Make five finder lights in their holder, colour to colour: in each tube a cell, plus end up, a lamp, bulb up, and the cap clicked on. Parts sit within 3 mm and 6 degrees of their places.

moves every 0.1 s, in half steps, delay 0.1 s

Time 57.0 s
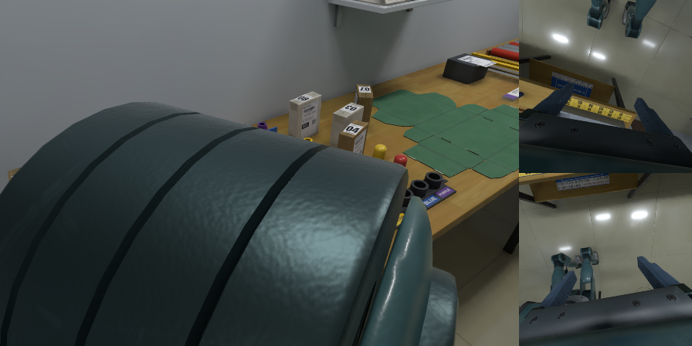C536 R586567296500600500577500564110e652534267 L500572260500600500423500436110e467529194

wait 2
L494500499500494500500
L487500500503486500500
L477500501503478500500
L469500500504470499500e483508488
L460500499506460501500e477510485
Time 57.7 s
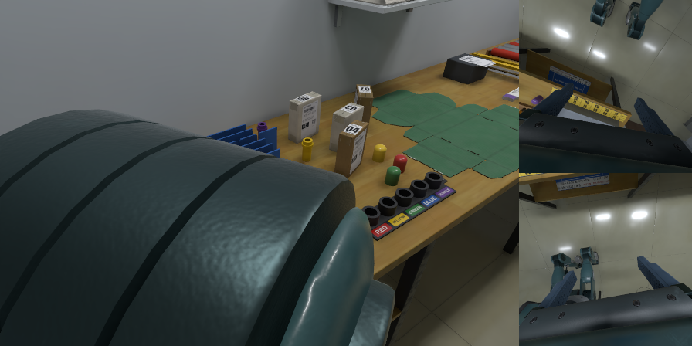C536 R586567296500600500577500564110e652534267 L497572260500600502431501428110e466529193

L453500497507452499500e472510479
L446500498507444499500e472510476
L438502494507438496500e470514470
L431504492509430498500e468516467
L426506489510424497500e467516463
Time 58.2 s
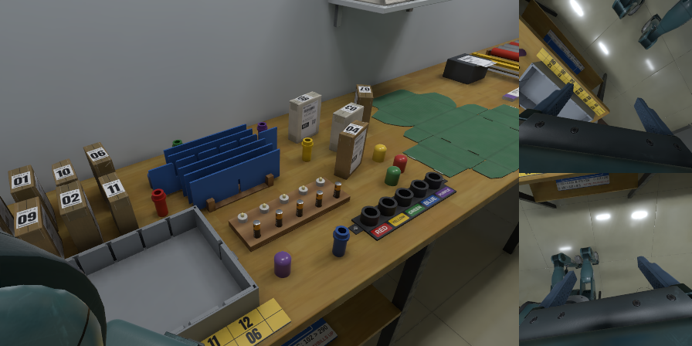C536 R586567296500600500577500564110e652534267 L483572259499600508473507404110e459532187

L422508487511420494500e466518458
L418510482511416494500e464520457
L417510478511412494500e466522456
L417512475512410493500e469522453
L416516471512410490500e469526450
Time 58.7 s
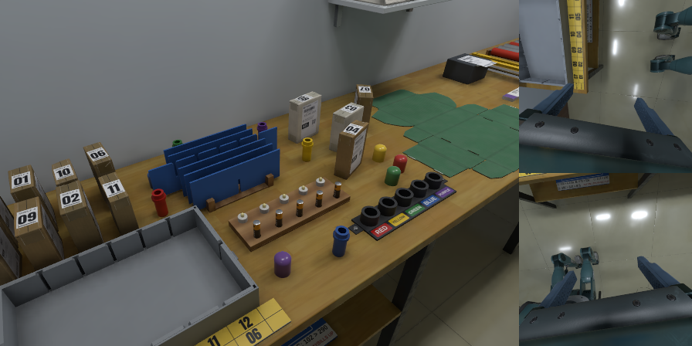C536 R586567296500600500577500564110e652533267 L462574255495599516546516413110e450537176

L416516468512410490500e472526450
L417518465512410490500e475526451
L423518463512412490500e478526448
L427520462512416490500e481526451
L431520461512420490500e485524453
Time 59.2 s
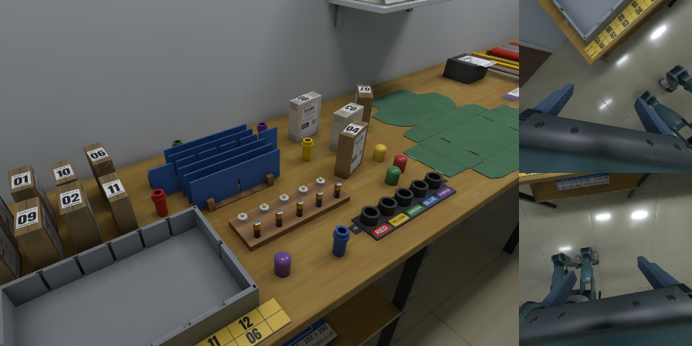C536 R586567296500600500577500564110e652533267 L439580245489597521597515482110e442545161

L436520460512426490500e487522456
L444520461511430491500e488524458
L451518463509436492500
L456518466509444492500
L462516469508452494500
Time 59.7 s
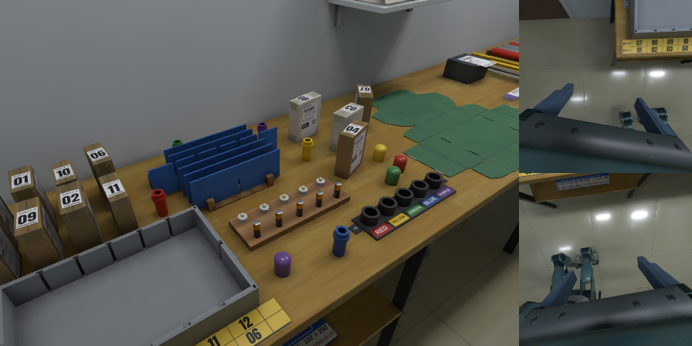C536 R586567296500600500577500564110e652533267 L426584236484596523592507537110e440550152

L468512474508462494500
L476508481507470496500
L484506487503478497500
L491504492502486499500
hold
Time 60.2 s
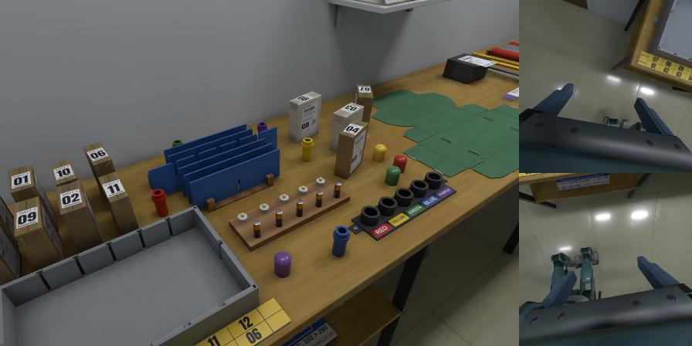C536 R586567296500600500577500564110e652533267 L420587230481596523577500563110e439553146

hold
hold
B501500498
B506499492
B513497482
B521495471
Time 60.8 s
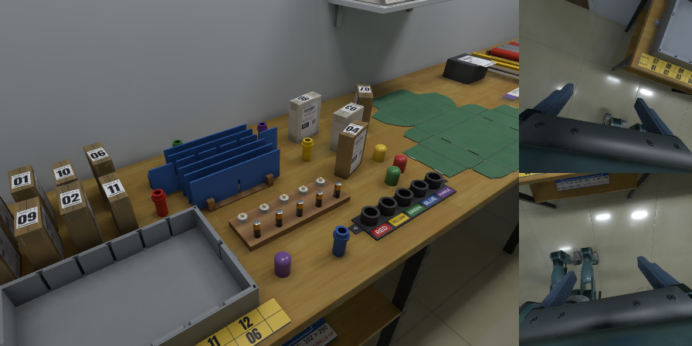C536 R587567296500600500577500564110e652533267 L419587231481595523578500563110e439553147

B527493461
B534492452
B540490444
B545488436
B550486429
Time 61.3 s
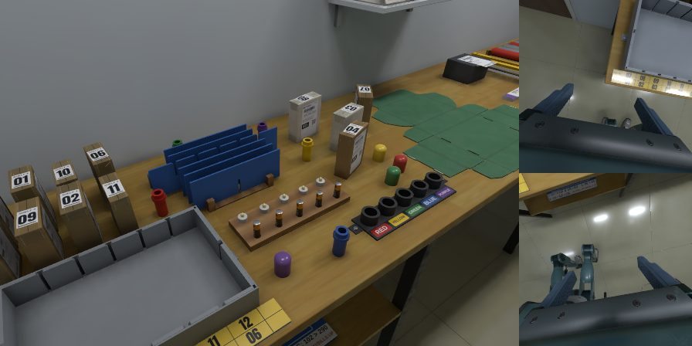C536 R598567306500600500586500552110e658533267 L423587266485595526586500551110e429553180

B553485424
B556484420
B557484418
L502500499 B558483416
B559483416
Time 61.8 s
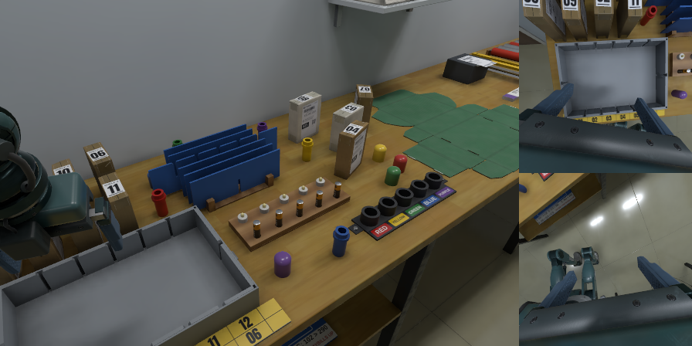C536 R622567320500600500596500526110e669534266 L442587329493596528597500526110e425553244

B558483417
B556484420
B554485423
B550486427
B546487434
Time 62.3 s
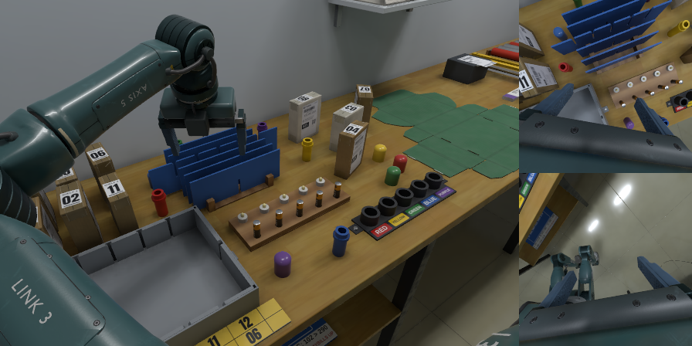C536 R653567326500600500600500494110e681534259 L486587392502596529600500494110e445553323

B541489441
B535491450
B529493459
B523495468
B515497478
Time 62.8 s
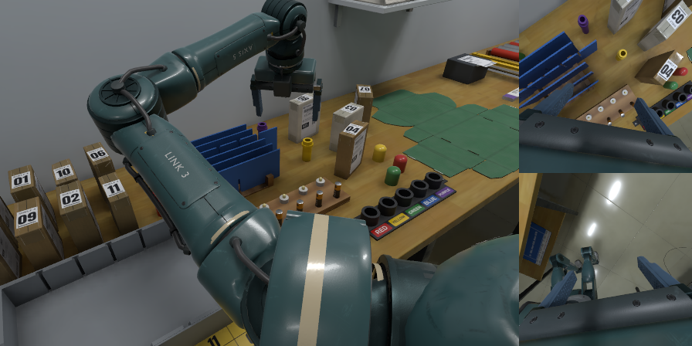C536 R671567325500600500597500477110e686534255 L518587420507596529597500476110e462553354

B508498488
hold
hold
hold
hold
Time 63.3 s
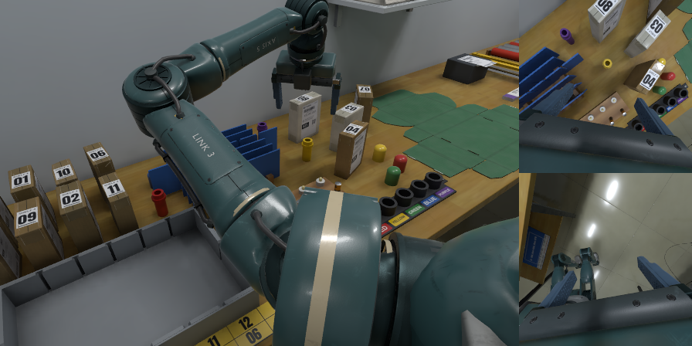C536 R675567324500600500596500473110e687533254 L526587425508596528596500472110e467553362

hold
L503518513500502500460
L506536526502506499460
L511552538504510499460
L512560542504512499460
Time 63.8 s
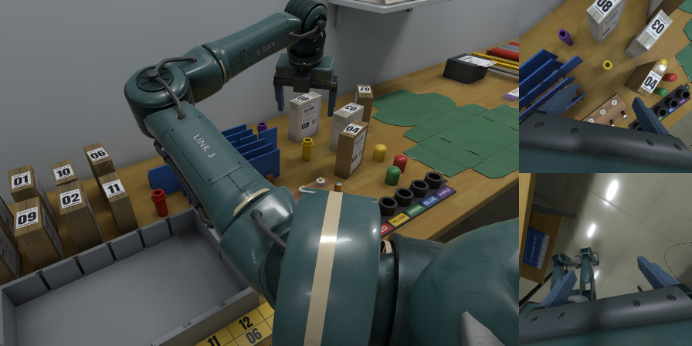C536 R675567325500600500596500473110e687533254 L527592429510595529595500469092e468555364

L511564545504514499465
L513564547504514499500
L514562545506514498500
L513558544505512496500
L508542532503508497500
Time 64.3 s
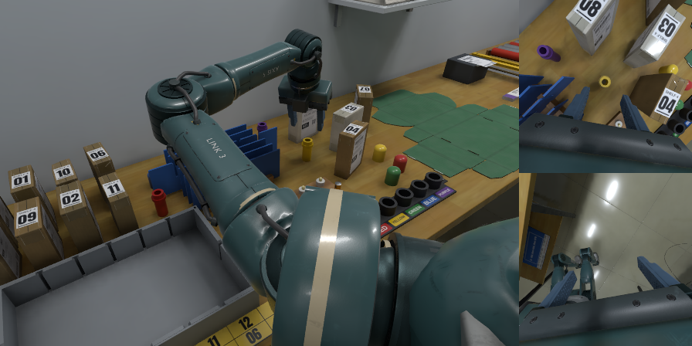C536 R675567325500600500596500473110e687533254 L530606440514594531591500459053e472561368

L505524519
L504510507
hold
hold
hold
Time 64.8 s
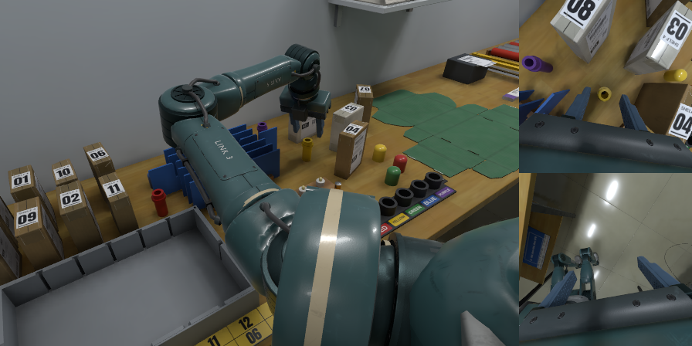C536 R675567325500600500596500473110e687533254 L531613444516594532590500456053e475564370

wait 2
L500512500
L500526500
L500538500
L500540500
L502536499e501504502
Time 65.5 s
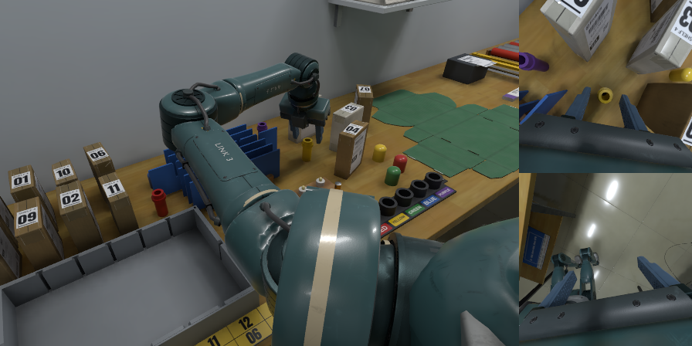C536 R675567325500600500596500473110e687533254 L531619445516594532590500456053e474566370

L502530499e500504500
L500518500
L500512500
L500504500
hold
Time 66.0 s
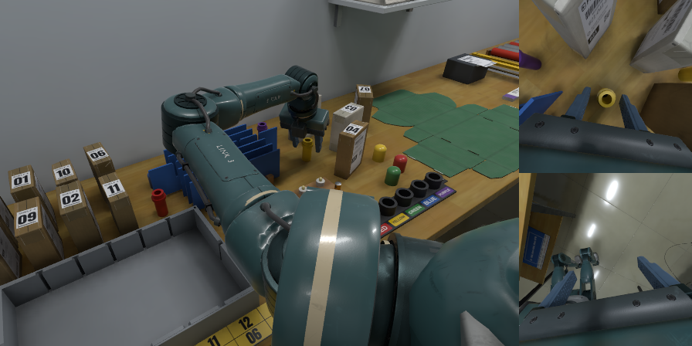C536 R675567325500600500596500473110e687534254 L531624444516594532590500456053e474567370

hold
L498500501500500500470
hold
L500500500
hold
hold
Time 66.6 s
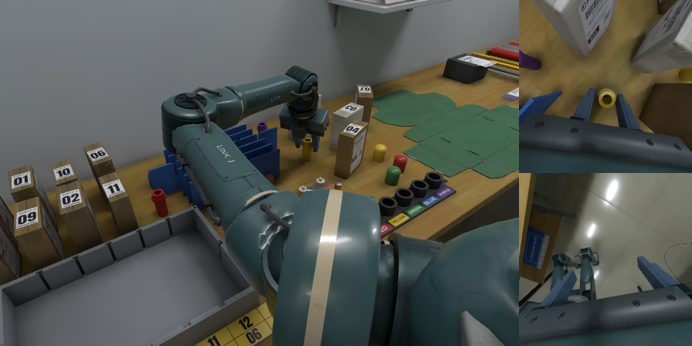C536 R675567325500600500596500473110e687534254 L531624444516594532590500456030e474567370

hold
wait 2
L502486499500500500490
L502470496
L507450489
L510436481
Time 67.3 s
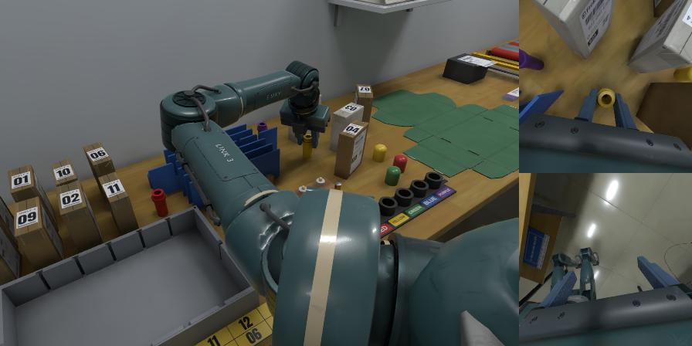C536 R675567325500600500596500473110e687534254 L531620444516594532590500456030e474566370

L514416473500502500500
L516402466500504500500
L519394463
L521396459498504501500e505454491
L529410447498506501500
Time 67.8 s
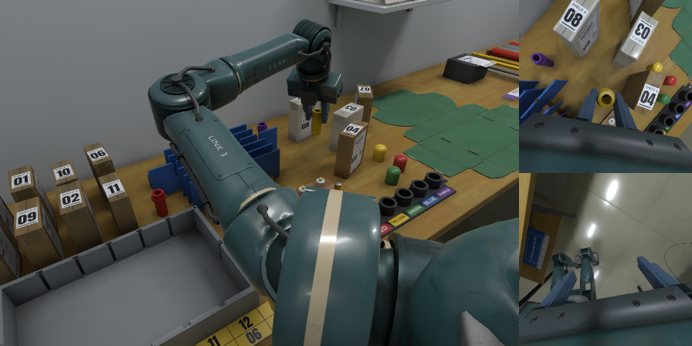C536 R675567325500600500596500473110e687533254 L536594435517593532589500454030e473556367

L536428431498506501500
L544460415500508500500
L549490405500510500500
L548522404499510498500
L546544408497508500500
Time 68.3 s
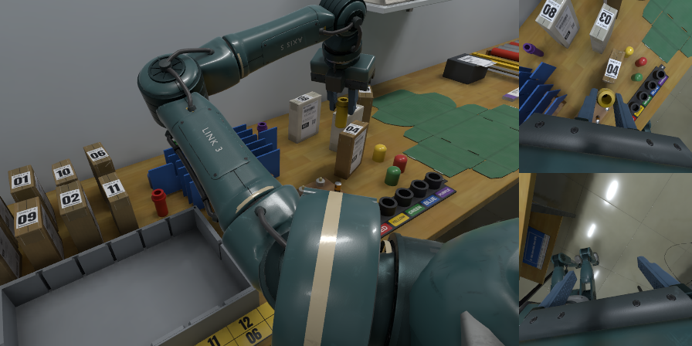C536 R675567324500600500596500473110e687533254 L547586413518593531585501447030e472551364

L542564416497508500500e496510501
L540576423497508500500e501510504
L537582425499508498500
L537580428500506500500
L532570438500504500500
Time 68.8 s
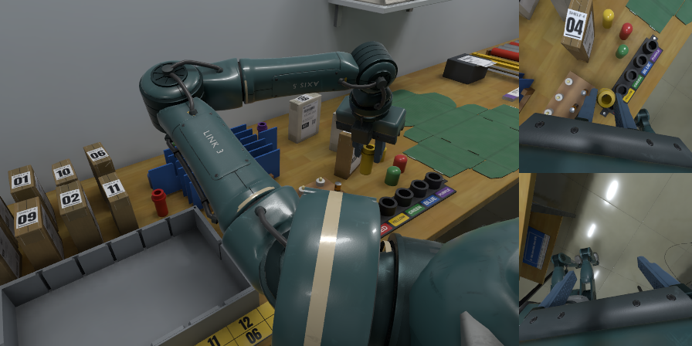C536 R675567325500600500596500473110e687534254 L557602395520593529582500442030e472553365

L526558447499504498500
L518540465
L509522480
L504508492
hold
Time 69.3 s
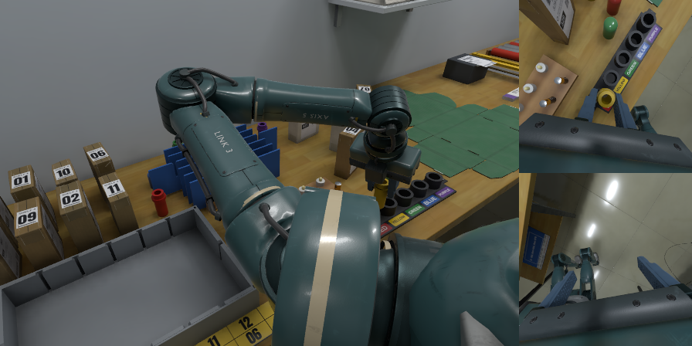C536 R675567325500600500596500473110e687534254 L562614385521593528581500441030e476557369

hold
L500500500
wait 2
L508502506
L516502513
L524502519
L526502522
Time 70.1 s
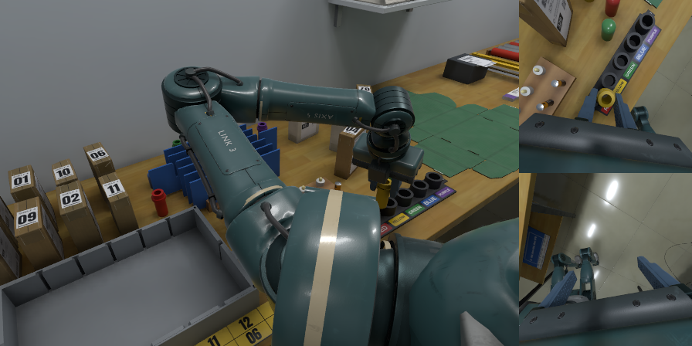C536 R675567325500600500596500473110e687534254 L564614387521594528581500441030e477557370

L526502522
L522504518
L515504511e518494506
L508504506
L503504503
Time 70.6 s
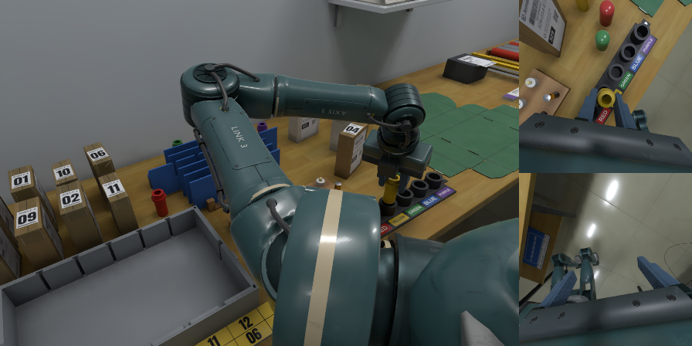C536 R675567325500600500596500473110e687533254 L570615391521594528580500441030e483557373

L500510503
L500512500
L500514500
hold
hold
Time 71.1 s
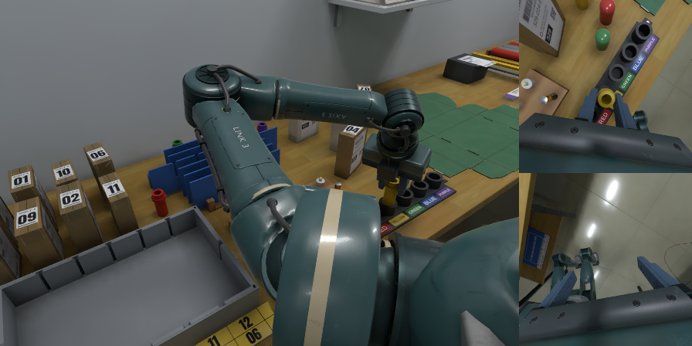C536 R675567325500600500596500473110e687533254 L570618391521594528581500441030e484558373

hold
L500508500
L500518500
L499524498
L500520500
L500514500
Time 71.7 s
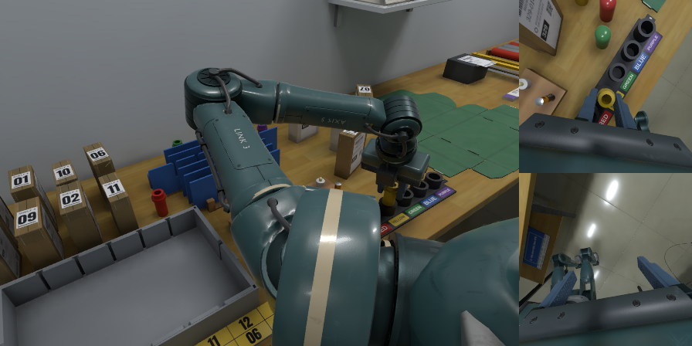C536 R675567325500600500596500473110e687533254 L570621391521593528581500441030e484559374

L500508500500500500511
hold
hold
hold
hold
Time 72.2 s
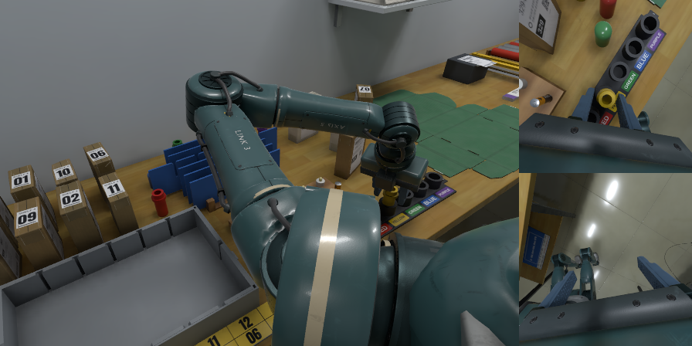C536 R675567325500600500596500473110e687533254 L570623391521594528581500441041e484560374

hold
L500482500
L498464501
L490450510
L482444522
L468434540500496500500
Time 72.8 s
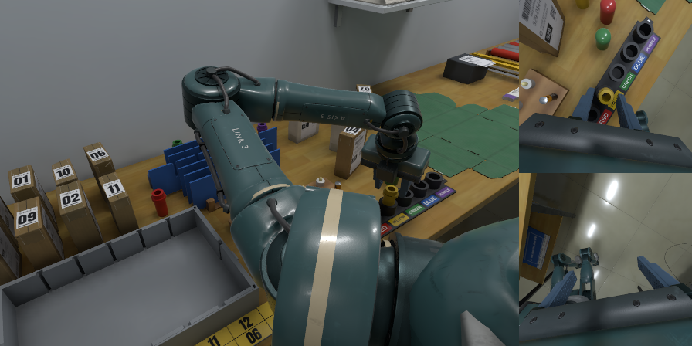C536 R675567324500600500596500473110e687533254 L569617392521593528580500441041e483558373

L457430551503494500503e467476475
L449428558504492499500
L447432562503492497505
L442444568502490499500
L436460573503488500500
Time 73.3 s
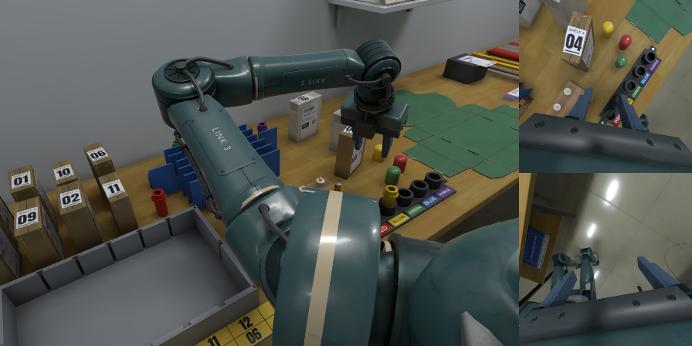C536 R675567324500600500596500473110e687534254 L558599405521593531583500445046e475553367

L431476577504488499500
L430486581506488498504
L430496581504488499500
L430502581504488499503e486508493
L431510580504488499500e491506495
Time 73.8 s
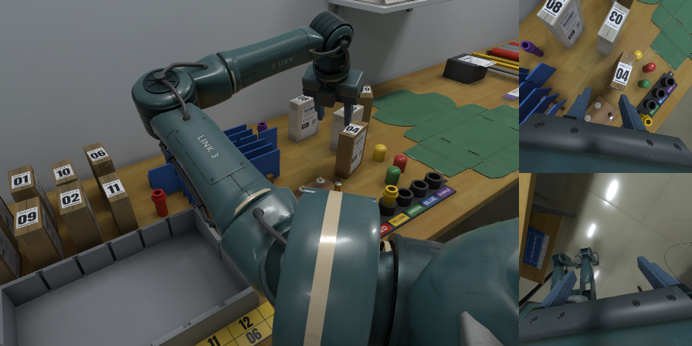C536 R675567325500600500596500473110e687533254 L539593426518592536589500455053e469556364

L430516578504488499500
L430524578504488499500
L430528578504488499500
L431528577504488499500
L433528576504490499500
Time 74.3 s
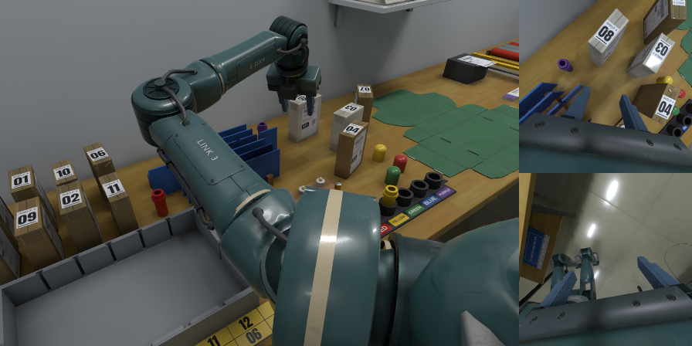C536 R675567325500600500596500473110e687534254 L520598447515590540593500464053e469560365

L436534576506490498500
L438540572504490499500
L446542563504492499500
L457542551
L473532533503498500500
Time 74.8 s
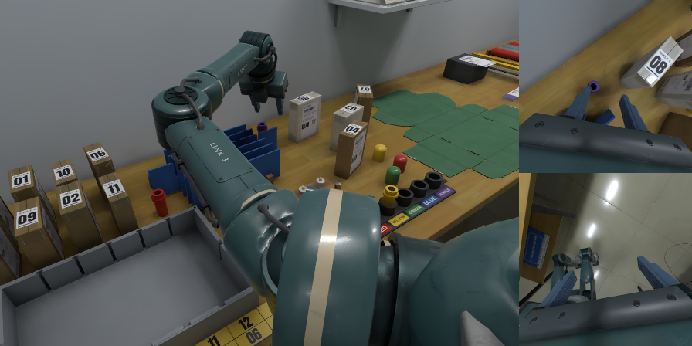C536 R675567325500600500596500473110e687534254 L504608465513589544596500472053e474566370

L485520520
hold
L500502503
hold
L500500500
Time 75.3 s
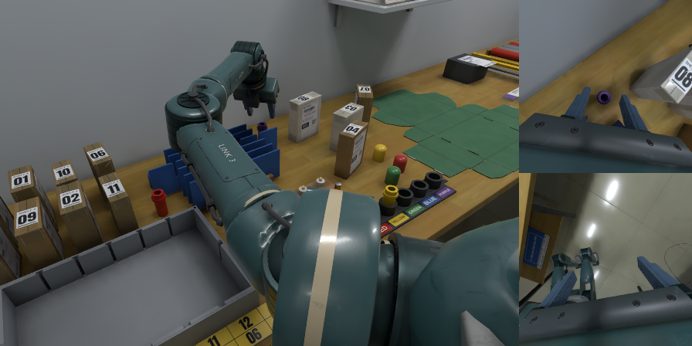C536 R675567325500600500596500473110e687533254 L501612468513589545596500472053e476567371

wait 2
L502514499
L503528497
L502540499
L500542500
L500538500
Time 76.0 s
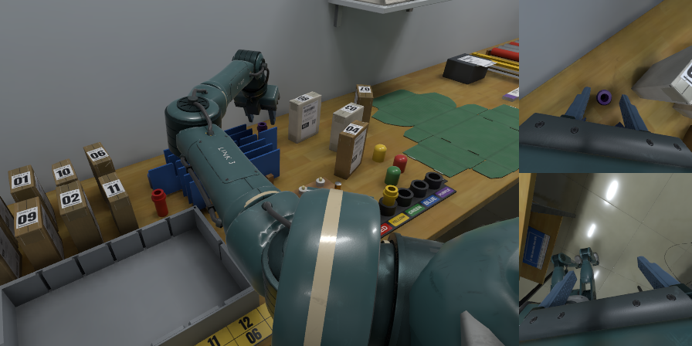C536 R675567325500600500596500473110e687533254 L501619468513589545596500472053e476570371

L500530500
L500520500
L500512500
L500506500
hold
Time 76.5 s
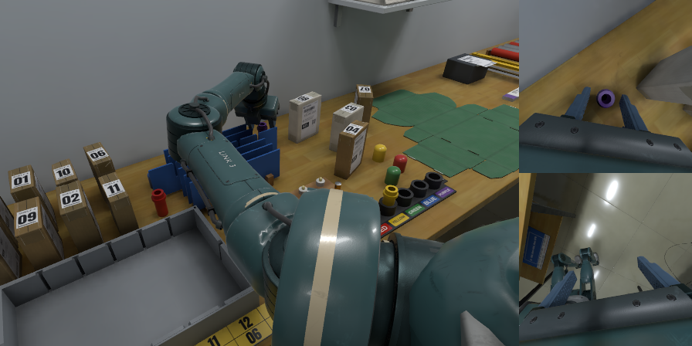C536 R675567325500600500596500473110e687533254 L501623468513589545596500472053e476572371

hold
L500500500500500500469
hold
hold
hold
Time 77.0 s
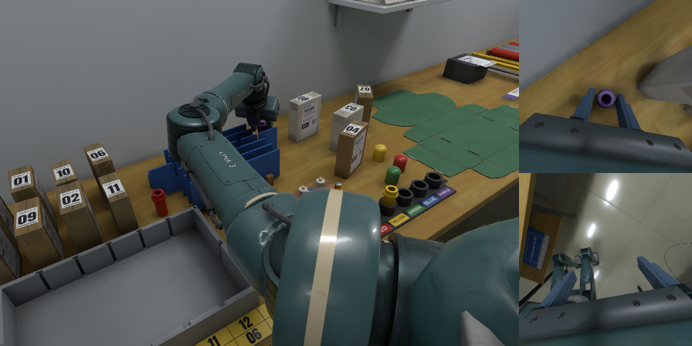C536 R675567325500600500596500473110e687533254 L501624468513589545596500472030e476572371

hold
hold
L500498500500500500491
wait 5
L502486499
L505470496
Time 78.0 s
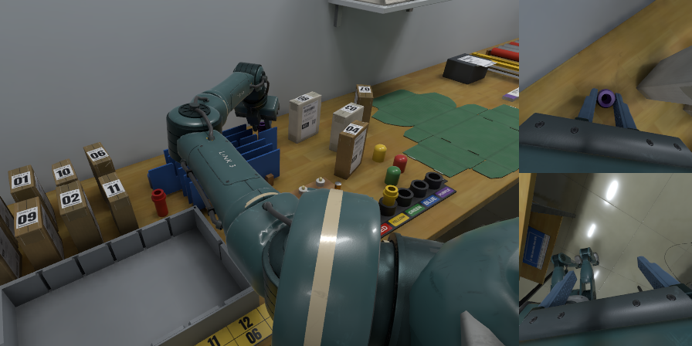C536 R675567325500600500596500473110e687533254 L501623468513589545596500472029e475571371

L511450491
L518436488e497466497
L527420483e499460496
L533406480498502501500e504456492
L538402477500504500500
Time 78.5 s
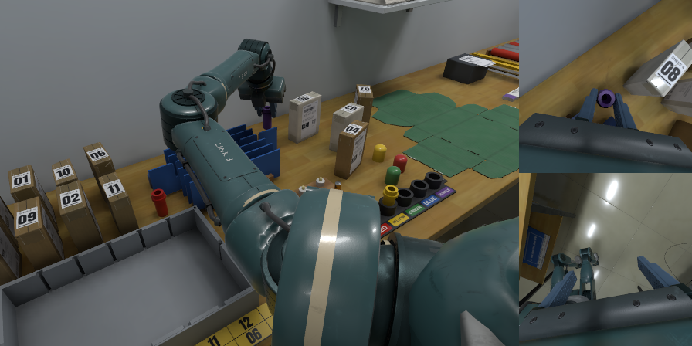C536 R675567325500600500596500473110e687533254 L506608465513588545596500472029e475565370

L544404472499506498500
L554412465499506498500
L565424459498508501500
L577448452500510500500
L585470446500510500500
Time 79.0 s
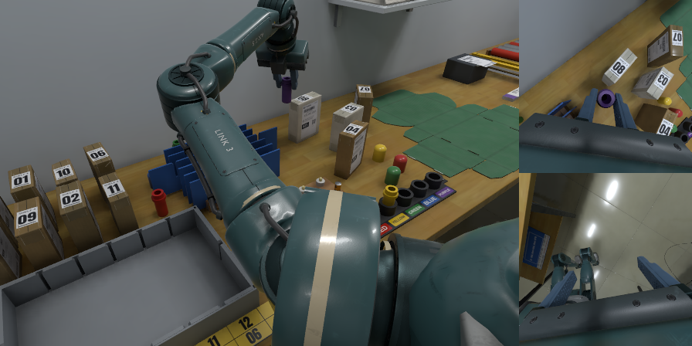C536 R675567325500600500596500473110e687534254 L520585456515589544594500467029e476555369

L589488442500510500500
L593496439500512500500
L594500438499512498500e517482504
L593500439499512498500
L593500439499512498500
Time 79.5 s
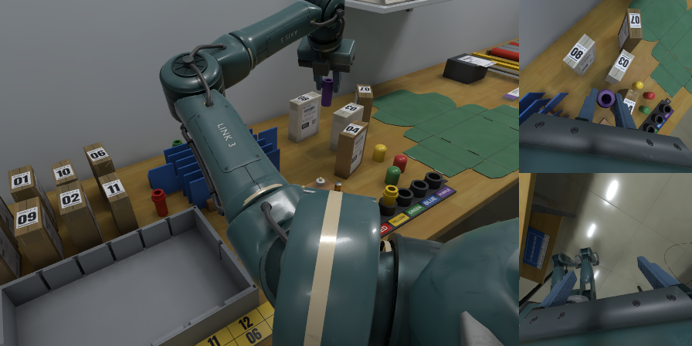C536 R675567325500600500596500473110e687533254 L546582440520588542590500457029e480550369

L594504441498512501500
L592506442498510501500
L591512441500510500500
L587530442499510498500
L580550447499510498500
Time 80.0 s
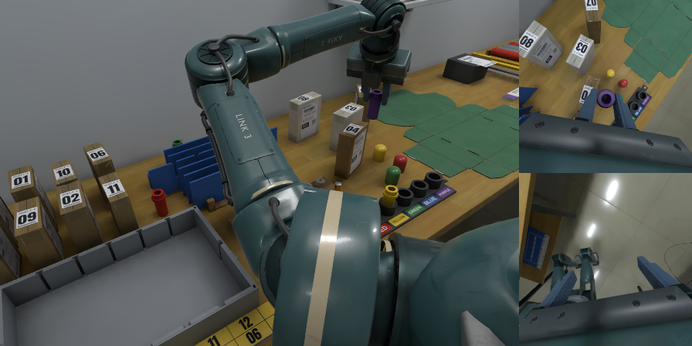C536 R675567324500600500596500473110e687533254 L569585424523589540586500449029e489548372

L573566453499510498500
L568574454500510500500e538512515
L567574455500508500500
L565574457500508500500
L559566462
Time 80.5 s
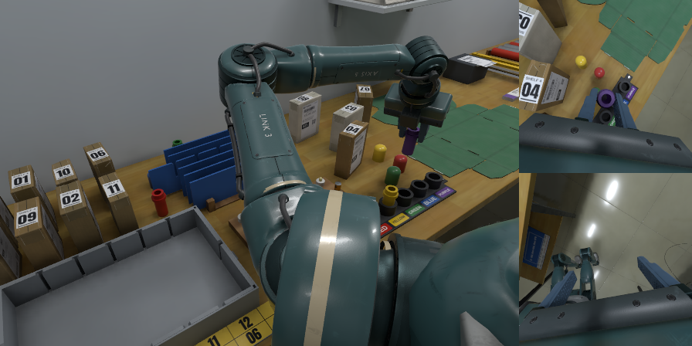C536 R675567324500600500596500473110e687534254 L586601414526589538582500443029e498551376

L549556468
L533536478
L518522488
L507508496
L502504499
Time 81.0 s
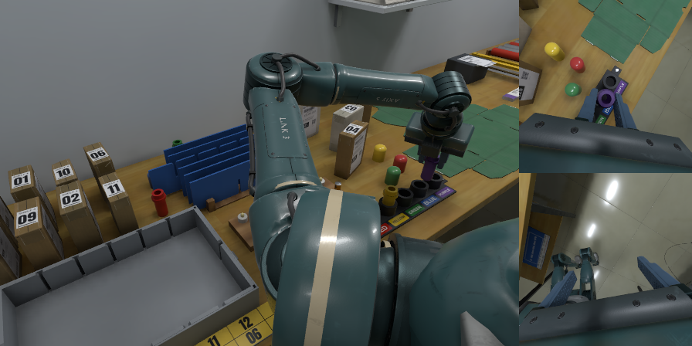C536 R675567325500600500596500473110e687534254 L596612408527589537581500441029e507555378

hold
hold
hold
L508500506
L516500513
L525502518
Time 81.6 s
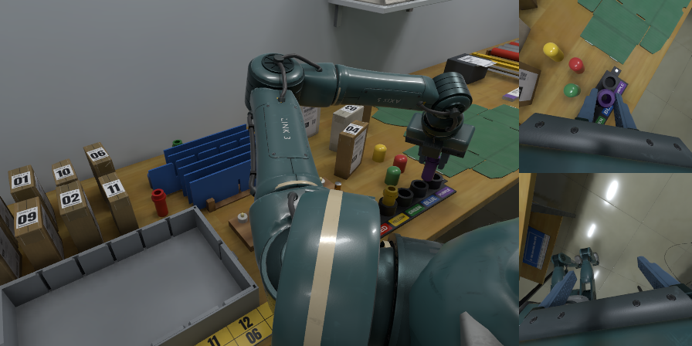C536 R675567324500600500596500473110e687534254 L597613408527589537581500441029e508555379

L529504523
L528504524
L524504519
L516506513
L508506506
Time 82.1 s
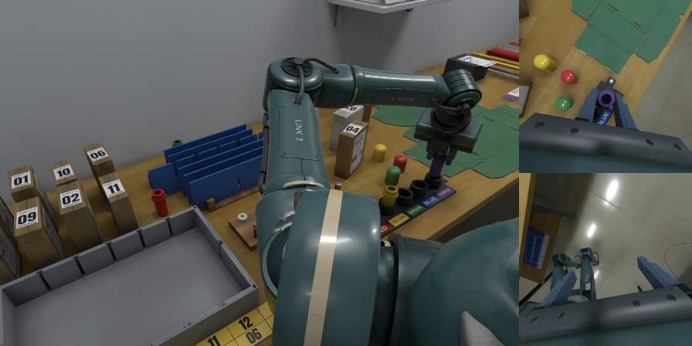C536 R675567325500600500596500473110e687534254 L603614414527589537581500441029e516558379

L503506503
L501508502
L500512500
L500514500
L499510498
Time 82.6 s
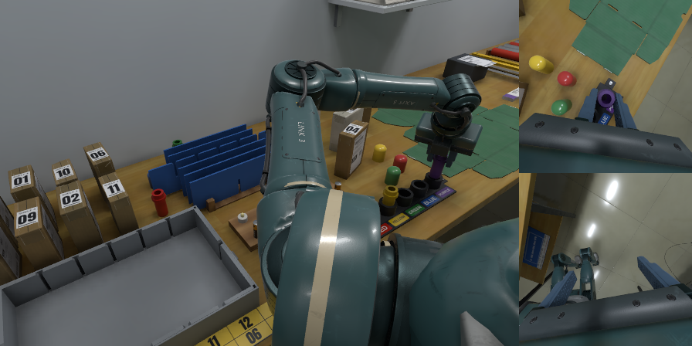C536 R675567325500600500596500473110e687534254 L604616414527589537581500441029e516559380

hold
hold
hold
L500510500
L500518500
L500524500
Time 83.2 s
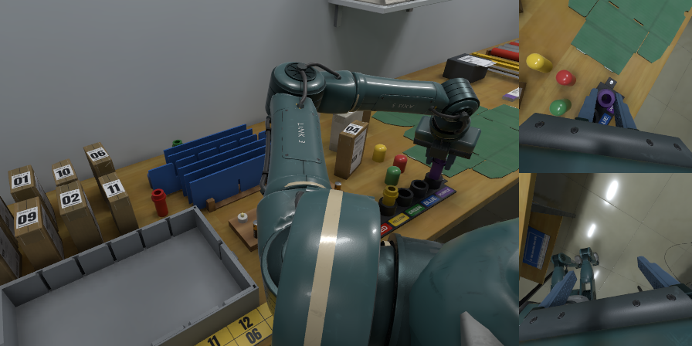C536 R675567324500600500596500473110e687534254 L604618414527589537581500441029e516559380

L500520500
L500512500
L500506500500502500512
hold
hold
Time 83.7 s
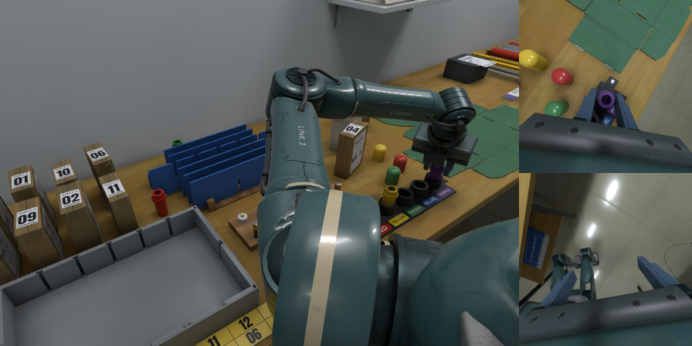C536 R675567325500600500596500473110e687534254 L604622414527589537580500441041e516562380

hold
hold
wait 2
L500484500
L499466498e496476495
L487456490
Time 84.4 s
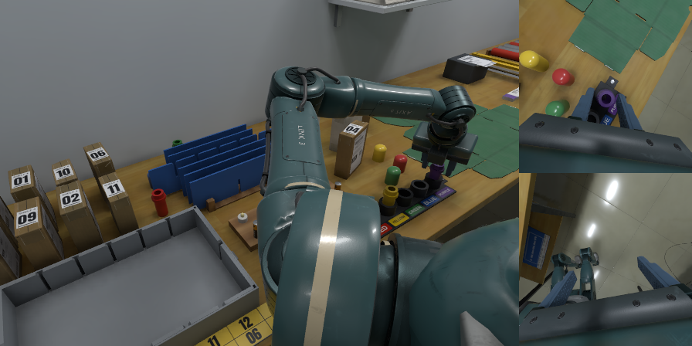C536 R675567325500600500596500473110e687534254 L604619414527589537580500441041e516560380

L472458479502504499500
L455470467506516495500
L444482458509528492503
L438490450510534490500
L438490447510534487503
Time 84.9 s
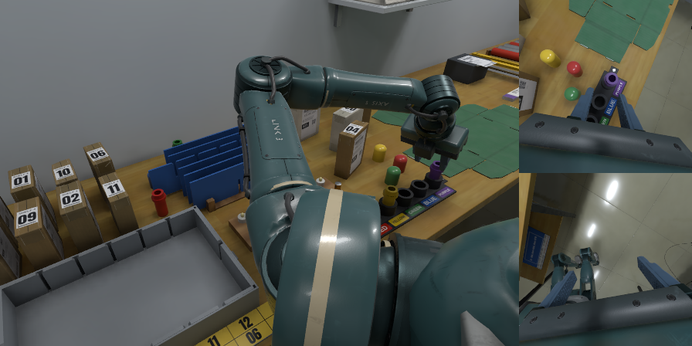C536 R675567325500600500596500473110e687534254 L592612405538585537570500428044e497557377

L437492448510534487500
L437492448508534488500
L440492449508534488500e399518453
L440494449507534486505
L438496447506534485500
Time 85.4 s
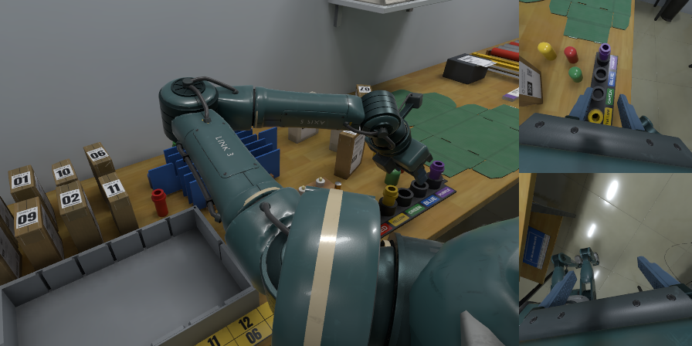C536 R675567325500600500596500473110e687533254 L576609392558576529545501411051e470562367

L438498447504532486500
L438498447504532486500
L438500447503534485500
L437500448503534485500
L436500447503534485503
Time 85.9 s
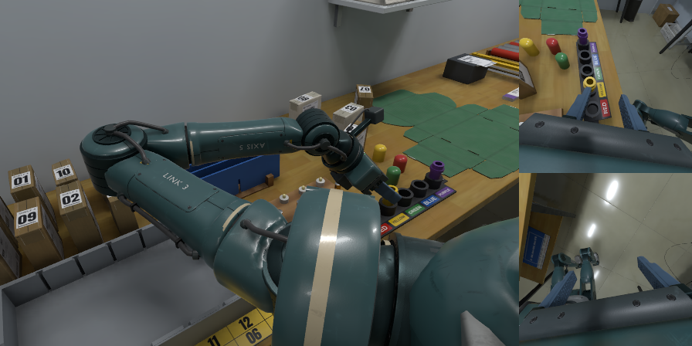C536 R675567325500600500596500473110e687533254 L559609378573567512517500401051e449571346

L436500447501534486500
L437500446501534486500
L441498450500530487500
L449498457500522490500
L463500471
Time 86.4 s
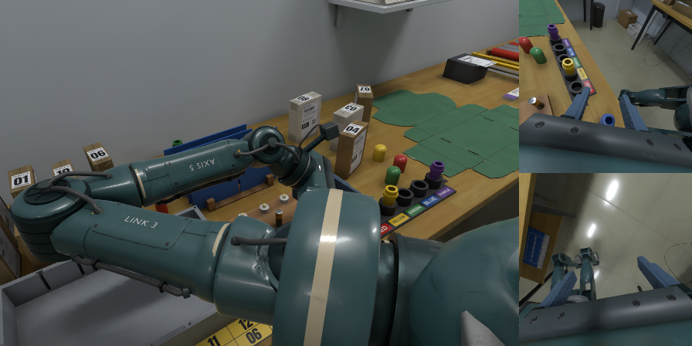C536 R675567324500600500596500473110e687533254 L545609366581558494492500400054e440576327

L476502481
L488502492
hold
hold
hold
hold
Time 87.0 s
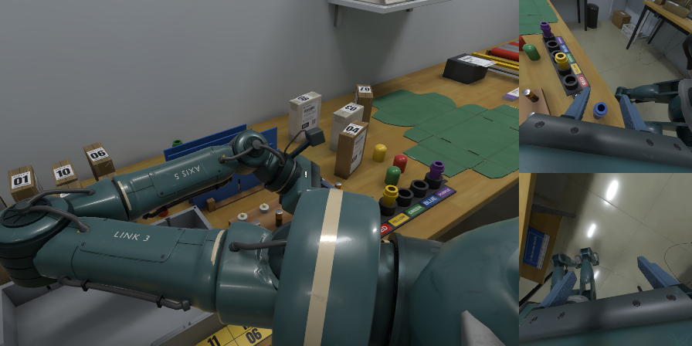C536 R675567325500600500596500473110e687533254 L540609362582557491489500401054e438576319

L498516501
L497532503
L497546500
L498548501
L500544500
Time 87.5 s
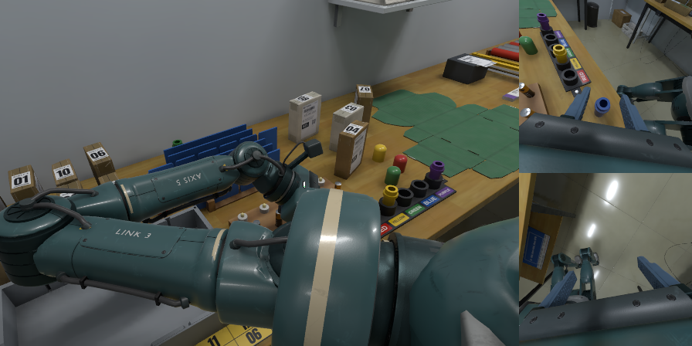C536 R675567324500600500596500473110e687533254 L540617362582557491489500401054e438576320

L500536500
L500522500
L500514500
hold
hold
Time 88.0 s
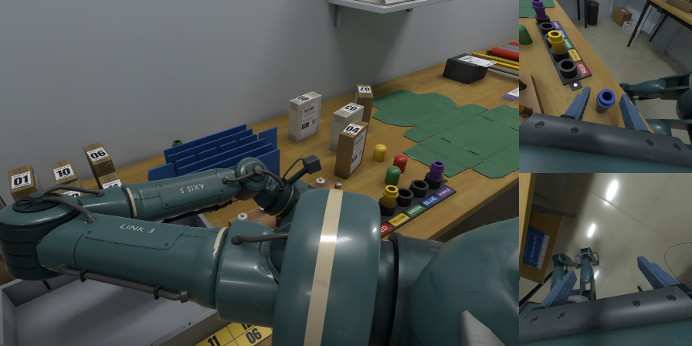C536 R675567325500600500596500473110e687533254 L540623362581557491489500401054e438576321

hold
L500498500500500500469
hold
L500500500
hold
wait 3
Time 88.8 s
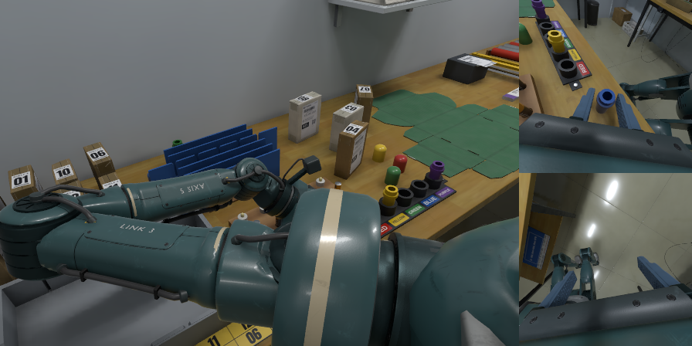C536 R675567325500600500596500473110e687533254 L540623362581557491489500401034e438576321

hold
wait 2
L503488503500500500490
L509474508
L524464519
L538460531
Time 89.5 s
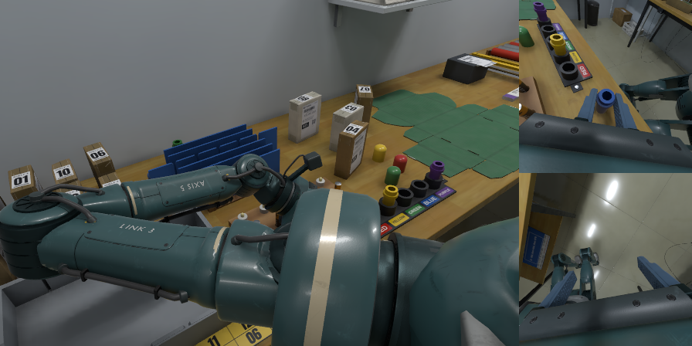C536 R675567324500600500596500473110e687533254 L541621363581557491489500401030e438576322

L554450546
L564442556
Re500500500 L571438561e545472595
L572440560
L576452564
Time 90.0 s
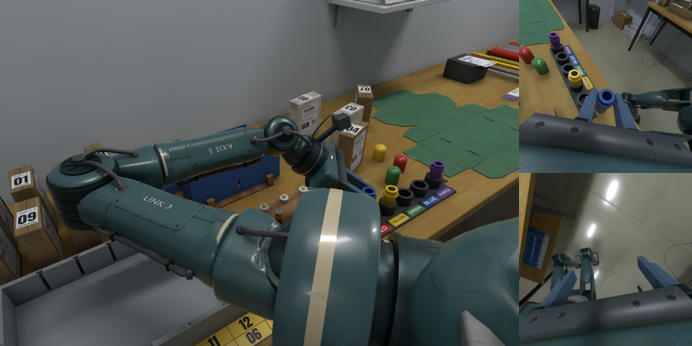C536 R675567325500600500596500473110e687533254 L557606377581557491489500401030e449571346

L579468567500500500500
L583486572
L585498572
L585512572e584492568
L581524570
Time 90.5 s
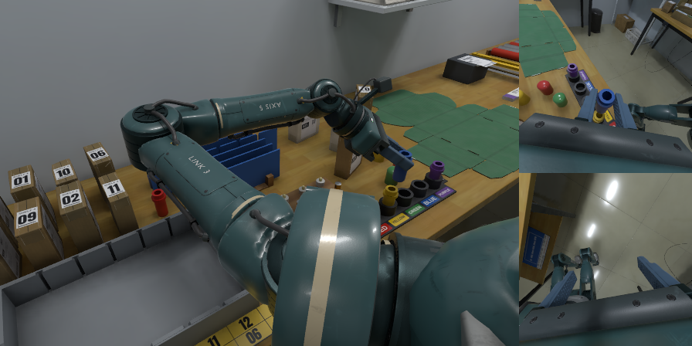C536 R675567325500600500596500473110e687533254 L576600392581557490489499401030e465567363

L569530562
L558530551
L536522535
L521514519
L508506509
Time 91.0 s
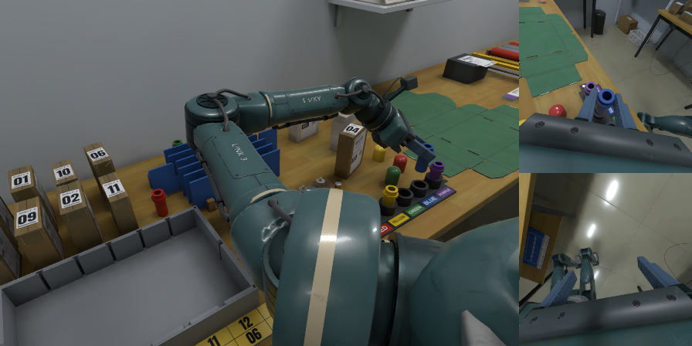C536 R675567325500600500596500473110e687533254 L593606407581557491489500401030e484570375

hold
L500500500
hold
L500500500
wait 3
L501514492
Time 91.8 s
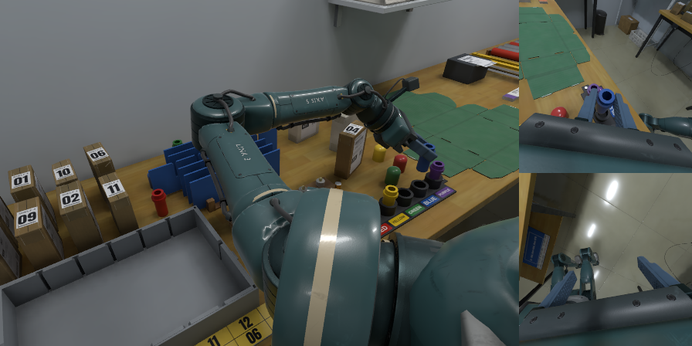C536 R675567325500600500596500473110e687533254 L594607408582557491489500401030e485570375

L501528486
L501536489
L501534494
L500526497
L500516497
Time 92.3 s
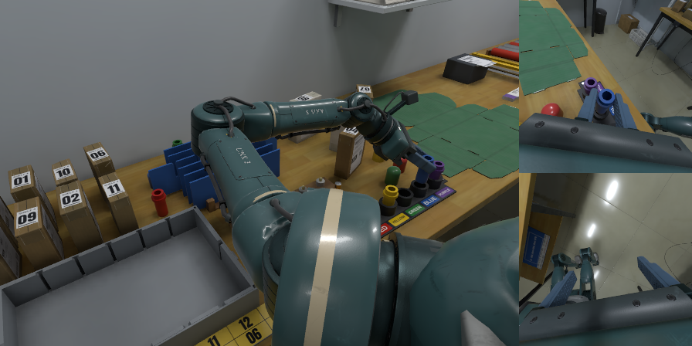C536 R675567325500600500596500473110e687533254 L594614406582557491489500401030e484573375

L499512498
L500512500
L498508501
hold
L500500500
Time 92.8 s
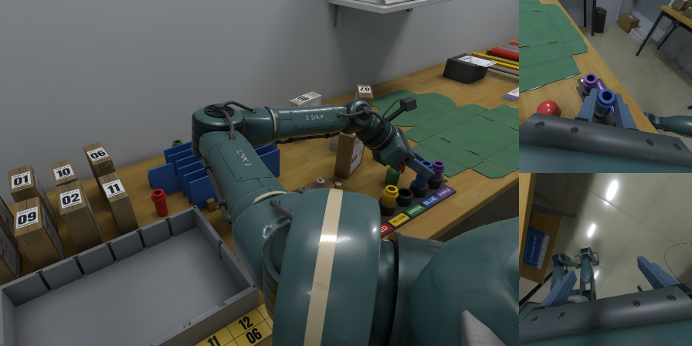C536 R675567325500600500596500473110e687533254 L594616406581557491489500401030e484574375

hold
L500502500
L500510500
L500518500
L500522500
L500520500
L500514500
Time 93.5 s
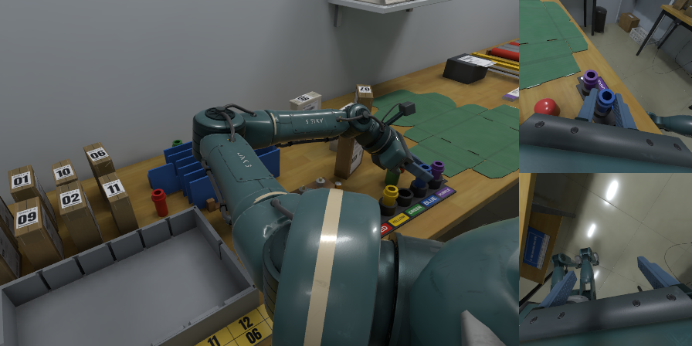C536 R675567325500600500596500473110e687533254 L594619406582557491489500401030e484576376

L500508500500500500511
hold
hold
hold
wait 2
L500482500
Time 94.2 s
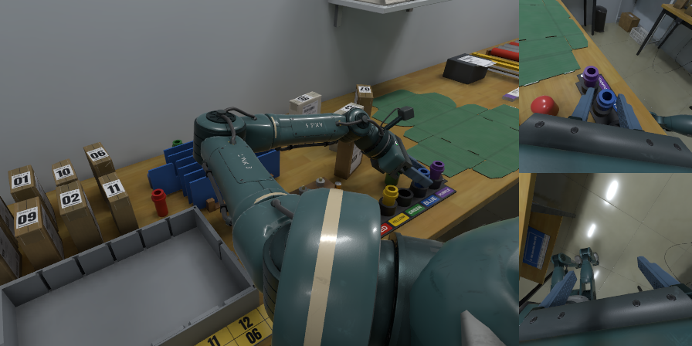C536 R675567325500600500596500473110e687533254 L594621406582557491489500401041e484577376

L498464501
L491446502e491464495
L481436505e482462491
L462424511501494502500
L444418517501488504503
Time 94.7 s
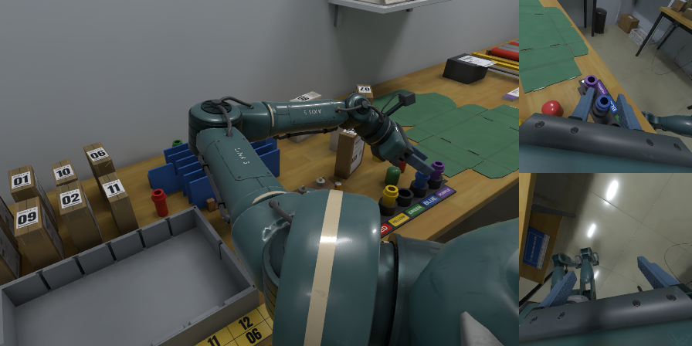C536 R675567325500600500596500473110e687534254 L592612406582557491489500401041e483571375

L428426523499476506500
L421440526499468508500
L418460526499464508500
L416472527499462508505
L416484527499462508500
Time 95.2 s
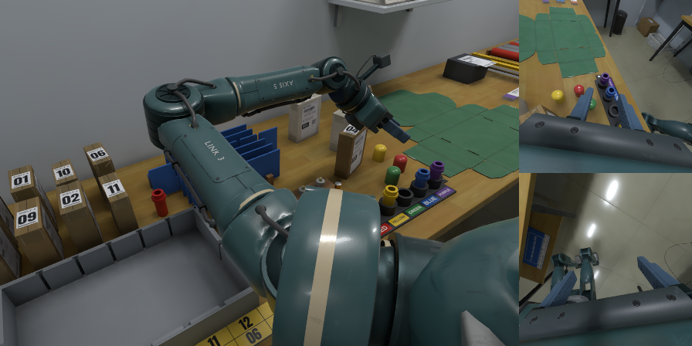C536 R675567324500600500596500473110e687533254 L572594412578562512515500401048e466560363

L416488527498462510500
L416496527496462508500e460490458
L416500527496462508504e464492460
L415502526496462508500
L417504525495464509500
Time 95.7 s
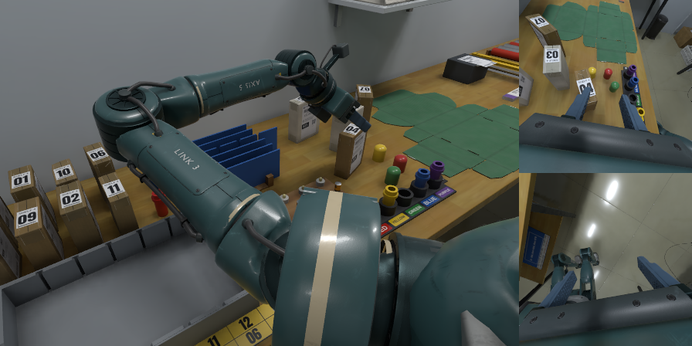C536 R675567325500600500596500473110e687533254 L550592419565568535548500412053e456558352

L414508524494464508500
L414510524495462507500
L414510524495462507500
L414510524494462508500
L412510526492462506500
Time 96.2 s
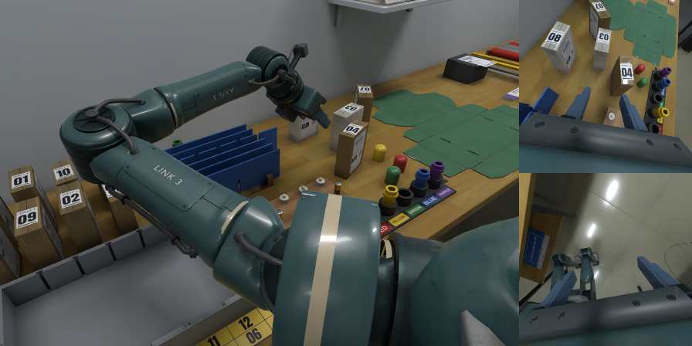C536 R675567324500600500596500473110e687533254 L530594425548573549572500430053e450561346

L413510523494462505500e486508480
L413510523494462505500e489506483
L413510523492462506500e491504486
L413512520491462505500e494506489
L413512520493462504500e495504491
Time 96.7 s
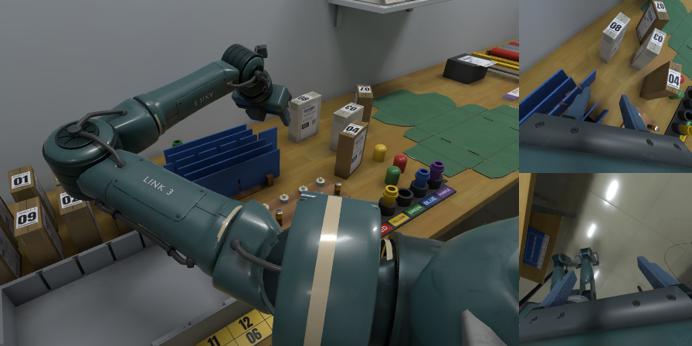C536 R675567324500600500596500473110e687533254 L507596431526578557591500458053e447564341

L413510520491462502500
L413510520491462502500
L413510520491462502500
L414512519491462502500
L414510519493462501500
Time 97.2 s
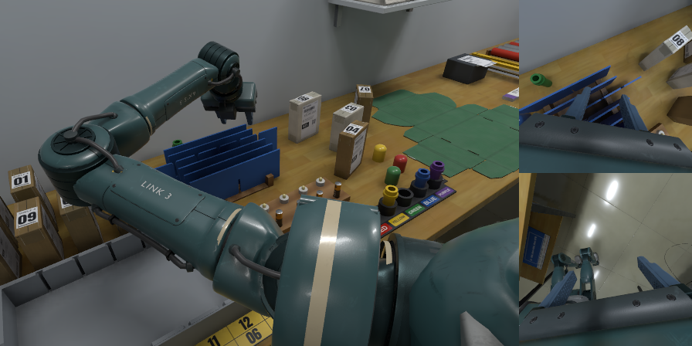C536 R675567325500600500596500473110e687534254 L484599436505583556600500491053e446565340

L414510519493462501500
L414510519492462499500
L414512519492462499500
L414518519492464499500
L416526517493466498500
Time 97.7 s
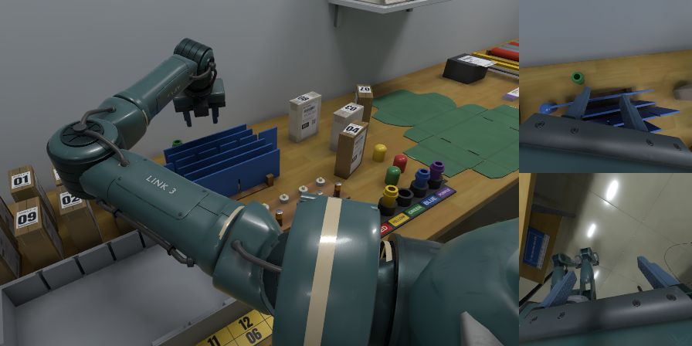C536 R675567325500600500596500473110e687534254 L460603441486587547596500529053e449563344

L426536517496478498500
L437540515
L456532510
L477518506
L490508503
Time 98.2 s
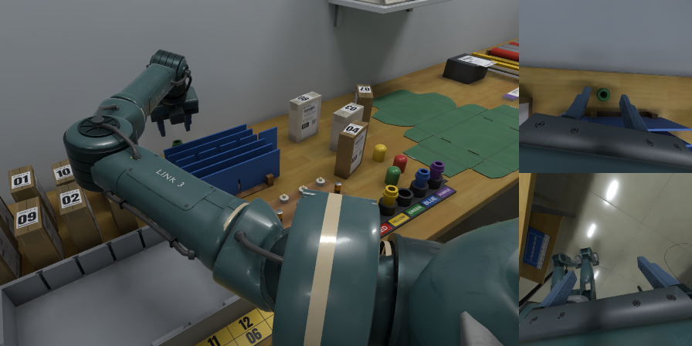C536 R675567325500600500596500473110e687534254 L444611444482589542591500541053e450565347

hold
hold
hold
hold
L506514501
L510528502
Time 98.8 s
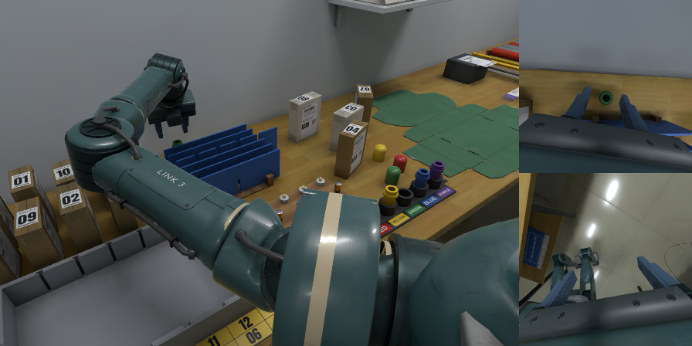C536 R675567325500600500596500473110e687534254 L443612445482589542591500540053e450565347

L510540502
L504540502
L502538499
L499530498
L500520500
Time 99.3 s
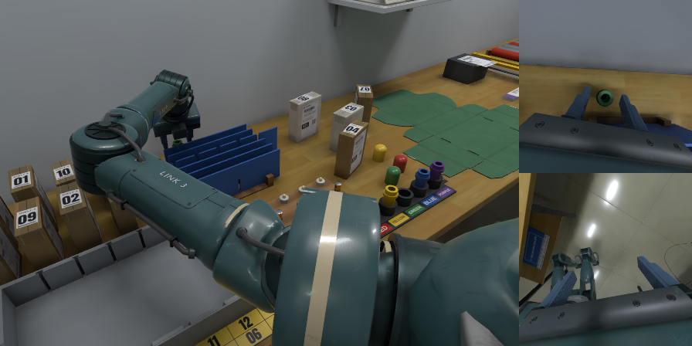C536 R675567325500600500596500473110e687534254 L445621445481589542591500540053e450567347

L500512500
hold
hold
L500500500500500500470
hold
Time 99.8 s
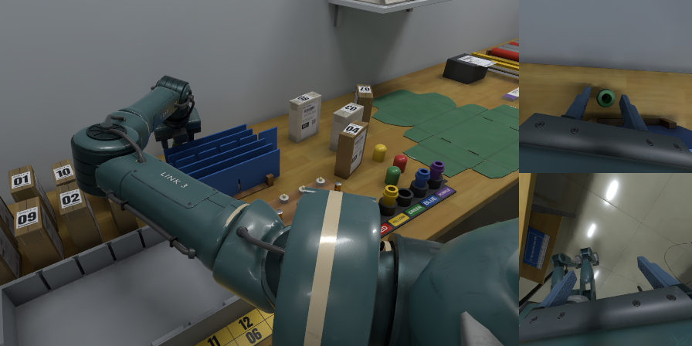C536 R675567325500600500596500473110e687534254 L445623445481589542591500541047e450568347

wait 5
L500500500500500500490
hold
hold
hold
hold
L500486500
L504468499
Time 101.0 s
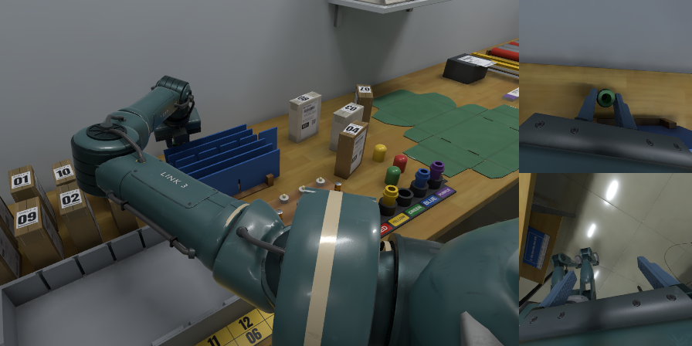C536 R675567325500600500596500473110e687534254 L445623445481589542591500541030e450567347

L510448497
L518434493
L524418491
L531404487500502500500e501474494
L547408482500506500500e500472490
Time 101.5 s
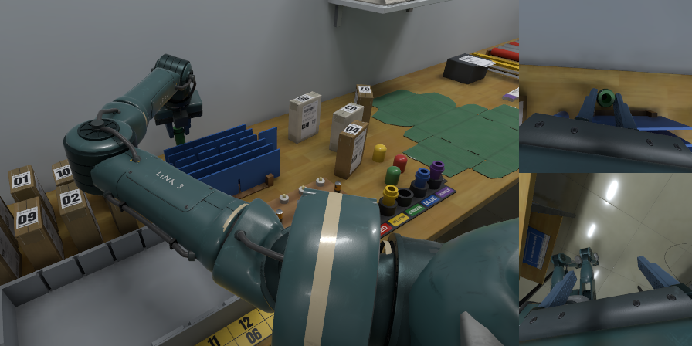C536 R675567325500600500596500473110e687533254 L449607444482589543591500540030e450564346

L564422473498512501500
L583454465498516501500
L598480461500520500500
L603496459500522500500
L603500459499522498500
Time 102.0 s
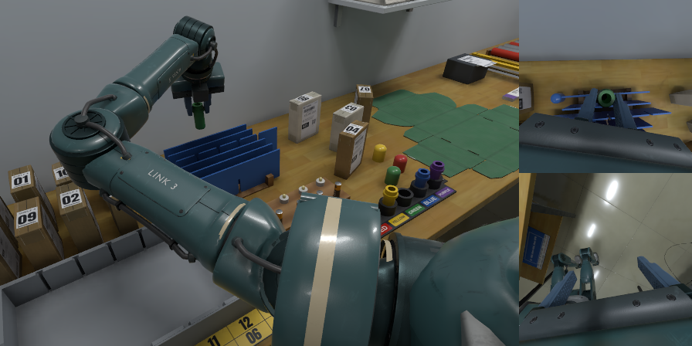C536 R675567325500600500596500473110e687533254 L466593437486588545595500530030e449561344

L605502458499522498500
L605504458499522498500e504488502
L605502458499522498500
L605500458499522498500
L605502458499522498500
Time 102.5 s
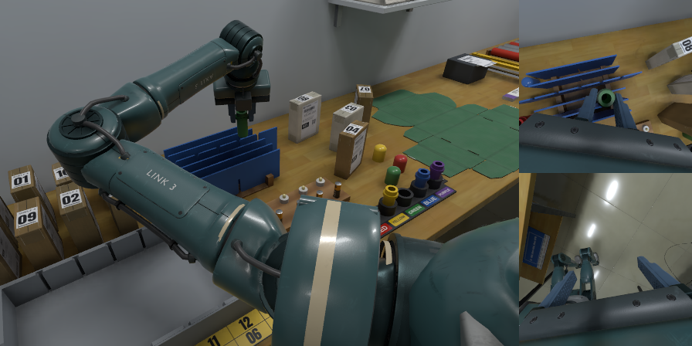C536 R675567325500600500596500473110e687534254 L493593426495588546599500511030e449560344

L604504456499522498500
L604504456500522500500
L604506456500522500500e531470529
L605510458499522498500e537468532
L603512459499522498500e541468534
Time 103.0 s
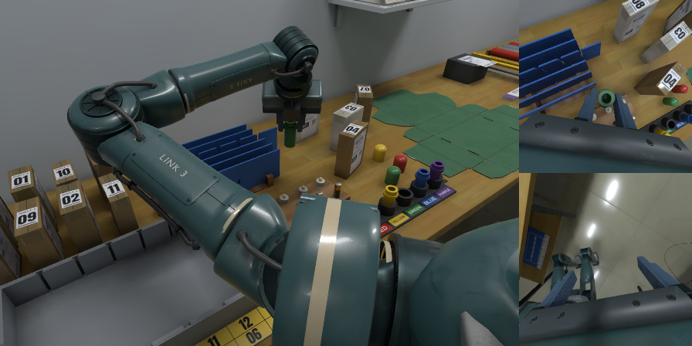C536 R675567325500600500596500473110e687533254 L520594415504588546600500491030e455555350

L602514457499522498500
L604514456500522500500
L602514457500520500500
L602514457500522500500e565470537
L602514457499522498500e570472535
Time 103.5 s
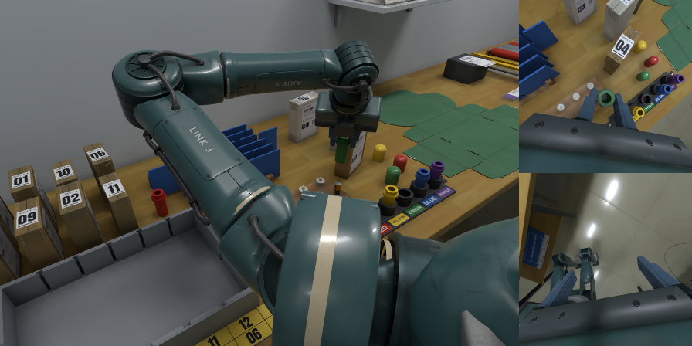C536 R675567325500600500596500473110e687533254 L547597404512589545596500473030e468547360

L602516457499522498500e576476536
L601524459500518500500
L592532461500514500500
L570548471
L544556482
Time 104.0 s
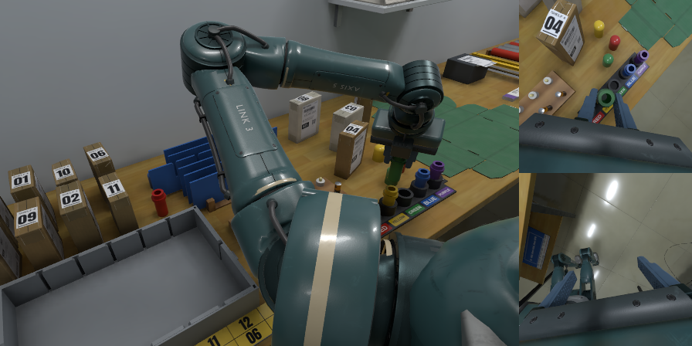C536 R675567325500600500596500473110e687533254 L575604392520589541590501456030e492542371

L522548489
L509530495
L502512499
L500504500
hold
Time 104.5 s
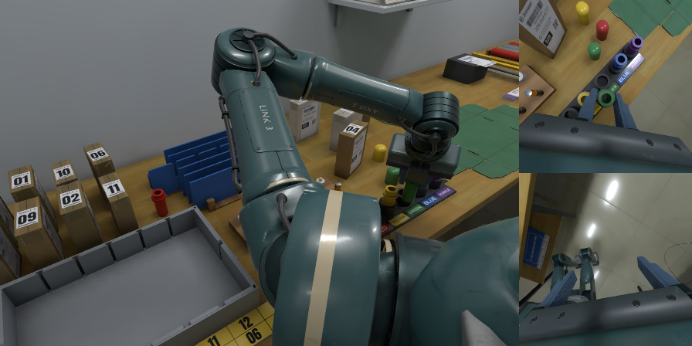C536 R675567325500600500596500473110e687533254 L579613390520589542590500456030e496545373

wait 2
L503500513e502496499
L506502529e506500501
L509506539e505506503
L508508538
L507508528
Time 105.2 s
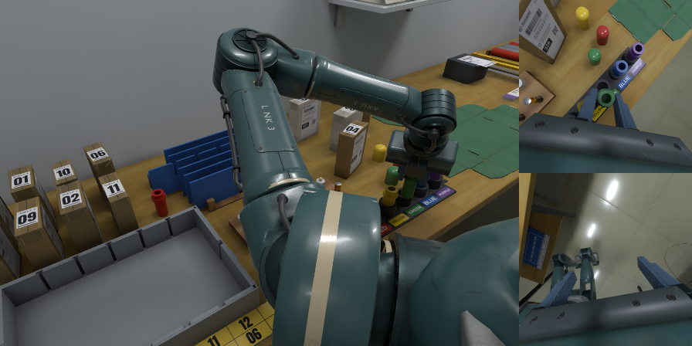C536 R675567325500600500596500473110e687534254 L580613395520589541590500456030e497545373

L504506515
L502506506
L501508502
L500512500
L499514498
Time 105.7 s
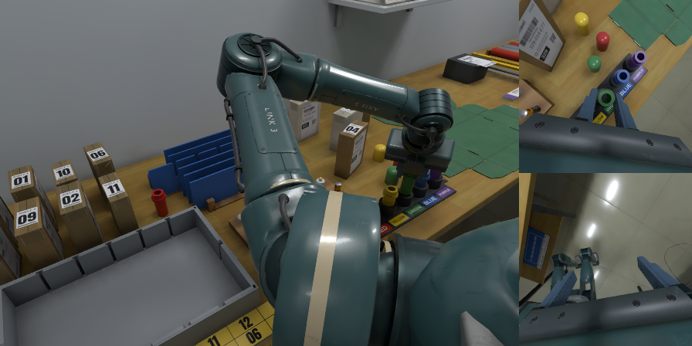C536 R675567325500600500596500473110e687534254 L582615399520589542590500456030e498547375

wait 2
L500500500
hold
L500502500
L500510500
L500518500
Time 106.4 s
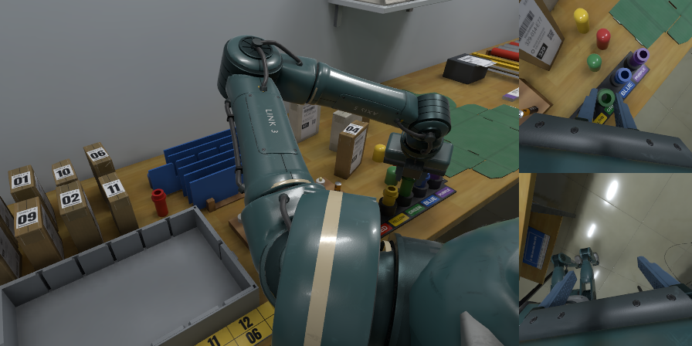C536 R675567325500600500596500473110e687534254 L581617399520589542590500456030e498548375

L500522500
L500520500
L500514500
L500508500500500500511
hold
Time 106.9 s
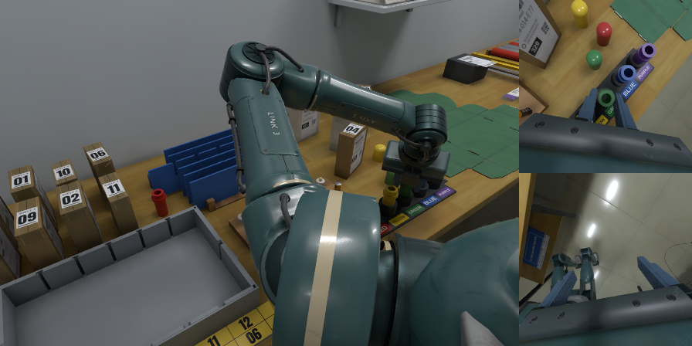C536 R675567325500600500596500473110e687534254 L581622399520589542590500456030e499550376

hold
hold
hold
hold
L500482500
L497464500
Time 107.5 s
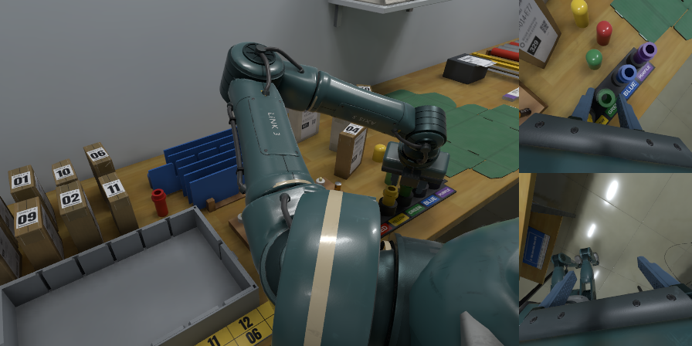C536 R675567325500600500596500473110e687534254 L581621399520589541590500456041e499550376

L484452500
L465454498500498500500e461474481
L432460499500486500500e442478473
L405472498498472501500e425488469
L391482497496464501500e421498464
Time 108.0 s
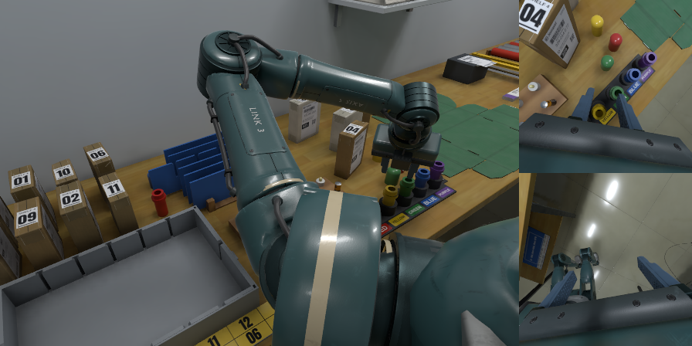C536 R675567324500600500596500473110e687534254 L569610399516589543594500465041e487545370

L389488498496460501503e423502463
L391492497497460503500e427508462
L390492495497460503500e427514459
L390494495496460501500e428520453
L391492497497460500503e431524451
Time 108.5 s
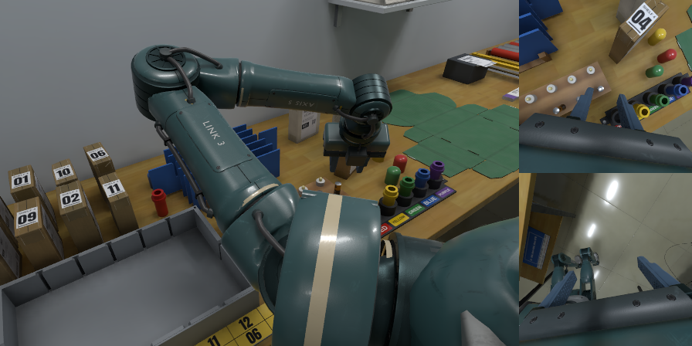C536 R675567325500600500596500473110e687533254 L543608398502590543600500495044e471547362

L391492497498458501500e435528450
L390492495498458501500e438534447
L390494495496460501500e441540445
L390492495496460501500
L391492497497460500500
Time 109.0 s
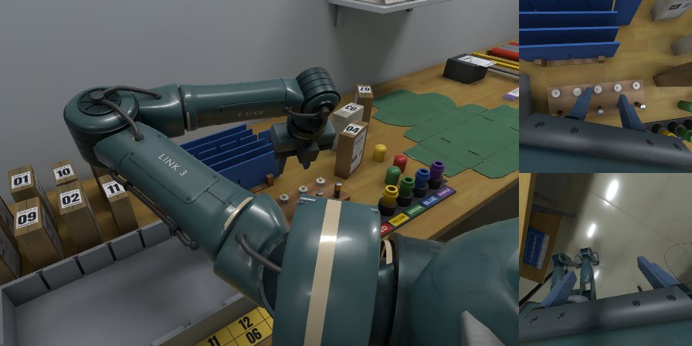C536 R675567325500600500596500473110e687534254 L511606396486591538594500535047e450558345

L392490495497460500500
L390490495497460500500
L390492495497460500500
L392494495498460501500
L392494495498458501500
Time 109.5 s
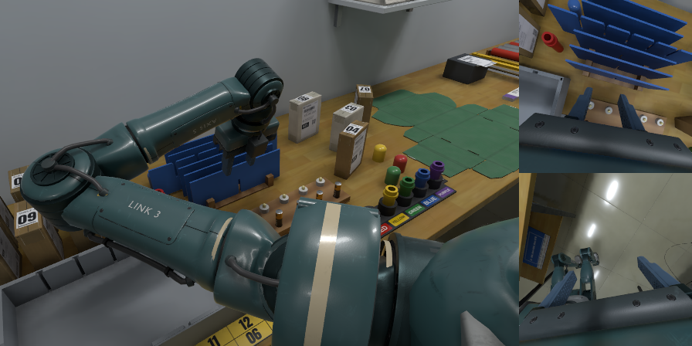C536 R675567324500600500596500473110e687534254 L486604395477593530578499563047e443569334

L392494495499460498500
L391498494499460498500
L393504492499460498500
L397510494497462500500
L409522497500476500500
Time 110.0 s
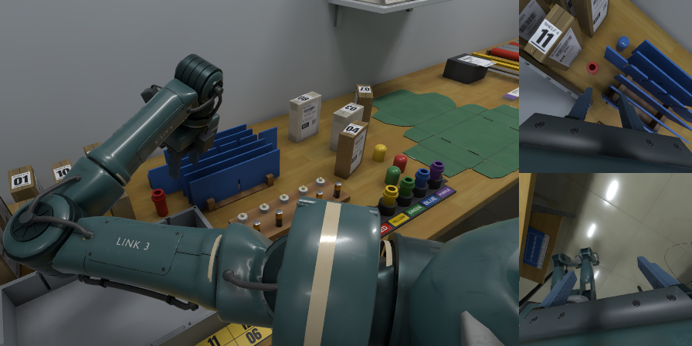C536 R675567324500600500596500473110e687534254 L456605392470594517548500588047e439581322

L429532499501490502500
L455530498
L476518499e501514492
L490508500e502510499
hold
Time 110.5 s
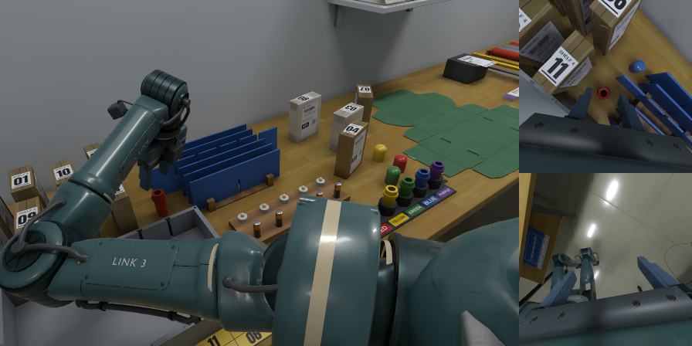C536 R675567325500600500596500473110e687533254 L445610392468594516544500590047e438585317

L500502500
hold
hold
hold
L500514500
L500532500
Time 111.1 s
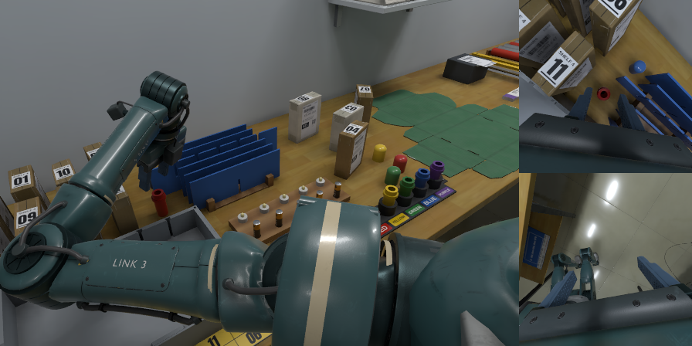C536 R675567325500600500596500473110e687533254 L444611392468593516544500590047e438586317

L500544500e498498488
L502546499
L502542499
L500536500
L501524502
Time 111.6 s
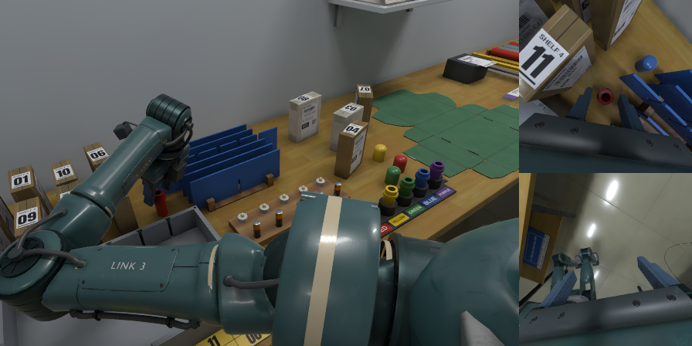C536 R675567324500600500596500473110e687533254 L444622392468593516544500590047e438586314

L500514500
hold
hold
L500500500499500498476
hold
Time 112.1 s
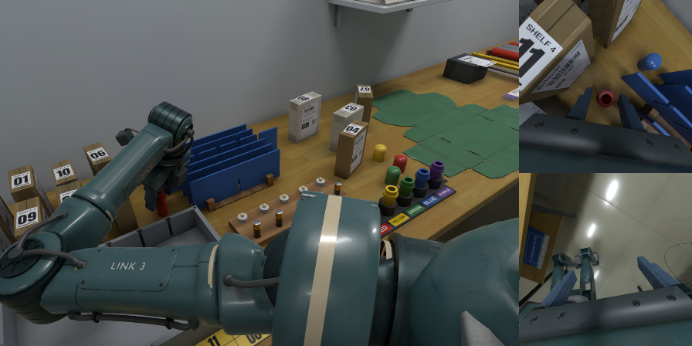C536 R675567325500600500596500473110e687533254 L444624392468594516544500590041e438586314

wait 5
L500500500500500500490
hold
hold
hold
hold
L501484502
L503468503
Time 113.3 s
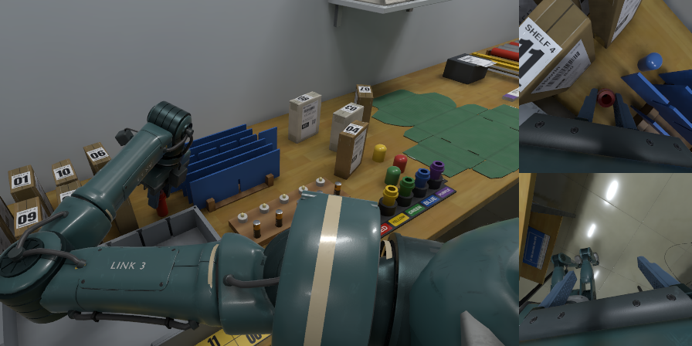C536 R675567325500600500596500473110e687533254 L444624392469594515544500590029e438586314

L508450506
L513436510
L521416516
L528404521501502502500
L542408533501510502500
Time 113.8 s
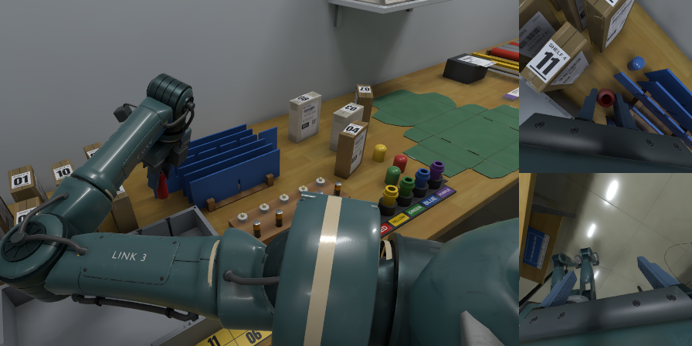C536 R675567325500600500596500473110e687533254 L447610394469594515544500590029e438582319

L560426544498518501500
L577454556498526501500
L588480562500532500500
L595496562502536499500e530450555
L598500559500536500500
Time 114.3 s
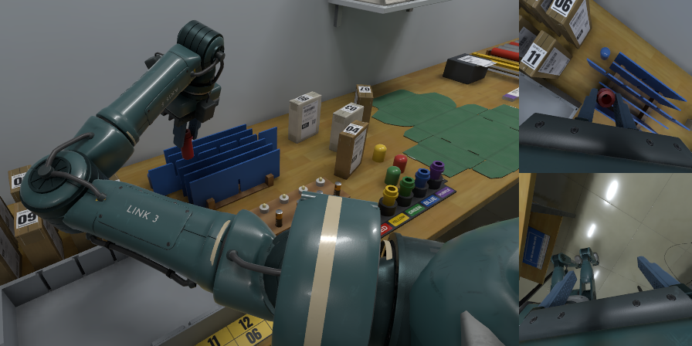C536 R675567325500600500596500473110e687533254 L466594408472594522562500579029e445567338

L600498552502538499500
L601502544500538497500
L599502532500538497500
L599500522500540500500
L597500508500540500500
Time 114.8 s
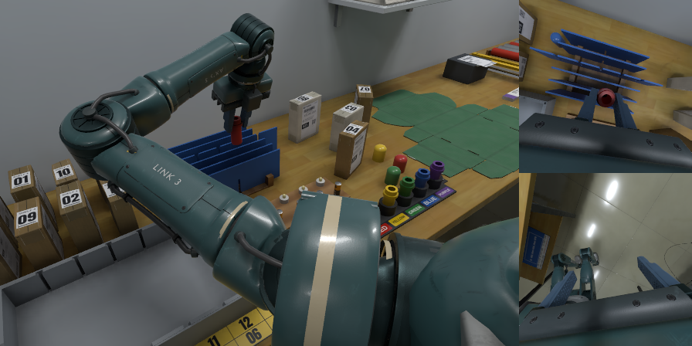C536 R675567325500600500596500473110e687533254 L492594419481594529584500554029e454558350

L596502496500538500500e529476526
L593504481502538499500
L590504470500538500500
L588514456499538498500
L588522446499538498500
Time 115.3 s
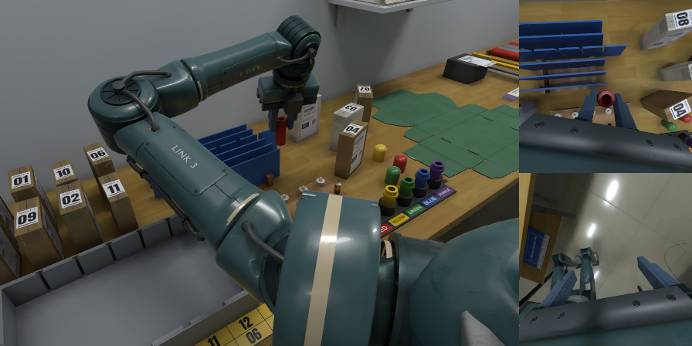C536 R675567324500600500596500473110e687533254 L514594417491593534597501525029e459554355

L583528434499538498500
L582530427500538500500e515492511
L576532422500536500500e517488512
L572534417499534498500
L568538416499532498500
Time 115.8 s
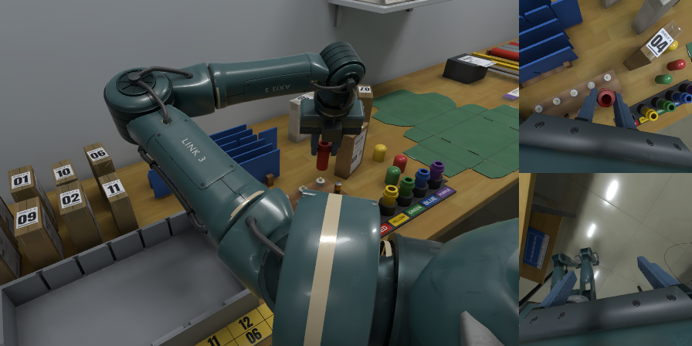C536 R675567325500600500596500473110e687533254 L536601400502593536600501491029e463553358

L563542419499528498500
L554540430497518500500
L543536442
L528526459
L517514476500500500500
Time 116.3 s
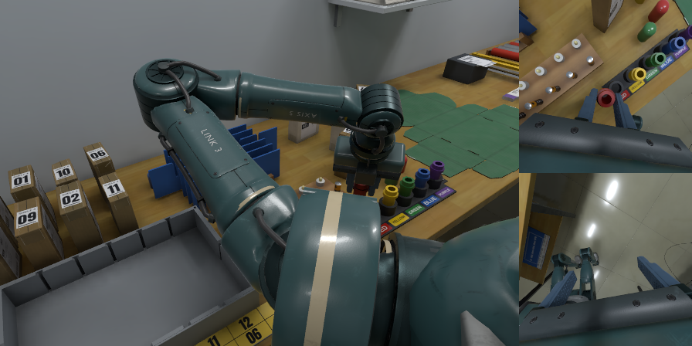C536 R675567325500600500596500473110e687533254 L551611381510594534596500472029e471552364

L507506489
hold
hold
hold
hold
L509502511
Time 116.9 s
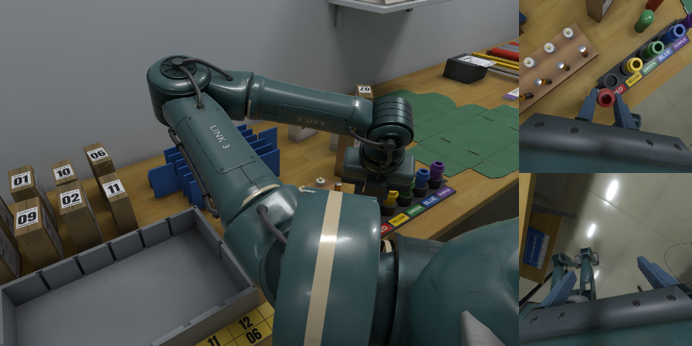C536 R675567325500600500596500473110e687533254 L553613378510594534596500472029e474552366

L518504522e518494509
L523506528
L522506526
L515508519
L509508511
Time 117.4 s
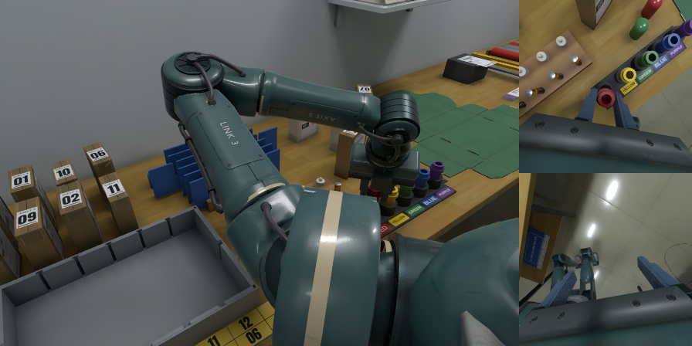C536 R675567325500600500596500473110e687533254 L558615383510594534596500472029e479551369

L504508505
L501510502
L500512500
L500512500
L500508500
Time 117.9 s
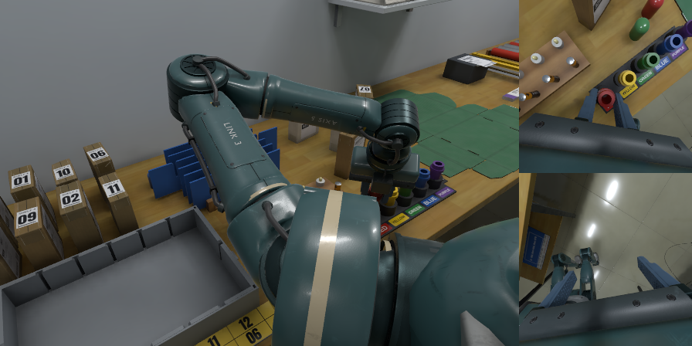C536 R675567325500600500596500473110e687533254 L558617384510594534596500472029e480552370

hold
hold
hold
L500510500
L500520500
L499524498
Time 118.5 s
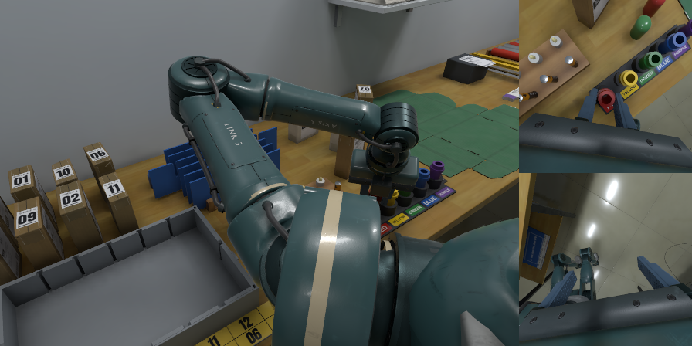C536 R675567325500600500596500473110e687533254 L558620384510594534596500472029e480554370

L500518500
L500512500
L500508500500500500512
hold
hold
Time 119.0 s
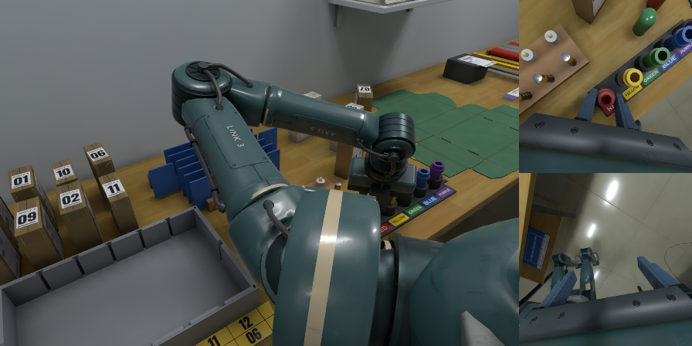C536 R675567324500600500596500473110e687533254 L558623384510594534596500472040e480555371

hold
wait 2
L500482500
L498464501
L493452511502504499500e482480484
L485454520500510500500e472482479
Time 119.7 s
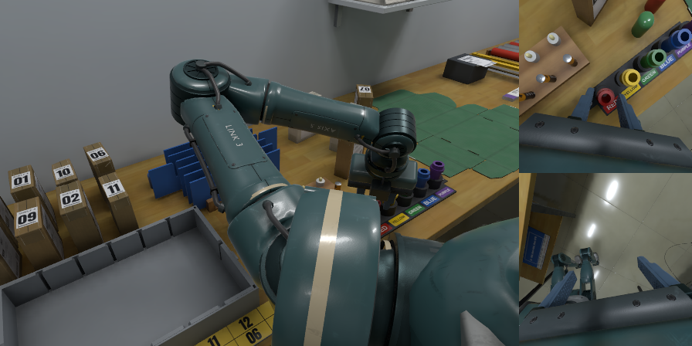C536 R675567325500600500596500473110e687533254 L558619384510594534596500472041e480554370

L475464533500518500500
L469478541500524500496
L466492544500528500500
L466500544500528500493
L467508542500528500500
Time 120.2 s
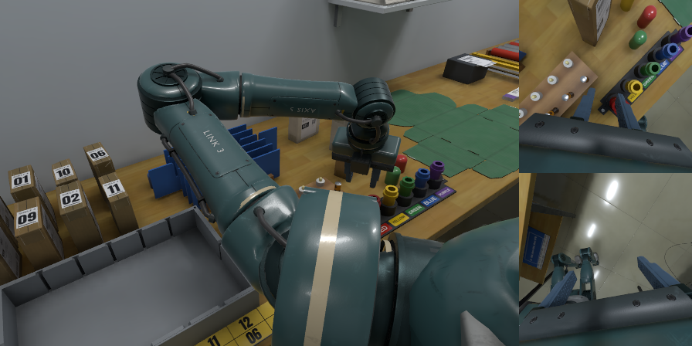C536 R675567325500600500596500473110e687533254 L552612392515594532590500456037e470554364

L469516541502526499500
L476516530502518499500
L485510520
L494504508
hold
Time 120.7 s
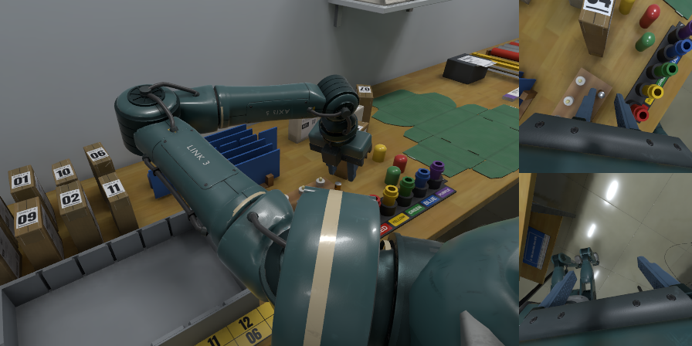C536 R675567325500600500596500473110e687533254 L545615401521593529581500441034e463560360

hold
hold
hold
L498508501
L496518501
L494526499
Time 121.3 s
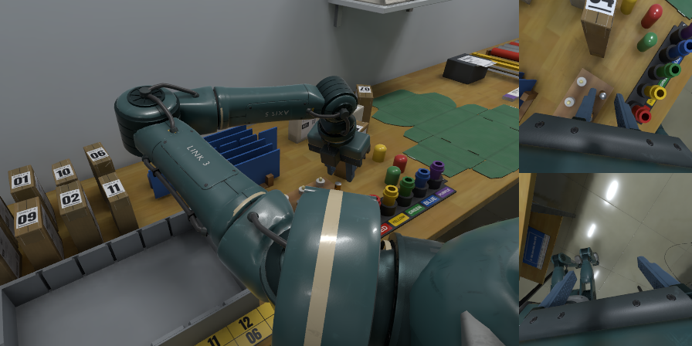C536 R675567325500600500596500473110e687533254 L544616401521593529581500441034e463561360

L497528500
L500526500
L500520500
L500514500
L500508500
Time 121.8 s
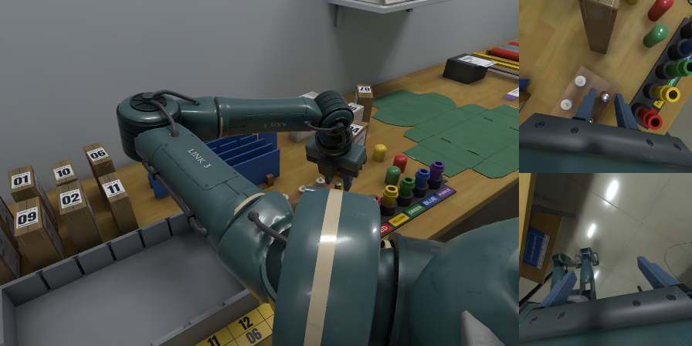C536 R675567325500600500596500473110e687533254 L544622401521593529581500441034e462562360

hold
hold
L500500500500502500474
hold
hold
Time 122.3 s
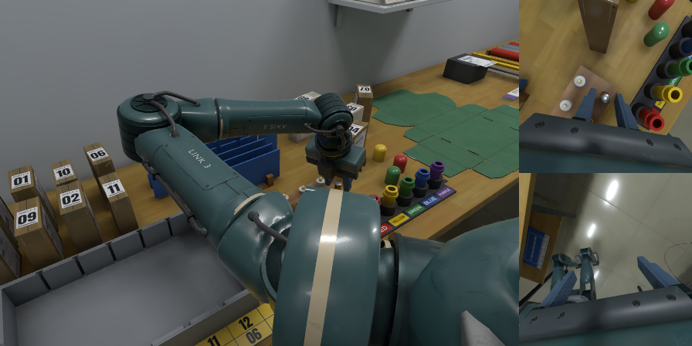C536 R675567325500600500596500473110e687533254 L544623401521593529580500440030e462563361

hold
hold
hold
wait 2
L500486500e500486497
L503470500
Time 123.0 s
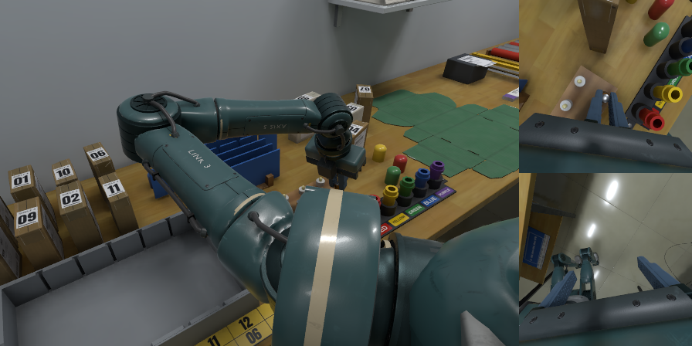C536 R675567325500600500596500473110e687534254 L544622401521593528580500440013e462562360

L521460503
L543460508498502501500
L567460515498506501500
L585458518500508500500
L593458519502510499500
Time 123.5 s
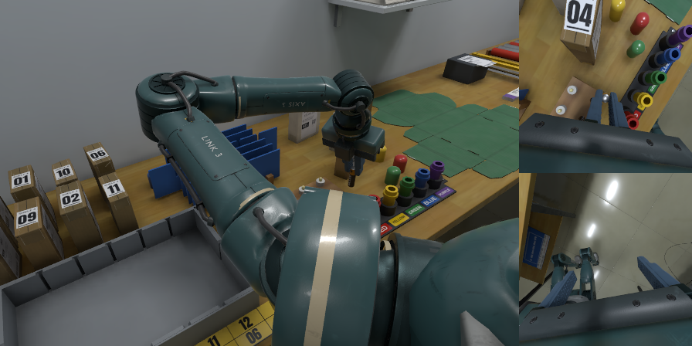C536 R675567325500600500596500473110e687533254 L554612403521594527579500438013e469557365

L593458519502510499500
L593460519500510500500
L593466519500510500500e588474526
L597476521502510499500
L599488519502510499500
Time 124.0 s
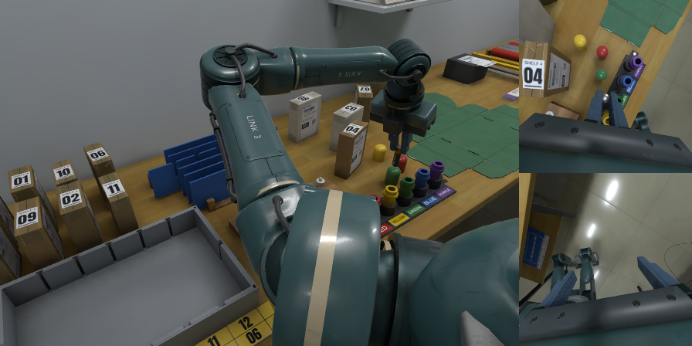C536 R675567325500600500596500473110e687533254 L579603408524594525573500431013e491551374

L589502517502508499500
L577512515502506499500
L553512511
L529510507
L511504504
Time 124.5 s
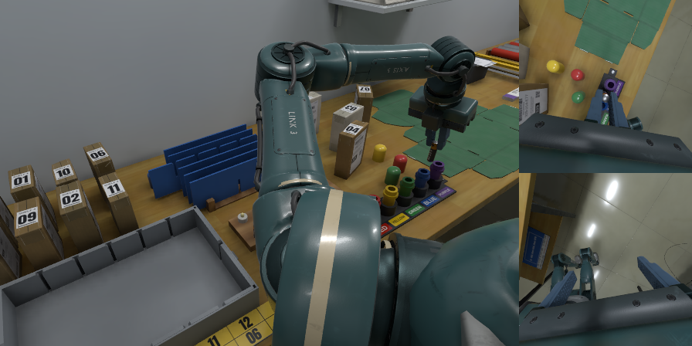C536 R675567325500600500596500473110e687533254 L598604412526594524569500428013e511551378

hold
hold
L500500500
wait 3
L508502501
L515504503
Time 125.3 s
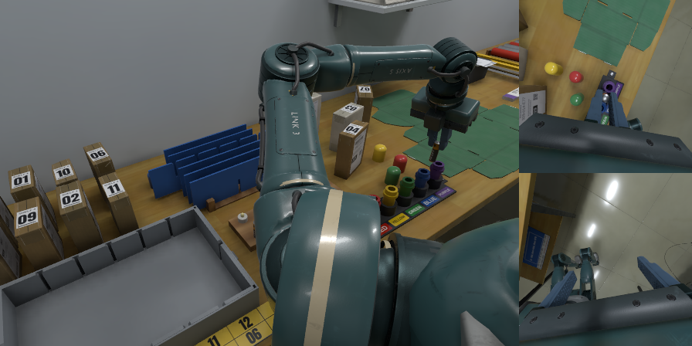C536 R675567325500600500596500473110e687534254 L599604412526593525569500428013e513552378

L521506503
L522506505
L517508504
L508508504
L503508500
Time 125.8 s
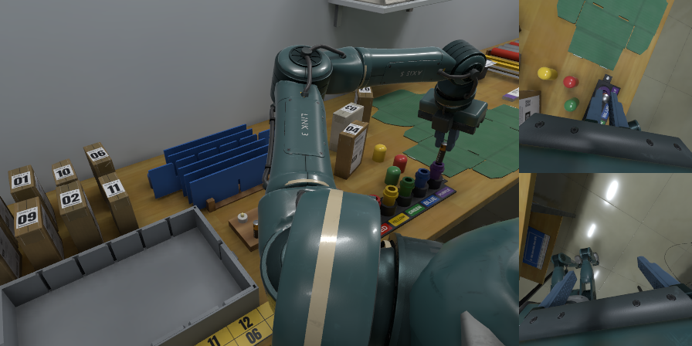C536 R675567325500600500596500473110e687534254 L604606413526594524569500428013e518553378

L502508499
L500512500
L500514500
hold
hold
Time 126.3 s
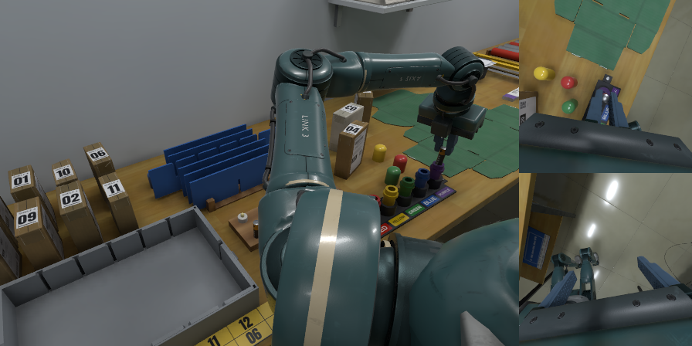C536 R675567325500600500596500473110e687534254 L604609413526593524569500428013e518554378

hold
L500510500
L500520500
L499528498
L500528500
L500526500
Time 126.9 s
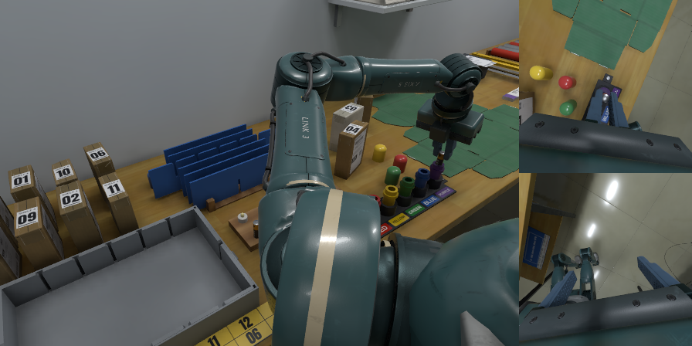C536 R675567325500600500596500473110e687534254 L604613413526594524569500428013e518556379

L500522500
L500514500
L500508500500500500510
hold
hold
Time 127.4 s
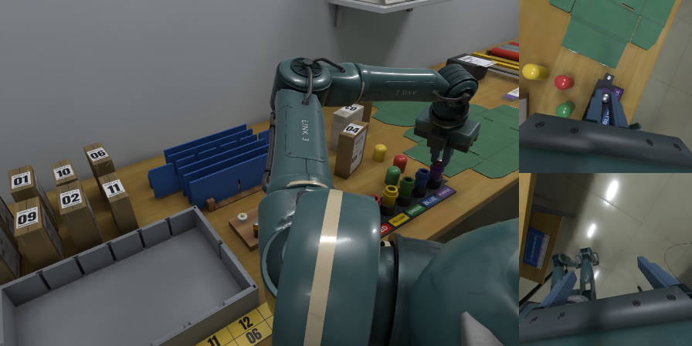C536 R675567324500600500596500473110e687533254 L604616413526593525569500428018e518558379

hold
L498508501
hold
hold
hold
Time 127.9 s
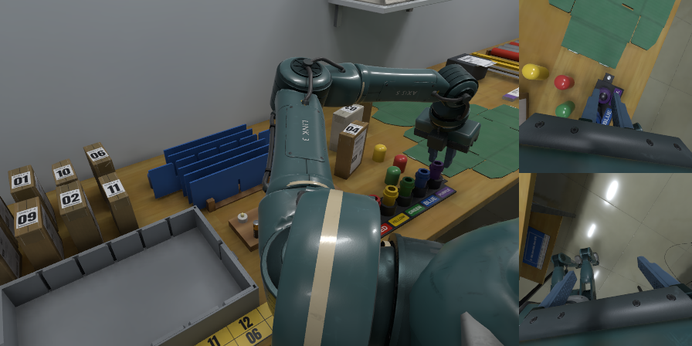C536 R675567324500600500596500473110e687534254 L604616413526593525569500428022e518558379

hold
hold
L494496499
L487484497
L467474491498500501500
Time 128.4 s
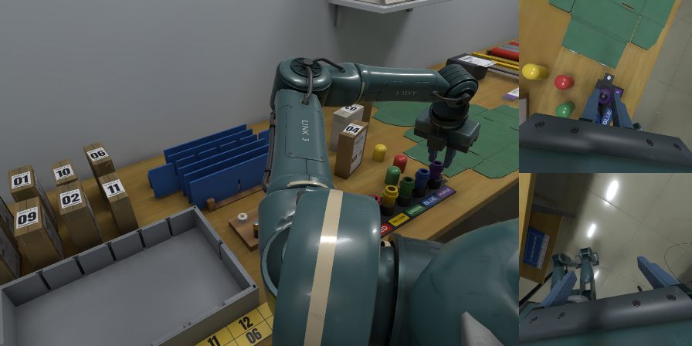C536 R675567324500600500596500473110e687534254 L603616413526593525569500428023e518557379

L443474485
L420482478497500503500e424478490
L406490474495500504503
L399494472495500504500
L396498472494500505500
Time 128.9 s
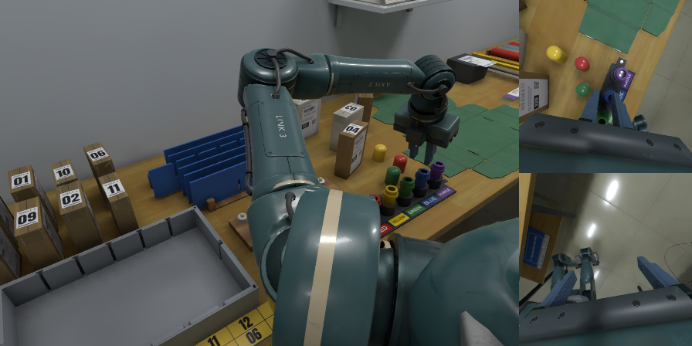C536 R675567325500600500596500473110e687534254 L588611409524594523569500428025e502553377

L396502472
L399504472497500505504
L399506472495500507500
L398510470
L399514472495500504500e418516451
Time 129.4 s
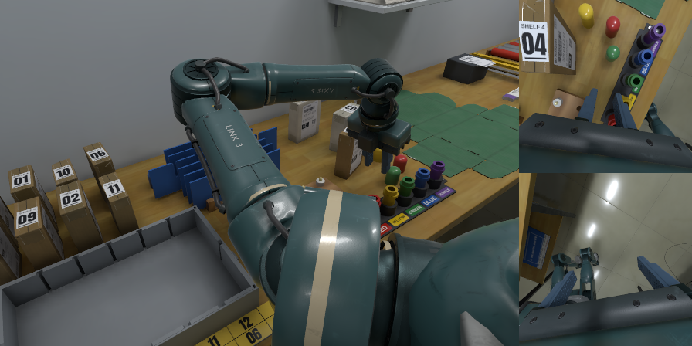C536 R675567324500600500596500473110e687534254 L559611401520596520569500428030e474556367

L402514472495500504504
L412512474495500504500
L423512478
L447508486498500504500
L470504491
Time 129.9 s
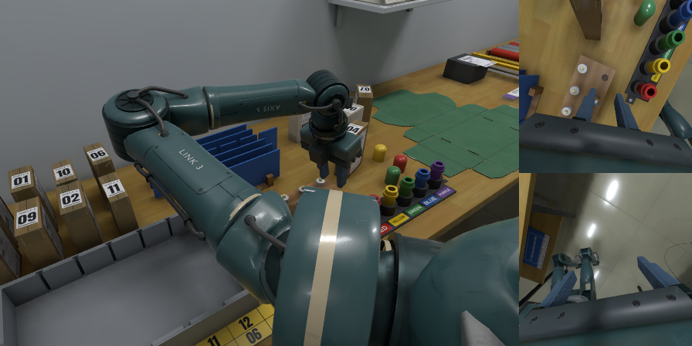C536 R675567325500600500596500473110e687533254 L536615394518597517569500428034e457562355

L487502497
hold
hold
L500500500
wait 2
L497508500
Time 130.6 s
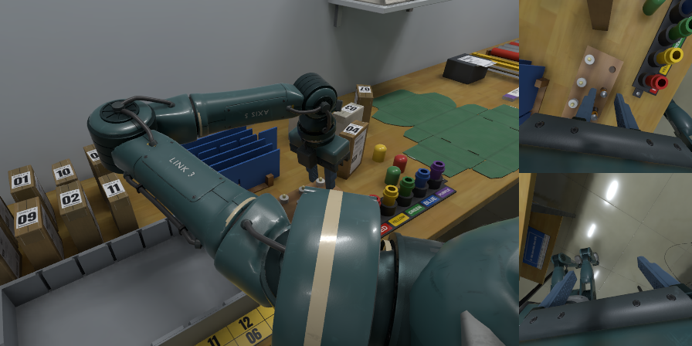C536 R675567325500600500596500473110e687533254 L533615394517597517569500428034e456562354

L496518498
L496526498
L497528500
L500526500
L500520500
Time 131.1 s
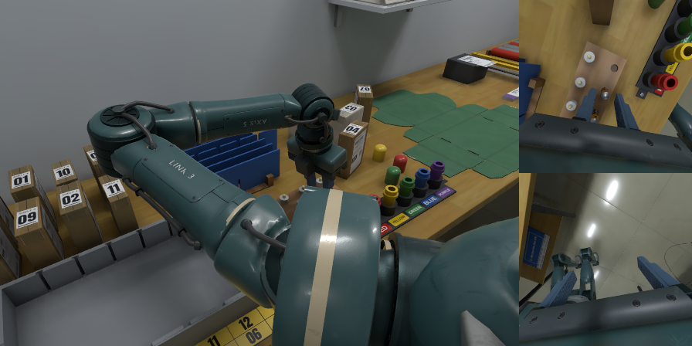C536 R675567325500600500596500473110e687533254 L532620394517597517569500428034e455564353

L500514500
L500508500
hold
hold
L500500500499500498474
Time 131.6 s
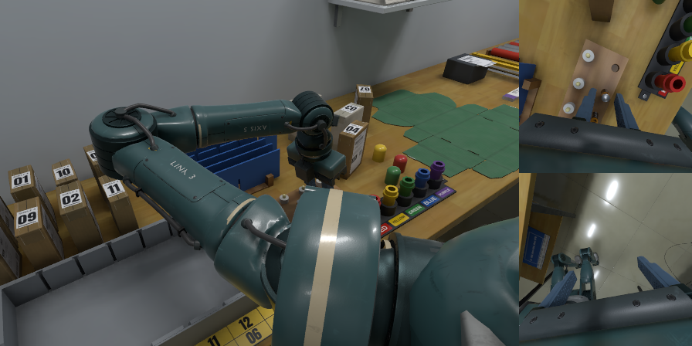C536 R675567325500600500596500473110e687533254 L532623393517597517569500428034e455565354

hold
hold
hold
hold
hold
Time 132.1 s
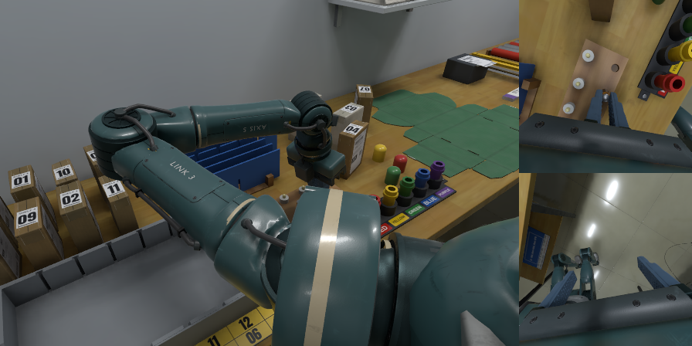C536 R675567325500600500596500473110e687533254 L532623393517597516569500428013e455565353

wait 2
L500484500
L504470502
L521462506501502502500
L545464510501504502500e537468532
L568462517500506500500e555460545
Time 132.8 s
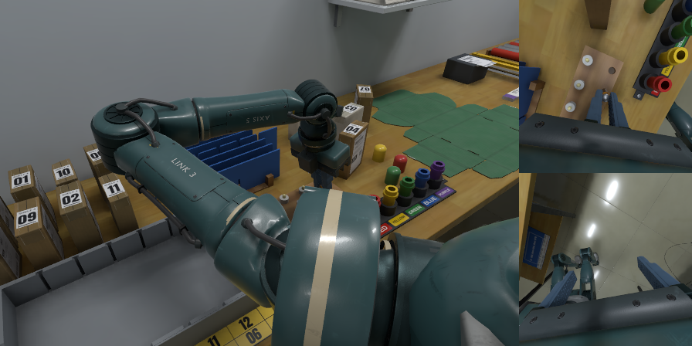C536 R675567324500600500596500473110e687533254 L535617394517597516568500427013e456563354

L585462521500508500500
L593462522500510500500
L596462522502510499500
L596464522502510499500
L596466522502510499500
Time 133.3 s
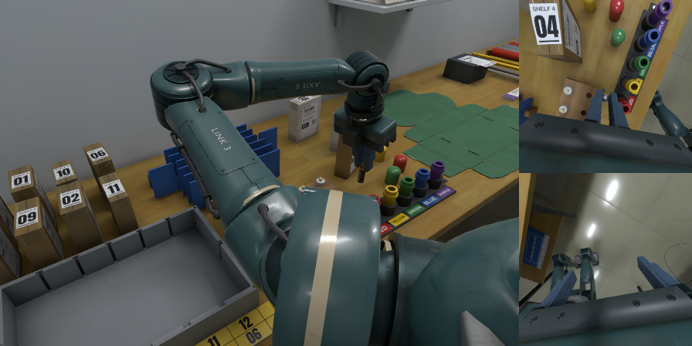C536 R675567325500600500596500473110e687533254 L558607399518597515563500422013e474554367

L599472522500510500500e594474532
L597480524500508500500
L589496520502508499500
L575510516502506499500
L551512512502504499500
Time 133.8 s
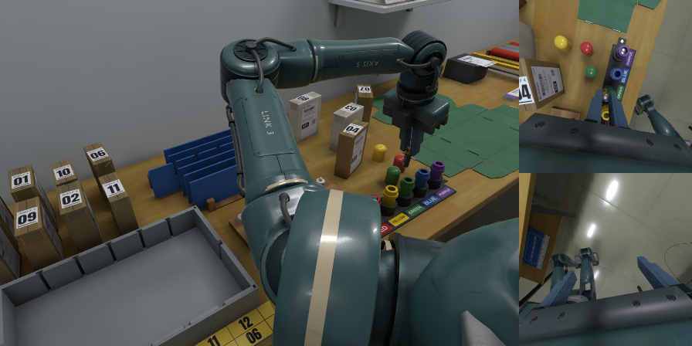C536 R675567325500600500596500473110e687533254 L582603405519597513556500417013e498549375

L530510509
hold
L503502500
L500500500
hold
hold
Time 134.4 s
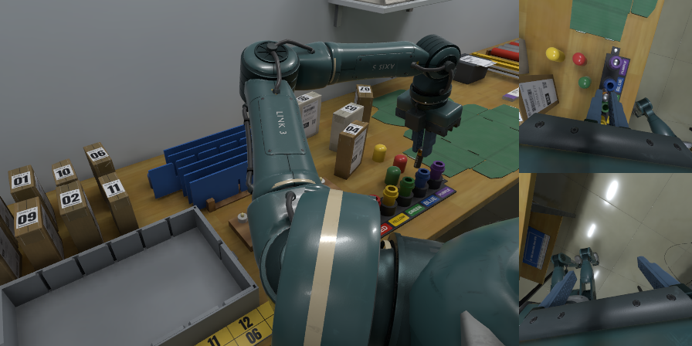C536 R675567325500600500596500473110e687533254 L588604406520597514555500417013e506550377

L507500499
L514502499
L520504496
L519506498
L513506497
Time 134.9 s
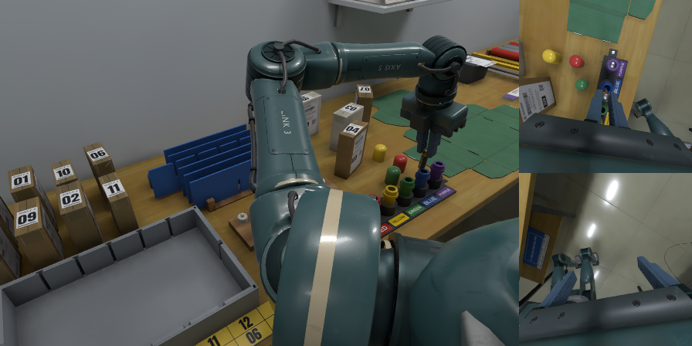C536 R675567325500600500596500473110e687533254 L591605406520597514555501417013e509551377

L507506499
L503508500
L502510499
L500512500
L500512500
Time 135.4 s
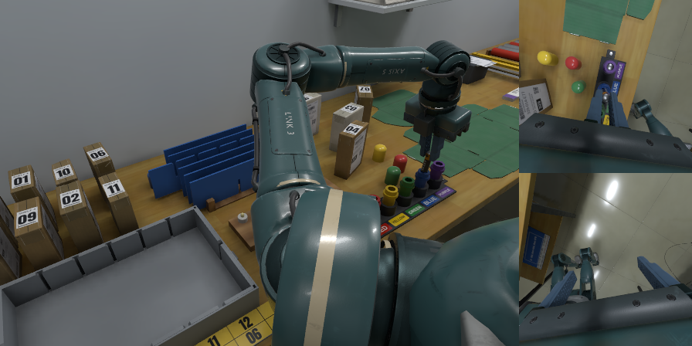C536 R675567325500600500596500473110e687533254 L592607406520597514555501417013e510551378

L500508500
hold
hold
L499510498
L499520498
L500528500
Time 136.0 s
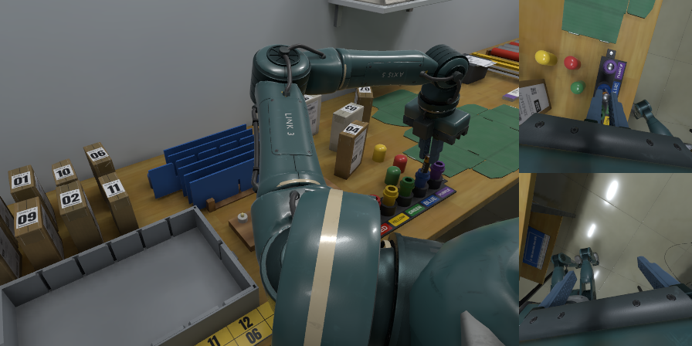C536 R675567324500600500596500473110e687533254 L592610405520597514555501417013e510553378

L501530502
L500526500
L500520500
L500514500
L500508500499500498510
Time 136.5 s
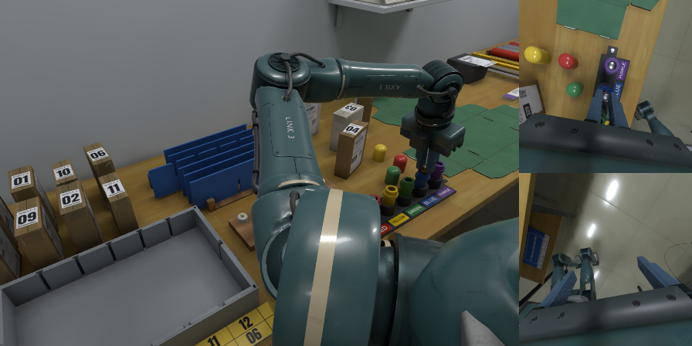C536 R675567325500600500596500473110e687533254 L592616406520597514555501417013e510556379

hold
hold
hold
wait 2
L494494499
L485482497
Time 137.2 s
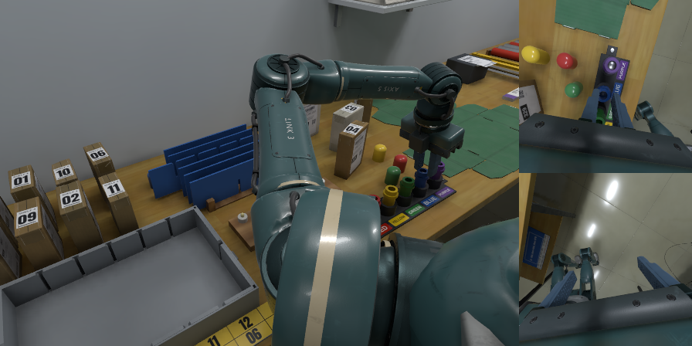C536 R675567324500600500596500473110e687533254 L592616405520597513555500417023e509556379

L464474491498496501500
L443476485500490503500
L421484480498482504500e431478482
L406490474497478505503e420478475
L399494472495476504500
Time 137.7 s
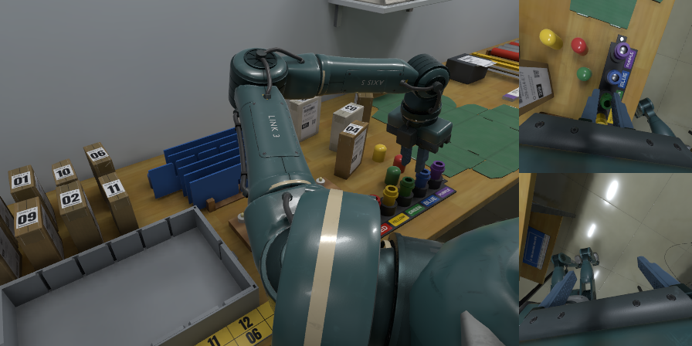C536 R675567325500600500596500473110e687533254 L581612403518597514561500421023e499552377

L399498472495476504505
L397502473494476505500
L397504473494476505500
L399506472495476504500
L399508472495476504504
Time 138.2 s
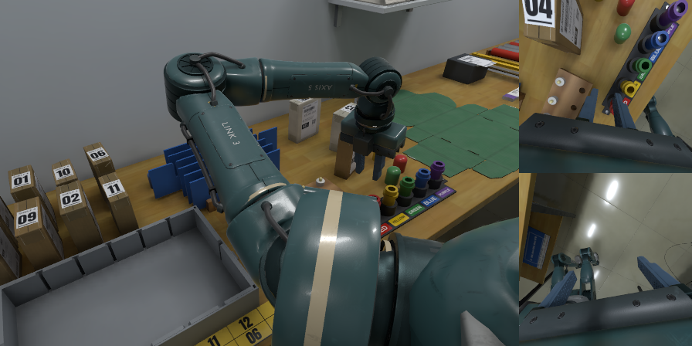C536 R675567325500600500596500473110e687533254 L555611395512598513576500436028e477552368

L399512472495476504500
L402512472495478504500
L412514474495480504500
L425512479495486504500
L447508486497492503500
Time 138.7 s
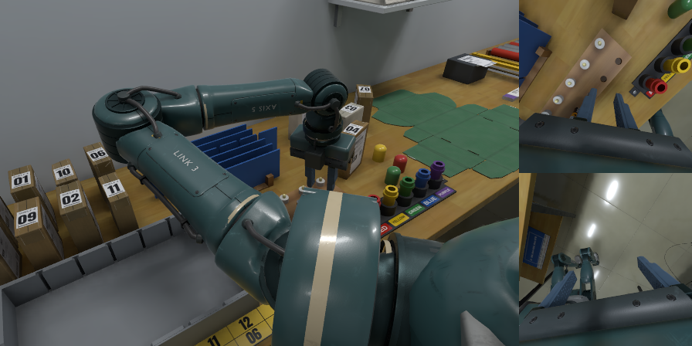C536 R675567324500600500596500473110e687533254 L528614388506599511589500454032e454561351

L470504491498498501503
L486502496
hold
hold
hold
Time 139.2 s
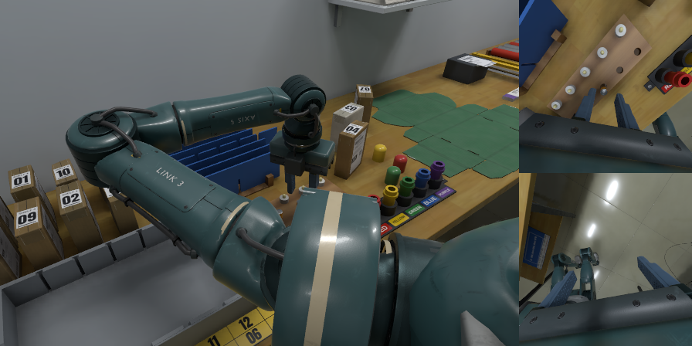C536 R675567325500600500596500473110e687533254 L522615386505599511589500455035e451563348

hold
L497508500e496496495
L494518499
L496524501
L497528500
L500526500
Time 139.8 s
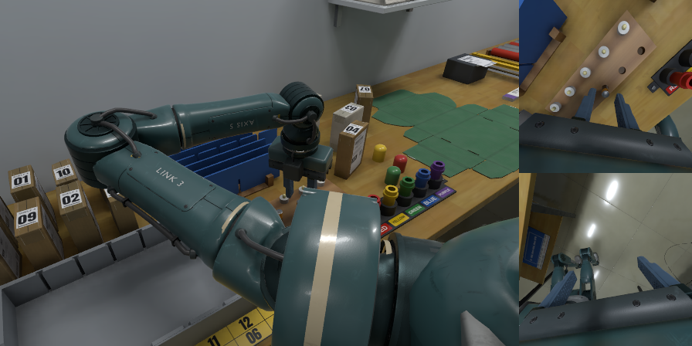C536 R675567325500600500596500473110e687533254 L521619386505599510589500455035e451563347

L500522500
L500512500
L500508500
hold
hold
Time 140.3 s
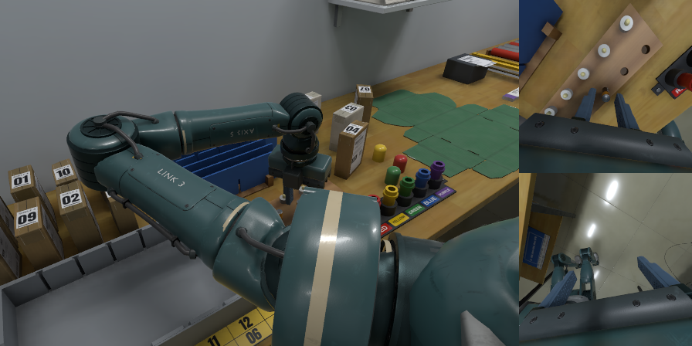C536 R675567324500600500596500473110e687533254 L521623386505599510589500455035e451565348

hold
L500500500500500500473
hold
hold
hold
hold
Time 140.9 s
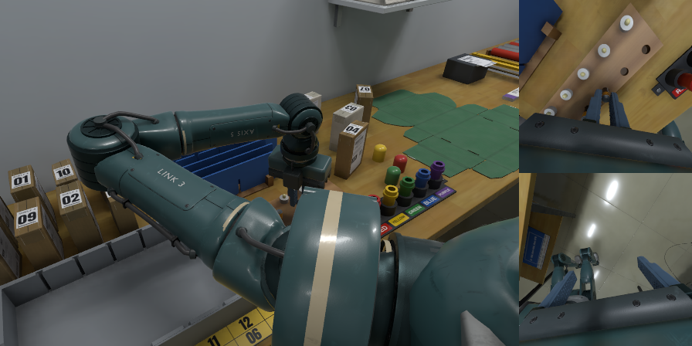C536 R675567325500600500596500473110e687533254 L521623386505599511589500455013e451565348

hold
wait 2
L500484500
L503470500
L521460503500502500500
L543460508500508500500
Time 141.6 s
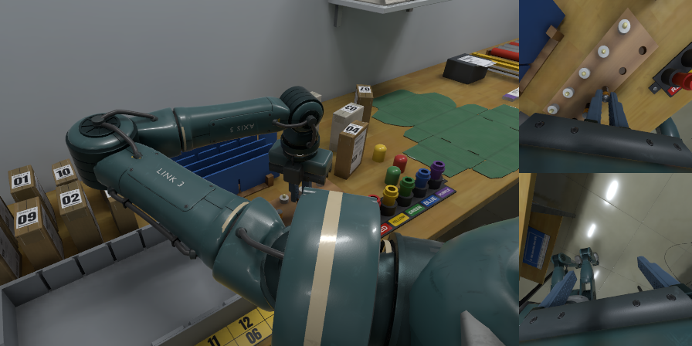C536 R675567324500600500596500473110e687533254 L521619386505599510589500455013e451564348

L568456514500516500500
L586454517500524500500e564448556
L595454518500528500500
L598454518500528500500
L601460518502530499500
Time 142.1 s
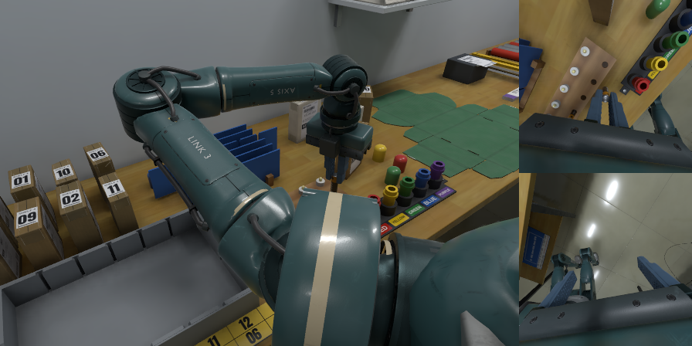C536 R675567325500600500596500473110e687533254 L541608390507599509580500440013e464554360

L602468520502530499500
L605480520502530499500
L603494518500530500500e593486537
L594508516500526500500e587492530
L577516515502520499500
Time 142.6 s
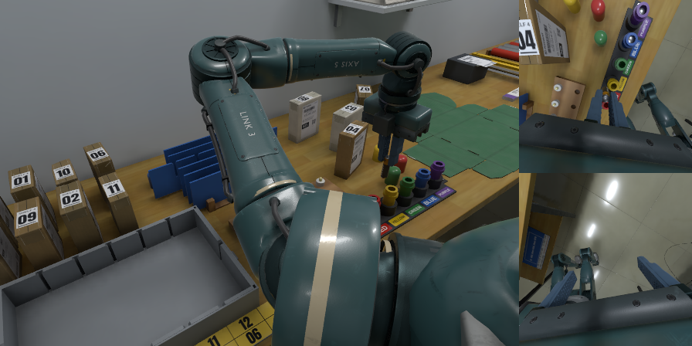C536 R675567325500600500596500473110e687533254 L568602395509599507561500421013e488547372

L552514509500512497500
L528508506
L513504503
L504502502
hold
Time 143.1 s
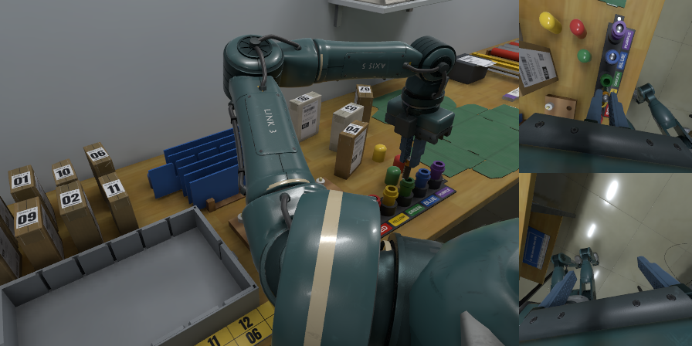C536 R675567325500600500596500473110e687533254 L578605396510599506555500416013e500548375

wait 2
L505500503
L509502505
L514506507
L514506507
L509506505
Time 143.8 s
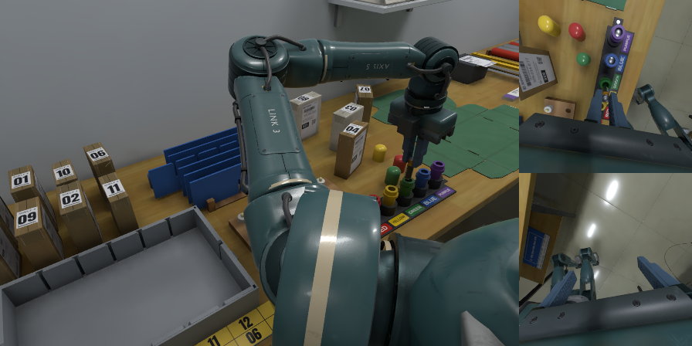C536 R675567325500600500596500473110e687533254 L580605398510599506555500417013e502548376

L505506503
L501508502
L500508500
L500512500
L500514500
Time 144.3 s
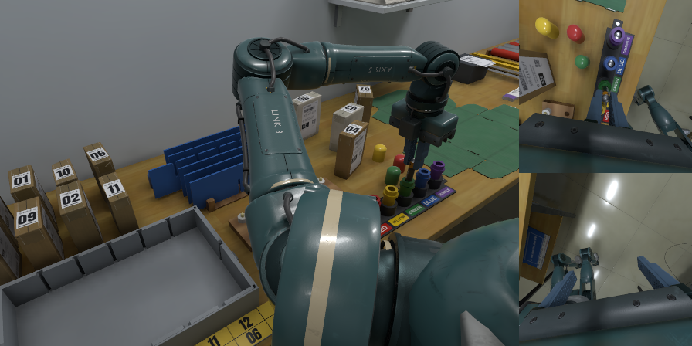C536 R675567325500600500596500473110e687533254 L581607398510599506555500417013e503549376

hold
hold
hold
L500510500
L500520500
L500528500
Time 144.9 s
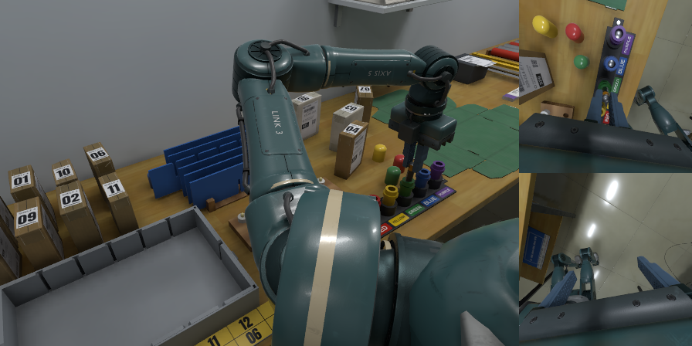C536 R675567324500600500596500473110e687533254 L581609398510599507555500417013e503550376

L500528500
L497526500
L500522500
L500514500
L500508500500500500510
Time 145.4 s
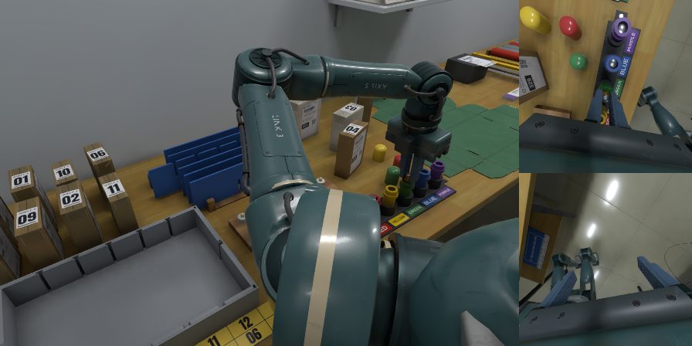C536 R675567325500600500596500473110e687533254 L581616398510599506555500417013e503553377

hold
hold
hold
hold
hold
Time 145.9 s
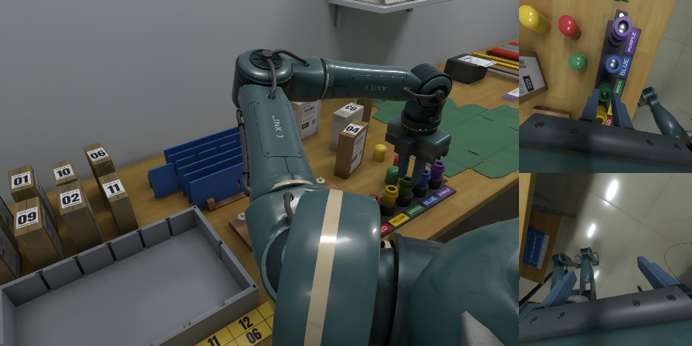C536 R675567324500600500596500473110e687533254 L581617398510599507555500417023e503553377

hold
hold
L494492499
L486482496
L465474490502504499500
L443476485502508499500
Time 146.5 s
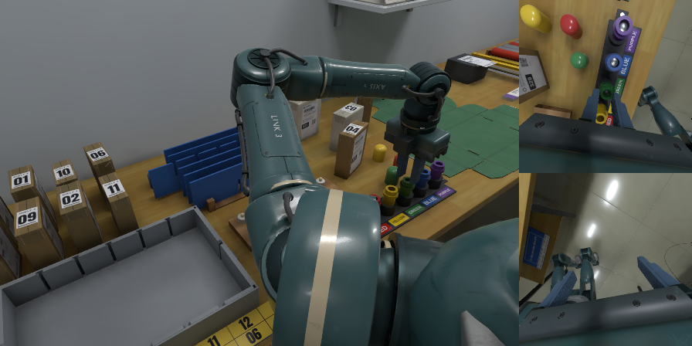C536 R675567325500600500596500473110e687534254 L579614398510599506555500416023e499552376

L421482480502510496500e416492473
L407488475502514496503
L401494471502516496500
L401500471502516496504
L402504472502516496500
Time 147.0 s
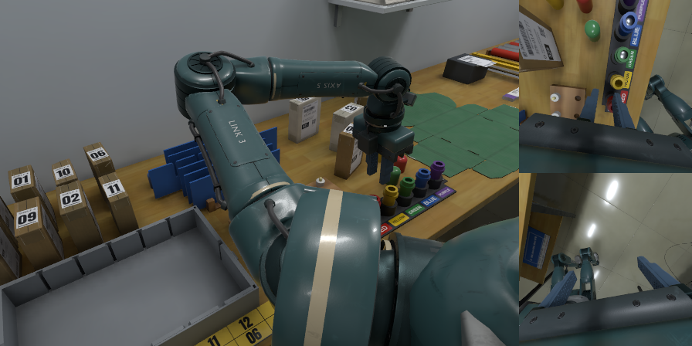C536 R675567325500600500596500473110e687533254 L557611391515599508545500411027e474554367

L402506472502516496500
L402508472502516496500
L402510472501516494505
L402510472501516494500
L402510472502516496500
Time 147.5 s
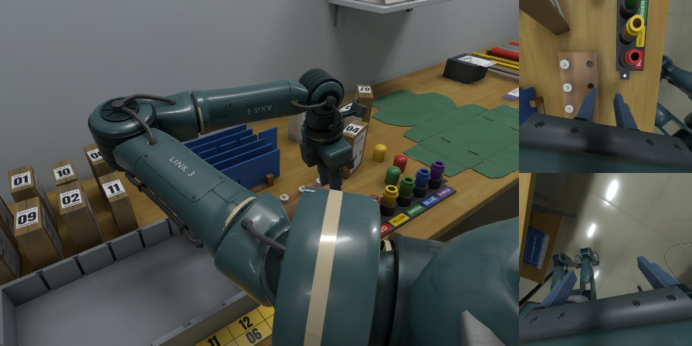C536 R675567325500600500596500473110e687533254 L531613384520598507532500405032e450565347

L412508474500512497500
L427508480500510497500
L447506486
L470504491
L487502497
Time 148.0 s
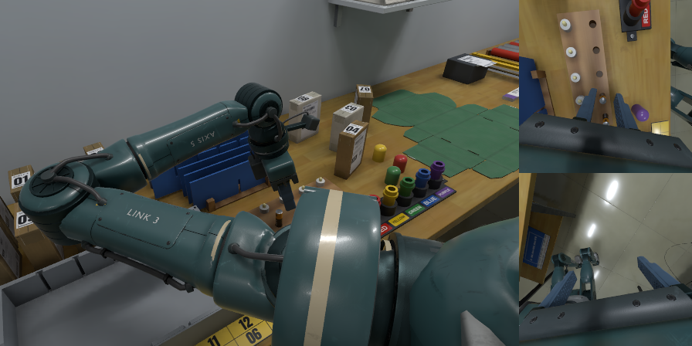C536 R675567324500600500596500473110e687533254 L512615379524597506523500403032e441574330

hold
L498500501
hold
hold
L496508498
L492518499
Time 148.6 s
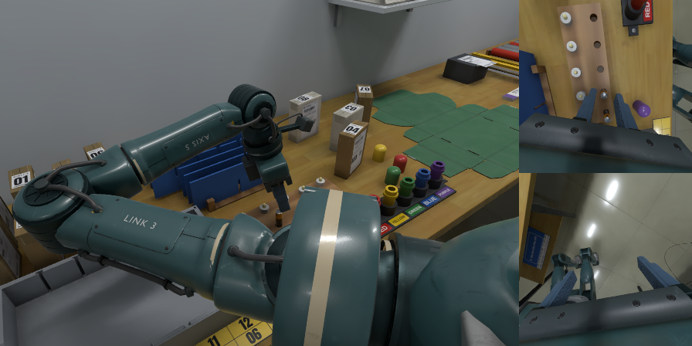C536 R675567325500600500596500473110e687533254 L511615379523597506523500403032e441574329

L493526498
L497528500
L500524500
L500520500
L499514498
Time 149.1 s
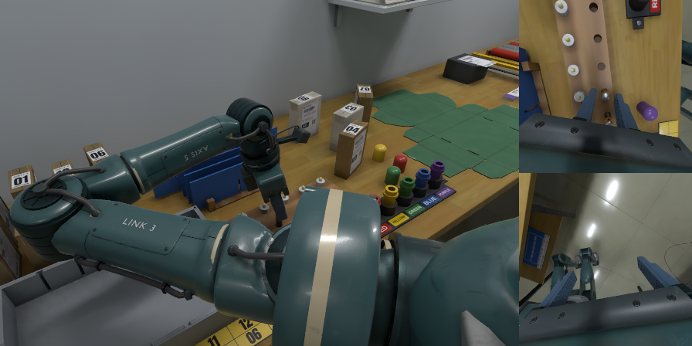C536 R675567325500600500596500473110e687533254 L510621378523597506523500403032e440575328

L500508500
hold
hold
L500500500500500500475
hold
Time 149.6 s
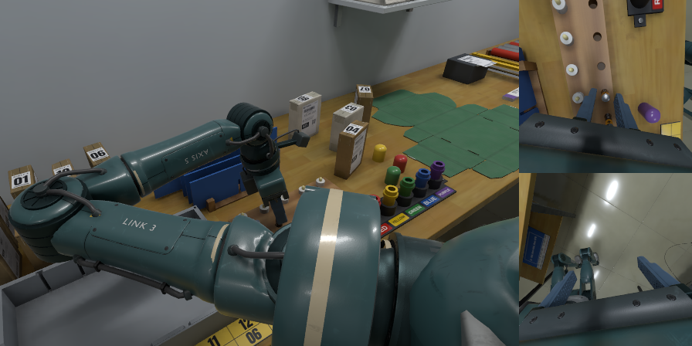C536 R675567325500600500596500473110e687533254 L510623378523597506523500403031e440576327

hold
hold
hold
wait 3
L500486500
L503470500
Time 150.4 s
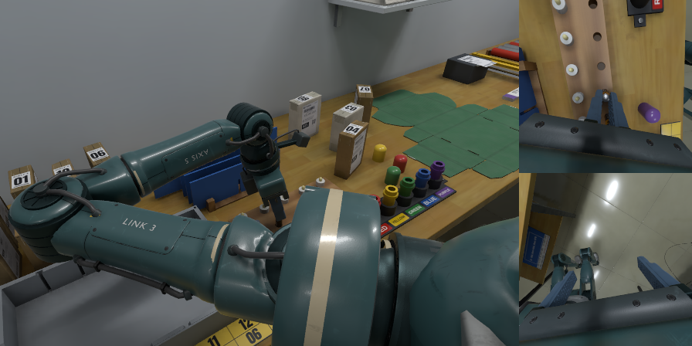C536 R675567325500600500596500473110e687533254 L510622378523597506523500403012e440576327

L522462505500498500500
L545464510
L568462517498494501500
L585462521500492500500e545448582
L594462523500490500500e554440585
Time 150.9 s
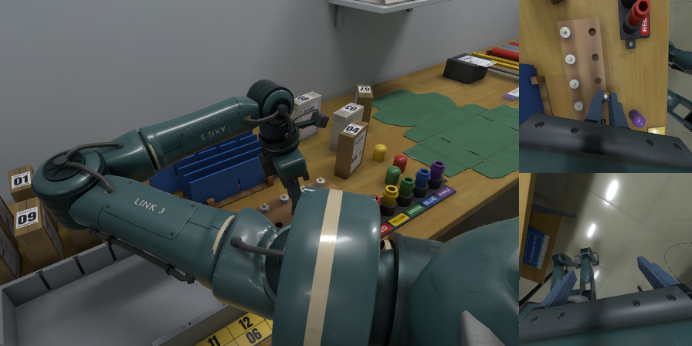C536 R675567325500600500596500473110e687533254 L523612381523597506527500404012e446568341

L597462524500490500500e562442581
L597464524500490500500e568448576
L597466524502490499500e574450568
L597470524502490499500e579454562
L596480522500490500500e583462556
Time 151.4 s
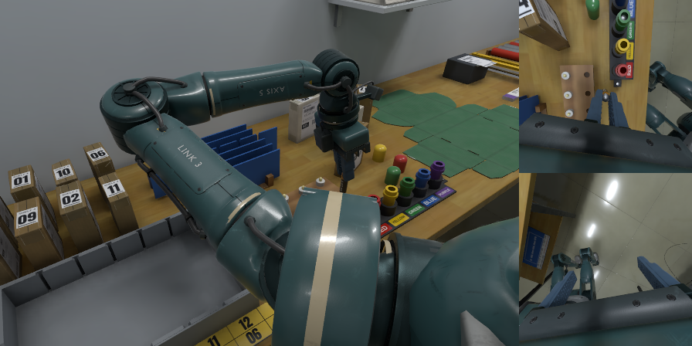C536 R675567325500600500596500473110e687534254 L548603388522597508535500406012e465554360

L587496521500492500500e579472549
L575510519502494499500
L553512514
L529510507
L513504503
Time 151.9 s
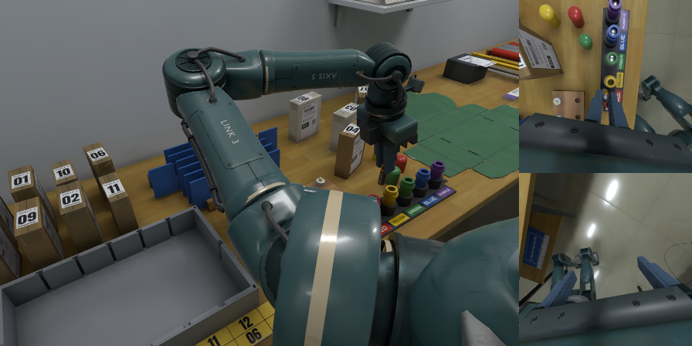C536 R675567325500600500596500473110e687533254 L565604392522597510540500408012e480550369

hold
hold
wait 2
L507500499
L514502499
L519506498
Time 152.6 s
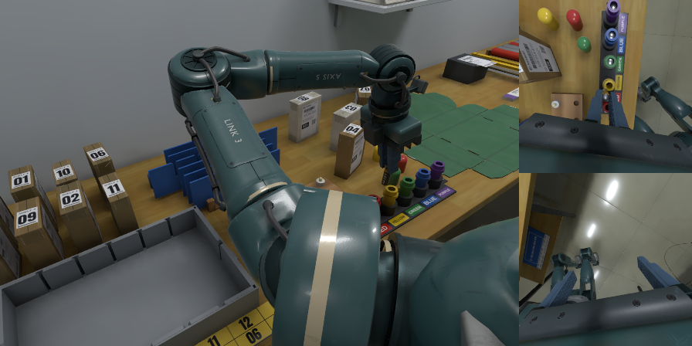C536 R675567325500600500596500473110e687533254 L566604392522597510540500408012e481550370

L517508496
L513506497
L507506496
L502506499
L500510500
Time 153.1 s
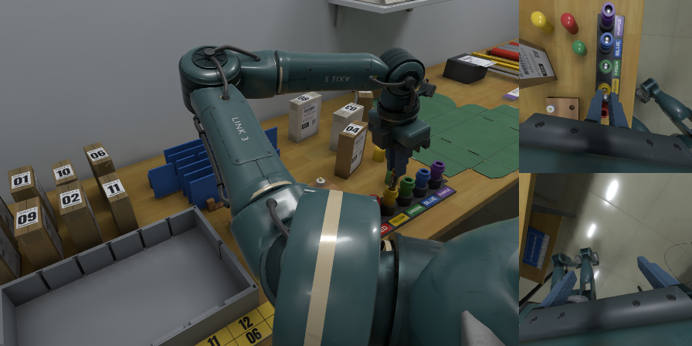C536 R675567325500600500596500473110e687533254 L570606391522597510540500408012e484550371

L500512500
L500514500
hold
hold
L500500500
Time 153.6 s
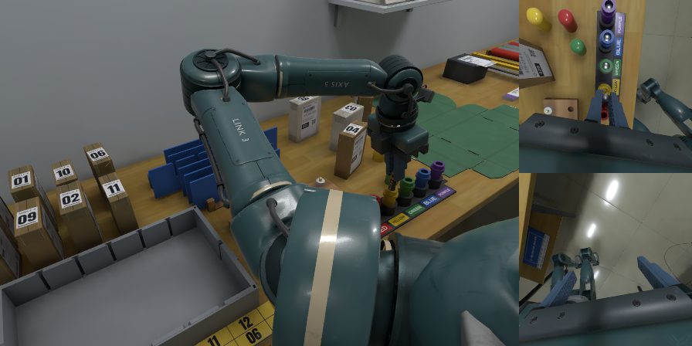C536 R675567325500600500596500473110e687533254 L570608391522597510540500408012e484551371

hold
L500502500
L500510500
L500520500
L500526500
L500528500
L500526500
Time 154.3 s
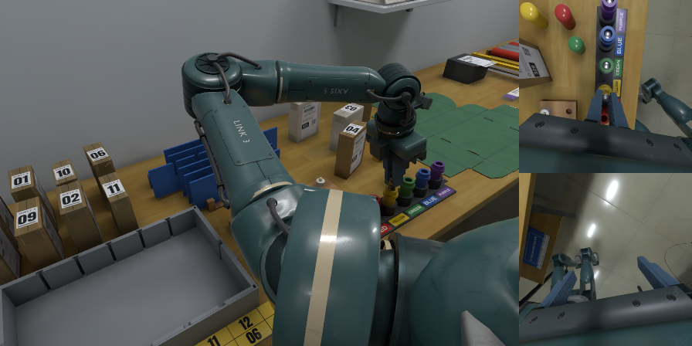C536 R675567325500600500596500473110e687533254 L570613391522597510539501408012e485553372

L499522498
L500514500
L500506500500500500510
hold
hold
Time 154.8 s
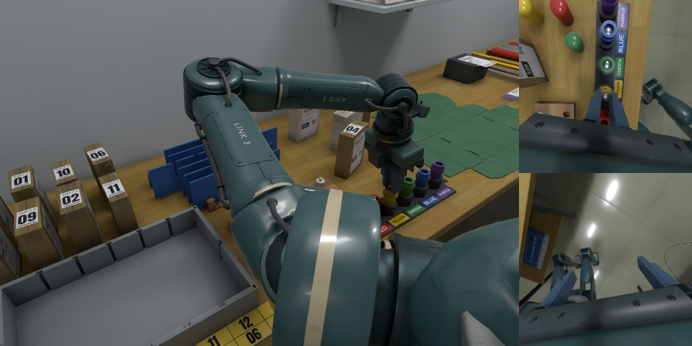C536 R675567324500600500596500473110e687533254 L570616391522597510540501408019e484555373

hold
hold
L502504499
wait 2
L495492497
L486482496e487488490
L467474491e465488480
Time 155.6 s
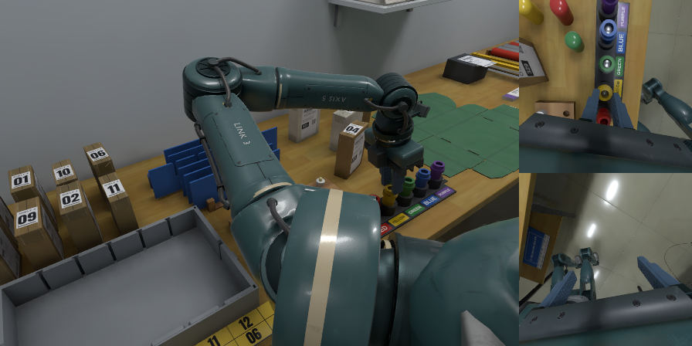C536 R675567325500600500596500473110e687533254 L569615391522597510540500408022e484555373

L443478485500502500500e445496470
L420484478500506500500
L406490474500508500503
L399498472498508501500
L399504472498508501500
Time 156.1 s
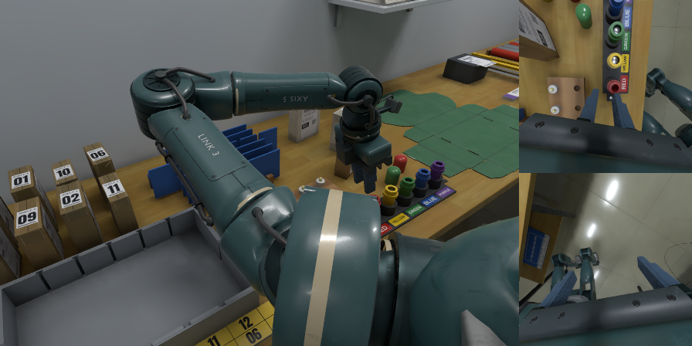C536 R675567325500600500596500473110e687533254 L548611385522597509535500406025e464557360

L397508473500508500500
L397508473500508500504
L397508473500508500500
L400508473498510501500
L399508472498510501500
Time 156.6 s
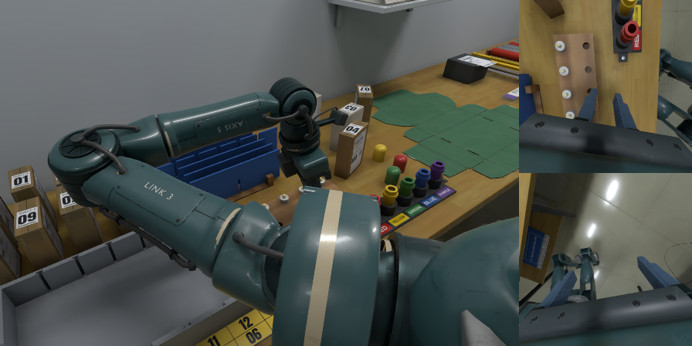C536 R675567325500600500596500473110e687533254 L521613378523597507528500404029e444570337

L400506473500508500504
L410506476500506500500
L424506480e487546431
L447504486500502503500
L468502493
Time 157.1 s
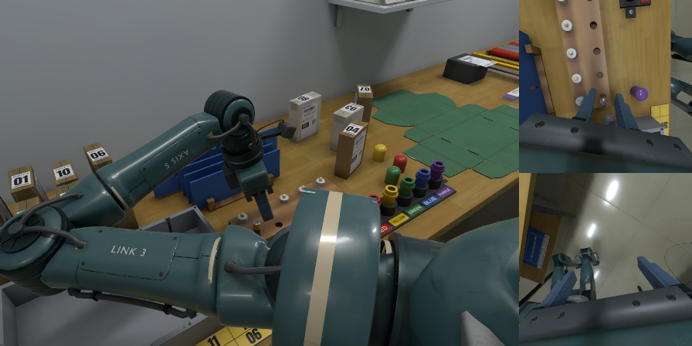C536 R675567324500600500596500473110e687533254 L501615372524597506524500403033e438580319

hold
L494502499
hold
L500500500
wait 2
L502510499
L500518497
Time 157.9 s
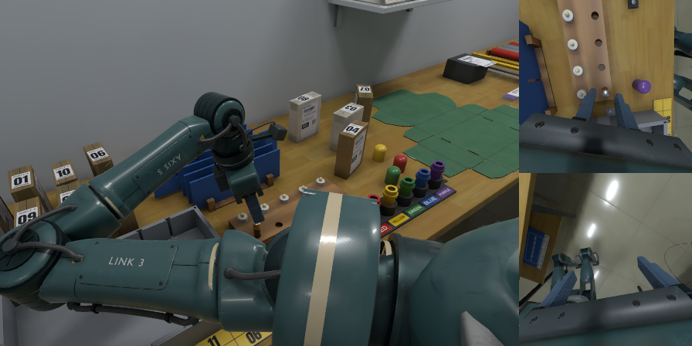C536 R675567325500600500596500473110e687534254 L498615371523597506523500403033e437583315

L500526497
L500528500
L500526500
L500520500
L500512500
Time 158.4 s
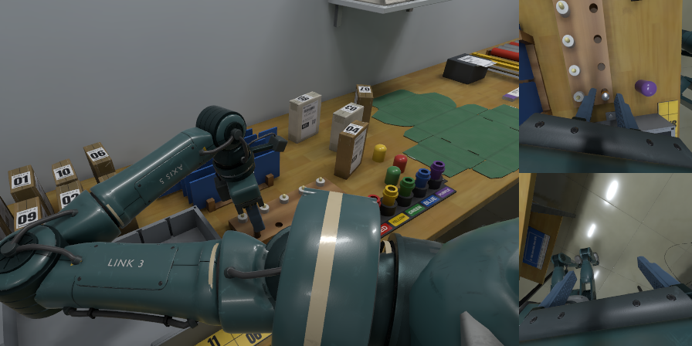C536 R675567325500600500596500473110e687534254 L499622371523597506523500403033e437583313

L500508500
hold
hold
hold
L500500500500500500474
hold
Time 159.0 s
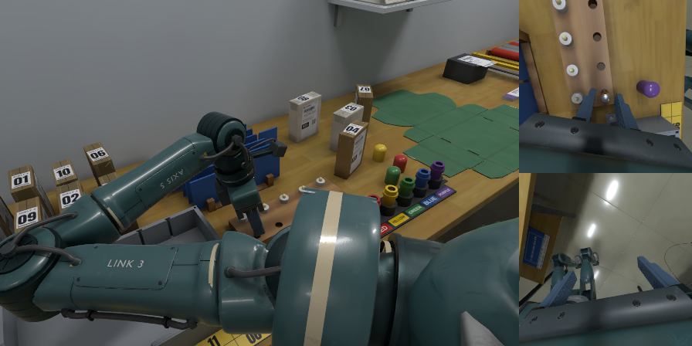C536 R675567325500600500596500473110e687534254 L499623371523597506523500403033e437583313

hold
hold
hold
hold
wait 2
L500484500
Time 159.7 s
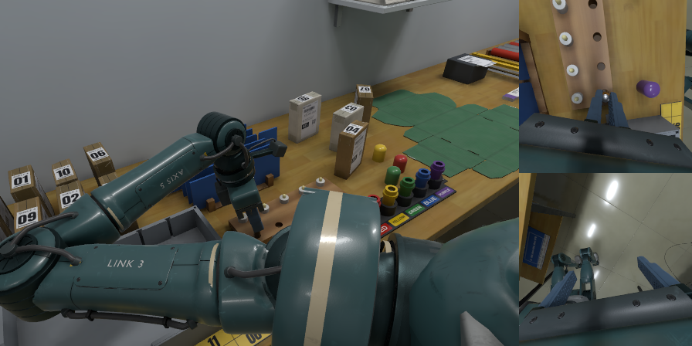C536 R675567325500600500596500473110e687534254 L499623371523597506523500403013e437583313

L504470502
L524466507
L545470510500498500500
L570474515500494500500
L586476520499492498500
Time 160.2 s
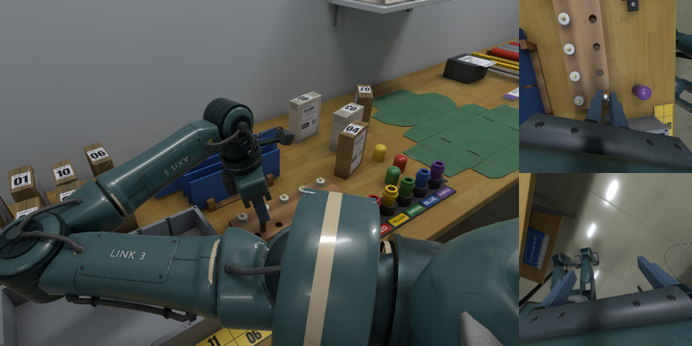C536 R675567325500600500596500473110e687534254 L505616372523597506524501403013e439578322

L596478522499490498500
L597478524500490500500e543438597
L596478522500490500500
L594476523500490500500
L594478523500490497500
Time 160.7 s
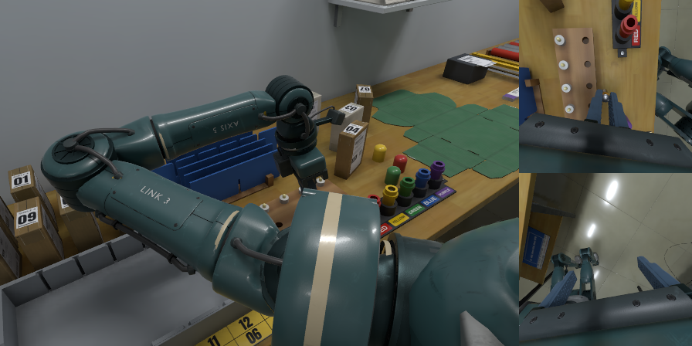C536 R675567325500600500596500473110e687533254 L530610378522597508533500405013e451563347

L593478525502490499500
L586480522500492500500
L575482519500494500500
L551488512e545472530
L529492507
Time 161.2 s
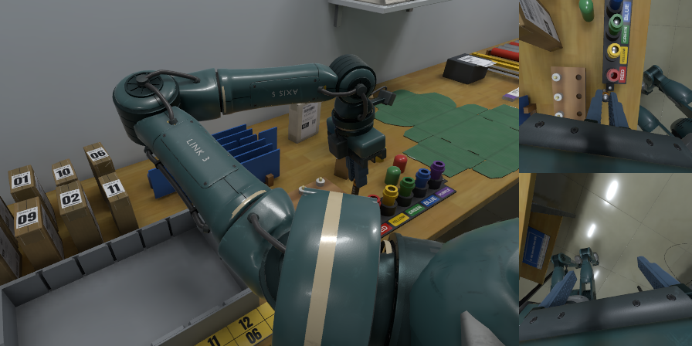C536 R675567325500600500596500473110e687533254 L550605383521597509539500408013e466554361

L513496503
L504500502
hold
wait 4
L499500498
hold
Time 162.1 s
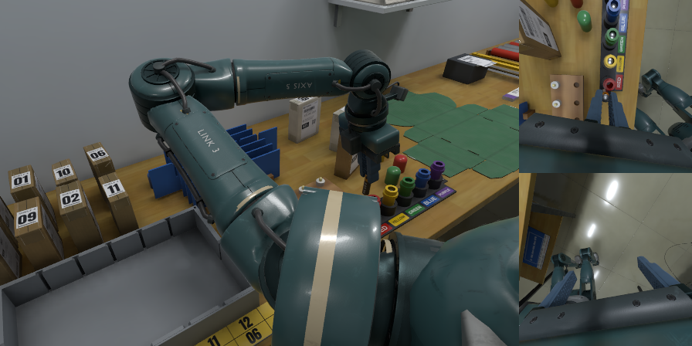C536 R675567325500600500596500473110e687533254 L554604384522597509539500408013e469552363

hold
hold
L506500498
L513502497
L519506495
L517506496
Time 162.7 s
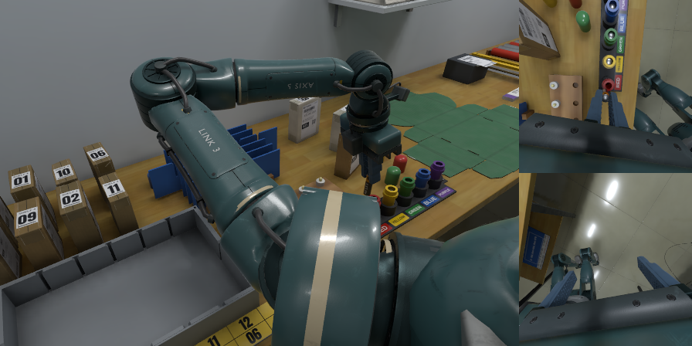C536 R675567325500600500596500473110e687533254 L555605384522597509539500408013e470551364

L513506497
L507506499
L504508499
L502508499
L500512500
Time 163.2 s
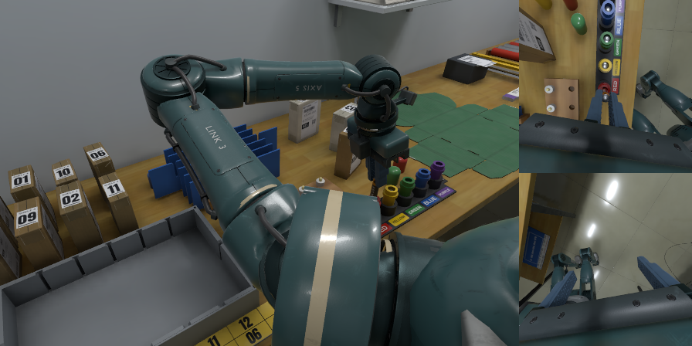C536 R675567325500600500596500473110e687533254 L558606383522597509539500408013e473551365

L500514500
hold
L497512500
hold
hold
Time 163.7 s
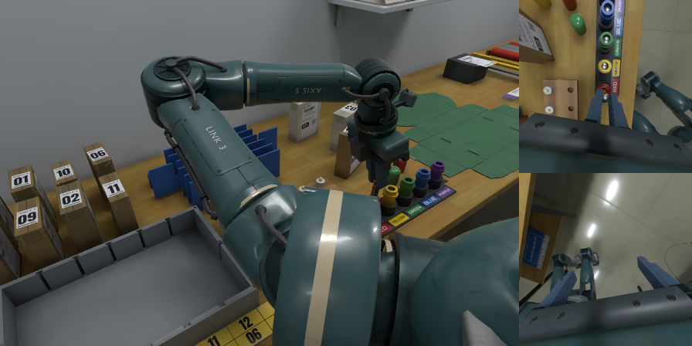C536 R675567324500600500596500473110e687533254 L558607383522597510539500408012e472552365

L497504500
L497496500
L500494503
hold
L501500502
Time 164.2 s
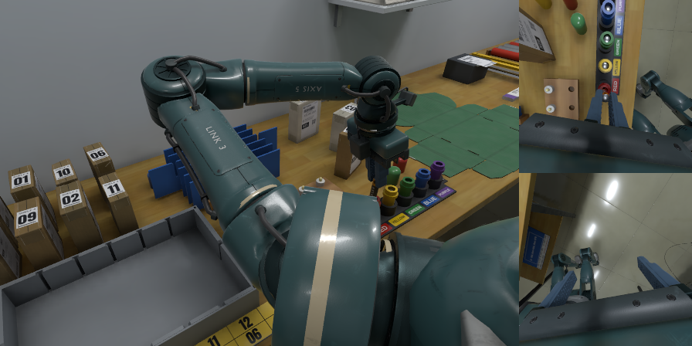C536 R675567325500600500596500473110e687533254 L558606384522597509539500408012e473552365

hold
L500508500
L500512500
hold
hold
hold
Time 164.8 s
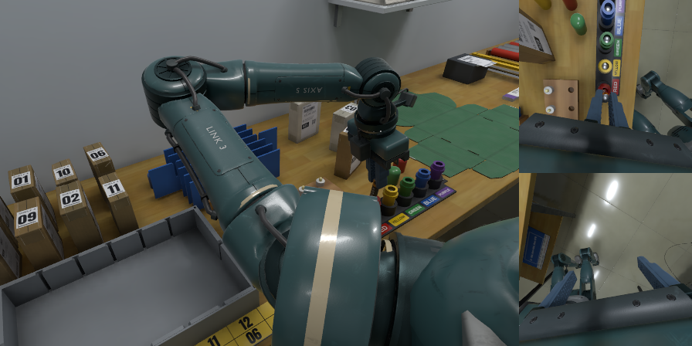C536 R675567324500600500596500473110e687533254 L558607384522597510539500408012e473552366

L500500500
L500494500
hold
L502496499
hold
L501502502
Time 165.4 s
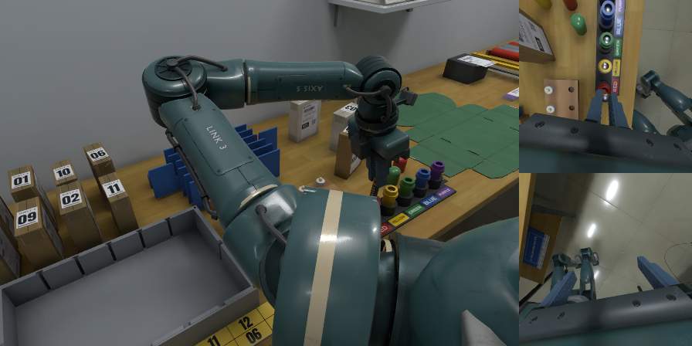C536 R675567324500600500596500473110e687533254 L559606383522597509539500408012e473552366

L500508500
L500512500
hold
L500508500
hold
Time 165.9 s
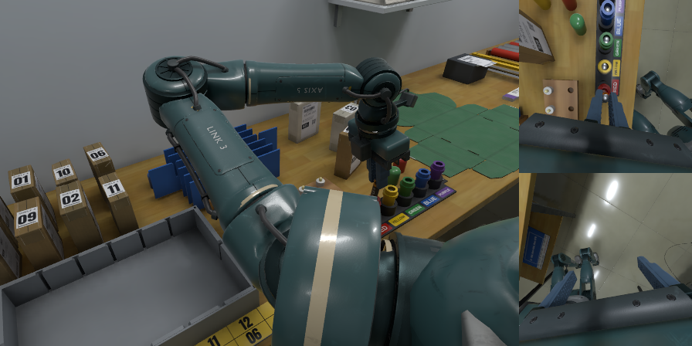C536 R675567324500600500596500473110e687533254 L559607384522597510539500408012e473552366

hold
L497492500
L497480500
L495476494
L490484485
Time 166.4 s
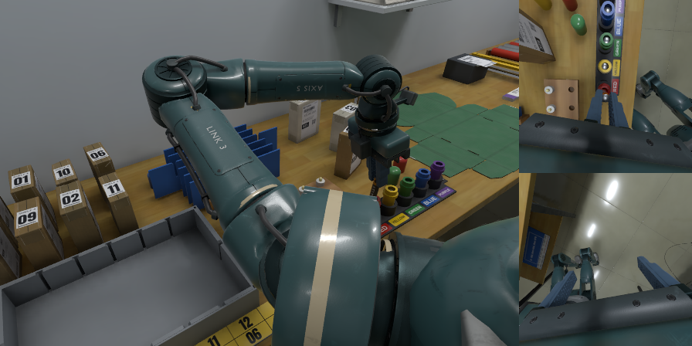C536 R675567325500600500596500473110e687533254 L558605384522597509539500408013e473551365

L488494482e484494487
L489500483
L492502491
L496502495
hold
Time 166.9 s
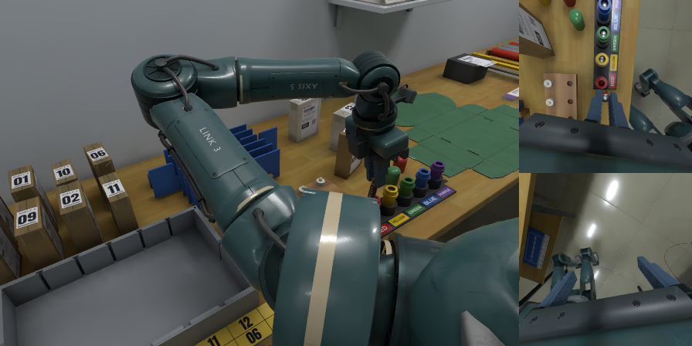C536 R675567324500600500596500473110e687533254 L556604380522597509539500408013e470551363

hold
hold
L505502506
L507504512
L510506515
L510508515
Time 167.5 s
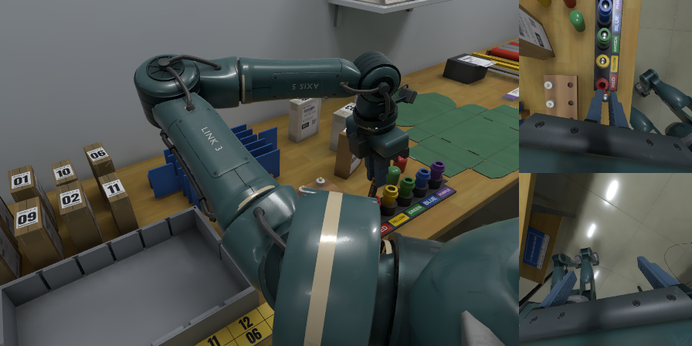C536 R675567325500600500596500473110e687533254 L557604382522597509539500408013e472551364

L509508511
L505506506
L501506502
L500508500
L500512500
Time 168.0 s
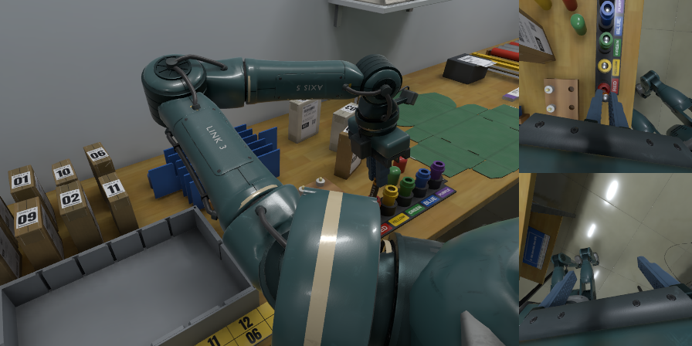C536 R675567324500600500596500473110e687533254 L558606383522597509539500408013e473551365

L500514500
L500510500
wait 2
L499502498
L500496500
L498494501
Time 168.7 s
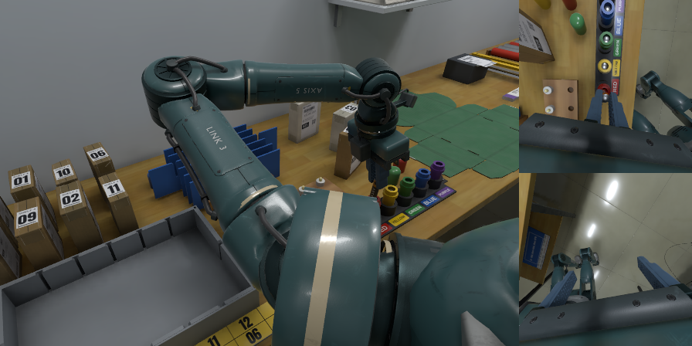C536 R675567324500600500596500473110e687534254 L558607383522597509539500408013e473552365

L500496503
hold
L501504502
L500508500
L500512500
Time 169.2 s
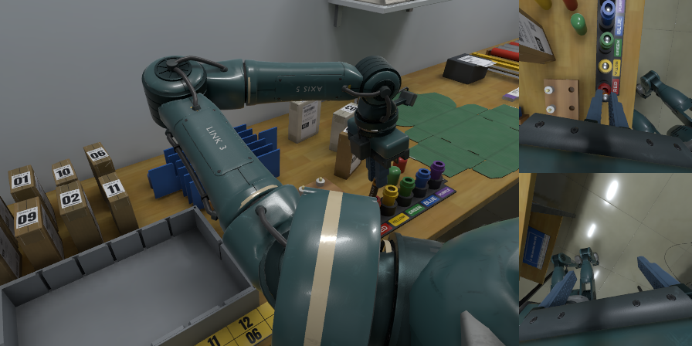C536 R675567325500600500596500473110e687533254 L558607384522597509539500408013e473552365

hold
hold
hold
L497502500
L497496500
hold
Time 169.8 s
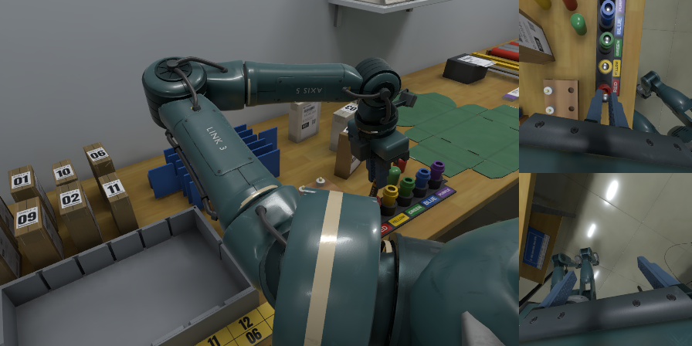C536 R675567324500600500596500473110e687534254 L558607384522597509539500408013e473552365

L499496498
L499500498
L500502500
L500508500
L500512500
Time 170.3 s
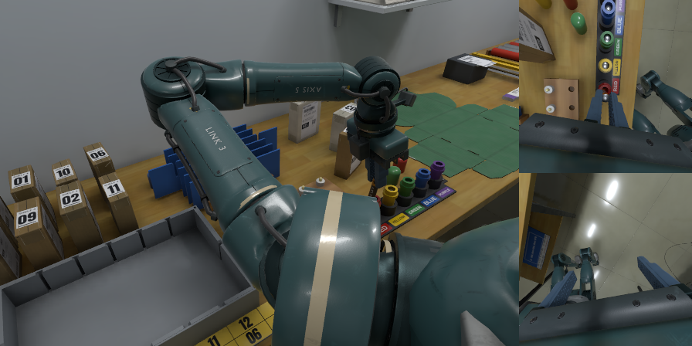C536 R675567325500600500596500473110e687533254 L558607384522597509539500408013e473552365

hold
hold
hold
L499502498
L500494500
L503492500501500494500
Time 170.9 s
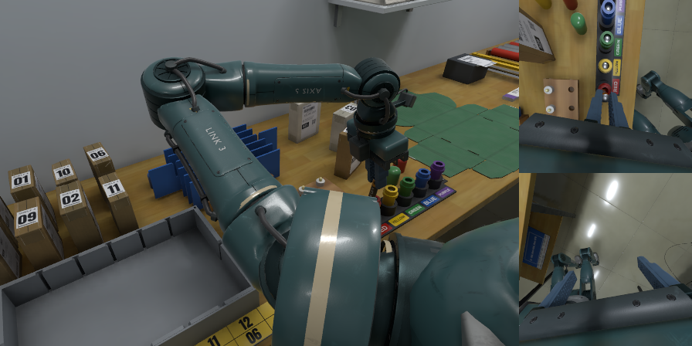C536 R675567324500600500596500473110e687534254 L558607383522597509539500408013e472552365

L503494500502500490500
L503498500504500489500
L503500500504500489500e485502489
L503500500
hold
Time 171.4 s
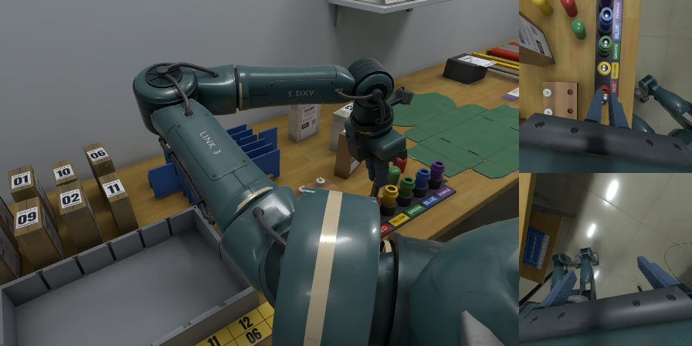C536 R675567325500600500596500473110e687534254 L559606383529595512539499408013e469553363

hold
hold
L500502500
L501506502
L501510502
L501512502
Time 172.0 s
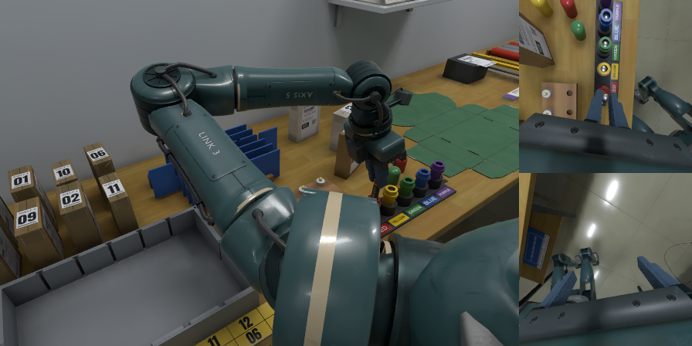C536 R675567325500600500596500473110e687534254 L559607384529595512539499408013e469553363

L500508500
hold
hold
L500510500
L500520500
L500528500
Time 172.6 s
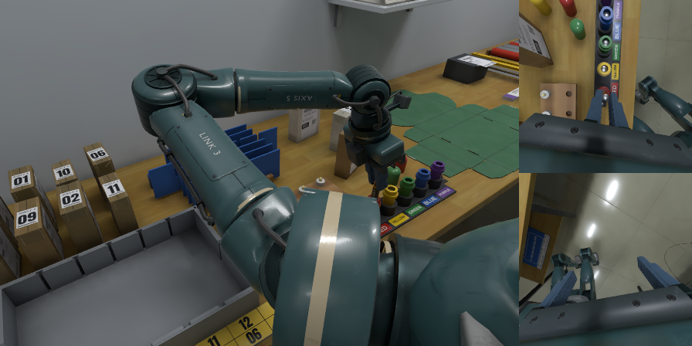C536 R675567324500600500596500473110e687534254 L559610384529595512539499408013e469555364

L500528500
L500526500
L499522498
L499514498
L500508500500500500510
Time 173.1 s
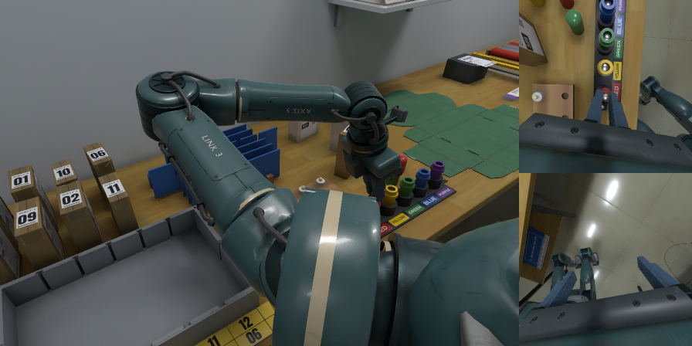C536 R675567325500600500596500473110e687534254 L559616384529595512539499408013e469557365

hold
L500504500
hold
hold
hold
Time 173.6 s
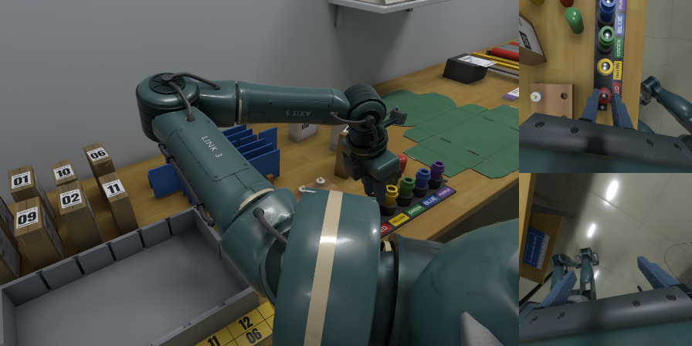C536 R675567324500600500596500473110e687534254 L559616384529595512539500408023e469557365

hold
hold
L500502500
L497492505
L492482512500498500500
L483476524500490500500
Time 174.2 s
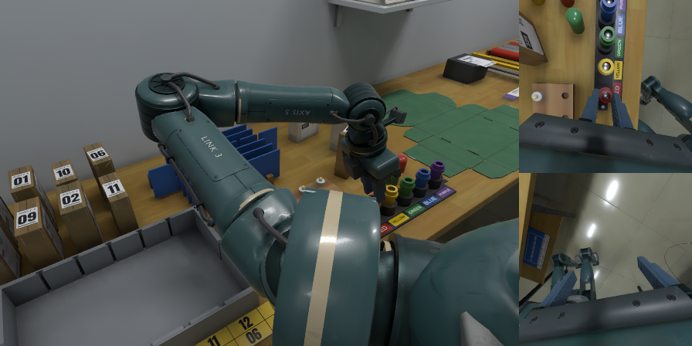C536 R675567325500600500596500473110e687534254 L558614385529595512540499408023e469557364

L472480536502480499500
L464490548500474497500
L458500553502470499506
L456510554502468499500e480506485
L456516554502468499508e485506489
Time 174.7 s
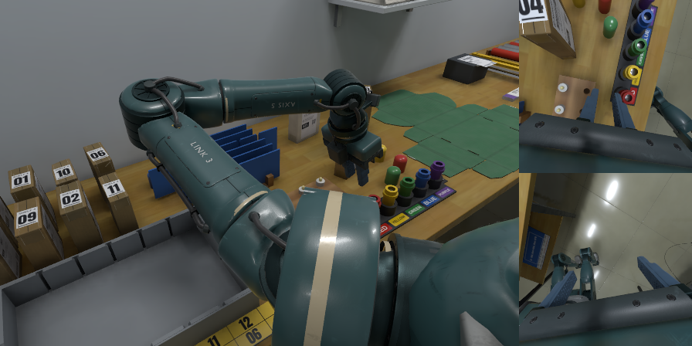C536 R675567325500600500596500473110e687534254 L549613396527594519559499420029e464558361

L456520554502468499500e487508490
L458522553503468500505
L460522552503470500500
L463520546504474499500
L473516533502484499500
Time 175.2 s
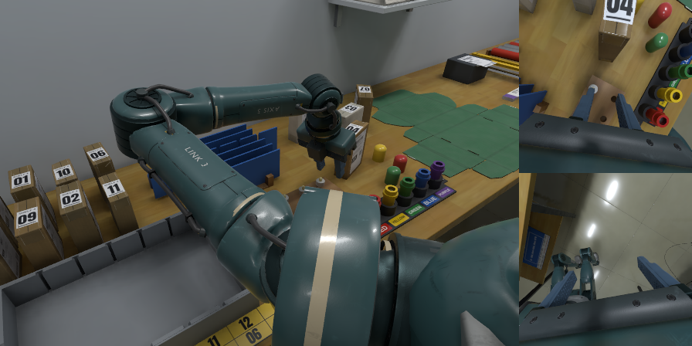C536 R675567325500600500596500473110e687533254 L538618410522594528579500438039e461561359

L482510520
L493504511
hold
hold
L500500500
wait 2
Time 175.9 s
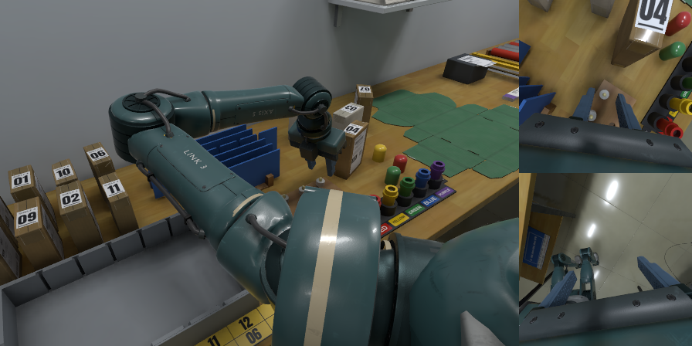C536 R675567325500600500596500473110e687533254 L536619413521594528580500440039e461562359

L500512500
L502524499
L502532499
L502532499
L500530500
L500524500
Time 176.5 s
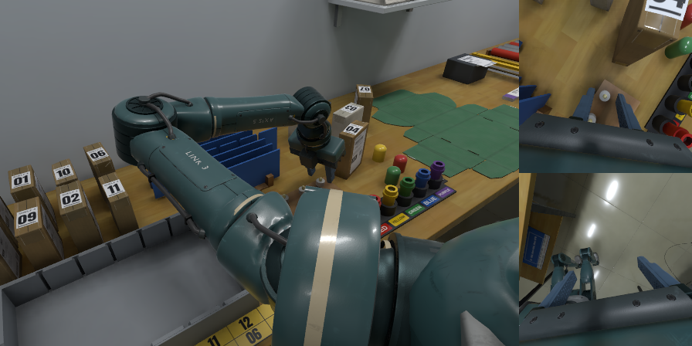C536 R675567325500600500596500473110e687533254 L536626412521594528580500440039e461564359

L500516500
L500510500
hold
hold
L500502500500500500473
hold
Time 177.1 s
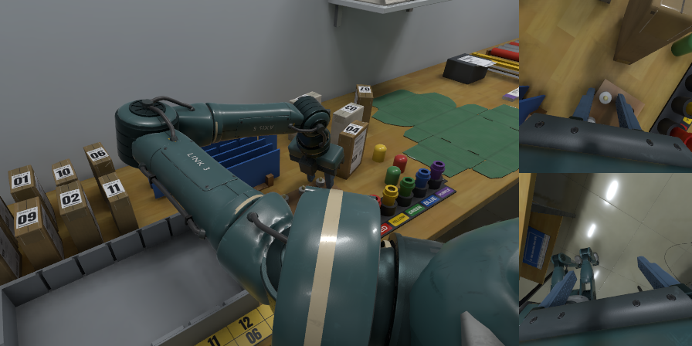C536 R675567324500600500596500473110e687533254 L536629413521594528580500440039e461565360

hold
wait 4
L500502500500500500492
hold
hold
hold
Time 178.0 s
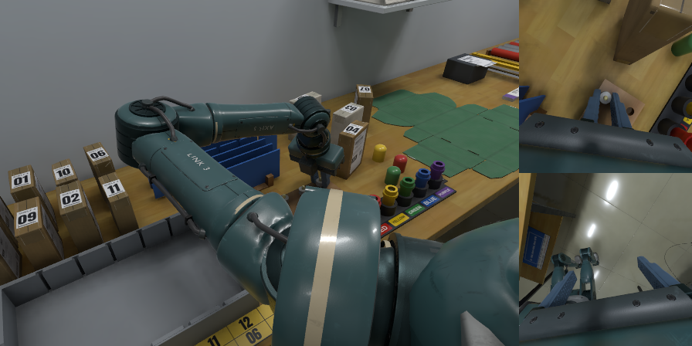C536 R675567324500600500596500473110e687533254 L536629413521593529580500440019e461565360

hold
L500488500
L502472499
L510450500e506478501
L518436500e511470504
L530416501e520464509
L536404499498502501500e526460512
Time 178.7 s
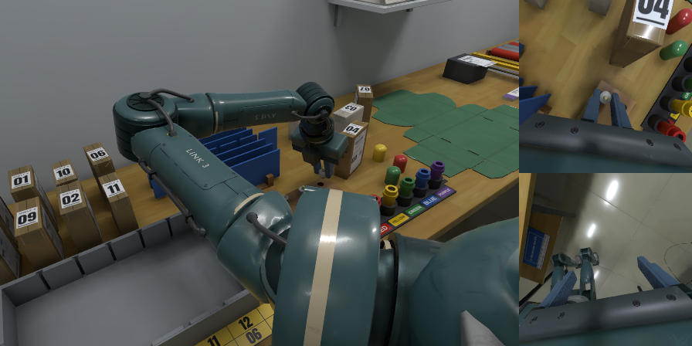C536 R675567325500600500596500473110e687533254 L538620412521593529580500440019e462561360

L538396499498504501500e531456513
L544400500500506500500e538456515
L564420499500506500500e552458522
L584446498500508500500e567462531
L598488500500508500500e575476537
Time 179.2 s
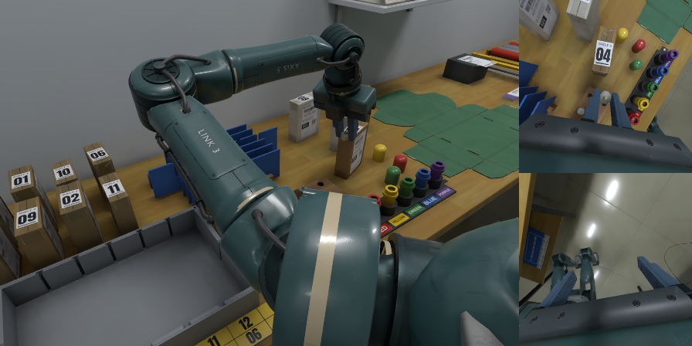C536 R675567324500600500596500473110e687534254 L550595412522594527578500437019e471550364

L602522499502508499500e579490539
L602546499502510499500
L601552497500510500500
L598552497500510500500
L597552495502508499500
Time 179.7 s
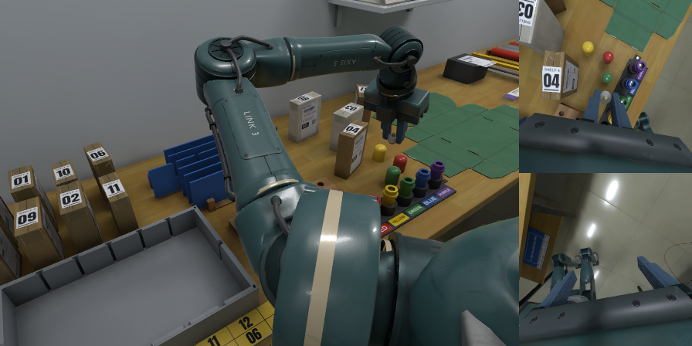C536 R675567325500600500596500473110e687533254 L578601411524594525572500431019e497549375

L586546497502506499500
L571538498502506499500
L548524499
L528516500
L513506500
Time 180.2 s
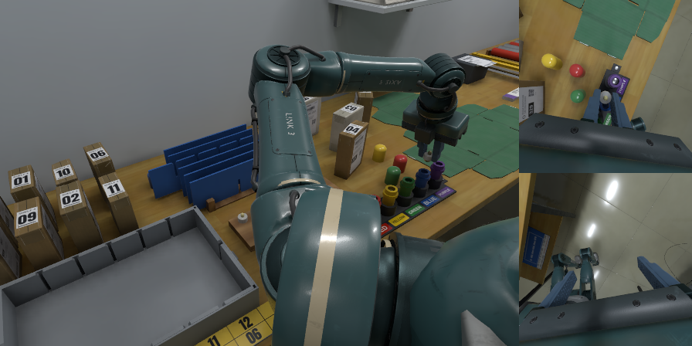C536 R675567325500600500596500473110e687533254 L597611411525594525569501427019e511553378

hold
hold
hold
hold
L509502505
L519504508
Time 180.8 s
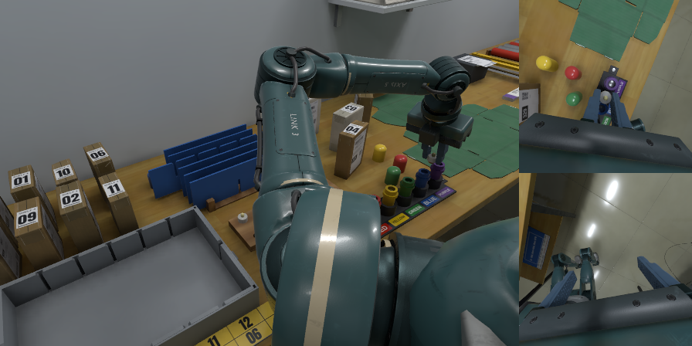C536 R675567325500600500596500473110e687533254 L598612411526593525569500427019e512553378

L528506508
L527506511
L520508509e523502499
L511508504e512498498
L504508502
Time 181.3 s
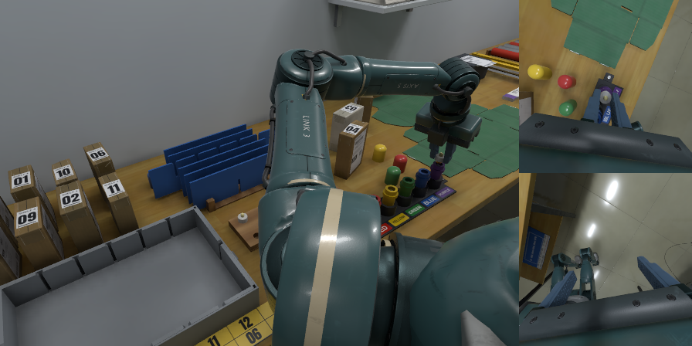C536 R675567325500600500596500473110e687533254 L604614413526594524569500427019e518554378

L500508500
L500512500
L500512500
hold
hold
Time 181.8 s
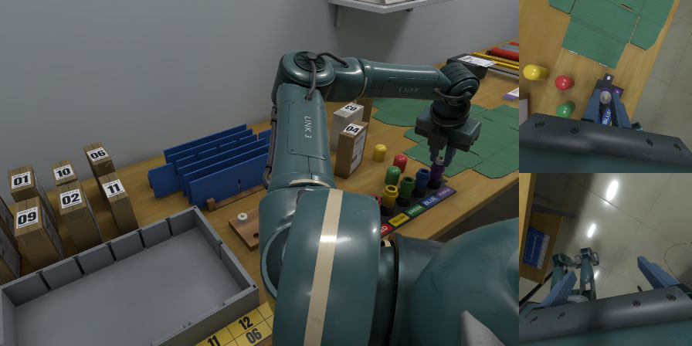C536 R675567324500600500596500473110e687533254 L604615413526593525569501427019e519555379

L498500501
L500496500
L500494500
L503494500
L503500500
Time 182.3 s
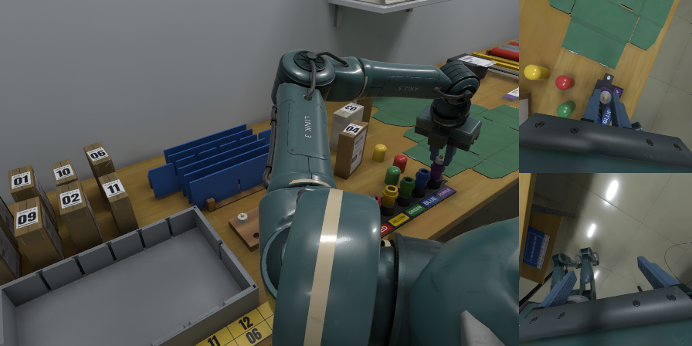C536 R675567324500600500596500473110e687533254 L604614413526594525569500427019e519555378

hold
L500508500
L500510500
hold
hold
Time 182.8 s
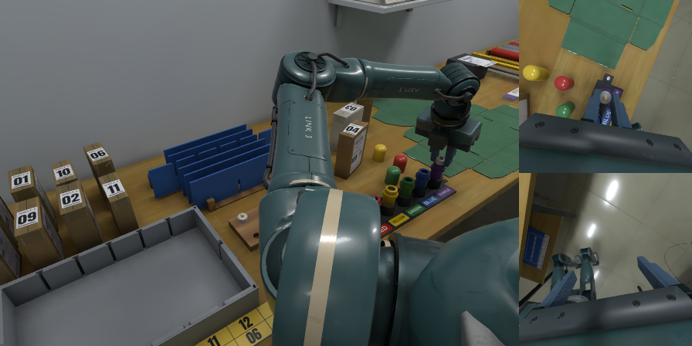C536 R675567324500600500596500473110e687533254 L604615413526593525569501427019e519555379

hold
L500500500
L500494500
hold
L500496497
hold
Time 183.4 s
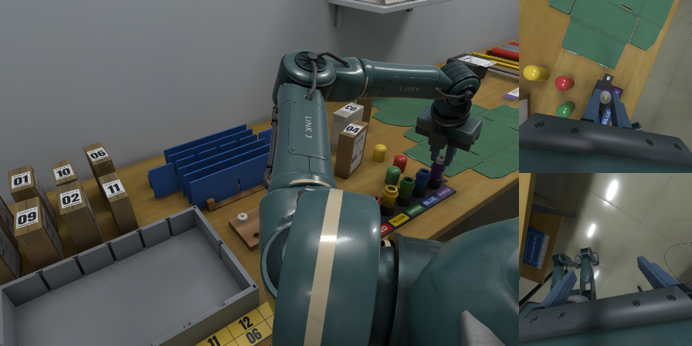C536 R675567325500600500596500473110e687533254 L604615413526594525569500427019e519555378

L500502500
L500506500
L500510500
hold
hold
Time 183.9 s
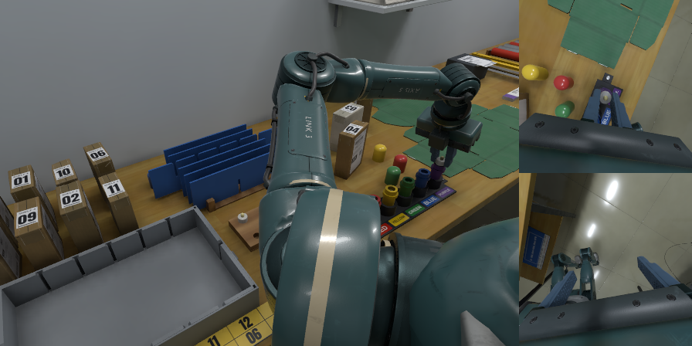C536 R675567325500600500596500473110e687533254 L604615413526593525569501427019e519555379

L499492498
L497478497
L493474485
L486484473
L484494471
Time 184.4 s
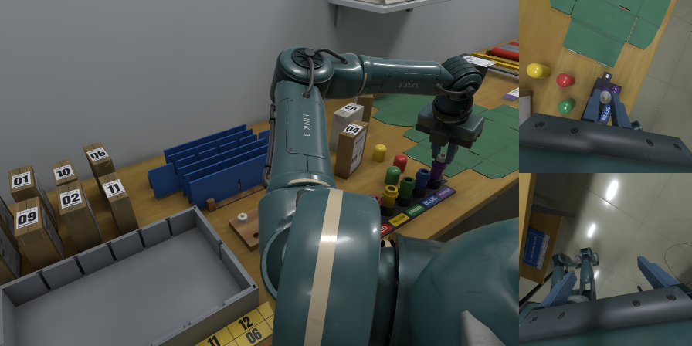C536 R675567325500600500596500473110e687533254 L603612411526593525569500427019e518553378

L485502476497500500500
L491504486
hold
hold
hold
hold
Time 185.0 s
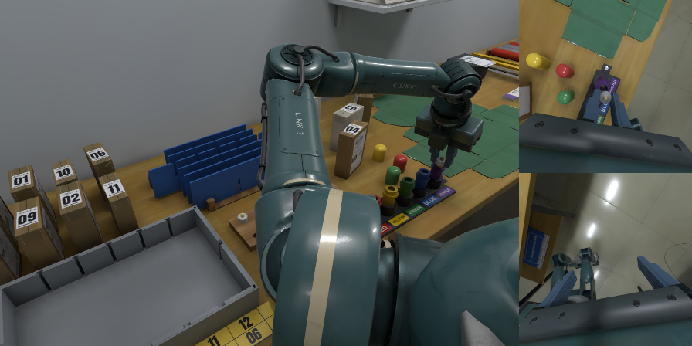C536 R675567324500600500596500473110e687533254 L601612407526593524569500427019e514552378

L504502505
L506502511
L507502515
L506502513
L505502509
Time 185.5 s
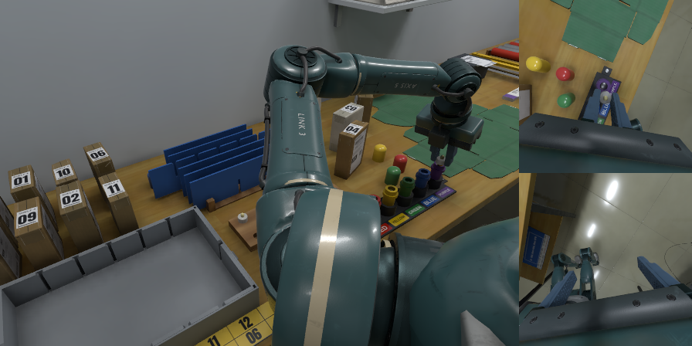C536 R675567325500600500596500473110e687533254 L602612409526594524569500427019e515553378

L504506505
hold
L501504504
L502502506
L504502507
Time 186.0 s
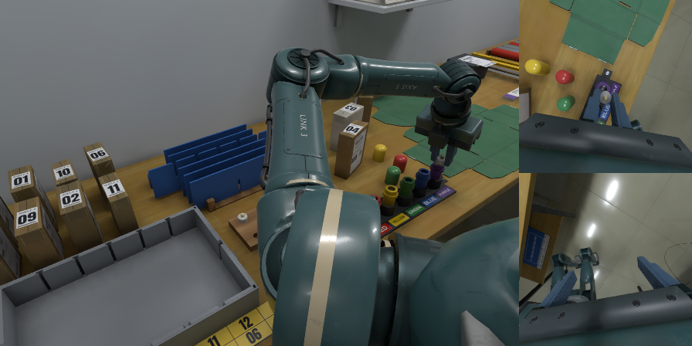C536 R675567324500600500596500473110e687533254 L603613411526594524569500427019e517554378

L505502509
L505502509
L505502509
L504500507
hold
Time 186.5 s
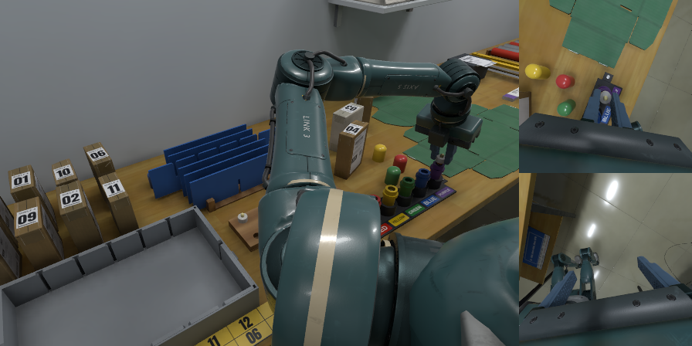C536 R675567325500600500596500473110e687533254 L604614413526594524569500427019e518555379

L501500502
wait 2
L498504501
L498508501
L498512501
L500512500
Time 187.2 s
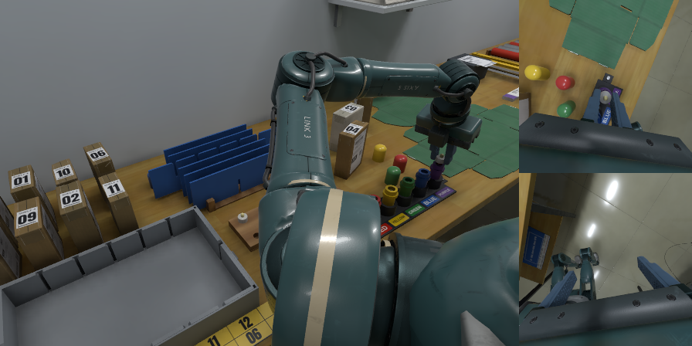C536 R675567325500600500596500473110e687533254 L604614413526594524569500427019e519555379

L500508500
hold
hold
L500510500
L500516500
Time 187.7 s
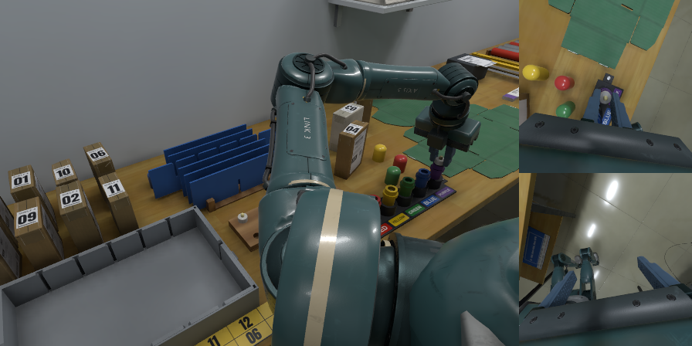C536 R675567324500600500596500473110e687533254 L604615413526593524569500427019e518556379

L500516500
L500518500
hold
hold
hold
L499510498
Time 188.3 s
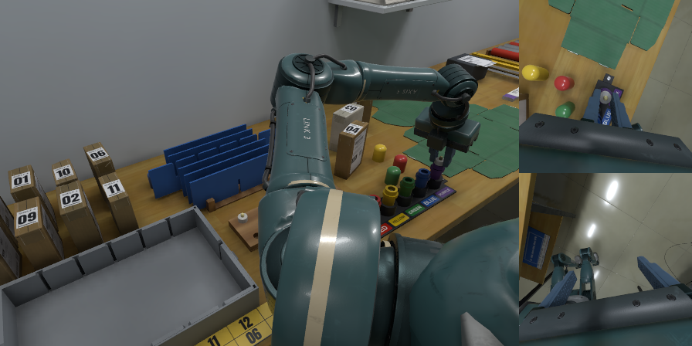C536 R675567324500600500596500473110e687533254 L604616414526593525569500427019e518556379

L499504498498500501511
hold
L500502500
hold
hold
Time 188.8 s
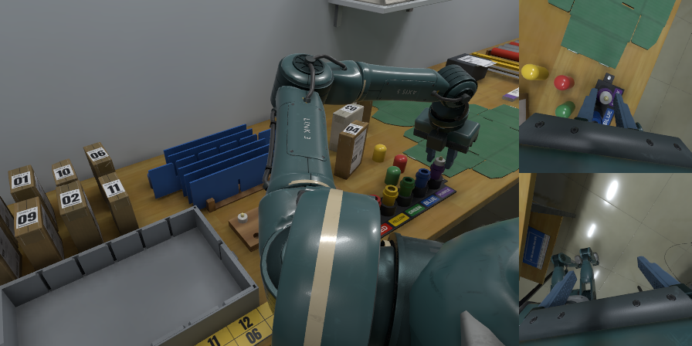C536 R675567325500600500596500473110e687534254 L604616413526593524569500427030e518556379

hold
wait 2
L500486500
L497472500
L480460498
L458460496498498501500
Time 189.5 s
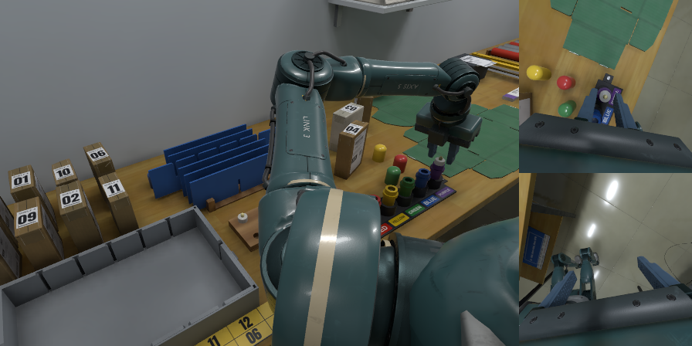C536 R675567325500600500596500473110e687533254 L603612413526593524569500427030e518555379

L432462493498496504500e440472490
L413464492498494504500e426472486
L403464489495494504500e415476482
L403464489495494504503
L405464488495494504500
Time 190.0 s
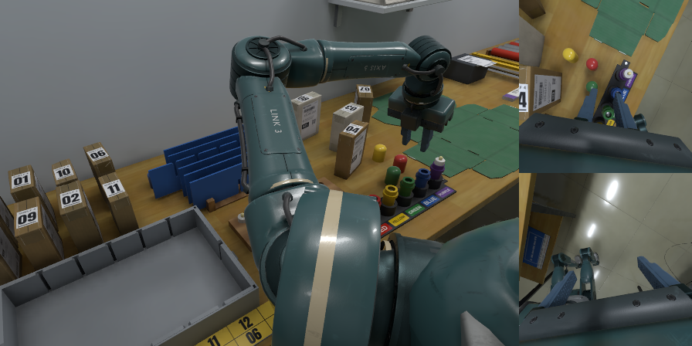C536 R675567325500600500596500473110e687534254 L583602411523595523572500430030e502549376

L403468489495494504505
L401472490495492504500
L400482489495492504500
L403502489495492504500
L406526489495494504504
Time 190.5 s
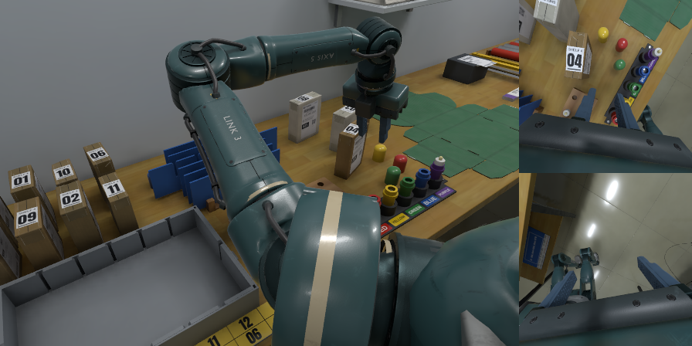C536 R675567324500600500596500473110e687533254 L558596408519596522576500435035e481548369

L411548490497494505500
L418562492497494503500e442532467
L423568491497494503500
L426566491497496503500
L433562491
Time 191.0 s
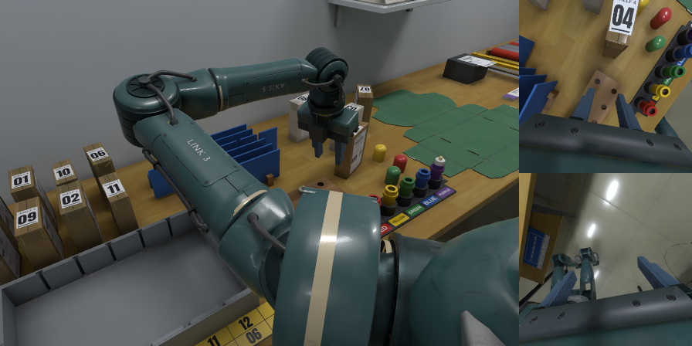C536 R675567325500600500596500473110e687533254 L536609406515597520579500439039e464556360

L442554493498498501500
L459536495
L476522496
L490508500
hold
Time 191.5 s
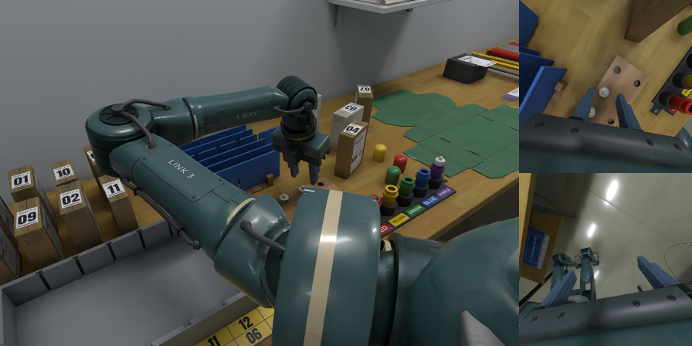C536 R675567325500600500596500473110e687533254 L525620405514597519580500440039e455563353

L500500500
hold
L500500500
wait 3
L500512500
L502524499
L502532499
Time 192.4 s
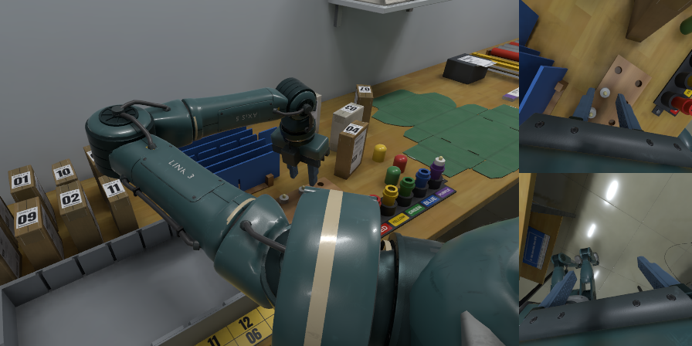C536 R675567324500600500596500473110e687533254 L525622405514597519580500440039e455564353

L500534500
L500530500
L500526500
L500516500
L500510500
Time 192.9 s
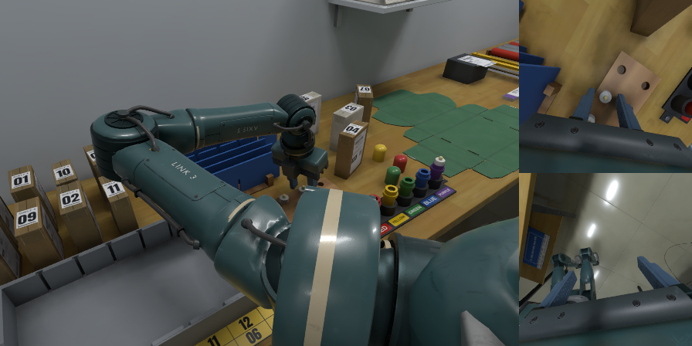C536 R675567325500600500596500473110e687533254 L525629405514597519580500440039e455566353

hold
hold
L500504500500500500473
hold
hold
hold
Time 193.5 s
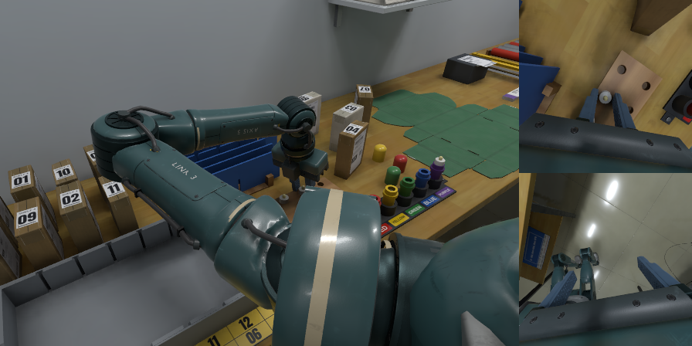C536 R675567324500600500596500473110e687533254 L525629405514597520580501440020e455566354

hold
hold
L500504500499500498491
hold
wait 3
L500490500
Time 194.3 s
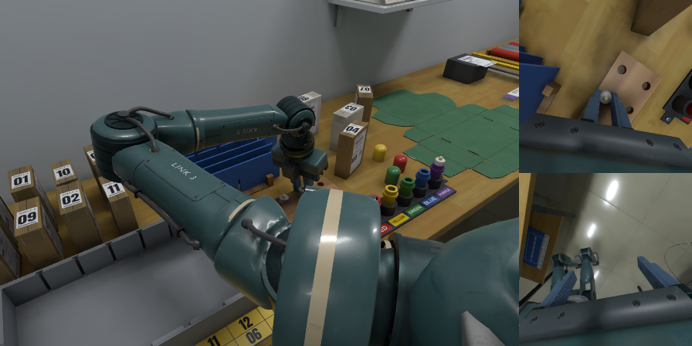C536 R675567324500600500596500473110e687533254 L525629405515597519580500440019e455566353

L506478501e504486502
L528468500500502500500
L556470498500506503500
L584468498500512503500
L600462498500518500500
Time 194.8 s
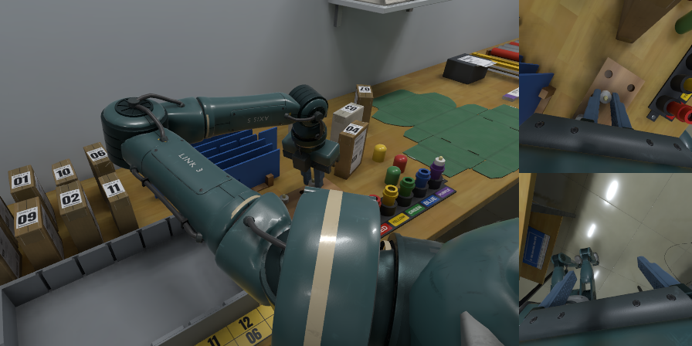C536 R675567325500600500596500473110e687533254 L535622404514597518577501437019e462561360

L608460496500520497500e576464551
L608460496502520499500
L610460498500518500500
L610462498500520500500
L610470498500520500500
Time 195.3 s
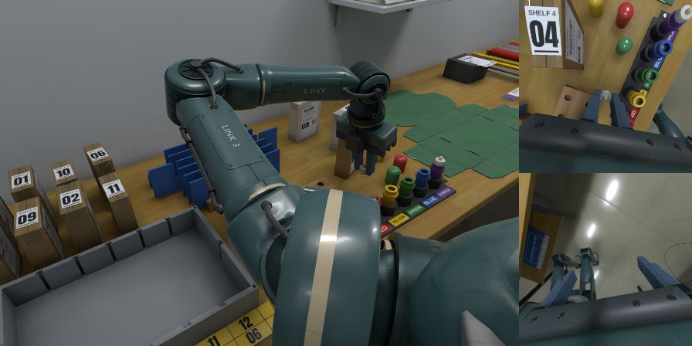C536 R675567325500600500596500473110e687533254 L561613404517597516567500425019e478554370

L610482498502520499500
L598498497500516497500e586492522
L580510496500512497500
L551512499
L531510500500502500500
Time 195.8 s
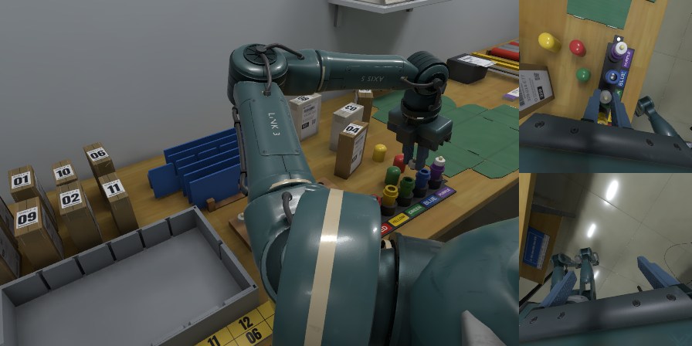C536 R675567325500600500596500473110e687533254 L586611403520597513555500417019e503552377

hold
L504502502
L500500500
hold
hold
hold
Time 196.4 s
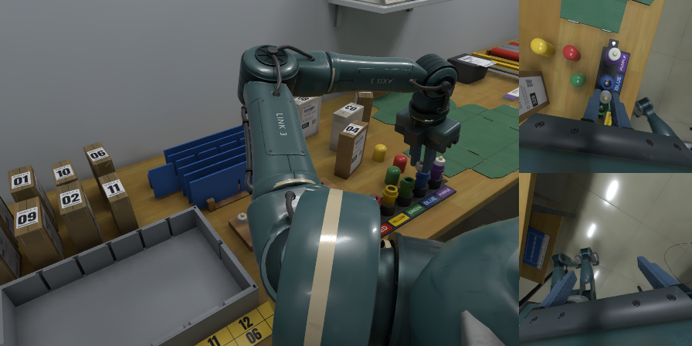C536 R675567325500600500596500473110e687533254 L588612403520597513555500417019e505552377

L507500505
L515502509
L520504512
L520506512
L515506509
L508506504
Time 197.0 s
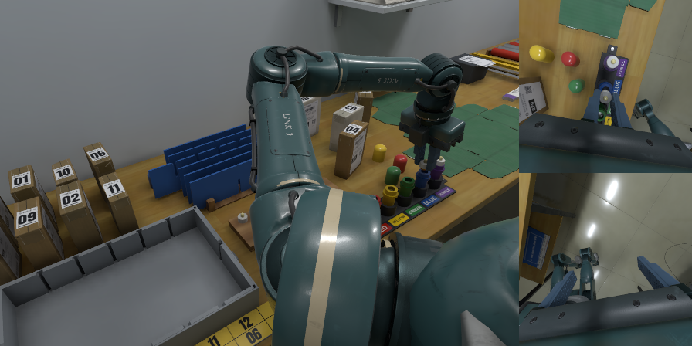C536 R675567325500600500596500473110e687533254 L592613405520597513555500416019e510553378

L503506503
L500508500
L500510500
L500512500
hold
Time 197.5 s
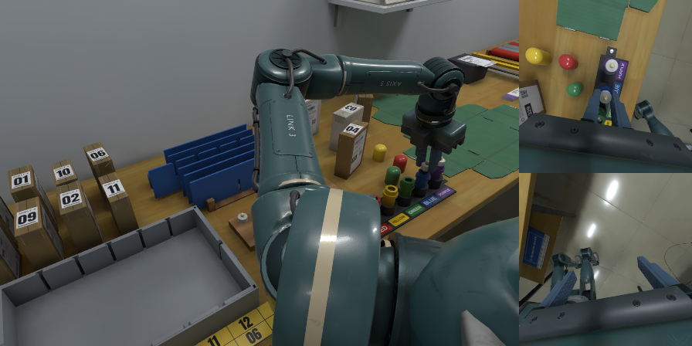C536 R675567325500600500596500473110e687533254 L593614406520597513555500416019e510554378

hold
hold
L500506500
L500510500
L499512498
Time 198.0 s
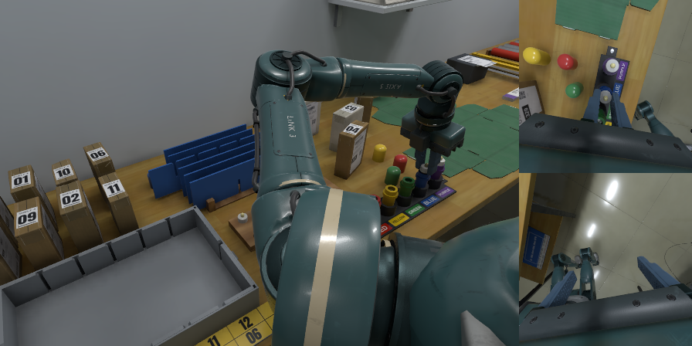C536 R675567324500600500596500473110e687533254 L593616406520597513555500416019e510555379

hold
L499510498
hold
L500504500
L500500500498500501511
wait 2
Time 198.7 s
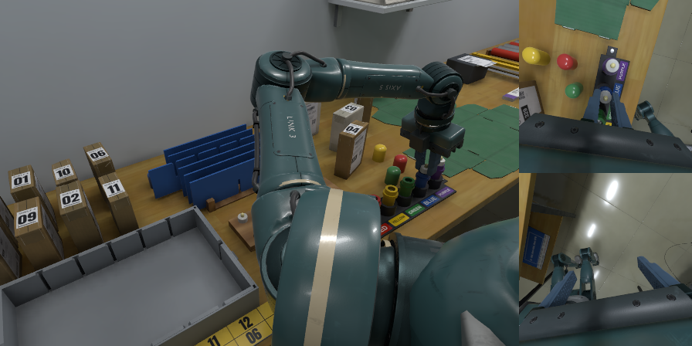C536 R675567325500600500596500473110e687533254 L593616406520597513555500417023e510555379

hold
hold
hold
L500486500
L496470498
L477462498502498499500
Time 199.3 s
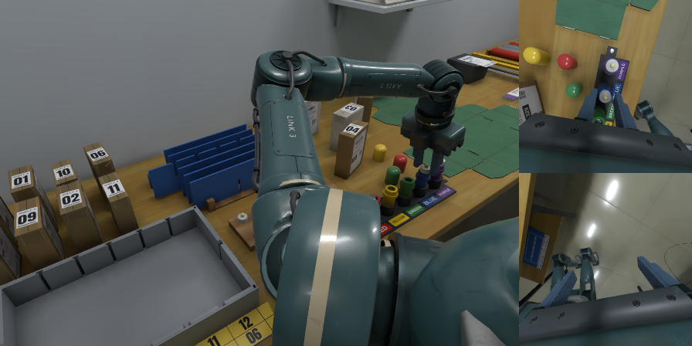C536 R675567325500600500596500473110e687533254 L593614406520597513555500417030e510554378

L453466497502494499500
L427480493502484499500
L409492490502476499500
L397506489502472496500e402496472
L399512490502470496504e402500466
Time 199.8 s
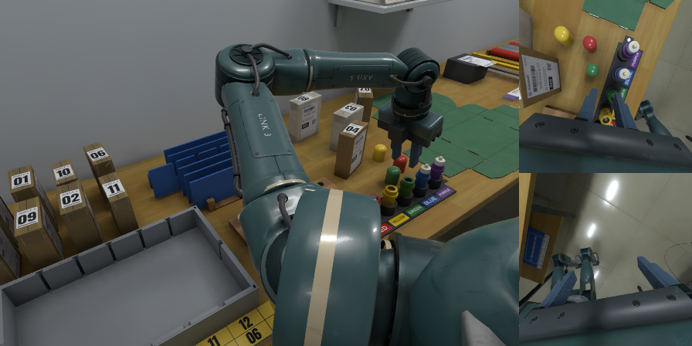C536 R675567325500600500596500473110e687533254 L574609404520596518567500426030e491551374

L399516490503470497500e407508463
L400518489503472497503e412514459
L397520489503472497500
L399518490503472497500
L399518490504472499500
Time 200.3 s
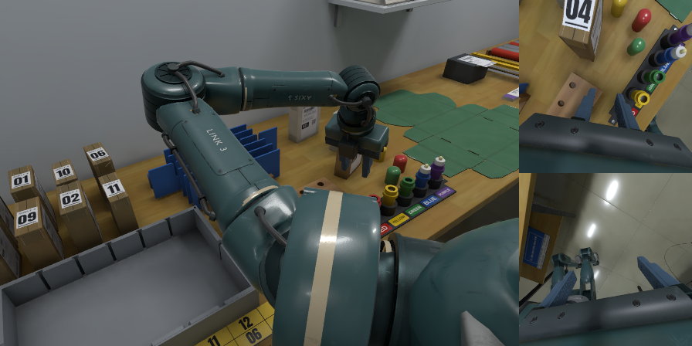C536 R675567325500600500596500473110e687533254 L547613401517595526584500446036e467555362

L399518490504472499504
L399518490504472499500
L400518492504472499500
L410518491503476500500
L423514491502482499500
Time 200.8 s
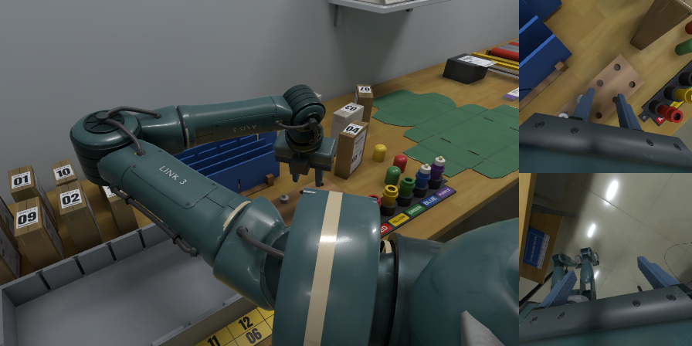C536 R675567325500600500596500473110e687534254 L523618399512594533594500466040e452564349

L447510495
L468506495
L486502499
hold
hold
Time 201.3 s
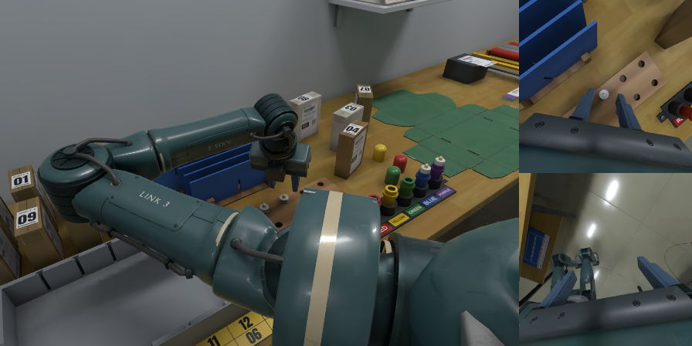C536 R675567325500600500596500473110e687534254 L513620398511593534596499471040e445570338

hold
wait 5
L503512500
L503524500
L502532499
L500532500
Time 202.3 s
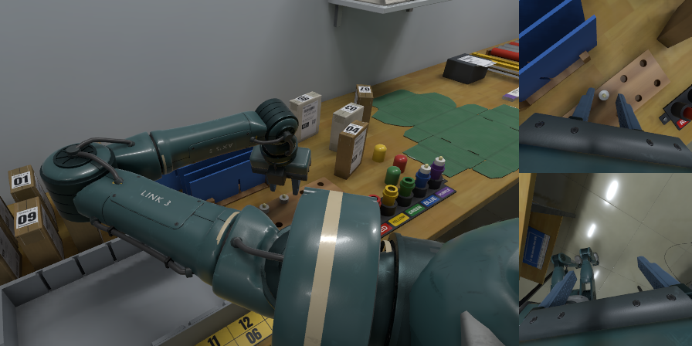C536 R675567325500600500596500473110e687533254 L514623398510594534596500471040e445570339

L500530500
L500526500
L500518500
L500510500
hold
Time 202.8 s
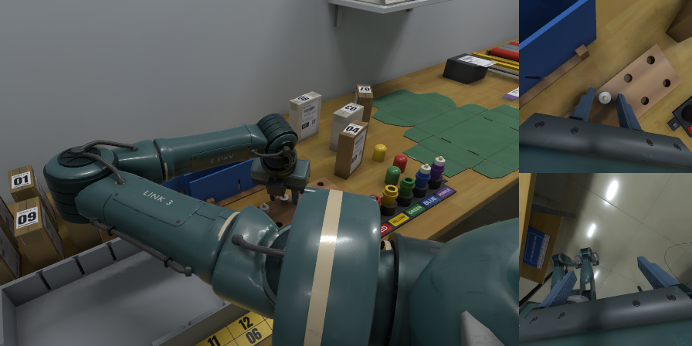C536 R675567324500600500596500473110e687533254 L514629398510593534596500471040e445571339

hold
L500504500500500500473
hold
hold
hold
hold
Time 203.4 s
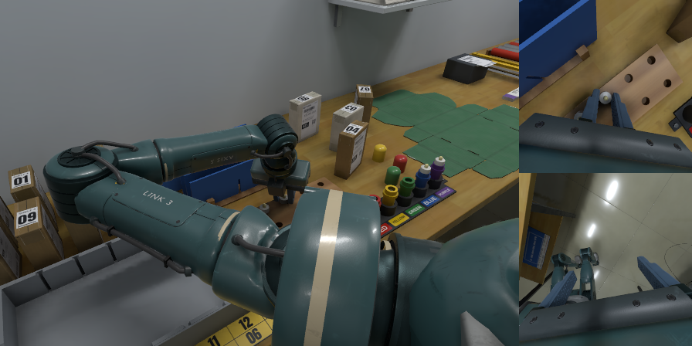C536 R675567324500600500596500473110e687534254 L513629398510593535596501471020e445571339

hold
hold
L500504500497500500491
hold
hold
L500504500500500500500
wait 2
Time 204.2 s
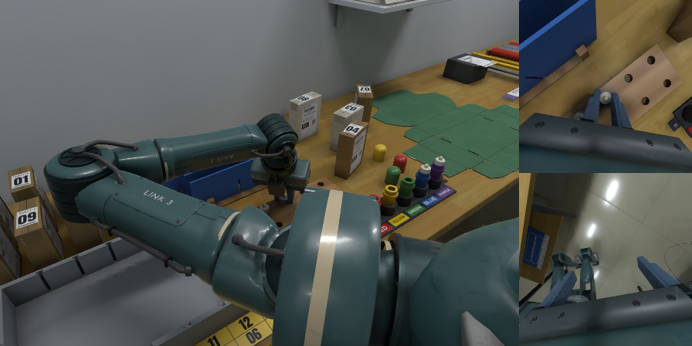C536 R675567324500600500596500473110e687533254 L513629398510594534596500471019e445571339

L502490499
L507478499
L528468500500502500500e512478521
L556470498500506500500e527464542
L581468498500514500500e544452560
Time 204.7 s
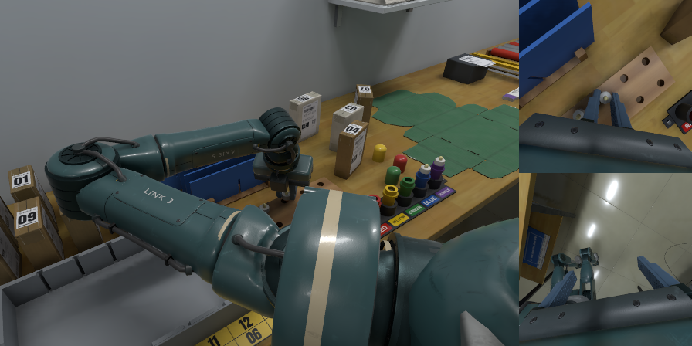C536 R675567324500600500596500473110e687533254 L517624397510594534596500470019e448567344

L596464496500518500500e556454568
L603460496500518500500e564452569
L604462494500518500500e572454565
L606462496500520500500e577454559
L606462496499520498500e580458553
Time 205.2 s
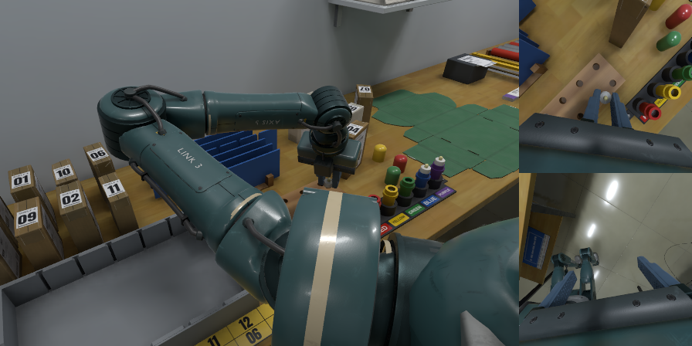C536 R675567325500600500596500473110e687533254 L540616397514594532591501458019e461557358

L608470496499520498500e585464549
L608480496500520500500e589470546
L596496496502516499500
L578508498502512499500
L553514498
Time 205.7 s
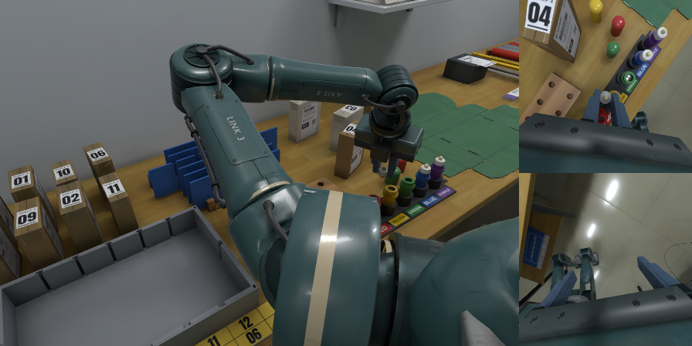C536 R675567324500600500596500473110e687533254 L569610395520594529581500442019e486549371

L530510499
L513504500
hold
L500500500
hold
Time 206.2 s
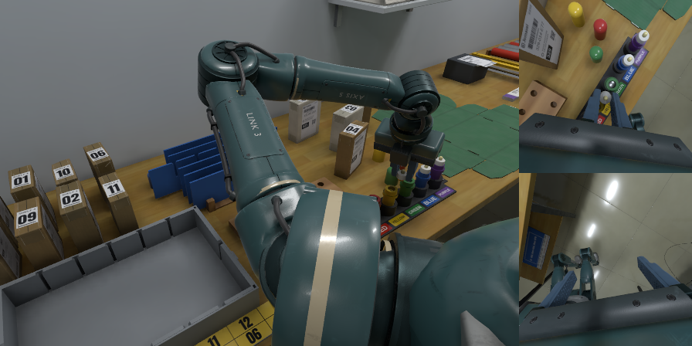C536 R675567325500600500596500473110e687533254 L575611395521593529580500441019e490549373

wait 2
L509502505
L519502510
L526504515
L526504515
L519506510
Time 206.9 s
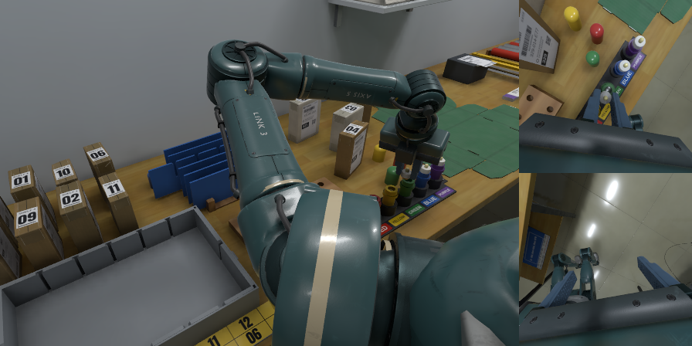C536 R675567325500600500596500473110e687533254 L580612398521594529581500441019e495549375

L509506505
L504506502
L501508502
L500512500
L500512500
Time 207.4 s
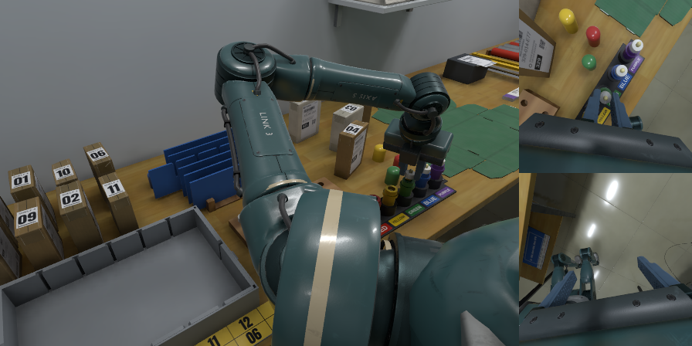C536 R675567325500600500596500473110e687533254 L581614399521594529580500441019e497550375

hold
hold
hold
L500506500
L500512500
L499512498
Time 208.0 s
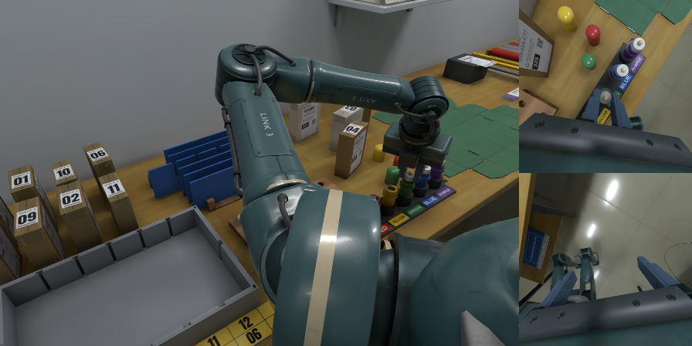C536 R675567324500600500596500473110e687533254 L581616399521594529580500441019e497551376

L499510498
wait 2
L500506500
L500502500497500500511
L500500500
hold
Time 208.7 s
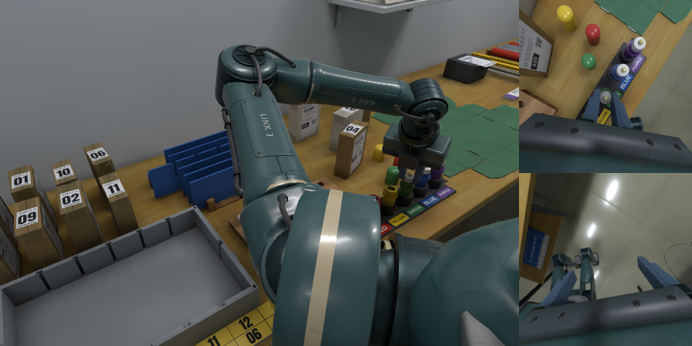C536 R675567325500600500596500473110e687534254 L581616399521594528580500441024e497551376

hold
hold
hold
L500486500
L494470499
L477462498501502502500e479478487
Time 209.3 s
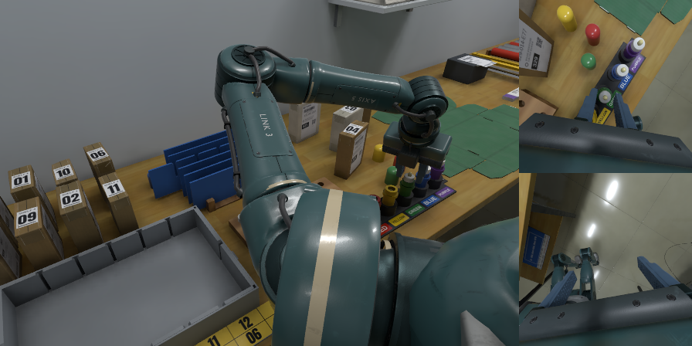C536 R675567325500600500596500473110e687533254 L581613399521594528581500441030e496550375

L456466494
L428478492498504501500
L409494490496506501500
L400508489494508502500
L397514489495508504503
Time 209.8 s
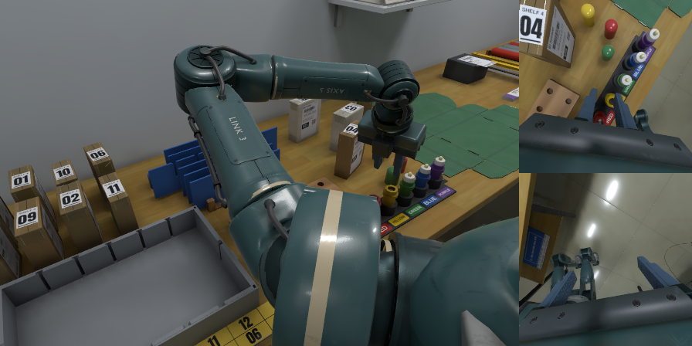C536 R675567325500600500596500473110e687533254 L565609397521594526578500438030e483550370

L397516489497506505500
L399518487495506504505e417528444
L399518487495508504500
L400518489495508504500
L399520490497506505500
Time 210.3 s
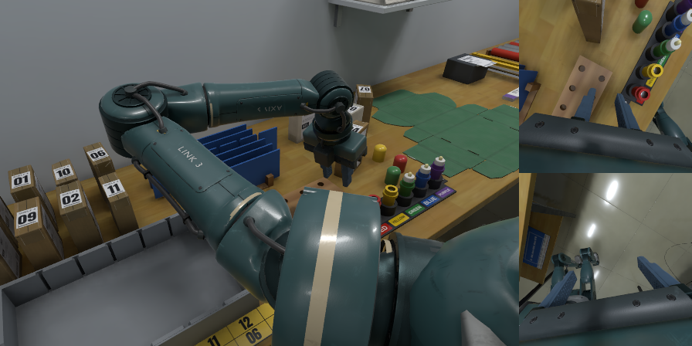C536 R675567324500600500596500473110e687533254 L536613393520596521573500432036e456560353

L400520489497506505503
L399518487497508503500
L400518489497508503500
L409516490498506504500
L424514493498504504500
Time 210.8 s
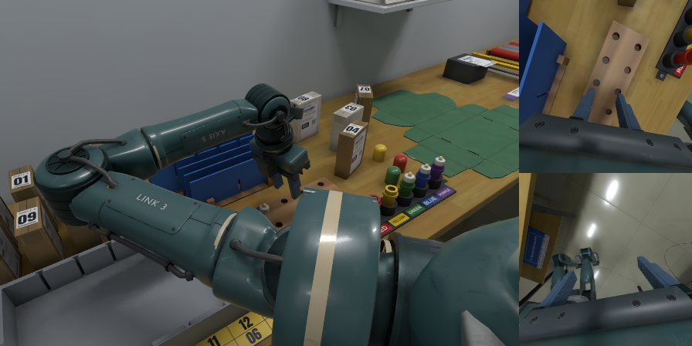C536 R675567324500600500596500473110e687533254 L512618391519597517569500428039e444570337

L447510495
L467508498
L487502500
L496500501
hold
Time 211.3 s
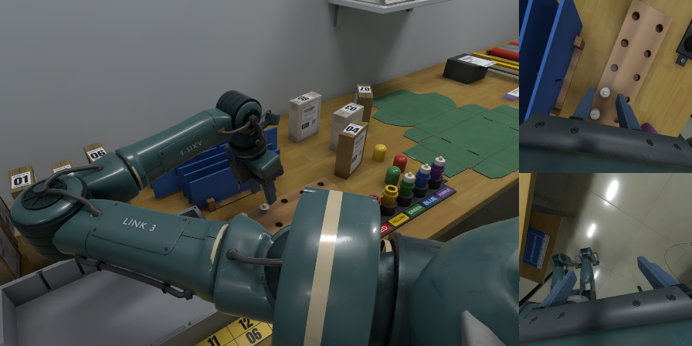C536 R675567325500600500596500473110e687533254 L502620390517597517568500427039e440576328

L500500500
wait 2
L502512499
L503524497
L502532499
L500534500
L500530500
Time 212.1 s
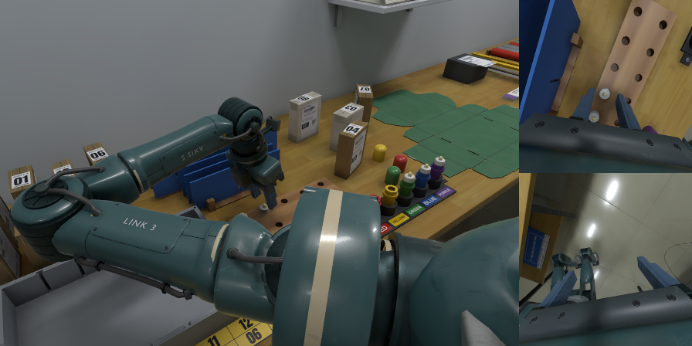C536 R675567325500600500596500473110e687533254 L502625389517597516569500427039e440576328

L499524498
L500516500
L500510500
hold
hold
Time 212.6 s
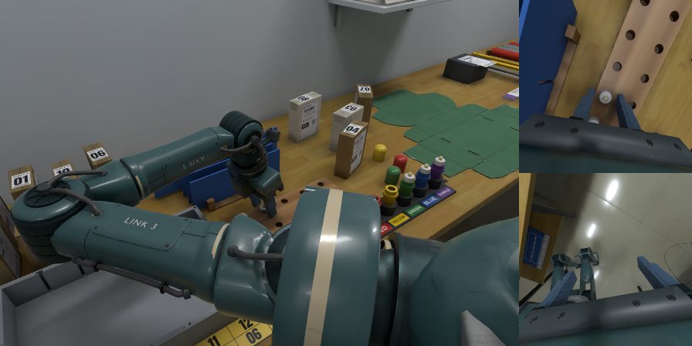C536 R675567324500600500596500473110e687533254 L502629389517597517569501427039e440576327

L500504500500500500474
hold
hold
hold
hold
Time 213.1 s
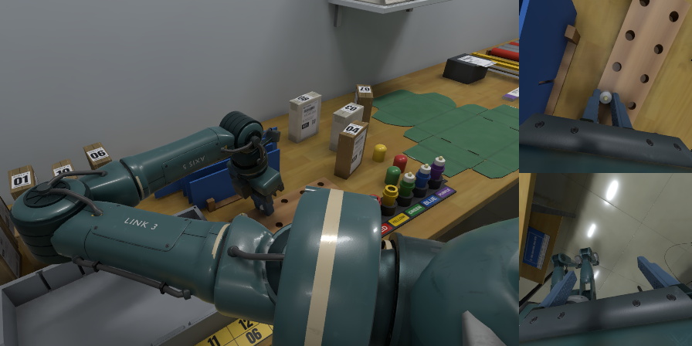C536 R675567324500600500596500473110e687533254 L502629389517597517569500427020e440576327

hold
hold
L500504500498500501490
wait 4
L500490500
L506476501
L528468500
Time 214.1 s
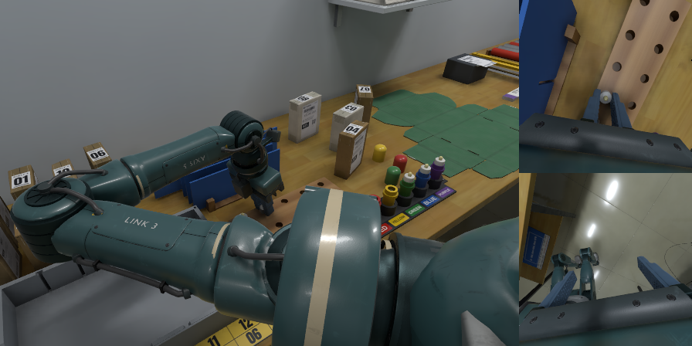C536 R675567325500600500596500473110e687533254 L502628389517597516569500427019e440576328

L556470498500504500500
L584468498500506500500
L600464498499508498500e541450578
L607462498499510498500e553438583
L608460499500510500500
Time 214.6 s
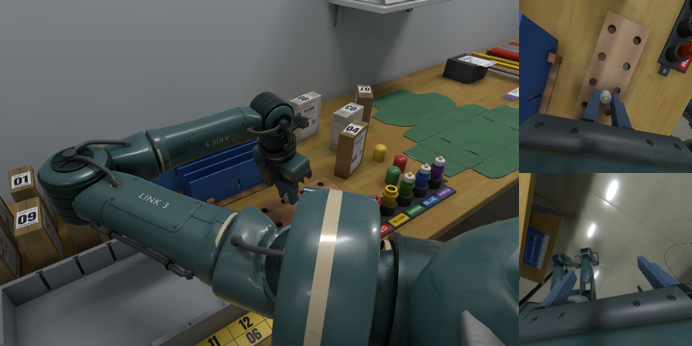C536 R675567325500600500596500473110e687533254 L521619389518597515565500424019e449565345

L610462498500510500500
L610464498502510499500
L610470498500510497500
L610480498499510498500e589458561
L600496498500508500500e586464551
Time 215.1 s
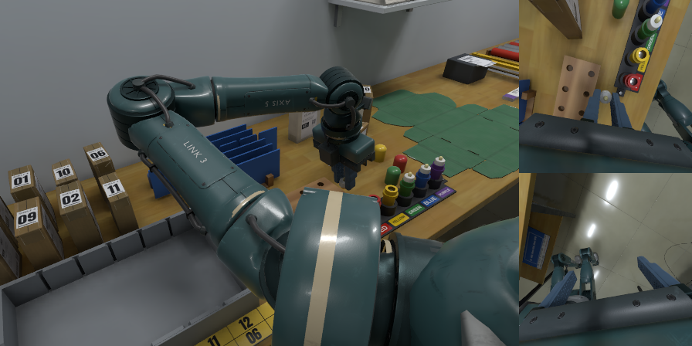C536 R675567324500600500596500473110e687533254 L547611389519597514559500419019e464555360

L580510499500506500500
L554514500
L530508501
L513504500502500499500
hold
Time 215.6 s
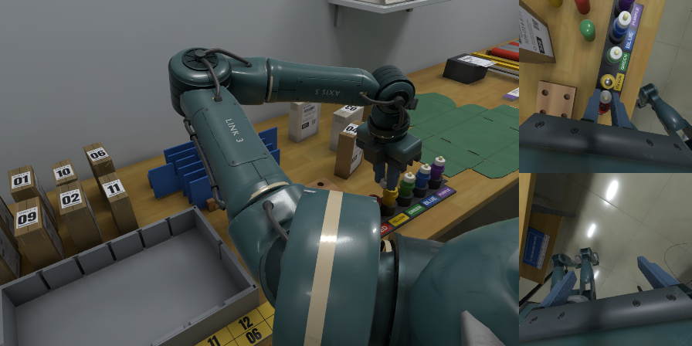C536 R675567325500600500596500473110e687533254 L565612388519597513555500417019e481550369

hold
L498500501
hold
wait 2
L507500505
L513502510
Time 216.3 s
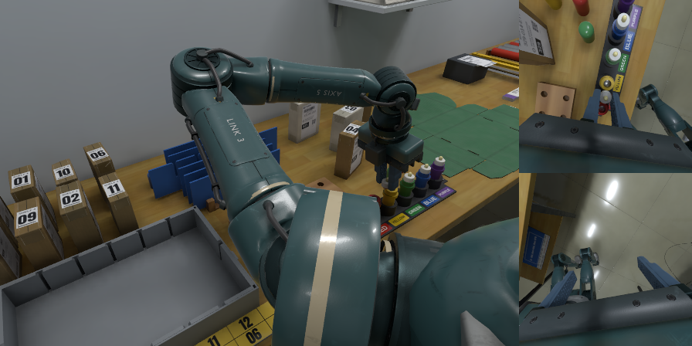C536 R675567325500600500596500473110e687533254 L566612389520597513555500417019e481550370

L519504510
L517506512
L513506510
L508504506
L504506502
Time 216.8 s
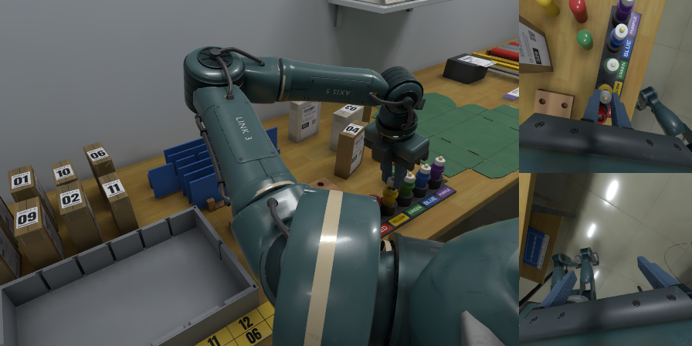C536 R675567325500600500596500473110e687533254 L570613391520597513555500417019e486551372

L500508500
L499512498
L500512500
hold
L500502500
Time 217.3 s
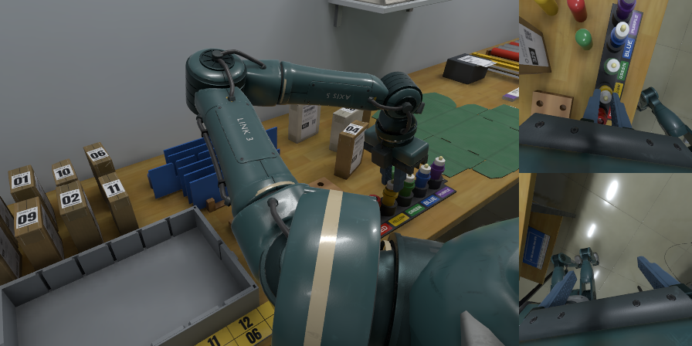C536 R675567325500600500596500473110e687533254 L570615391520597513555500416019e486552372

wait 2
L500506500
L500512500
L500512500
L500512500
L500514500
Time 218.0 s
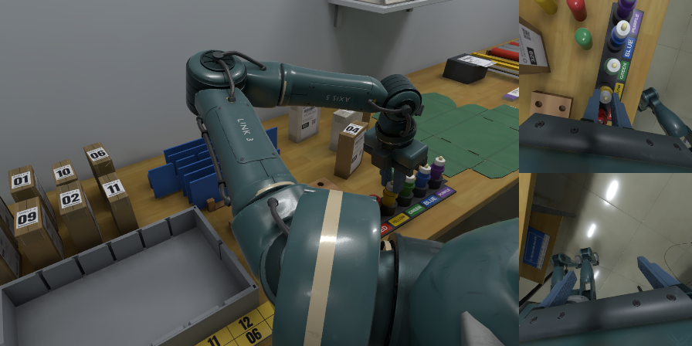C536 R675567324500600500596500473110e687533254 L570616391520597514555501417019e486552372

hold
hold
L500508500
L500502500498500501511
hold
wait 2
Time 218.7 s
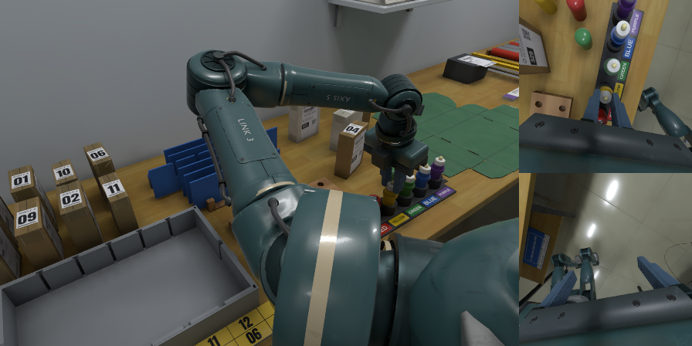C536 R675567324500600500596500473110e687534254 L570616391520597513555500416019e486552372

hold
hold
hold
hold
L500484500
L497470500
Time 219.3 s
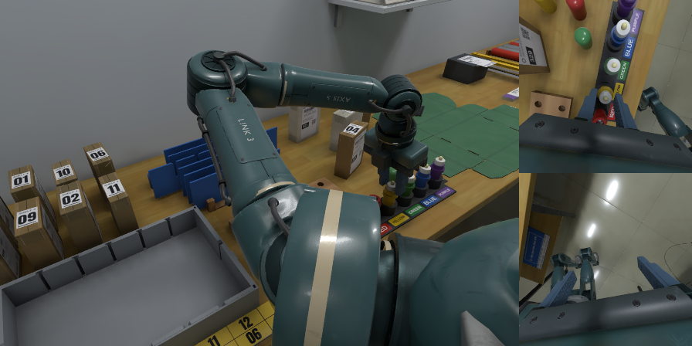C536 R675567325500600500596500473110e687533254 L570616391519597513555500416030e486552372

L477462498
L455468496500496500500
L427480493500492500500
L409496490500488500500e418510454
L399508487500486500500e411520446
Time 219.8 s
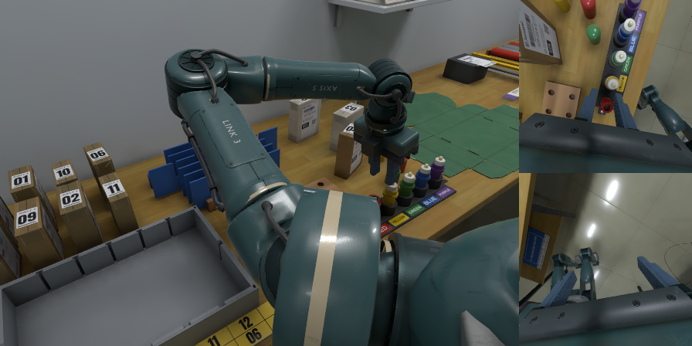C536 R675567325500600500596500473110e687533254 L561609390519597514557500418030e477551368

L399514487500486500503e412530440
L399518487500486500500
L400518489498486501504
L399516490498486501500
L400516489500486500500
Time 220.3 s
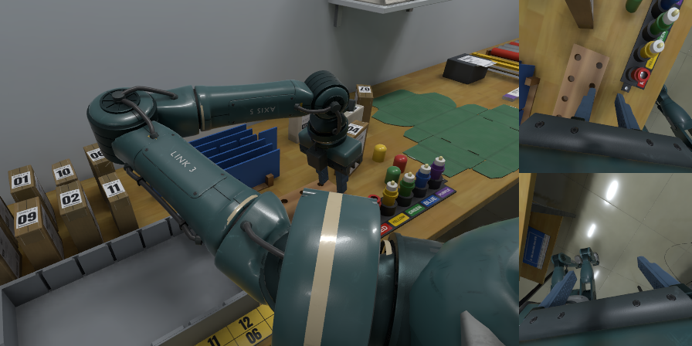C536 R675567325500600500596500473110e687534254 L535612387518597516567500426036e455559352

L400518489500486500500
L399518490498484501503
L399516490500484503500
L400516489501486502500
L409514490501490502500
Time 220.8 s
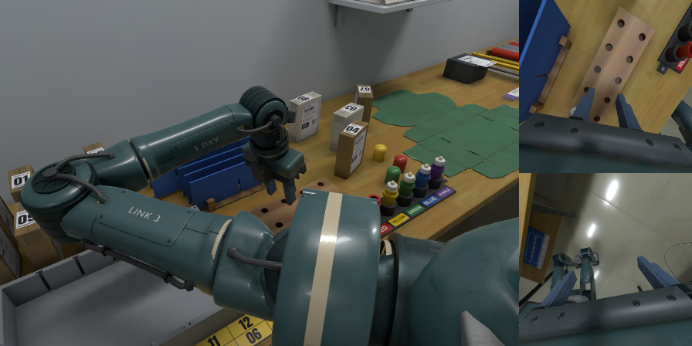C536 R675567325500600500596500473110e687533254 L506617384515597519577500436039e439577325

L423514491500492500500e490542438
L448508496e495532460
L469504497
L486502499
hold
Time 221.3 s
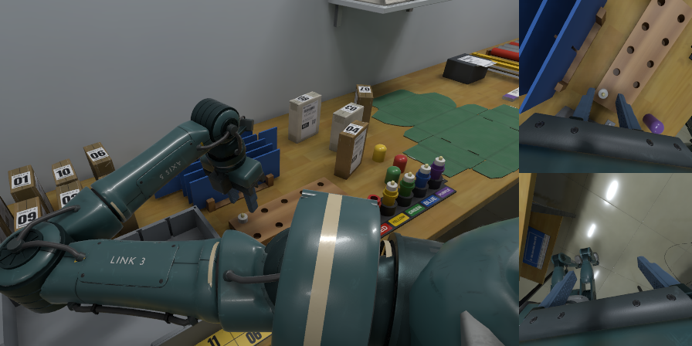C536 R675567325500600500596500473110e687533254 L491620382515597519580500440039e438584315

hold
hold
hold
L500512500
L502524499
L502532499
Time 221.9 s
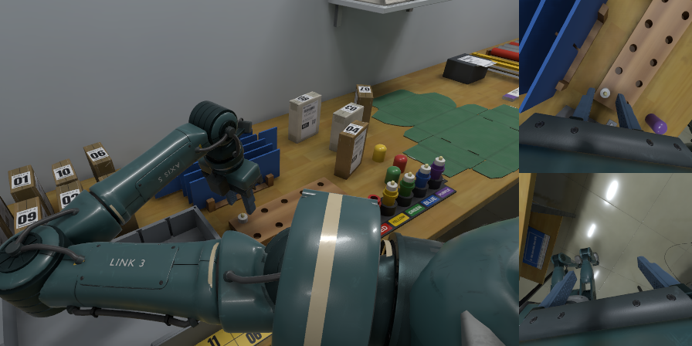C536 R675567325500600500596500473110e687533254 L491621382514597519580500440039e438584315

L500532500
L500530500
L500524500
L500516500
L500510500
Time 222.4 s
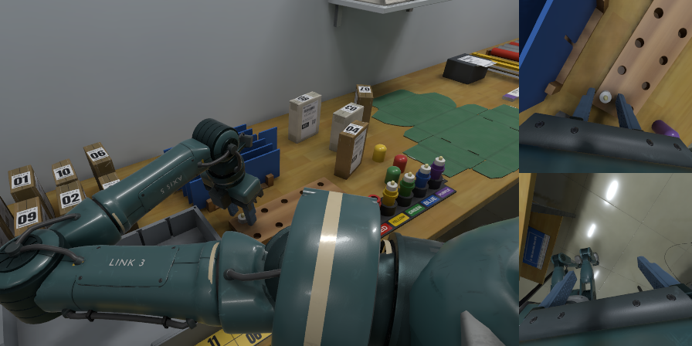C536 R675567325500600500596500473110e687533254 L491629382514597519580500440039e437584313

hold
hold
L500502500500500500474
hold
hold
hold
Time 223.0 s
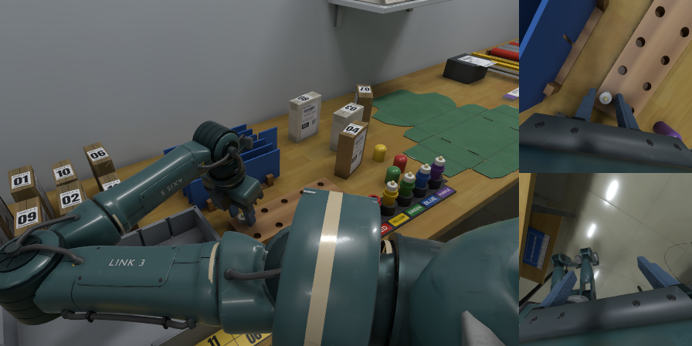C536 R675567324500600500596500473110e687533254 L491629382514597520580500440026e437584313

hold
hold
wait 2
L500488500498500501490
L506476501
L530472499500502500500
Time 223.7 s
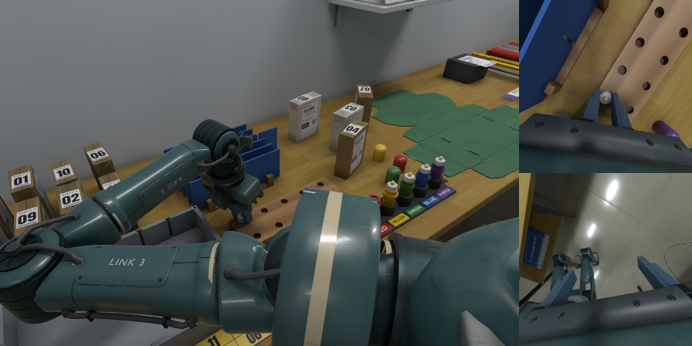C536 R675567325500600500596500473110e687533254 L491628382514597519580500440019e437584313

L558476499500508500500
L584480495500514500500
L598478497499516498500
L607476495499518498500
L607476498500520500500
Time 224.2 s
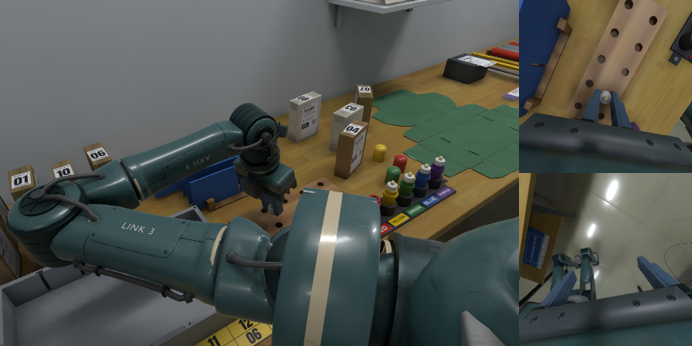C536 R675567324500600500596500473110e687533254 L512621382516597517573500432019e441574331

L608478496500520500500e549434594
L607476498500520497500e558432587
L607474498500518497500
L604476497499518498500
L594480498500516500500
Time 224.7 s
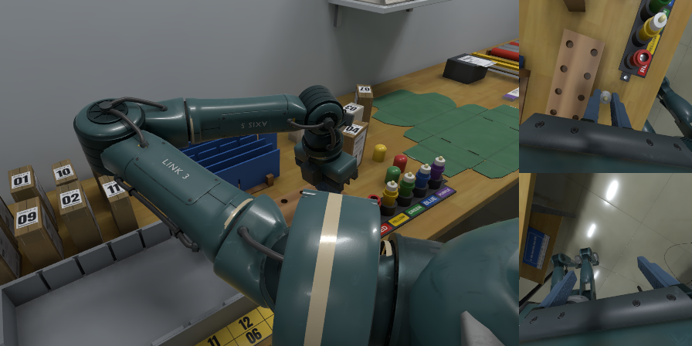C536 R675567324500600500596500473110e687533254 L538615381519597514561500421019e453560350

L578484498500512500500
L553488498
L531492500500502497500
L513498500
hold
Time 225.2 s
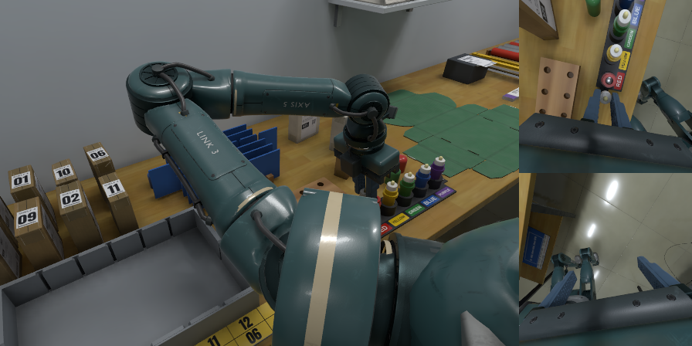C536 R675567325500600500596500473110e687533254 L553612381520597513555500417019e468553362

L500500500
Le502494499
hold
hold
hold
L509500505
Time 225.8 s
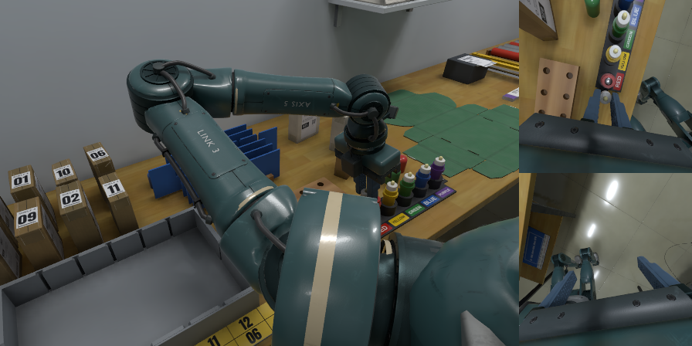C536 R675567325500600500596500473110e687533254 L553612381520597513555500417019e468552362

L519502510
L524504514
L524504514
L516504510
L509504505
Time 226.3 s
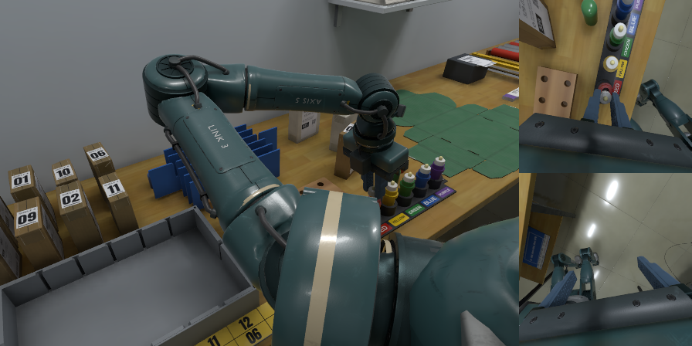C536 R675567325500600500596500473110e687533254 L558613383520597513555500417019e474551366

L503506503
L500508500
L500512500
L500512500
L500508500
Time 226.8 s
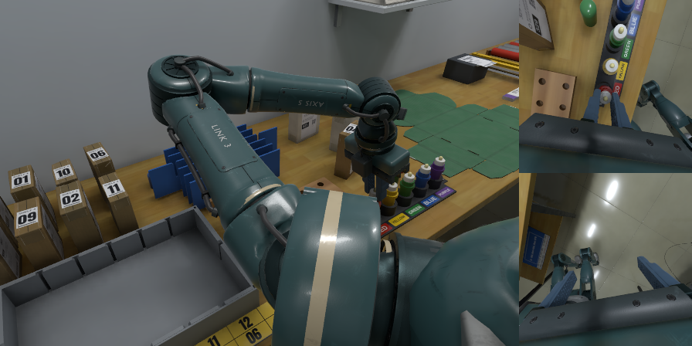C536 R675567324500600500596500473110e687533254 L559615384520597513555500417019e474552366

hold
hold
L500506500
L500512500
L500514500
L499516498
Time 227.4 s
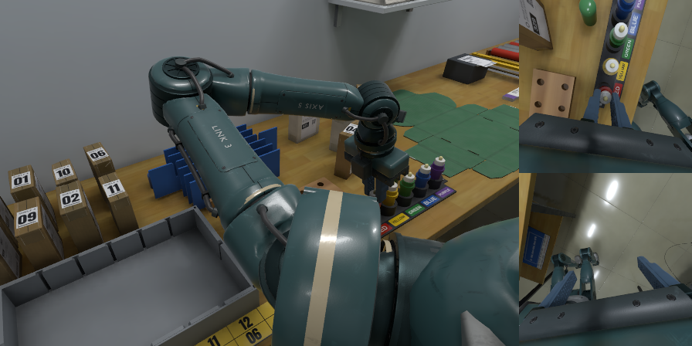C536 R675567324500600500596500473110e687533254 L559616384521597514555500417019e474552367

hold
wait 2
L499508498
L499502498497500503511
hold
L500502500
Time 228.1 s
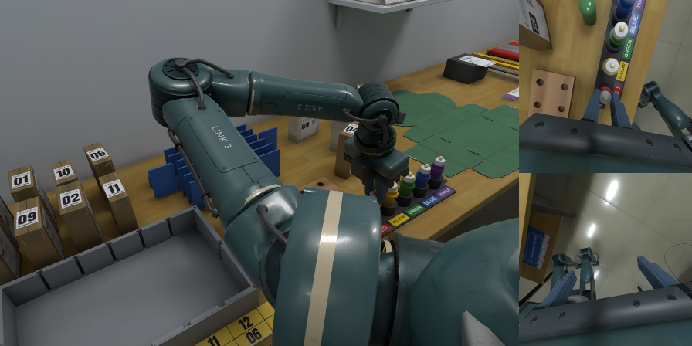C536 R675567324500600500596500473110e687534254 L559616384520597513555500417021e474552367

hold
hold
hold
L500484500
L497470503
L481460505e482484481
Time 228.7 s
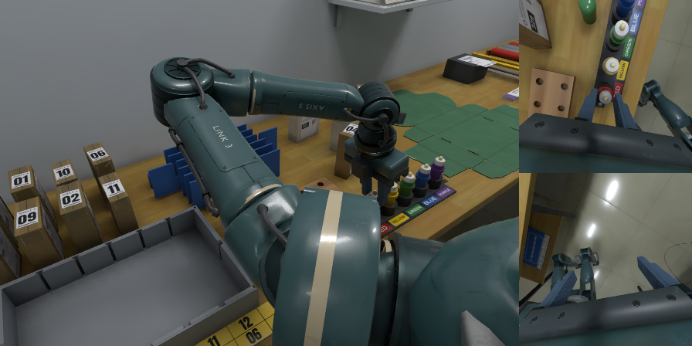C536 R675567325500600500596500473110e687533254 L559614384520597513555500417030e474552366

L458462512500502500500
L428468520501506502500
L404480528500512503504
L392488529498514504500
L389492532498516504507
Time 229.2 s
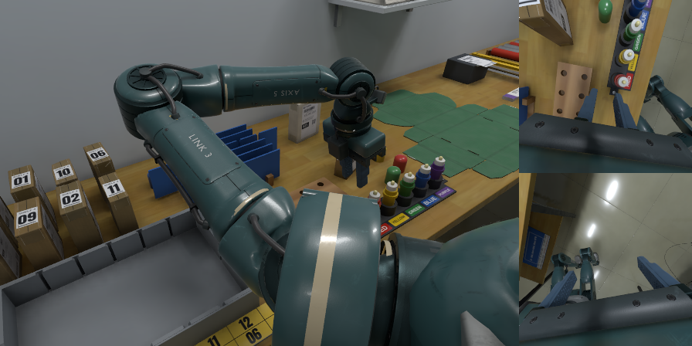C536 R675567325500600500596500473110e687533254 L545607387520597512551500414030e463554358

L390492531500516503500
L390494531500516503503
L390494531498514504500e465524454
L389494532498514504504
L389494532499516506500
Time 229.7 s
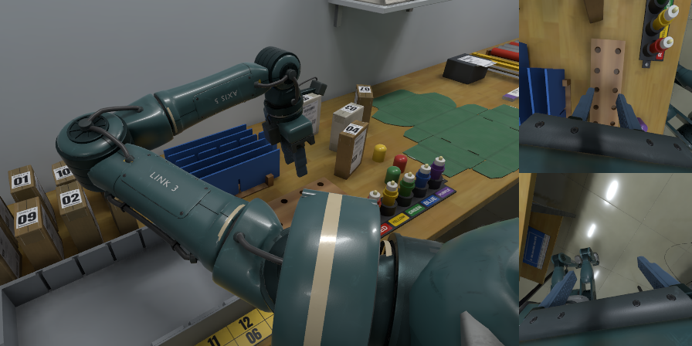C536 R675567324500600500596500473110e687534254 L516605395519598508539500408040e449563344

L389496532499516506504
L389498532499516506500
L389500532499514506500
L387500533501514504500
L389498532501516504500
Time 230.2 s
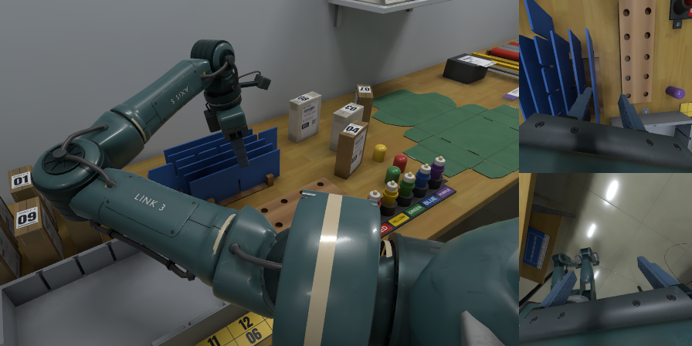C536 R675567324500600500596500473110e687533254 L484604404516599504525500403048e444569336

L389500532499516506500
L387500533499516506500
L387500533501514504500
L389504532501514504500e512482521
L392516532499514506500e517478527
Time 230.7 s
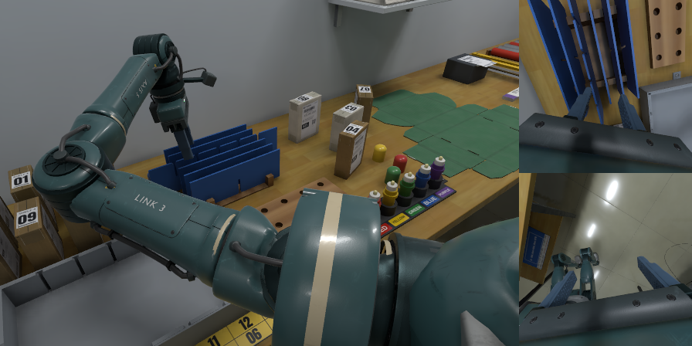C536 R675567325500600500596500473110e687533254 L458604411514599502513500401048e444569338

L399530531501510504500
L425550525501506504500
L456560516
L479548509
L491530505
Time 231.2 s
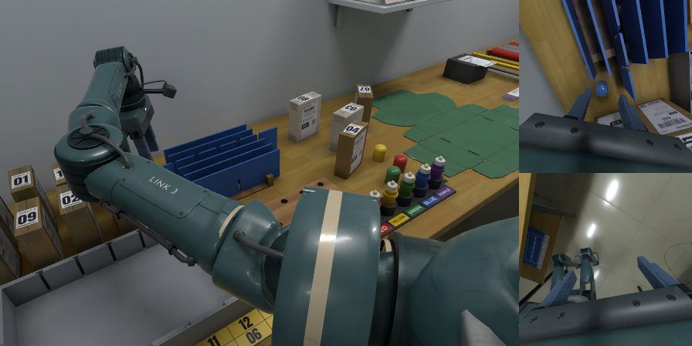C536 R675567325500600500596500473110e687533254 L436615417512599500506500400048e448567345

L497514503
hold
hold
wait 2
L500514500
L498530501
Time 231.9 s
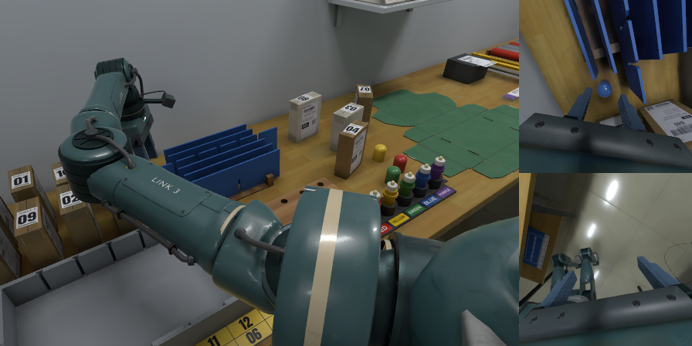C536 R675567325500600500596500473110e687533254 L435618417512599501506500400048e448568345

L498542501
L498544501
L500540500
L500532500
L500522500
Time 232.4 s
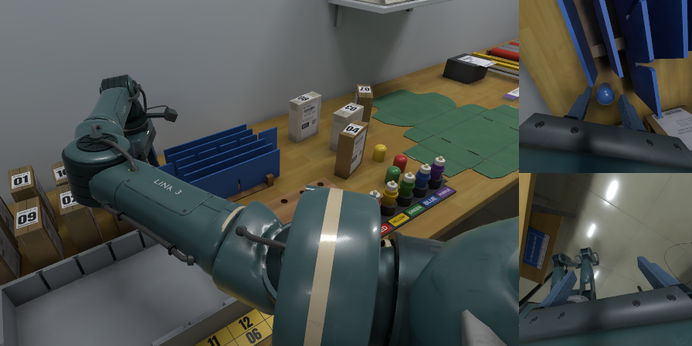C536 R675567325500600500596500473110e687533254 L435628417512599501506500400048e448570345

L500512500
hold
L500502500
L500500500500500500475
hold
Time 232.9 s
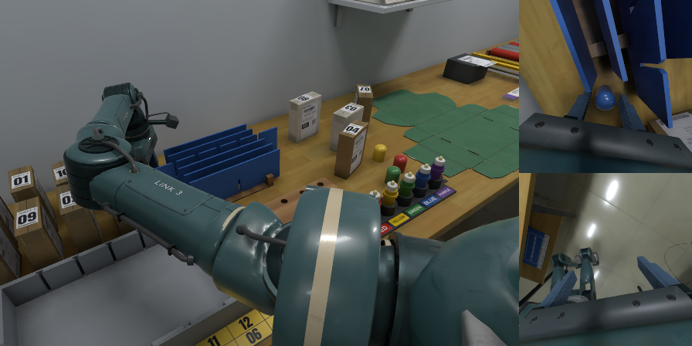C536 R675567325500600500596500473110e687533254 L435631417512599501506500400047e448571345

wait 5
L500500500500500500490
hold
hold
hold
hold
L500486500
L501468502
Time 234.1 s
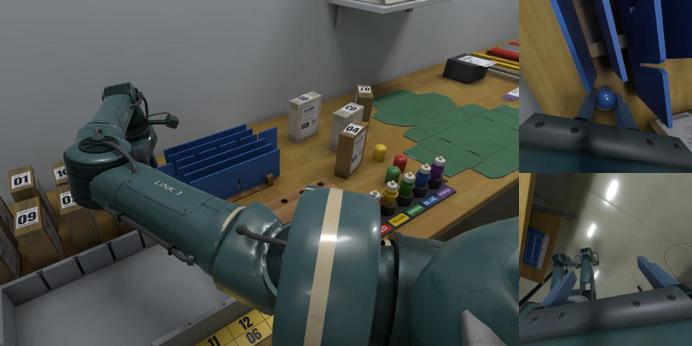C536 R675567325500600500596500473110e687533254 L435630417511599501506500400030e448571345

L503448500
L503434500
L507412499
L513396500
L526390497e508464504
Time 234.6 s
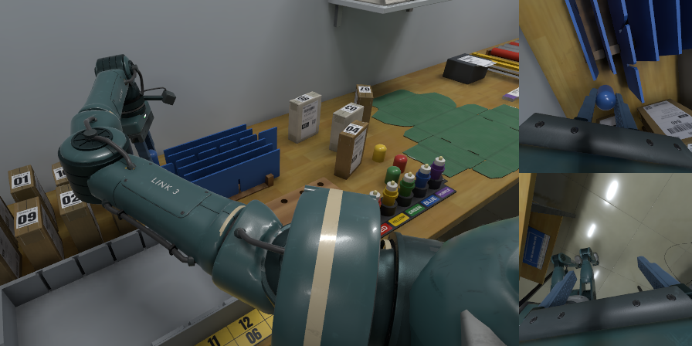C536 R675567325500600500596500473110e687533254 L436613417512599501506500400030e448568345

L542402494
L572428490499496498500
L596458488499494496500
L611480487501492494500
L615490486499492493500
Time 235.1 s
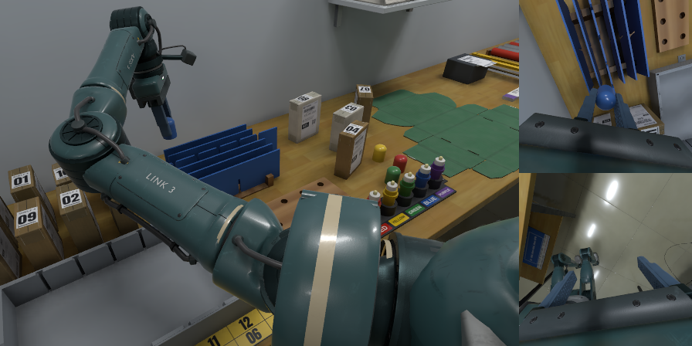C536 R675567325500600500596500473110e687533254 L453594415513599501508500400030e449562344

L616494487499492493500
L616496487499492493500
L618496486501490492500e506488508
L618496486501490492500
L619494487502492493500
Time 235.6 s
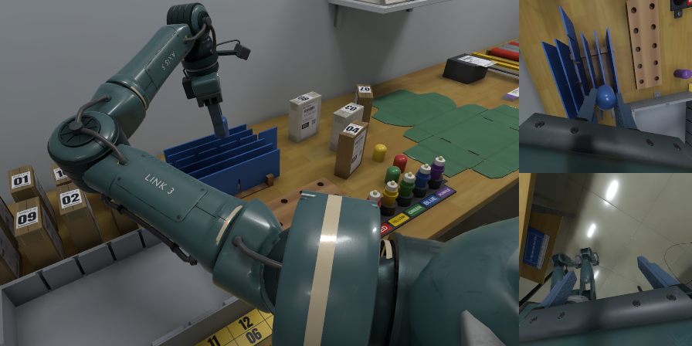C536 R675567325500600500596500473110e687533254 L486592412518598503517500402030e449561344

L616496487501492494500
L616494487501492494500
L616494487499492493500
L616494487501492492500e533470530
L614494487501492494500
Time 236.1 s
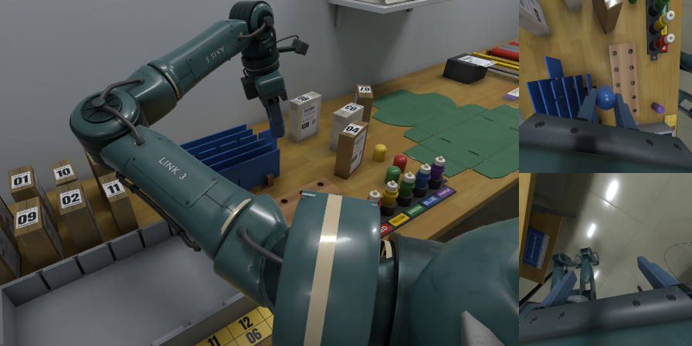C536 R675567325500600500596500473110e687533254 L516590409522597505524500403030e456556351

L614494487501492494500
L614494487501492494500
L615494488502492493500
L614496487503492495500e558468535
L612504488503492495500e562470534
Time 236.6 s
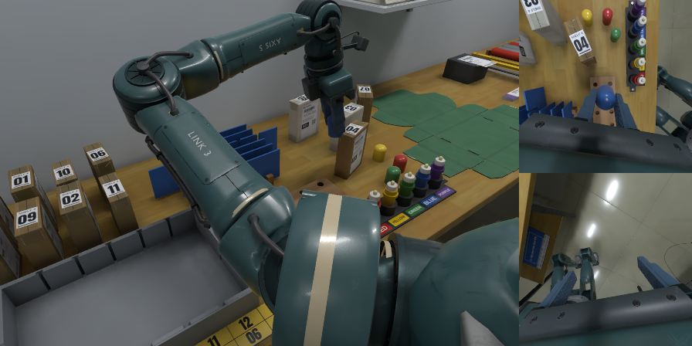C536 R675567325500600500596500473110e687533254 L543589406525596508531500405030e466550359

L612510488502492493500e566474533
L610522489501492494500
L608532489501492494500
L606538488502492496500
L602542489502494496500
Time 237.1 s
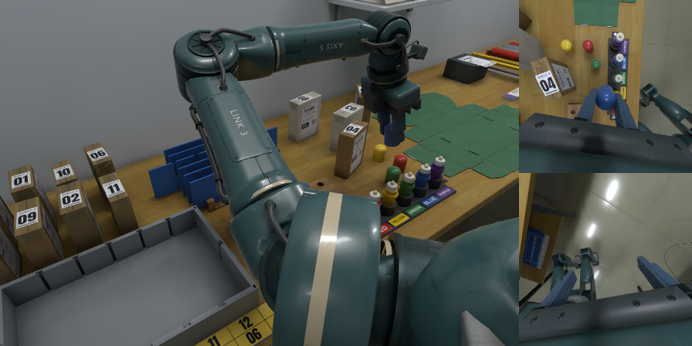C536 R675567325500600500596500473110e687533254 L574595402529595512538500408030e488544370

L580546491
L555550494
L527542496
L510528500e508504504
L500512500
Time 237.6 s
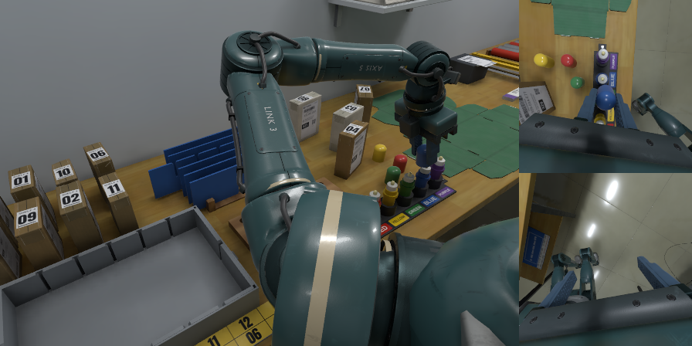C536 R675567325500600500596500473110e687533254 L587605401530595513540500408030e499546374

hold
hold
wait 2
L508502509
L517506517
L521512522
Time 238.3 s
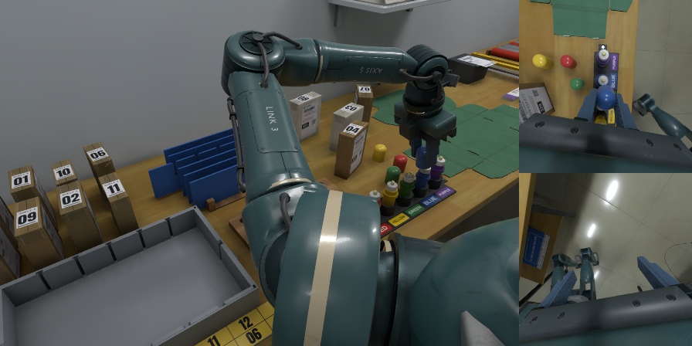C536 R675567324500600500596500473110e687533254 L588606402530595513539500408030e500546374

L519514520
L513522513
L505528506
L498526501
L496522498
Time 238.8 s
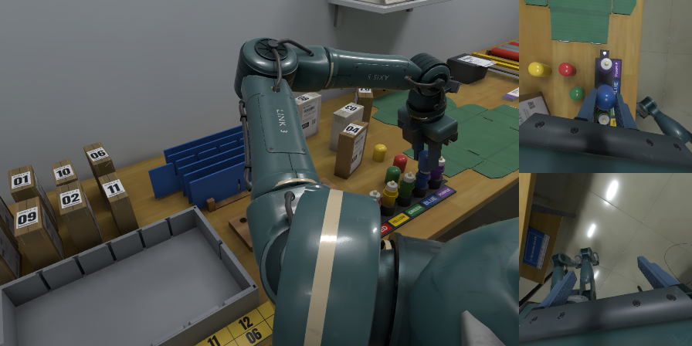C536 R675567325500600500596500473110e687533254 L591612405530595513539500408030e504550377

L496518498
L497516500
L500510500
L500506500
hold
hold
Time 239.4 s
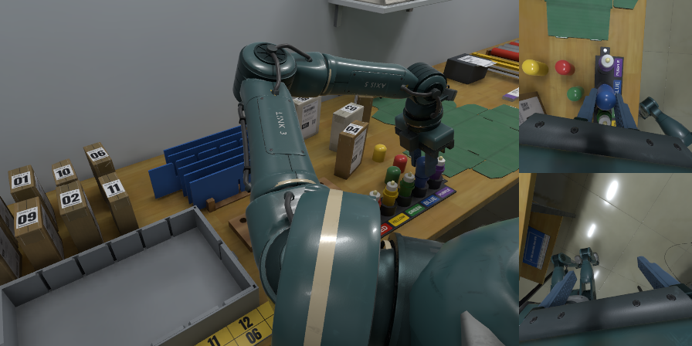C536 R675567324500600500596500473110e687533254 L591615405530595513539500408030e504551377

L500502500
L501500502
L505500503
L509500505
L512502505498500510500
L514504507494500518500
L511506507491500523500
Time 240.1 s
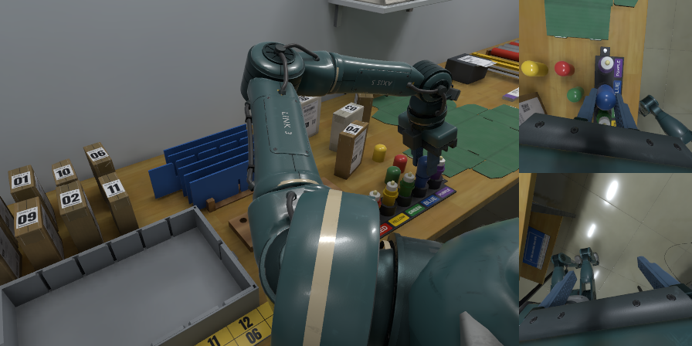C536 R674567324500600500596500473110e687533254 L592615406524596510539500408030e507551377

L507510505491500523500
L500514503496500517500
L496516498
hold
hold
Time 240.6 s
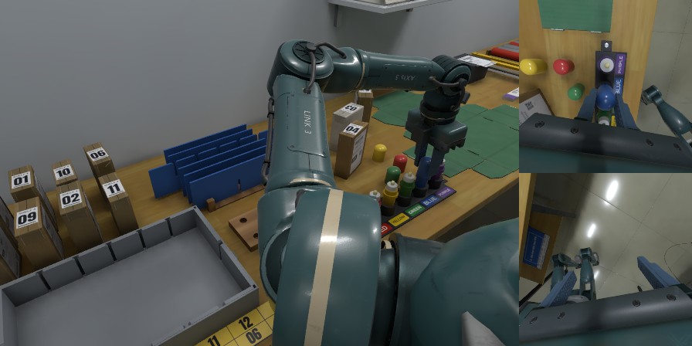C536 R675567324500600500596500473110e687533254 L592615406511599505539500408030e517551377

hold
L498520501
L498528501
L498532501
L500534503
hold
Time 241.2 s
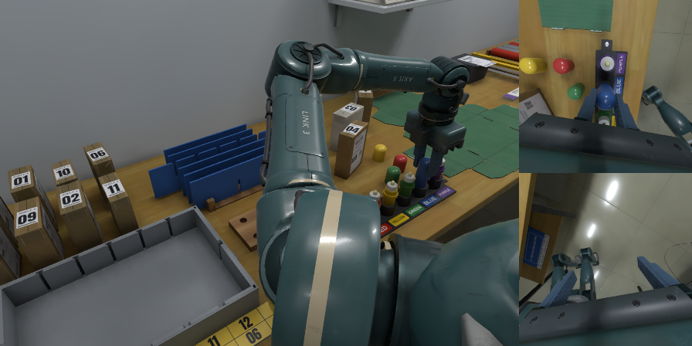C536 R674566324500600500596500473110e687533254 L592616405511599506539501408030e517551378

hold
L498516501
L498502501498500501512
L500500500
L500496500
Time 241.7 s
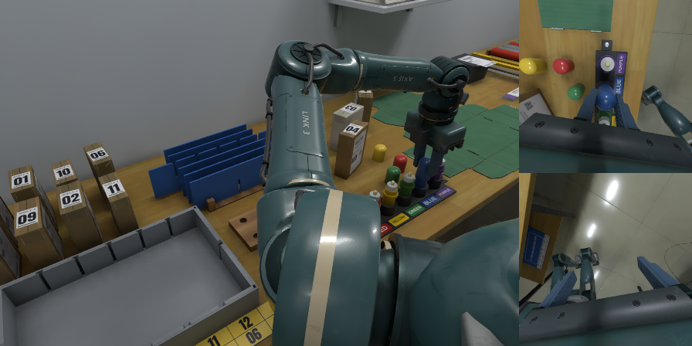C536 R675567325500600500596500473110e687534254 L592616406511599505539500408040e517551378

hold
hold
hold
L500480500
L498462501
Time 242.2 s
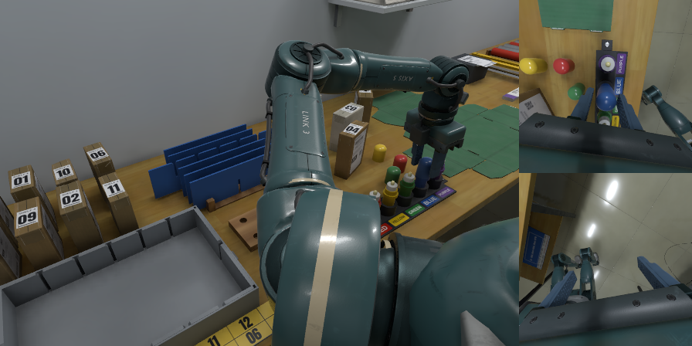C536 R675567325500600500596500473110e687533254 L592615406511599505539500408042e516550377

L494450508500504500500
L487456516500510500500e495480494
L479470525500520500500
L470488530500528500503
L467510535500532500500
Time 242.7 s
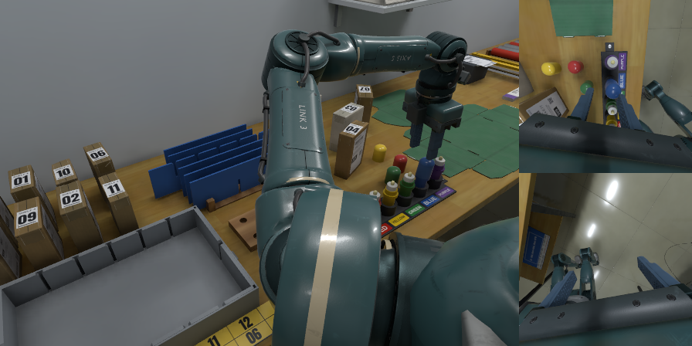C536 R675567324500600500596500473110e687533254 L589605409512599504530500405043e515547376

L467528535500532500500
L472548529498528501500
L478556523500522500500
L486548517500512500500
L492530509500504500503
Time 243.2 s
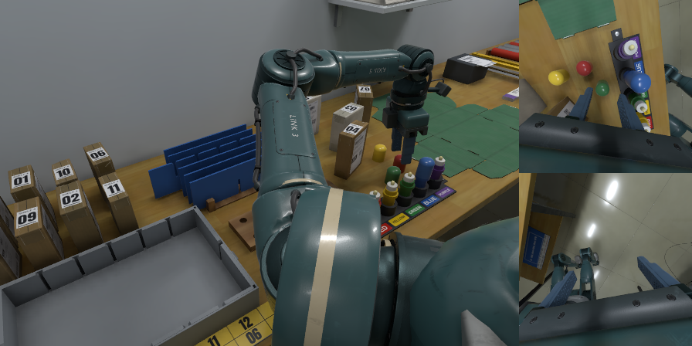C536 R675567325500600500596500473110e687533254 L581616417512599500506500400045e511555379

L497514503
hold
hold
L500500500
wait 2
L499514498
L499530498
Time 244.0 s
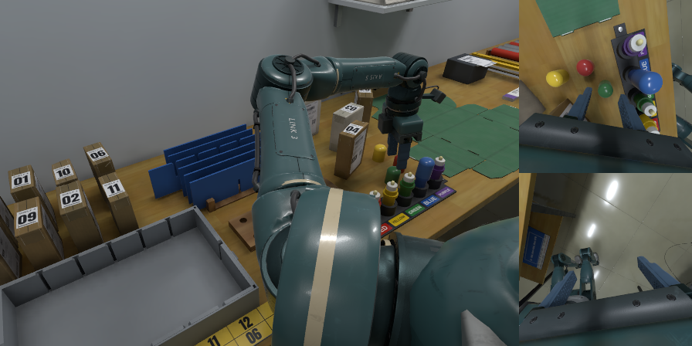C536 R675567325500600500596500473110e687533254 L581618418512599500506500400048e510556379

L499542498
L499542498
L500538500
L500532500
L500522500
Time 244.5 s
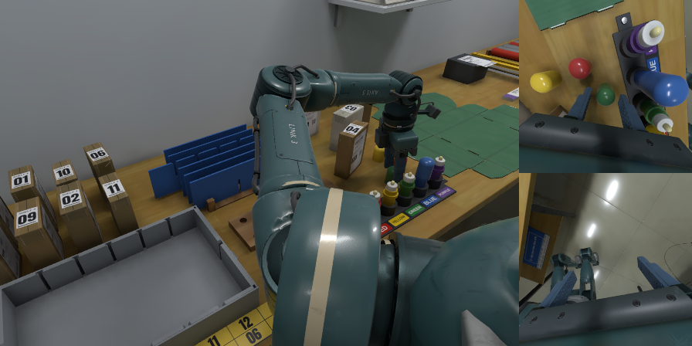C536 R675567324500600500596500473110e687533254 L580628417512599500506500400048e510561380

L500512500
hold
L500502500
L500500500500500500475
hold
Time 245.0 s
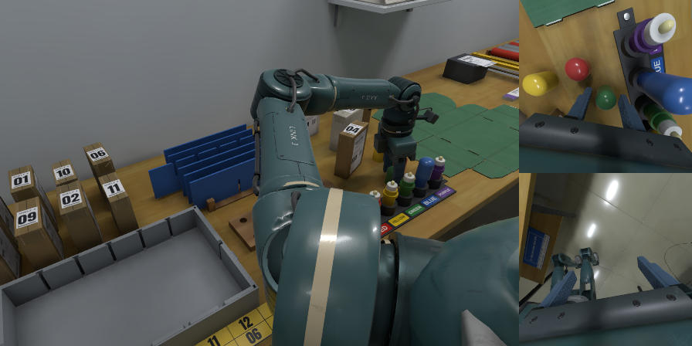C536 R675567325500600500596500473110e687533254 L581630417512599501506500400048e510562380

hold
hold
hold
hold
L500500500500500500491
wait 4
L500486497
L499470496
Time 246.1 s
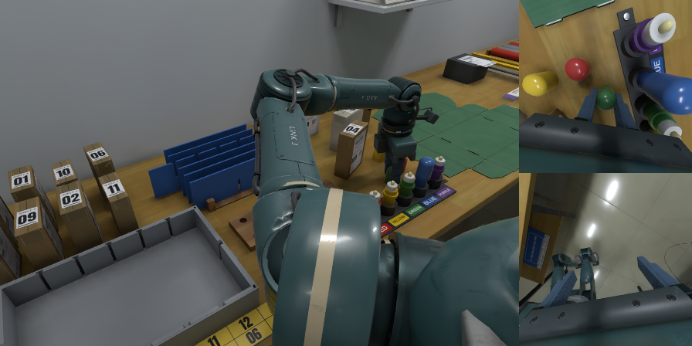C536 R675567325500600500596500473110e687533254 L580630417512599500506500400030e510562380

L497450487500496497500
L495438478501492494500
L494428471501488494500e467458485
L493426467501486492500e465454482
L493428459501482489500
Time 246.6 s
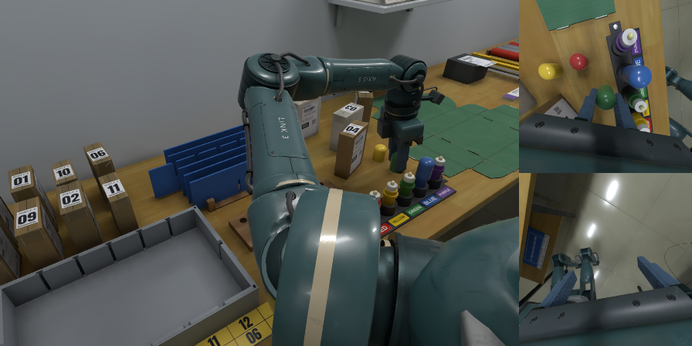C536 R675567325500600500596500473110e687533254 L579613411516599503513500401030e504553377

L490436454501480489500
L489454449503476487500
L490476446501476486500
L489496449503476485500
L490510454503478487500
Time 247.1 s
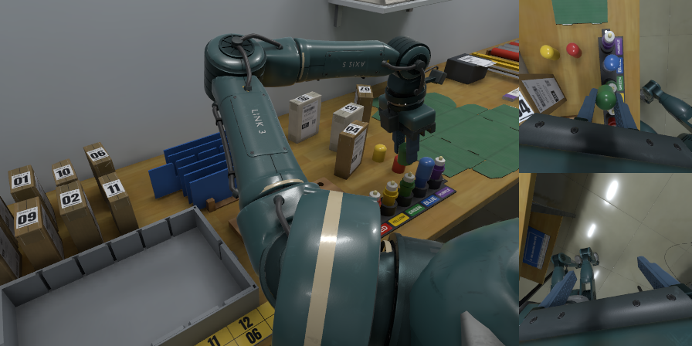C536 R675567324500600500596500473110e687533254 L577604399527596510533500406030e490547372

L491514464502486493500
L494510474500494497500
L497504487
L499502496
hold
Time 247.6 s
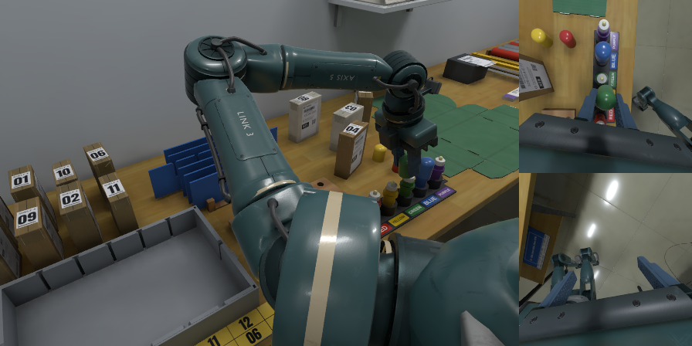C536 R675567325500600500596500473110e687533254 L575606393530595513539500408030e486547371

hold
hold
L508502509
L517506520
L522510523
L521516522
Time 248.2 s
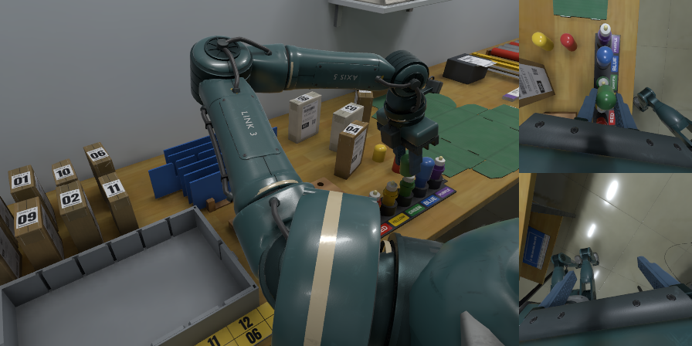C536 R675567325500600500596500473110e687533254 L578607396530595512539500408030e490547372

L513522515
L506528508
L500526500
L496520498e497500500
L496518498
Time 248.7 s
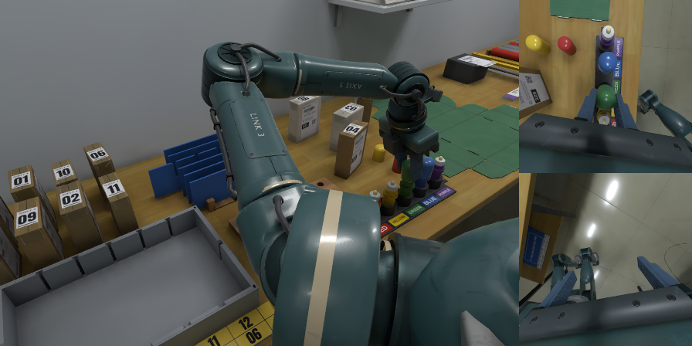C536 R675567325500600500596500473110e687533254 L580613398530595513539500408030e492550374

L499516498
L499512498
hold
hold
L500506500
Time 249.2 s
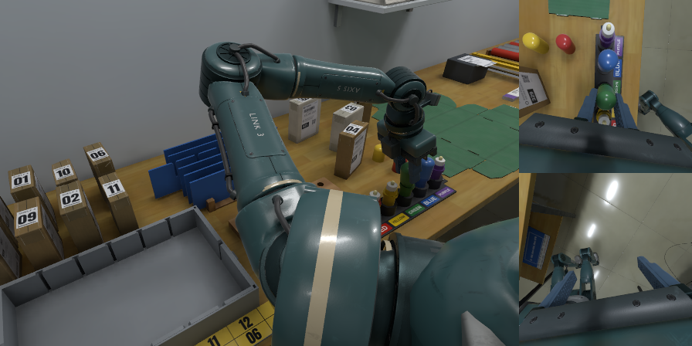C536 R675567324500600500596500473110e687533254 L580614398531594513539500408030e491550374

L503500500
L507500502
L508500504500500503500
L509502505498500510500
L509504505492500519500
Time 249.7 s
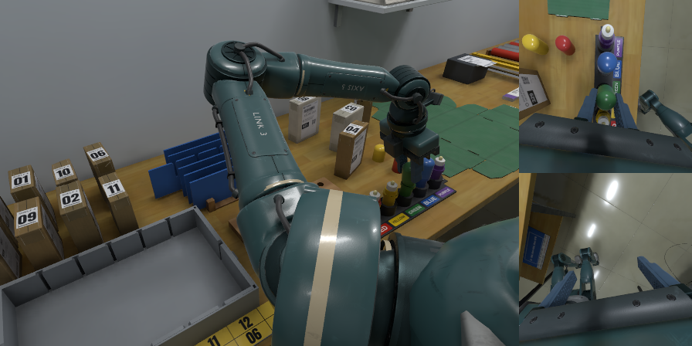C536 R675567324500600500596500473110e687533254 L581613398529595512539500408030e493549374

L508508504490500526500
L504508502490500526500
L500510500494500515500
L496512498
L495508497
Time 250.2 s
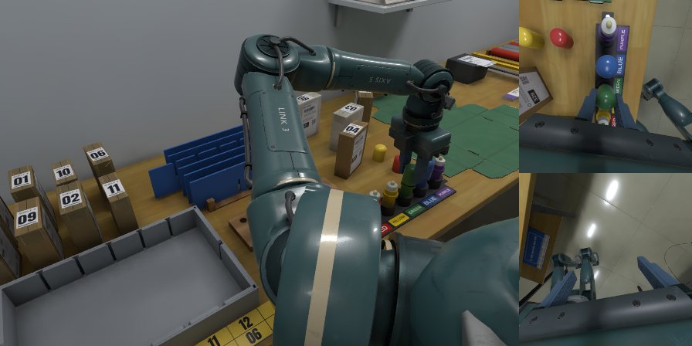C536 R675567325500600500596500473110e687533254 L582615398511599505539500408030e505548376

hold
hold
L498516501
L498526501
L499532498
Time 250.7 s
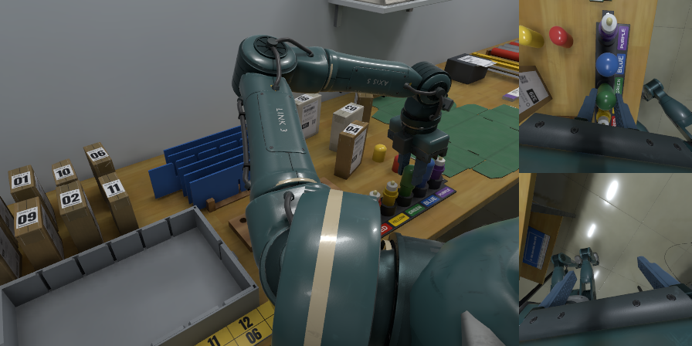C536 R675566324500600500596500473110e687533254 L581616398512599506539501408030e504549376

L500534500
L498536501497500503500
hold
hold
L497518500
L497502500497500503512
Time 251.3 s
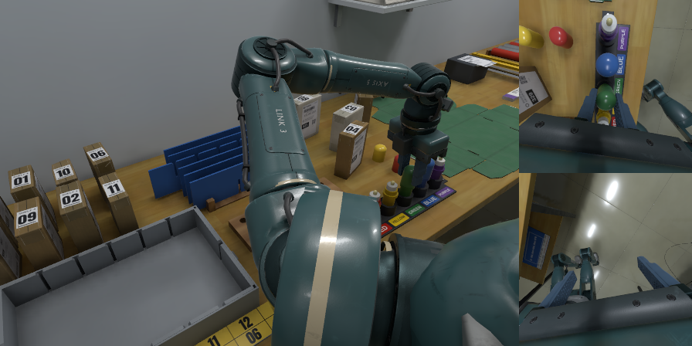C536 R674567324500600500596500473110e687534254 L581616398512599506539501408030e504549376

L497500500
L499500498
hold
L500500500
hold
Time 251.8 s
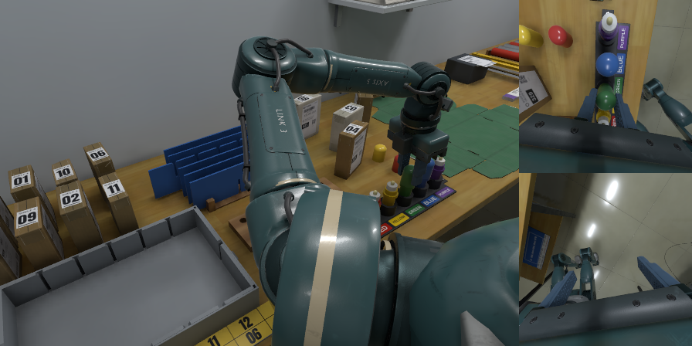C536 R675567324500600500596500473110e687533254 L581616398511599505539500408034e504549376

hold
hold
L500480500
L500460503
L500450510502496499500
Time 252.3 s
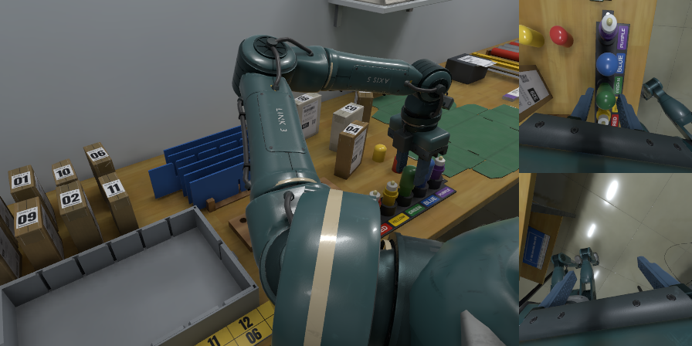C536 R675567325500600500596500473110e687533254 L581613398511599505539500408042e504548376

L500456518502492499500
L502468527502480496500e501482492
L503480532504470492500
L502488534505464491500
L502488534508464491503
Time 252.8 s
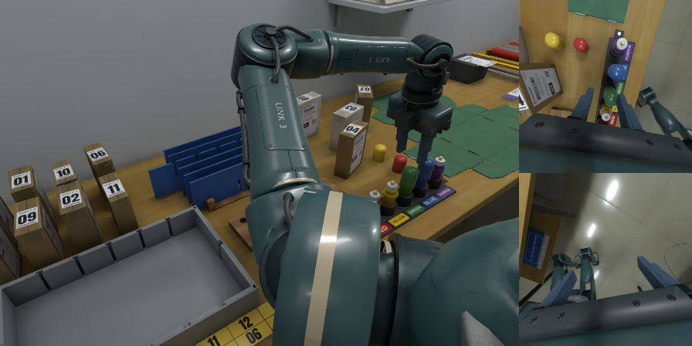C536 R675567324500600500596500473110e687534254 L581604404514599509554500416042e504544374

L501490533508464491500
L501488533508464491500
L500488534508464494500
L501488536508464494500
L500490534509464495500
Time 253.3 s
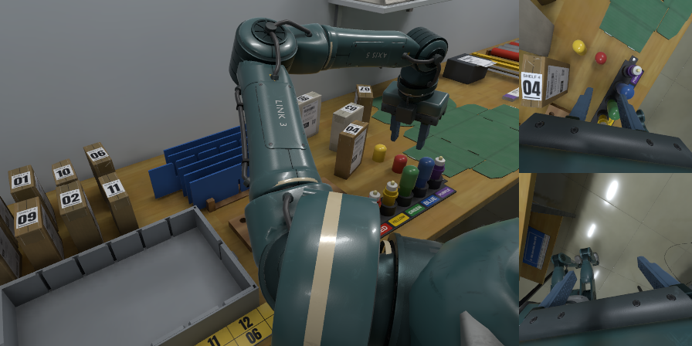C536 R675567325500600500596500473110e687533254 L581601413516596521578500437045e503542373

L500490534511464494503
L500490534511466494500
L500490534511464494500
L498490535510464497500
L498490533512464498500
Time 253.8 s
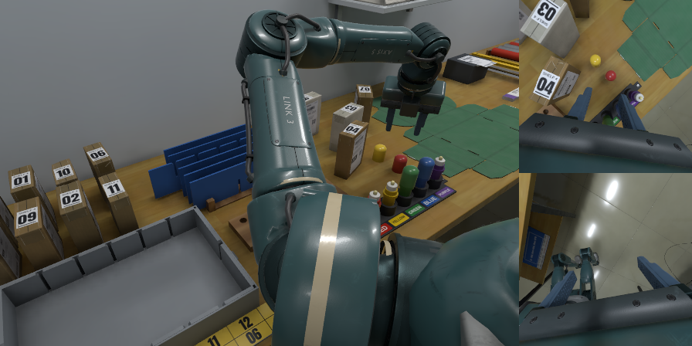C536 R675567325500600500596500473110e687533254 L581598423512593535595500469048e507539372

L497490534512464498500
L497492534512464498500e531484493
L497494534512464498500
L497496531510466500500
L495500532511466501500
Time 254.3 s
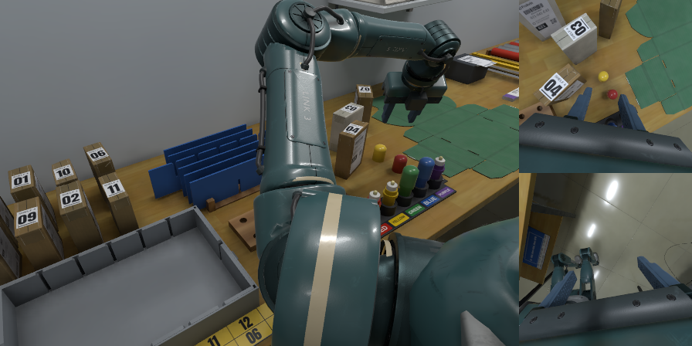C536 R675567324500600500596500473110e687533254 L580596431500589546600500500048e515536371

L494504534511464501500
L495512532511464501500
L495524532511464504500
L497544531511466504500
L497562528510470502500e538552518
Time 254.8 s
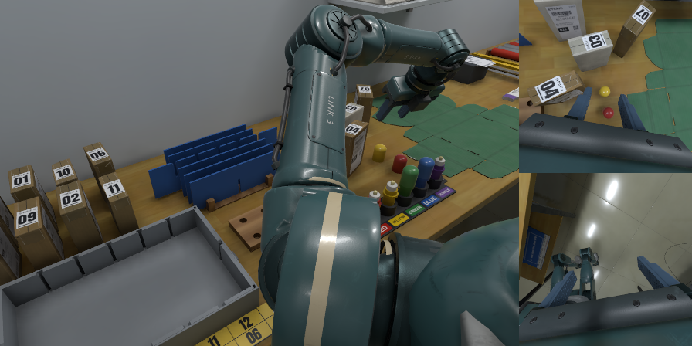C536 R675567324500600500596500473110e687533254 L579601439482584551595500532048e527540372

L496574524507482502500
L498572520
L500552513500500500500
L501532507
L500514503
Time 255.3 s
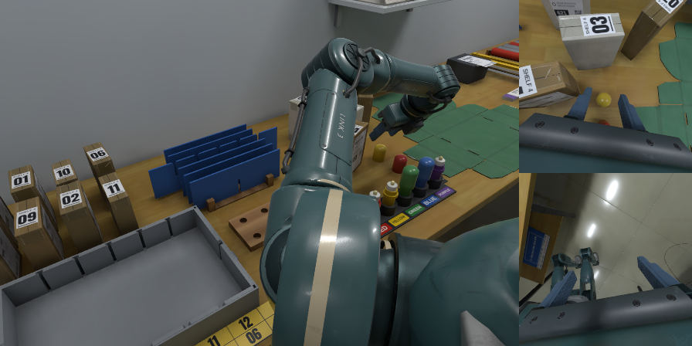C536 R675567325500600500596500473110e687533254 L579616444477583552592500540048e531550375

hold
hold
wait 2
L504514499e499516506
L506530498e498530510
L504542499
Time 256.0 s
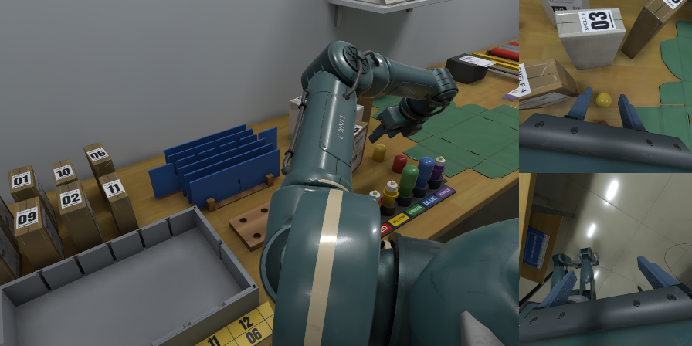C536 R675567324500600500596500473110e687533254 L579619444478583552592500540048e531554377

L500542500
L500538500
L502532499
L502522499
L500512500
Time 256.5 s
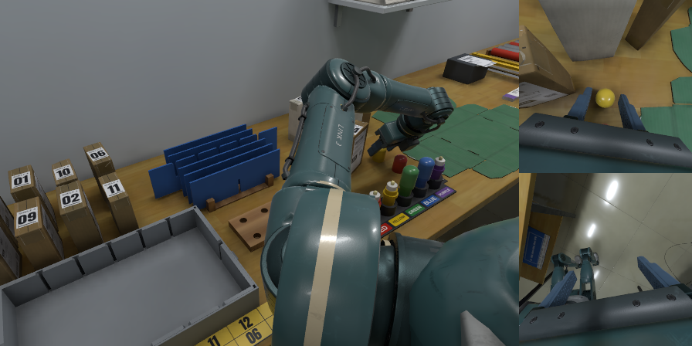C536 R675567325500600500596500473110e687533254 L580628444477583552592500540048e532559378

hold
L500502500
L500502500500500500475
hold
hold
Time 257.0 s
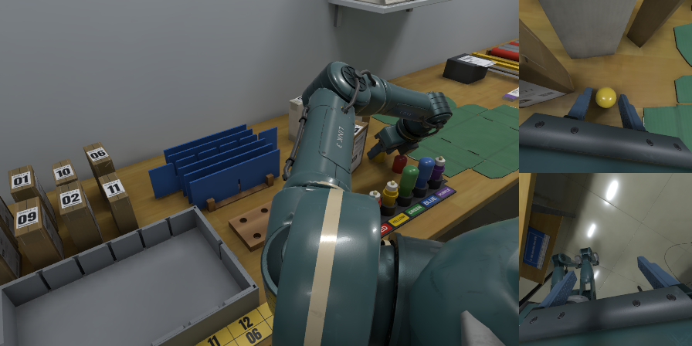C536 R675567325500600500596500473110e687533254 L580630444477582552592500540045e532560378

hold
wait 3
L500498500500500500490
hold
hold
hold
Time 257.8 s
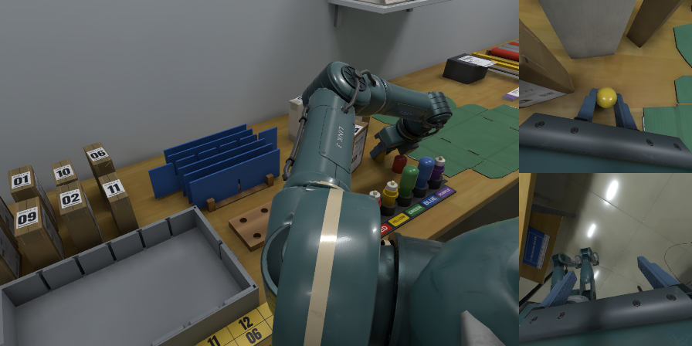C536 R675567325500600500596500473110e687533254 L580629444477582552592500540030e532560378

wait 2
L500486500
L499470498
L498448494
L497434490
L497412487
L496398480497502500500
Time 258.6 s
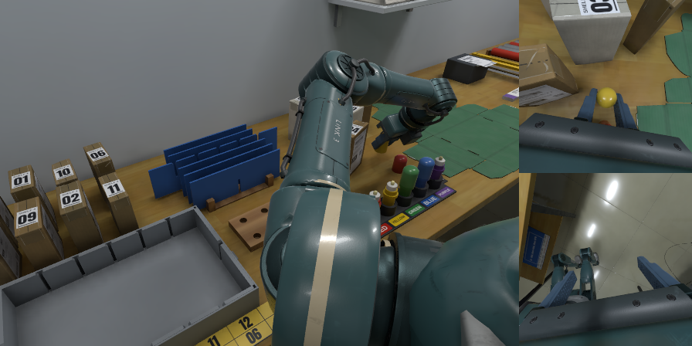C536 R675567325500600500596500473110e687533254 L579620443478582552592500540030e530554377

L495392468497510500500
L490404454496518498500
L485438432493526498500
L482472412489532499500e419458481
L480496400486536499500e418470482
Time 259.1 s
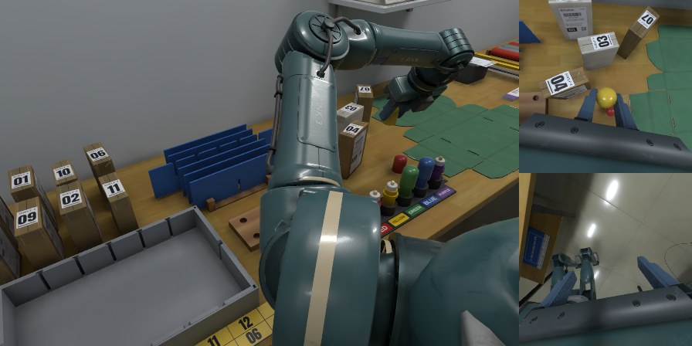C536 R675567324500600500596500473110e687533254 L577596432485584552596500528030e518539373

L479506398486538499500e422482484
L480514400486538499500e426492486
L480516400487538500500
L479520398487538500500
L479526398487536500500
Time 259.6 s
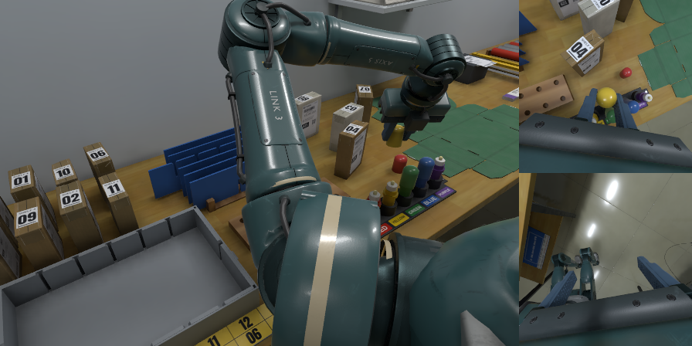C536 R675567325500600500596500473110e687533254 L572597404503590544600500492030e495535368

L480532410488530502500
L484536427491522502500
L491530451494512502500e487502497
L494518471
L497508487500502500500
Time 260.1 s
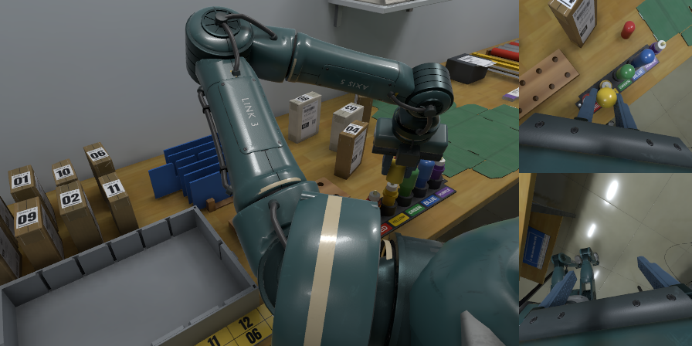C536 R675567325500600500596500473110e687533254 L567604386511592536596500472030e489536366

hold
L500502500500500500500
hold
L500500500
hold
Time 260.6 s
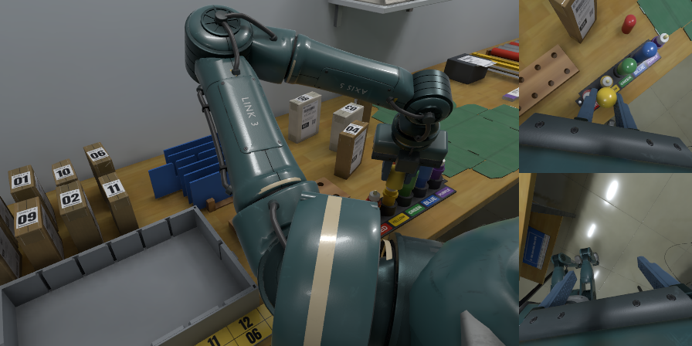C536 R675567325500600500596500473110e687533254 L567605385511592537596500471030e489537366

hold
hold
L506502516
L511504530
L515508537
L512510534
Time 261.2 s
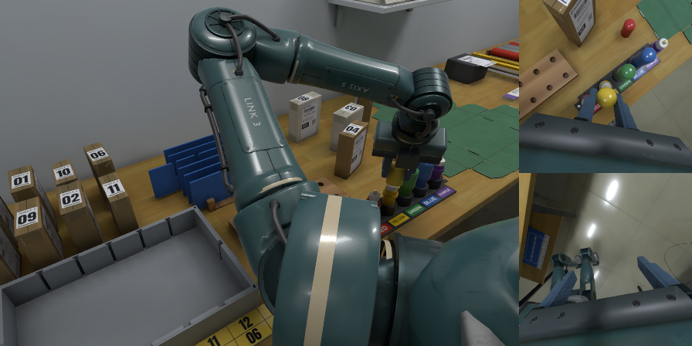C536 R675567325500600500596500473110e687533254 L569606390511593536596500471030e490538368

L509508524
L505508512
L501516504
L500524503
L501524502
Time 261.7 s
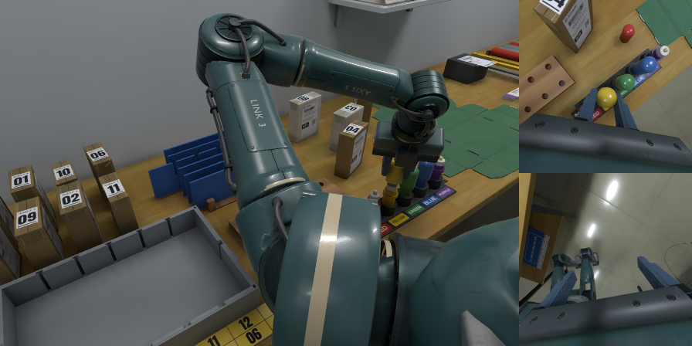C536 R675567324500600500596500473110e687533254 L570609393511592537596500471030e492540369

L503520503
L500520503
L500518503
hold
hold
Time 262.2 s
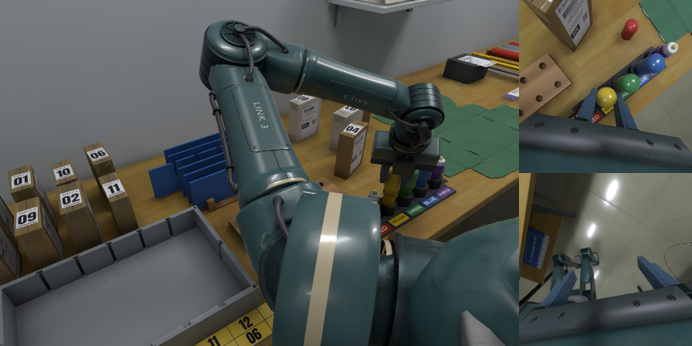C536 R675567324500600500596500473110e687533254 L570614393511592537596500471030e493542371

hold
L497502500
L496498498
L496498495
L496498493502500499500
L497500490510500497500e496490493
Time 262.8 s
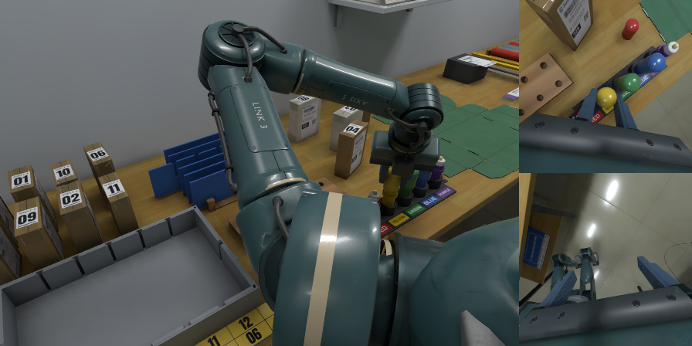C536 R675567325500600500596500473110e687533254 L570613393511592537596500472030e492542370

L497502490519500495500e496488493
L498504491526500494500e500492497
L499506496526500491500e503498500
L500510500516500494500
L502512506
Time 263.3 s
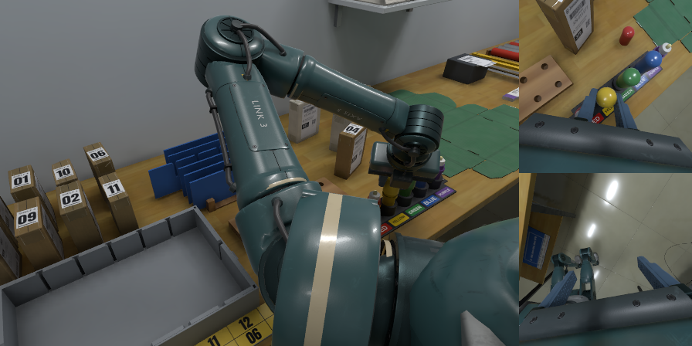C536 R675567325500600500596500473110e687533254 L569614391516583554596500472030e492540370

hold
hold
L498504501
hold
L498506501
L498516501
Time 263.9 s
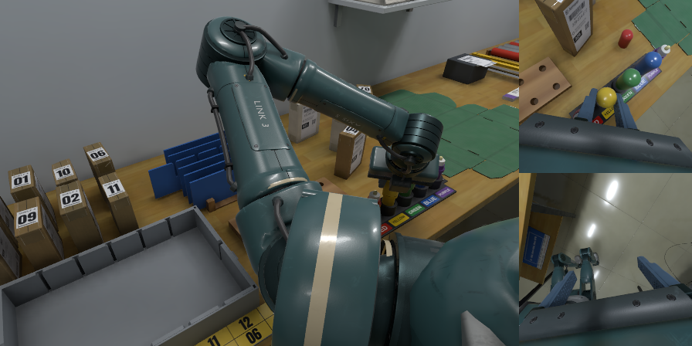C536 R675567324500600500596500473110e687533254 L570615392516582554596500472030e492541370

L498524501
L497530500
L497534500
hold
hold
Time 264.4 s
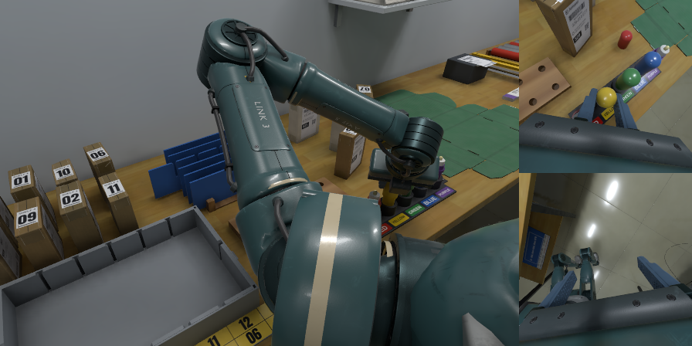C536 R675567324500600500596500473110e687533254 L570615392517581556596500472030e493542371

L496516501
L497502503494500502512
L498500501
hold
hold
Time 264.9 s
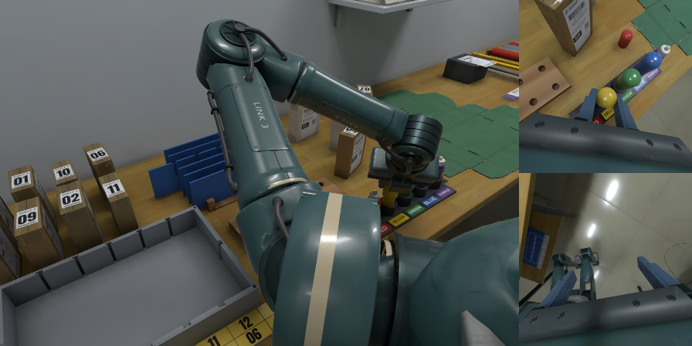C536 R675567325500600500596500473110e687534254 L570615392517582555596500472030e492542370

L497500500
hold
hold
hold
L501480502e498484491
L503460503
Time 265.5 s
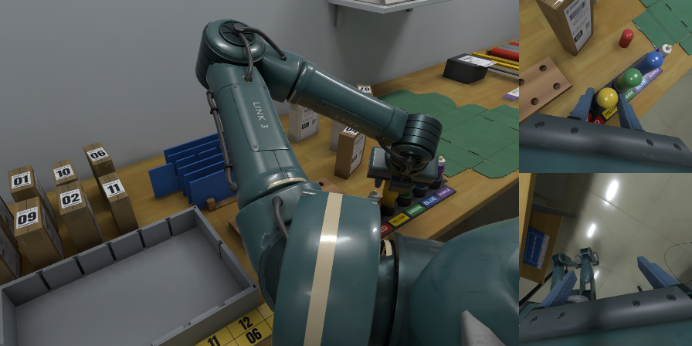C536 R675567325500600500596500473110e687533254 L570615392516583554596500472042e492541370

L507448512500502500500
L513450525496504501500
L524460548490512503500
L535474564482518507500
L540488573481522508500
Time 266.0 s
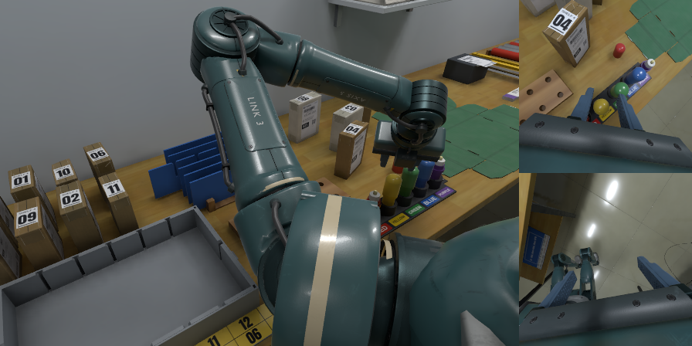C536 R675567324500600500596500473110e687533254 L573603399517585549594500466042e492538369

L540496576481522508503
L538506575481522508500
L537516576482522510500
L534532570483520511500e570536525
L531548565485518510503e574542524
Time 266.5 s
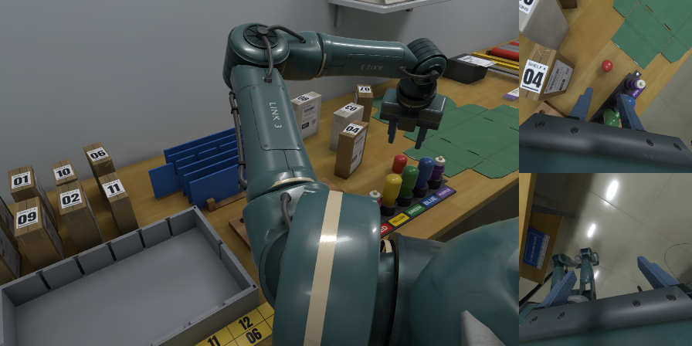C536 R675567325500600500596500473110e687533254 L582604416518594530587500450045e502545374

L526556556489516509500
L521556547494512505500
L515540531497506503500
L509522521
L503508510
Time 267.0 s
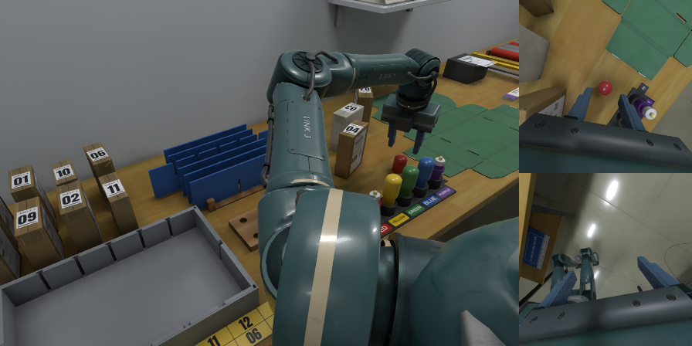C536 R675567325500600500596500473110e687533254 L589617430514597518580500440048e519556379

L501504504
hold
L500500500
hold
hold
hold
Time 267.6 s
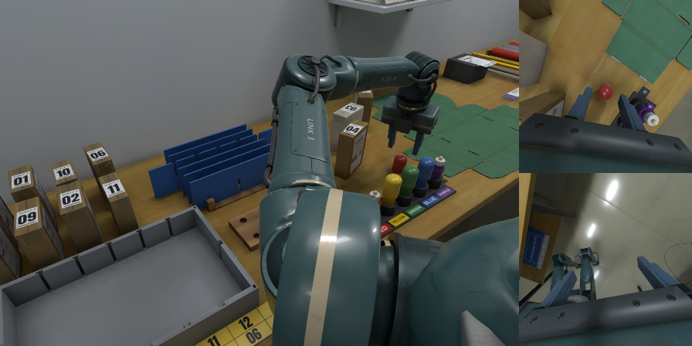C536 R675567325500600500596500473110e687533254 L589618431514597519580500440048e519556379

L500514500
L500528497
L500542497
L500542500
L500538500
L500532500
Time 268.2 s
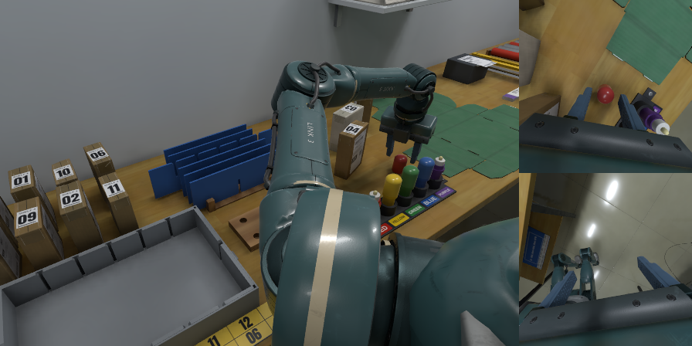C536 R675567325500600500596500473110e687533254 L589626430514597519580500440048e519561380

L500522500
L500512500
hold
L500502500
L500500500500500500475
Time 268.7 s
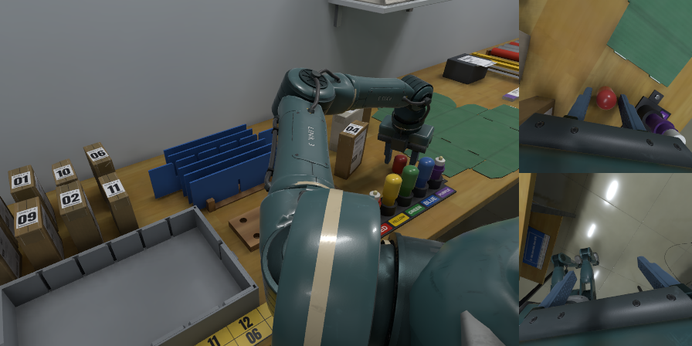C536 R675567325500600500596500473110e687533254 L589630430514597519580500440048e520562380

hold
hold
L500500500
hold
hold
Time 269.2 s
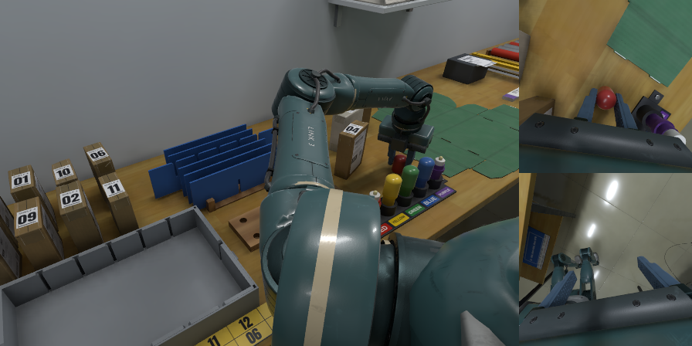C536 R675567325500600500596500473110e687533254 L589630430514597519580500440030e520562380

L500500500500500500491
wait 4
L497488497
L494472492
L486456480502502499500
L478448467502504499500
L468434451503508497500
L460422442505512496500
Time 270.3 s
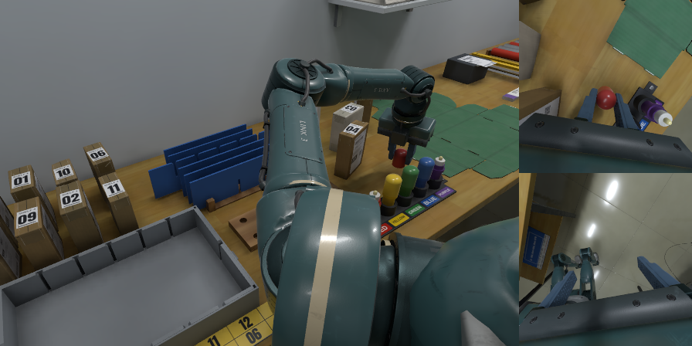C536 R675567325500600500596500473110e687533254 L586621425515597520579500439030e510554379

L455418436505514496500
L454420434505514496500e419454468
L450432427505516493500e415462463
L445450418505518493500
L440472412506518492500
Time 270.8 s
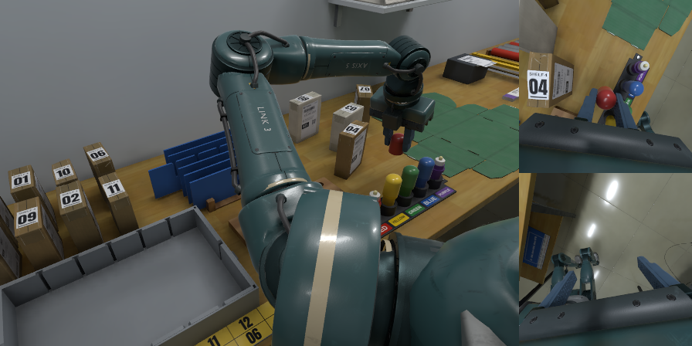C536 R675567325500600500596500473110e687533254 L575602410522595523572500430030e493545372

L438490409506518492500
L438504406505520491500
L439516407504520492500
L447526420503516495500e424532451
L458532436502512496500e443530459
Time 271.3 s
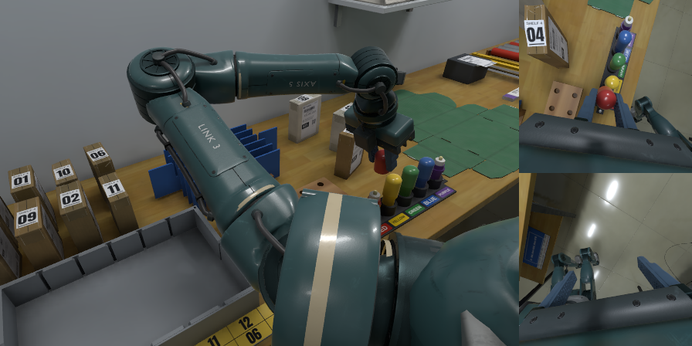C536 R675567324500600500596500473110e687533254 L560600387533591524559500419030e468549361

L473526458500506497500
L484516477
L492508491
hold
hold
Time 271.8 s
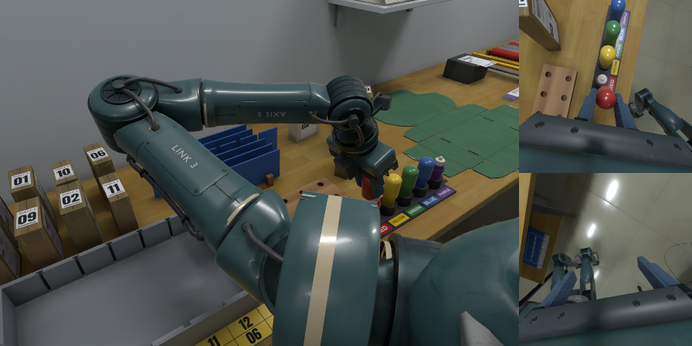C536 R675567325500600500596500473110e687534254 L553605377536590524555500416030e459554354

hold
hold
L510502512
L519506523
L523512528
L522516526
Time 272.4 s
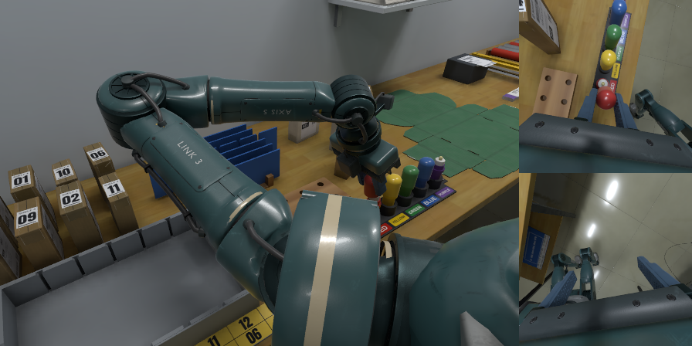C536 R675567325500600500596500473110e687534254 L555606380536590523555500416030e461553356

L514520520
L506526511
L500524500
L497522497
L496518498
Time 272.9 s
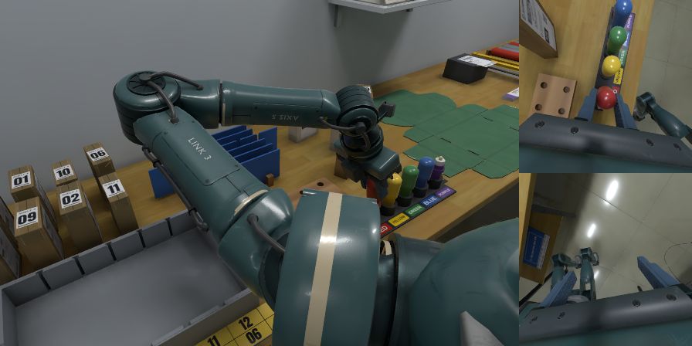C536 R675567325500600500596500473110e687534254 L558612383536590524555500416030e464555360

L497518497
L499510498
hold
hold
hold
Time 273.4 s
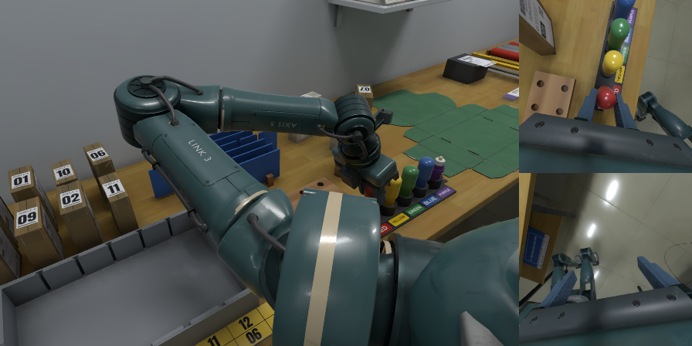C536 R675567325500600500596500473110e687534254 L557615383536590524555500416030e464556360

L501500502
L504500502
L507502505
L511502507500500500500e511488507
L511502507496500508500
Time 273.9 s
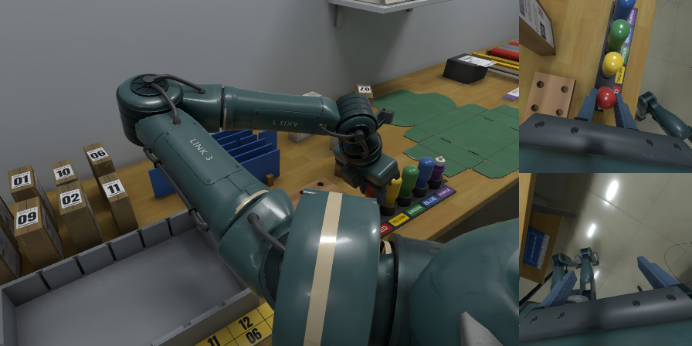C536 R675567324500600500596500473110e687533254 L558615383536590523555500416030e465555361

L511504507490500516500
L507508505485500523500
L503512503485500523500
L497514500491500515500
L495516497497500505500
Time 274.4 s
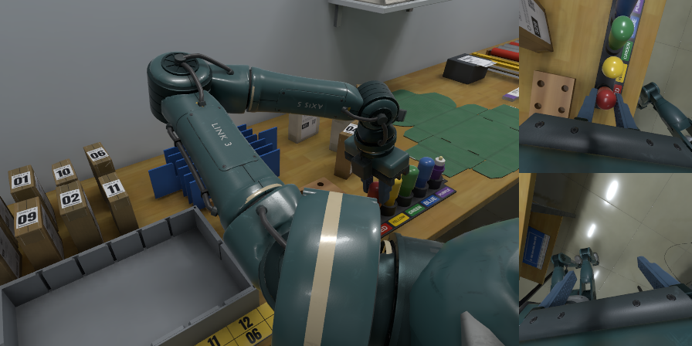C536 R675567324500600500596500473110e687533254 L559615384521597514555500417030e474550366

hold
L496516498
hold
hold
L496506498
L496500498497500503512
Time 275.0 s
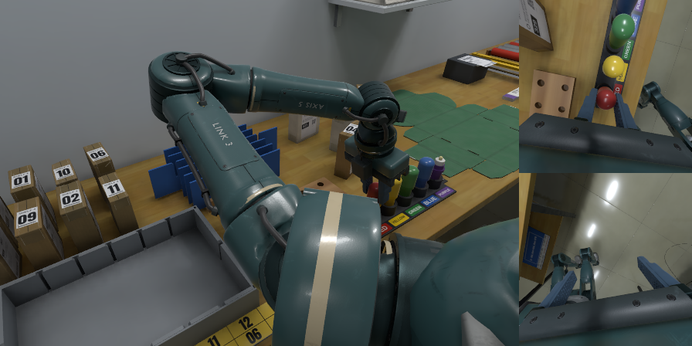C536 R675567324500600500596500473110e687533254 L559616384521597514555500417030e474550366

hold
hold
hold
hold
hold
L500480500
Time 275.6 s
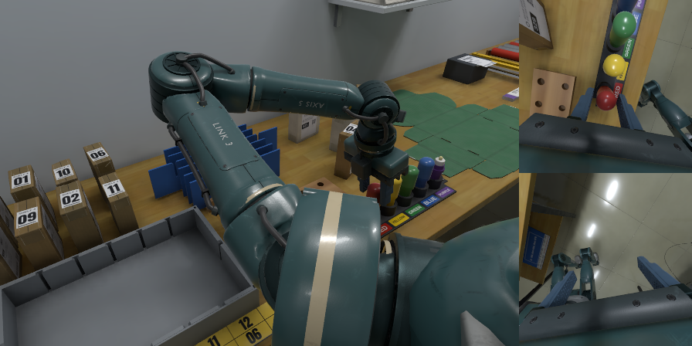C536 R675567325500600500596500473110e687533254 L559616384520597513555500417042e474550366

L500458500
L500446500
L500450500
L500458500
L501466502
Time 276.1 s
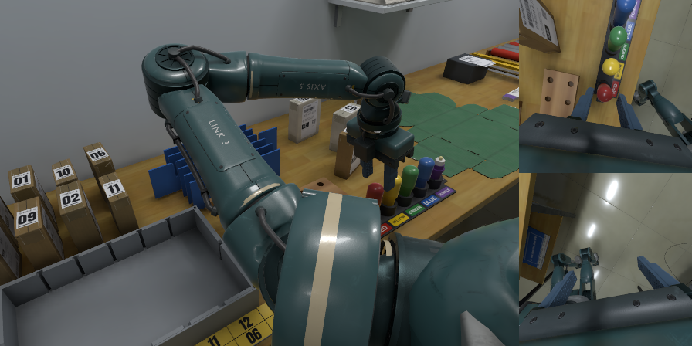C536 R675567325500600500596500473110e687533254 L559604384520597513555500417042e474547364

L500480500
L500492500
hold
hold
B499500500
B496496500
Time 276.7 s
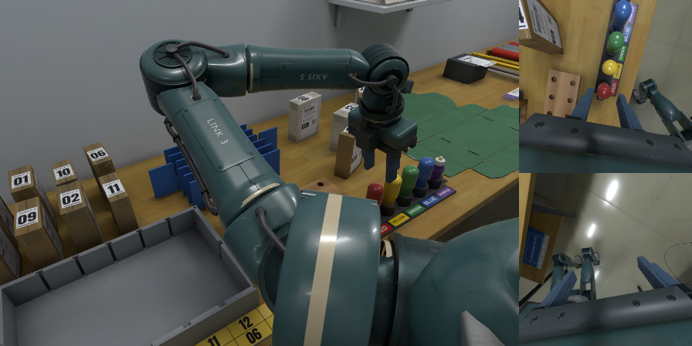C536 R675567325500600500596500473110e687533254 L559601384520597513555500417042e474546364

B490488500
B483479500
B477473500
B474469500
B473468500
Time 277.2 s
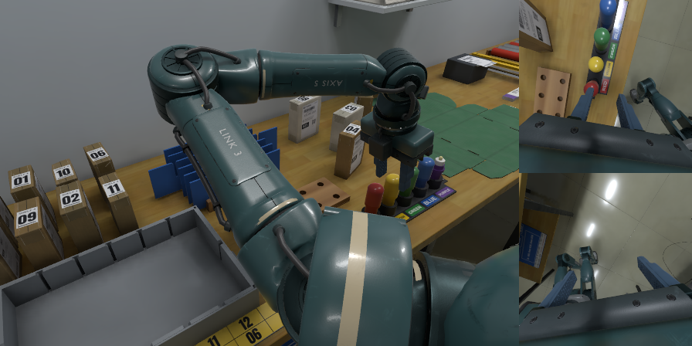C536 R680567317500600500596500473110e692533246 L564601376520597513555500416042e479546356

B474469500
B477474500
B483480500
B490488500
hold
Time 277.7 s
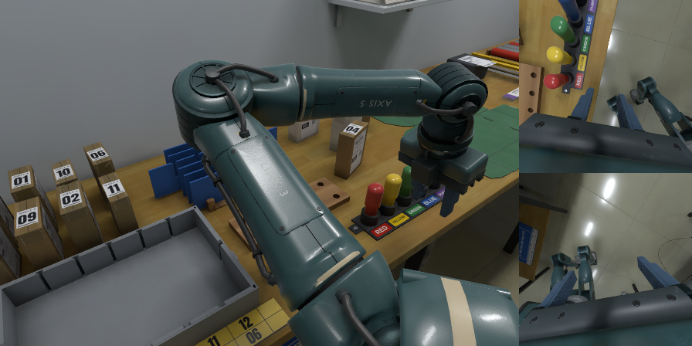C536 R691567300500600500596500473110e704533229 L575601359520597513555500417042e491546339

hold
hold
hold
hold
hold
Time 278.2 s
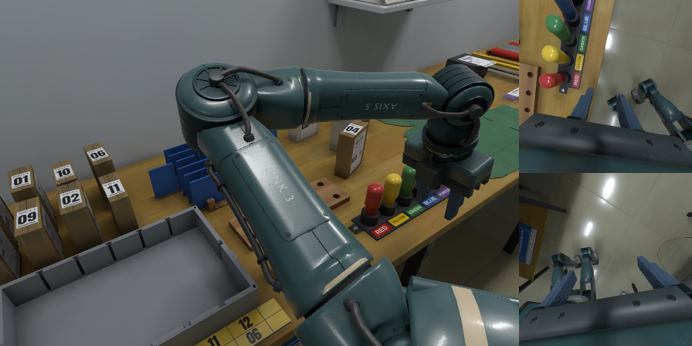C536 R691567300500600500596500473110e703533229 L575601359520597513555500416042e490546339

L480506498
L456510494500500500503
L431516492
L416520492500500500504
L407524491
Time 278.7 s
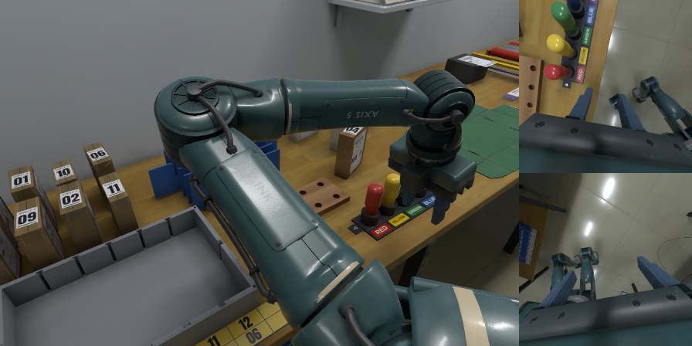C536 R691567299500600500596500473110e703533229 L567603358520597513555500417045e483550335

L404524491
L404524491
L406524492
L406524492
L404524491
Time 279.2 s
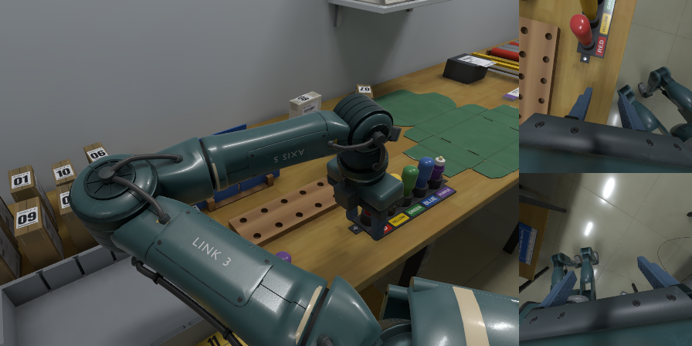C536 R691567299500600500596500473110e704533229 L540610355520597513555500417047e461568313

L404522491
L406522492
L414522493e480558423
L425520494501500502500
L448512496
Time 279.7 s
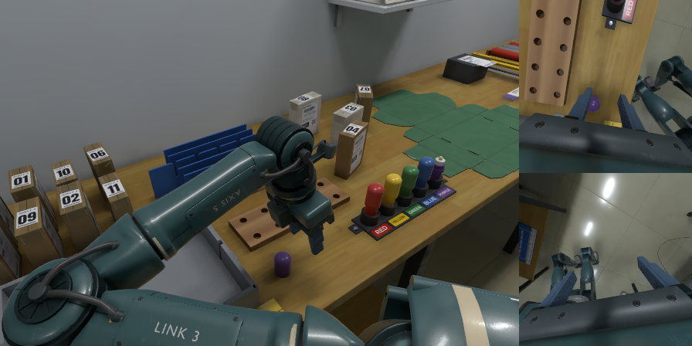C536 R691567299500600500596500473110e704533229 L516616353520597513555499417047e454583293

L467508498
L486502499
L497500500500500500500
hold
hold
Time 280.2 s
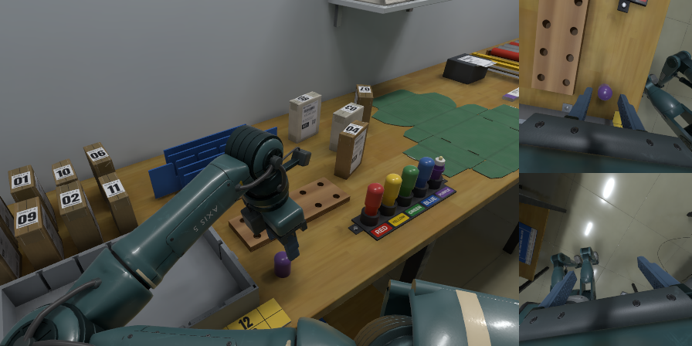C536 R691567299500600500596500473110e704533229 L510618352520597513555500416047e454585289

L500500500
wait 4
L500500503
hold
hold
hold
L499514498
L497530497
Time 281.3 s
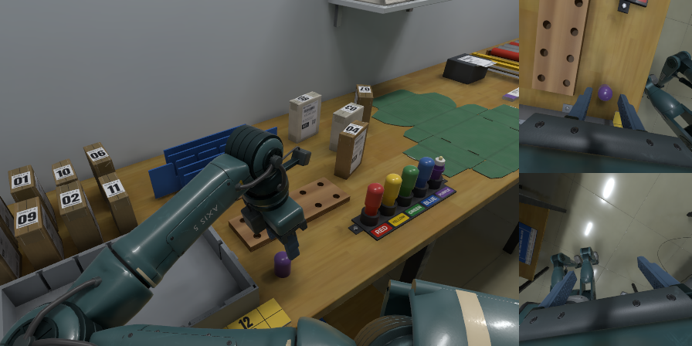C536 R691567299500600500596500473110e704533229 L510618353520597513555500416047e454585290

L496540495
L500542497
L502538499
L500532500
L500522500
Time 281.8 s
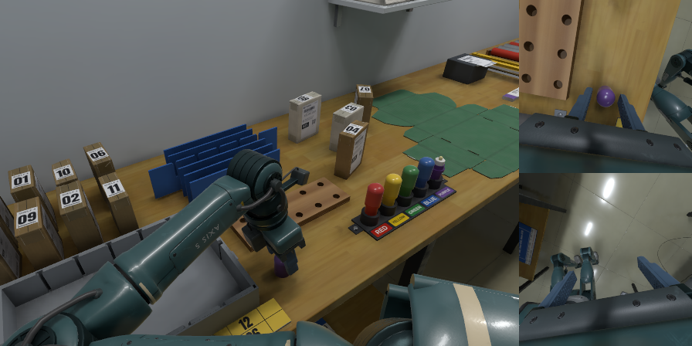C536 R691567299500600500596500473110e704533229 L510628352520597513555500416047e454586286

L500512500
L500504500
hold
L500500500500500500477
hold
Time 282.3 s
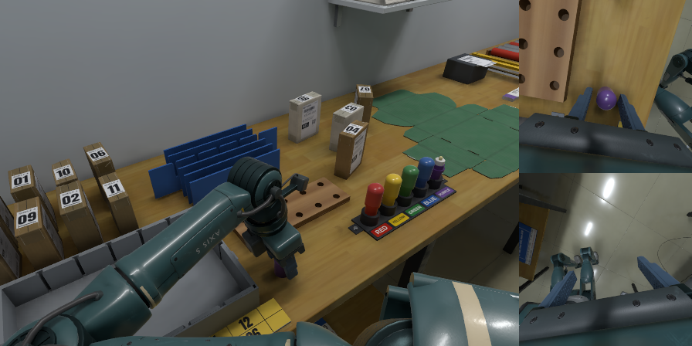C536 R691567299500600500596500473110e704533229 L510630352520597513555500416045e454586286

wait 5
L500500500500500500490
hold
hold
hold
hold
L504488502
L509476505
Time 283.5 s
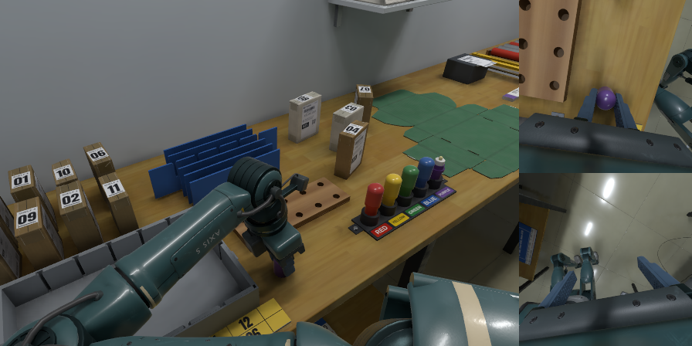C536 R691567299500600500596500473110e704533229 L510629352520597513555500416030e454586286

L527466517
L546462527500498497500
L563454539502496496500
L574448543503496495500
L581442548503496495500
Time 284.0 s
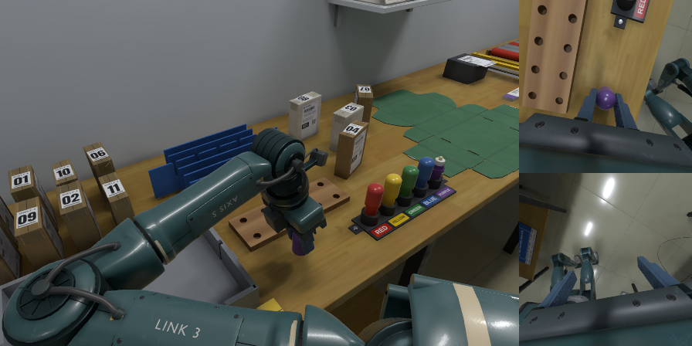C536 R691567299500600500596500473110e704533229 L521620359521597514556500417030e455579297

L581442548503494495500
L581442548503494495500
L581444548503494495500
L583446551506496495500e555434566
L584452552506496495500
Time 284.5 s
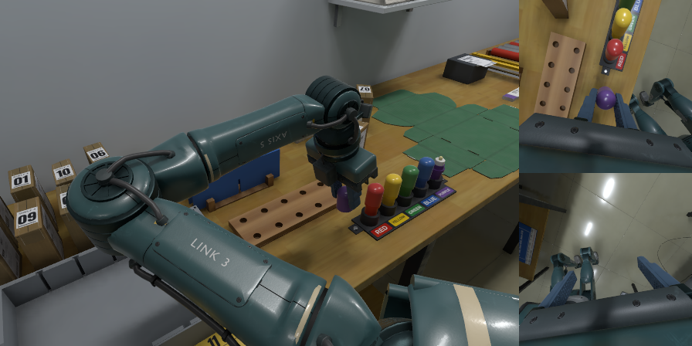C536 R691567299500600500596500473110e704533229 L544604372525595518560500420030e468560322

L587466552505494493500
L591482554505494493500
L595492556505494493500
L595496556505494493500
L594500557505494493500
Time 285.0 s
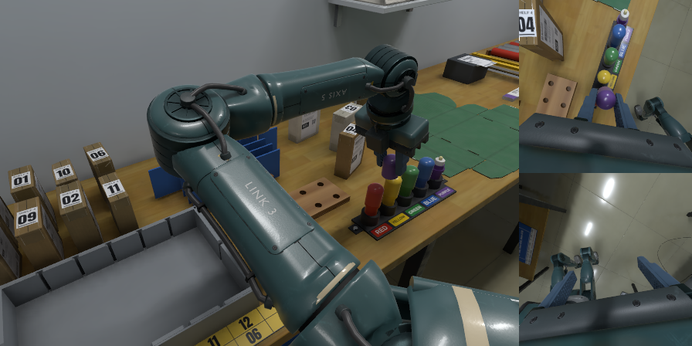C536 R691567299500600500596500473110e703533229 L566598385528593523564500423030e483551335

L594500557506494495500
L595502559506494495500e588486541
L591506557506494495500
L580514550506496495500
L566520542
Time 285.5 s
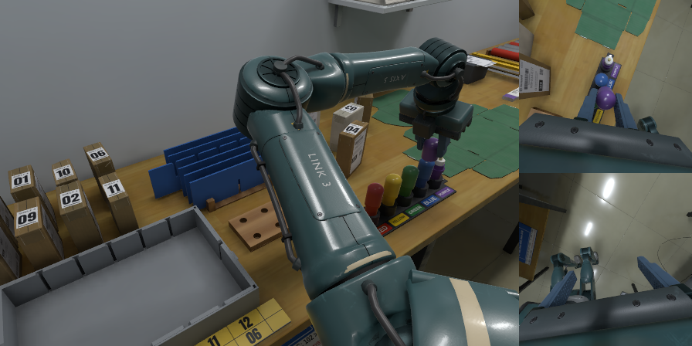C536 R691567299500600500596500473110e704533229 L592599401531591529568500427030e510547348

L543518530503498497500
L523514515
L508508506
hold
hold
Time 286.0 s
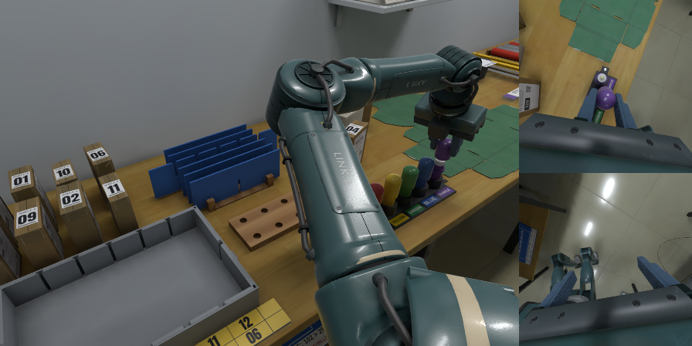C536 R691567299500600500596500473110e704533229 L598602405532590530569500427030e516549351

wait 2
L507506515
L516512529
L522524536
L520534533
L513536523
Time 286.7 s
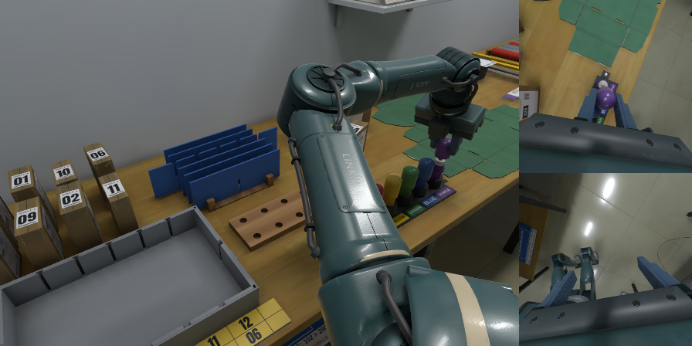C536 R691567300500600500596500473110e704533229 L601605409532590530569500427030e521552352

L507532512
L500526503
L496522498
L496520495
L497518497
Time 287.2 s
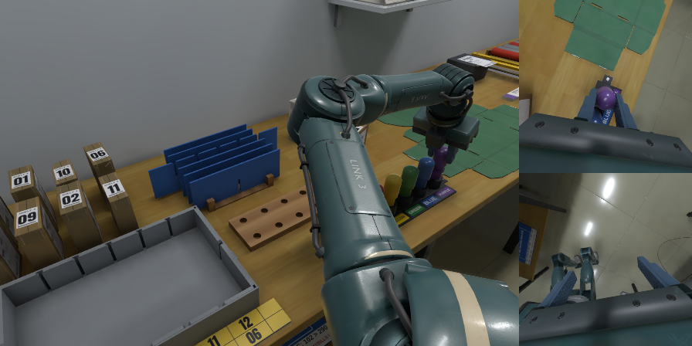C536 R691567299500600500596500473110e704533229 L603613412532590530569500427030e524556354

hold
hold
hold
L501504502
L503500503
L507500505
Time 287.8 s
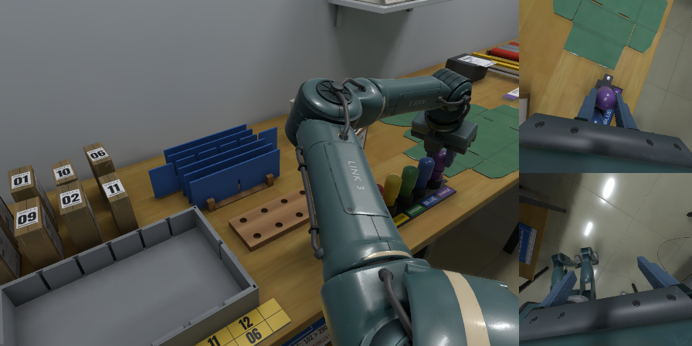C536 R691567299500600500596500473110e704533229 L602614412532590530569500427030e524557354

L508500506498500501500
L510500510494500508500
L512502511487500513500
L509506508484500518500
L507510505482500520500
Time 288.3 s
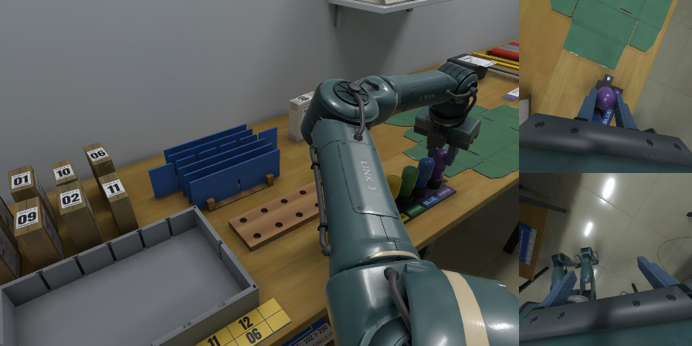C536 R691567299500600500596500473110e704533229 L604614413526593524569500427030e530558354

L502514499487500513500
L496514495
hold
hold
hold
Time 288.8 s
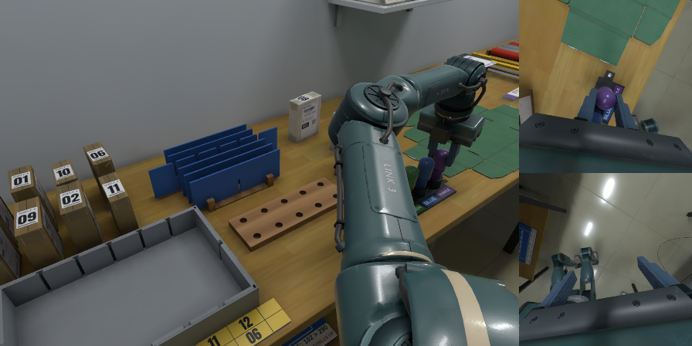C536 R691567299500600500596500473110e704533229 L604615413518597517569500427030e538559354

L499520498
L499528498
L499534498
L500536500
L499536498
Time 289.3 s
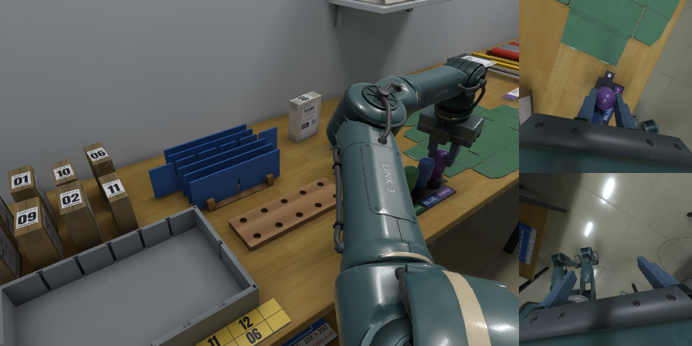C536 R691567299500600500596500473110e704533229 L604615413518597518569500427030e538559354

L500536500
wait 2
L500518500
L500502500497500503512
L500498500
hold
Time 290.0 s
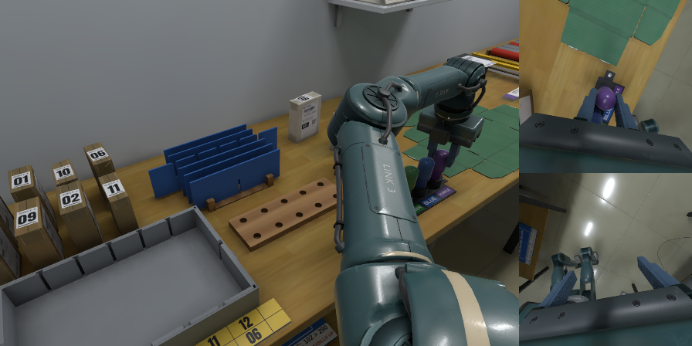C536 R691567299500600500596500473110e704534229 L604616413517597516569500427036e538559354

hold
hold
hold
L500480500
L499462498
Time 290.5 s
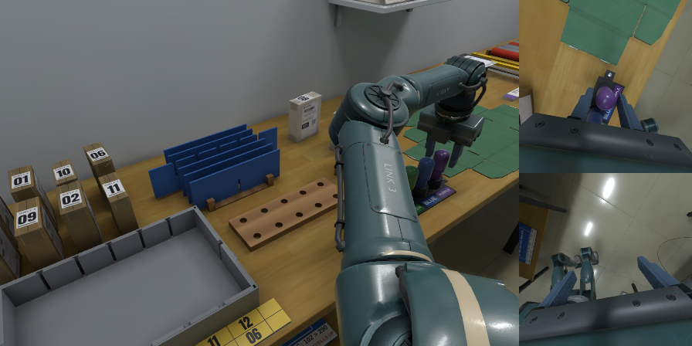C536 R691567300500600500596500473110e703533229 L604614413517597516569500428042e539558354

L495446488
L487444475
L476442458e451452488
L468444446500500500522
L465444438
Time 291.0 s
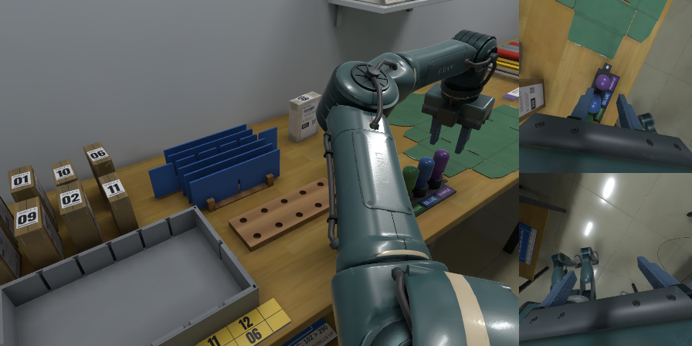C536 R691567299500600500596500473110e704533229 L599599405517597517569500427048e530548352

L465446438498500501539
L466448440
L470452445498500501540
L477462457500500500535
L484474471
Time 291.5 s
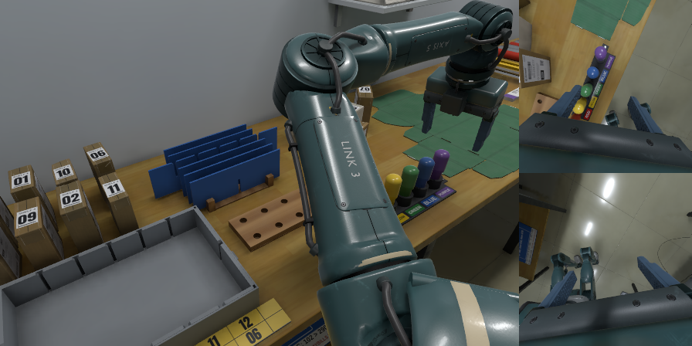C536 R691567299500600500596500473110e704533229 L591587391517597517569501427093e516540347

L493488485
hold
hold
hold
hold
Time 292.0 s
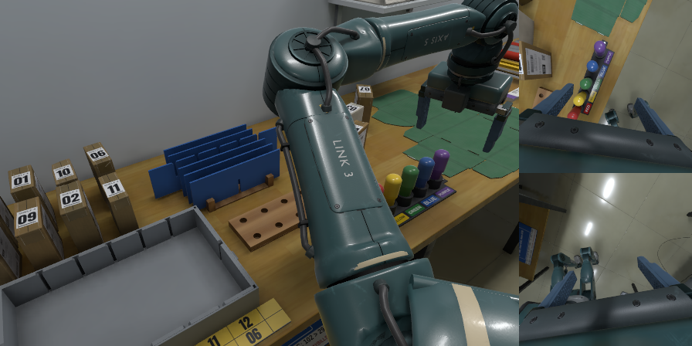C536 R691567299500600500596500473110e704533229 L591585389517597517569500428110e515539346

hold
hold
hold
hold
hold
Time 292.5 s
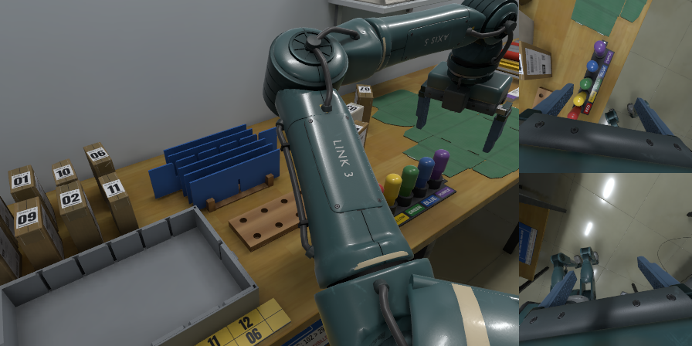C536 R691567299500600500596500473110e703533229 L591585389517597517569500428110e515539346

done
